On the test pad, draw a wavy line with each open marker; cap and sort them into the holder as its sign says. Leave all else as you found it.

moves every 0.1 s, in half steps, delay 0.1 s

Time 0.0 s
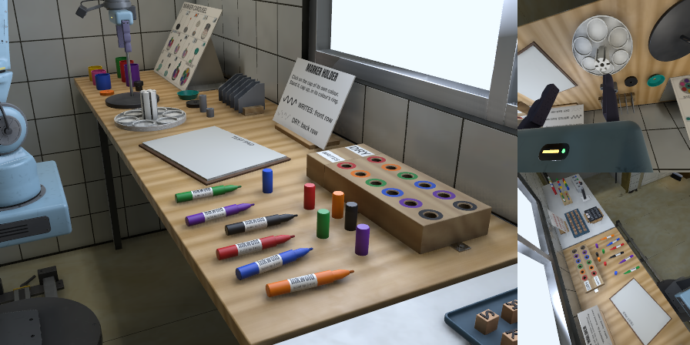C523 R406558605499600500458500591072e357487543

hold
B500497500
B500491500
B500482500
B500472500
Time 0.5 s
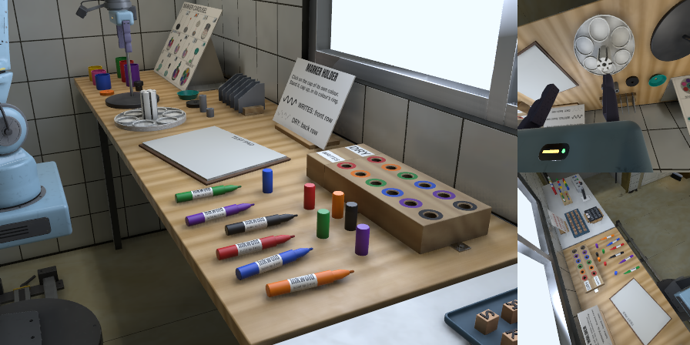C523 R408558601499600499458500591072e359487539

B500464500
B500456499
B501450499
B501444500
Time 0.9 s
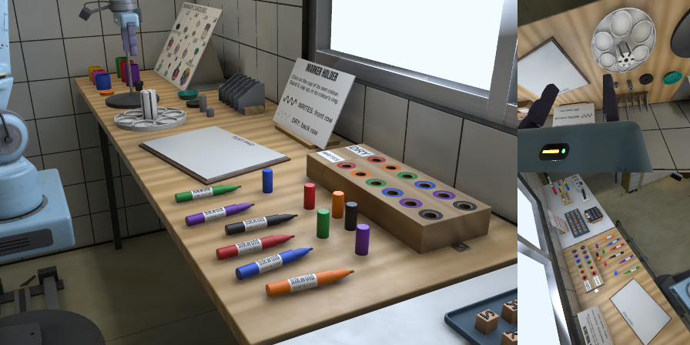C523 R416558584499600499459500591072e367487522

B500440500
B500436499
B500435499
B501434500
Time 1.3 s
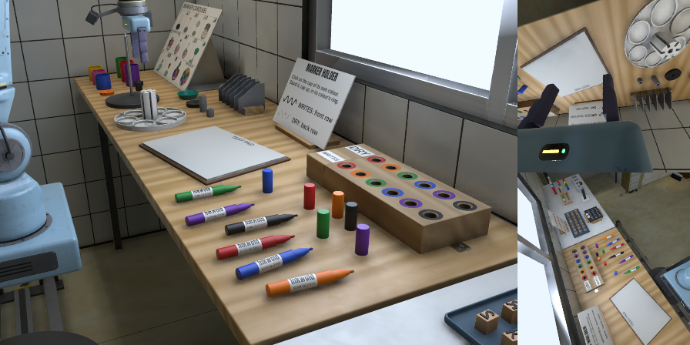C523 R427558559499600499459500591072e378487497

B501434500
B500437499
B500441499
B501445499
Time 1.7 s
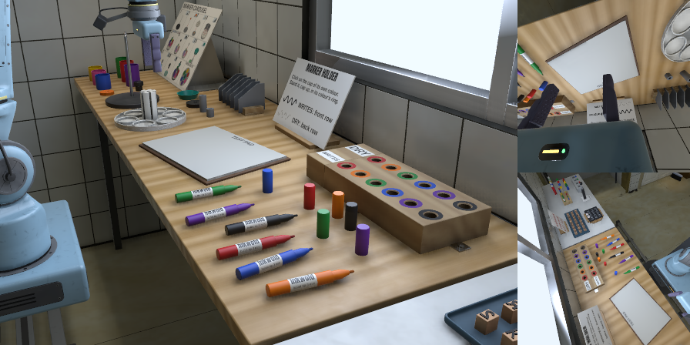C523 R439558533499600500459500591072e390486471

B501449500
B500455500
B500463500
B500472500
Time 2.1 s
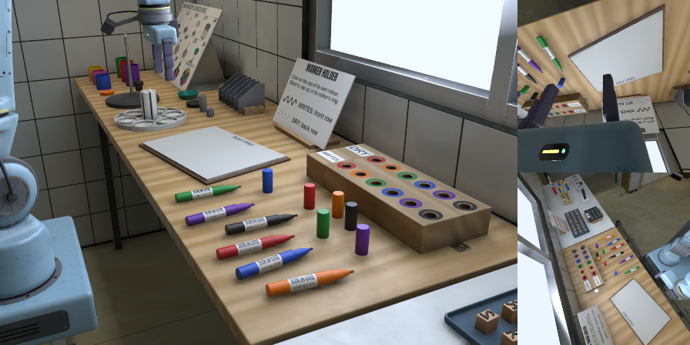C523 R448558515499600500459500591072e399486453

B500480500
B501489500
hold
hold
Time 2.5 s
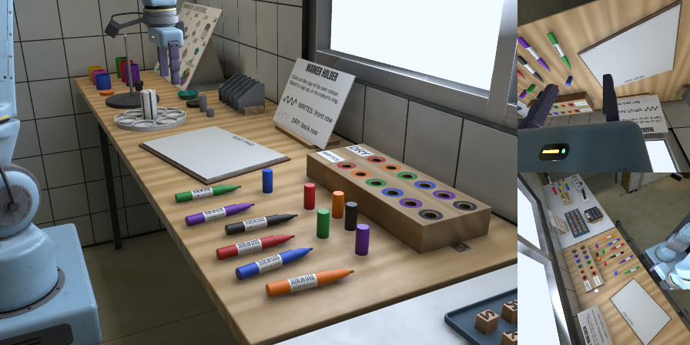C523 R451558509499600500459500591072e401487448

hold
hold
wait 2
R502502500500502500500
R504504498502506502500
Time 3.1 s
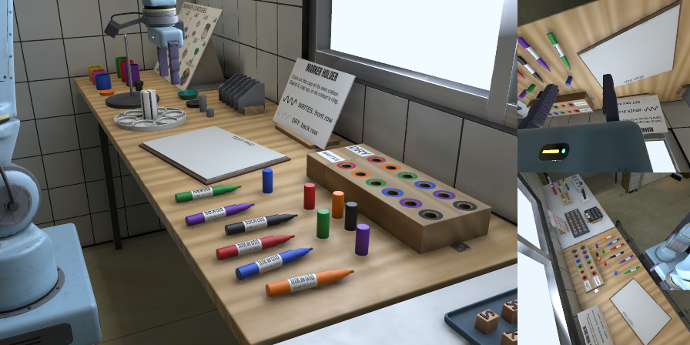C523 R450558510499600500459500591072e401487448

R510510494504514504500
R518514490506522508500
R524520486508530510500
R528524482510538510500
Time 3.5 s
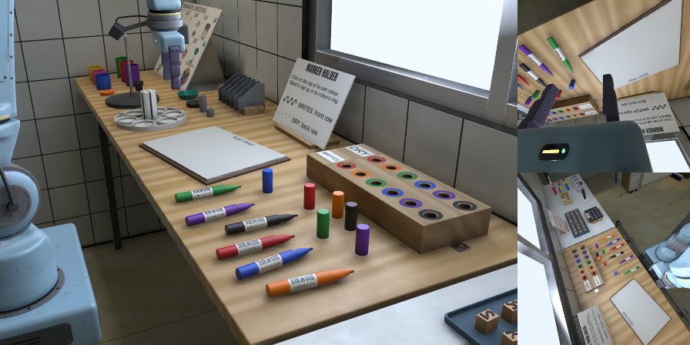C523 R453560508495600504472495596072e403487448

R534526478514546512500
R542528476516554514500
R550530468516562516500
R554530462516568516500
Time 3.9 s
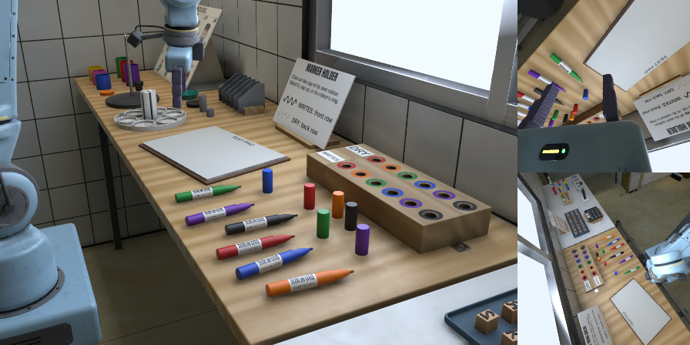C523 R461566503489598517510484598072e406487448

R560530456518576516500
R564530450518580516500
R568532440518584516500
R570530428518588514500
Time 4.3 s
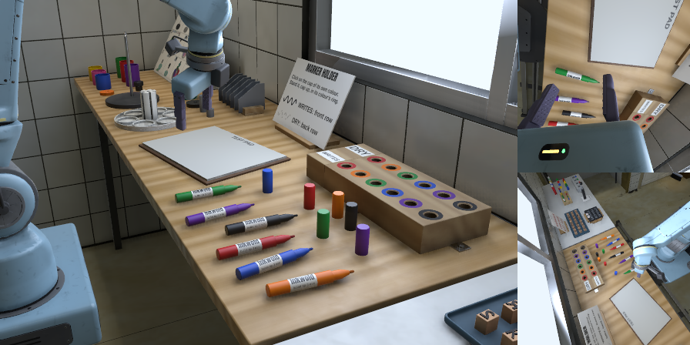C523 R475573492493593536565477572072e411488447

R570528420518588514500
R568530408518590514500
R562530400518590512500
R554526392516590510500
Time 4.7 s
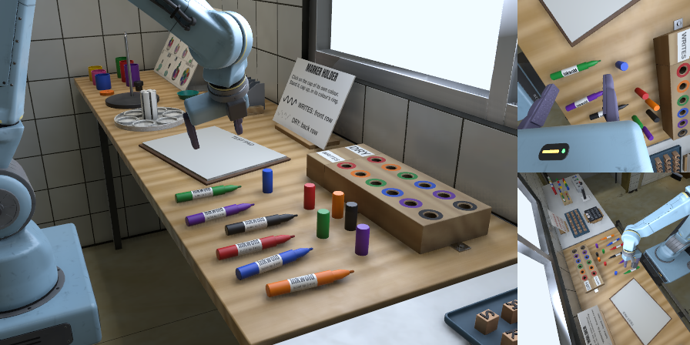C523 R489580473513588546597480510072e416489444

R546526390514586510500
R538526390514582510500
R526524394512576508500
R516520396512570506500
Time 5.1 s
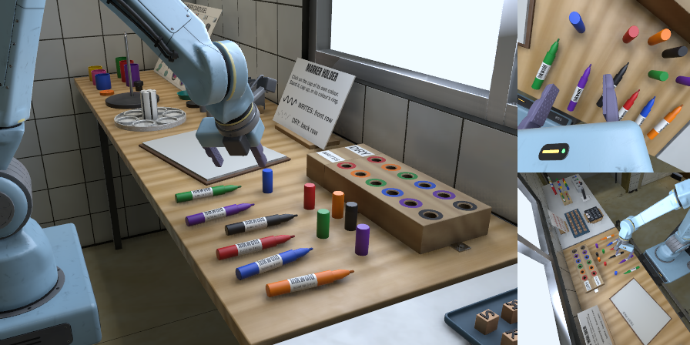C523 R498586449535585540584490447072e420489442

R508518406510560504500
R504518418508552504500
R500514434506542504500
R496510450504532504500
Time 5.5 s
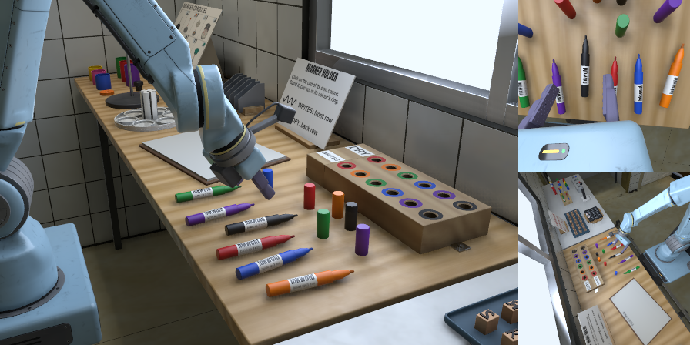C523 R500590430547584528553498415072e422490439

R496506464502522502500
R498502482502512500500
hold
R500500500
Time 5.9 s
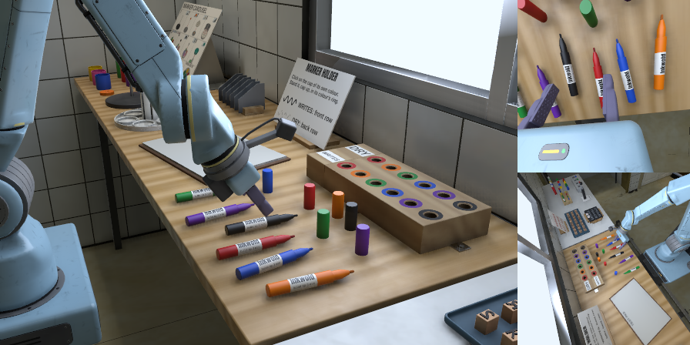C523 R499591423550584522540500408072e422490439

hold
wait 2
R500506500500500500460
R500510500500500500460
R500516500500500500460
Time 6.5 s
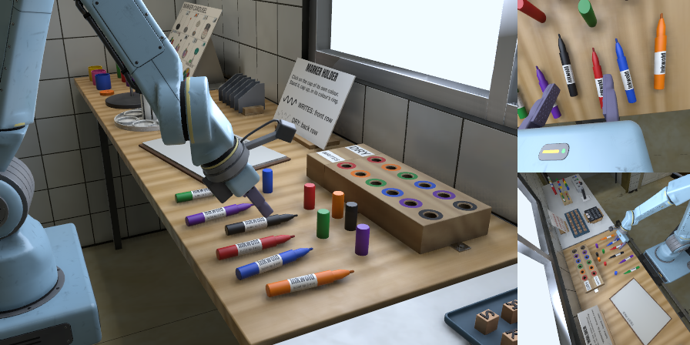C523 R499592423550584522540500409060e423490439

R500520502498500500468
R500522502
R500520502500502500500
R500516502
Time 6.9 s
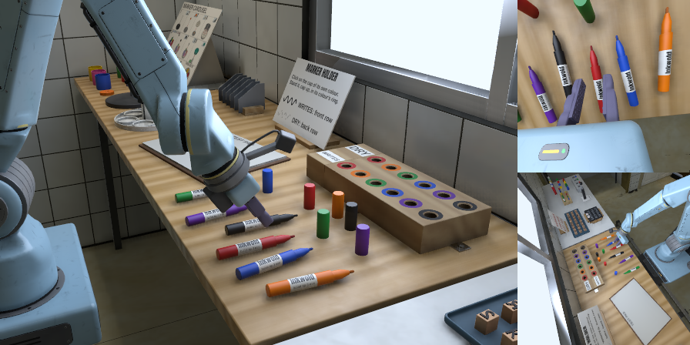C523 R499596423550584521540500408028e427492439

R502514502
R504516504
R506524508e522508498
R508532510
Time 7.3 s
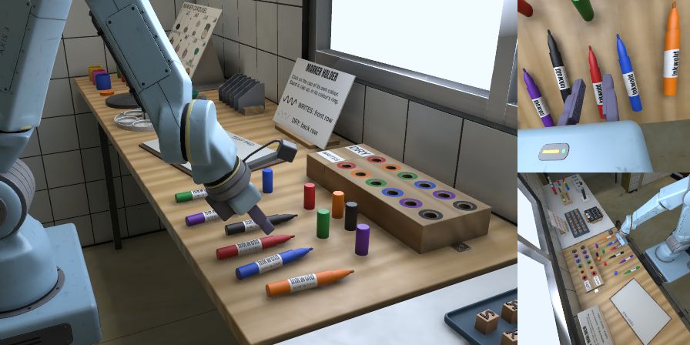C523 R500601424550584521539500408028e431493439

R508536508
R504534508
R500526504
R500516504
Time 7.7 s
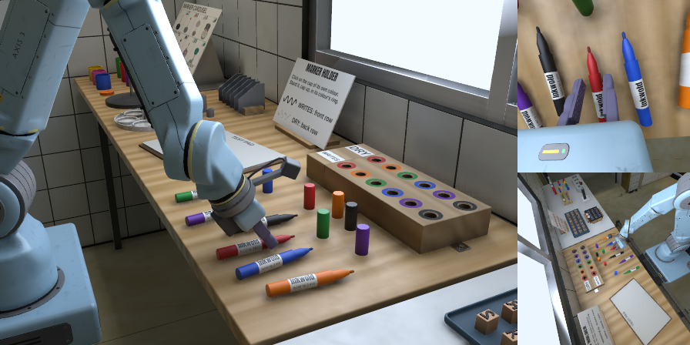C523 R500608426550584521539500408028e437496440

R500508504
hold
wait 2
R500504502500500500473
hold
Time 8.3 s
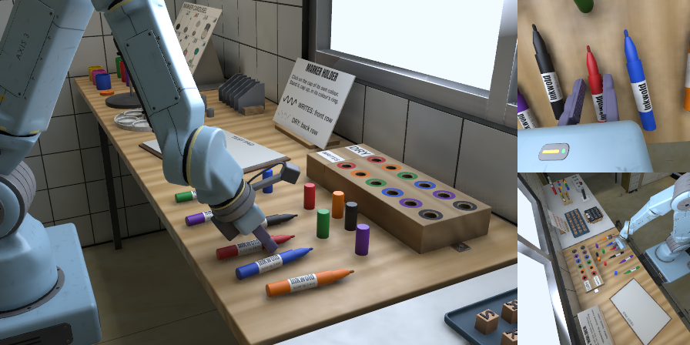C523 R500608426550584521539500408027e438497440

hold
hold
hold
hold
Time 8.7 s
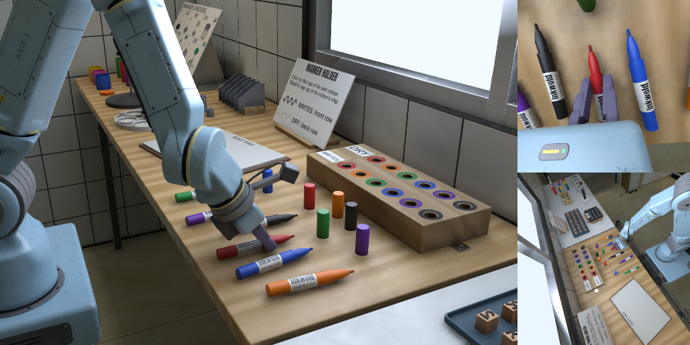C523 R500608427550584522540500408016e438497440

R500492500
R500472500
R494442508
R490416518
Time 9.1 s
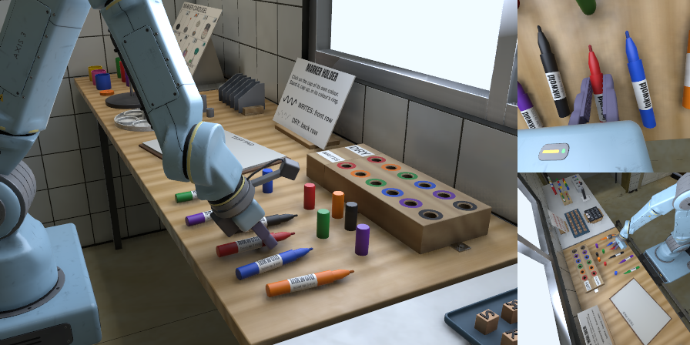C523 R500604427550584521539500408016e431493440

R488412522
R490428520
R494456512
hold
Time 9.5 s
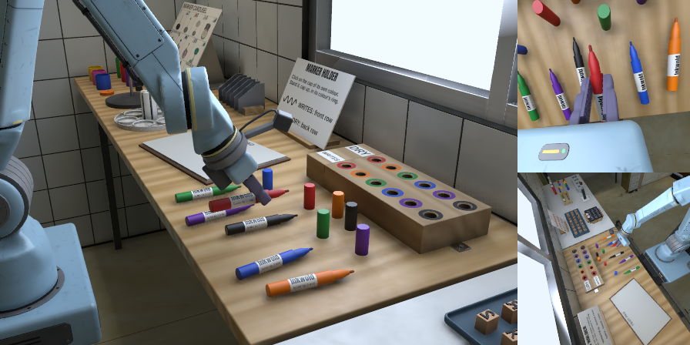C523 R498587431550584521540499408016e415488439

R500498502
hold
hold
R500500500
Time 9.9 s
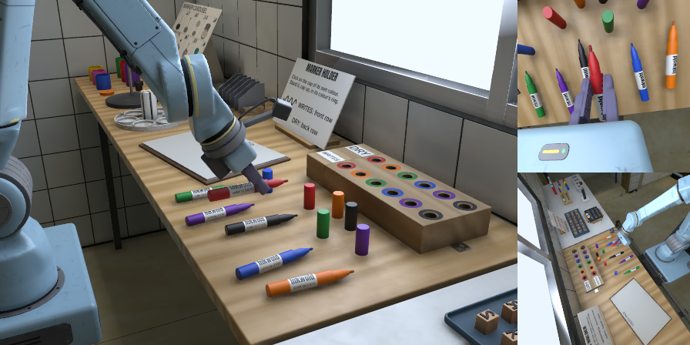C523 R498586432550584521540500408016e415488439

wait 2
R500502506500496502500
R500504512498494504500
R500504520498490504500
R500506526496486506500
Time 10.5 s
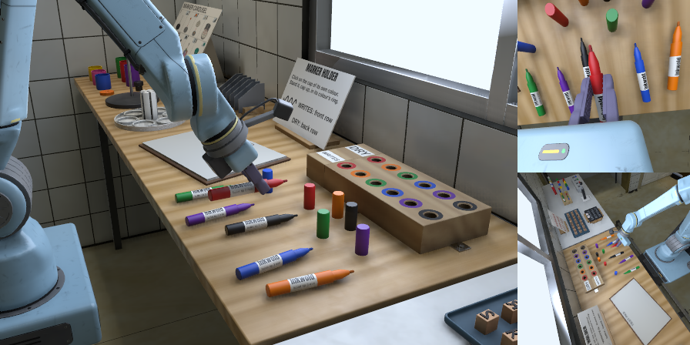C523 R498587434547585523544500410016e416488440

R500508530496482508500
R498510538494478510500e514506522
R494512544492474510500e516506528
R494514550490472512500e516508530
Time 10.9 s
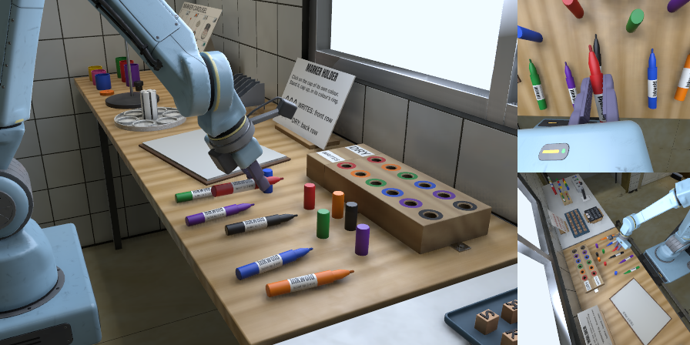C523 R497589442537589526558499419016e419489444

R492514550490470514500e518508532
R488516556488466514500e518510538
R486516556484464514500e514510542
R484516556482462514500e512512544
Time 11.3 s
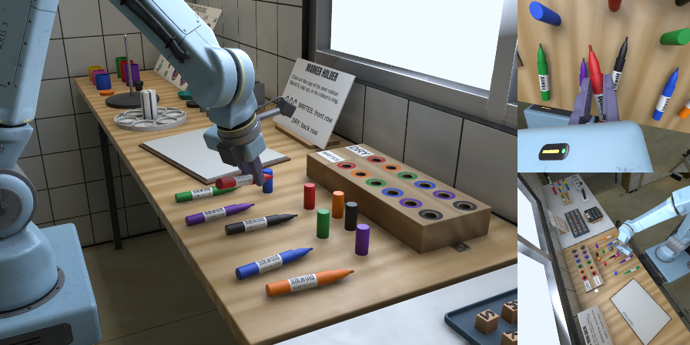C523 R495592454521595525577500436016e422491452

R480516556478460514500e510514548
R480514554476460512500e504514552
R478514554476460512500e500514554
R478512550474460510500e496514554
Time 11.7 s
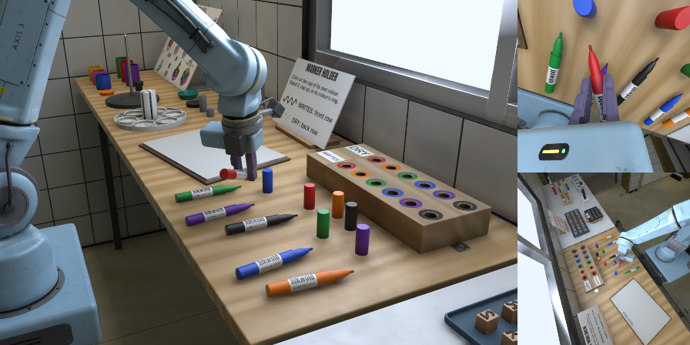C523 R491595466505599512593500463016e424494463

R478510546472460508500e490514554
R478508544472460506500e486514554
R478506544474462504500e480514552
R480502542474462502500e476514548
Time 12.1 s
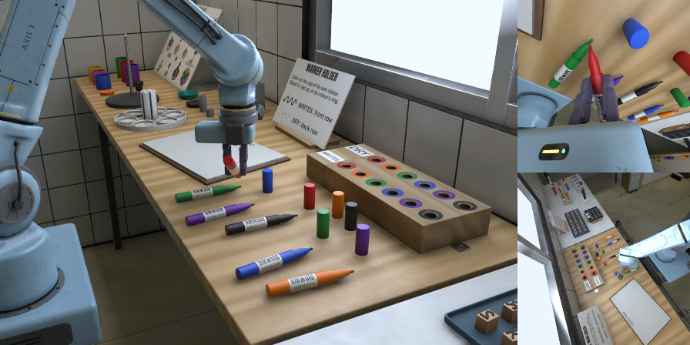C523 R486597476499600492600500492016e421497475

R482500538474464500500e472514544
R482498538474466498500e468512542
R482496536476468496500e468510538
R486494536478468494500
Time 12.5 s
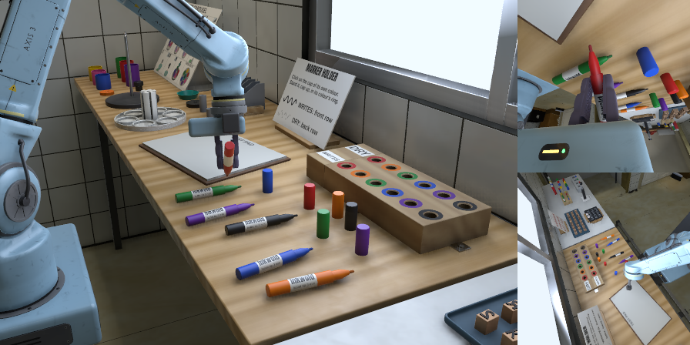C523 R482597484505596473598500519016e414500484

R488492534480472494500
R488490532482474494500
R488488528486476494500
R488490526488480494500
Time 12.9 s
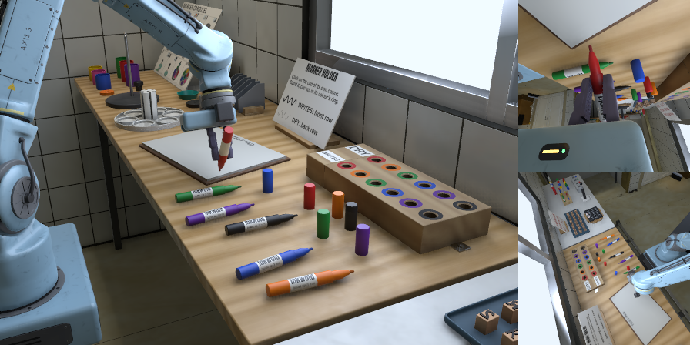C523 R480594491516591463592500539016e408501489

R490490526488482494500
R492490522490484494500
R494492516494488496500
R496494512496492498500
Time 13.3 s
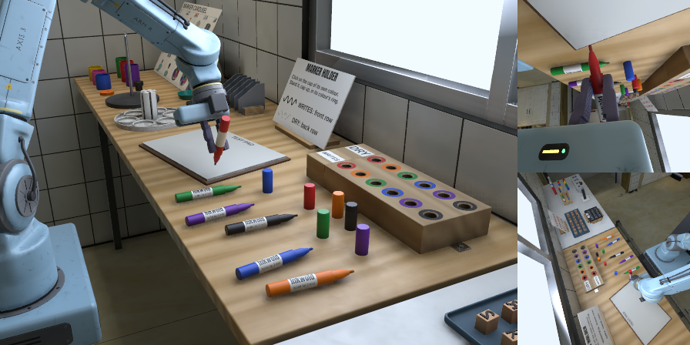C523 R478592496524588459586500550016e403502491

R498496508496496498500
R500498504
hold
hold
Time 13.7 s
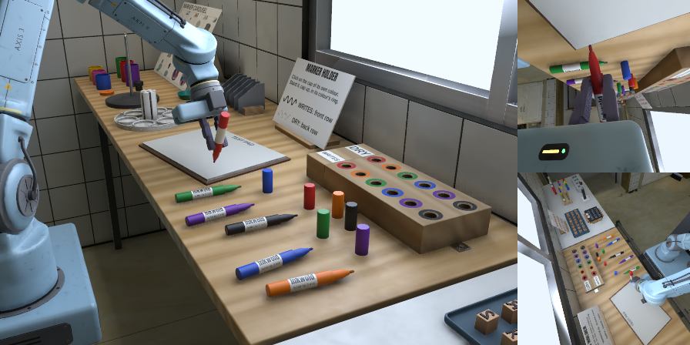C523 R478592497526587458586500552016e402502492

hold
R498504500
R498508498
R498510498
R496510496502500502500
R496510496
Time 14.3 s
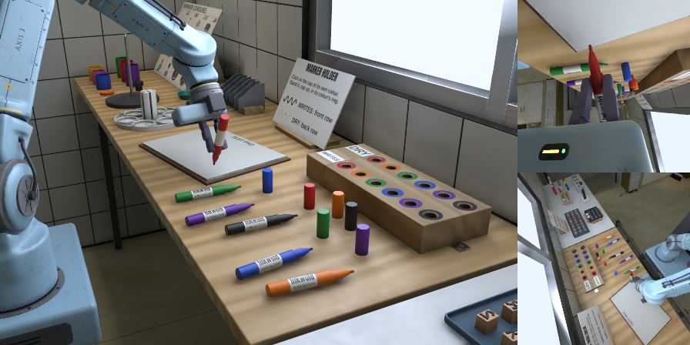C523 R478594497526587458586500552016e402503492

R496510496
R496510498
R498510498
R500512500
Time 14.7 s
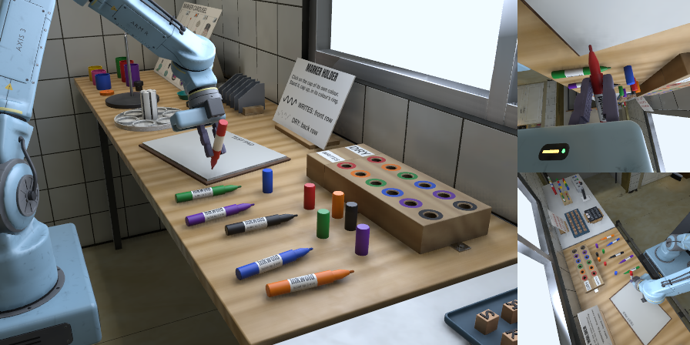C523 R477596496525587458586500552016e403503492

R500512500
R500512500
R500500500
hold
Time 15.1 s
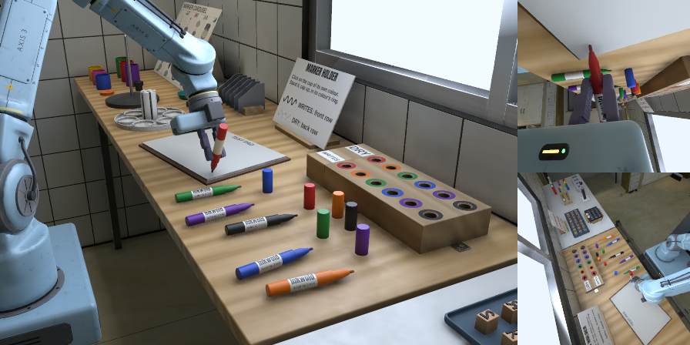C523 R477597496525588459586500552016e403503493

hold
R500500500
hold
hold
R502502510498498498500
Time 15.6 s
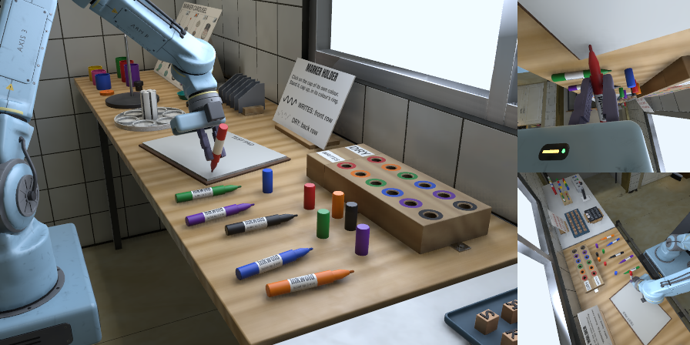C523 R477597496525587458586500552016e403503493

R506506518
R504506520498500498500
R502506520
R494506516
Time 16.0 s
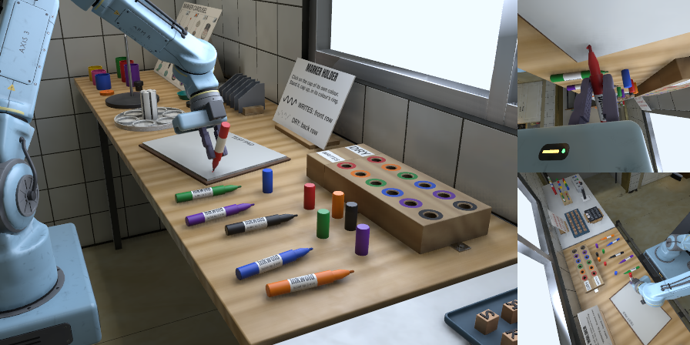C523 R477597499526586457585501552016e403505496

R488506510
R480506506
R474506504
R474506502
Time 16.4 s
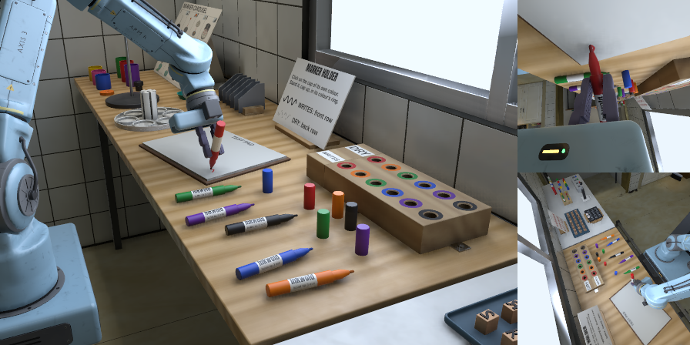C523 R474597501527586457585499552016e400505495

R480506504
R486506510
R494506516
R500506522
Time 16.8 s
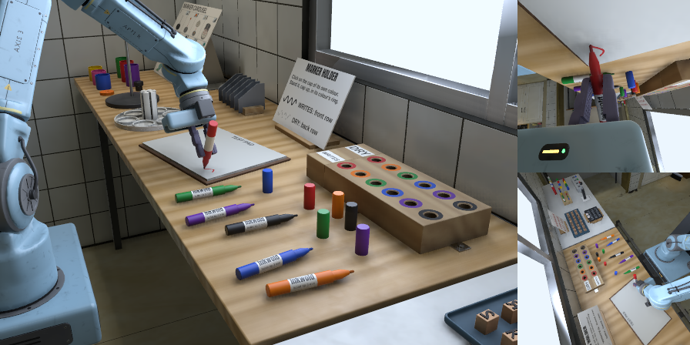C523 R472597502527586457585500552016e399505496

R504506524
R504506522
R502506520
R494506516
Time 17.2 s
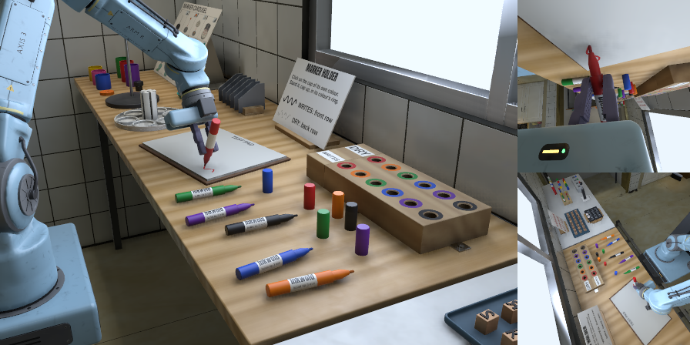C523 R472597506526586457585501552016e399506498

R486506510
R480506504
R476506502
R476506502
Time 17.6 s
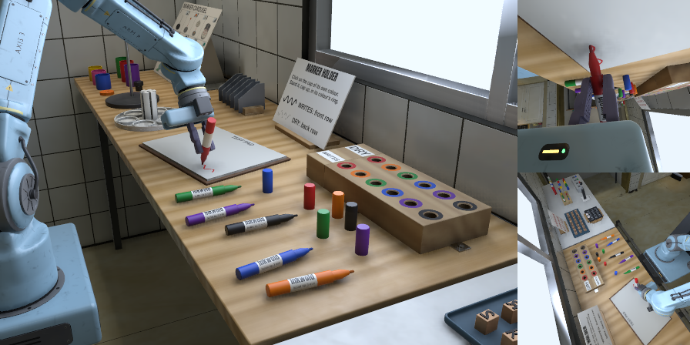C523 R469597507527586457585499552016e397506497

R478506504
R486506510
R494506516
R502506520
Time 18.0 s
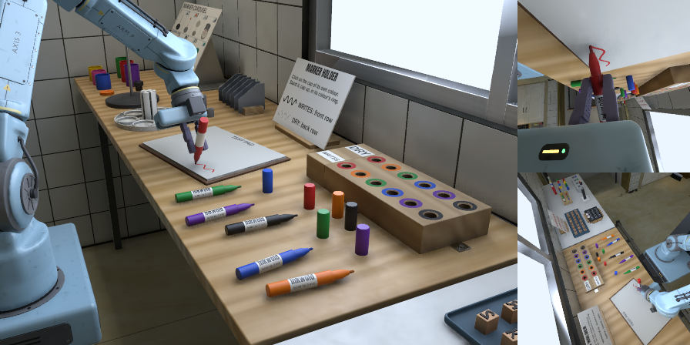C523 R467597509526586457585500552016e395506498

R504506522
R504506524
R502506522
R494506516
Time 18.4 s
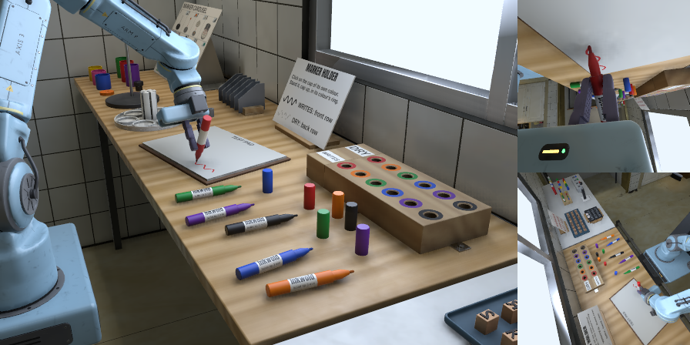C523 R467597513526586457585501552016e396508500

R486506508
R480506504
R476506502
R476506502
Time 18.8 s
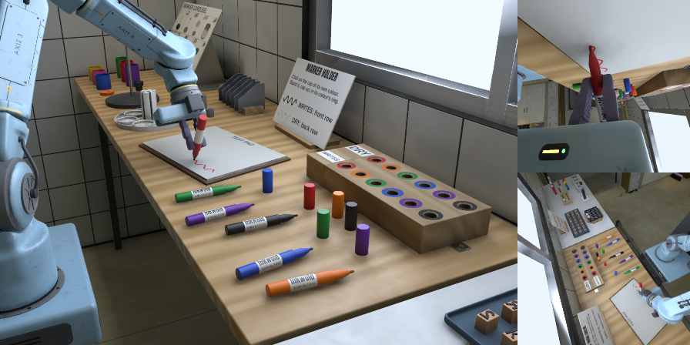C523 R464598514527586457585499552016e394507499

R478506504
R486506510
R494506514
R498506512
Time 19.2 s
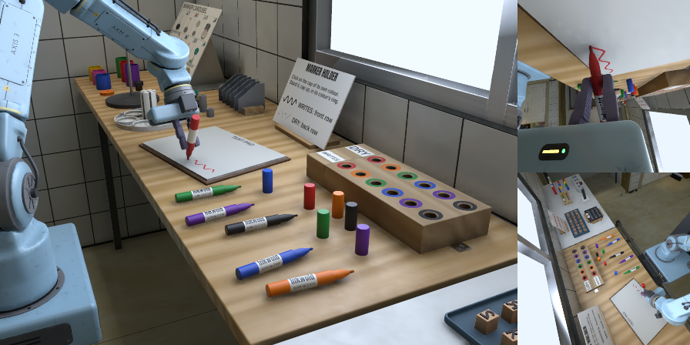C523 R462598516527586457585500552016e392507500

hold
hold
hold
R502508498498500498500
R506512492494500496500
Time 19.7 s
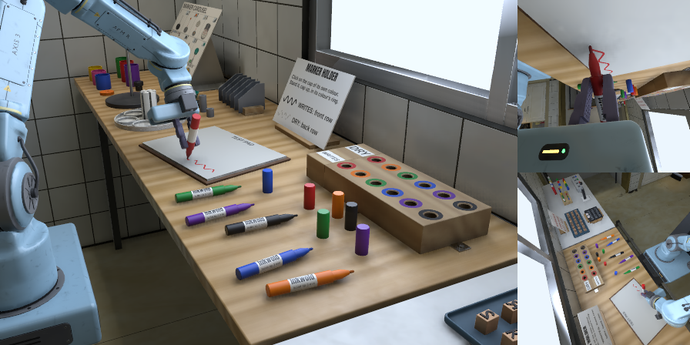C523 R462598516527586456585500552016e392508500

R508518486490500494500
R510522484488500492500
R510524484488500490500
R508524486486500490500
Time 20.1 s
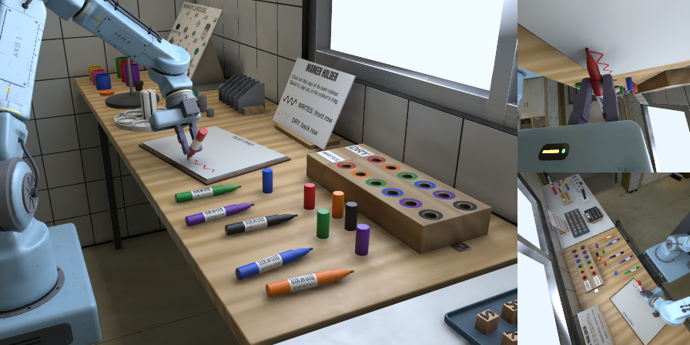C523 R464601513531581450585500552017e391512504

R504520492490500494500
R502514496494500496500
R502502496
R506490496
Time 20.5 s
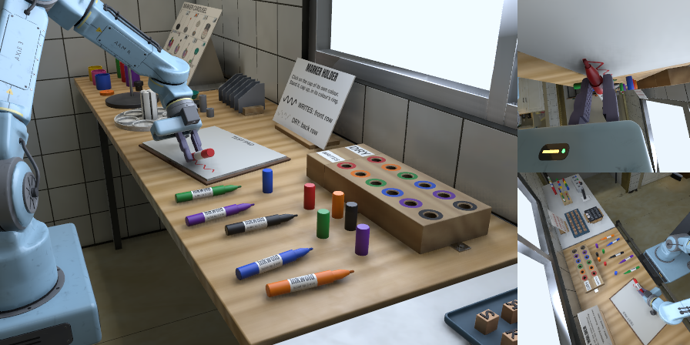C523 R464603512534577446585500552016e390515507

R518476492508504500500
R532468486518506500500
R548468478528508502500
R556472476534510502500
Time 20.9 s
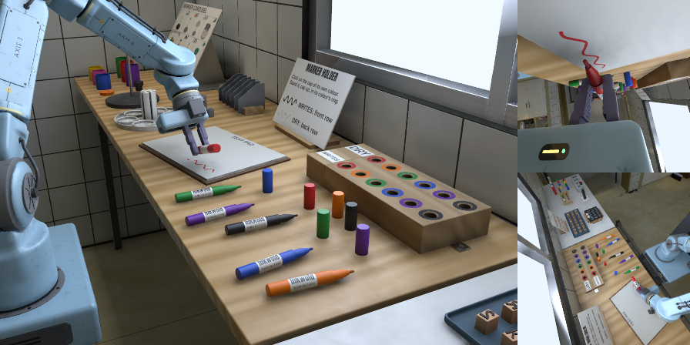C523 R471597509531583454587494548016e395508501

R562474476536512502500
R560474478536512502500
R562472476536510502500
R560472476536510502500
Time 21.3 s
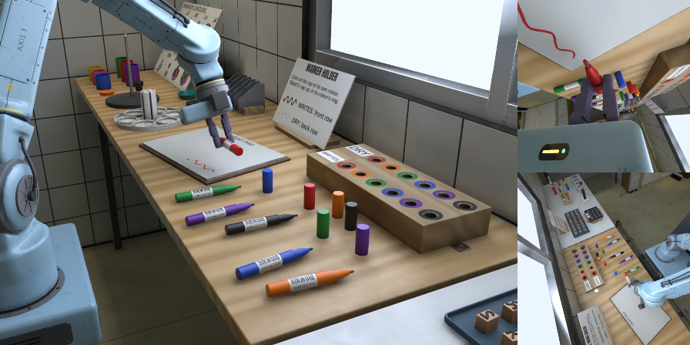C523 R484591503527593476591483537016e406501488

R560472476536510502500
R562472478536510502500
R562472478536510502500
R560470478536512502500
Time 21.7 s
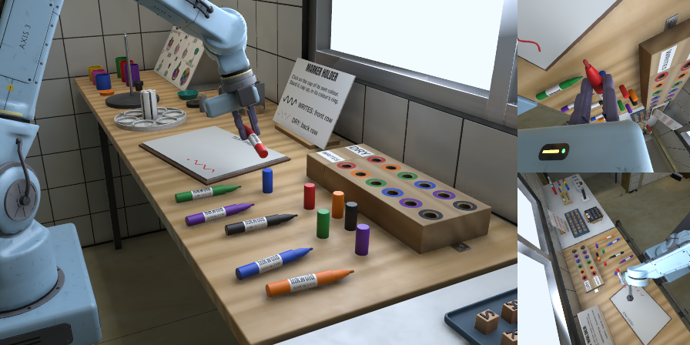C523 R498585498525597500594475523016e416497476

R560470476536512502500
R560470476536510502500
R562470476536510502500
R560470478536510500500
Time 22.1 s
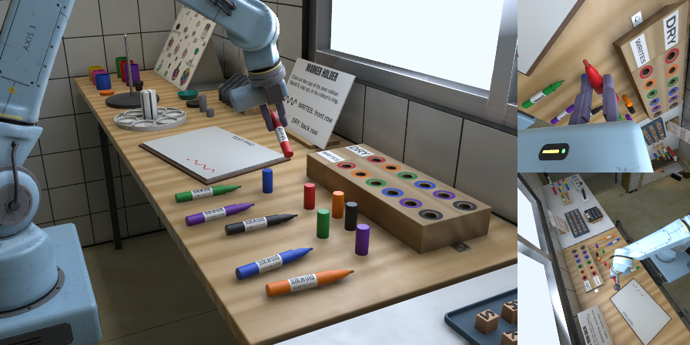C523 R511579493525594524596472508016e426496466

R558474480536510500500
R552478482536512502500
R542488486536512502500
R532496490536510502500
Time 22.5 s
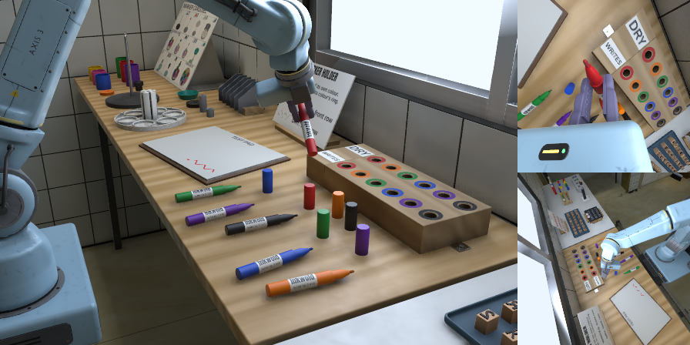C523 R523574489528584546596473491016e434497460

R528498492536510502500
R528500492536510502500
R526500492536510502500
R528500492536512502500
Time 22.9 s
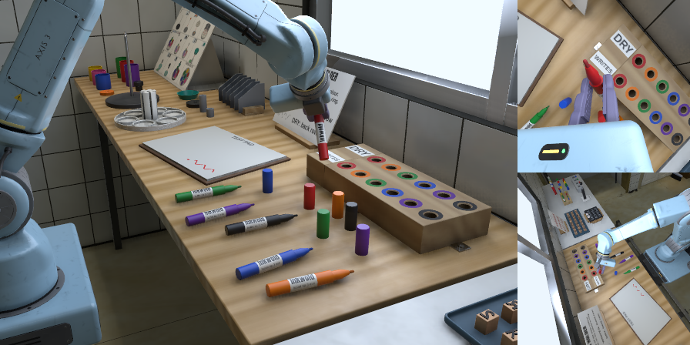C523 R529574487532569565595479476016e441500454

R528498492536512502500
R528500490536510502500
R526498490536510500500
R526500490536512500500
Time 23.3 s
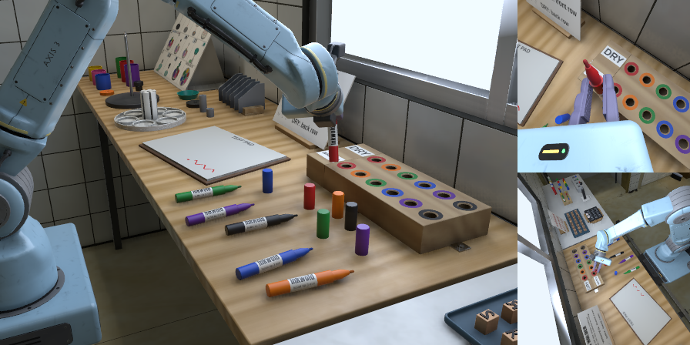C523 R535573485538549578592488463016e448503449

R526498490536510502500
R526498492532508502500
R520498494524508500500
R510500496514506500500
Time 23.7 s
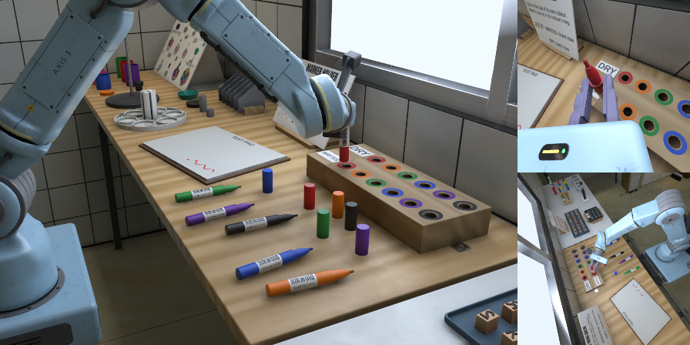C523 R540573483544530585589498455016e454507446

R504500496506502500500
hold
R500500500502500500500
hold
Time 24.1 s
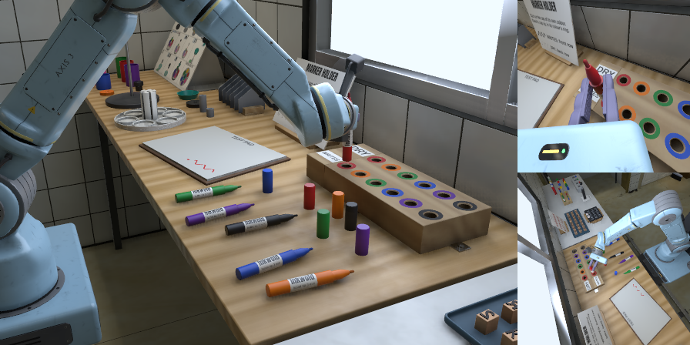C523 R541573483545527585589499454016e455508445

hold
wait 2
R502508502
R502514504498500502500
R500516504
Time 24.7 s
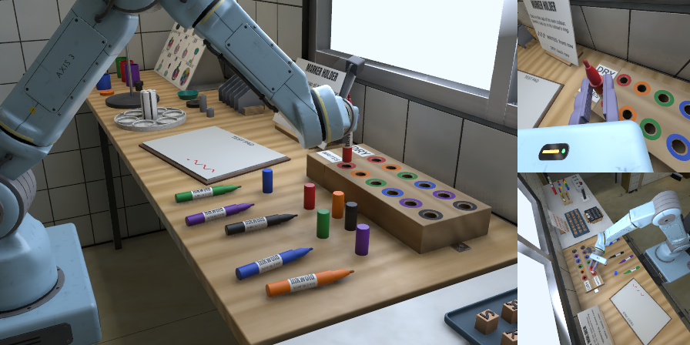C523 R541575483544528585589500454016e455508446

R498514500
R500516500
R500518500
R500526500
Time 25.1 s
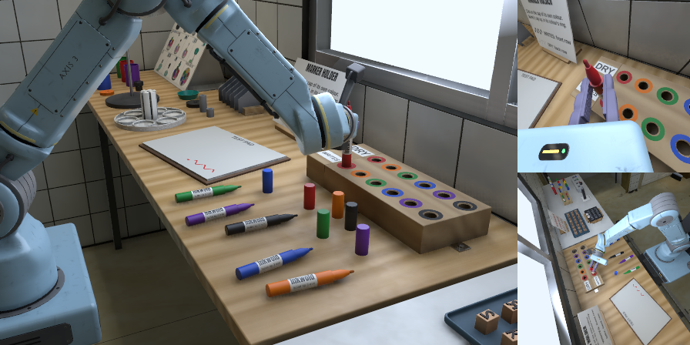C523 R541578483544528585589500454016e457510446

R500532500
R500532500
R500524500
R500518500
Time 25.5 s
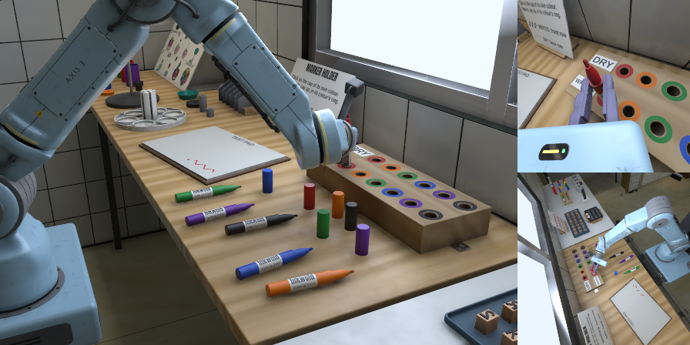C523 R541584483544528585589500454016e460513446

R500512500
R500506500
hold
hold
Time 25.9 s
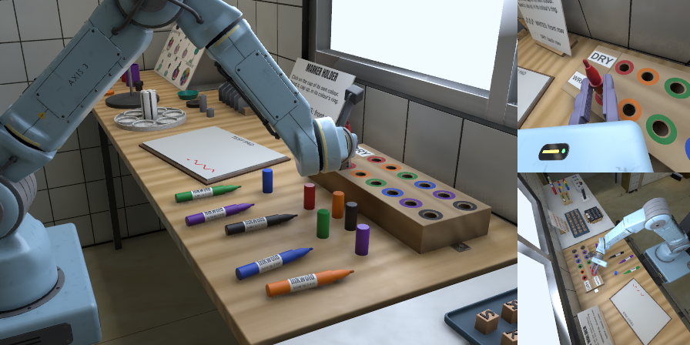C523 R541586483544528585589500454016e461513446

R500500500500500500511
hold
hold
hold
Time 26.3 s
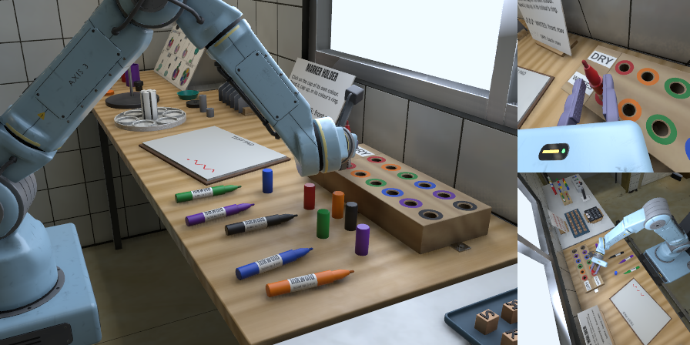C523 R541586483544528585589500454027e461513446

hold
R498500496
R496498490
R492496476
R486496464496502502503
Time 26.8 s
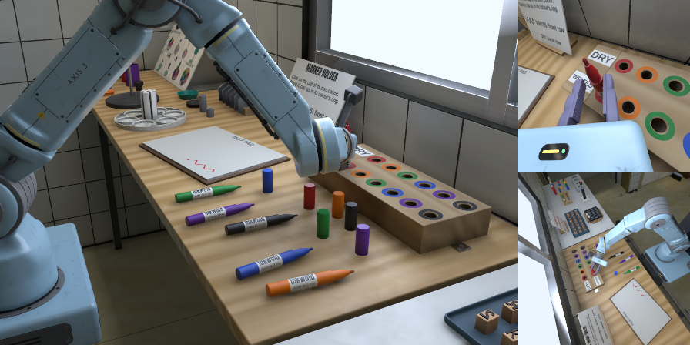C523 R540586481544528585589500454027e461513444

R478498458488508508500
R474504462482512512500
R472510468480514516500
R472514470478514518500
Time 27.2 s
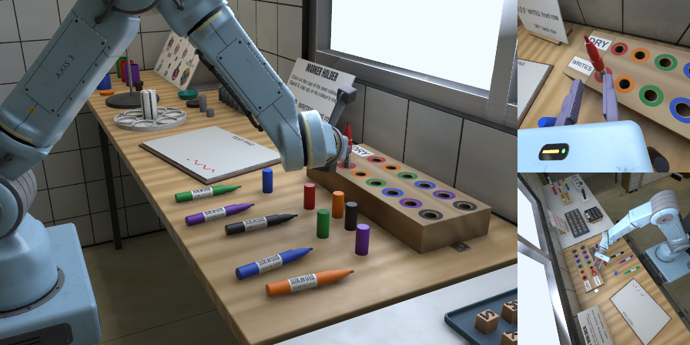C523 R534587472548542577585502447030e454507444

R470512470476514516500
R472512470474516516500
R472512470476516518500
R470512470476516518500
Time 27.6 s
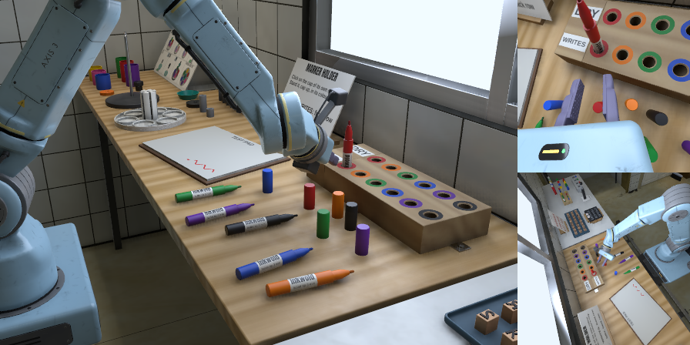C523 R528589466549561563578502437030e446501447

R470512470476514516500
R474510474478514516500
R482508480484510512500
R488502488492506506500
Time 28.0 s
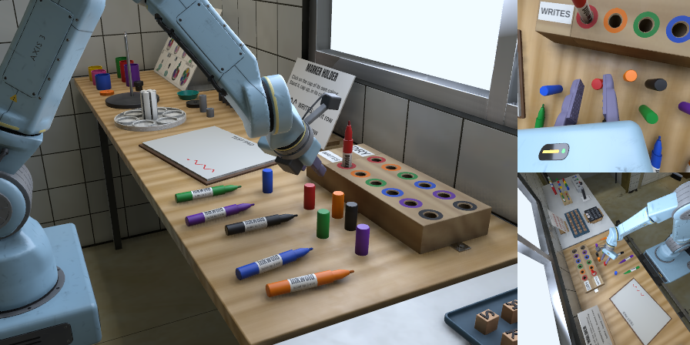C523 R522591460547575547571500430030e439498450

R496502494496504504500
R498502498
R498502500498500500500
hold
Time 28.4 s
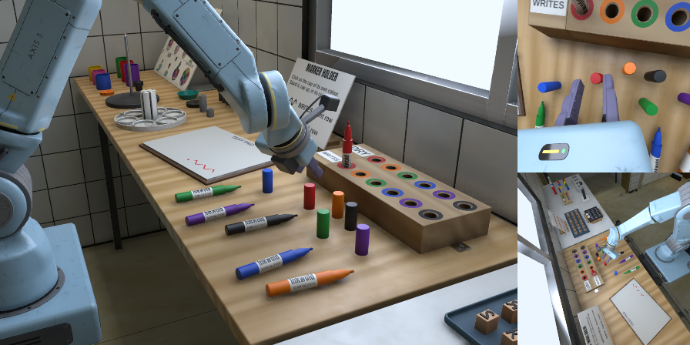C523 R521592459546577545570500429030e438498450

hold
hold
hold
hold
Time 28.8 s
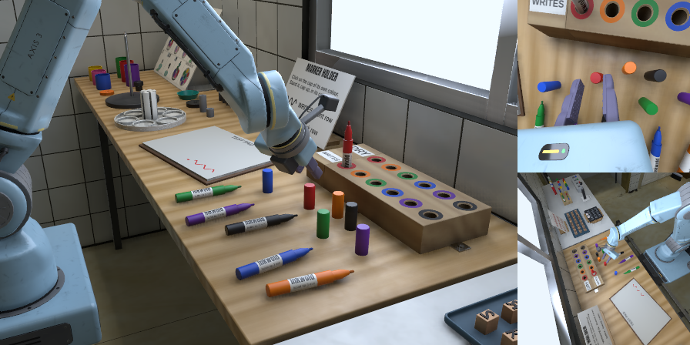C523 R521592459546577545570499429030e438498450

R504512504
R506526508
R506540510
R504542510
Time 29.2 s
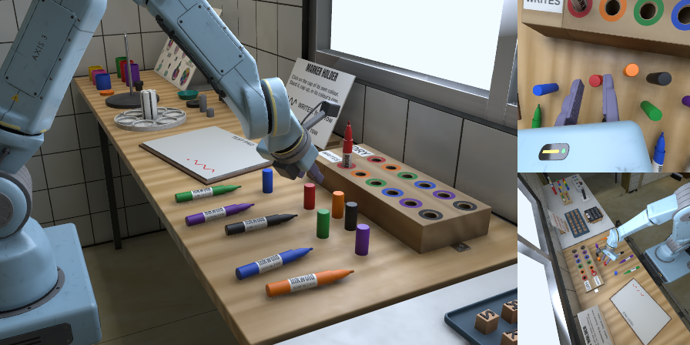C523 R522597461546577545570499429030e442500451

R502536506
R500526504
R498516504
R496508504
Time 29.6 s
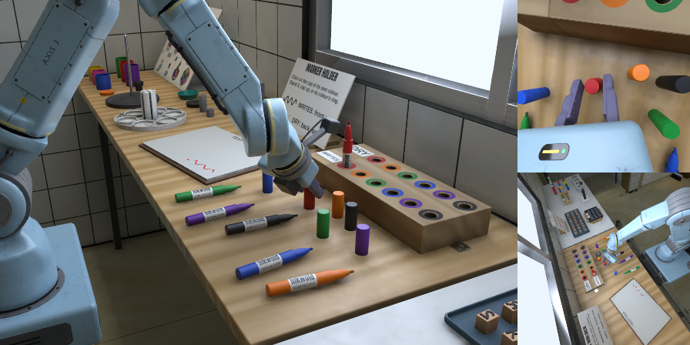C523 R522603462546577545570499429030e446503453

hold
hold
R500500500500500500470
hold
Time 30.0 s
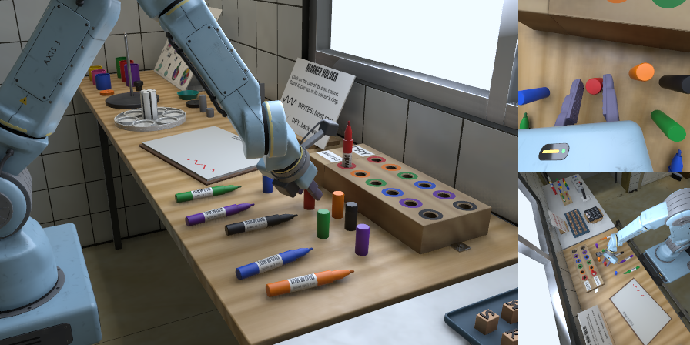C523 R522603462546577545570499429028e446503453

hold
R500500502
hold
hold
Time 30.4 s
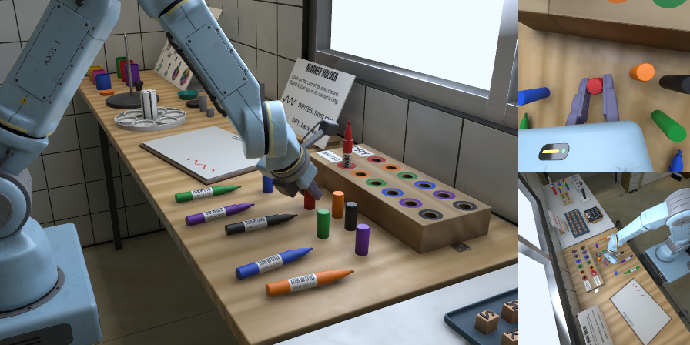C523 R522603462546577545570499429018e446503453

R500498500
R500488500
R502474502
R510450512
R520430522
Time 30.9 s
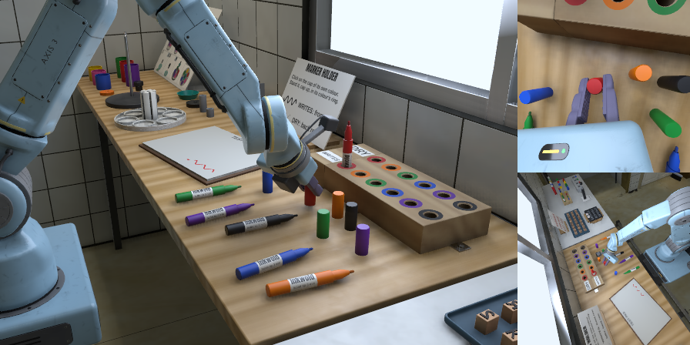C523 R522599463546577545570499429018e442500453

R530414530
R536410536
R538408542
R538414542
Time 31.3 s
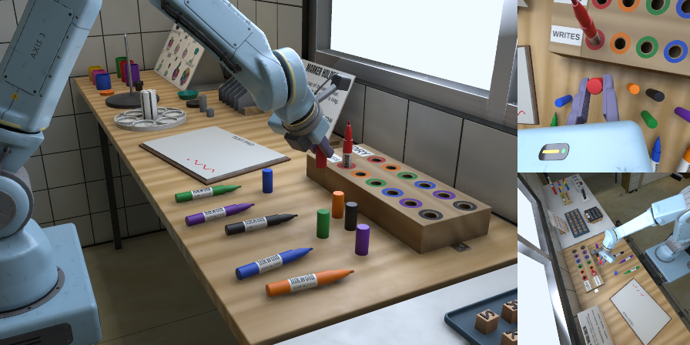C523 R529580470546577545570499429018e436498455

R542426544
R542444544
R536470536
R524488524
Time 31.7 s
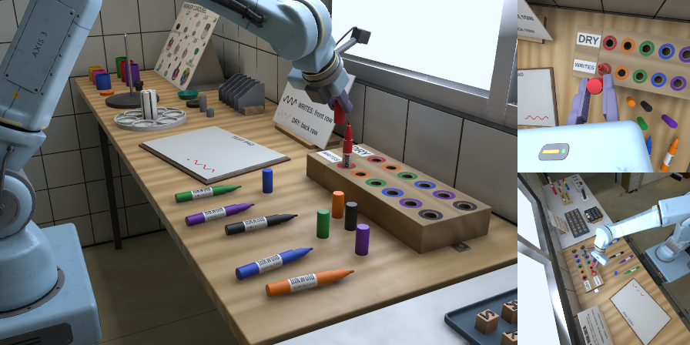C523 R539566479546577545570499429018e438500460

R512498514
R504500506
hold
hold
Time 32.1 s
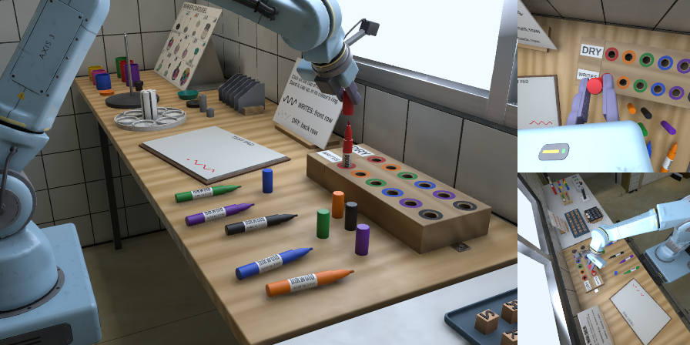C523 R541565482546576545570499429018e440501461

R500500500
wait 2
R502510502
R502522504
R502530502
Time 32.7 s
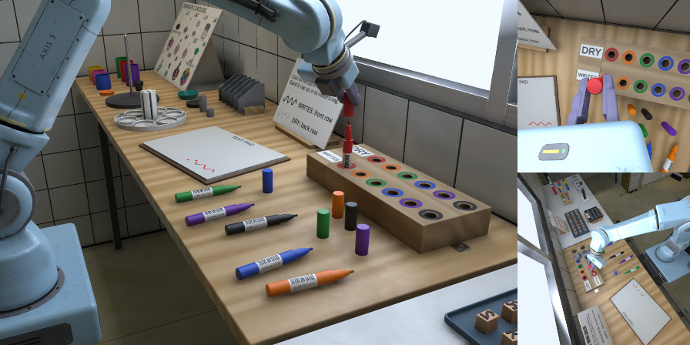C523 R541568482546576545570499429018e440501461

R500530500
R500532500e510508510
R500532500
R500528500
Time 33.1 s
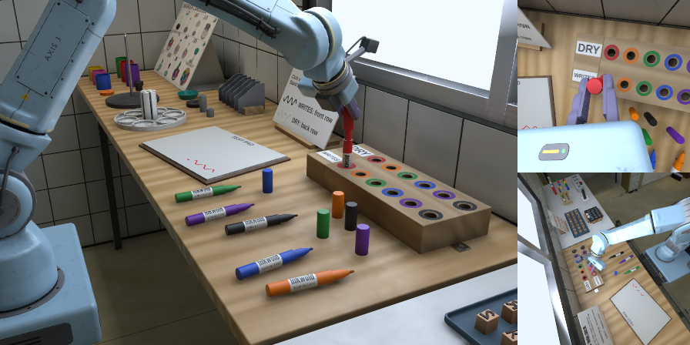C523 R541574482546576545570499429018e443503463

R500524500
R500518502
R500514500
R500512500
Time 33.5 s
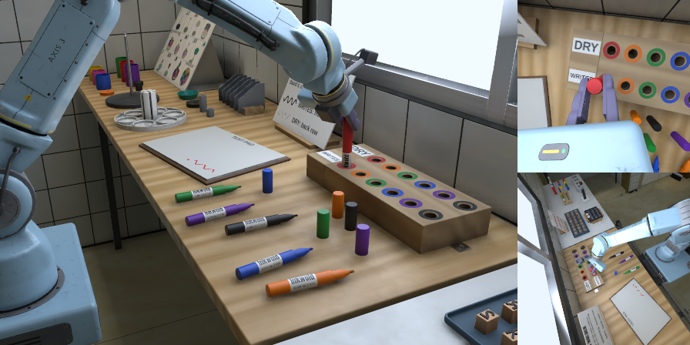C523 R541578482547576545570499429018e444504463

R502514502
hold
hold
R500508502
R500502500498500502510
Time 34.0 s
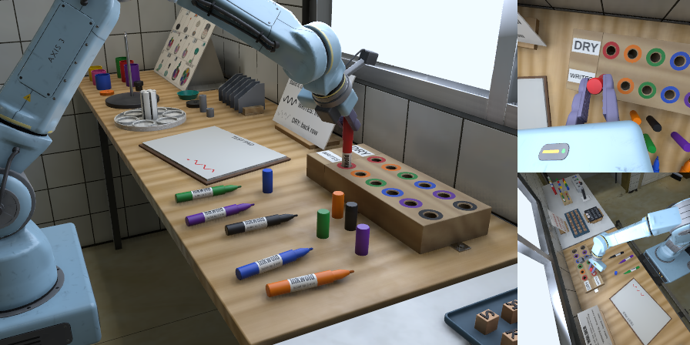C523 R541578482547576545570499429018e444504463

R500500500498500502509
hold
R500498500500500500500
hold
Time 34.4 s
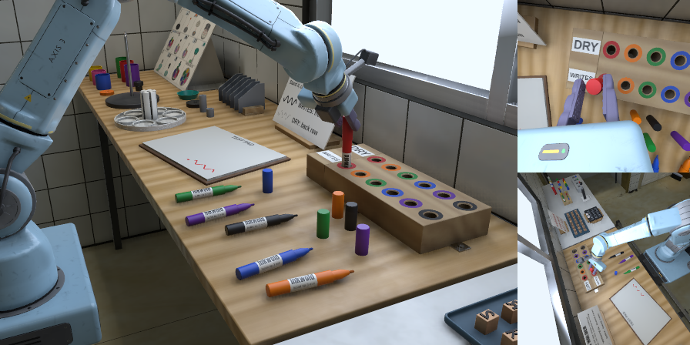C523 R541578482546577545570500429028e444504463

R498494496
R494490490
R488480478
R482474462500502500500
R478486440500506502500
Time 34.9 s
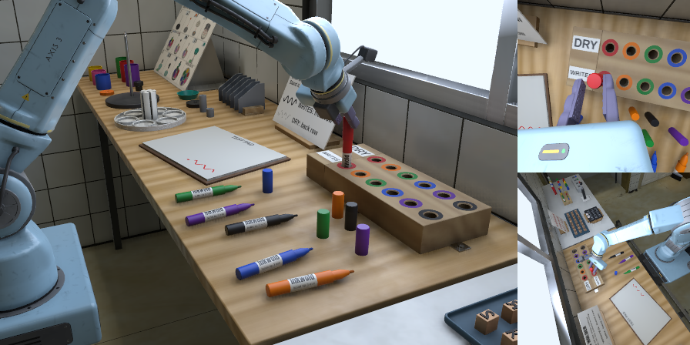C523 R540575479546577545570500429028e441501460

R476506422498510504500
R476522408498512504500
R476530402498514504500
R476534400496514504500
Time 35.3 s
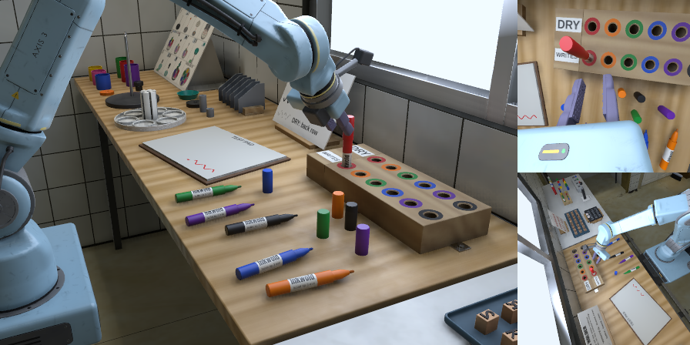C523 R534577461548578540564500423028e438498453

R476534400496514504500
R476536400498514504500
R476536402498514504500
R476534400496514504500
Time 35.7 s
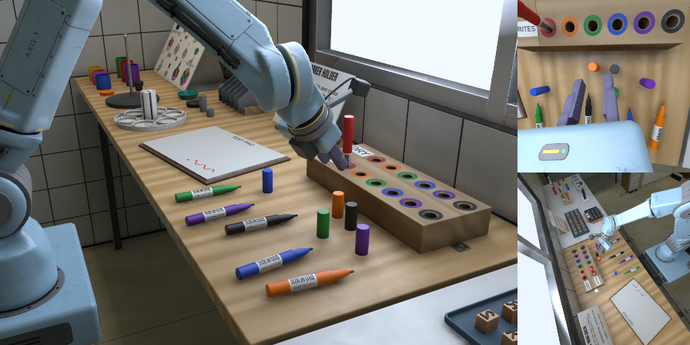C523 R528584439549580534556500417028e440498446

R476534400496516504500
R476534400498516504500
R476534400498514504500
R476534404498512504500
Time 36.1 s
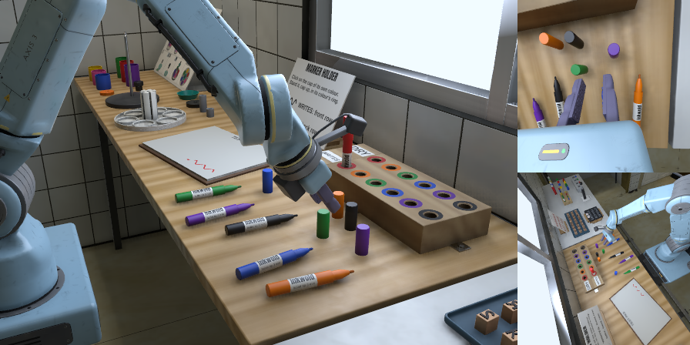C523 R522592417551582526546500411028e444500439

R478532412496512504500
R484522434498510502500
R490512462498506500500
R494506482
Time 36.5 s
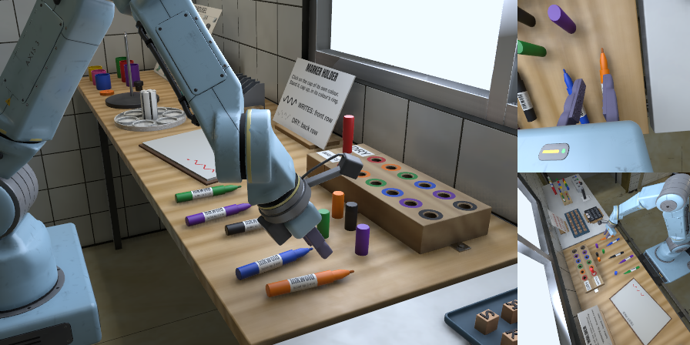C523 R518597400551584521539500408028e447502433

R498502494500502502500
R500500498
R500500500500500500500
hold
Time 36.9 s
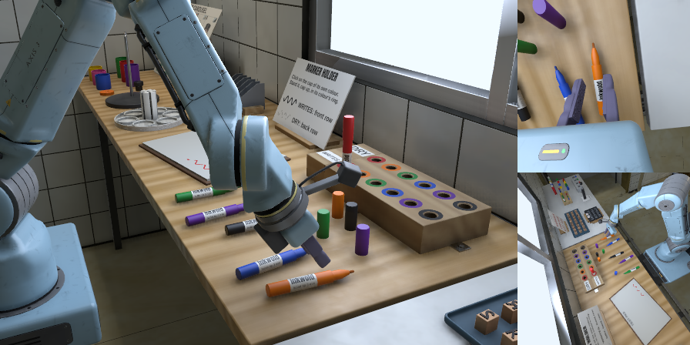C523 R517598399550584520538500407028e448502433

R500500500
hold
hold
R504512502500504500500
R510524506500506500500
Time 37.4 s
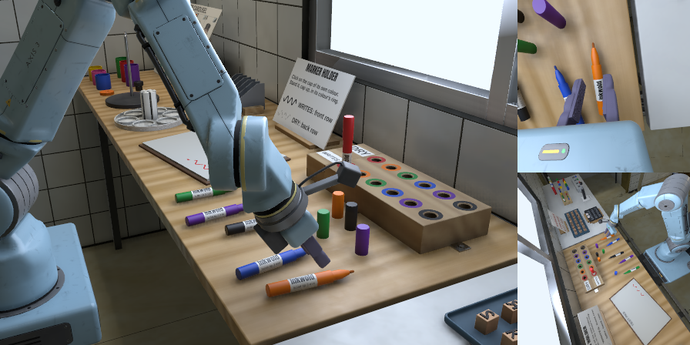C523 R517599399551584520537500407028e448502433

R512532508500506500500
R508536506500508500500
R504532506
R502526504
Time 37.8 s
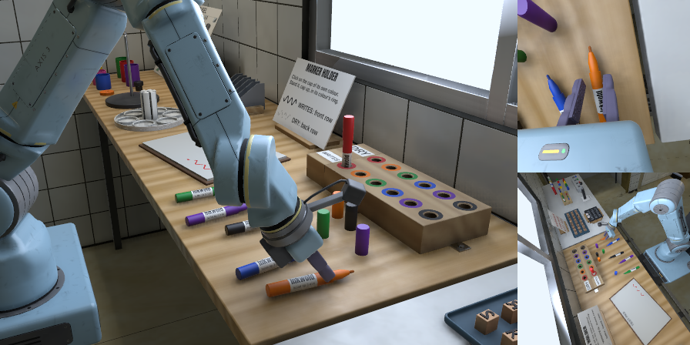C523 R519606400551584517532500405028e453506434

R500516502
R498508504
hold
R500502500
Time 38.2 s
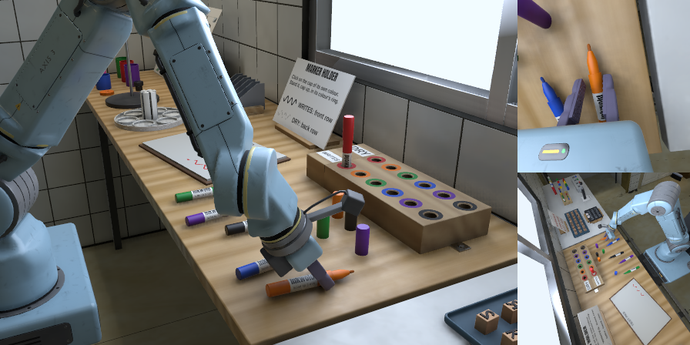C523 R519608401552584517532500405028e454506434

R500502500500500500472
hold
hold
hold
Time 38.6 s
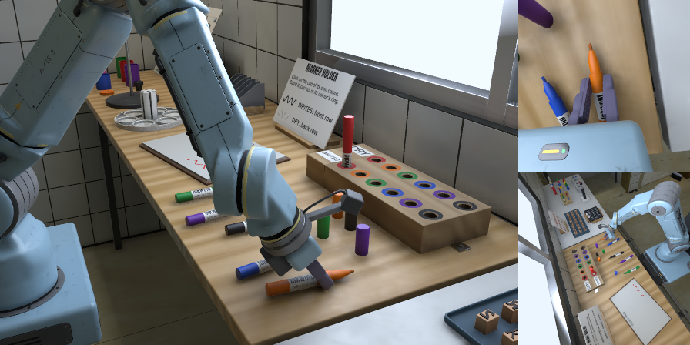C523 R519608401552584517532500405016e454506434

R502498500
R500484500
R498466502
R494440510
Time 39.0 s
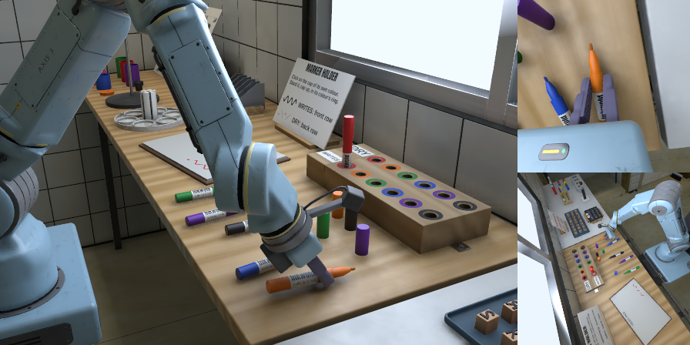C523 R519605401552584517532500405016e451505435

R492424518
R490430518
R494452514
R498476508
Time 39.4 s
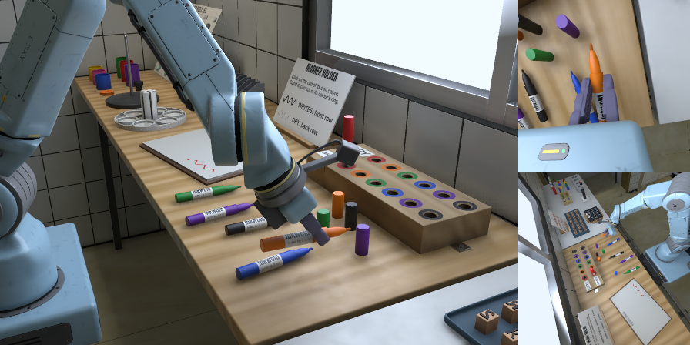C523 R517591405552584517532500405016e441498438

hold
hold
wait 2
R500500504500498500500
R500500512500496502500
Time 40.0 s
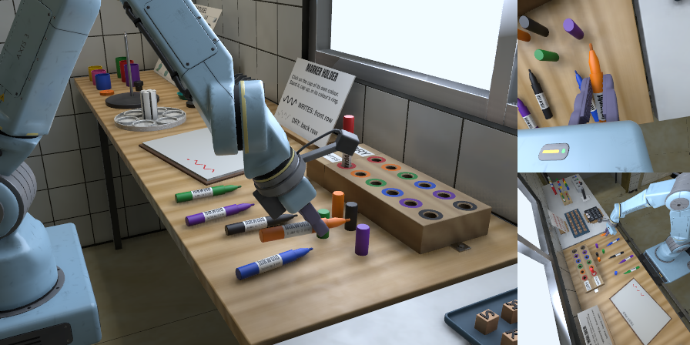C523 R517590405552584517533500405016e440498438

R500502522498492504500
R500502532498488506500
R500502540498484506500e502504522
R500502548496480508500
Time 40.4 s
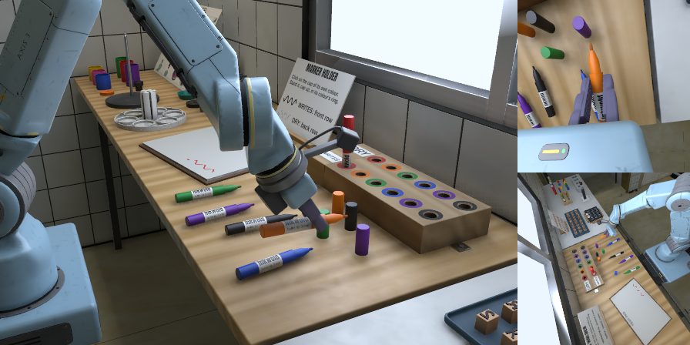C523 R517590411547586520539500408016e441498441

R498502556494478508500
R496502558494476510500
R492502566494472512500e500502532
R490504570492470512500e500504538
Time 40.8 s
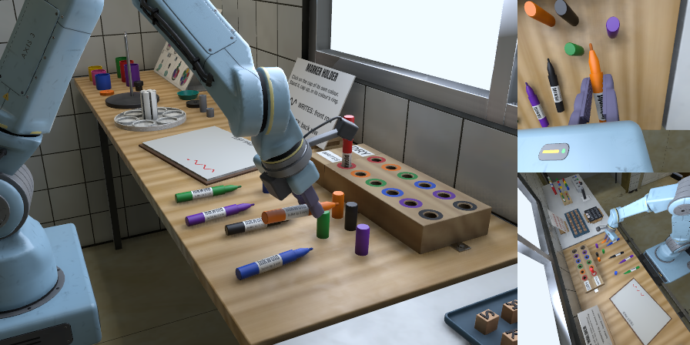C523 R517591423537590524555500417016e440498447

R488502572488468512500e494504538
R484502574488466514500e492504540
R480502576486464514500e490502542
R476502576484464512500e486502542
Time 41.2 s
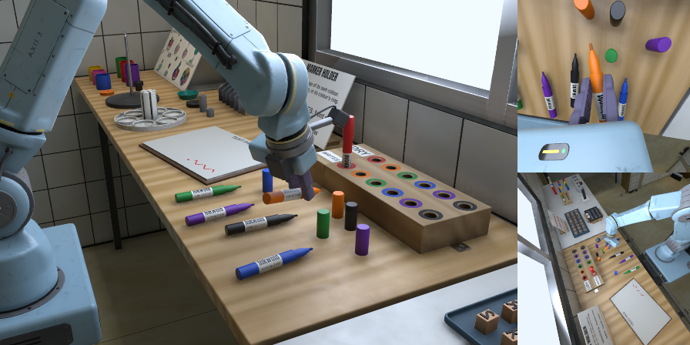C523 R514591439522595524575500433016e439499456

R474500574482464512500e484502544
R472498572480462512500e480504544
R470498570480462510500e478504544
R468496568478462508500
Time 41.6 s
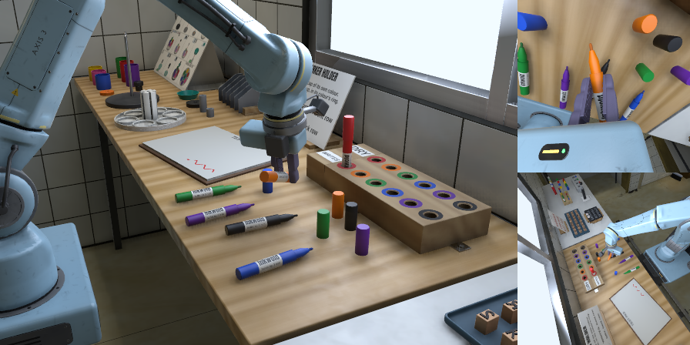C523 R508591456507599515590500457016e435500465

R466494564476462508500
R466494562476464506500
R468492556478466504500
R468490554476466502500e464502538
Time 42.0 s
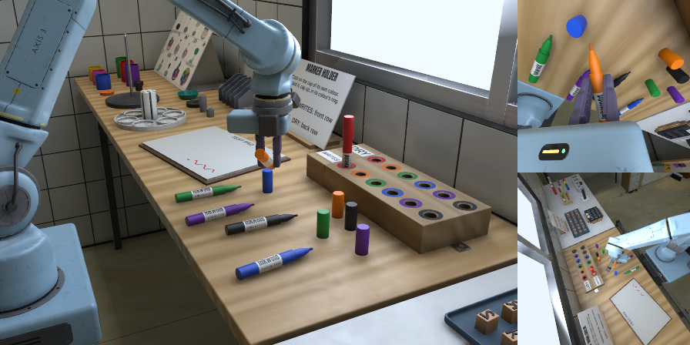C523 R501590469500600498599499485016e428500473

R468488552476466502500e462502538
R468486550478468500500e462502532
R470484546480468498500
R472484544480470496500
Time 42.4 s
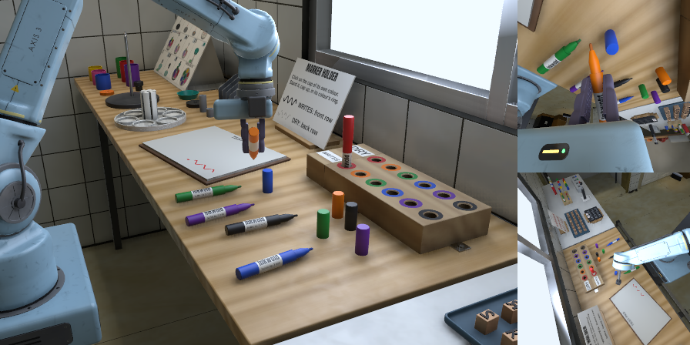C523 R494587481502598481599500511016e419500480

R474482542480472496500
R474482540482474496500
R476482536486476496500
R478482534488478496500
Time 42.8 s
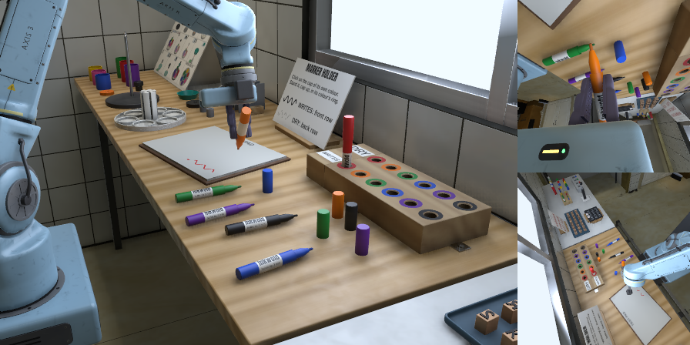C523 R489583490510595469595500531016e412499484

R480482532488480494500
R484484528488482494500
R486486524490484496500
R486488522494488496500
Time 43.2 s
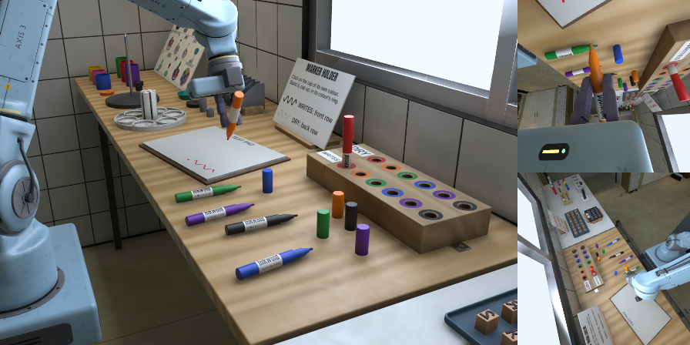C523 R485579496519591463589500546016e406499485

R488490518496490496500
R492492512496492498500
R496496506
R498498502498498500500
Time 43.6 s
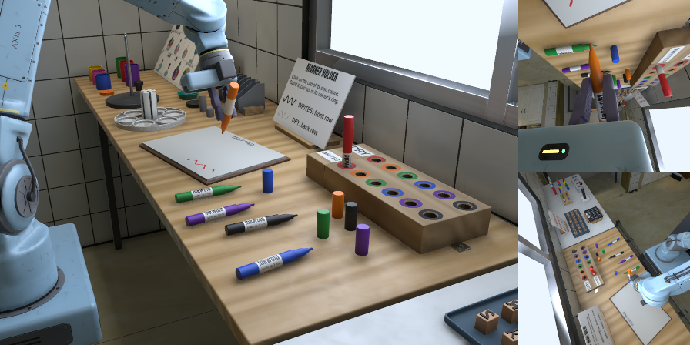C523 R483577500523589461586500552016e404499485

hold
hold
R500504500
R500524498
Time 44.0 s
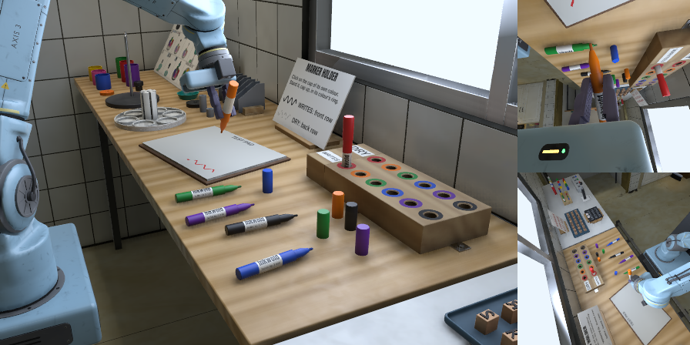C523 R483577500524589461585500552016e404499485

R498544498
R498556498
R498560498
R498558500
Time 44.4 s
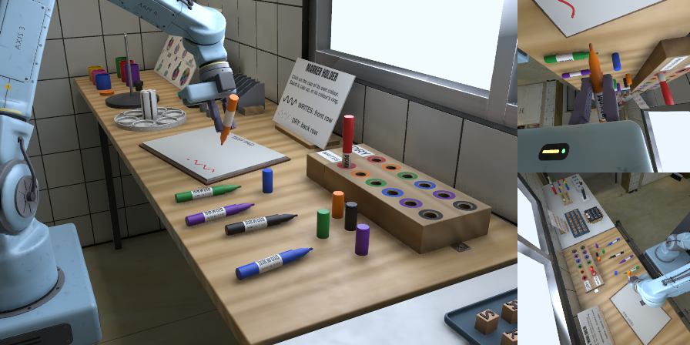C523 R482587499524589461585500552016e406502490

R500548500
R500536500
R500526502
R502514510
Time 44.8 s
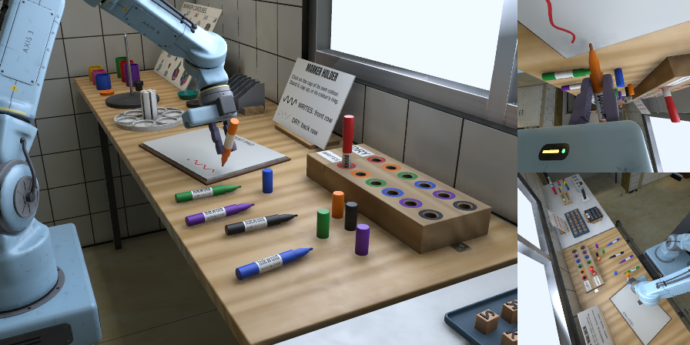C523 R482596499524589461585500552016e407505494

R504506518
R504506522502502498500
R502506520
R494506516
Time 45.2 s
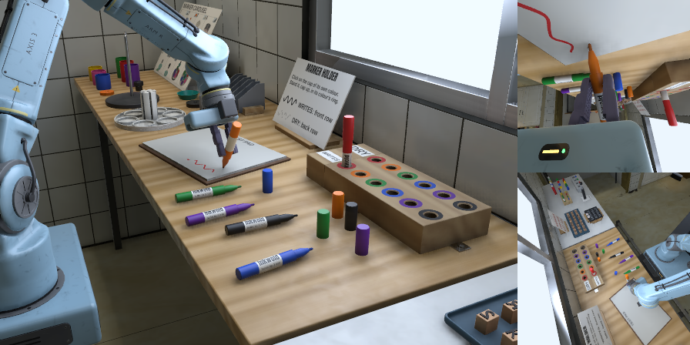C523 R483597502524589461586500551016e408507496

R486504510
R478506506
R476506502
R476506502
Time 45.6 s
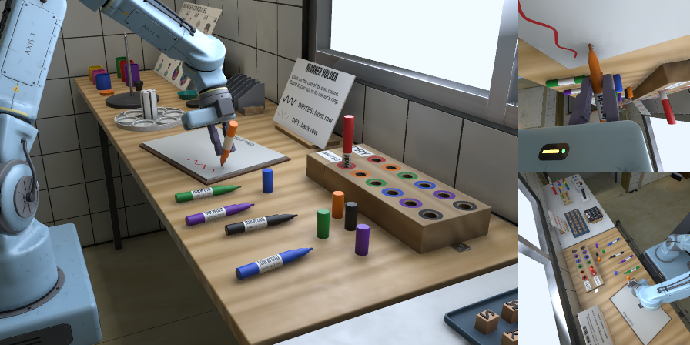C523 R480597504524589461586499551016e405506496

R480504504
R486504510
R494504516
R500504522
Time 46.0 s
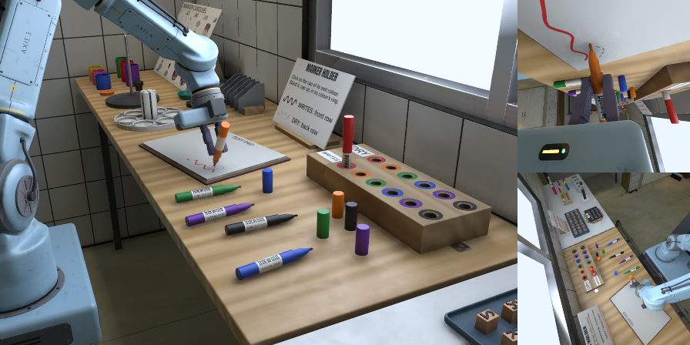C523 R477597505524589461586499551016e404506496

R504504524
R506504524
R502504520
R494502514
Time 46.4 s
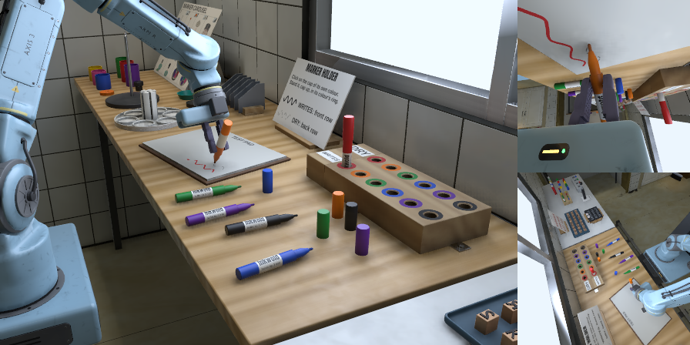C523 R478598509524589461586500551016e405508498

R486502508
R478502504
R476504502
R478502502
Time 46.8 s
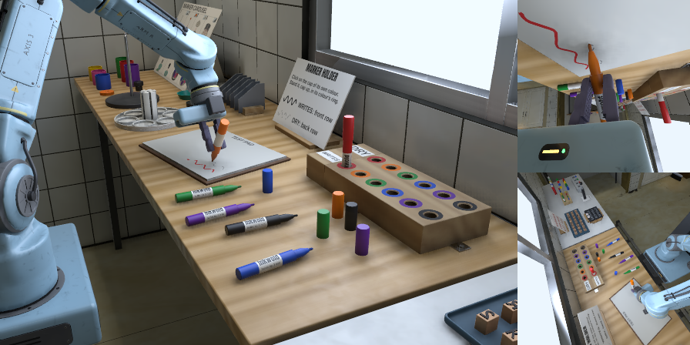C523 R475598511524589461586499551016e402507498

R480502504
R488502508
R498502514
R502502522
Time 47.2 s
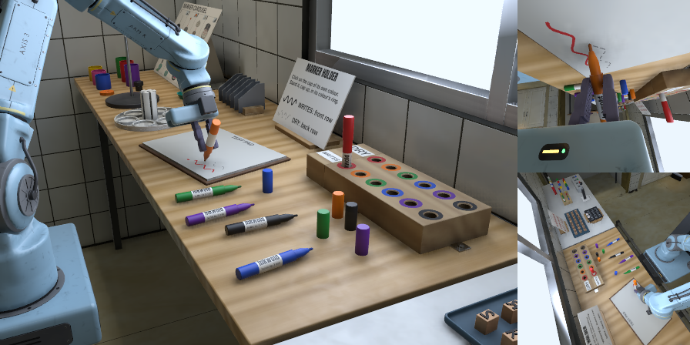C523 R472598512524589461586499551016e401507498

R504502522
R506502522
R502502518
R494502512500500500500
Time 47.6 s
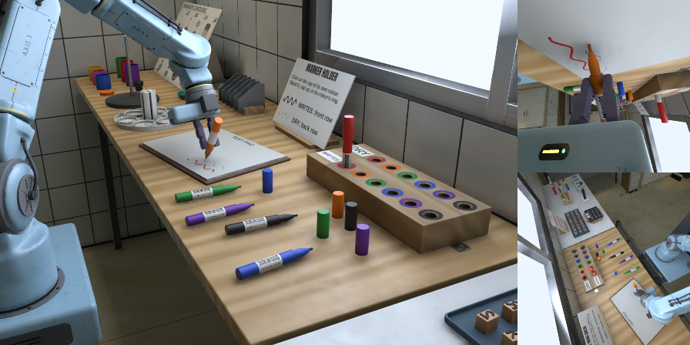C523 R473598516524589461586500551016e401509501

R486502506
R480502502
R478502502
R478502502
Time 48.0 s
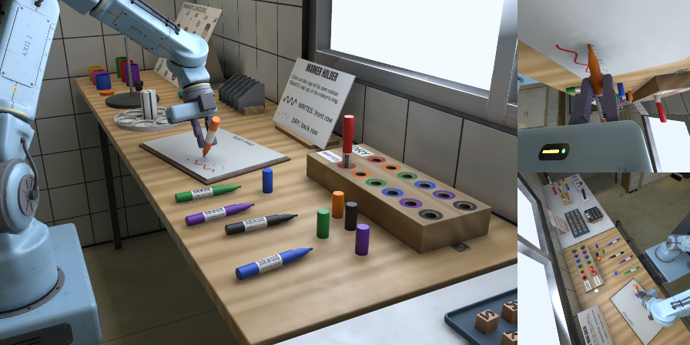C523 R470598517524589461586500551016e399508500

R482502504
R490502508
R496502514
R500502510
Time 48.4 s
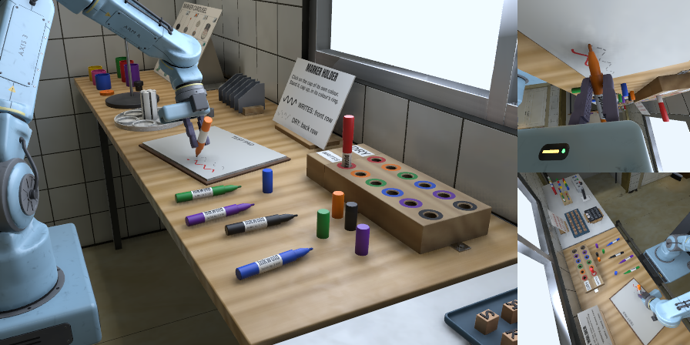C523 R467598519524589461586500551016e398508500

hold
hold
R504506498496500496500
R506510492492500494500
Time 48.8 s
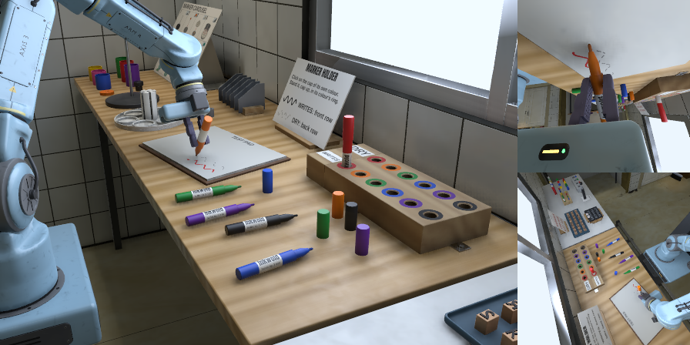C523 R467598519524588460586500552016e397509501

R508516488488500490500
R510522486484500488500
R510524486482500488500
R508522490482500490500
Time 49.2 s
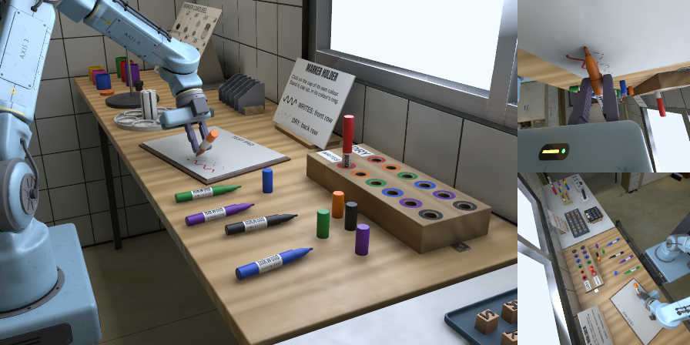C523 R469602517530582451586499552017e395514507

R504516494486500492500
R502512496492500494500
R504500496
R508488494
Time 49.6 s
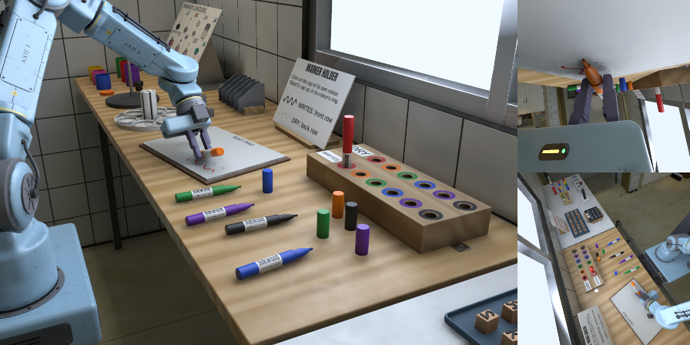C523 R469603516533577446586499552016e394517510

R522472488508504500500
R540462480518506500500
R558460470528508502500
R570460464534510502500
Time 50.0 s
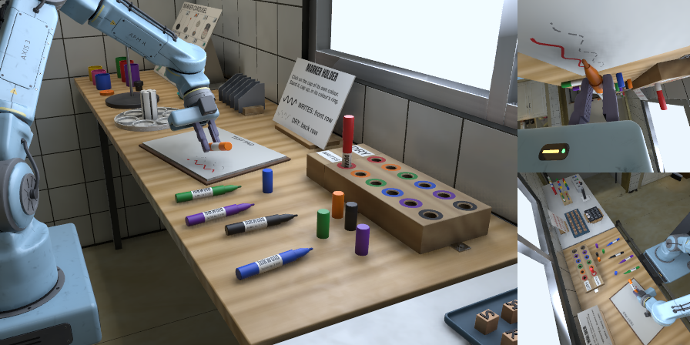C523 R477596511531583454588493548016e399511503

R578458462536512502500
R576460464536510502500
R576460464536510502500
R576458464536512502500
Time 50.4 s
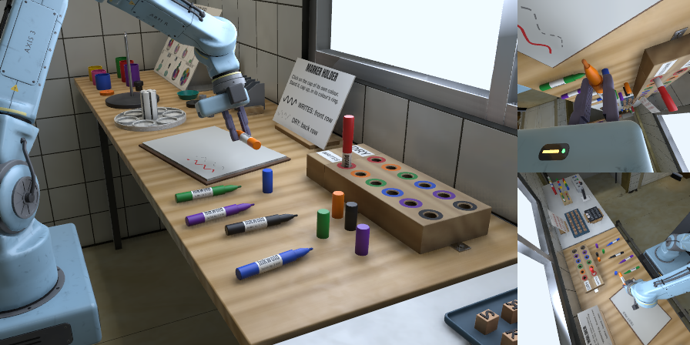C523 R494587503527593476592483536016e412503489

R574458464536512502500
R576458464536510502500
R576460464536510500500
R576458464536510500500
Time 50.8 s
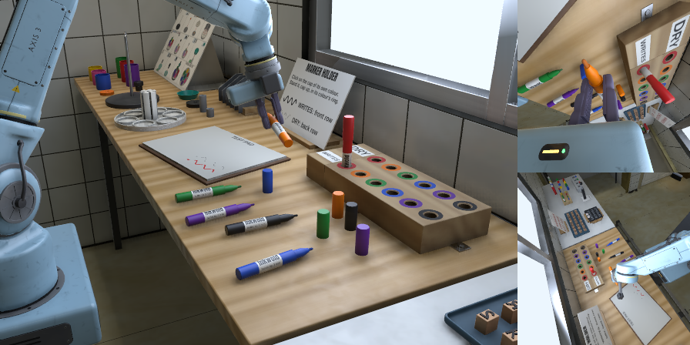C523 R511578495525597500594476522016e424499476

R576456464536510502500
R576458464536512502500
R576458464536512502500
R574458466536510502500
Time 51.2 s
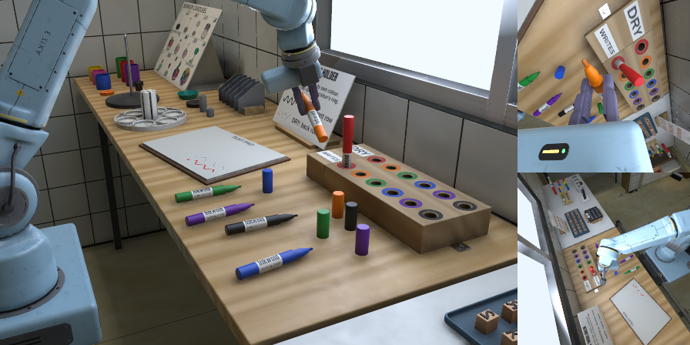C523 R527569487525594524596473506016e435500467

R574462466536510502500
R568468470536510502500
R556484480536512500500
R544502490538512500500
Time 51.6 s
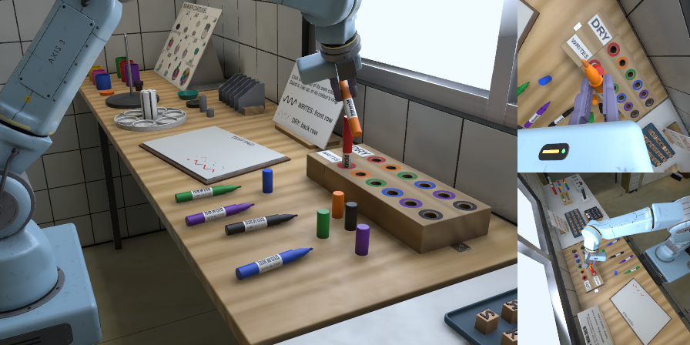C523 R542562481527584546596474491016e447505459

R536512498536510502500
R532520500536510502500
R528520502536512502500
R528520500536512502500
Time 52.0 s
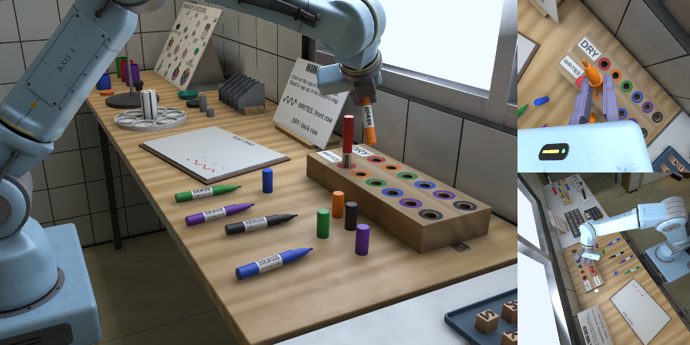C523 R549566480532569565595480475016e454509453

R528520500536510502500
R530522498536510502500
R530518498536512500500
R528518498536512500500
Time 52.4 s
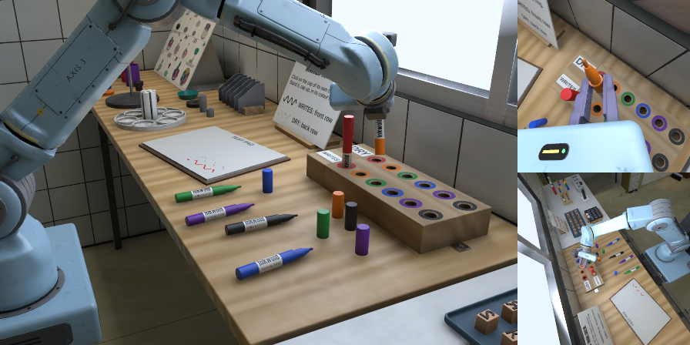C523 R556570480538550578592488463016e461514448

R528518500536510502500
R526518500532508502500
R520512498524508500500
R510506498514506500500
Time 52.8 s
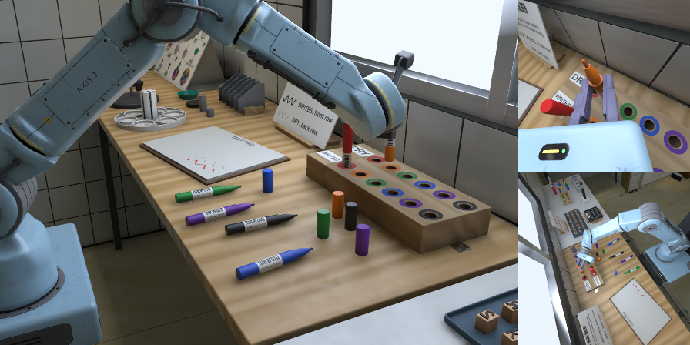C523 R561573479544531585589499455016e467519444

R504502500506502500500
R502502500504500500500
hold
hold
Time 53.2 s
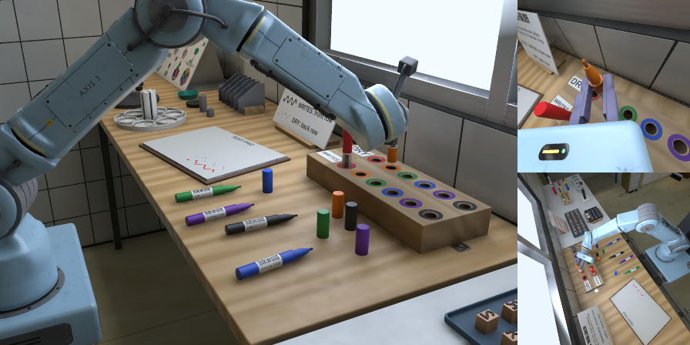C523 R562574479544527585589500454016e468520443

hold
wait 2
R502508502496500502500
R502514502492500504500
R502516502494500504500
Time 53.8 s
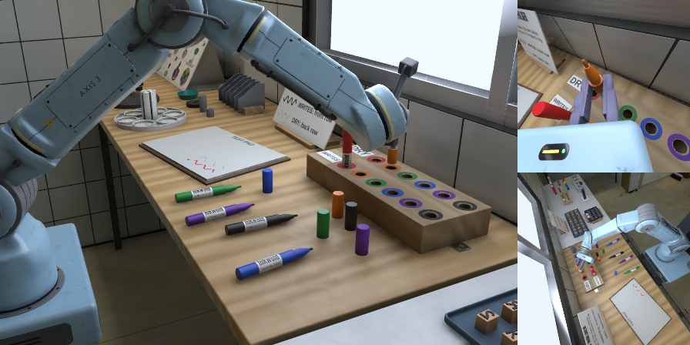C523 R562575480544530585589500454016e468521444

R500514500
R500516500
R500518500
R500528502
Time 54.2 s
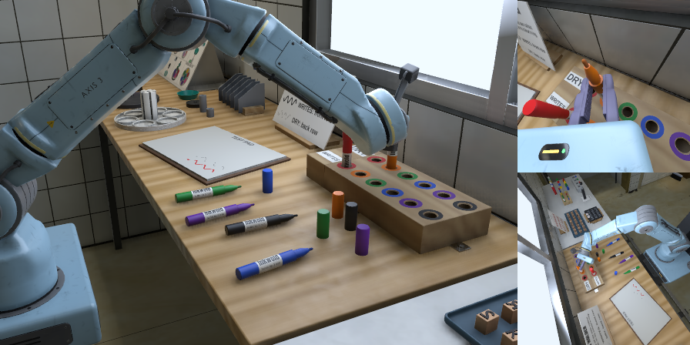C523 R562579480544532584589501454016e469522444

R500530500e510512508
R500530500
R500526502
R500518500
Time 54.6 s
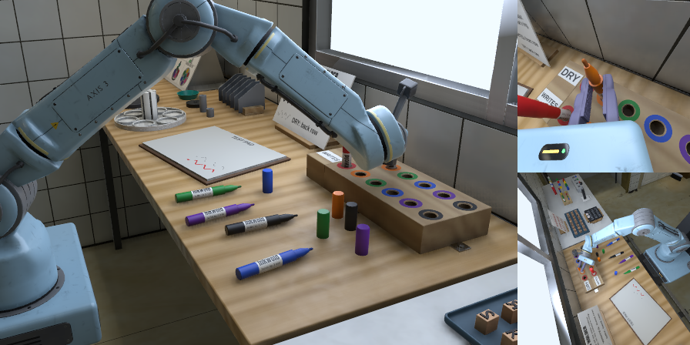C523 R562585480544532584589501454016e472525445

R500512500
hold
hold
hold
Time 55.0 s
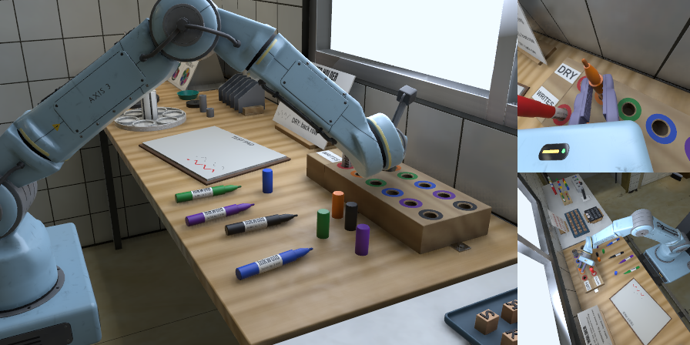C523 R562587480544532584589501454016e472525445

R500500500500500500511
hold
hold
hold
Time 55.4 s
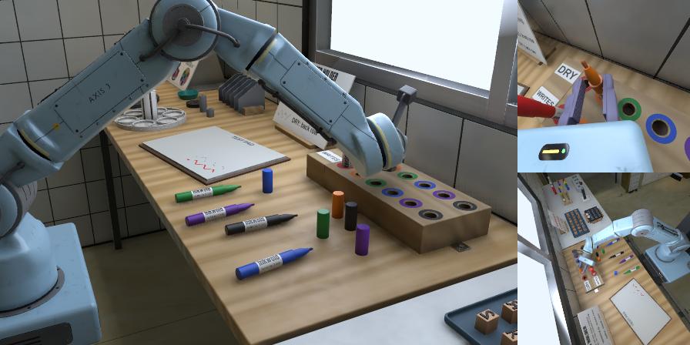C523 R562587480544532584589501454027e472525445

R498500496
R498500492
R492498480498500500503
R484496464494498502500
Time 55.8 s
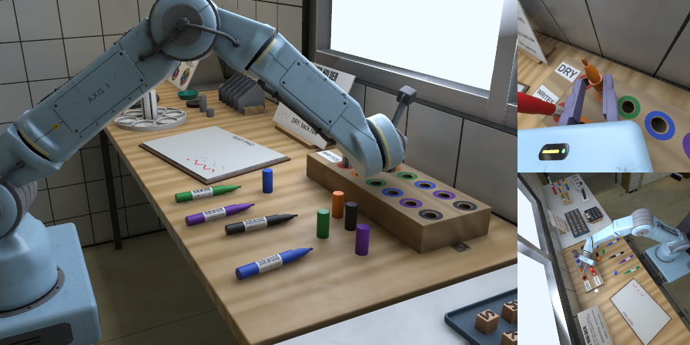C523 R561587478544532584589501454030e472525444

R472496452488494504500
R460504452480488506500
R452510452472484508500
R450514456470484510500
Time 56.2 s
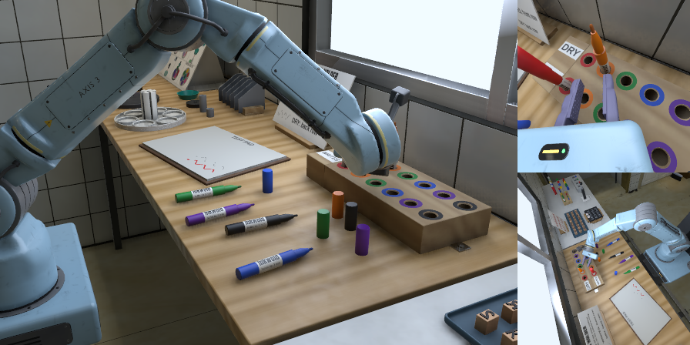C523 R553587467535545582592498461030e468519441

R450516456468484512500
R450514456468482512500
R450514456468482510500
R452512458470484510500
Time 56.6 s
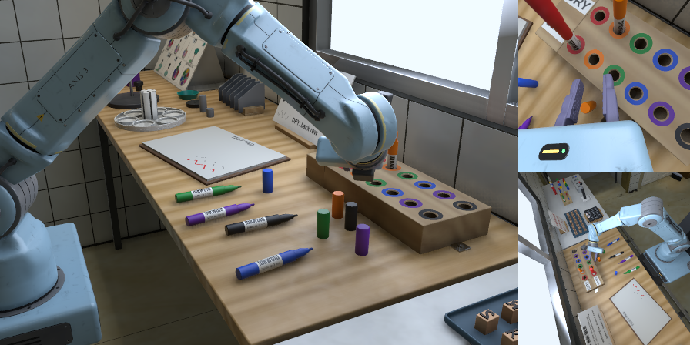C523 R542590458521566572596498474030e463515440

R460510464474488508500
R474506476482492506500
R486504488490494504500
R494502496
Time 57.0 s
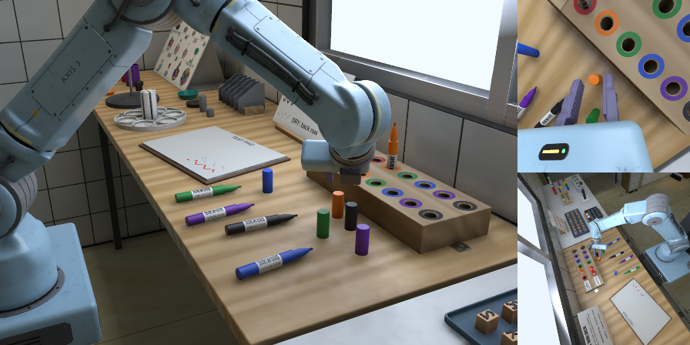C523 R535592452512576564598500481030e461512441

hold
hold
R500500500
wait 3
R500512504
R500526510
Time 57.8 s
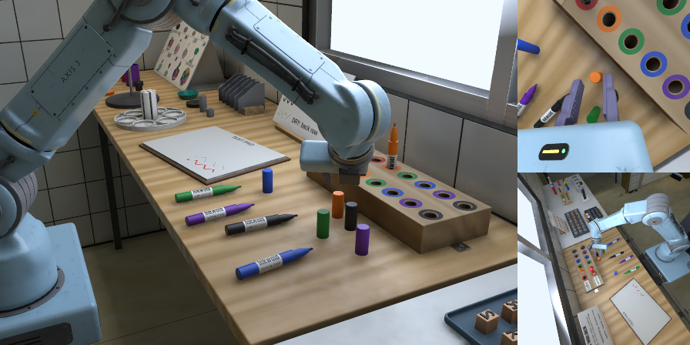C523 R535592452512576564598500481030e461513441

R502536514
R500540514
R498536508
R496528502
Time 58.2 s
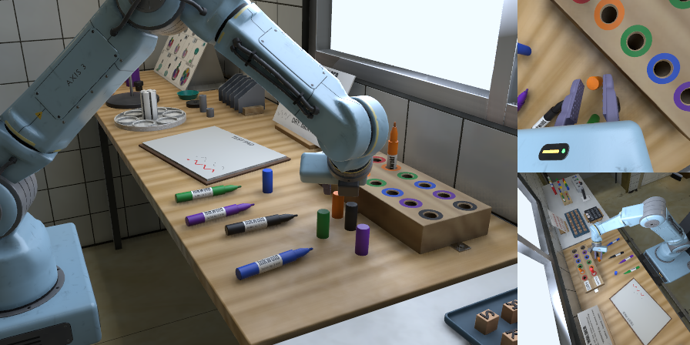C523 R535600455512576564598500481030e464516442

R496516500
R496508502
hold
hold
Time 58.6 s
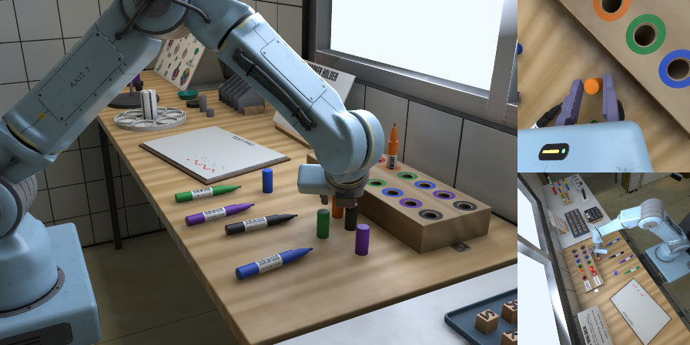C523 R534603455512576563598500481030e464516443

R500500500498500500470
hold
R498500500
hold
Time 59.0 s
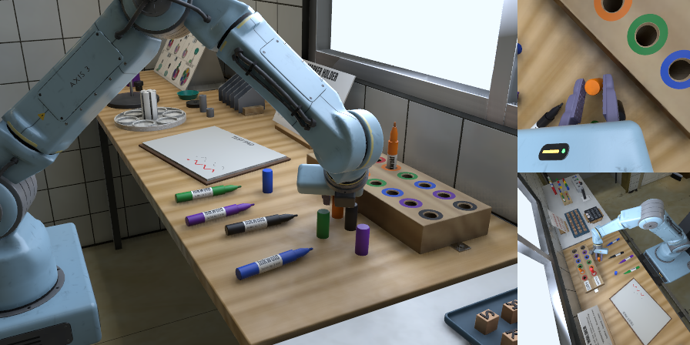C523 R534603455512577563598500481020e464516443

hold
hold
R500498500
R502488500
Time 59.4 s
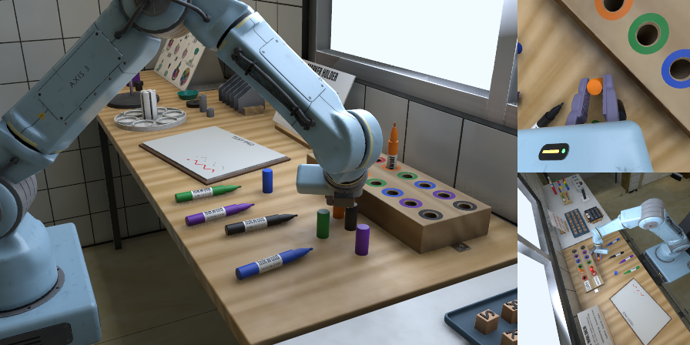C523 R534603455512577563598500481019e464516443

R504474502
R508452512
R518430522
R526416532
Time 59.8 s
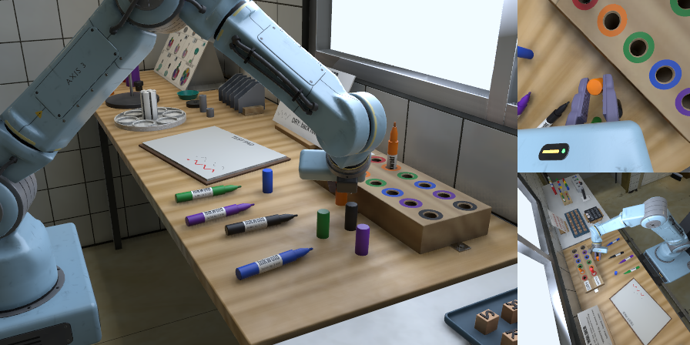C523 R536593457512577563598500481019e461513444

R532414540
R534410544
R536412542
R544424544
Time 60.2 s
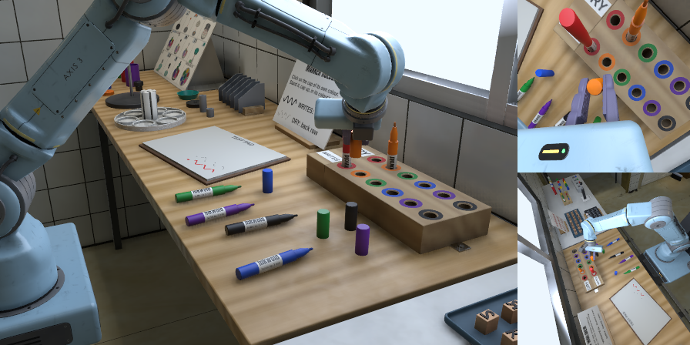C523 R544574466512577563598500481019e460512447

R552442548
R564468552
R568490550
R556504540502500500500
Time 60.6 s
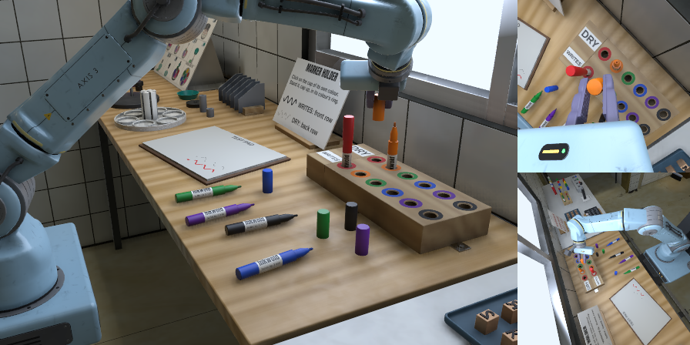C523 R557565477511577563598500481019e470523450

R534504524
R516502510
R506502504
hold
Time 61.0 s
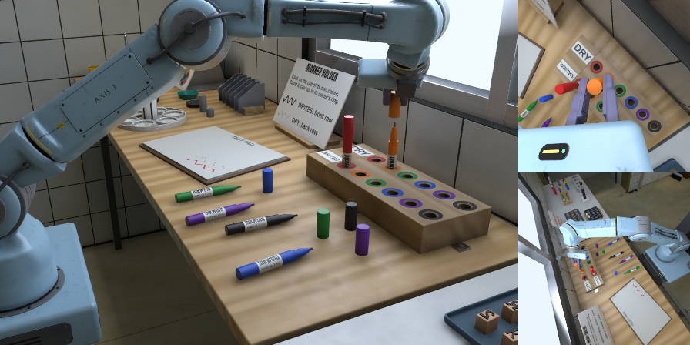C523 R562565480512577563598500481019e474529450

hold
hold
R502500500
hold
hold
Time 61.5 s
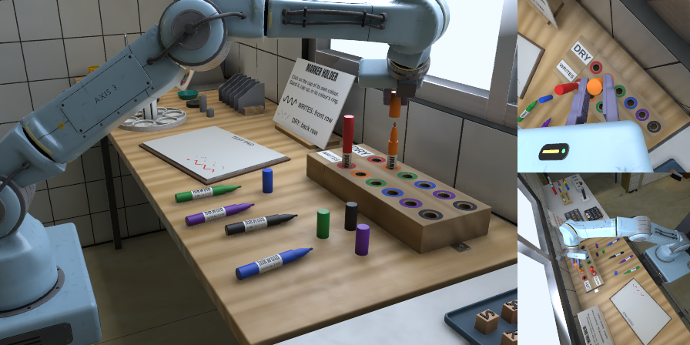C523 R562566480512577563598500481019e474529450

hold
R502510502
R506520504
R504528504
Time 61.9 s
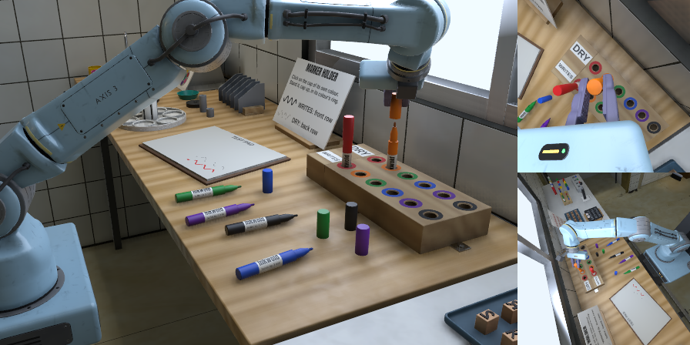C523 R563568480512577563598500481019e475530451

R502530502
R500532500
R500534500
R500528500
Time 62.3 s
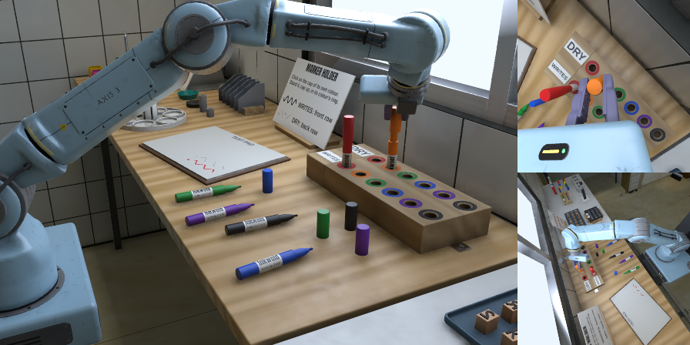C523 R563575480512577563598500481019e475531451

R500522500
R500518502
R500514502
R502514502
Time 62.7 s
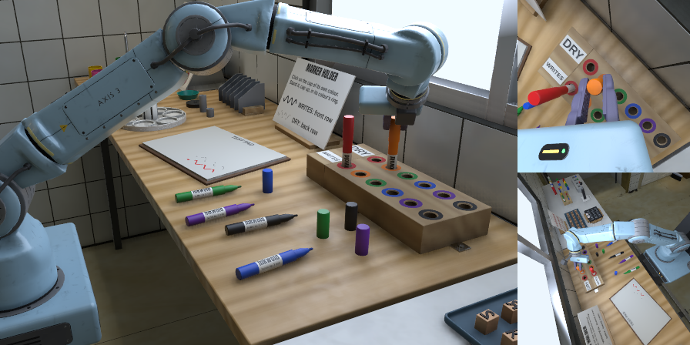C523 R563578480512576563598500481019e475531452

R502516502
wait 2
R502508502
R502502500498500500510
R500500500498500500508
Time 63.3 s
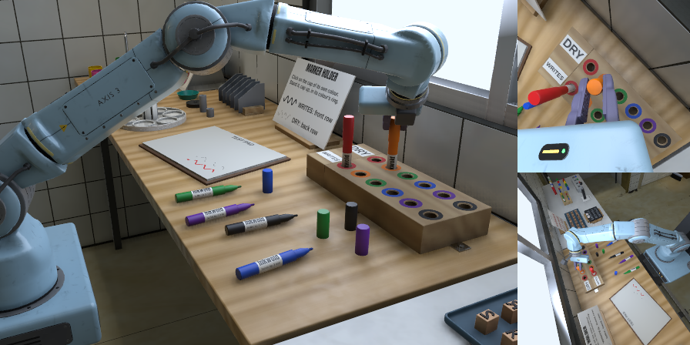C523 R563578480511577563598501481022e475531452

hold
hold
R502500498
R502496496
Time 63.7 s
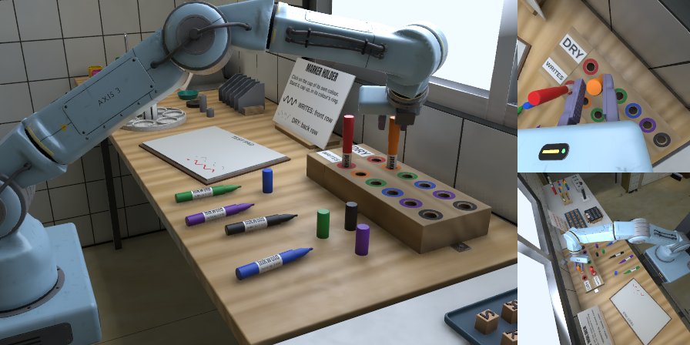C523 R563578480512577563598500481027e475531452

R500490492
R494476482500502500500
R484466474500506502500
R462468474498512502500
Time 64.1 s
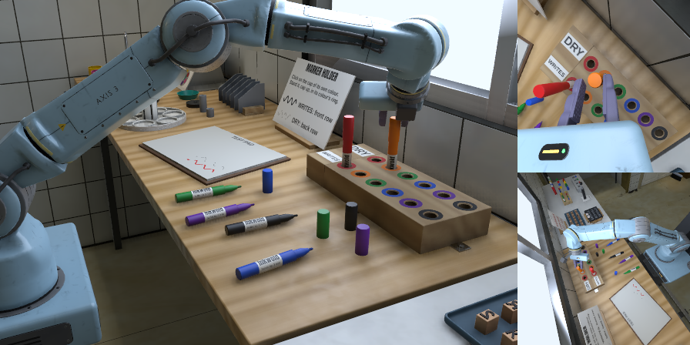C523 R561573477512577563598501479027e473528450

R440478478496518504500
R424484482494522504500e418420524
R418492484494526504500
R408498488494530506500
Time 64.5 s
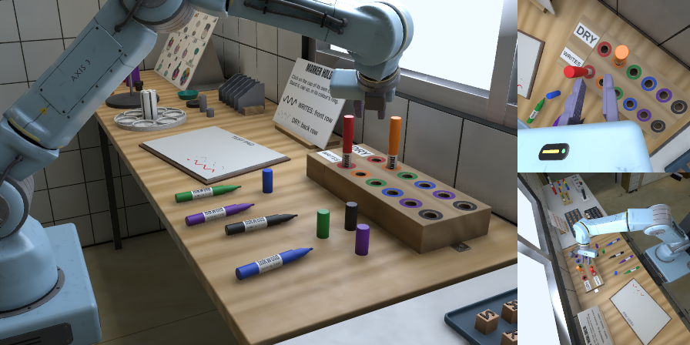C523 R545569473521580557593502463027e456510454

R406508488492532506500
R406522492492530506500
R408534498492530508500
R410544502492532508500
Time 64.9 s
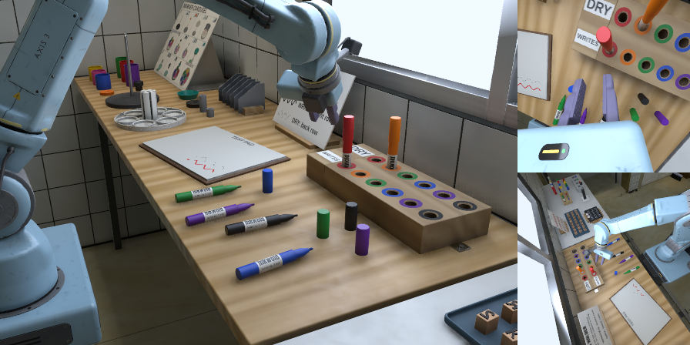C523 R525574472529584546582504442027e435498457

R408548504494532506500
R410548502494532506500
R410548502492532506500
R410548504492530506500
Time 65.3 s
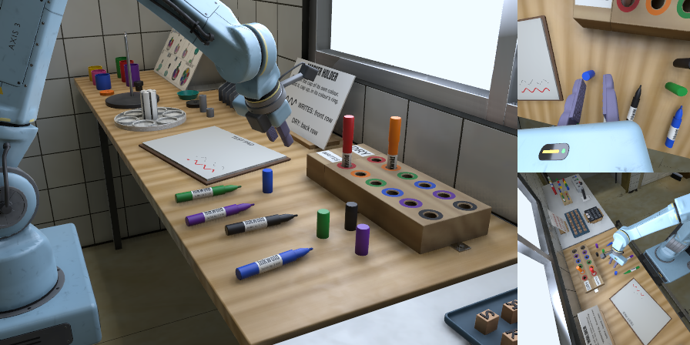C523 R504584473536587534565503424027e420492457

R408548504492530508500
R412546504494530508500
R412546504494530506500
R428538502494526504500
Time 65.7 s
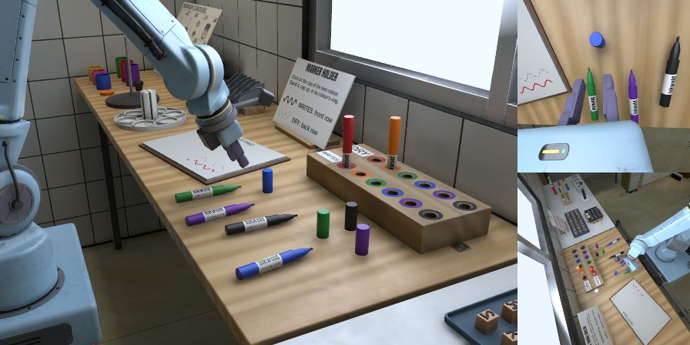C523 R484594474537590521546502411027e409489455

R452526502496518504500
R474514500498510502500
R488508500
hold
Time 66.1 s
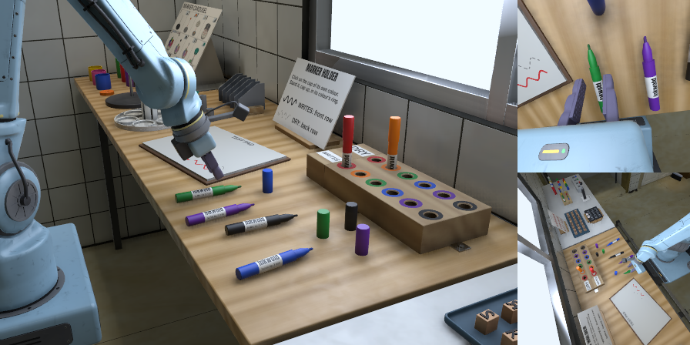C523 R477598474538591516537500407027e406488456

hold
hold
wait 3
R502510504
R504522508
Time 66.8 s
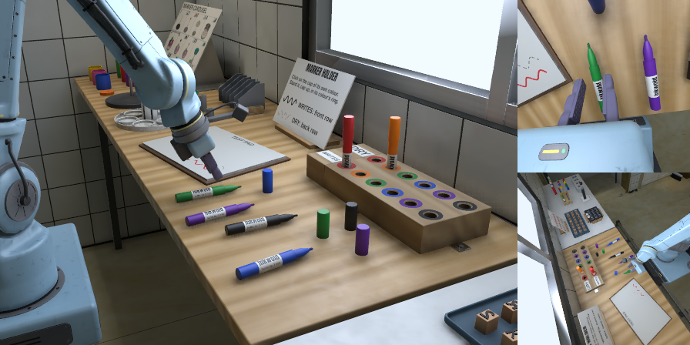C523 R477598474538591516538500407027e407489457

R504530508
R502532506e536508508
R502530504e534508504
R502522504
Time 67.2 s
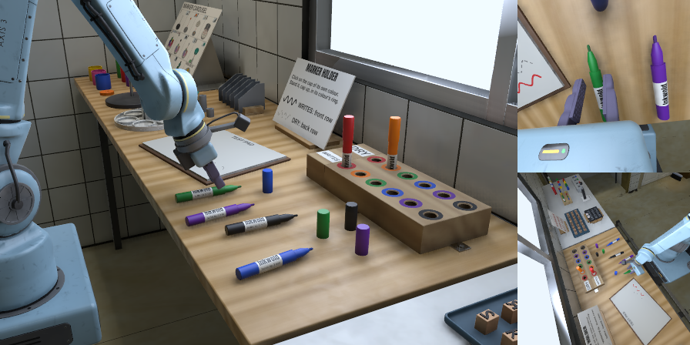C523 R478605476538591515537500407027e415490458

R500516502
R498512504
hold
hold
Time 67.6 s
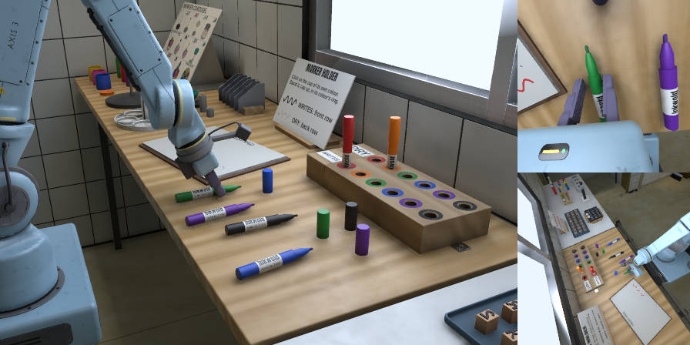C523 R478608476537592515537500407027e418491459

hold
R500502500500500500473
hold
hold
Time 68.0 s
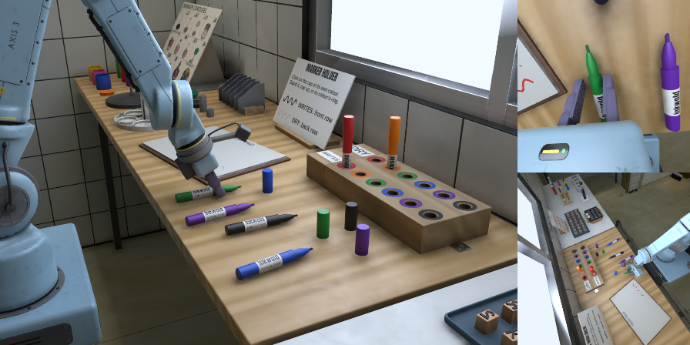C523 R478608476537592515538500407023e418491459

R500500502
hold
R500500500
R500498500502500500500e494500506
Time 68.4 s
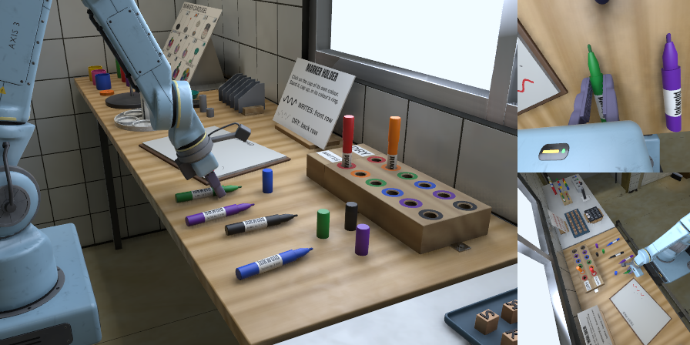C523 R478608476537592515538500407016e418491459

R500492502e486500516
R498488502502500504500e478500520
R498486500500500506500e478500518
R498486500500500506500
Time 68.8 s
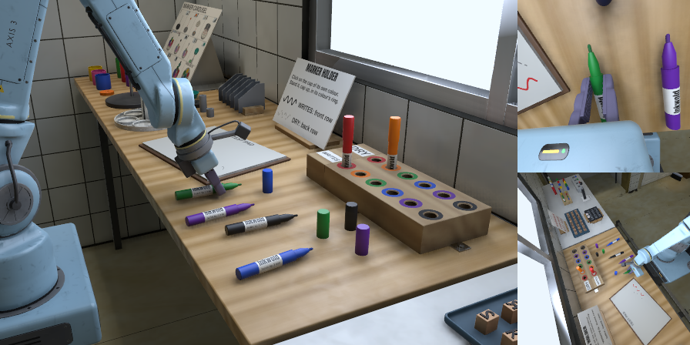C523 R477607477536592517537502407016e414491463

R498484500500500506500
R496476504502500512500
R492466508504500518500e470500518
R490460508504500520500e472500514
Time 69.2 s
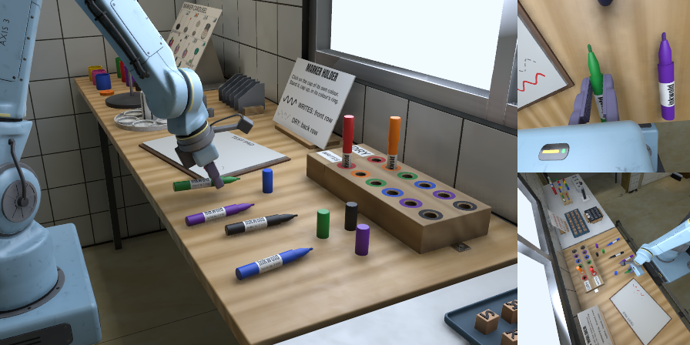C523 R477602477529594518537506407016e408491465

R492462508504500520500e484498502
R494468508504500518500
R496480506502500512500
hold
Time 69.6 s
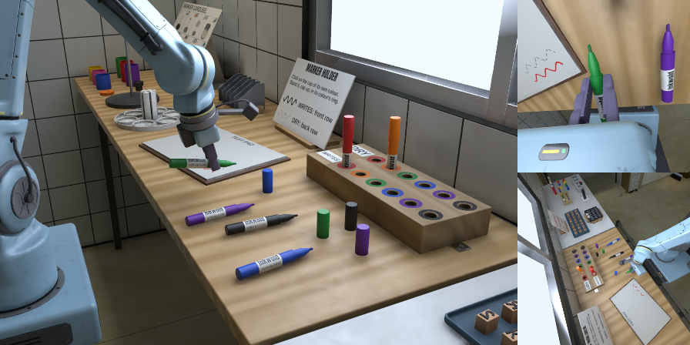C523 R475594479516596521536514408016e406490465

hold
hold
hold
hold
R500500502500496502500
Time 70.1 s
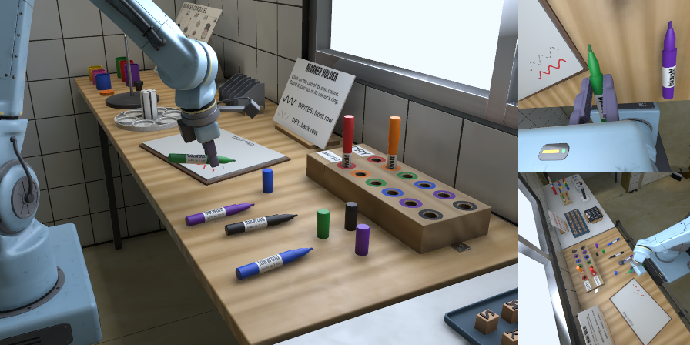C523 R475594479515597521535515408016e406490465

R500500504498492504500
R500500508496486504500
R500500512494478506500
R502502514492470510500
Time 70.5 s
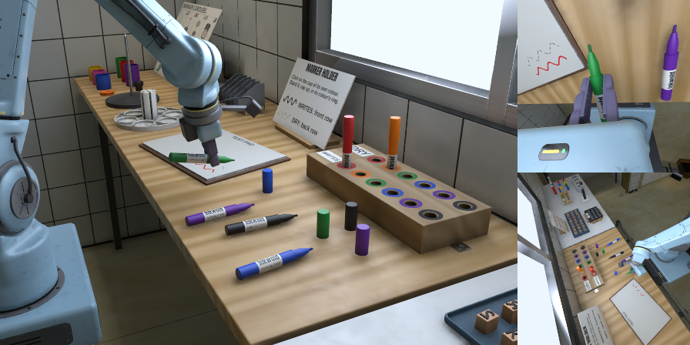C523 R475594481509598520545514412016e407491467

R504502516490464514500
R504502520486456514500
R504502522482448514500
R504502524476438516500e524528554
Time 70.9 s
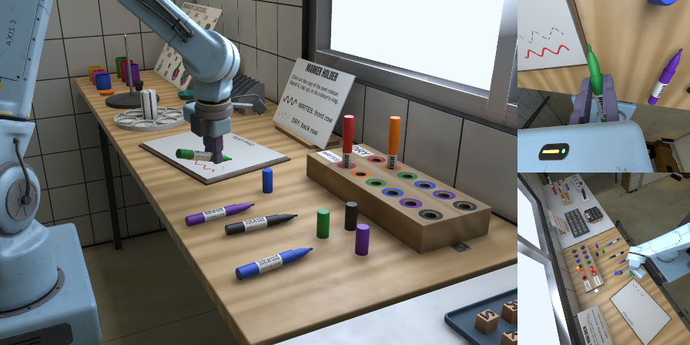C523 R476594485493599510570512430016e413495475

R508502522472436514500e518532558
R510502524470432510500e512534558
R514500524468430506500e504534556
R516498528464428502500e494532556
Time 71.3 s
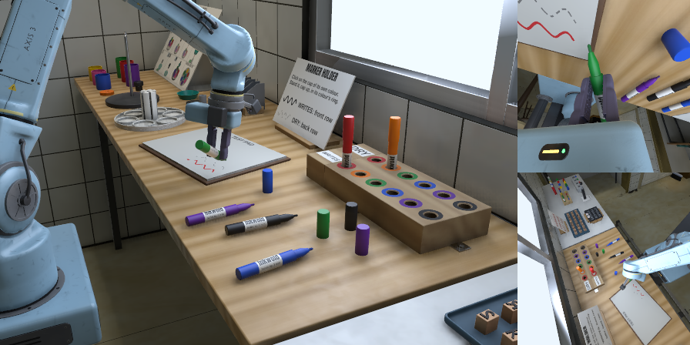C523 R478594490486598483596508472016e416502487

R520496530462428498500e482532556
R524494532464430492500e472530554
R526494534468434488500
R524492536472442486500
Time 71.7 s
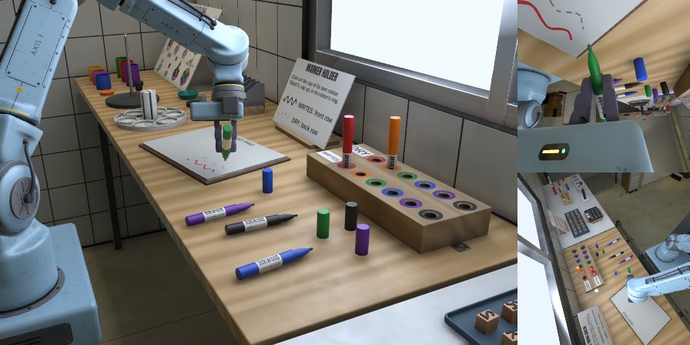C523 R484593497508589455597504524016e411509498

R520492534478454484500
R516494530484464486500
R510496520490476492500
R506498512496486496500
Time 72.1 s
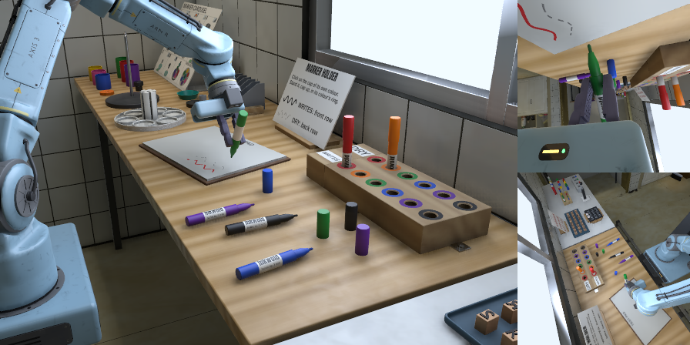C523 R487592503529581449586501550016e406511503

hold
hold
R496516498500502498500
R494530496498502498500
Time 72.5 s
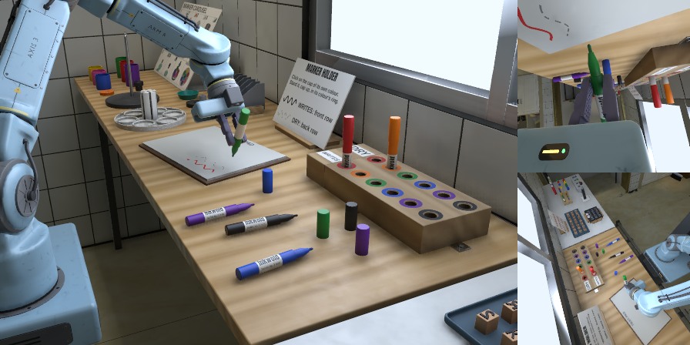C523 R487593503531580449586500552016e405512503

R496530496
R498520500
R502510508
R504506518
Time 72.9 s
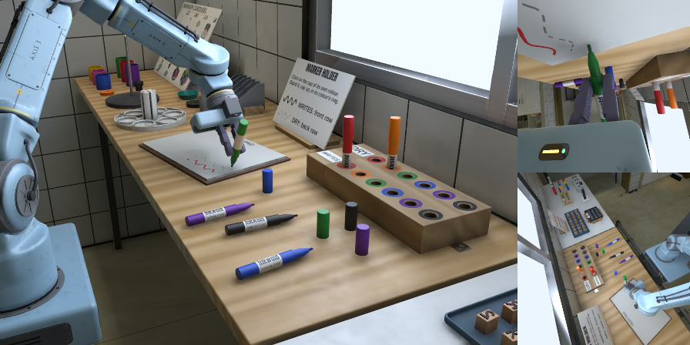C523 R487597503531580448586500552016e405514506

R504508522
R502508522
R494508518
R486506510
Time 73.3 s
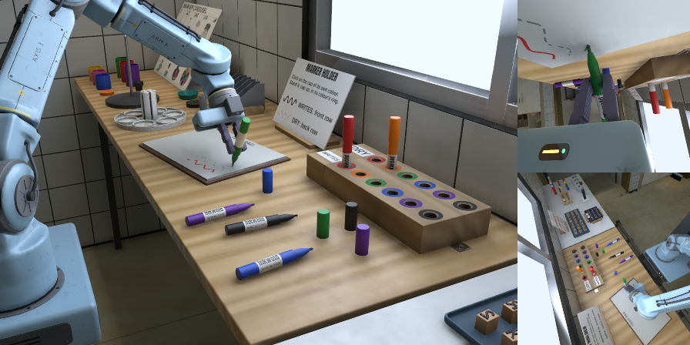C523 R487597507531579448586500552016e406516507

R480508506
R476508504
R474508504
R478506504
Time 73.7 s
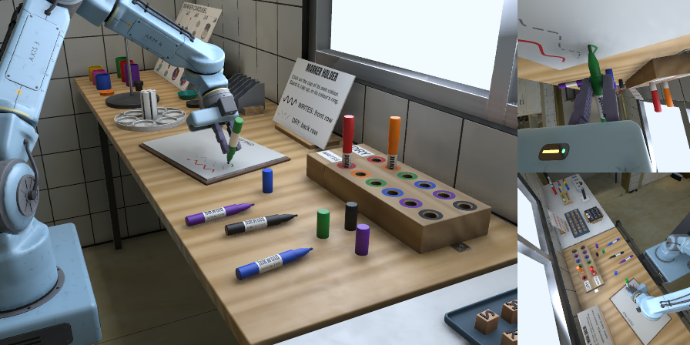C523 R483597508532579448586499552016e402515507

R486506510
R494506516
R500506522
R504506524
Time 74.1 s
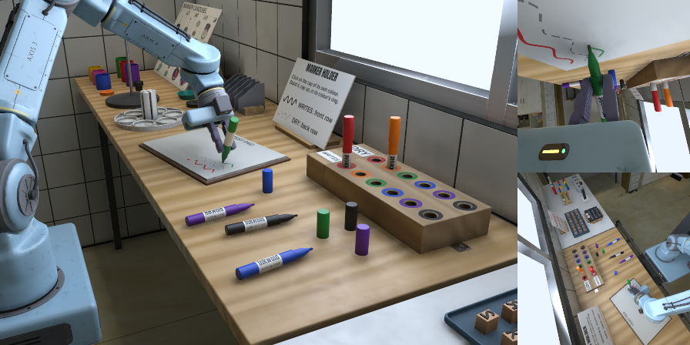C523 R482598510531579448586500552016e402515508

R504506522
R502506520
R494506516
R486506510
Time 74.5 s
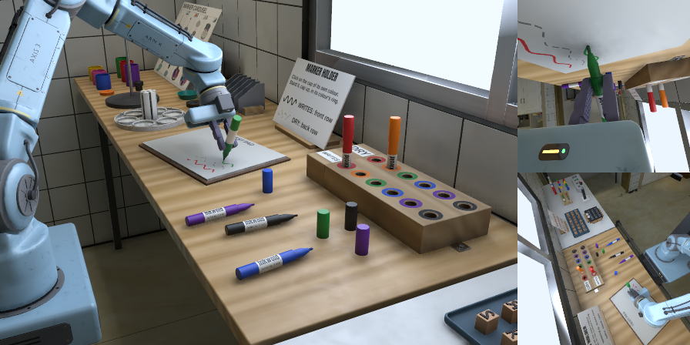C523 R482598514531579448586500552016e402517509

R480506506
R476506502
R476506502
R478506504
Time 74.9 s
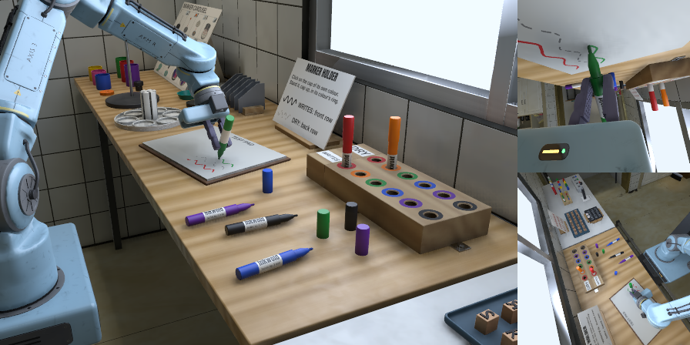C523 R478598514532579448586499552016e399516509

R488506510
R494506516
R500506522
R504506524
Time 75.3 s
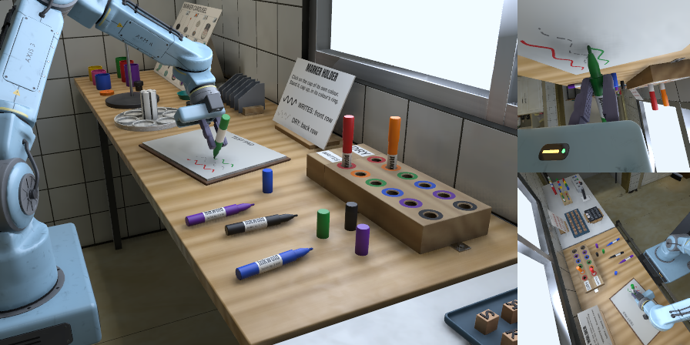C523 R477598517531579448586500552016e399517509

R504506524
R502504520
R494504514
R486504508
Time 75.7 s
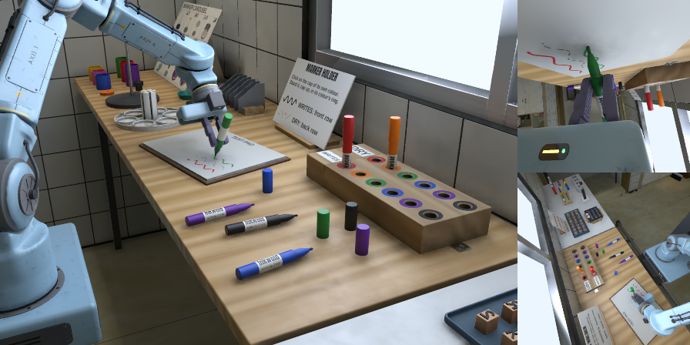C523 R477598521531580448586500552016e399518511

R478504504
R476504502
R478504502
R480504504
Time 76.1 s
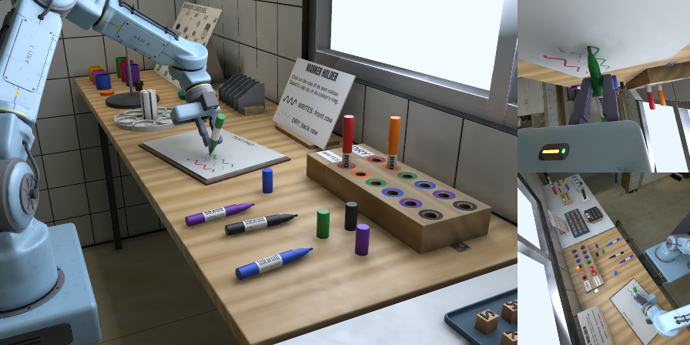C523 R473598521532579448586499552016e396518510

R486504508
R494504514
hold
R500504506
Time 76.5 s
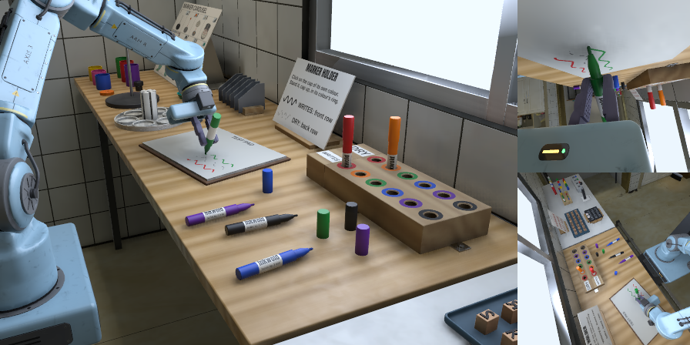C523 R472598523531579448586500552016e395518511

hold
hold
R502506498
R504512492500500498500
R508518488496500498500
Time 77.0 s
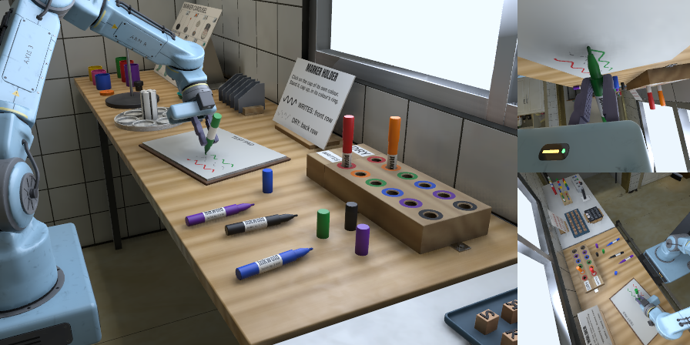C523 R472599523532580448586500552016e395518511

R508520486494500498500
R508522488496500496500
R506522488496500496500
R504518494
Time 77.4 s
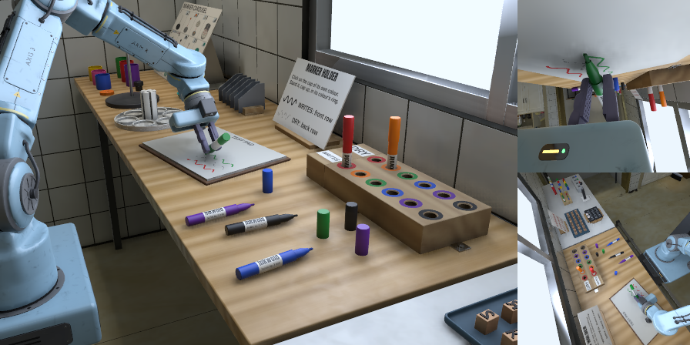C523 R474603520533577446586499552016e396520513

R502512496
R502500496
R506488494500502500500
R518476484508504500500
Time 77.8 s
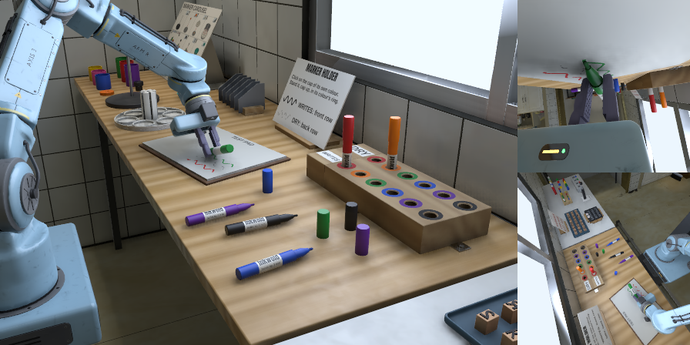C523 R474603519533577445586500551016e396520513

R532470472518506500500
R544472460526508502500
R554474454534510502500
R558476452536512502500
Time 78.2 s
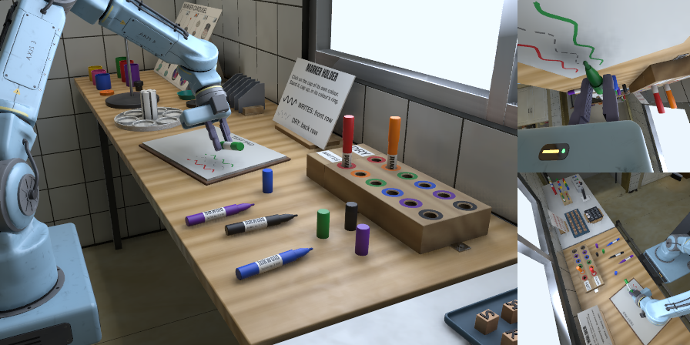C523 R483597511530586459589491545016e403511503

R560476452536512502500
R558478452536510502500
R558474450536510502500
R558474452536510502500
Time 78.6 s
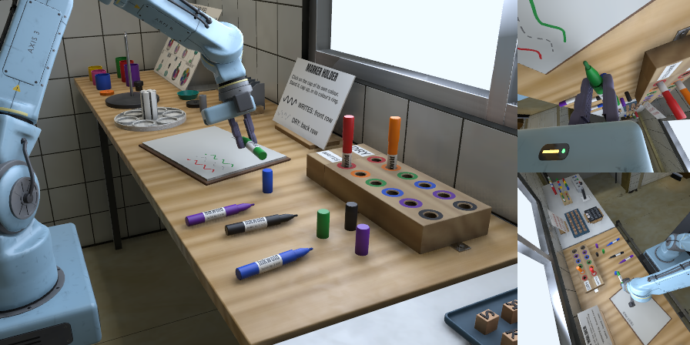C523 R496591500526595482592481533016e415502488

R560474452536512502500
R560474450536512502500
R560474452536510502500
R558472452536510502500
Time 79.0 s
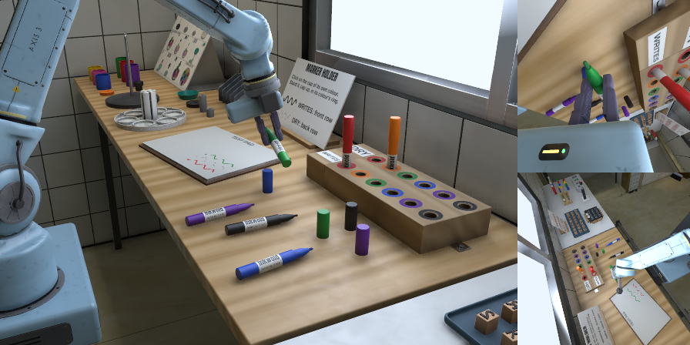C523 R509586490525597506595475519016e425498473

R558472452536510502500
R560472452536512500500
R560474452536512502500
R560472450536510502500
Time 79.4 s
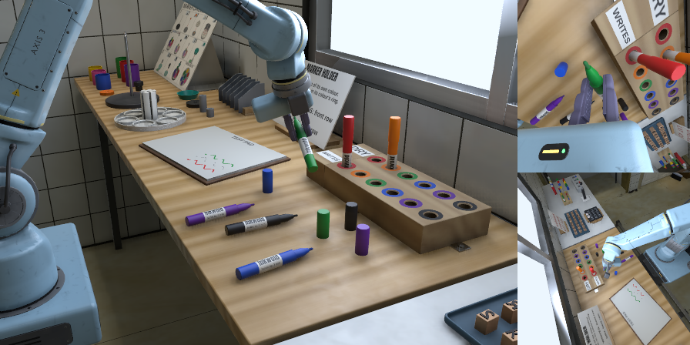C523 R522580479525592530596473503016e435498461

R560474452536510502500
R554476458536510502500
R550480464538512500500
R540488474536512500500
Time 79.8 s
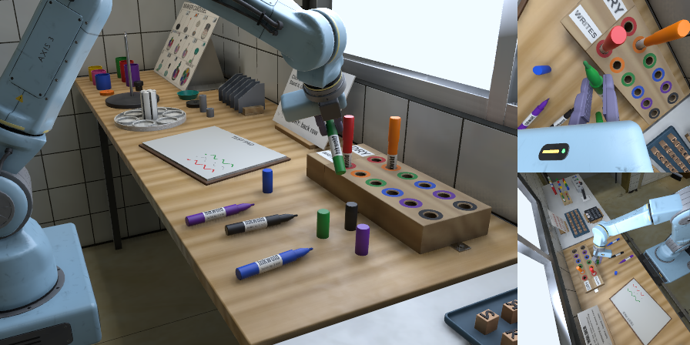C523 R534574469528581552596475487016e444501451

R532496484536510502500
R528500490536510502500
R526500490536512502500
R526500490536512502500
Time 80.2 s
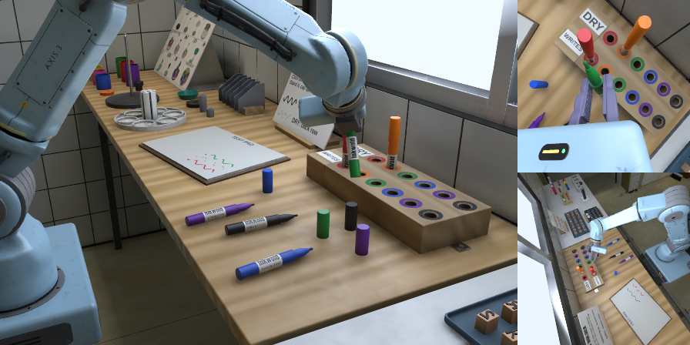C523 R540574466533564569594482472016e451505444

R526500490536510502500
R526500490536510502500
R526498490536510500500
R526498490534510500500
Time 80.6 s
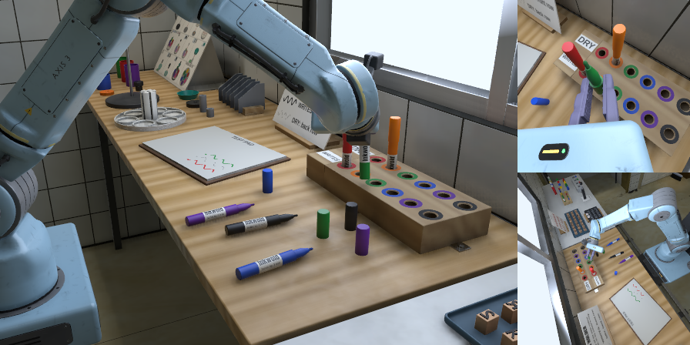C523 R546573464539544581592491461016e458510438

R524500488532510502500
R518500492524508502500
R510500496514504500500
R504498500506502500500
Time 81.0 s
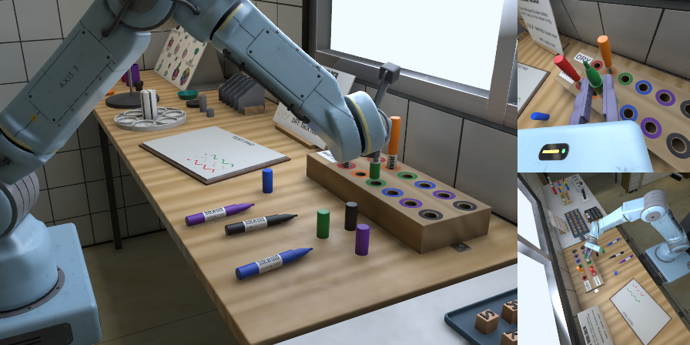C523 R550573462543529585589500455016e462513435

R502502498502502500500
hold
R500500500
hold
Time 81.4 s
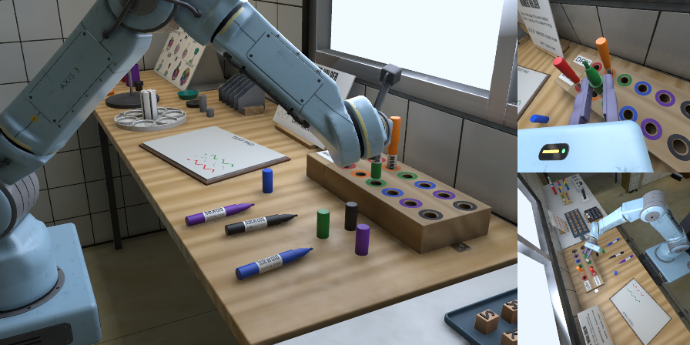C523 R551573462544528585589500454016e462513435

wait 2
R502506500498500502500
R502512500496500504500
R500514500
R500512500
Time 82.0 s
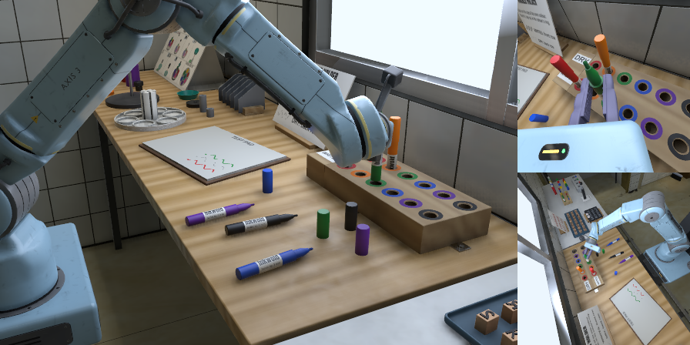C523 R551575462544530585589501454016e462514435

R500516500
R500520500
R498528502
R500532502
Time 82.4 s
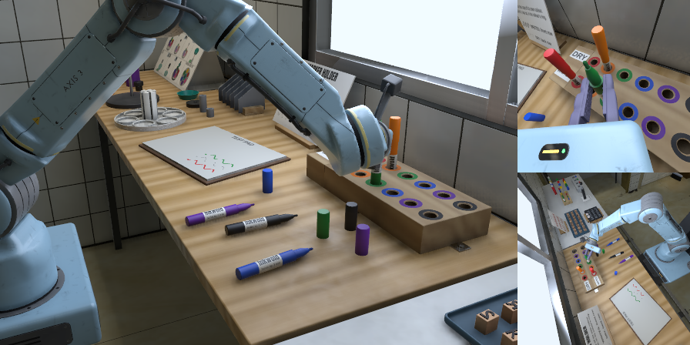C523 R551580462544531585589501454016e464516435

R500530500
R500526500
R500518500
R500512500
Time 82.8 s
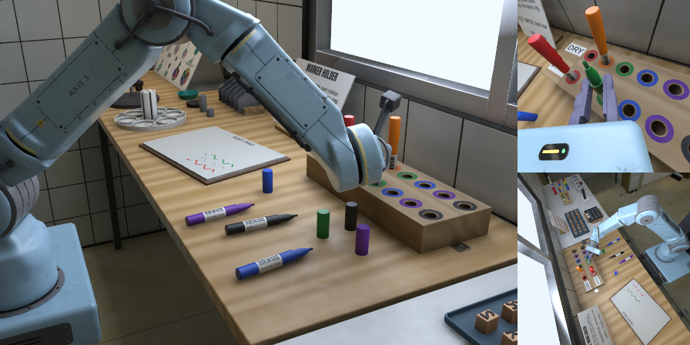C523 R551585462544530585589501454016e467518434

R500506500
hold
hold
R500500500500500500511
hold
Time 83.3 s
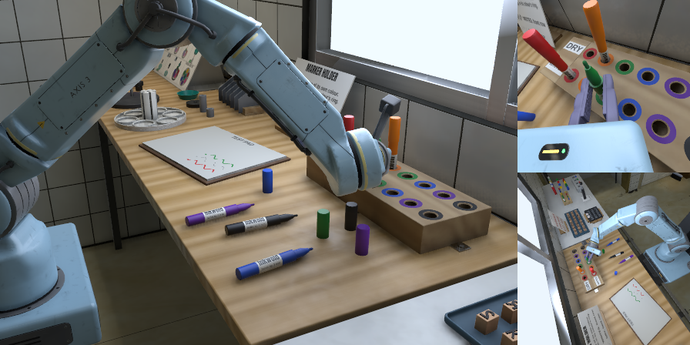C523 R551586462544531585589501454017e467518434

hold
hold
R498500498
R498500492
R492498478498500502503
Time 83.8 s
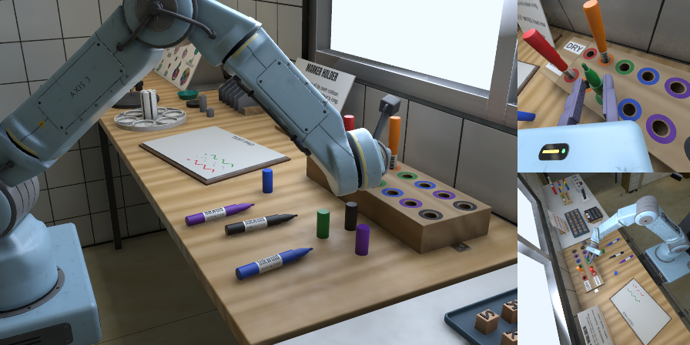C523 R550586462544531585589501454027e467518434

R482496462494502504500
R472498452490508506500
R464504450482512512500
R456512450476516518500
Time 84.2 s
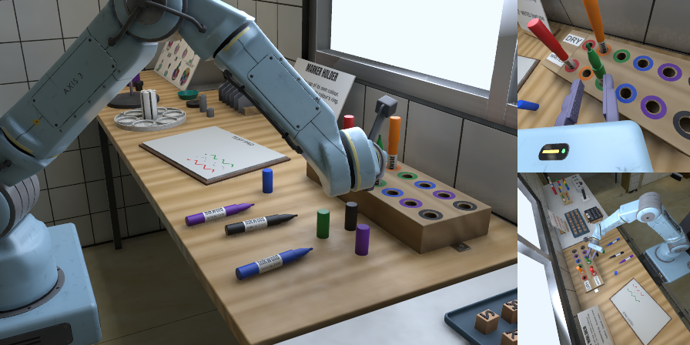C523 R546586453546537581587502450030e462513432

R452514452474518518500
R452514454472518518500
R452514454472518520500
R452514452472518520500
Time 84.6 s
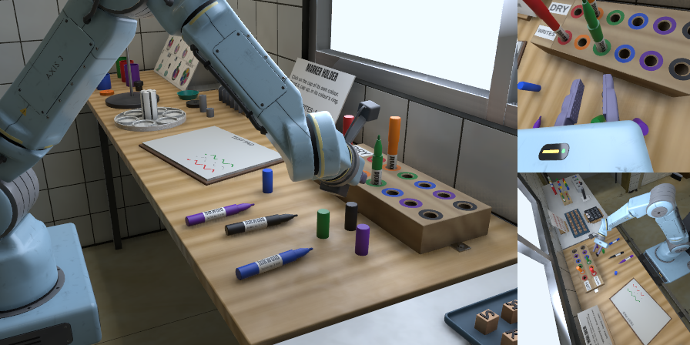C523 R535589443548558565579502439030e452505436

R454516454474518520500
R462512464478514516500
R476508476486510510500
R488502486492506506500
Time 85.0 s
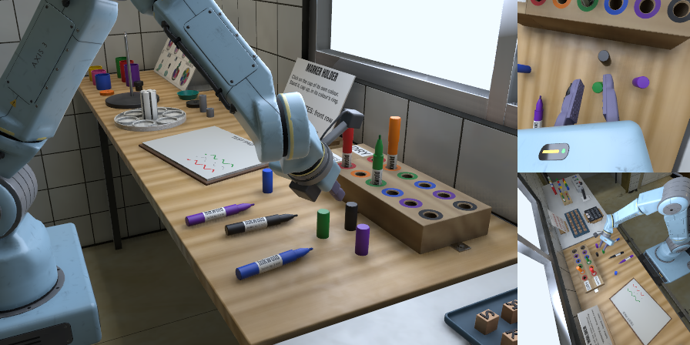C523 R526591434546574548571501430030e446501439

R494502494
hold
hold
R500500500
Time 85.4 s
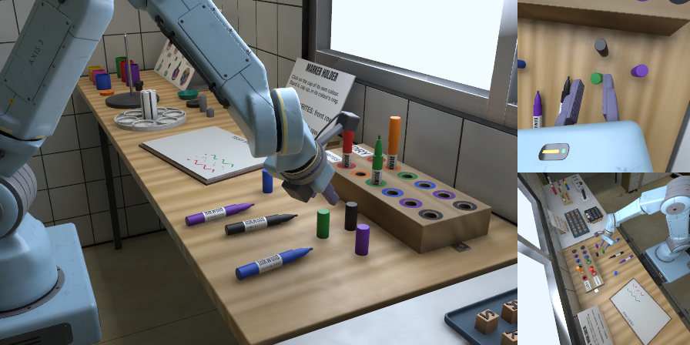C523 R524592433546576546570501429030e445501440

R498500500498500500500
hold
R500500500
hold
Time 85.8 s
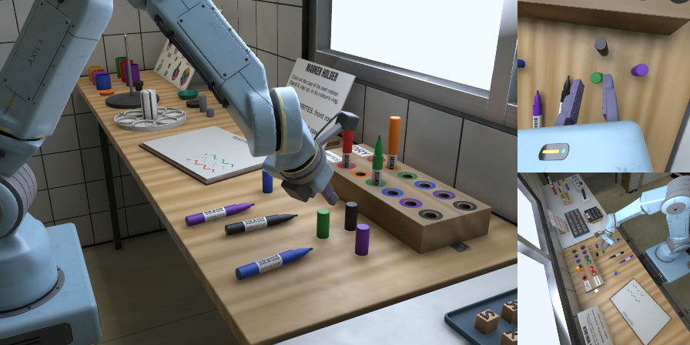C523 R524592433546577545570500429030e445500440

hold
hold
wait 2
R500502500
R502512504
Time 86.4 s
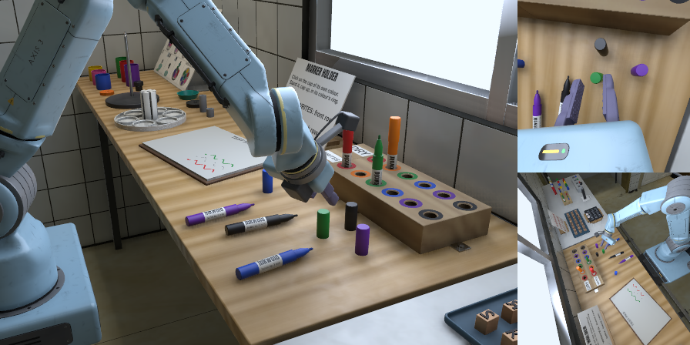C523 R524592433546577545570500429030e445501440

R506526508
R506538510
R504544510
R502538508
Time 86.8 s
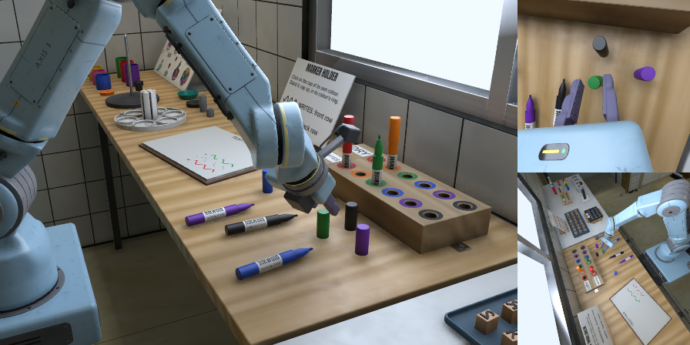C523 R525599435546577545570500429030e450504440

R498528504
R496514502
R498508504
hold
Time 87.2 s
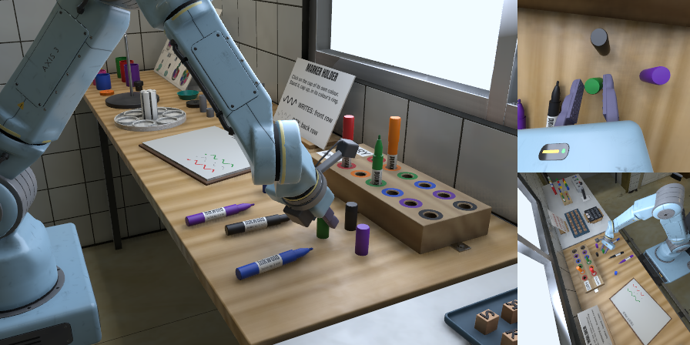C523 R525603436546577545570500429030e452505441

hold
R498500500502500500470
hold
R500500500500500500500
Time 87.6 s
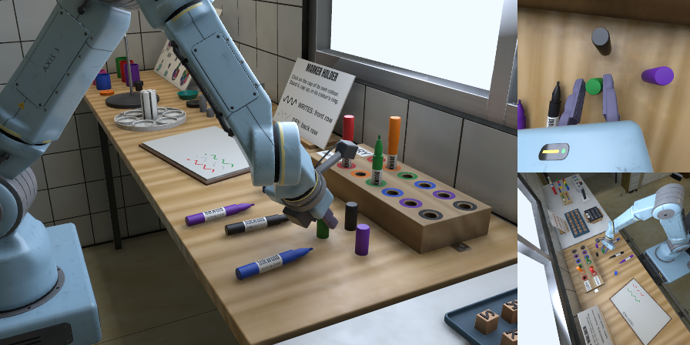C523 R525604436546577545570501429019e452505440

hold
R500498500
R500490500
R502476504
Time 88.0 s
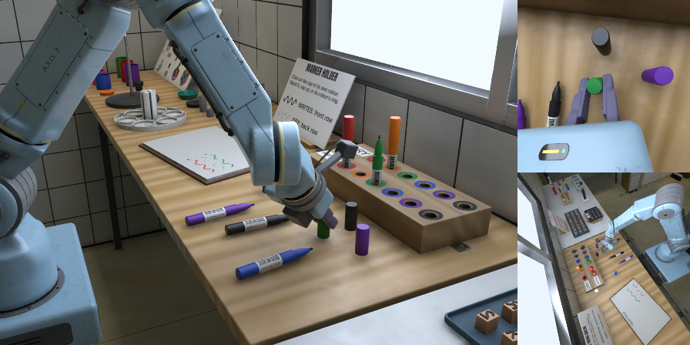C523 R525603436546577545570500429018e451505440

R510456512
R522438522
R532428532
R540426538
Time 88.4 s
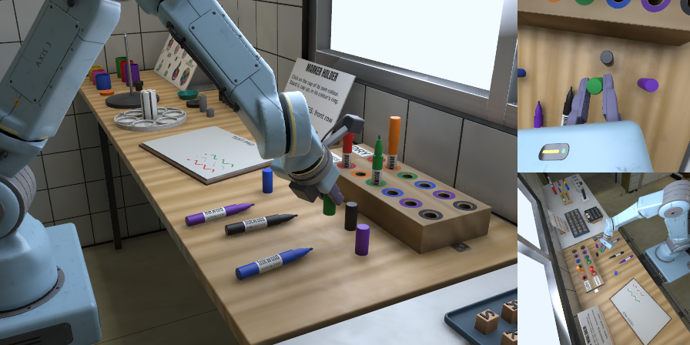C523 R529591440545577545570500429018e446502443

R544424544
R544424546
R544426544
R546430544500500500500
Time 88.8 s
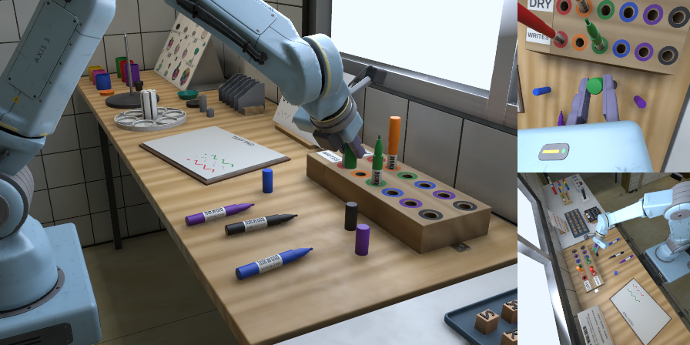C523 R539574450545577545570500429018e445501448

R548446548
R548466550
R538484538
R526496524
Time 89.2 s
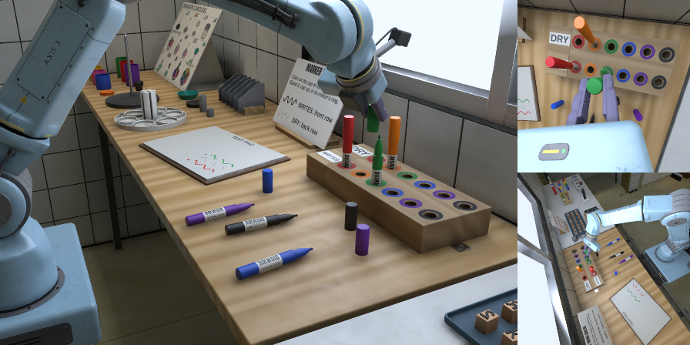C523 R549565459545577545570501429018e449505453

R514500510
R506502504
R500500502
hold
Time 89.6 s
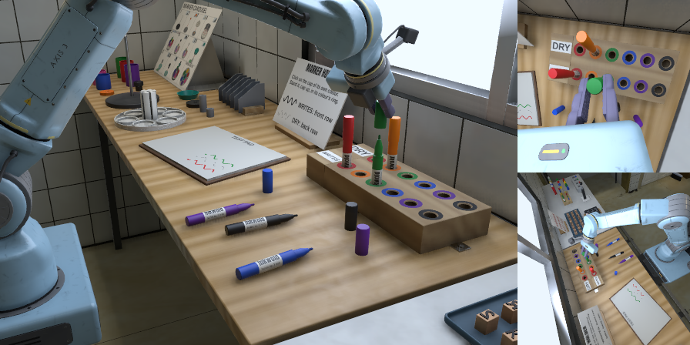C523 R551566461545577545570500429018e450506454

hold
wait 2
R500510500
R498520500
R498528500
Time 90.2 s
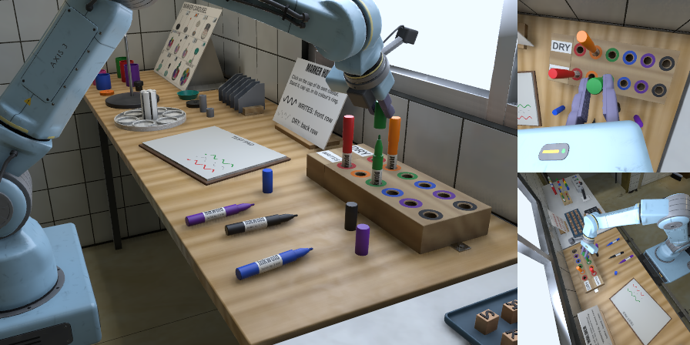C523 R551567461545577545570500429018e451506454

R500530500
R502534500
R500534500
R500528500
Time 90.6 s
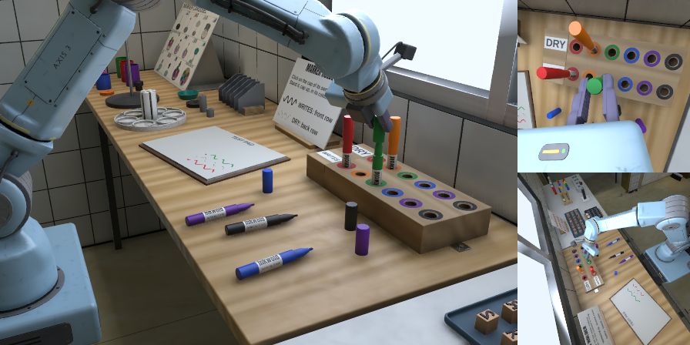C523 R551574461545577545570500429018e453507454

R500522500
R500516500e506506508
R500512500
R500512502
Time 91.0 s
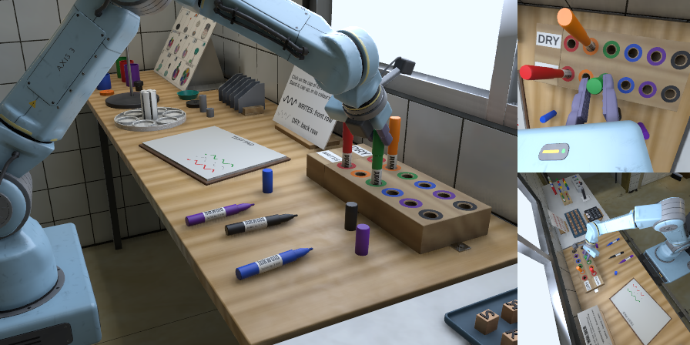C523 R551578461546577545570500429018e454508455

R502514502
hold
hold
R500508502
R500502500500500502510
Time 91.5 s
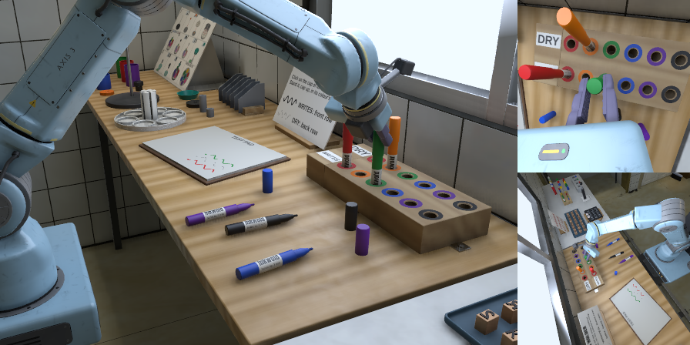C523 R551578461546576545570500429018e454508455

R500500500500500502509
hold
hold
hold
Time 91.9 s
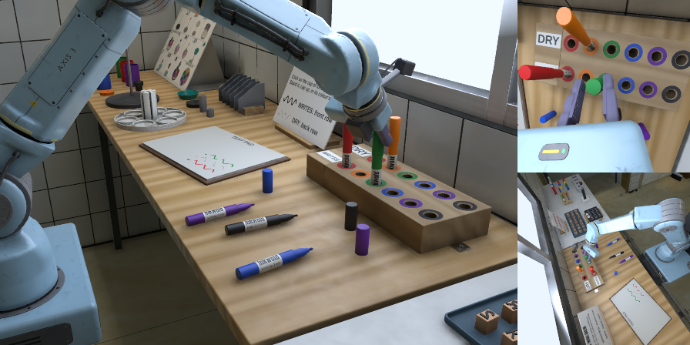C523 R551578461545577545570501429028e454509455

R498496496
R496490492
R488480482
R478474472498502500500
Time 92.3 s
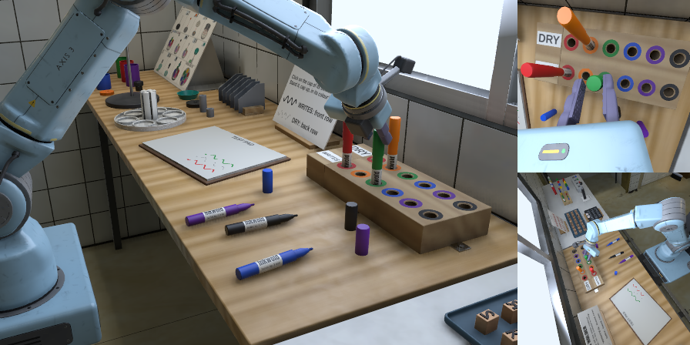C523 R550576459545577545570501429028e452507454

R464486456498504500500
R452506446498506502500
R444524436498510504500
R440534432498510504500
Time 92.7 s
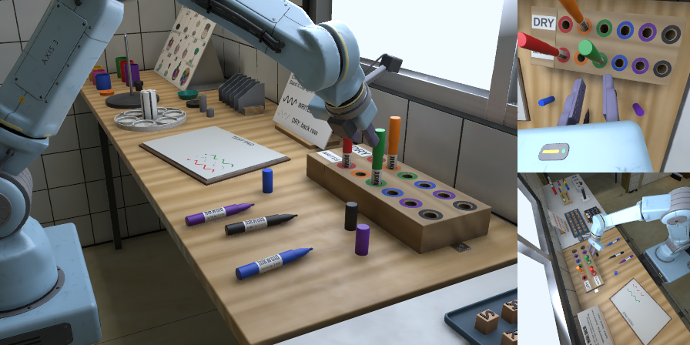C523 R540576448547578542566501425028e445502449

R440540432496510504500
R440540432496510506500
R440540432496510506500
R442542432496512504500
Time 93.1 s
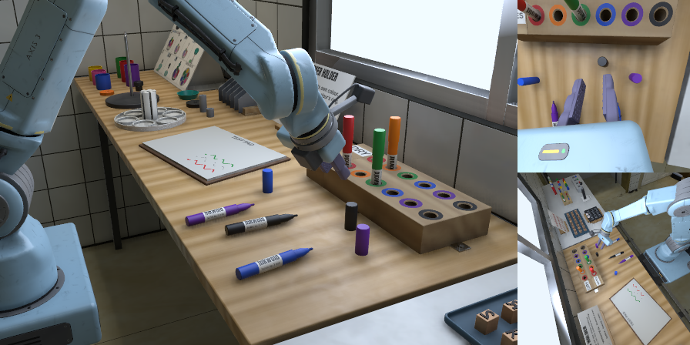C523 R526585433547581536560501420028e441498444

R440540432496512504500
R440540432498510506500
R440538432498510504500
R446536440496510504500
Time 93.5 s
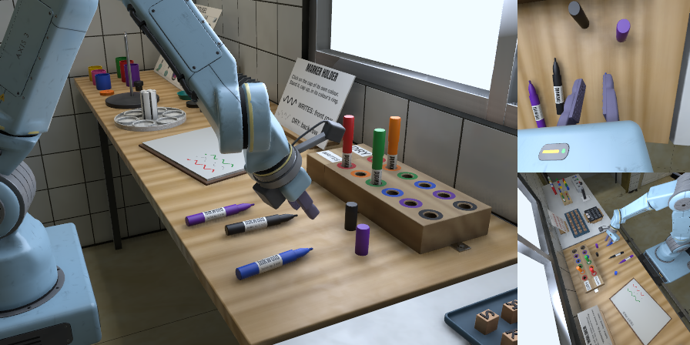C523 R512594418547583531554501416027e439497438

R460526456
R476516472498504502500
R488508486
R496504496
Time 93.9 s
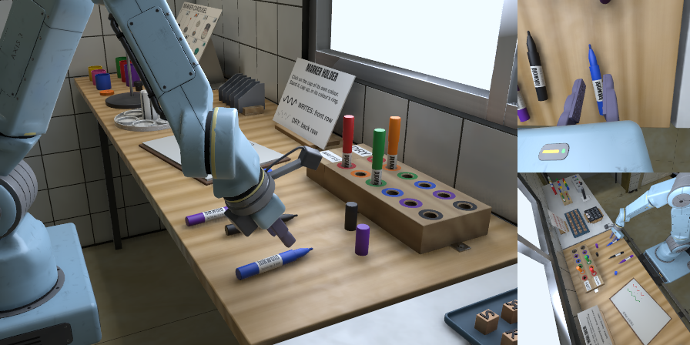C523 R506598411547584528550500414028e439497435

hold
R500500500
hold
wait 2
R504510506
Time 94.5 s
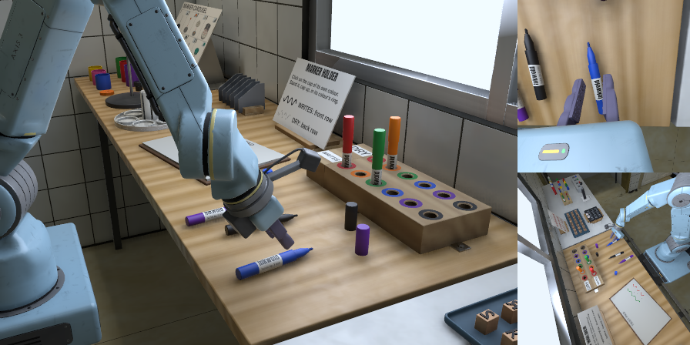C523 R506598411547584528550500414028e439497435

R508522512
R510532516
R510536514
R506534510
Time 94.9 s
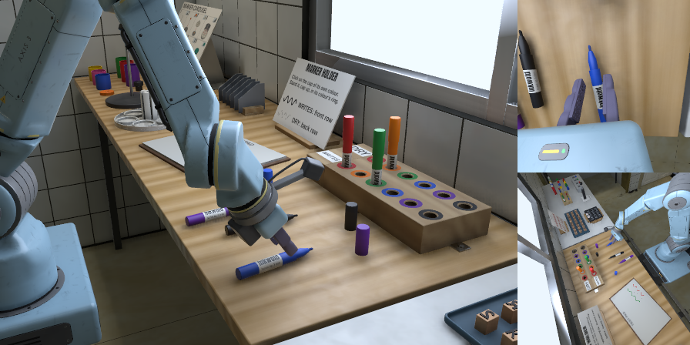C523 R508604414547584528550500414028e444500436

R500526504
R498516504
R498510504
hold
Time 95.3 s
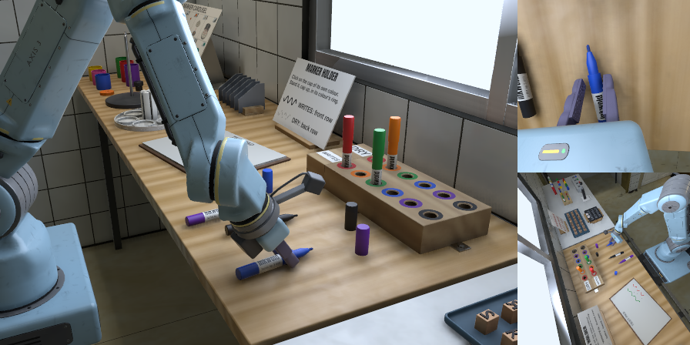C523 R508608415547584527550500414027e447501436

hold
R500500500500500500473
hold
hold
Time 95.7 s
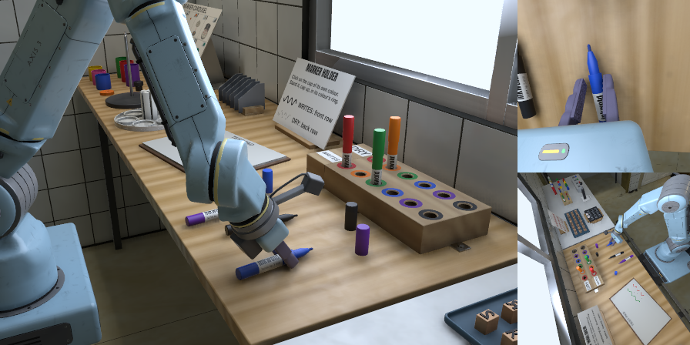C523 R507608415547584528550500414017e446501436

hold
hold
hold
R500498500
R500486502
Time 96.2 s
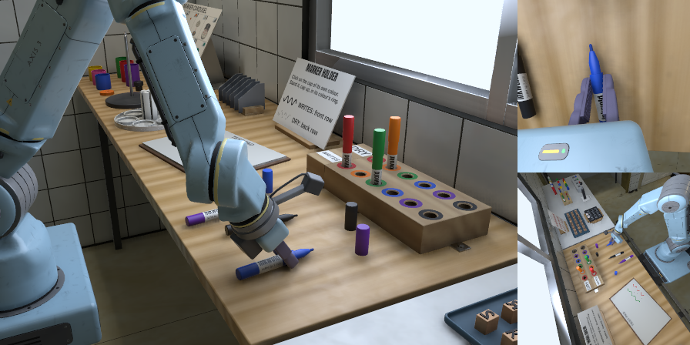C523 R507608415547584527550500414016e446501436

R498468502
R494446508
R492428516
R490418522
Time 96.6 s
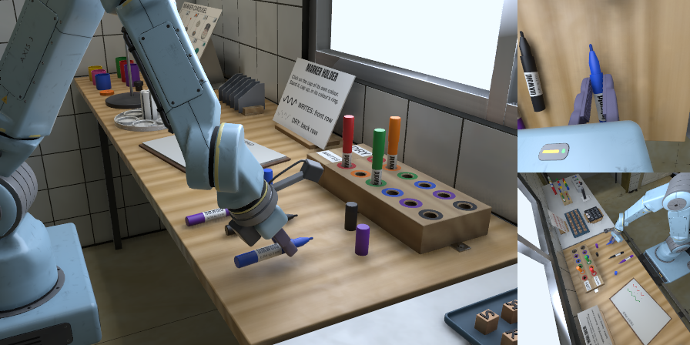C523 R507599417547584528550500414016e437496438

R488420524
R486420524
R488424524500500502500
R492436520
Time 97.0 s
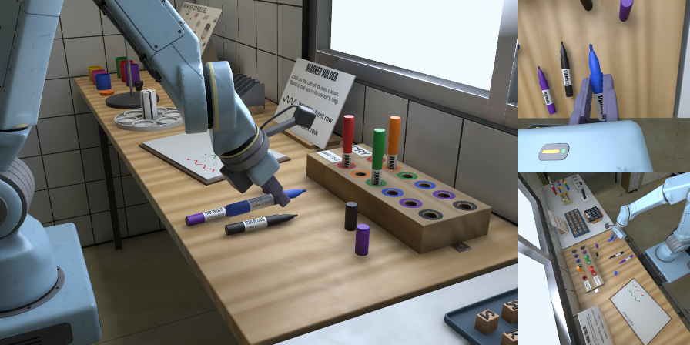C523 R504582422547584527550500414016e421489439

R494456514
R496476506
hold
hold
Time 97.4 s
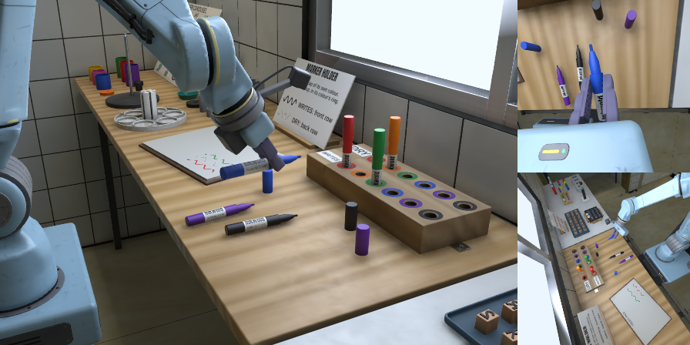C523 R503573424546584528551500414016e415488438

hold
hold
R502502506500498500500
R504506516498494502500
R504510526496488506500
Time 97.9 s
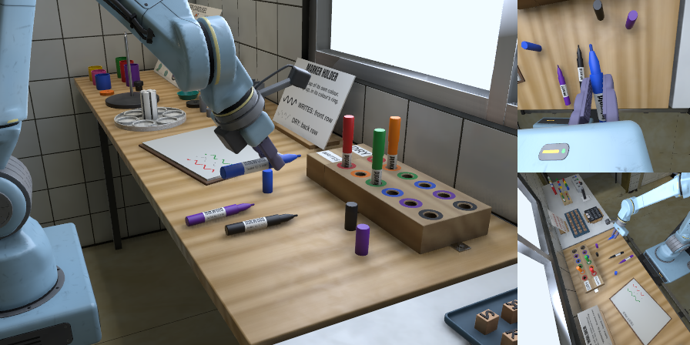C523 R504574426545585528552500415016e416488439

R506512534494482510500e522508522
R506516544492478510500e528510530
R506520554490472512500e528510532
R504520560486468514500e530514536
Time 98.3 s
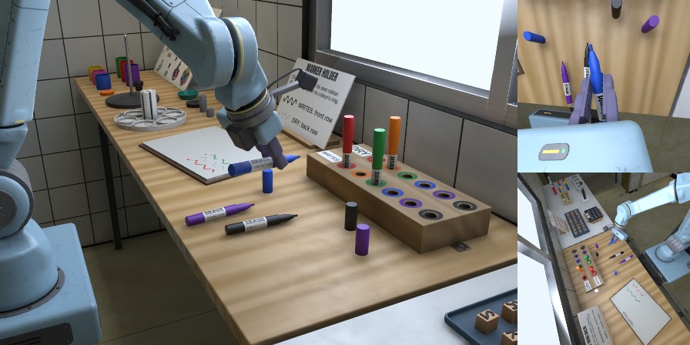C523 R505577435534589530566500425016e421490444

R504524566484466516500e530516544
R500524570482462516500e530518550
R498524570478460514500e526518554
R496524574476458514500e520520560
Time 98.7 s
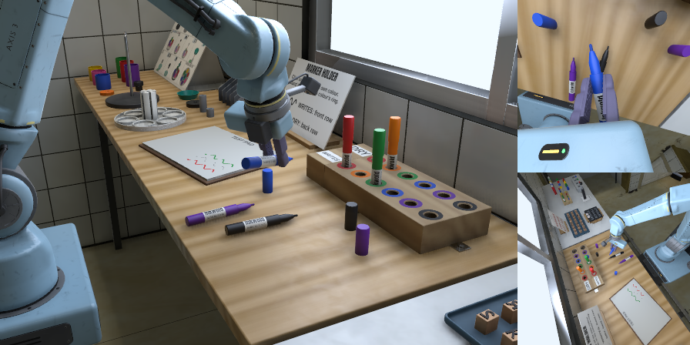C523 R505582450515596523585500447016e428494455

R492524574474458514500e516522562
R490522572472458510500e508522564
R490520572470458508500e502524566
R488518570470460506500e496524568
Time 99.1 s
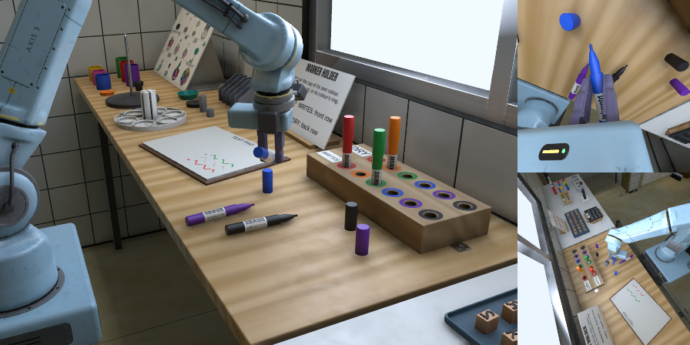C523 R504587466501600505597500477016e430499469

R486516570470460504500e488524568
R486512568472460502500e482524564
R486512566472462500500e476524560
R484510564474464496500e470520558
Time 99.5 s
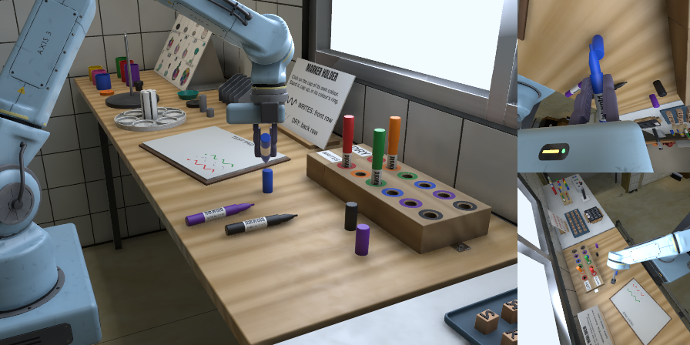C523 R501590481501599483600501507016e427504483

R482508564476466494500e466520554
R482504560478468494500e466518548
R482504556480470494500e466518542
R482502552482474494500e466516536
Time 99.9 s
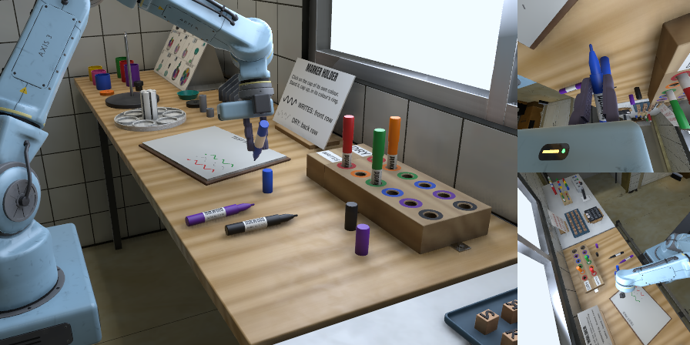C523 R497591494511594468595500532016e420508494

R484502548484476494500e468514532
R484500542488480494500e470512526
R486500536490482494500
R488500530492486496500
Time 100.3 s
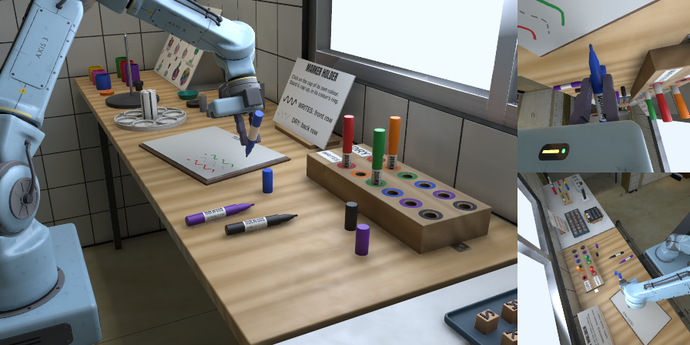C523 R494592504521590461588500547016e413511500

R492498522494490496500
R494500516496492498500
R496500508
hold
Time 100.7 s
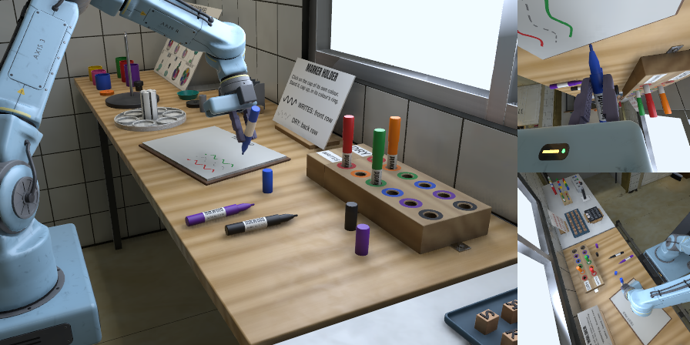C523 R493592507524588460585500552016e411512502

hold
R496516498
R494530496500500498500
R496528498
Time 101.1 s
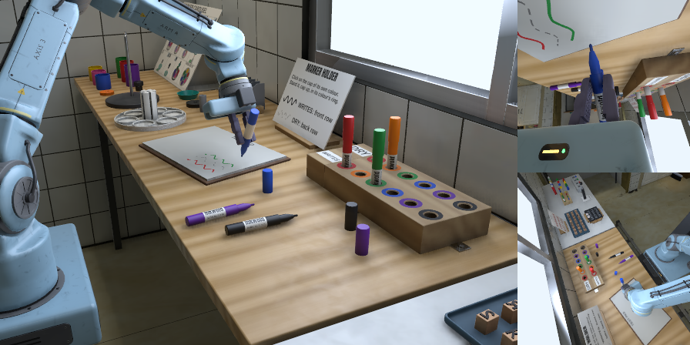C523 R492595507525588460585500552016e410513503

R498520500
R502512508
R504506518
R506506524
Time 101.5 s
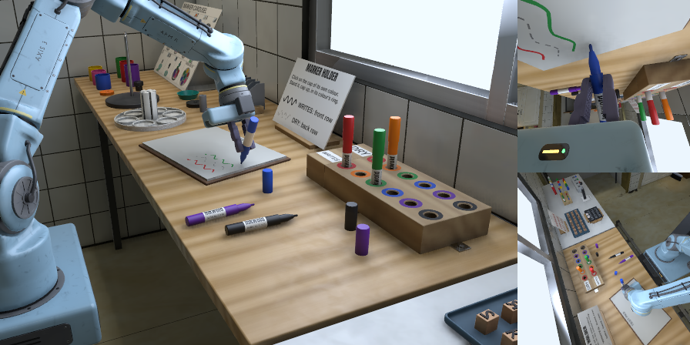C523 R492597508525588459585500552016e411514505

R502506522
R494506514
R486506510
R478506506
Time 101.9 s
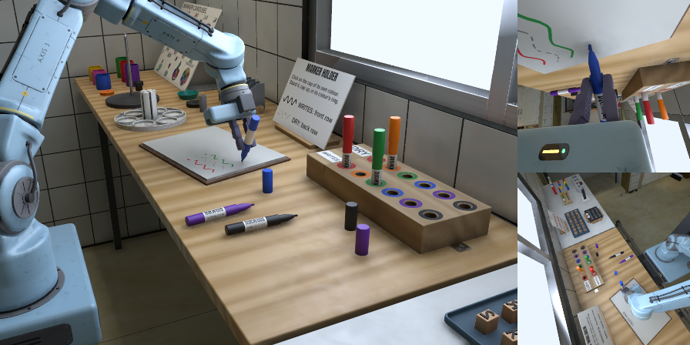C523 R492597511526588459585499552016e410515506

R474506502
R474506502
R480506504
R488506510
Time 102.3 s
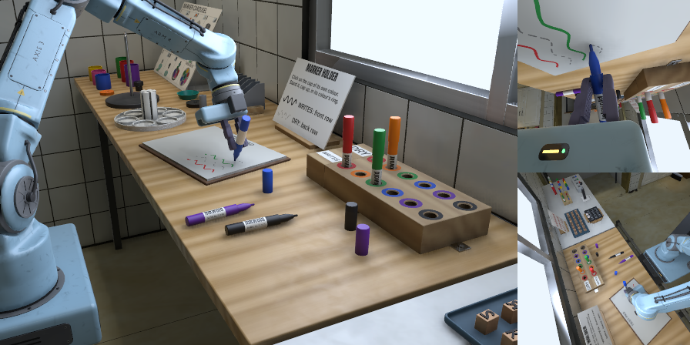C523 R487597512526588460586499552016e407514505

R494506516
R500506522
R504506526
R504506524
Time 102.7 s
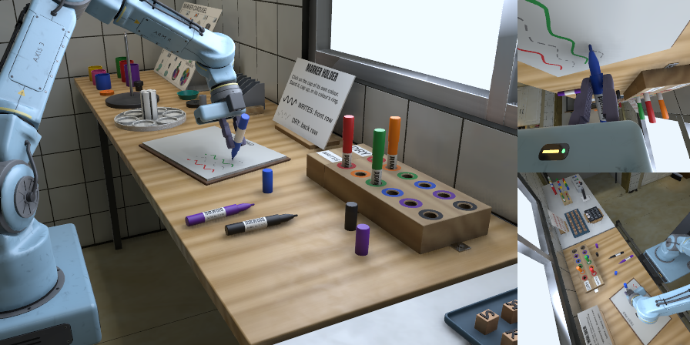C523 R487597515525588459585500552016e408516507

R500506520
R494506514
R486506510
R478506506
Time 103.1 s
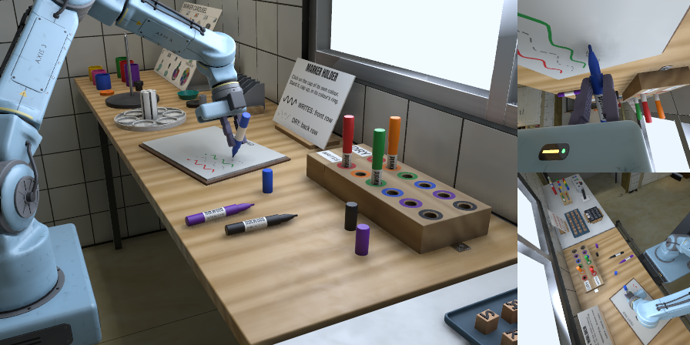C523 R486597518525588459586499552016e407516508

R474506504
R476506502
R480506504
R488506510
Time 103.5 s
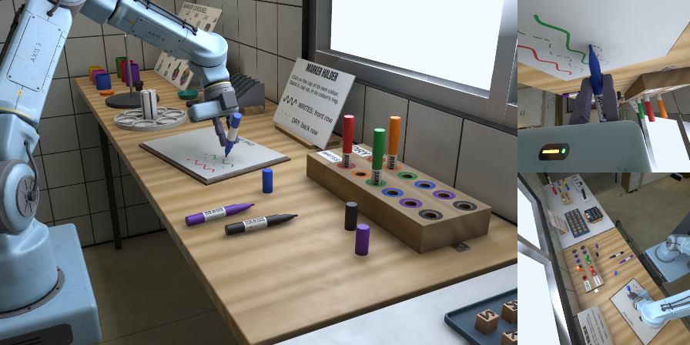C523 R482598518526588460585499552016e404515507

R494506516
R500506522
R504506524
R504506524
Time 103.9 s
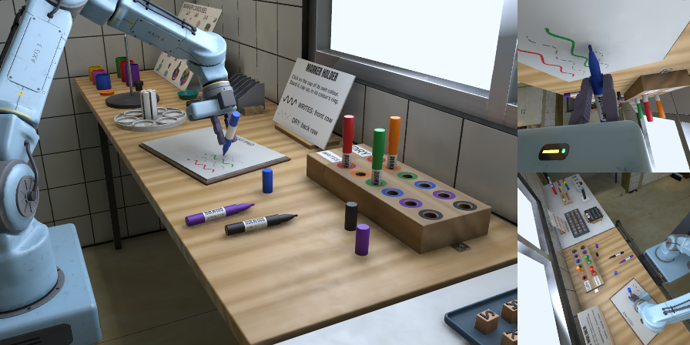C523 R482598522525588459585500552016e404517509

R500504520
R494504516
R486504508
R480504504
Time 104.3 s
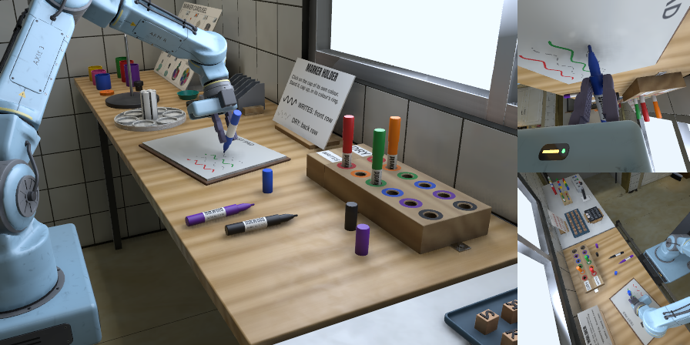C523 R481598525525588459585499552016e404518510

R476504502
R476504502
R480504504
R488504510
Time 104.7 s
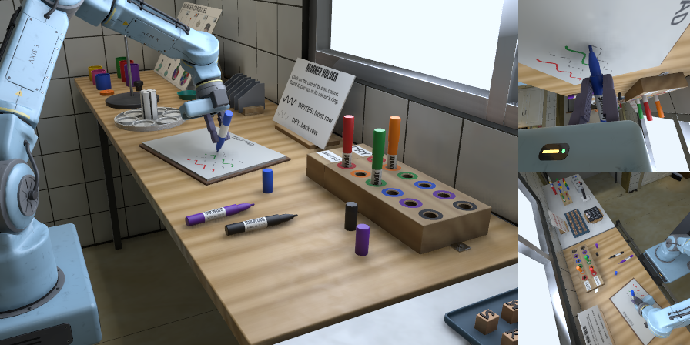C523 R477598525525588460586499552016e401517509

R494504514
R498504512
hold
hold
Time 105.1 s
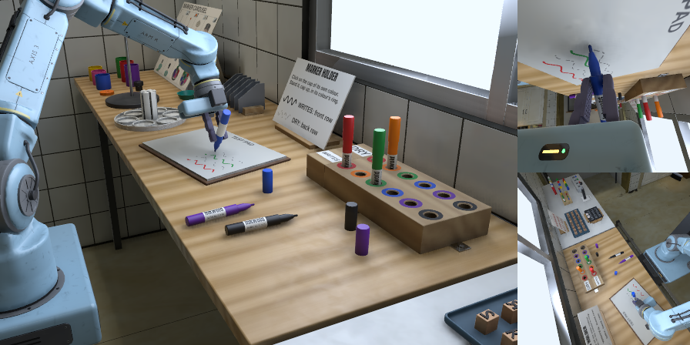C523 R477598527525588459585500552016e401518510

R502508498498500498500
R506512492494500496500
R508518486488500492500
R510522486484500490500
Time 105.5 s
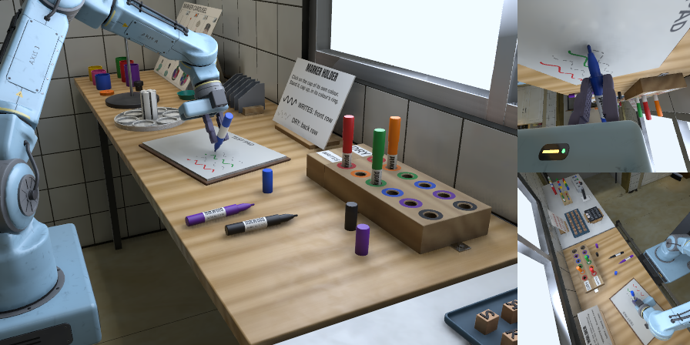C523 R478599526528585455585500552017e400519512

R508524486482500490500
R506524488484500490500
R504518494488500492500
R502512496492500496500
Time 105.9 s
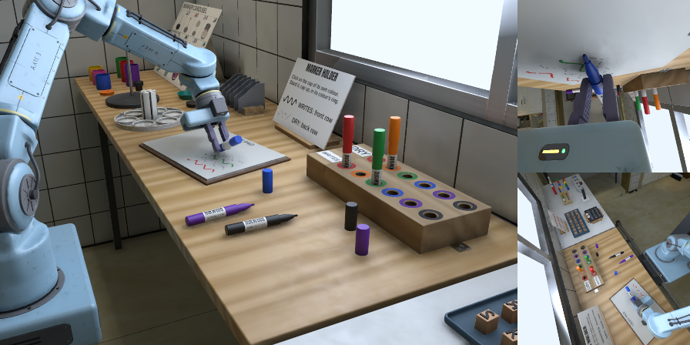C523 R479603523533578446585500552016e398525517

R502502496
R504490494502500498500
R516476484510504498500
R528466472518506500500
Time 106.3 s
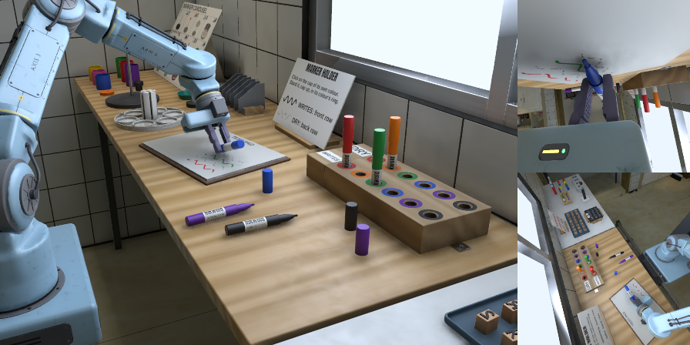C523 R481601521533578448586498551016e398524515

R542466460526508502500
R548470452532510502500
R552472448536512502500
R552472448536510502500
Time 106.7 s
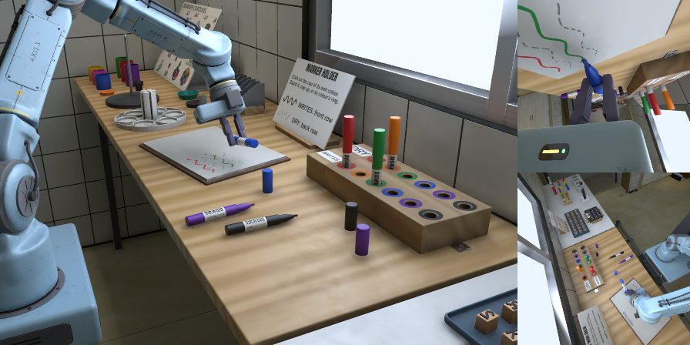C523 R490594511529589465590488543016e407512503

R554470450536510502500
R554468448536512502500
R552468450536512502500
R552470450536510502500
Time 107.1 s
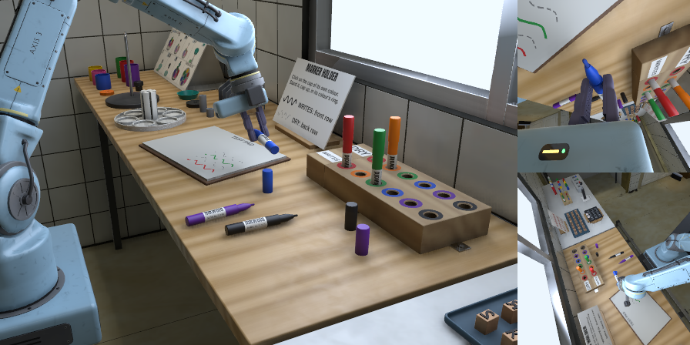C523 R502587500526596488593478530016e417503487

R552470450536510502500
R554468448536510502500
R554468448536512502500
R554468450536512502500
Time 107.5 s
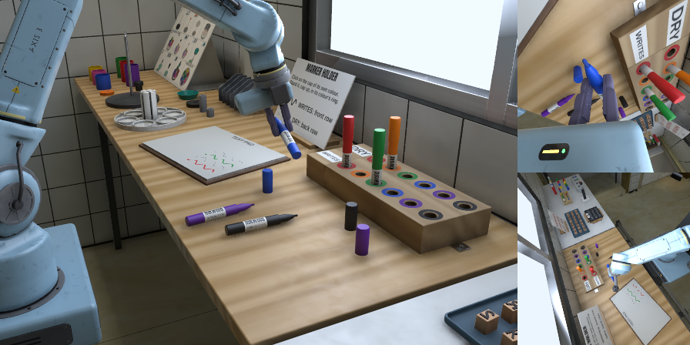C523 R513581489525596512595473515016e426499472

R552468450536510502500
R552466450536510502500
R552466450536510502500
R554468450536510502500
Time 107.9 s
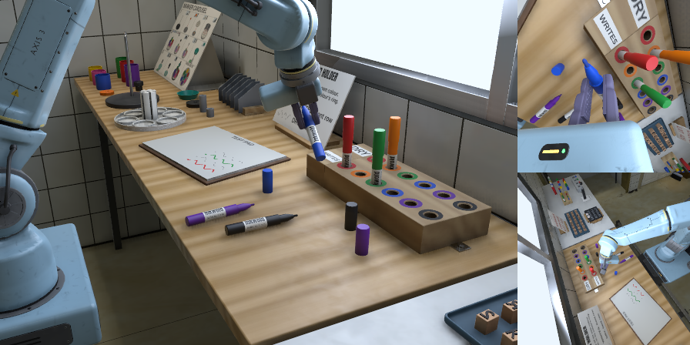C523 R525573478526590536596472499016e435498461

R554468450536512502500
R552466450536512502500
R554466450536510500500
R554468450536510500500
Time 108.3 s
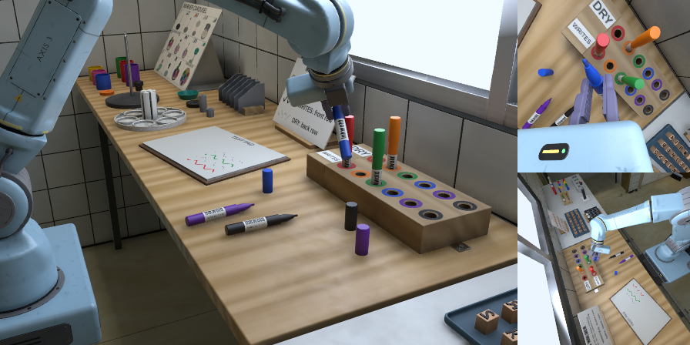C523 R537566466530577556596476483016e445502451

R554470452536512502500
R556476458536512502500
R560496472536510502500
R564516488536510502500
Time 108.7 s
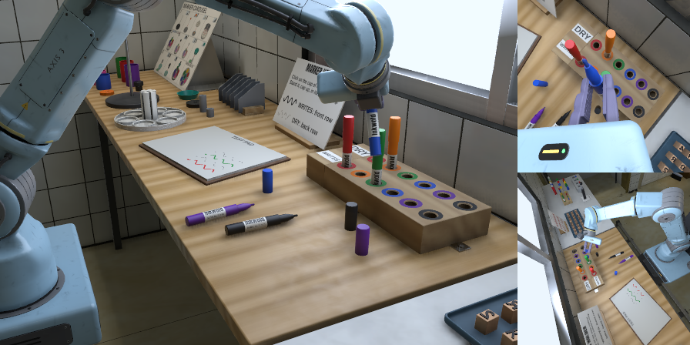C523 R549561457534560573594483469016e456509442

R566532500536512500500
R568540508536512500500
R566542510534510502500
R562540508532510502500
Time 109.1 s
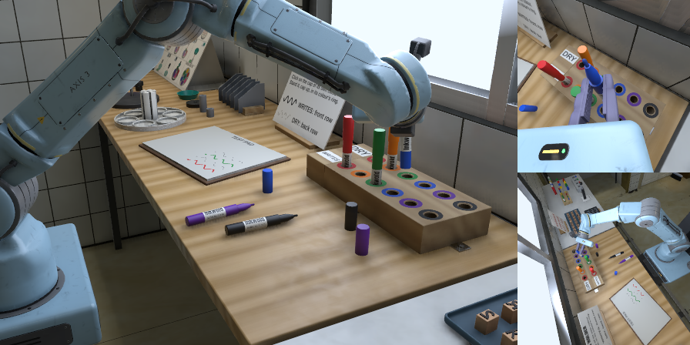C523 R564569458541539583591494458016e469521437

R546530506524508500500
R526518504514506500500
R510506504508502500500
R506504504
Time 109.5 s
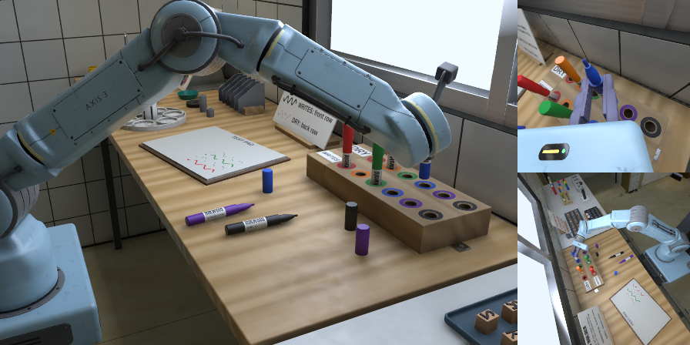C523 R571573458544528585589500454016e475529435

hold
hold
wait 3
R500508500498500502500
R502516498e504506510
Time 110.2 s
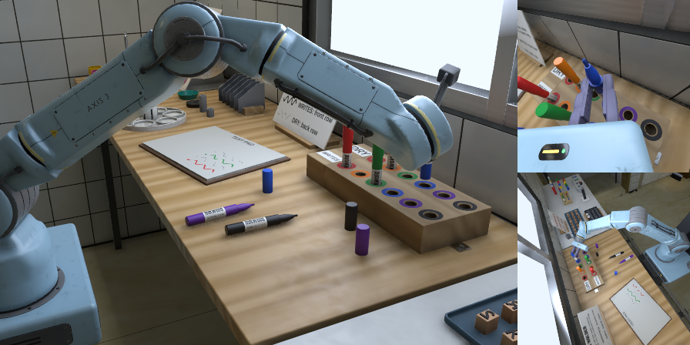C523 R572573459544528585589500454016e476530435

R502516500e506508508
R500516500
R500518500
R500520500
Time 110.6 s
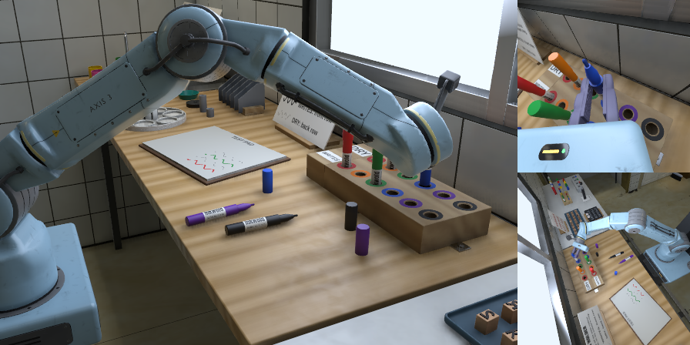C523 R572577458544528585589500454016e477531436

R500526502
R500528500
R500530500
R500526500
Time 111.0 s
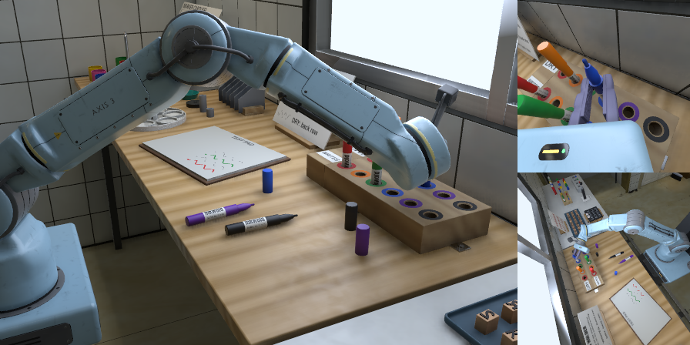C523 R572583458544529585589500454016e478534436

R500520500
R500512500
hold
hold
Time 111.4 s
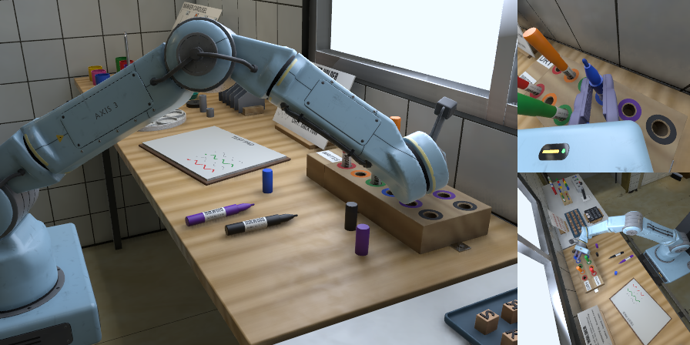C523 R572586458544529585589500454016e479535436

R500500500
hold
R500500500500500500511
hold
hold
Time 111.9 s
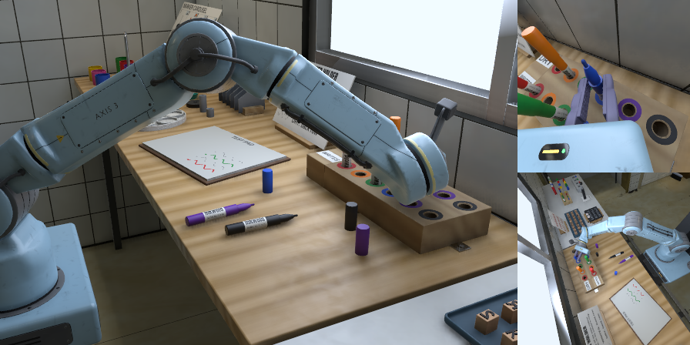C523 R572586458544529585589500454027e479535436

hold
hold
R498500494
R494498486500502500503
R480496472498502502500
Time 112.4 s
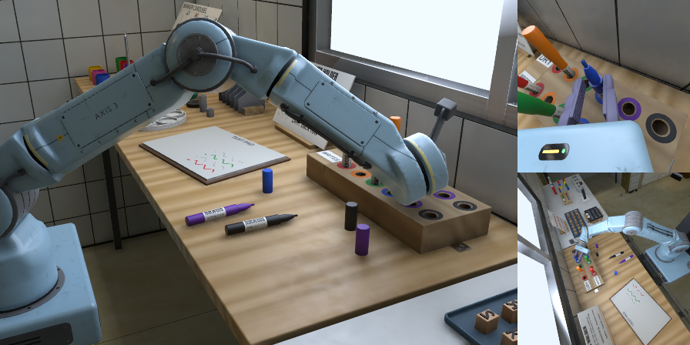C523 R571586457544529585589500454027e479534435

R462494462494504504500
R438500460490506508500
R416504468486508510500
R404508486482512512500
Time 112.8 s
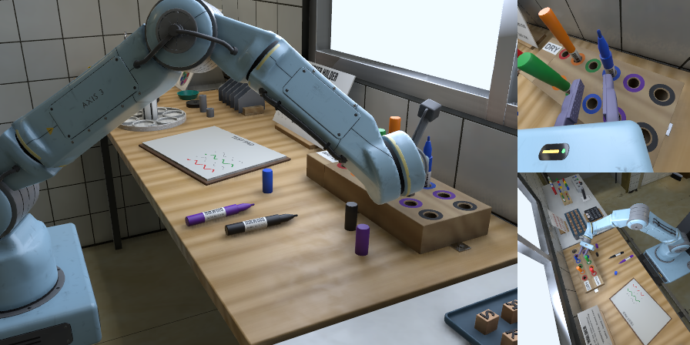C523 R558586449547537580586501450030e470523434

R402508506480512514500
R406510530480512514500
R408512548480512514500
R408512560480512516500
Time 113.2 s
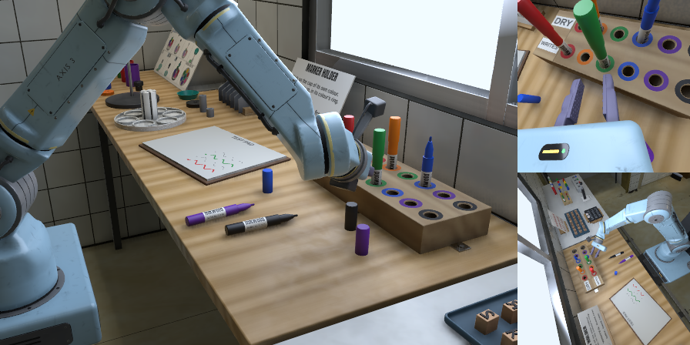C523 R537588455549553569581502441030e455507443

R412510560480512516500
R412510560480512514500
R412510560480512514500
R414510558482512514500
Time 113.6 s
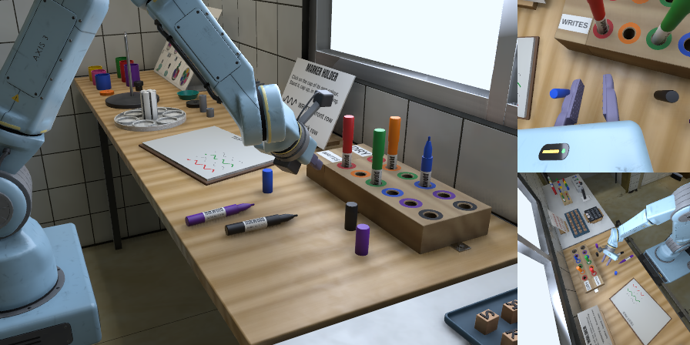C523 R517591469548568556575501434030e437497452

R420508554484512512500
R442506538486508510500
R466504524492504506500
R484504512496502504500
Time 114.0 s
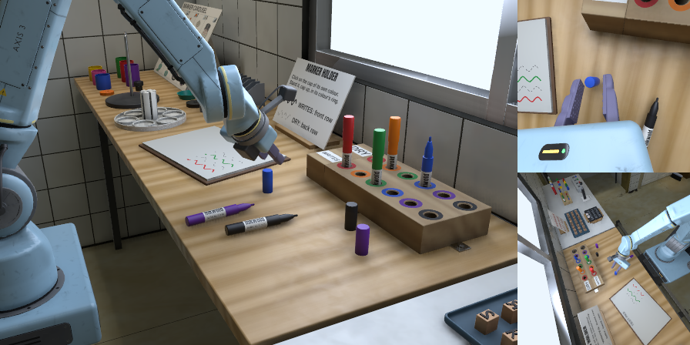C523 R504592478546576546571500429030e425493455

R494500504
R498500502
hold
hold
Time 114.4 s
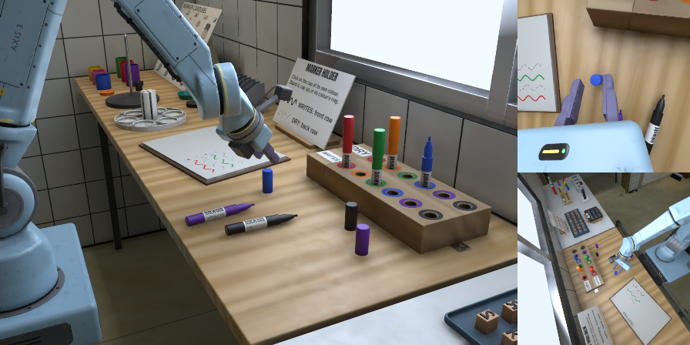C523 R503592478546577545570500429030e424493455

hold
hold
hold
hold
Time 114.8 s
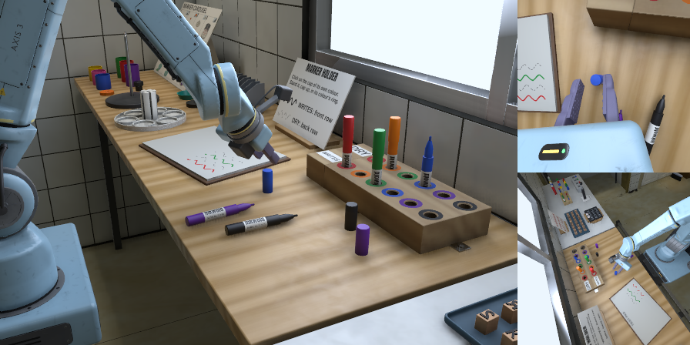C523 R503592478546577545570500429030e424493455

hold
R502512502
R504526506
R504538508e526518530
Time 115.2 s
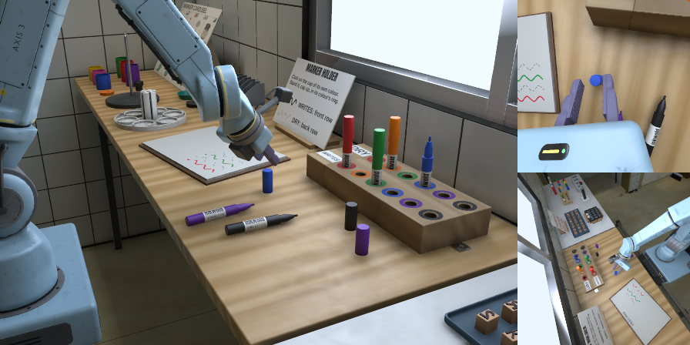C523 R504595479546577545570500429030e427494457

R502542508e528520532
R500538506
R498526502
R496516502
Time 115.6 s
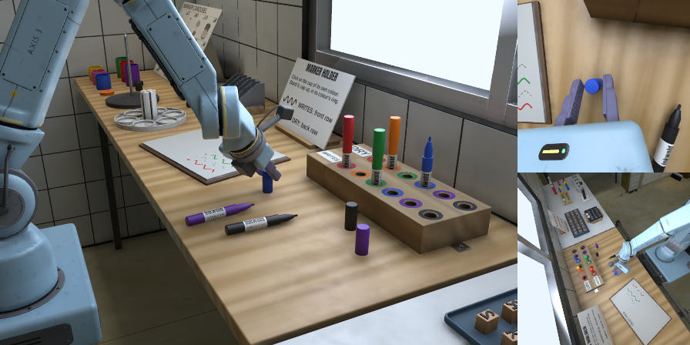C523 R504602480546577545570500429030e432497462

R496508504
hold
hold
R500500500500500500470
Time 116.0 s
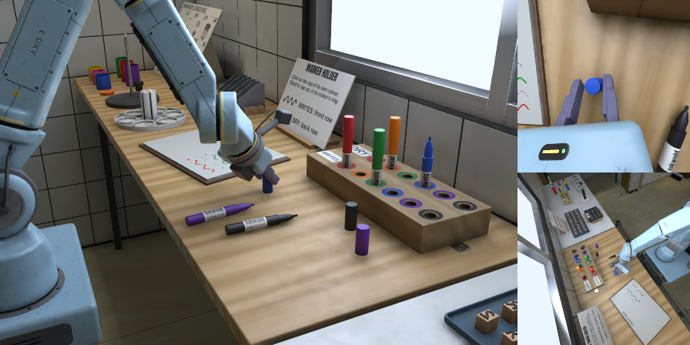C523 R503604480546577545570500429030e432498463

hold
R500500502
hold
R500498500
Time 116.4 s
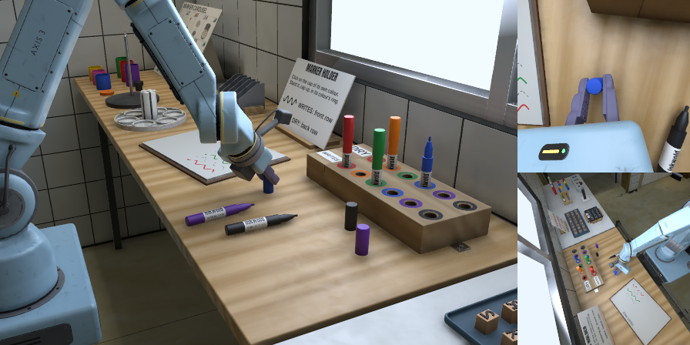C523 R503604481546577545570500429019e432498463

R500490498
R504476496
R520458490
R536444484
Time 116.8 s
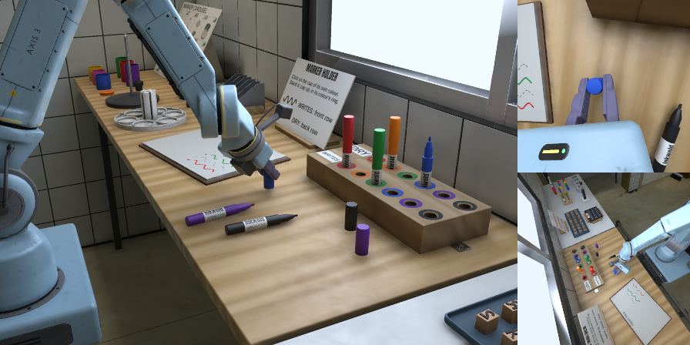C523 R505598480546577545570500429019e430496460

R554436474
R564436468
R570436466
R572434466
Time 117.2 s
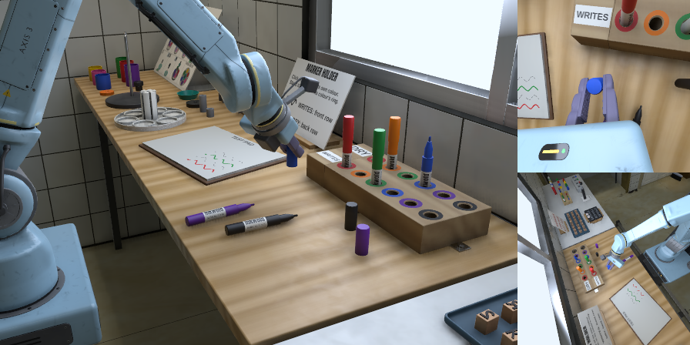C523 R518584473546577545570500429019e430495456

R572436466
R570438466
R570436466
R570438468498500500500
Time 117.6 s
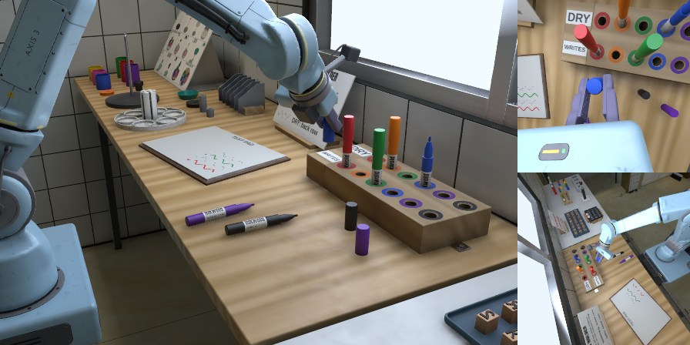C523 R534570465546577545570500429019e437498455

R572446470
R578458474
R586480480
R590504488
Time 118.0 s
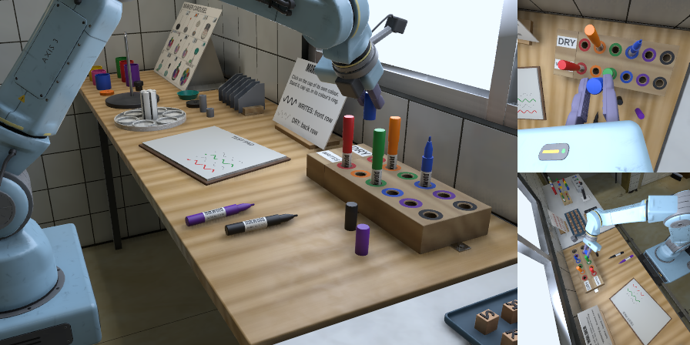C523 R551561459545577545570500429019e450506454

R592520492
R588522494
R562518498
R538512500
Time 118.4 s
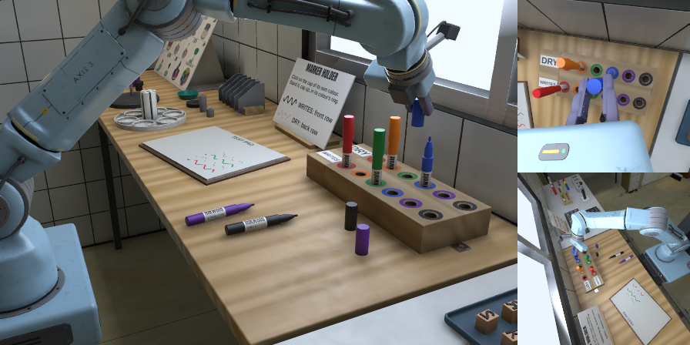C523 R569565457545577545570500429019e466520452

R518504500
R508502500
hold
hold
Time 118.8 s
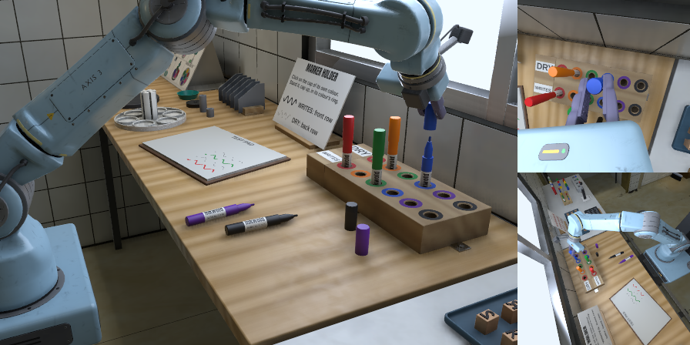C523 R572566457546577545570500429019e468522451

hold
R500500500
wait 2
R502508500
R504518500
R504528500
R500530500
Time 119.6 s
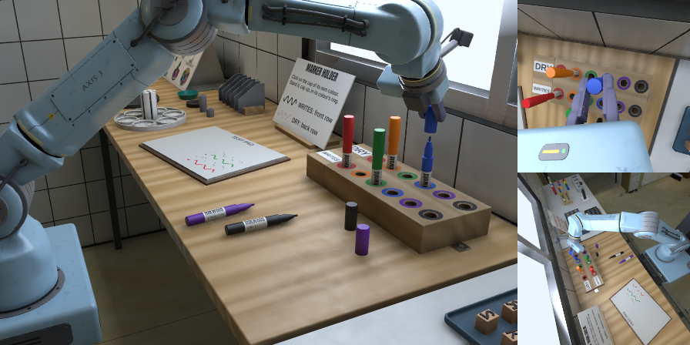C523 R572568457546577545570500429019e469523452

R500532500
R500532500
R500530500
R500520500
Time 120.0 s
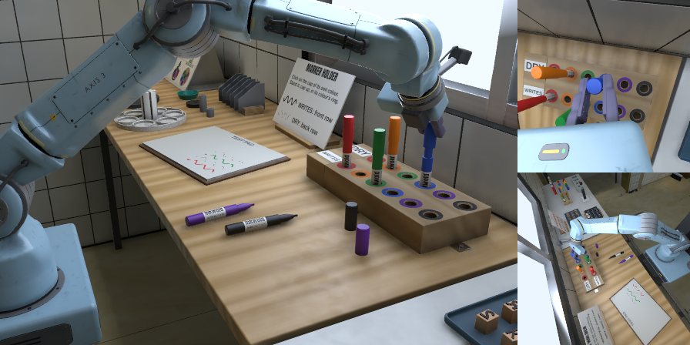C523 R572575457546577545570500429019e470524452

R500516502
R502514502
R502510500
R502512500
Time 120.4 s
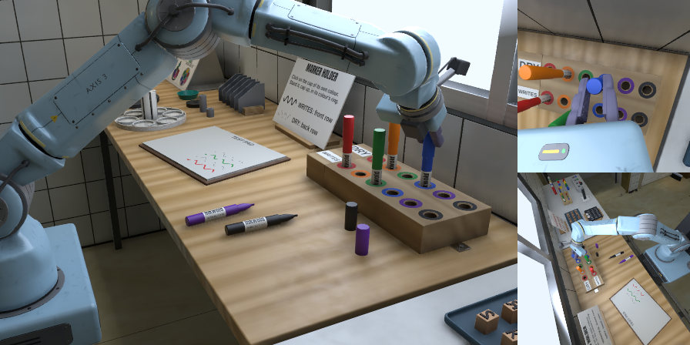C523 R572578457546577545570500429019e470525452

hold
R502512502500500500500
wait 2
R500506500
R500500500500500500510
R500500500500500500508
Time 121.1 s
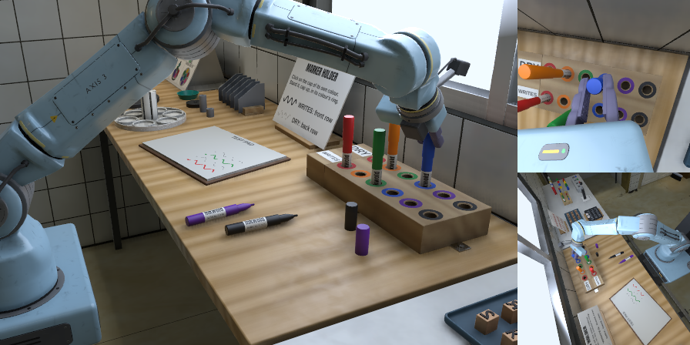C523 R572578457546576546570500429019e470524452

hold
hold
R500498500
R498496498
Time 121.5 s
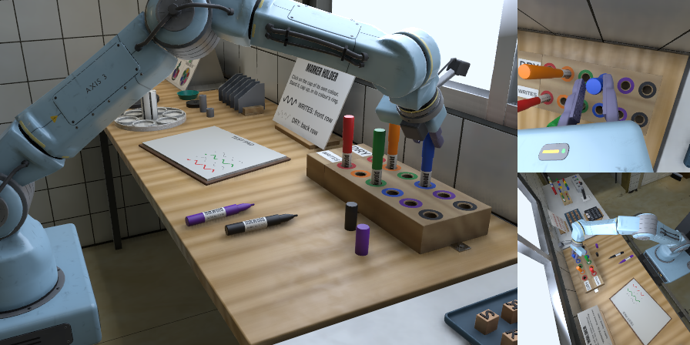C523 R572578457546576546570500429027e470524452

R496490492
R486480482498502500500
R474474474498504502500
R452484466496506506500
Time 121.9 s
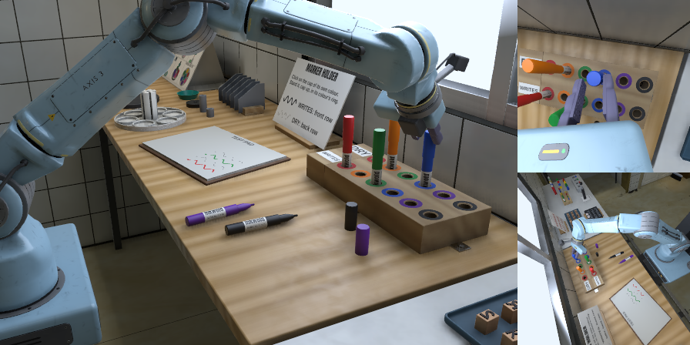C523 R569574454546577544569500428027e467521451

R434502460494510510500
R422518464492514510500
R414530470490514512500
R410532484492512510500e442458522
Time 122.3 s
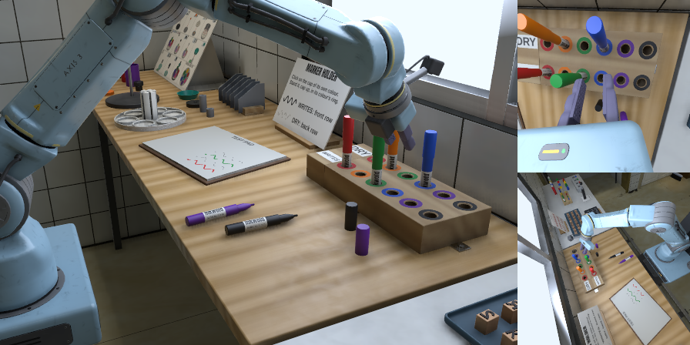C523 R552577447544582536563501422027e456510453

R406530496494510508500
R404530504496508508500
R404530508496508508500
R404530510496508506500
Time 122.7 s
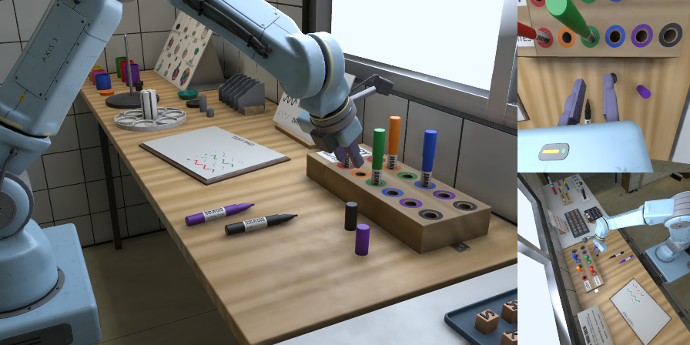C523 R531584447542586530557501418027e442501456

R404530510496506506500
R404530510496506506500
R404530510496506506500
R404530510496508506500
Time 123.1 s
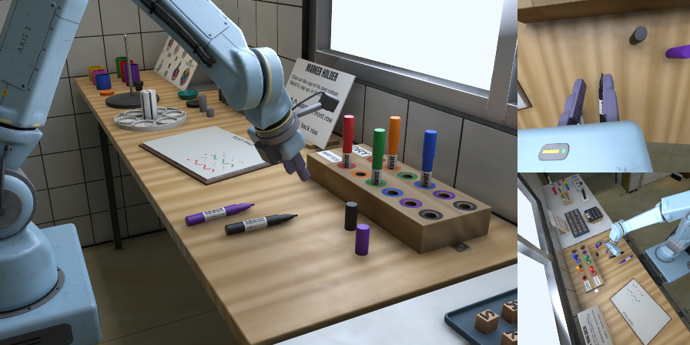C523 R510590450540588525553500415027e428494455

R404530510496508506500
R408528510496506506500
R414526508496506506500
R436520508496504506500
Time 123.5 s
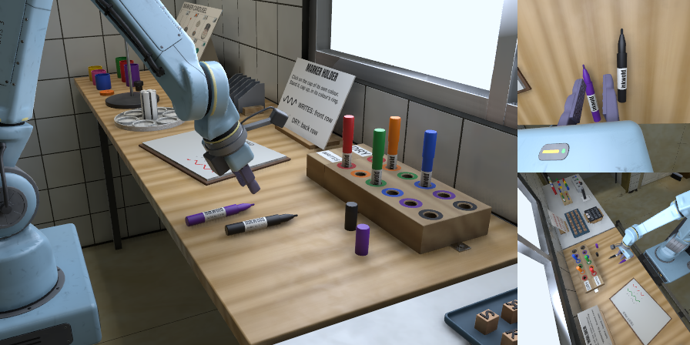C523 R489596452537591520548500413027e416489450

R464512506498502504500
R484506502
hold
R498502500
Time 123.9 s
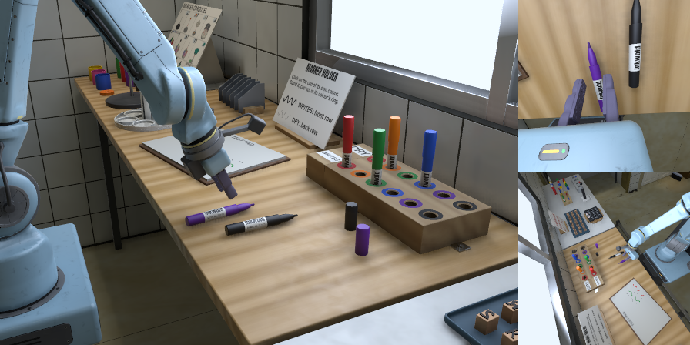C523 R484598453536591519548500412027e413489449

hold
hold
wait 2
R502510504
R504522508
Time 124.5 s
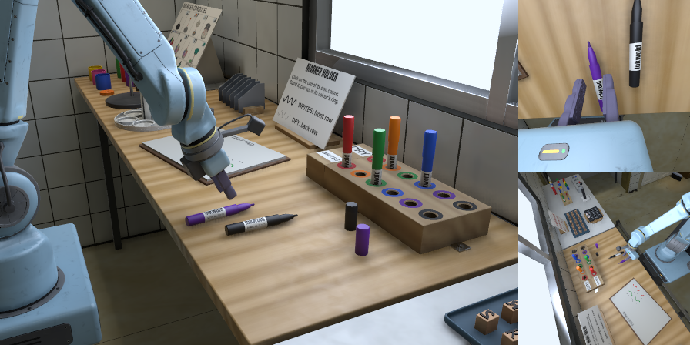C523 R484598453536591519548500412027e414489450

R506534508
R504538506
R502532506
R498524504
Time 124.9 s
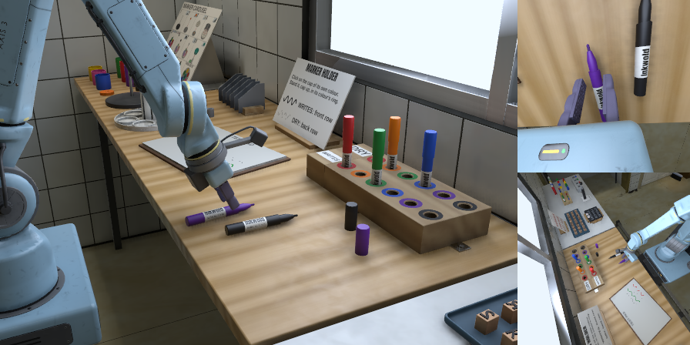C523 R485606454536591519548500412027e422492453

R498516502
R500508502
R500502502
hold
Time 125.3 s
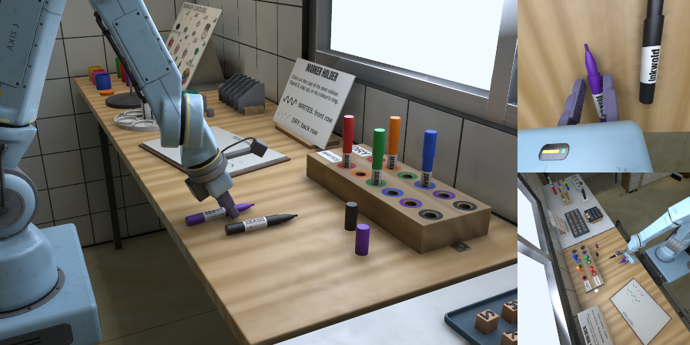C523 R484608455536591519548500412027e424492454

hold
R500500500500502500473
R500500502
hold
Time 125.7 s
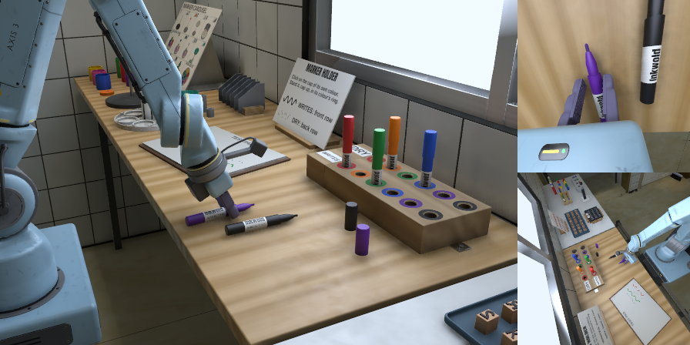C523 R484608455536591519547500412020e424492454

hold
hold
hold
R500498500
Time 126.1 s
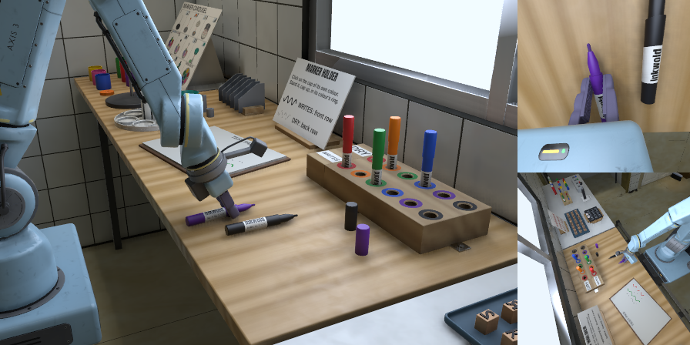C523 R484608455536591519547500412016e424492455

R498488500
R498472500
R496456506
R494446510
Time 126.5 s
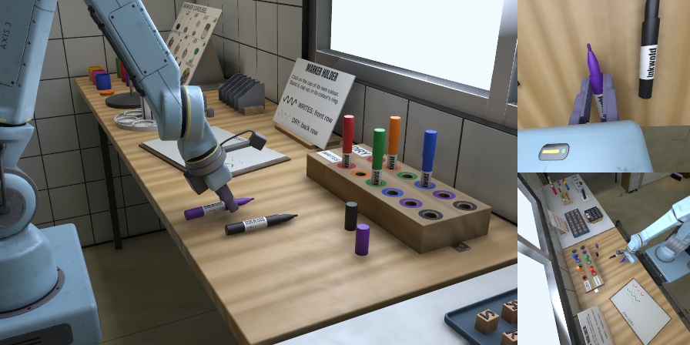C523 R484603456536591519547500412016e418490452

R494448510
R496458510
R496476506
R498490502
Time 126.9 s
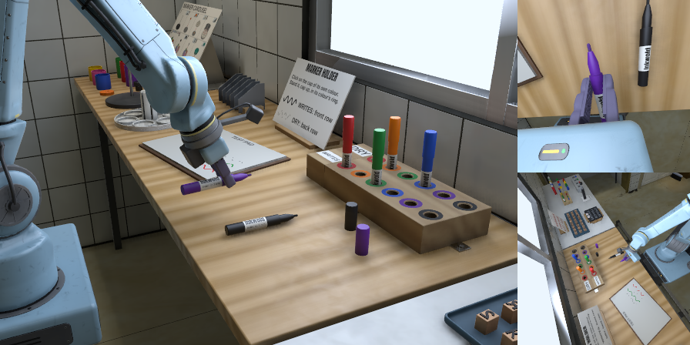C523 R483594458536591519547500412016e409487448

hold
hold
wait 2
R502500504500496502500
R504500510498492504500e508502518
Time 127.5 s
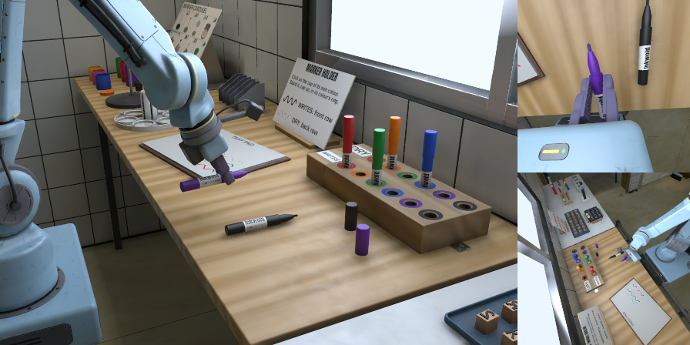C523 R483593458536591519547500412016e409488448

R506500514496488504500e510504526
R508500518494484506500e514506528
R512500524494478510500
R512502530492474512500
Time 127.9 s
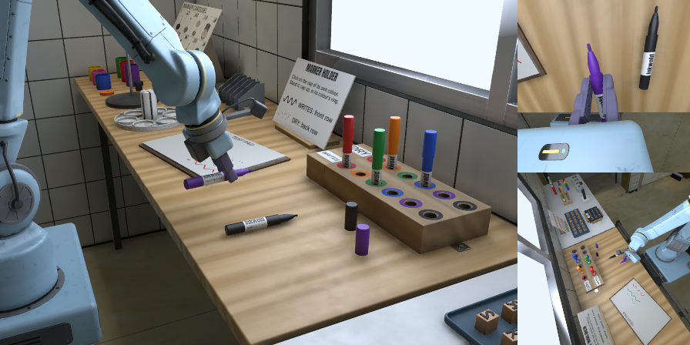C523 R485593461530593520557499418016e412489454

R512502534488470512500
R514502540486464514500
R516502544482458516500e530526560
R516502548476452518500e528532570
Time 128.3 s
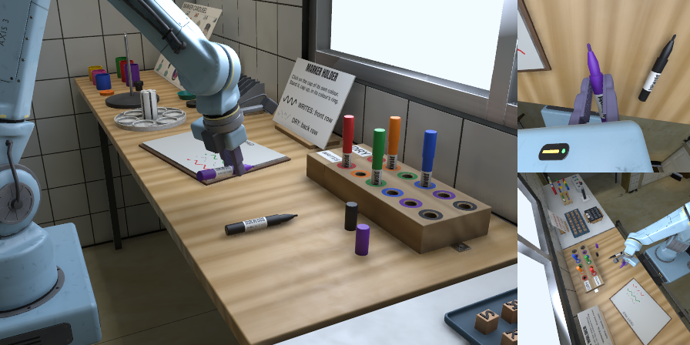C523 R488594469515597517576500435016e418493465

R514504554470446516500e526536574
R514506556466442514500e522538578
R514504556462442512500e514542578
R516502554460442508500e504544578
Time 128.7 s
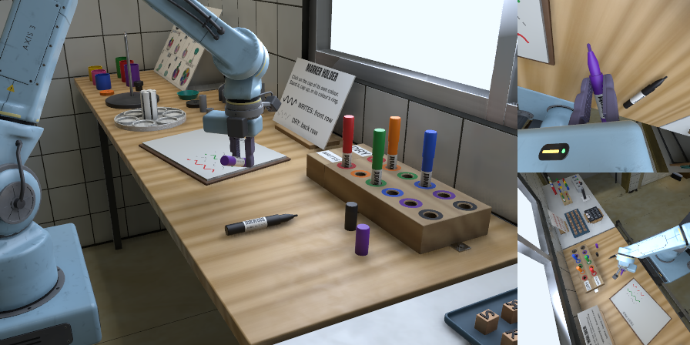C523 R492594481499600496596500472016e423501481

R516500558458440504500e494546580
R514498560456442498500e482544576
R512496562458446494500e472544572
R512494562464454490500
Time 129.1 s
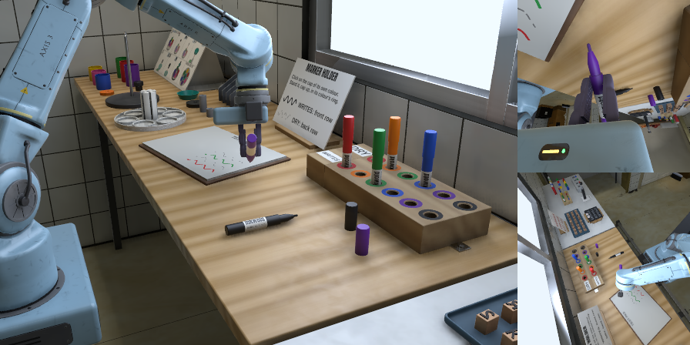C523 R495594494506593465599500517016e420511498

R510492560468460488500
R506490554474466488500
R502492546480474490500
R502494538486480492500
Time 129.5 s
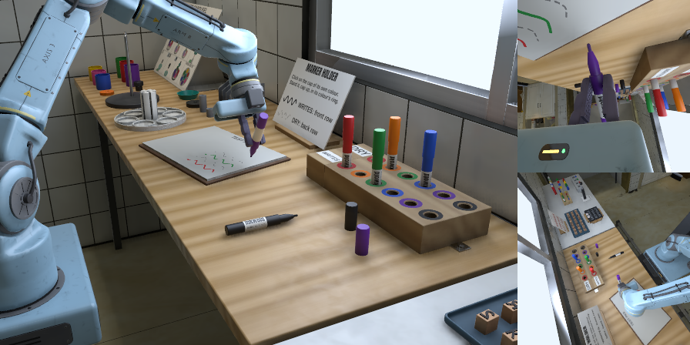C523 R497592506525582449590500545016e413518508

R500496526492486494500
R500498514496494496500
hold
R500500500500500500500
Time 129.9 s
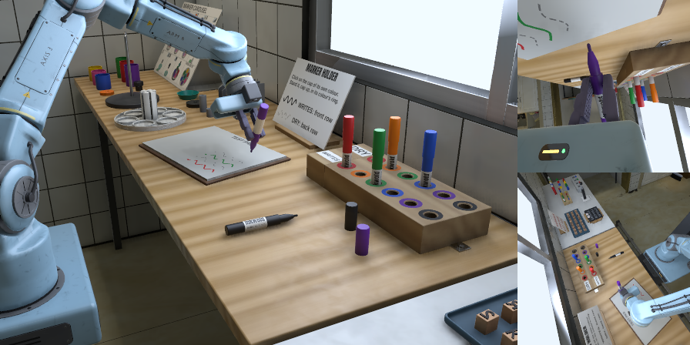C523 R498592511533578447586500552016e411520510

hold
hold
R498516498500500502500
R496530496
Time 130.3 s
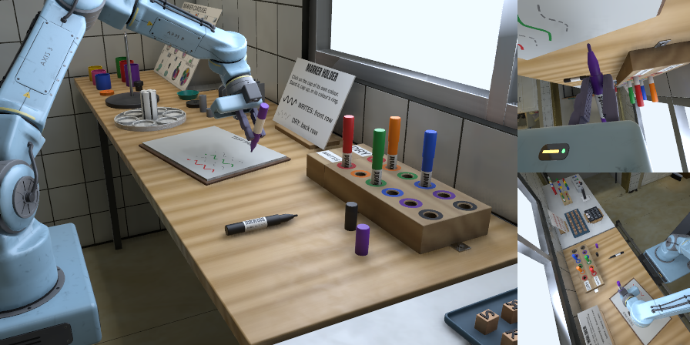C523 R497592511532578447585500552016e411520510

R496528498
R498520500
R502512508
R506508518
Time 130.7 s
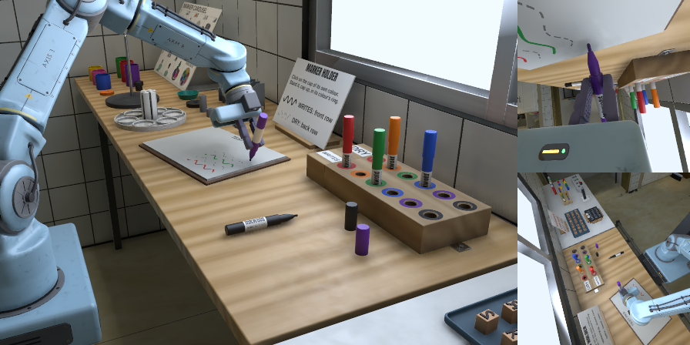C523 R497597511532578447585501552016e412522512

R504508522
R502506522
R494506516
R486506510
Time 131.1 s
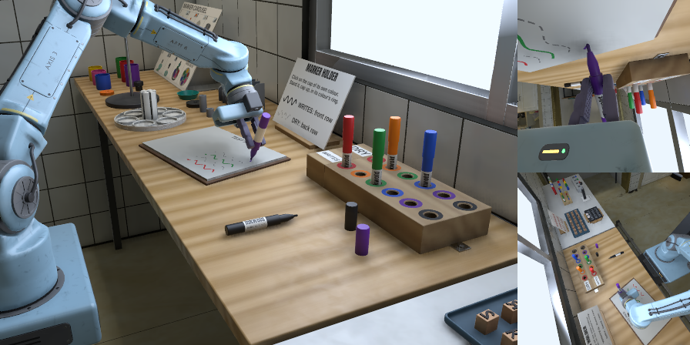C523 R498597514532578446585501552016e412523513

R478506506
R476508504
R476508502
R478508504
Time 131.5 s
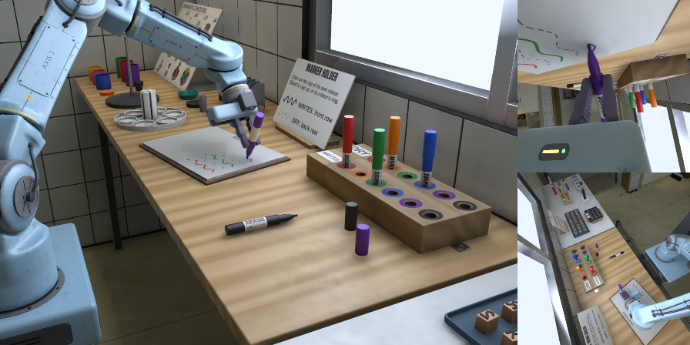C523 R494597515533578447585499552016e409522513

R484506510
R492506518
R500508522
R504508524
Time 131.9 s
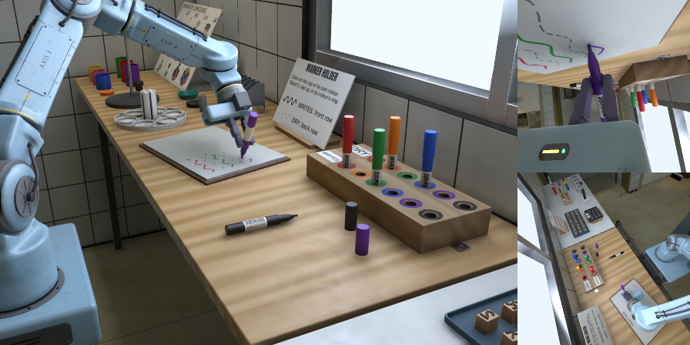C523 R492597517532578446585501552016e408523514

R504506524
R500506524
R494506516
R486506510
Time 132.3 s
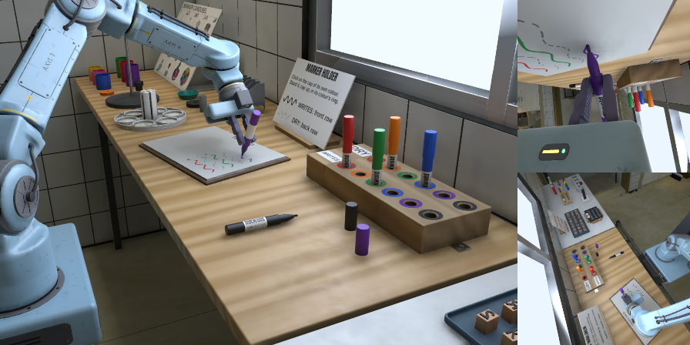C523 R492597521532578446585501552016e409525515

R478506506
R474506504
R476506502
R478506504
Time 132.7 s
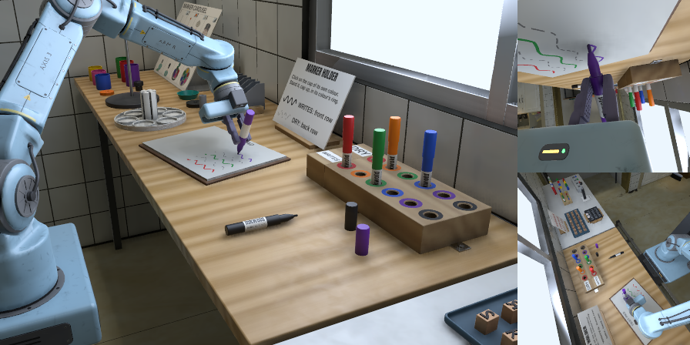C523 R489597522533578447585500552016e405524514

R486506510
R494506516
R502506522
R504506524
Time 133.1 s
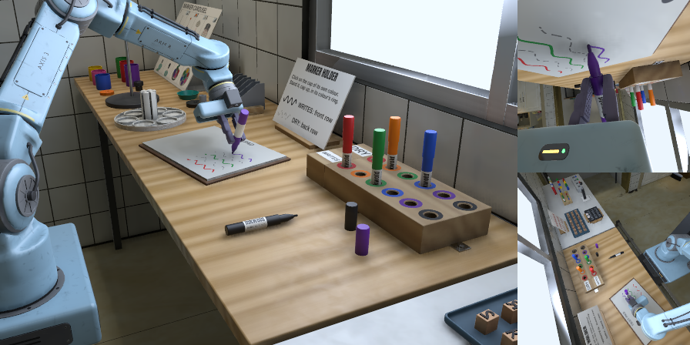C523 R487598524532578446585501552016e405525515

R504506524
R500506520
R494506516
R486506510
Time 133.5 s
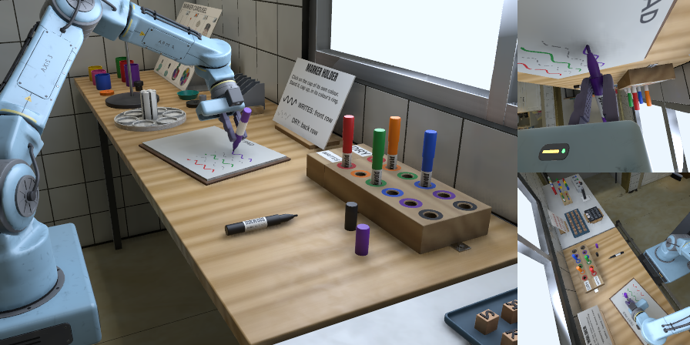C523 R487598528532578446585501552016e406527517

R478506506
R474506502
R476506502
R480506506
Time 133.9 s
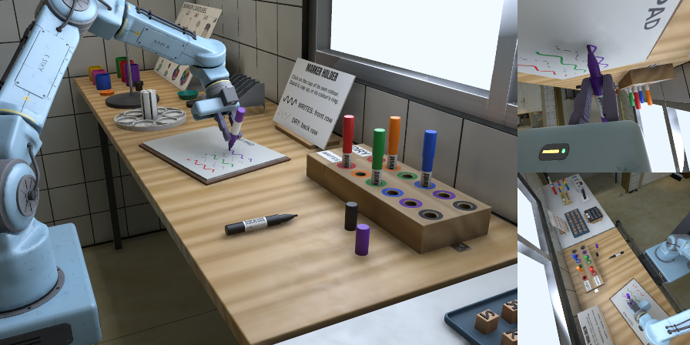C523 R484598528532578447585500552016e403525516

R486506510
R494506514
R498506512
hold
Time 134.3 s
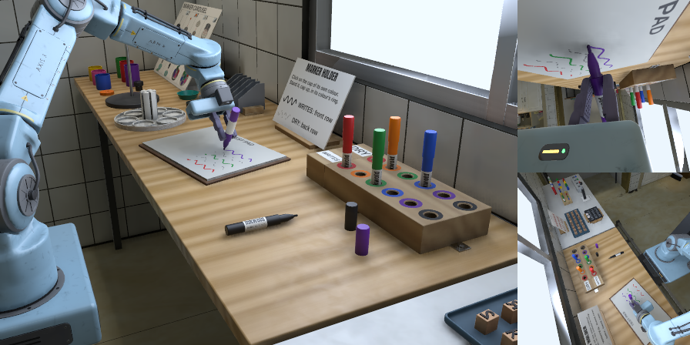C523 R482598530532578446585501552016e402526517

hold
R502508498
R504512492
R508518486
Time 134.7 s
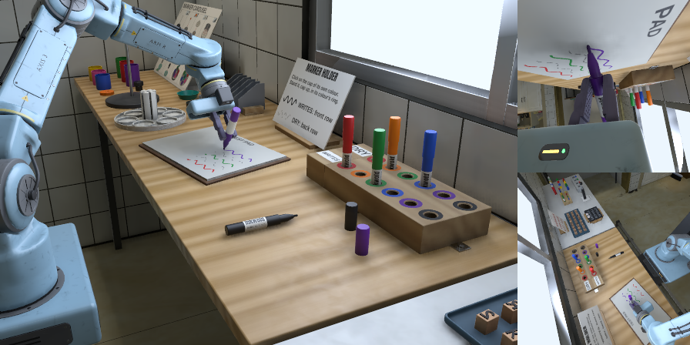C523 R482598530532579447585500552016e402526517

R510522484496500498500
R508524486
R506524488
R504520492498500498500
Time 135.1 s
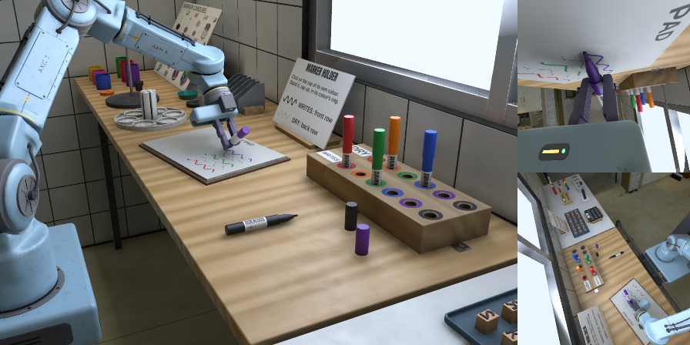C523 R484602527532578446585500552016e403527518

R504514496
R502502496
R506490492502500500500
R518478478510502500500
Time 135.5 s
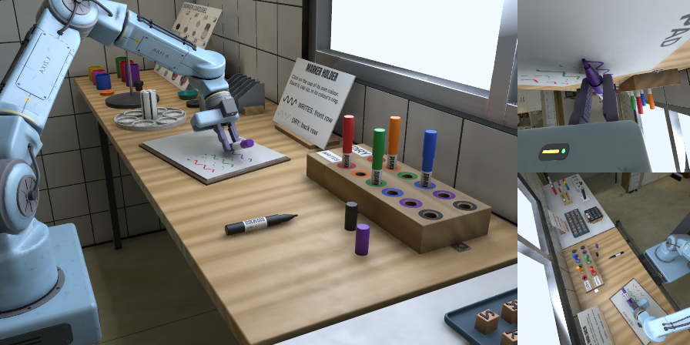C523 R485603526533577446585500552016e403527517

R530470462518506502500
R544472446526510502500
R554478436532510502500
R558480430536510502500
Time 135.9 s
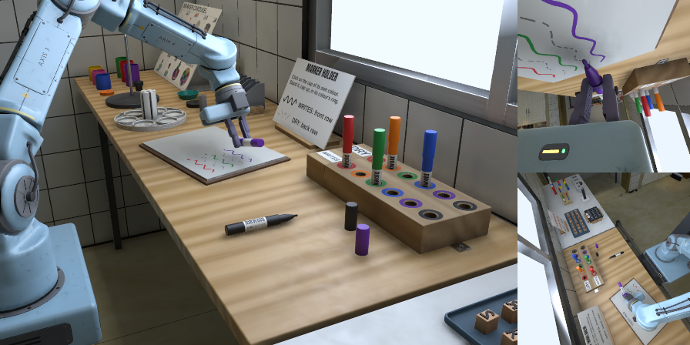C523 R494597515529586459588492546016e411517507

R556478428536512502500
R556476430536512502500
R558478430536510502500
R558478430536510502500
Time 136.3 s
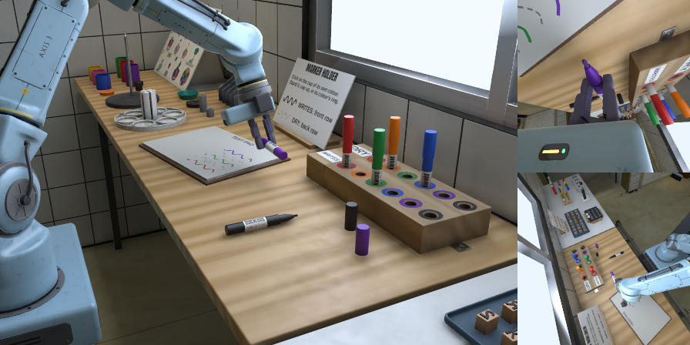C523 R506592499526595482592481534016e422506490

R558476430536512502500
R556476432536512502500
R556476432536510502500
R556476432536510502500
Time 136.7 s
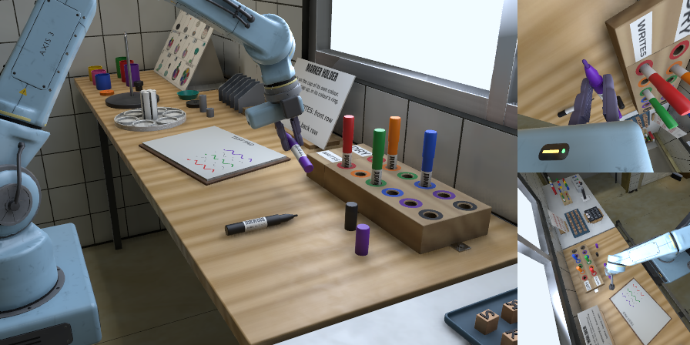C523 R518587484524597506595475519016e433501473

R558474432536510502500
R558476430536510502500
R558476428536512502500
R558474430536512502500
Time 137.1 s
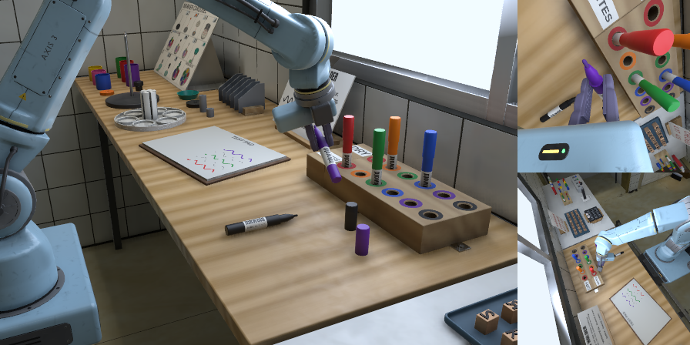C523 R531582468525592530596473503016e443502457

R558474432536510502500
R558474430536510500500
R556476432536512500500
R552478440536512502500
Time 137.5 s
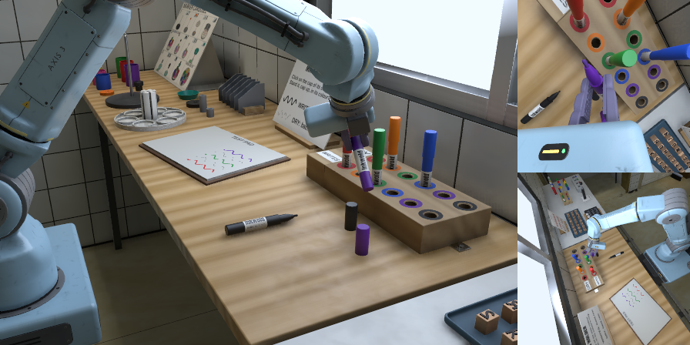C523 R543576453528581552596474488016e454507444

R546484454536510502500
R534492472536510502500
R528498482536512502500
R524500488536512502500
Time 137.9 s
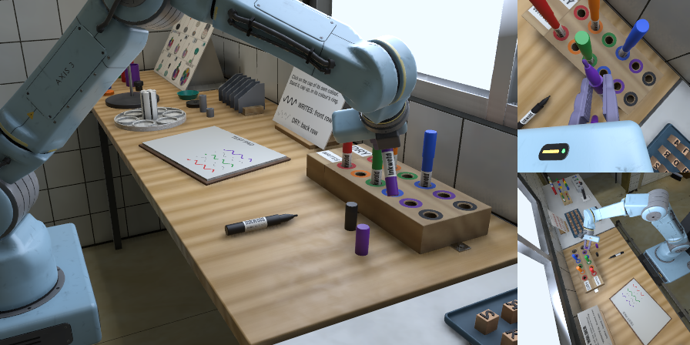C523 R551573445533564570594481473016e461513434

R524502490536512500500
R524502490536512500500
R524500490536510502500
R524500488534510502500
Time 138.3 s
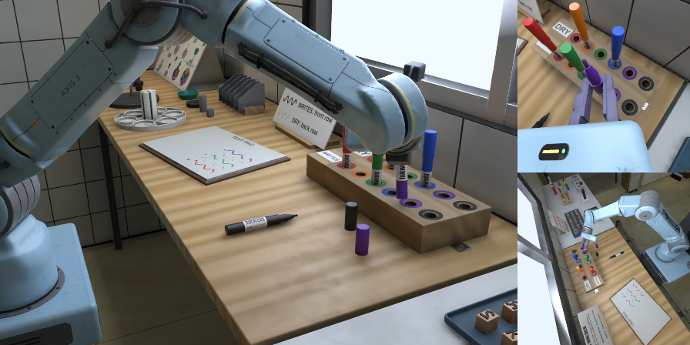C523 R557574443539543581592491461016e466518427

R522500488532510502500
R514500492524508500500
R508500496514504500500
R504500498
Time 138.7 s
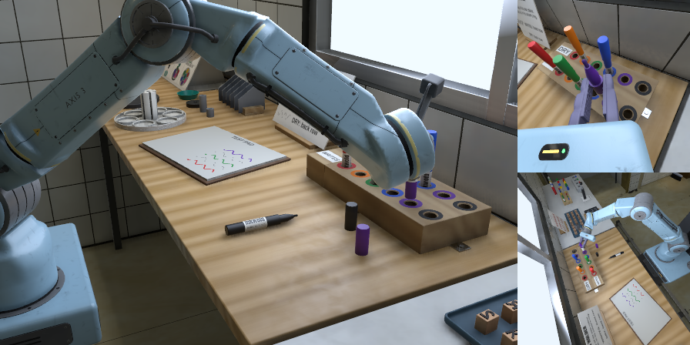C523 R560573441544528585589499455016e469522422

R502500500502500500500
R500500500502500500500
hold
hold
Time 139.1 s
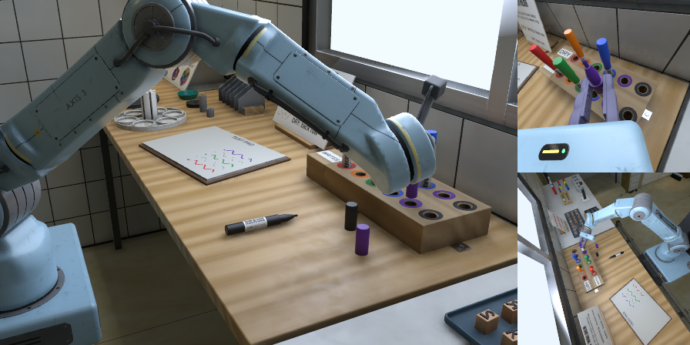C523 R560573441544527586589500455016e469523422

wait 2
R500508500498500502500
R502514500
R502516500498500502500
R500514500
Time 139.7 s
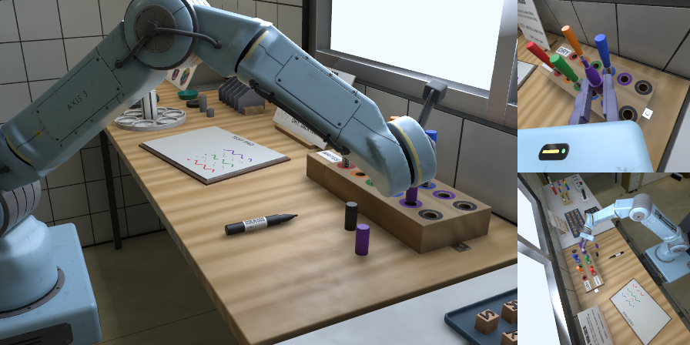C523 R561576441543529585589500455016e470524422

R498516500
R500518500
R502526502
R500530500
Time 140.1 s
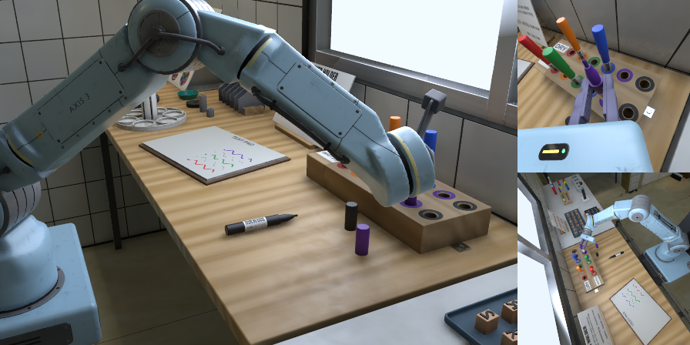C523 R561580441543529585589500455016e471525422

R500530500
R500524500
R500518500
R500514500
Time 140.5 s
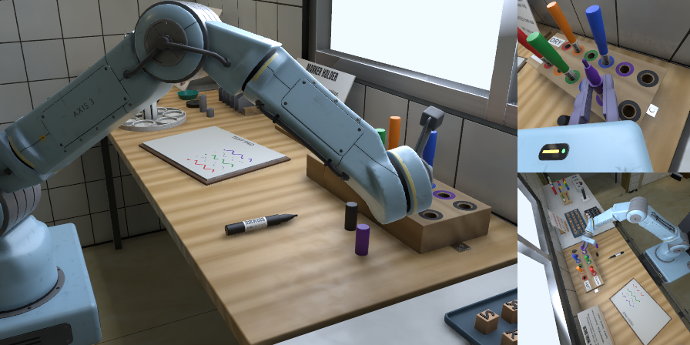C523 R561586441543529585589500455016e473528421

hold
hold
hold
R500500500500500500511
hold
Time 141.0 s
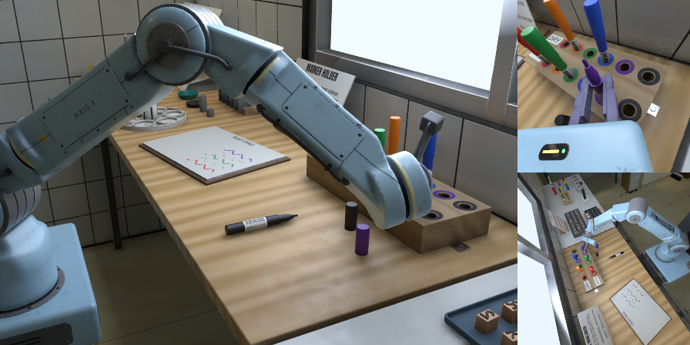C523 R561587441543529585589500455016e473528421

hold
hold
R498500496
R498498490
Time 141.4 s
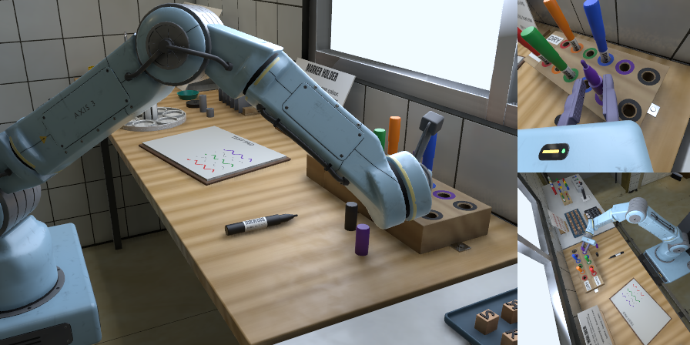C523 R561587441543529585589500455027e473528421

R492498480498502500503
R484496466496504502500
R474498458490508508500
R466504458480512514500
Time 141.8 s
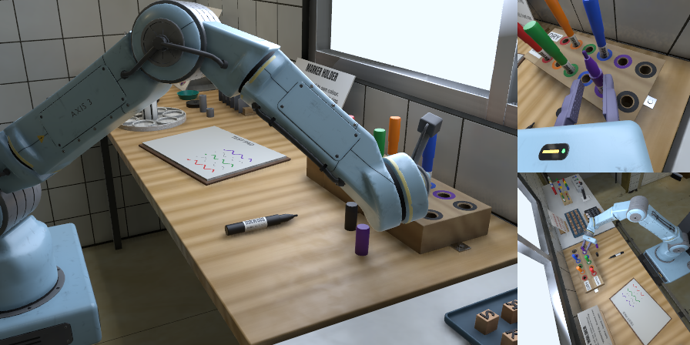C523 R558586435545532583588500452030e470525419

R460510464476514516500
R458512466474516518500
R458514466472518520500
R458514468470520520500
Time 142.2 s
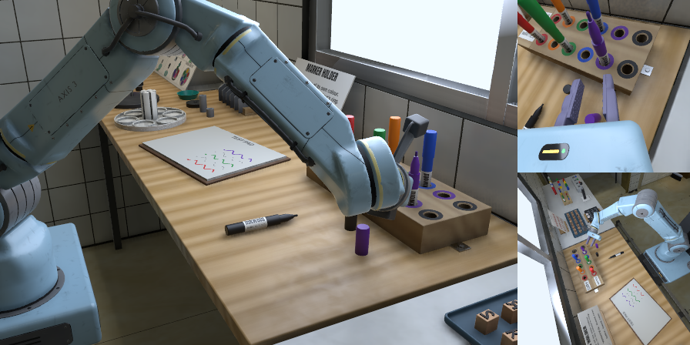C523 R549588427548552571582502443030e463515425

R458514468472518520500
R460514470474516520500
R466510474478514516500
R478506484486510510500
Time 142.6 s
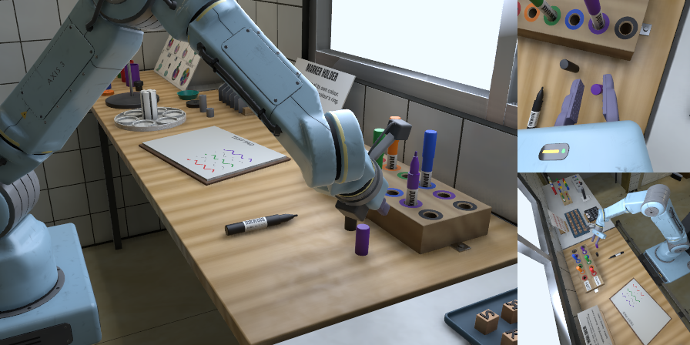C523 R540591420547572552573501432030e457509432

R488504490492506506500
hold
R498500500
hold
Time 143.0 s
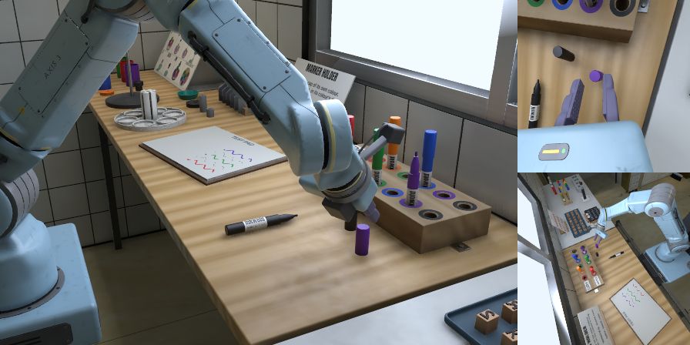C523 R537592419546576546571500429030e456508433

R500500500498500500500
hold
hold
hold
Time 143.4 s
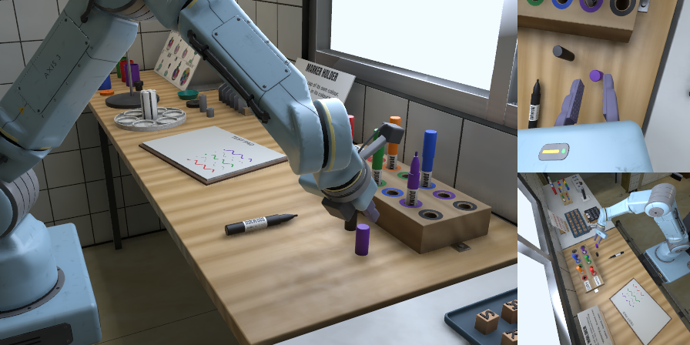C523 R537592419546576545571500429030e456508433

R504512504
R508526510
R510538514e522520510
R510542516
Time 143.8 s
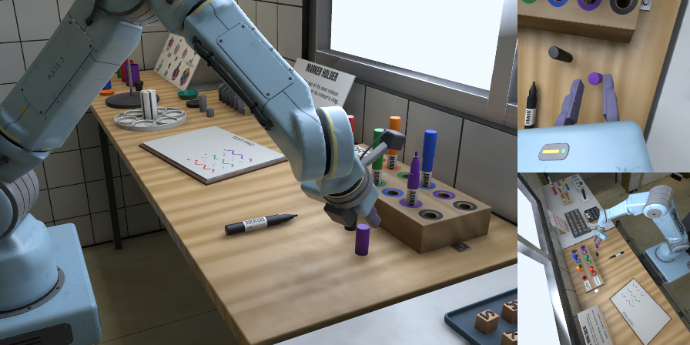C523 R538597420546577545571500429030e459511434

R506536512
R500526504
R496516502
R496510504
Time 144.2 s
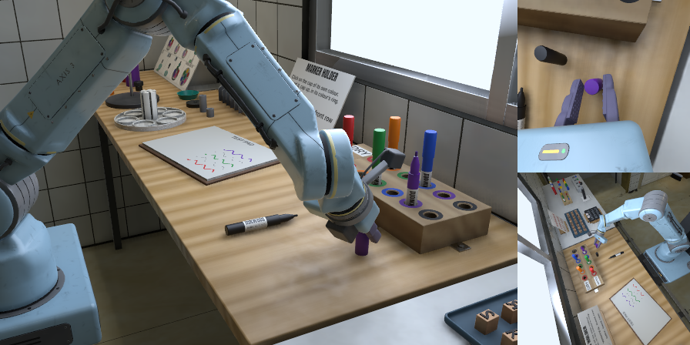C523 R539603422546576545571500429030e462513435

hold
hold
R500500500500500500470
hold
hold
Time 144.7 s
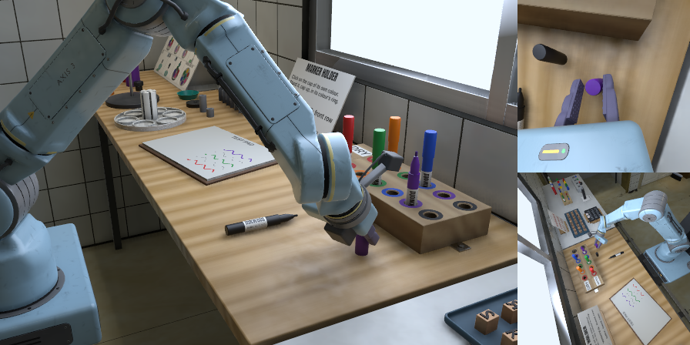C523 R539604422546576545571500429028e462513435

hold
hold
hold
R500498500
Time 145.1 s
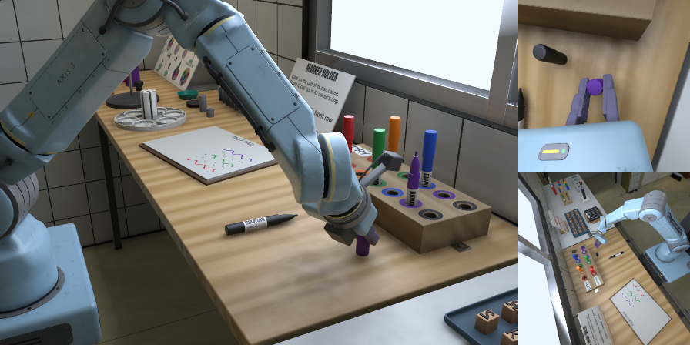C523 R539604422546576545571500429019e462513435

R500488500
R502472504
R512448512
R524428520
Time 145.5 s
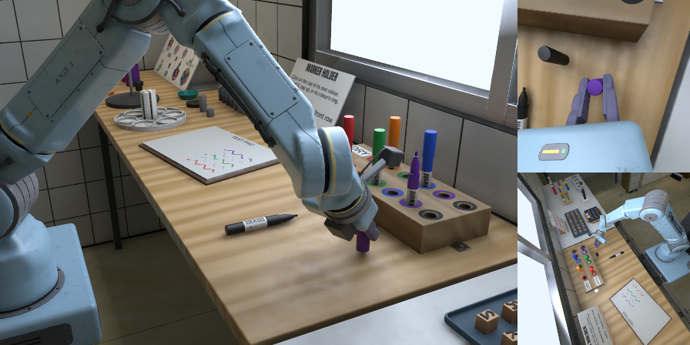C523 R539599423546576545571500429019e459511436

R534414528
R542412534
R544408538
R546412536
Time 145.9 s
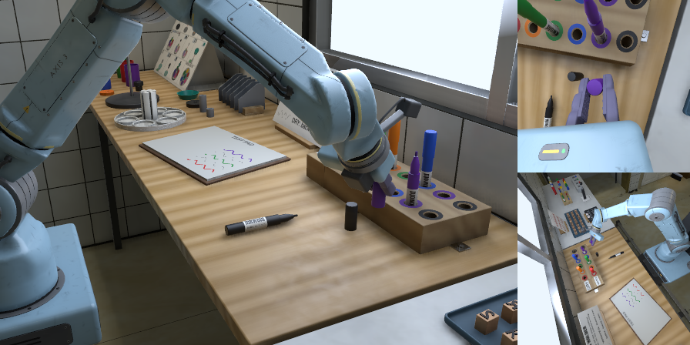C523 R547581429546577545571500429019e457509440

R548426540
R550446540
R542470534
R528490520
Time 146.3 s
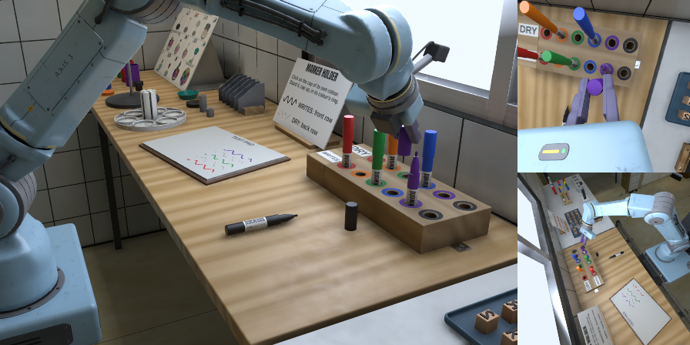C523 R558566438546577545571500429019e460512443

R514498510
R504500506
R502500502
hold
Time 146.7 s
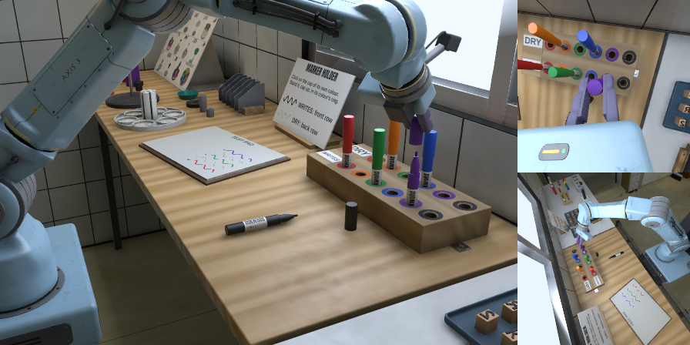C523 R561565440546576545571500429019e461513444

hold
hold
hold
R502510500
R502520502
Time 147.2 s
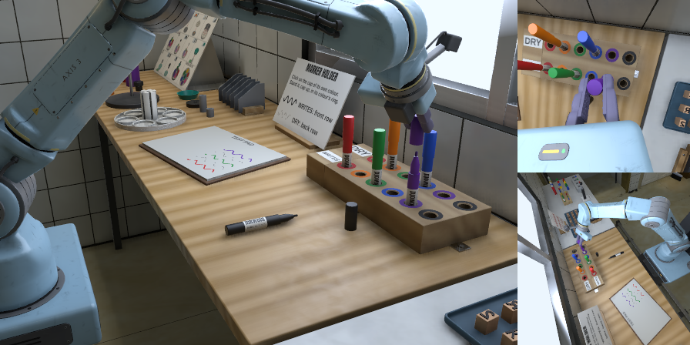C523 R561566440546576545571500429018e462514444

R502528502502500500500
R500528500
R502532498
R502532500
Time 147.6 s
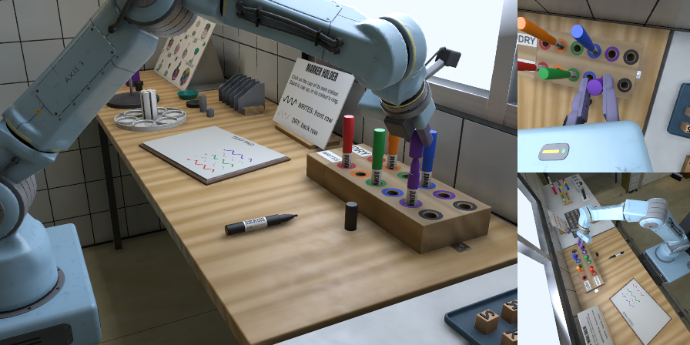C523 R561572440546576546571500429018e463515444

R500530500
R500522500
R500516500
R500514500
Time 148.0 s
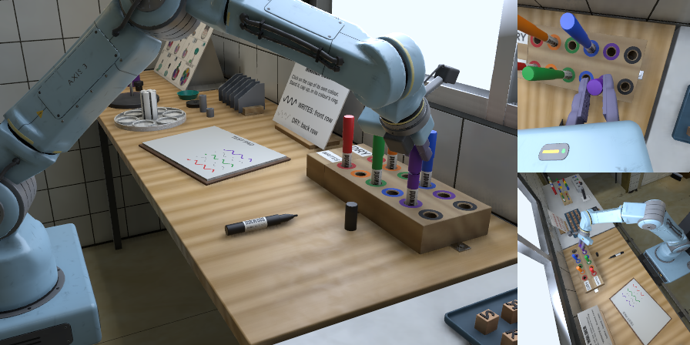C523 R561578440546576546571500429018e464516444

R500512502
R502512502
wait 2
R502506502
R500502502498500500510
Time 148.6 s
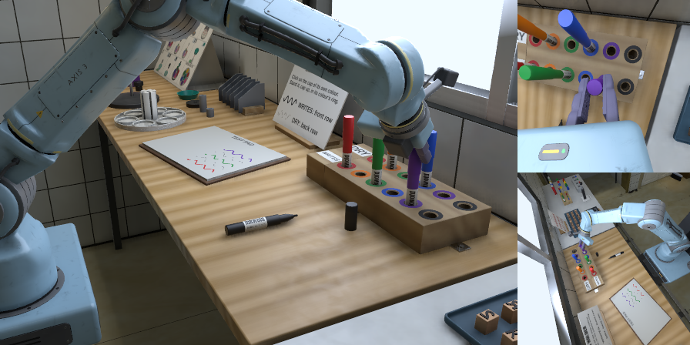C523 R561578440546576546571500429018e464516444

R500500500498500500509
R500498500500500500500
hold
R500498500
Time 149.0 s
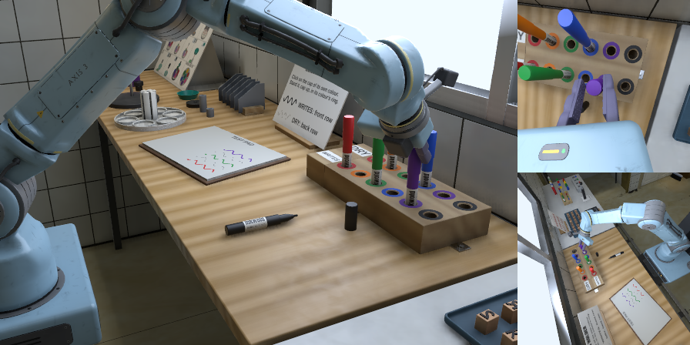C523 R561578440546576546571500429028e464516444

R500494498
R496490492
R486480484500502500500
R474474478500504502500
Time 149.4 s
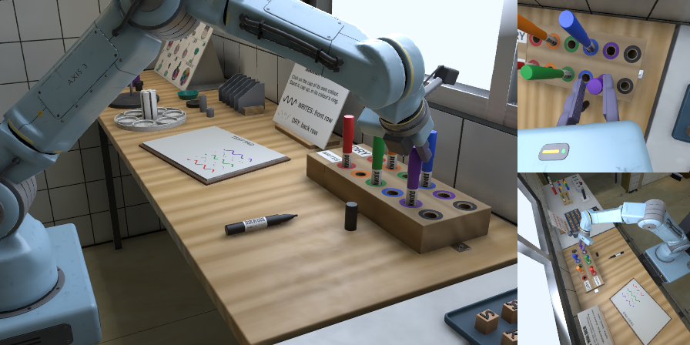C523 R561576439546576546570500429028e463515443

R454484476498508502500
R436504476496514504500
R422518478496520506500
R416530482496524506500
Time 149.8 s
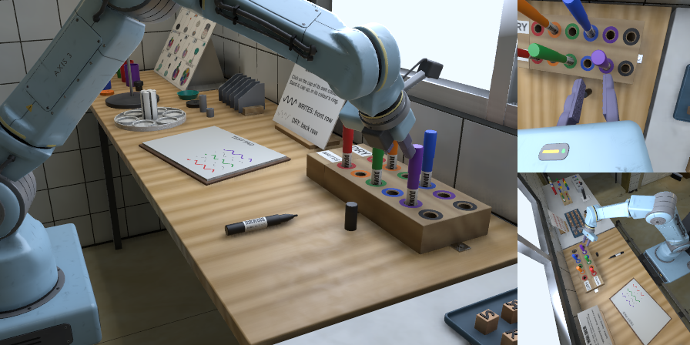C523 R549575434548578540564500423028e452506445

R414536488496524506500
R412540496496520506500
R416542508498516506500
R416542520498514504500e452474514
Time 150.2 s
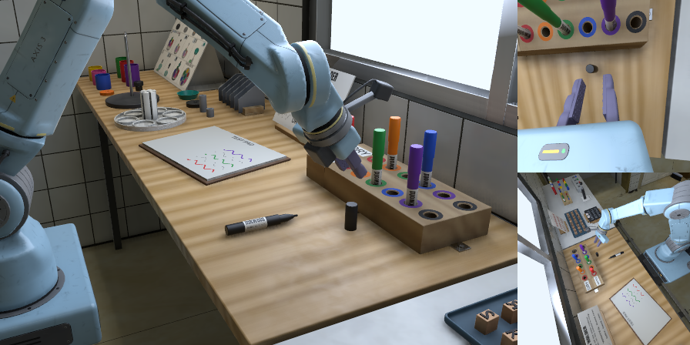C523 R530583432551581530551500414028e439498447

R420544524498512504500e454478512
R418544526498512504500
R422542526498510504500
R426540526498508504500
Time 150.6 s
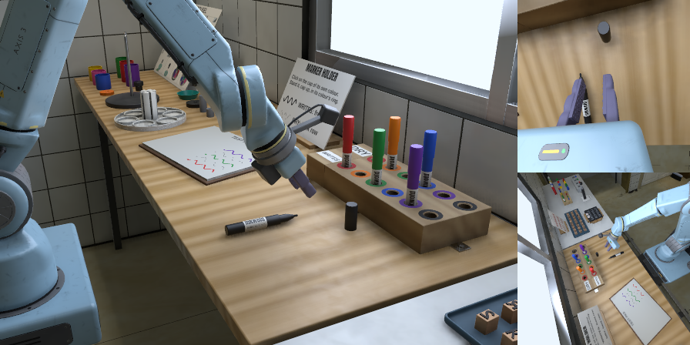C523 R512592438551583524542500409028e429493448

R446530518498506502500
R468518510500504502500
R486508506500502502500
R494504502500502500500
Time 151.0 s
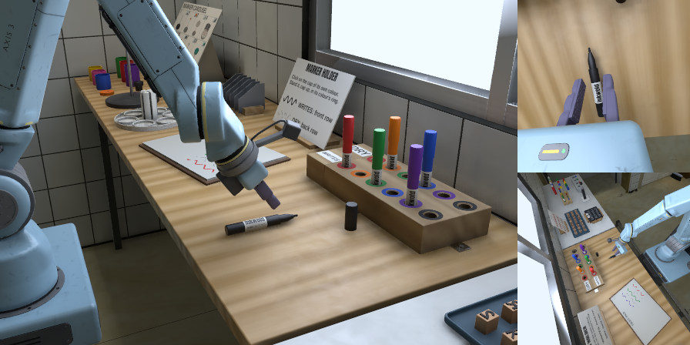C523 R501598441550584521539500408028e426492448

hold
hold
hold
hold
hold
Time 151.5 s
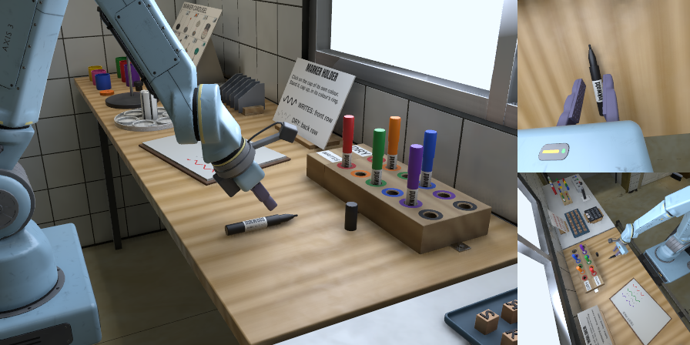C523 R501598441551584521538500407028e426492448

R504510506
R508522510
R510534512
R508536510
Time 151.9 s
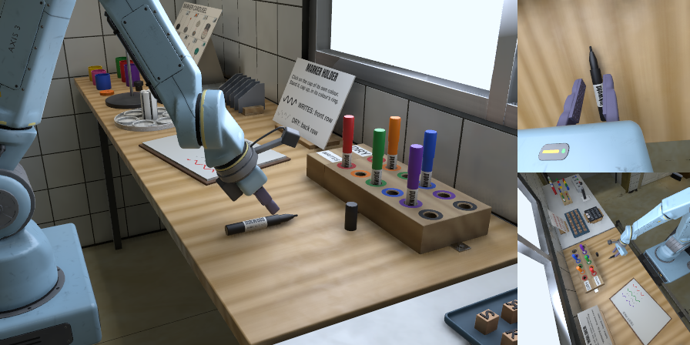C523 R502602443551584521538500408028e430494451

R504534508
R500526504
R500516502
R498508502
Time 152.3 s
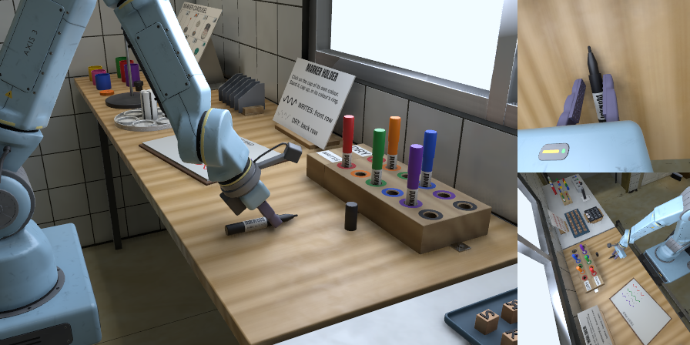C523 R503608444551584521538500407028e436497454

R498502502
hold
R500500500500500500472
R500500502
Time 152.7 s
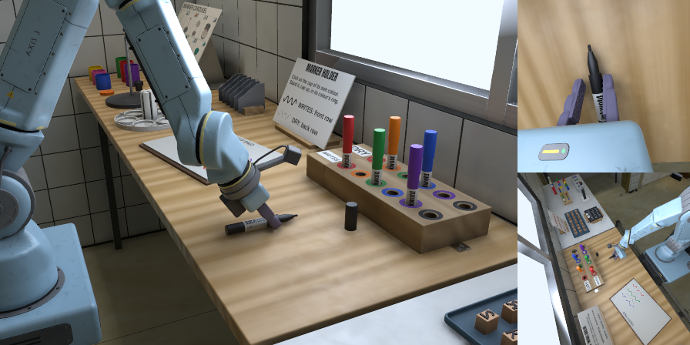C523 R503608445551584521538500407027e436497454

hold
hold
hold
hold
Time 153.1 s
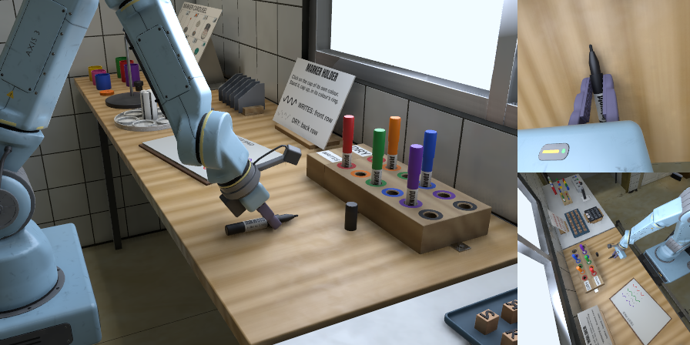C523 R503608445551584521538500407016e436497454

R500498500
R500484500
R498464502
R494442510
R492428518
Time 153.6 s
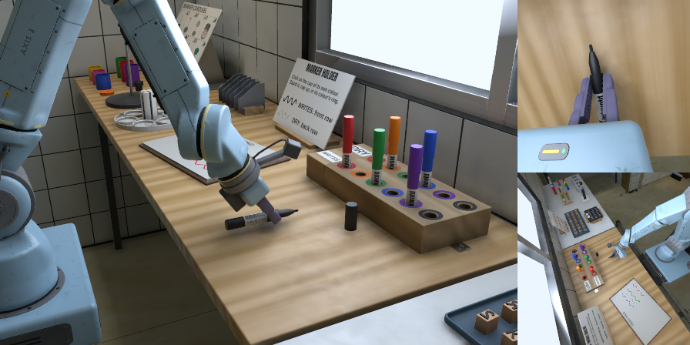C523 R502603445551584521538500407016e429493451

R490432516
R492448512
R496472506
R500492502
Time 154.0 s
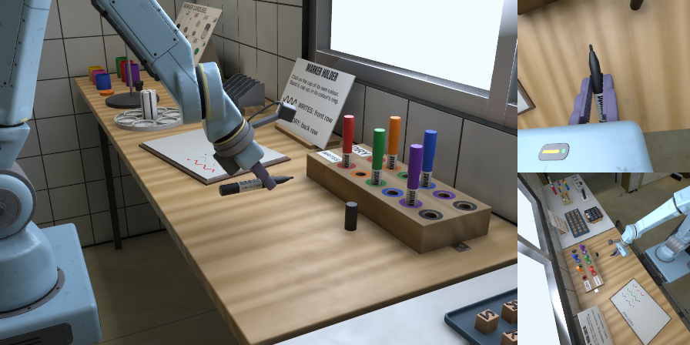C523 R501590449551583521538500408016e417489447

hold
hold
hold
R500500502
R502500504500498502500
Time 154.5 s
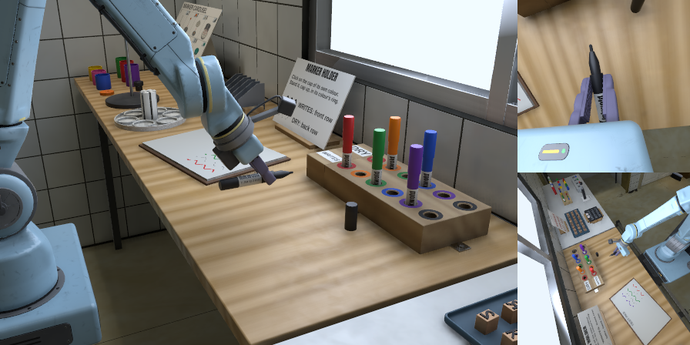C523 R501590449551584521538500408016e417489447

R504500508500496502500
R504500512498492502500
R504500514498490504500
R508502518498488506500
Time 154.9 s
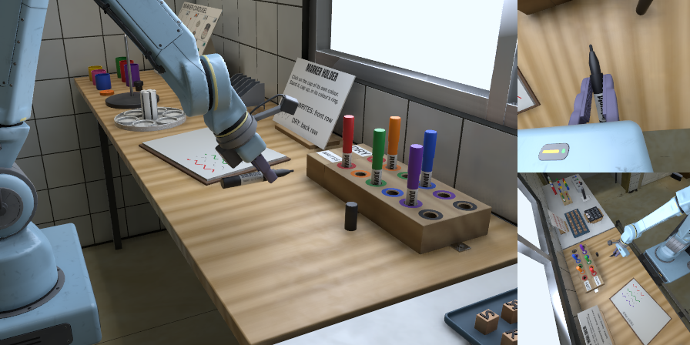C523 R502590451548585523543500410016e419490448

R510502526496484508500
R510502534494478508500e518510532
R510504540492472510500e522514538
R510506546490468514500e526516542
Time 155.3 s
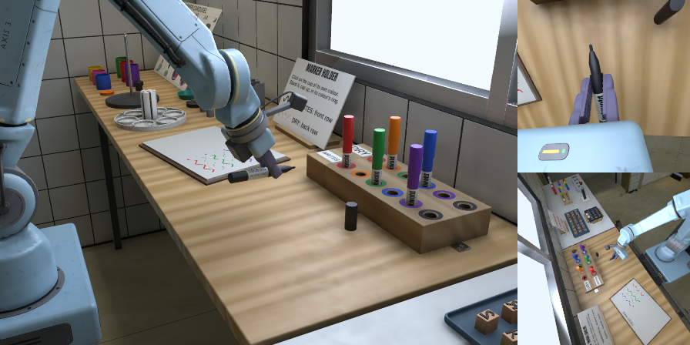C523 R504590458538589526557500418016e423492455

R510506554488462516500e528520548
R508508562484456516500e530526556
R506510568478450516500e528532564
R502512568474448516500e526536568
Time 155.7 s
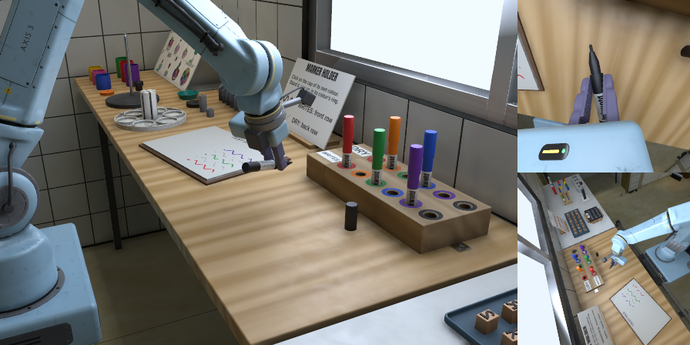C523 R506592471518595524581500441016e429498467

R500514570470444516500e522538572
R496514572466440514500e514542578
R494512570462438510500e502544580
R494508570460438504500e490544578
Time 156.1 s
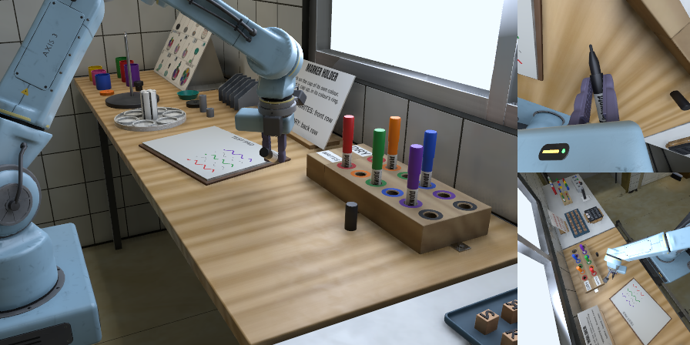C523 R506595486500600503599500483016e432507483

R492506568460442500500e480540574
R492502562462448496500e474534566
R494498558466454494500e468530558
R492496554470460492500e466526550
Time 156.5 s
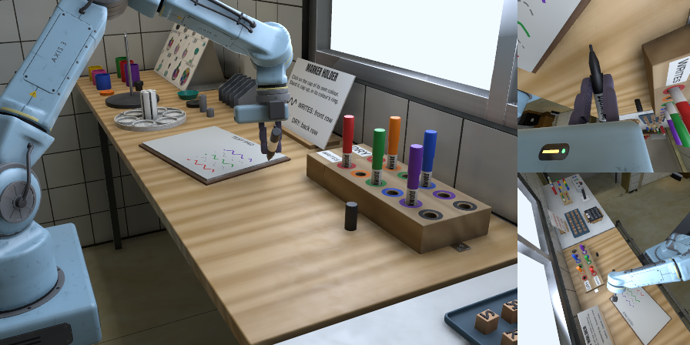C523 R505595500506597476597500524016e427514498

R492492550474466490500e464522542
R494488546480472490500e468518532
R494490540484476492500e472514526
R494490534488480492500
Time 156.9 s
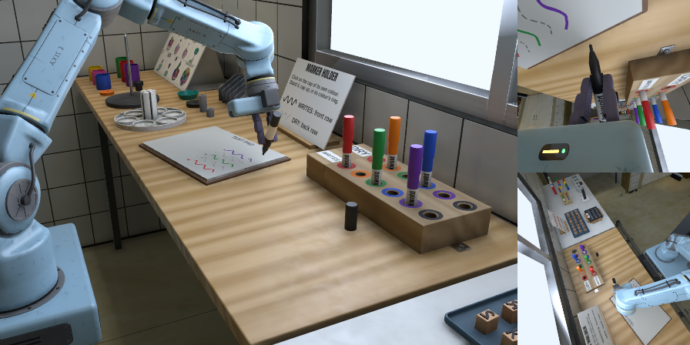C523 R503593511519591463589500546016e420518506

R494492526490486494500
R496494518494492496500
R498496510
hold
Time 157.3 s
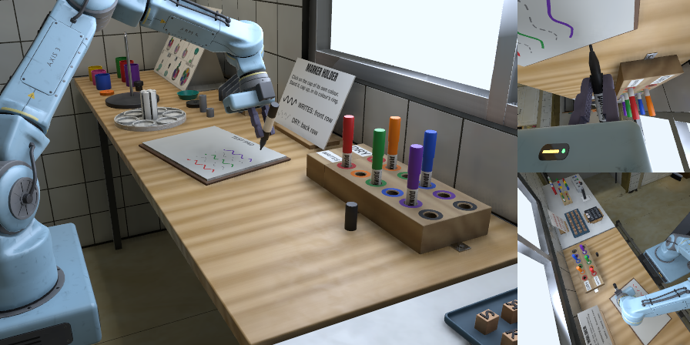C523 R502592515525588460586500552016e417520508

R500500500500500500500
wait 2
R496516498
R494532496498500500500
R496530498
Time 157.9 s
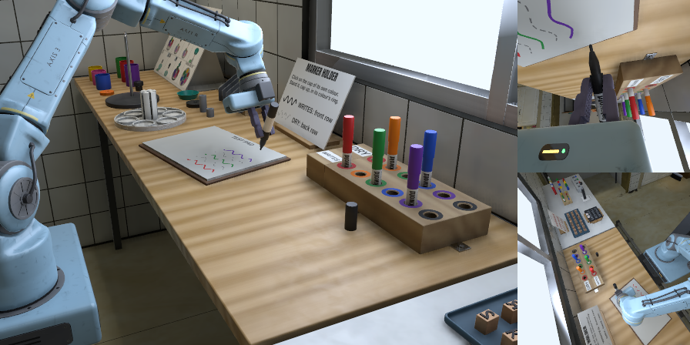C523 R502594514525588460586500552016e417521509

R498520500
R502512508
R506508518
R506508522
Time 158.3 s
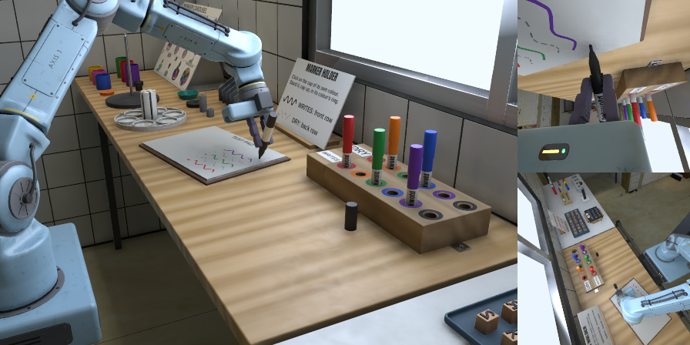C523 R502597515524588459585501552016e418523510

R502508522
R494508516502500500500
R486508510
R478508506
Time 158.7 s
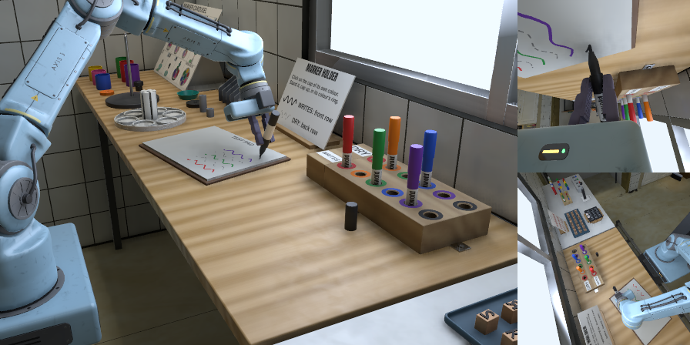C523 R502597518525588459585500552016e418523511

R474508504
R474508502
R478508504
R486508510
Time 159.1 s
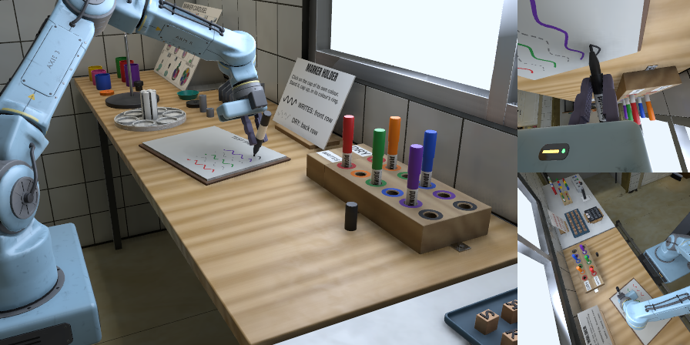C523 R498597519525588459585500552016e414522511

R494508518
R500508522
R504508524
R504508524
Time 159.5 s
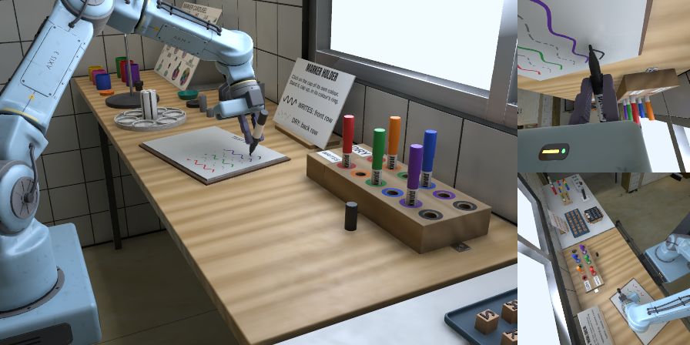C523 R497597522524588459585501552016e415524512

R502506520
R494506516
R486506510
R478506506
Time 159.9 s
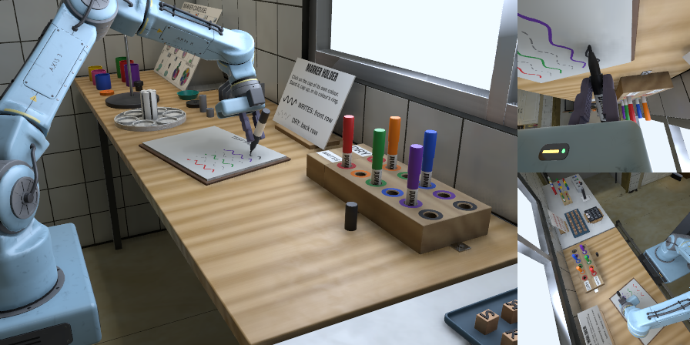C523 R497598525525588459585500552016e414525513

R476506502
R476506502
R480506504
R488506510
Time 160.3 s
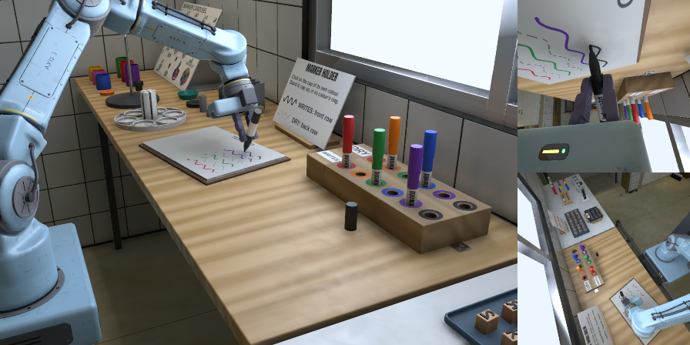C523 R492598526525588459585500552016e411523513

R494506516
R500506520
R504506524
R506506524
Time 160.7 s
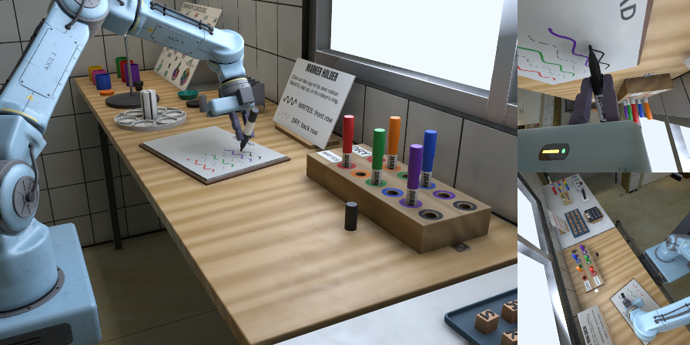C523 R492598529524588459585501552016e412525514

R502506520
R494506514
R486506508
R478506504
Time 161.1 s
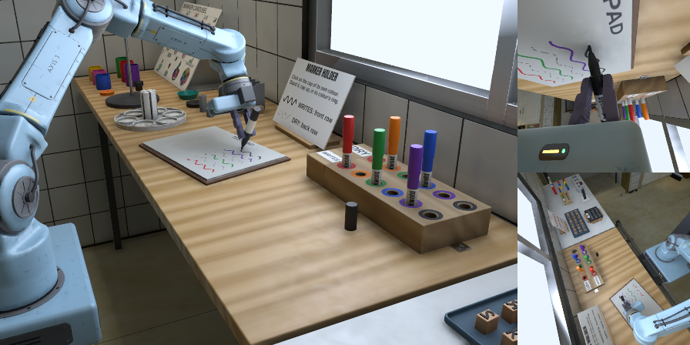C523 R492598532525588459585500552016e411526515

R474506502
R476506504
R480504506
R488504510
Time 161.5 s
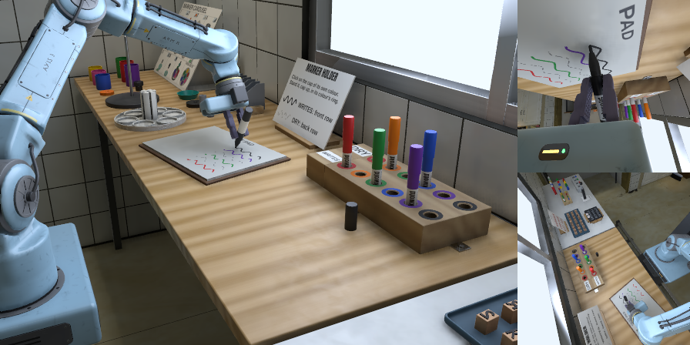C523 R487598533525588459585500552016e408525515

R496504514
R500504510
hold
hold
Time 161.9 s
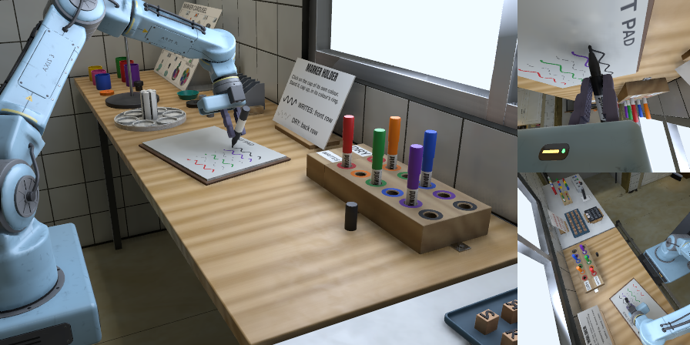C523 R487598534524588459585501552016e408526516

R502508496498500498500
R504512492492500494500
R508518486486500492500
R510522484484500490500
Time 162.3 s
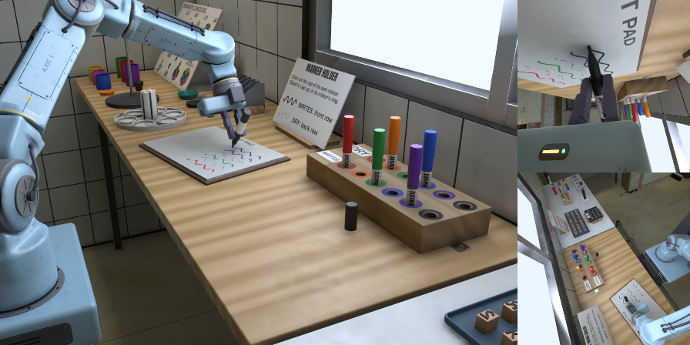C523 R487599533527585455585500552017e407528517

R508524486484500490500
R506524488484500490500
R504520492488500494500
R502512496492500496500
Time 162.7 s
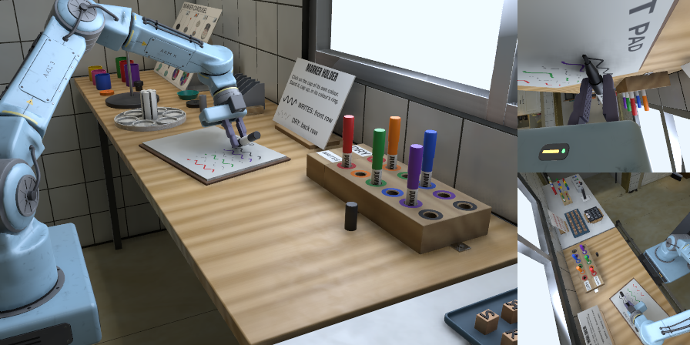C523 R489603530532578446585500552016e405533521

R502502496
R504492492500500498500
R512478478508504500500
R522470464518506502500
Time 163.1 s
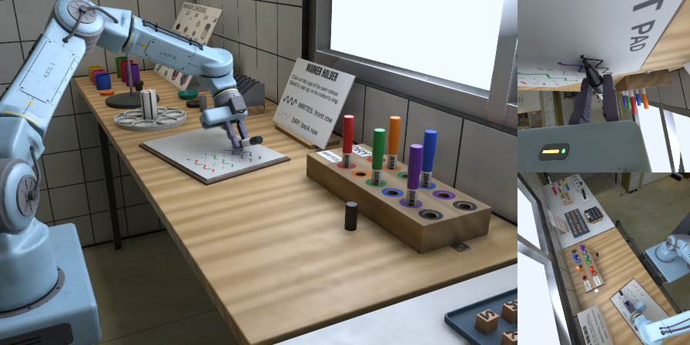C523 R490601528533578447586499551016e405532520

R534472448528508502500
R538478438534510502500
R540478432536512502500
R540478434536512502500
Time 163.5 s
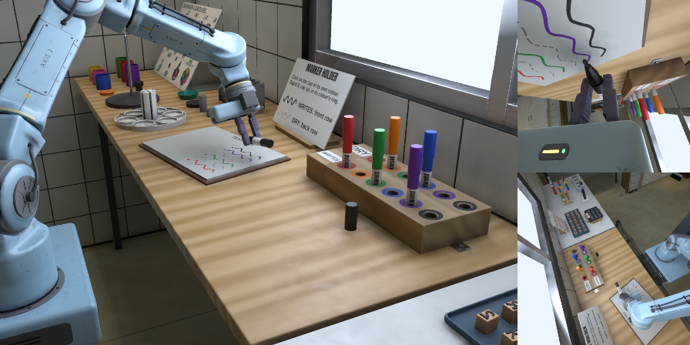C523 R498596515529589465590488543016e412518508

R542478434536510502500
R542478434534510502500
R540476432536512502500
R542476432536512502500
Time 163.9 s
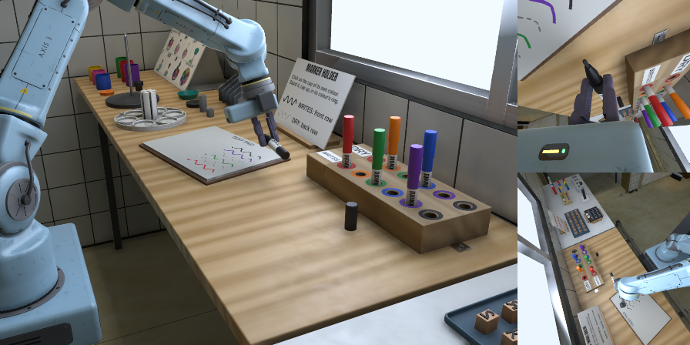C523 R506591500526596488593479530016e421507491

R542476434536510502500
R542476434536510502500
R540474434536510502500
R540476434536512502500
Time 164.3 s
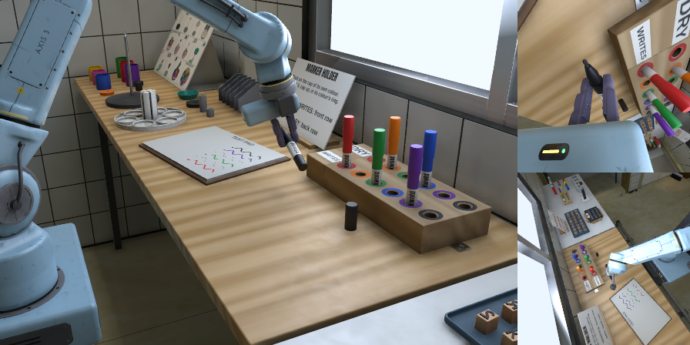C523 R515586486525596512595473516016e430500473

R542474432536512502500
R542474434536510502500
R542474436536510502500
R542474434536510502500
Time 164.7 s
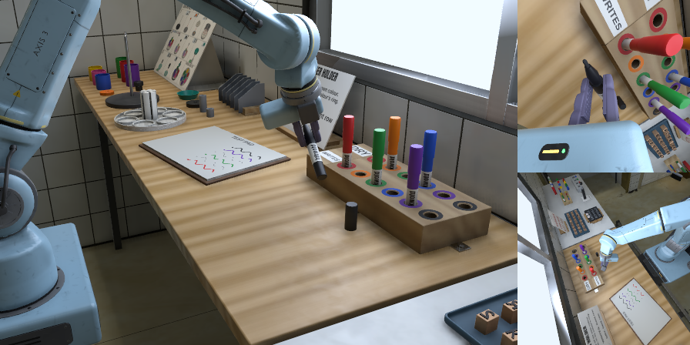C523 R524580471526590536596472499016e437499459

R542474432536510502500
R542474434536510502500
R542474434536512502500
R542474432534512502500
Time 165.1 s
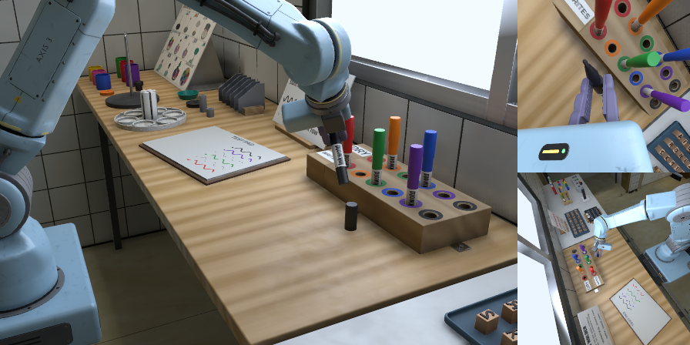C523 R534574456529577557596476484016e446502447

R542472432536512502500
R542472434536510502500
R546478436536510502500
R552488442536512502500
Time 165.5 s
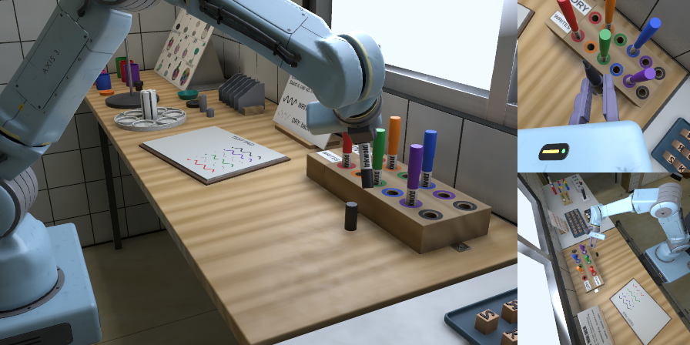C523 R543568441534560573594483470016e456508434

R560504456536512500500
R566516468536510500500
R570524474534510502500
R568526478532510502500e556572472
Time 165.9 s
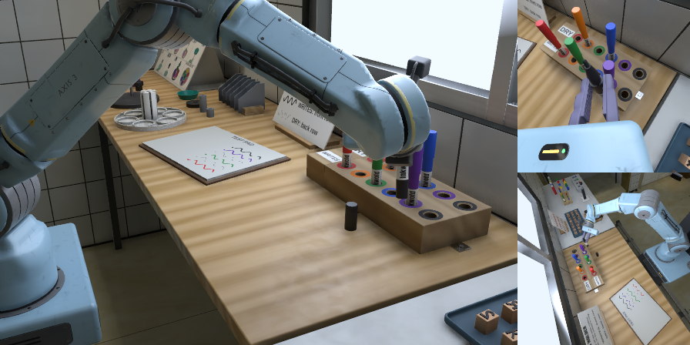C523 R557570433540539583591494459016e468521424

R550520486524508500500
R530514492514506500500
R514504496506504500500
hold
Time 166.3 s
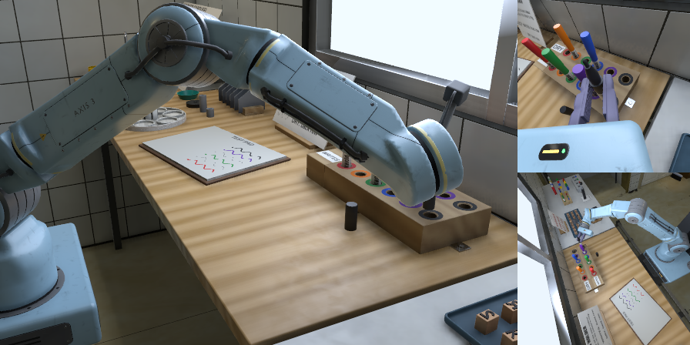C523 R565573430544528585589499454016e474530421

R502500502502500500500
hold
R500502500
hold
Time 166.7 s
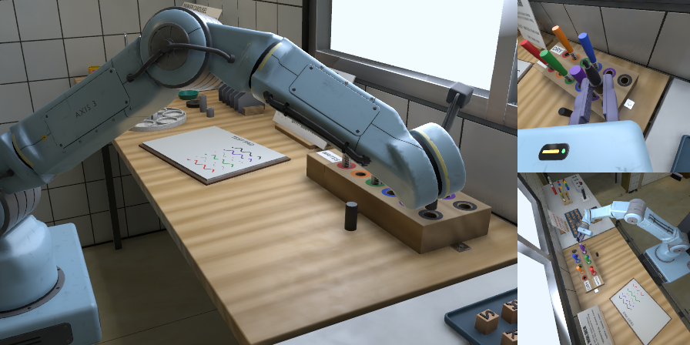C523 R565574430544527586589500454016e475530421

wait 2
R500506500498500500500
R500514500496500502500
R502516500
R502514500
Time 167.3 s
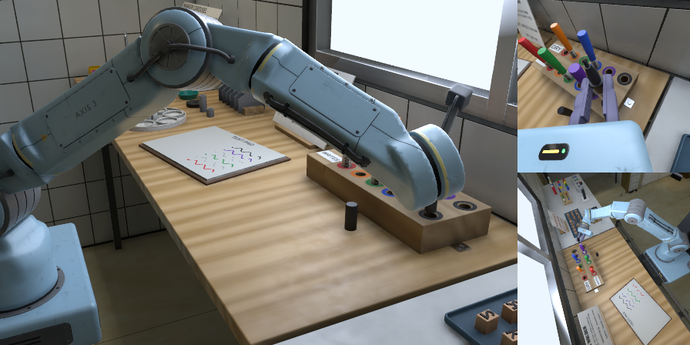C523 R565575430544529585589500454016e475531421

R500516498
R498518500
R500526500
R500530500
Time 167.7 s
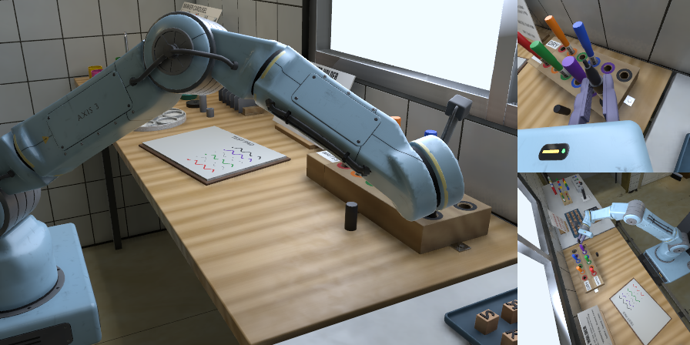C523 R565579430544529585589500454016e476532420

R500530500
R500526500
R500520500
R500512500
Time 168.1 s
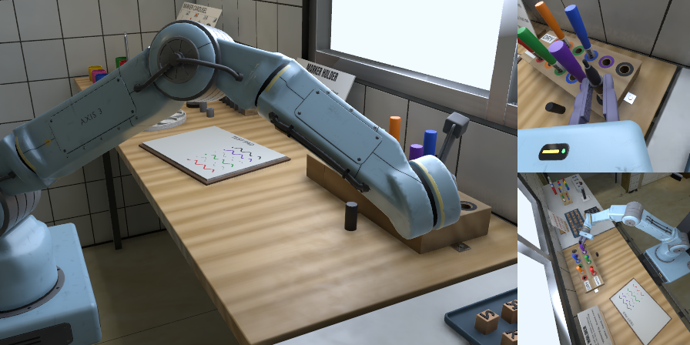C523 R565586430544529585589500454016e477535420

R500504500
hold
hold
R500500500500500500511
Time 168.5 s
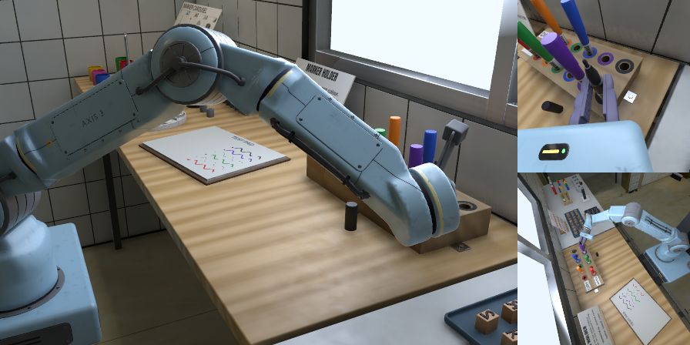C523 R565587430544529585589500454016e478535420

hold
hold
hold
hold
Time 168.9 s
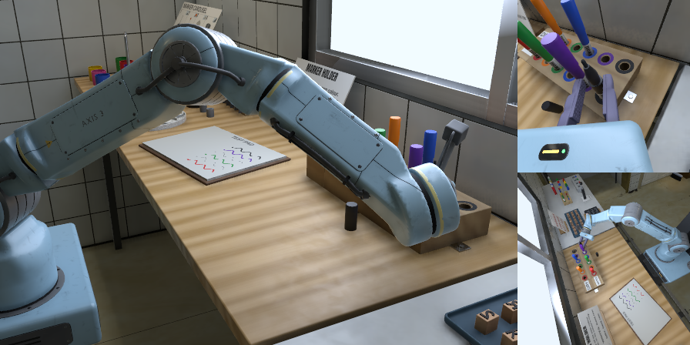C523 R565587430544529585589500454027e478535420

R500500496
R496498490
R490498478
R480496470496502502503
R468502472488508508500
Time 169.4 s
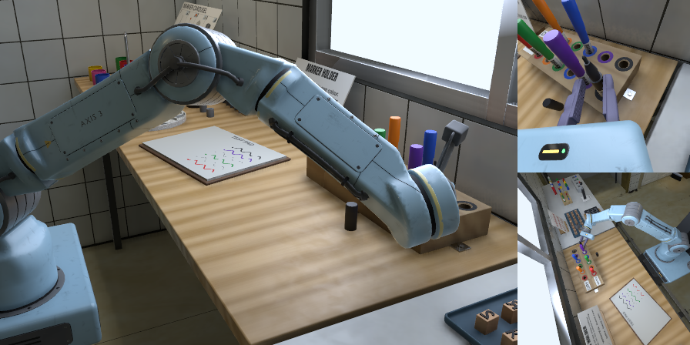C523 R564586427544530585589500454027e476534418

R456506486484512512500
R452512502480514514500
R454514514478514516500
R456512526476514518500
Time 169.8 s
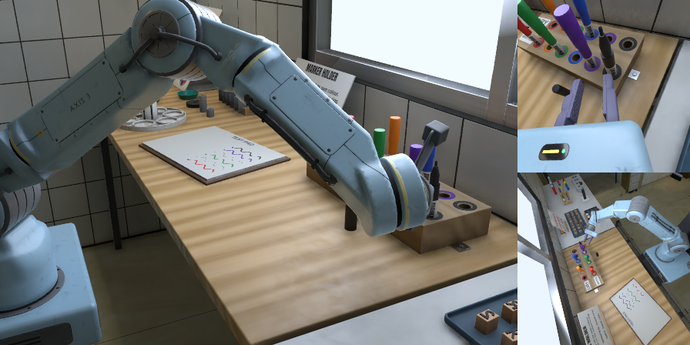C523 R554588425548544576584502446030e469522426

R458510532476516518500
R458510536476516518500
R458510538476516518500
R462510534476514516500
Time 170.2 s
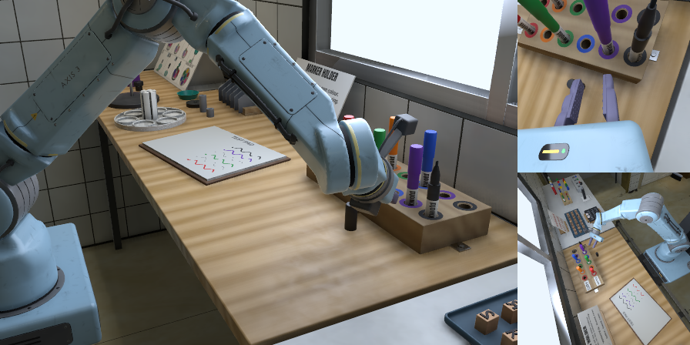C523 R545590432548563561577502436030e461512440

R464508532478512514500
R474506524484510512500
R484504514490506508500
hold
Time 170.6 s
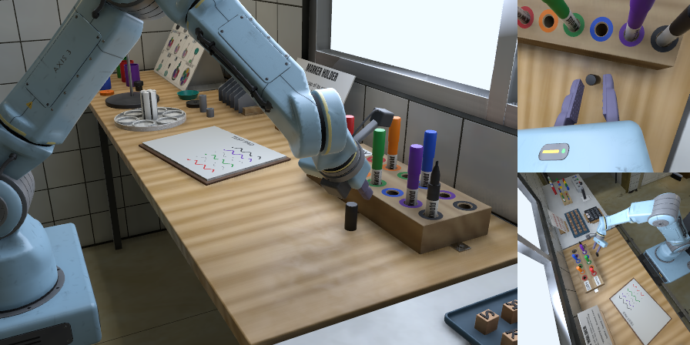C523 R538592438546575547571500430030e455508449

R496500502498502502500
R498500502
hold
hold
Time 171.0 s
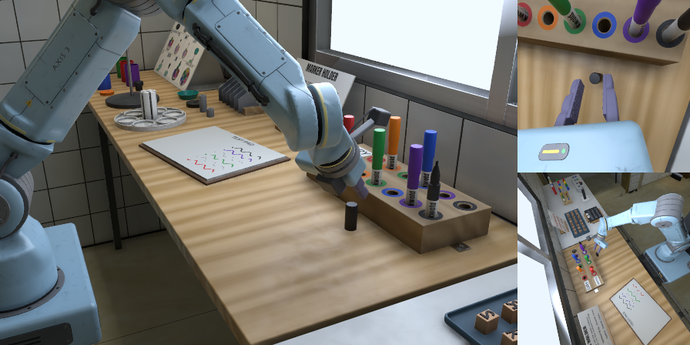C523 R537592439545577545570500429030e454508450

hold
hold
R502514504e508508508
R504526508e516514510
R506538510e520518508
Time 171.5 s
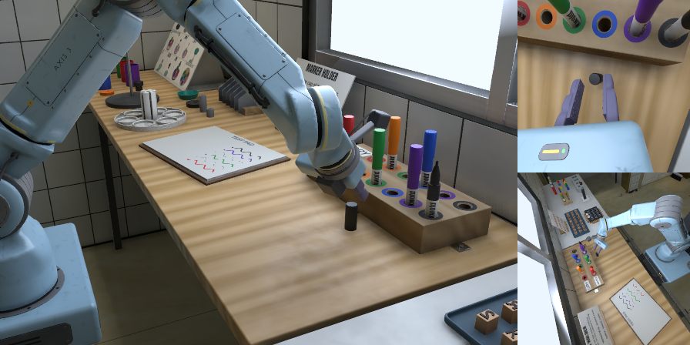C523 R538595440545577545570500429030e456509451

R504540508e520520506
R502538508
R498526506
R496516504
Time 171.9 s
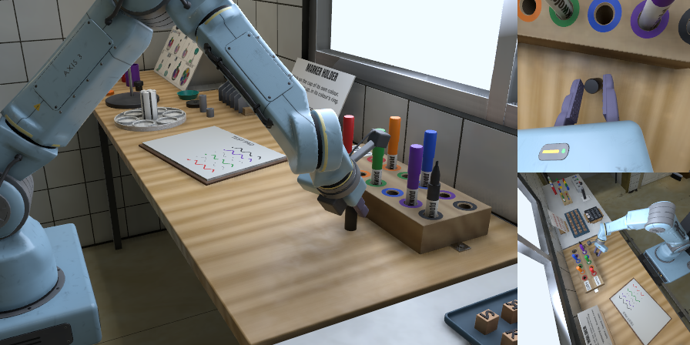C523 R538603441546577545570500429030e459513452

R496510502
hold
hold
R500498500500500500470
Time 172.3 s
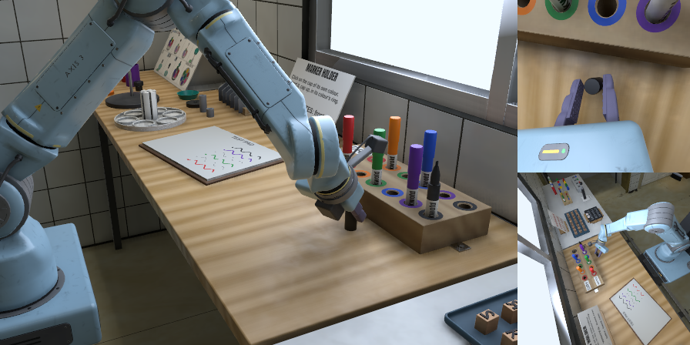C523 R537604441545577545570500429030e460513452

hold
R500500502
hold
hold
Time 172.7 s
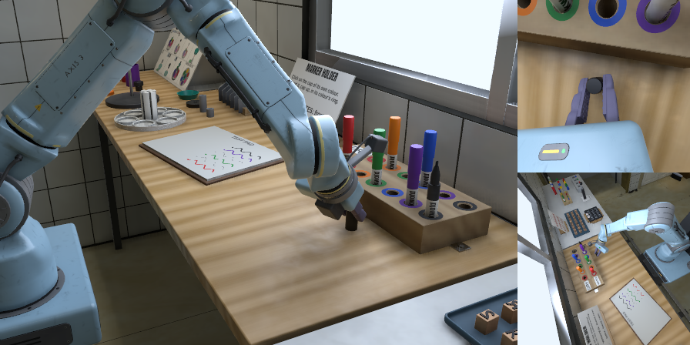C523 R537604442545577545570500429019e460513452

hold
R500498500
R500490500
R502476498500498500500
R510456492500494500500
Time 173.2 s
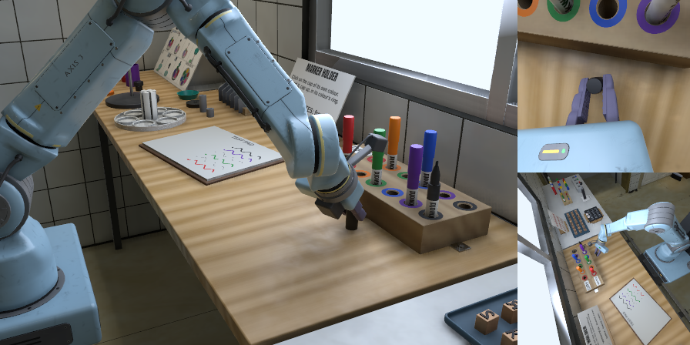C523 R537602442545577545570500429018e458512452

R520440484500492500500
R530428474500486500500
R538424470500482500500
R542426468500482500500
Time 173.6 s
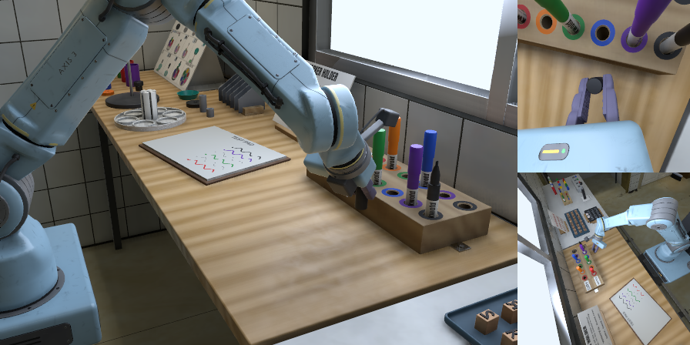C523 R543588437541577549576500435018e458511446

R544426468500482500500
R544428468500482500500
R546434474500482500500
R554452486500482498500
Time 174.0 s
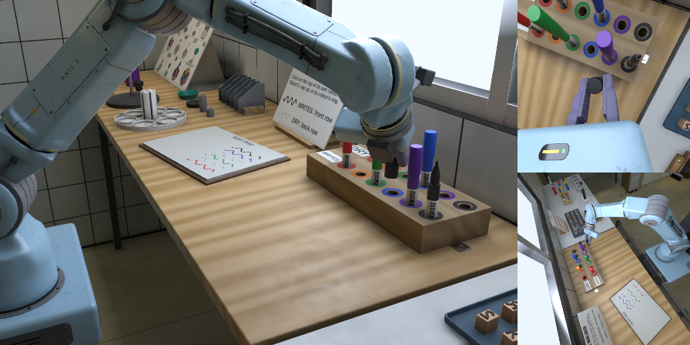C523 R552572430534577554585500447018e465516438

R560470496500484498500
R552484504500488500500
R536492506502492500500
R520498504
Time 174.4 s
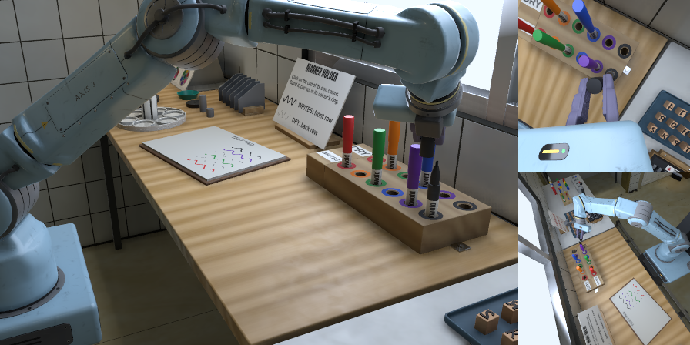C523 R564566429528577557590500456018e474528430

R510502502500498498500
hold
hold
hold
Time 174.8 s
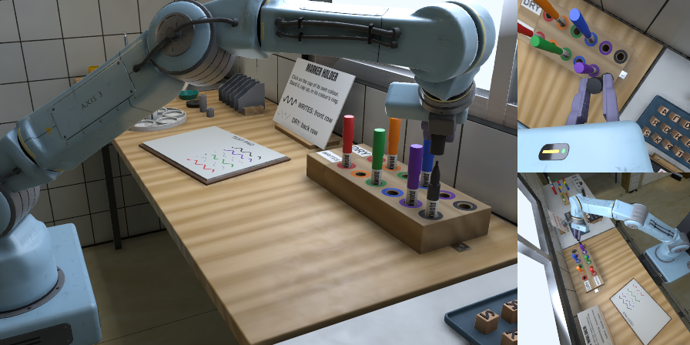C523 R566566430528577558590500457018e475529430

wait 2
R502508500
R502518500
R502528500
R500530500
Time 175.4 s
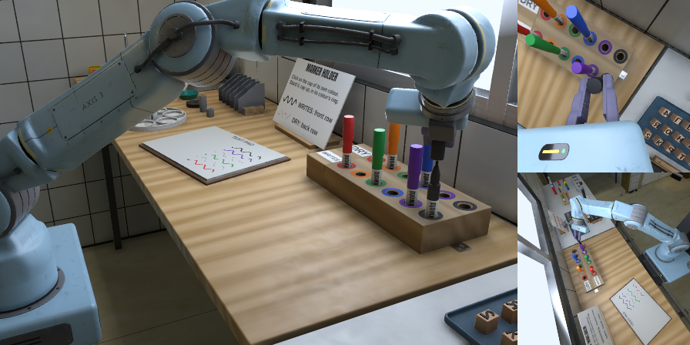C523 R566569430528577558590500457018e476530430

R500534500
R500532500
R500528500
R500522500
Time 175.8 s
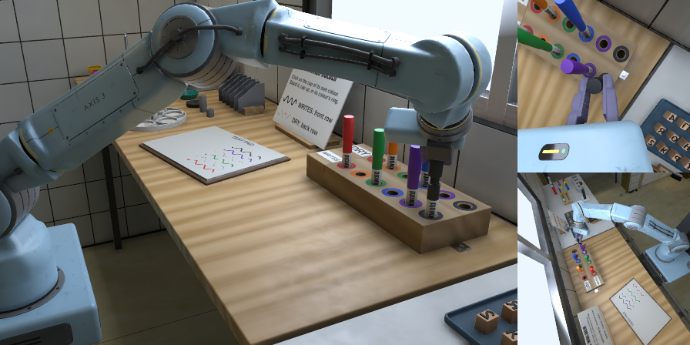C523 R566576430528577558590500457018e476531431

R500518502
R500514502
R500512502
R502514502
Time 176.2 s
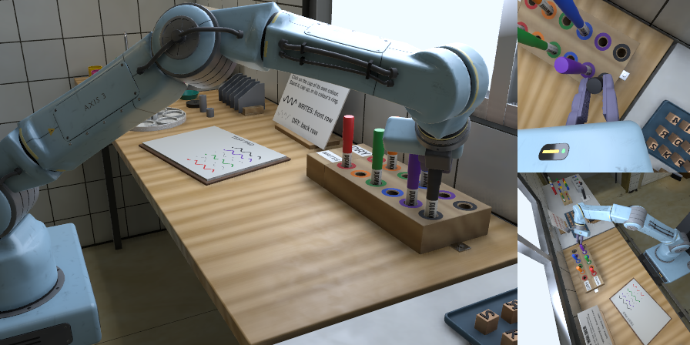C523 R566578430528576558590499457018e476531431

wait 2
R500508500
R500502500500500502510
R500502500500500502509
hold
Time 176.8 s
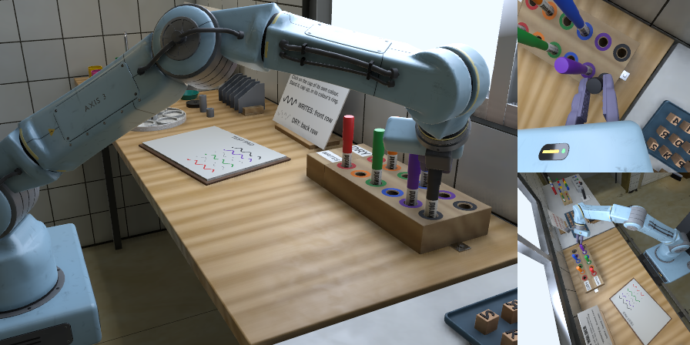C523 R566578430527577558590500457027e476531431

hold
R500498500
R500494496
R498490492
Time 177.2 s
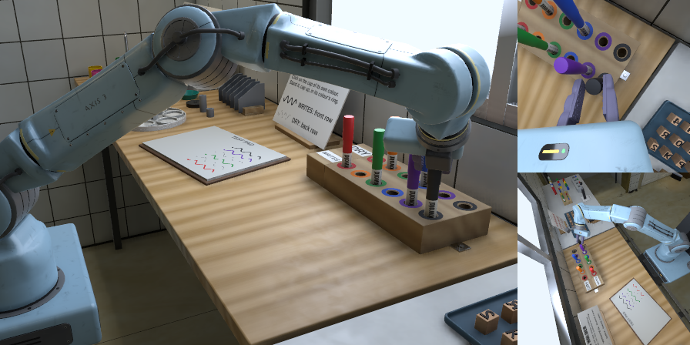C523 R566578430527577558590500457028e476531431

R492478484
R482466480
R460462484
R438464496
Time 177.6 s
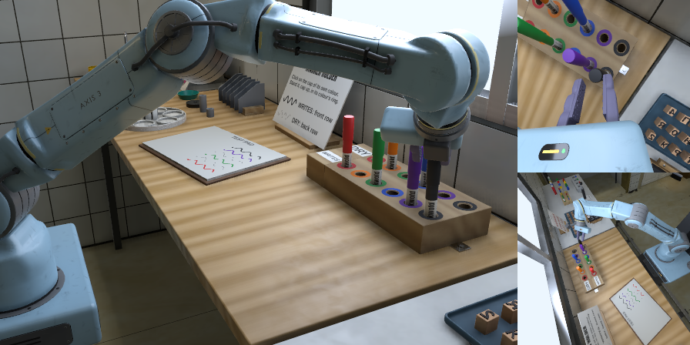C523 R561572426527577558590500457028e473526430

R420468506
R412476510500500500540e430426532
R412478514500500500540
R418478514498500500540
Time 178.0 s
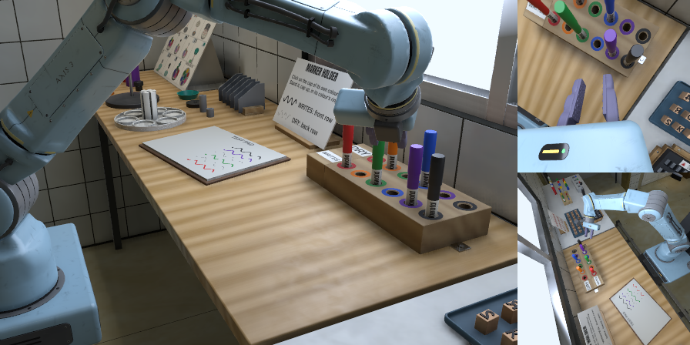C523 R543566429528576558590499457034e457510436

R438484510498500502538
R462492506
R484498502
R494498500
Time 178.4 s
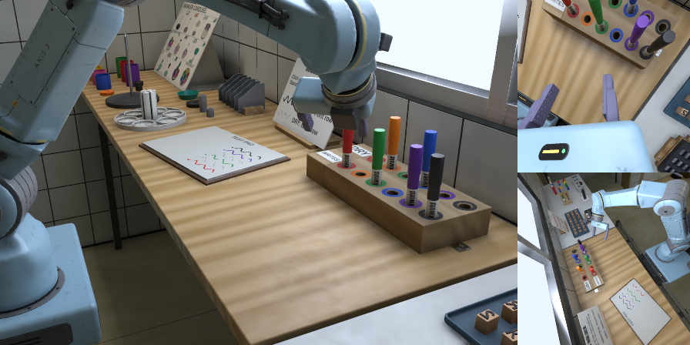C523 R533563430528577558590500457072e449503438

hold
hold
hold
hold
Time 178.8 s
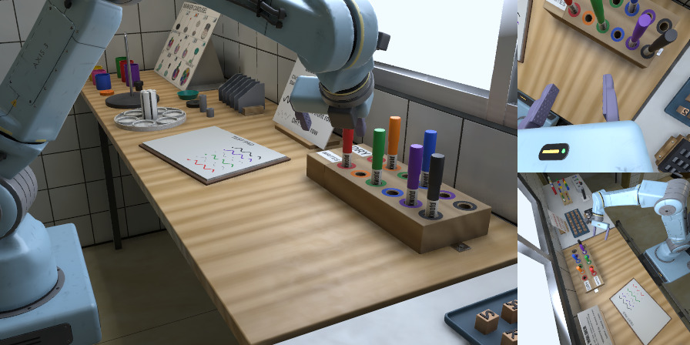C523 R533563430527577558590500457072e449503438

hold
hold
hold
hold
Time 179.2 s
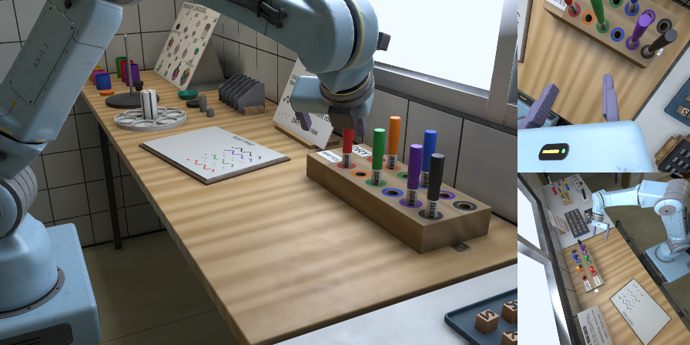C523 R533563430527577558590500457072e449503438

done
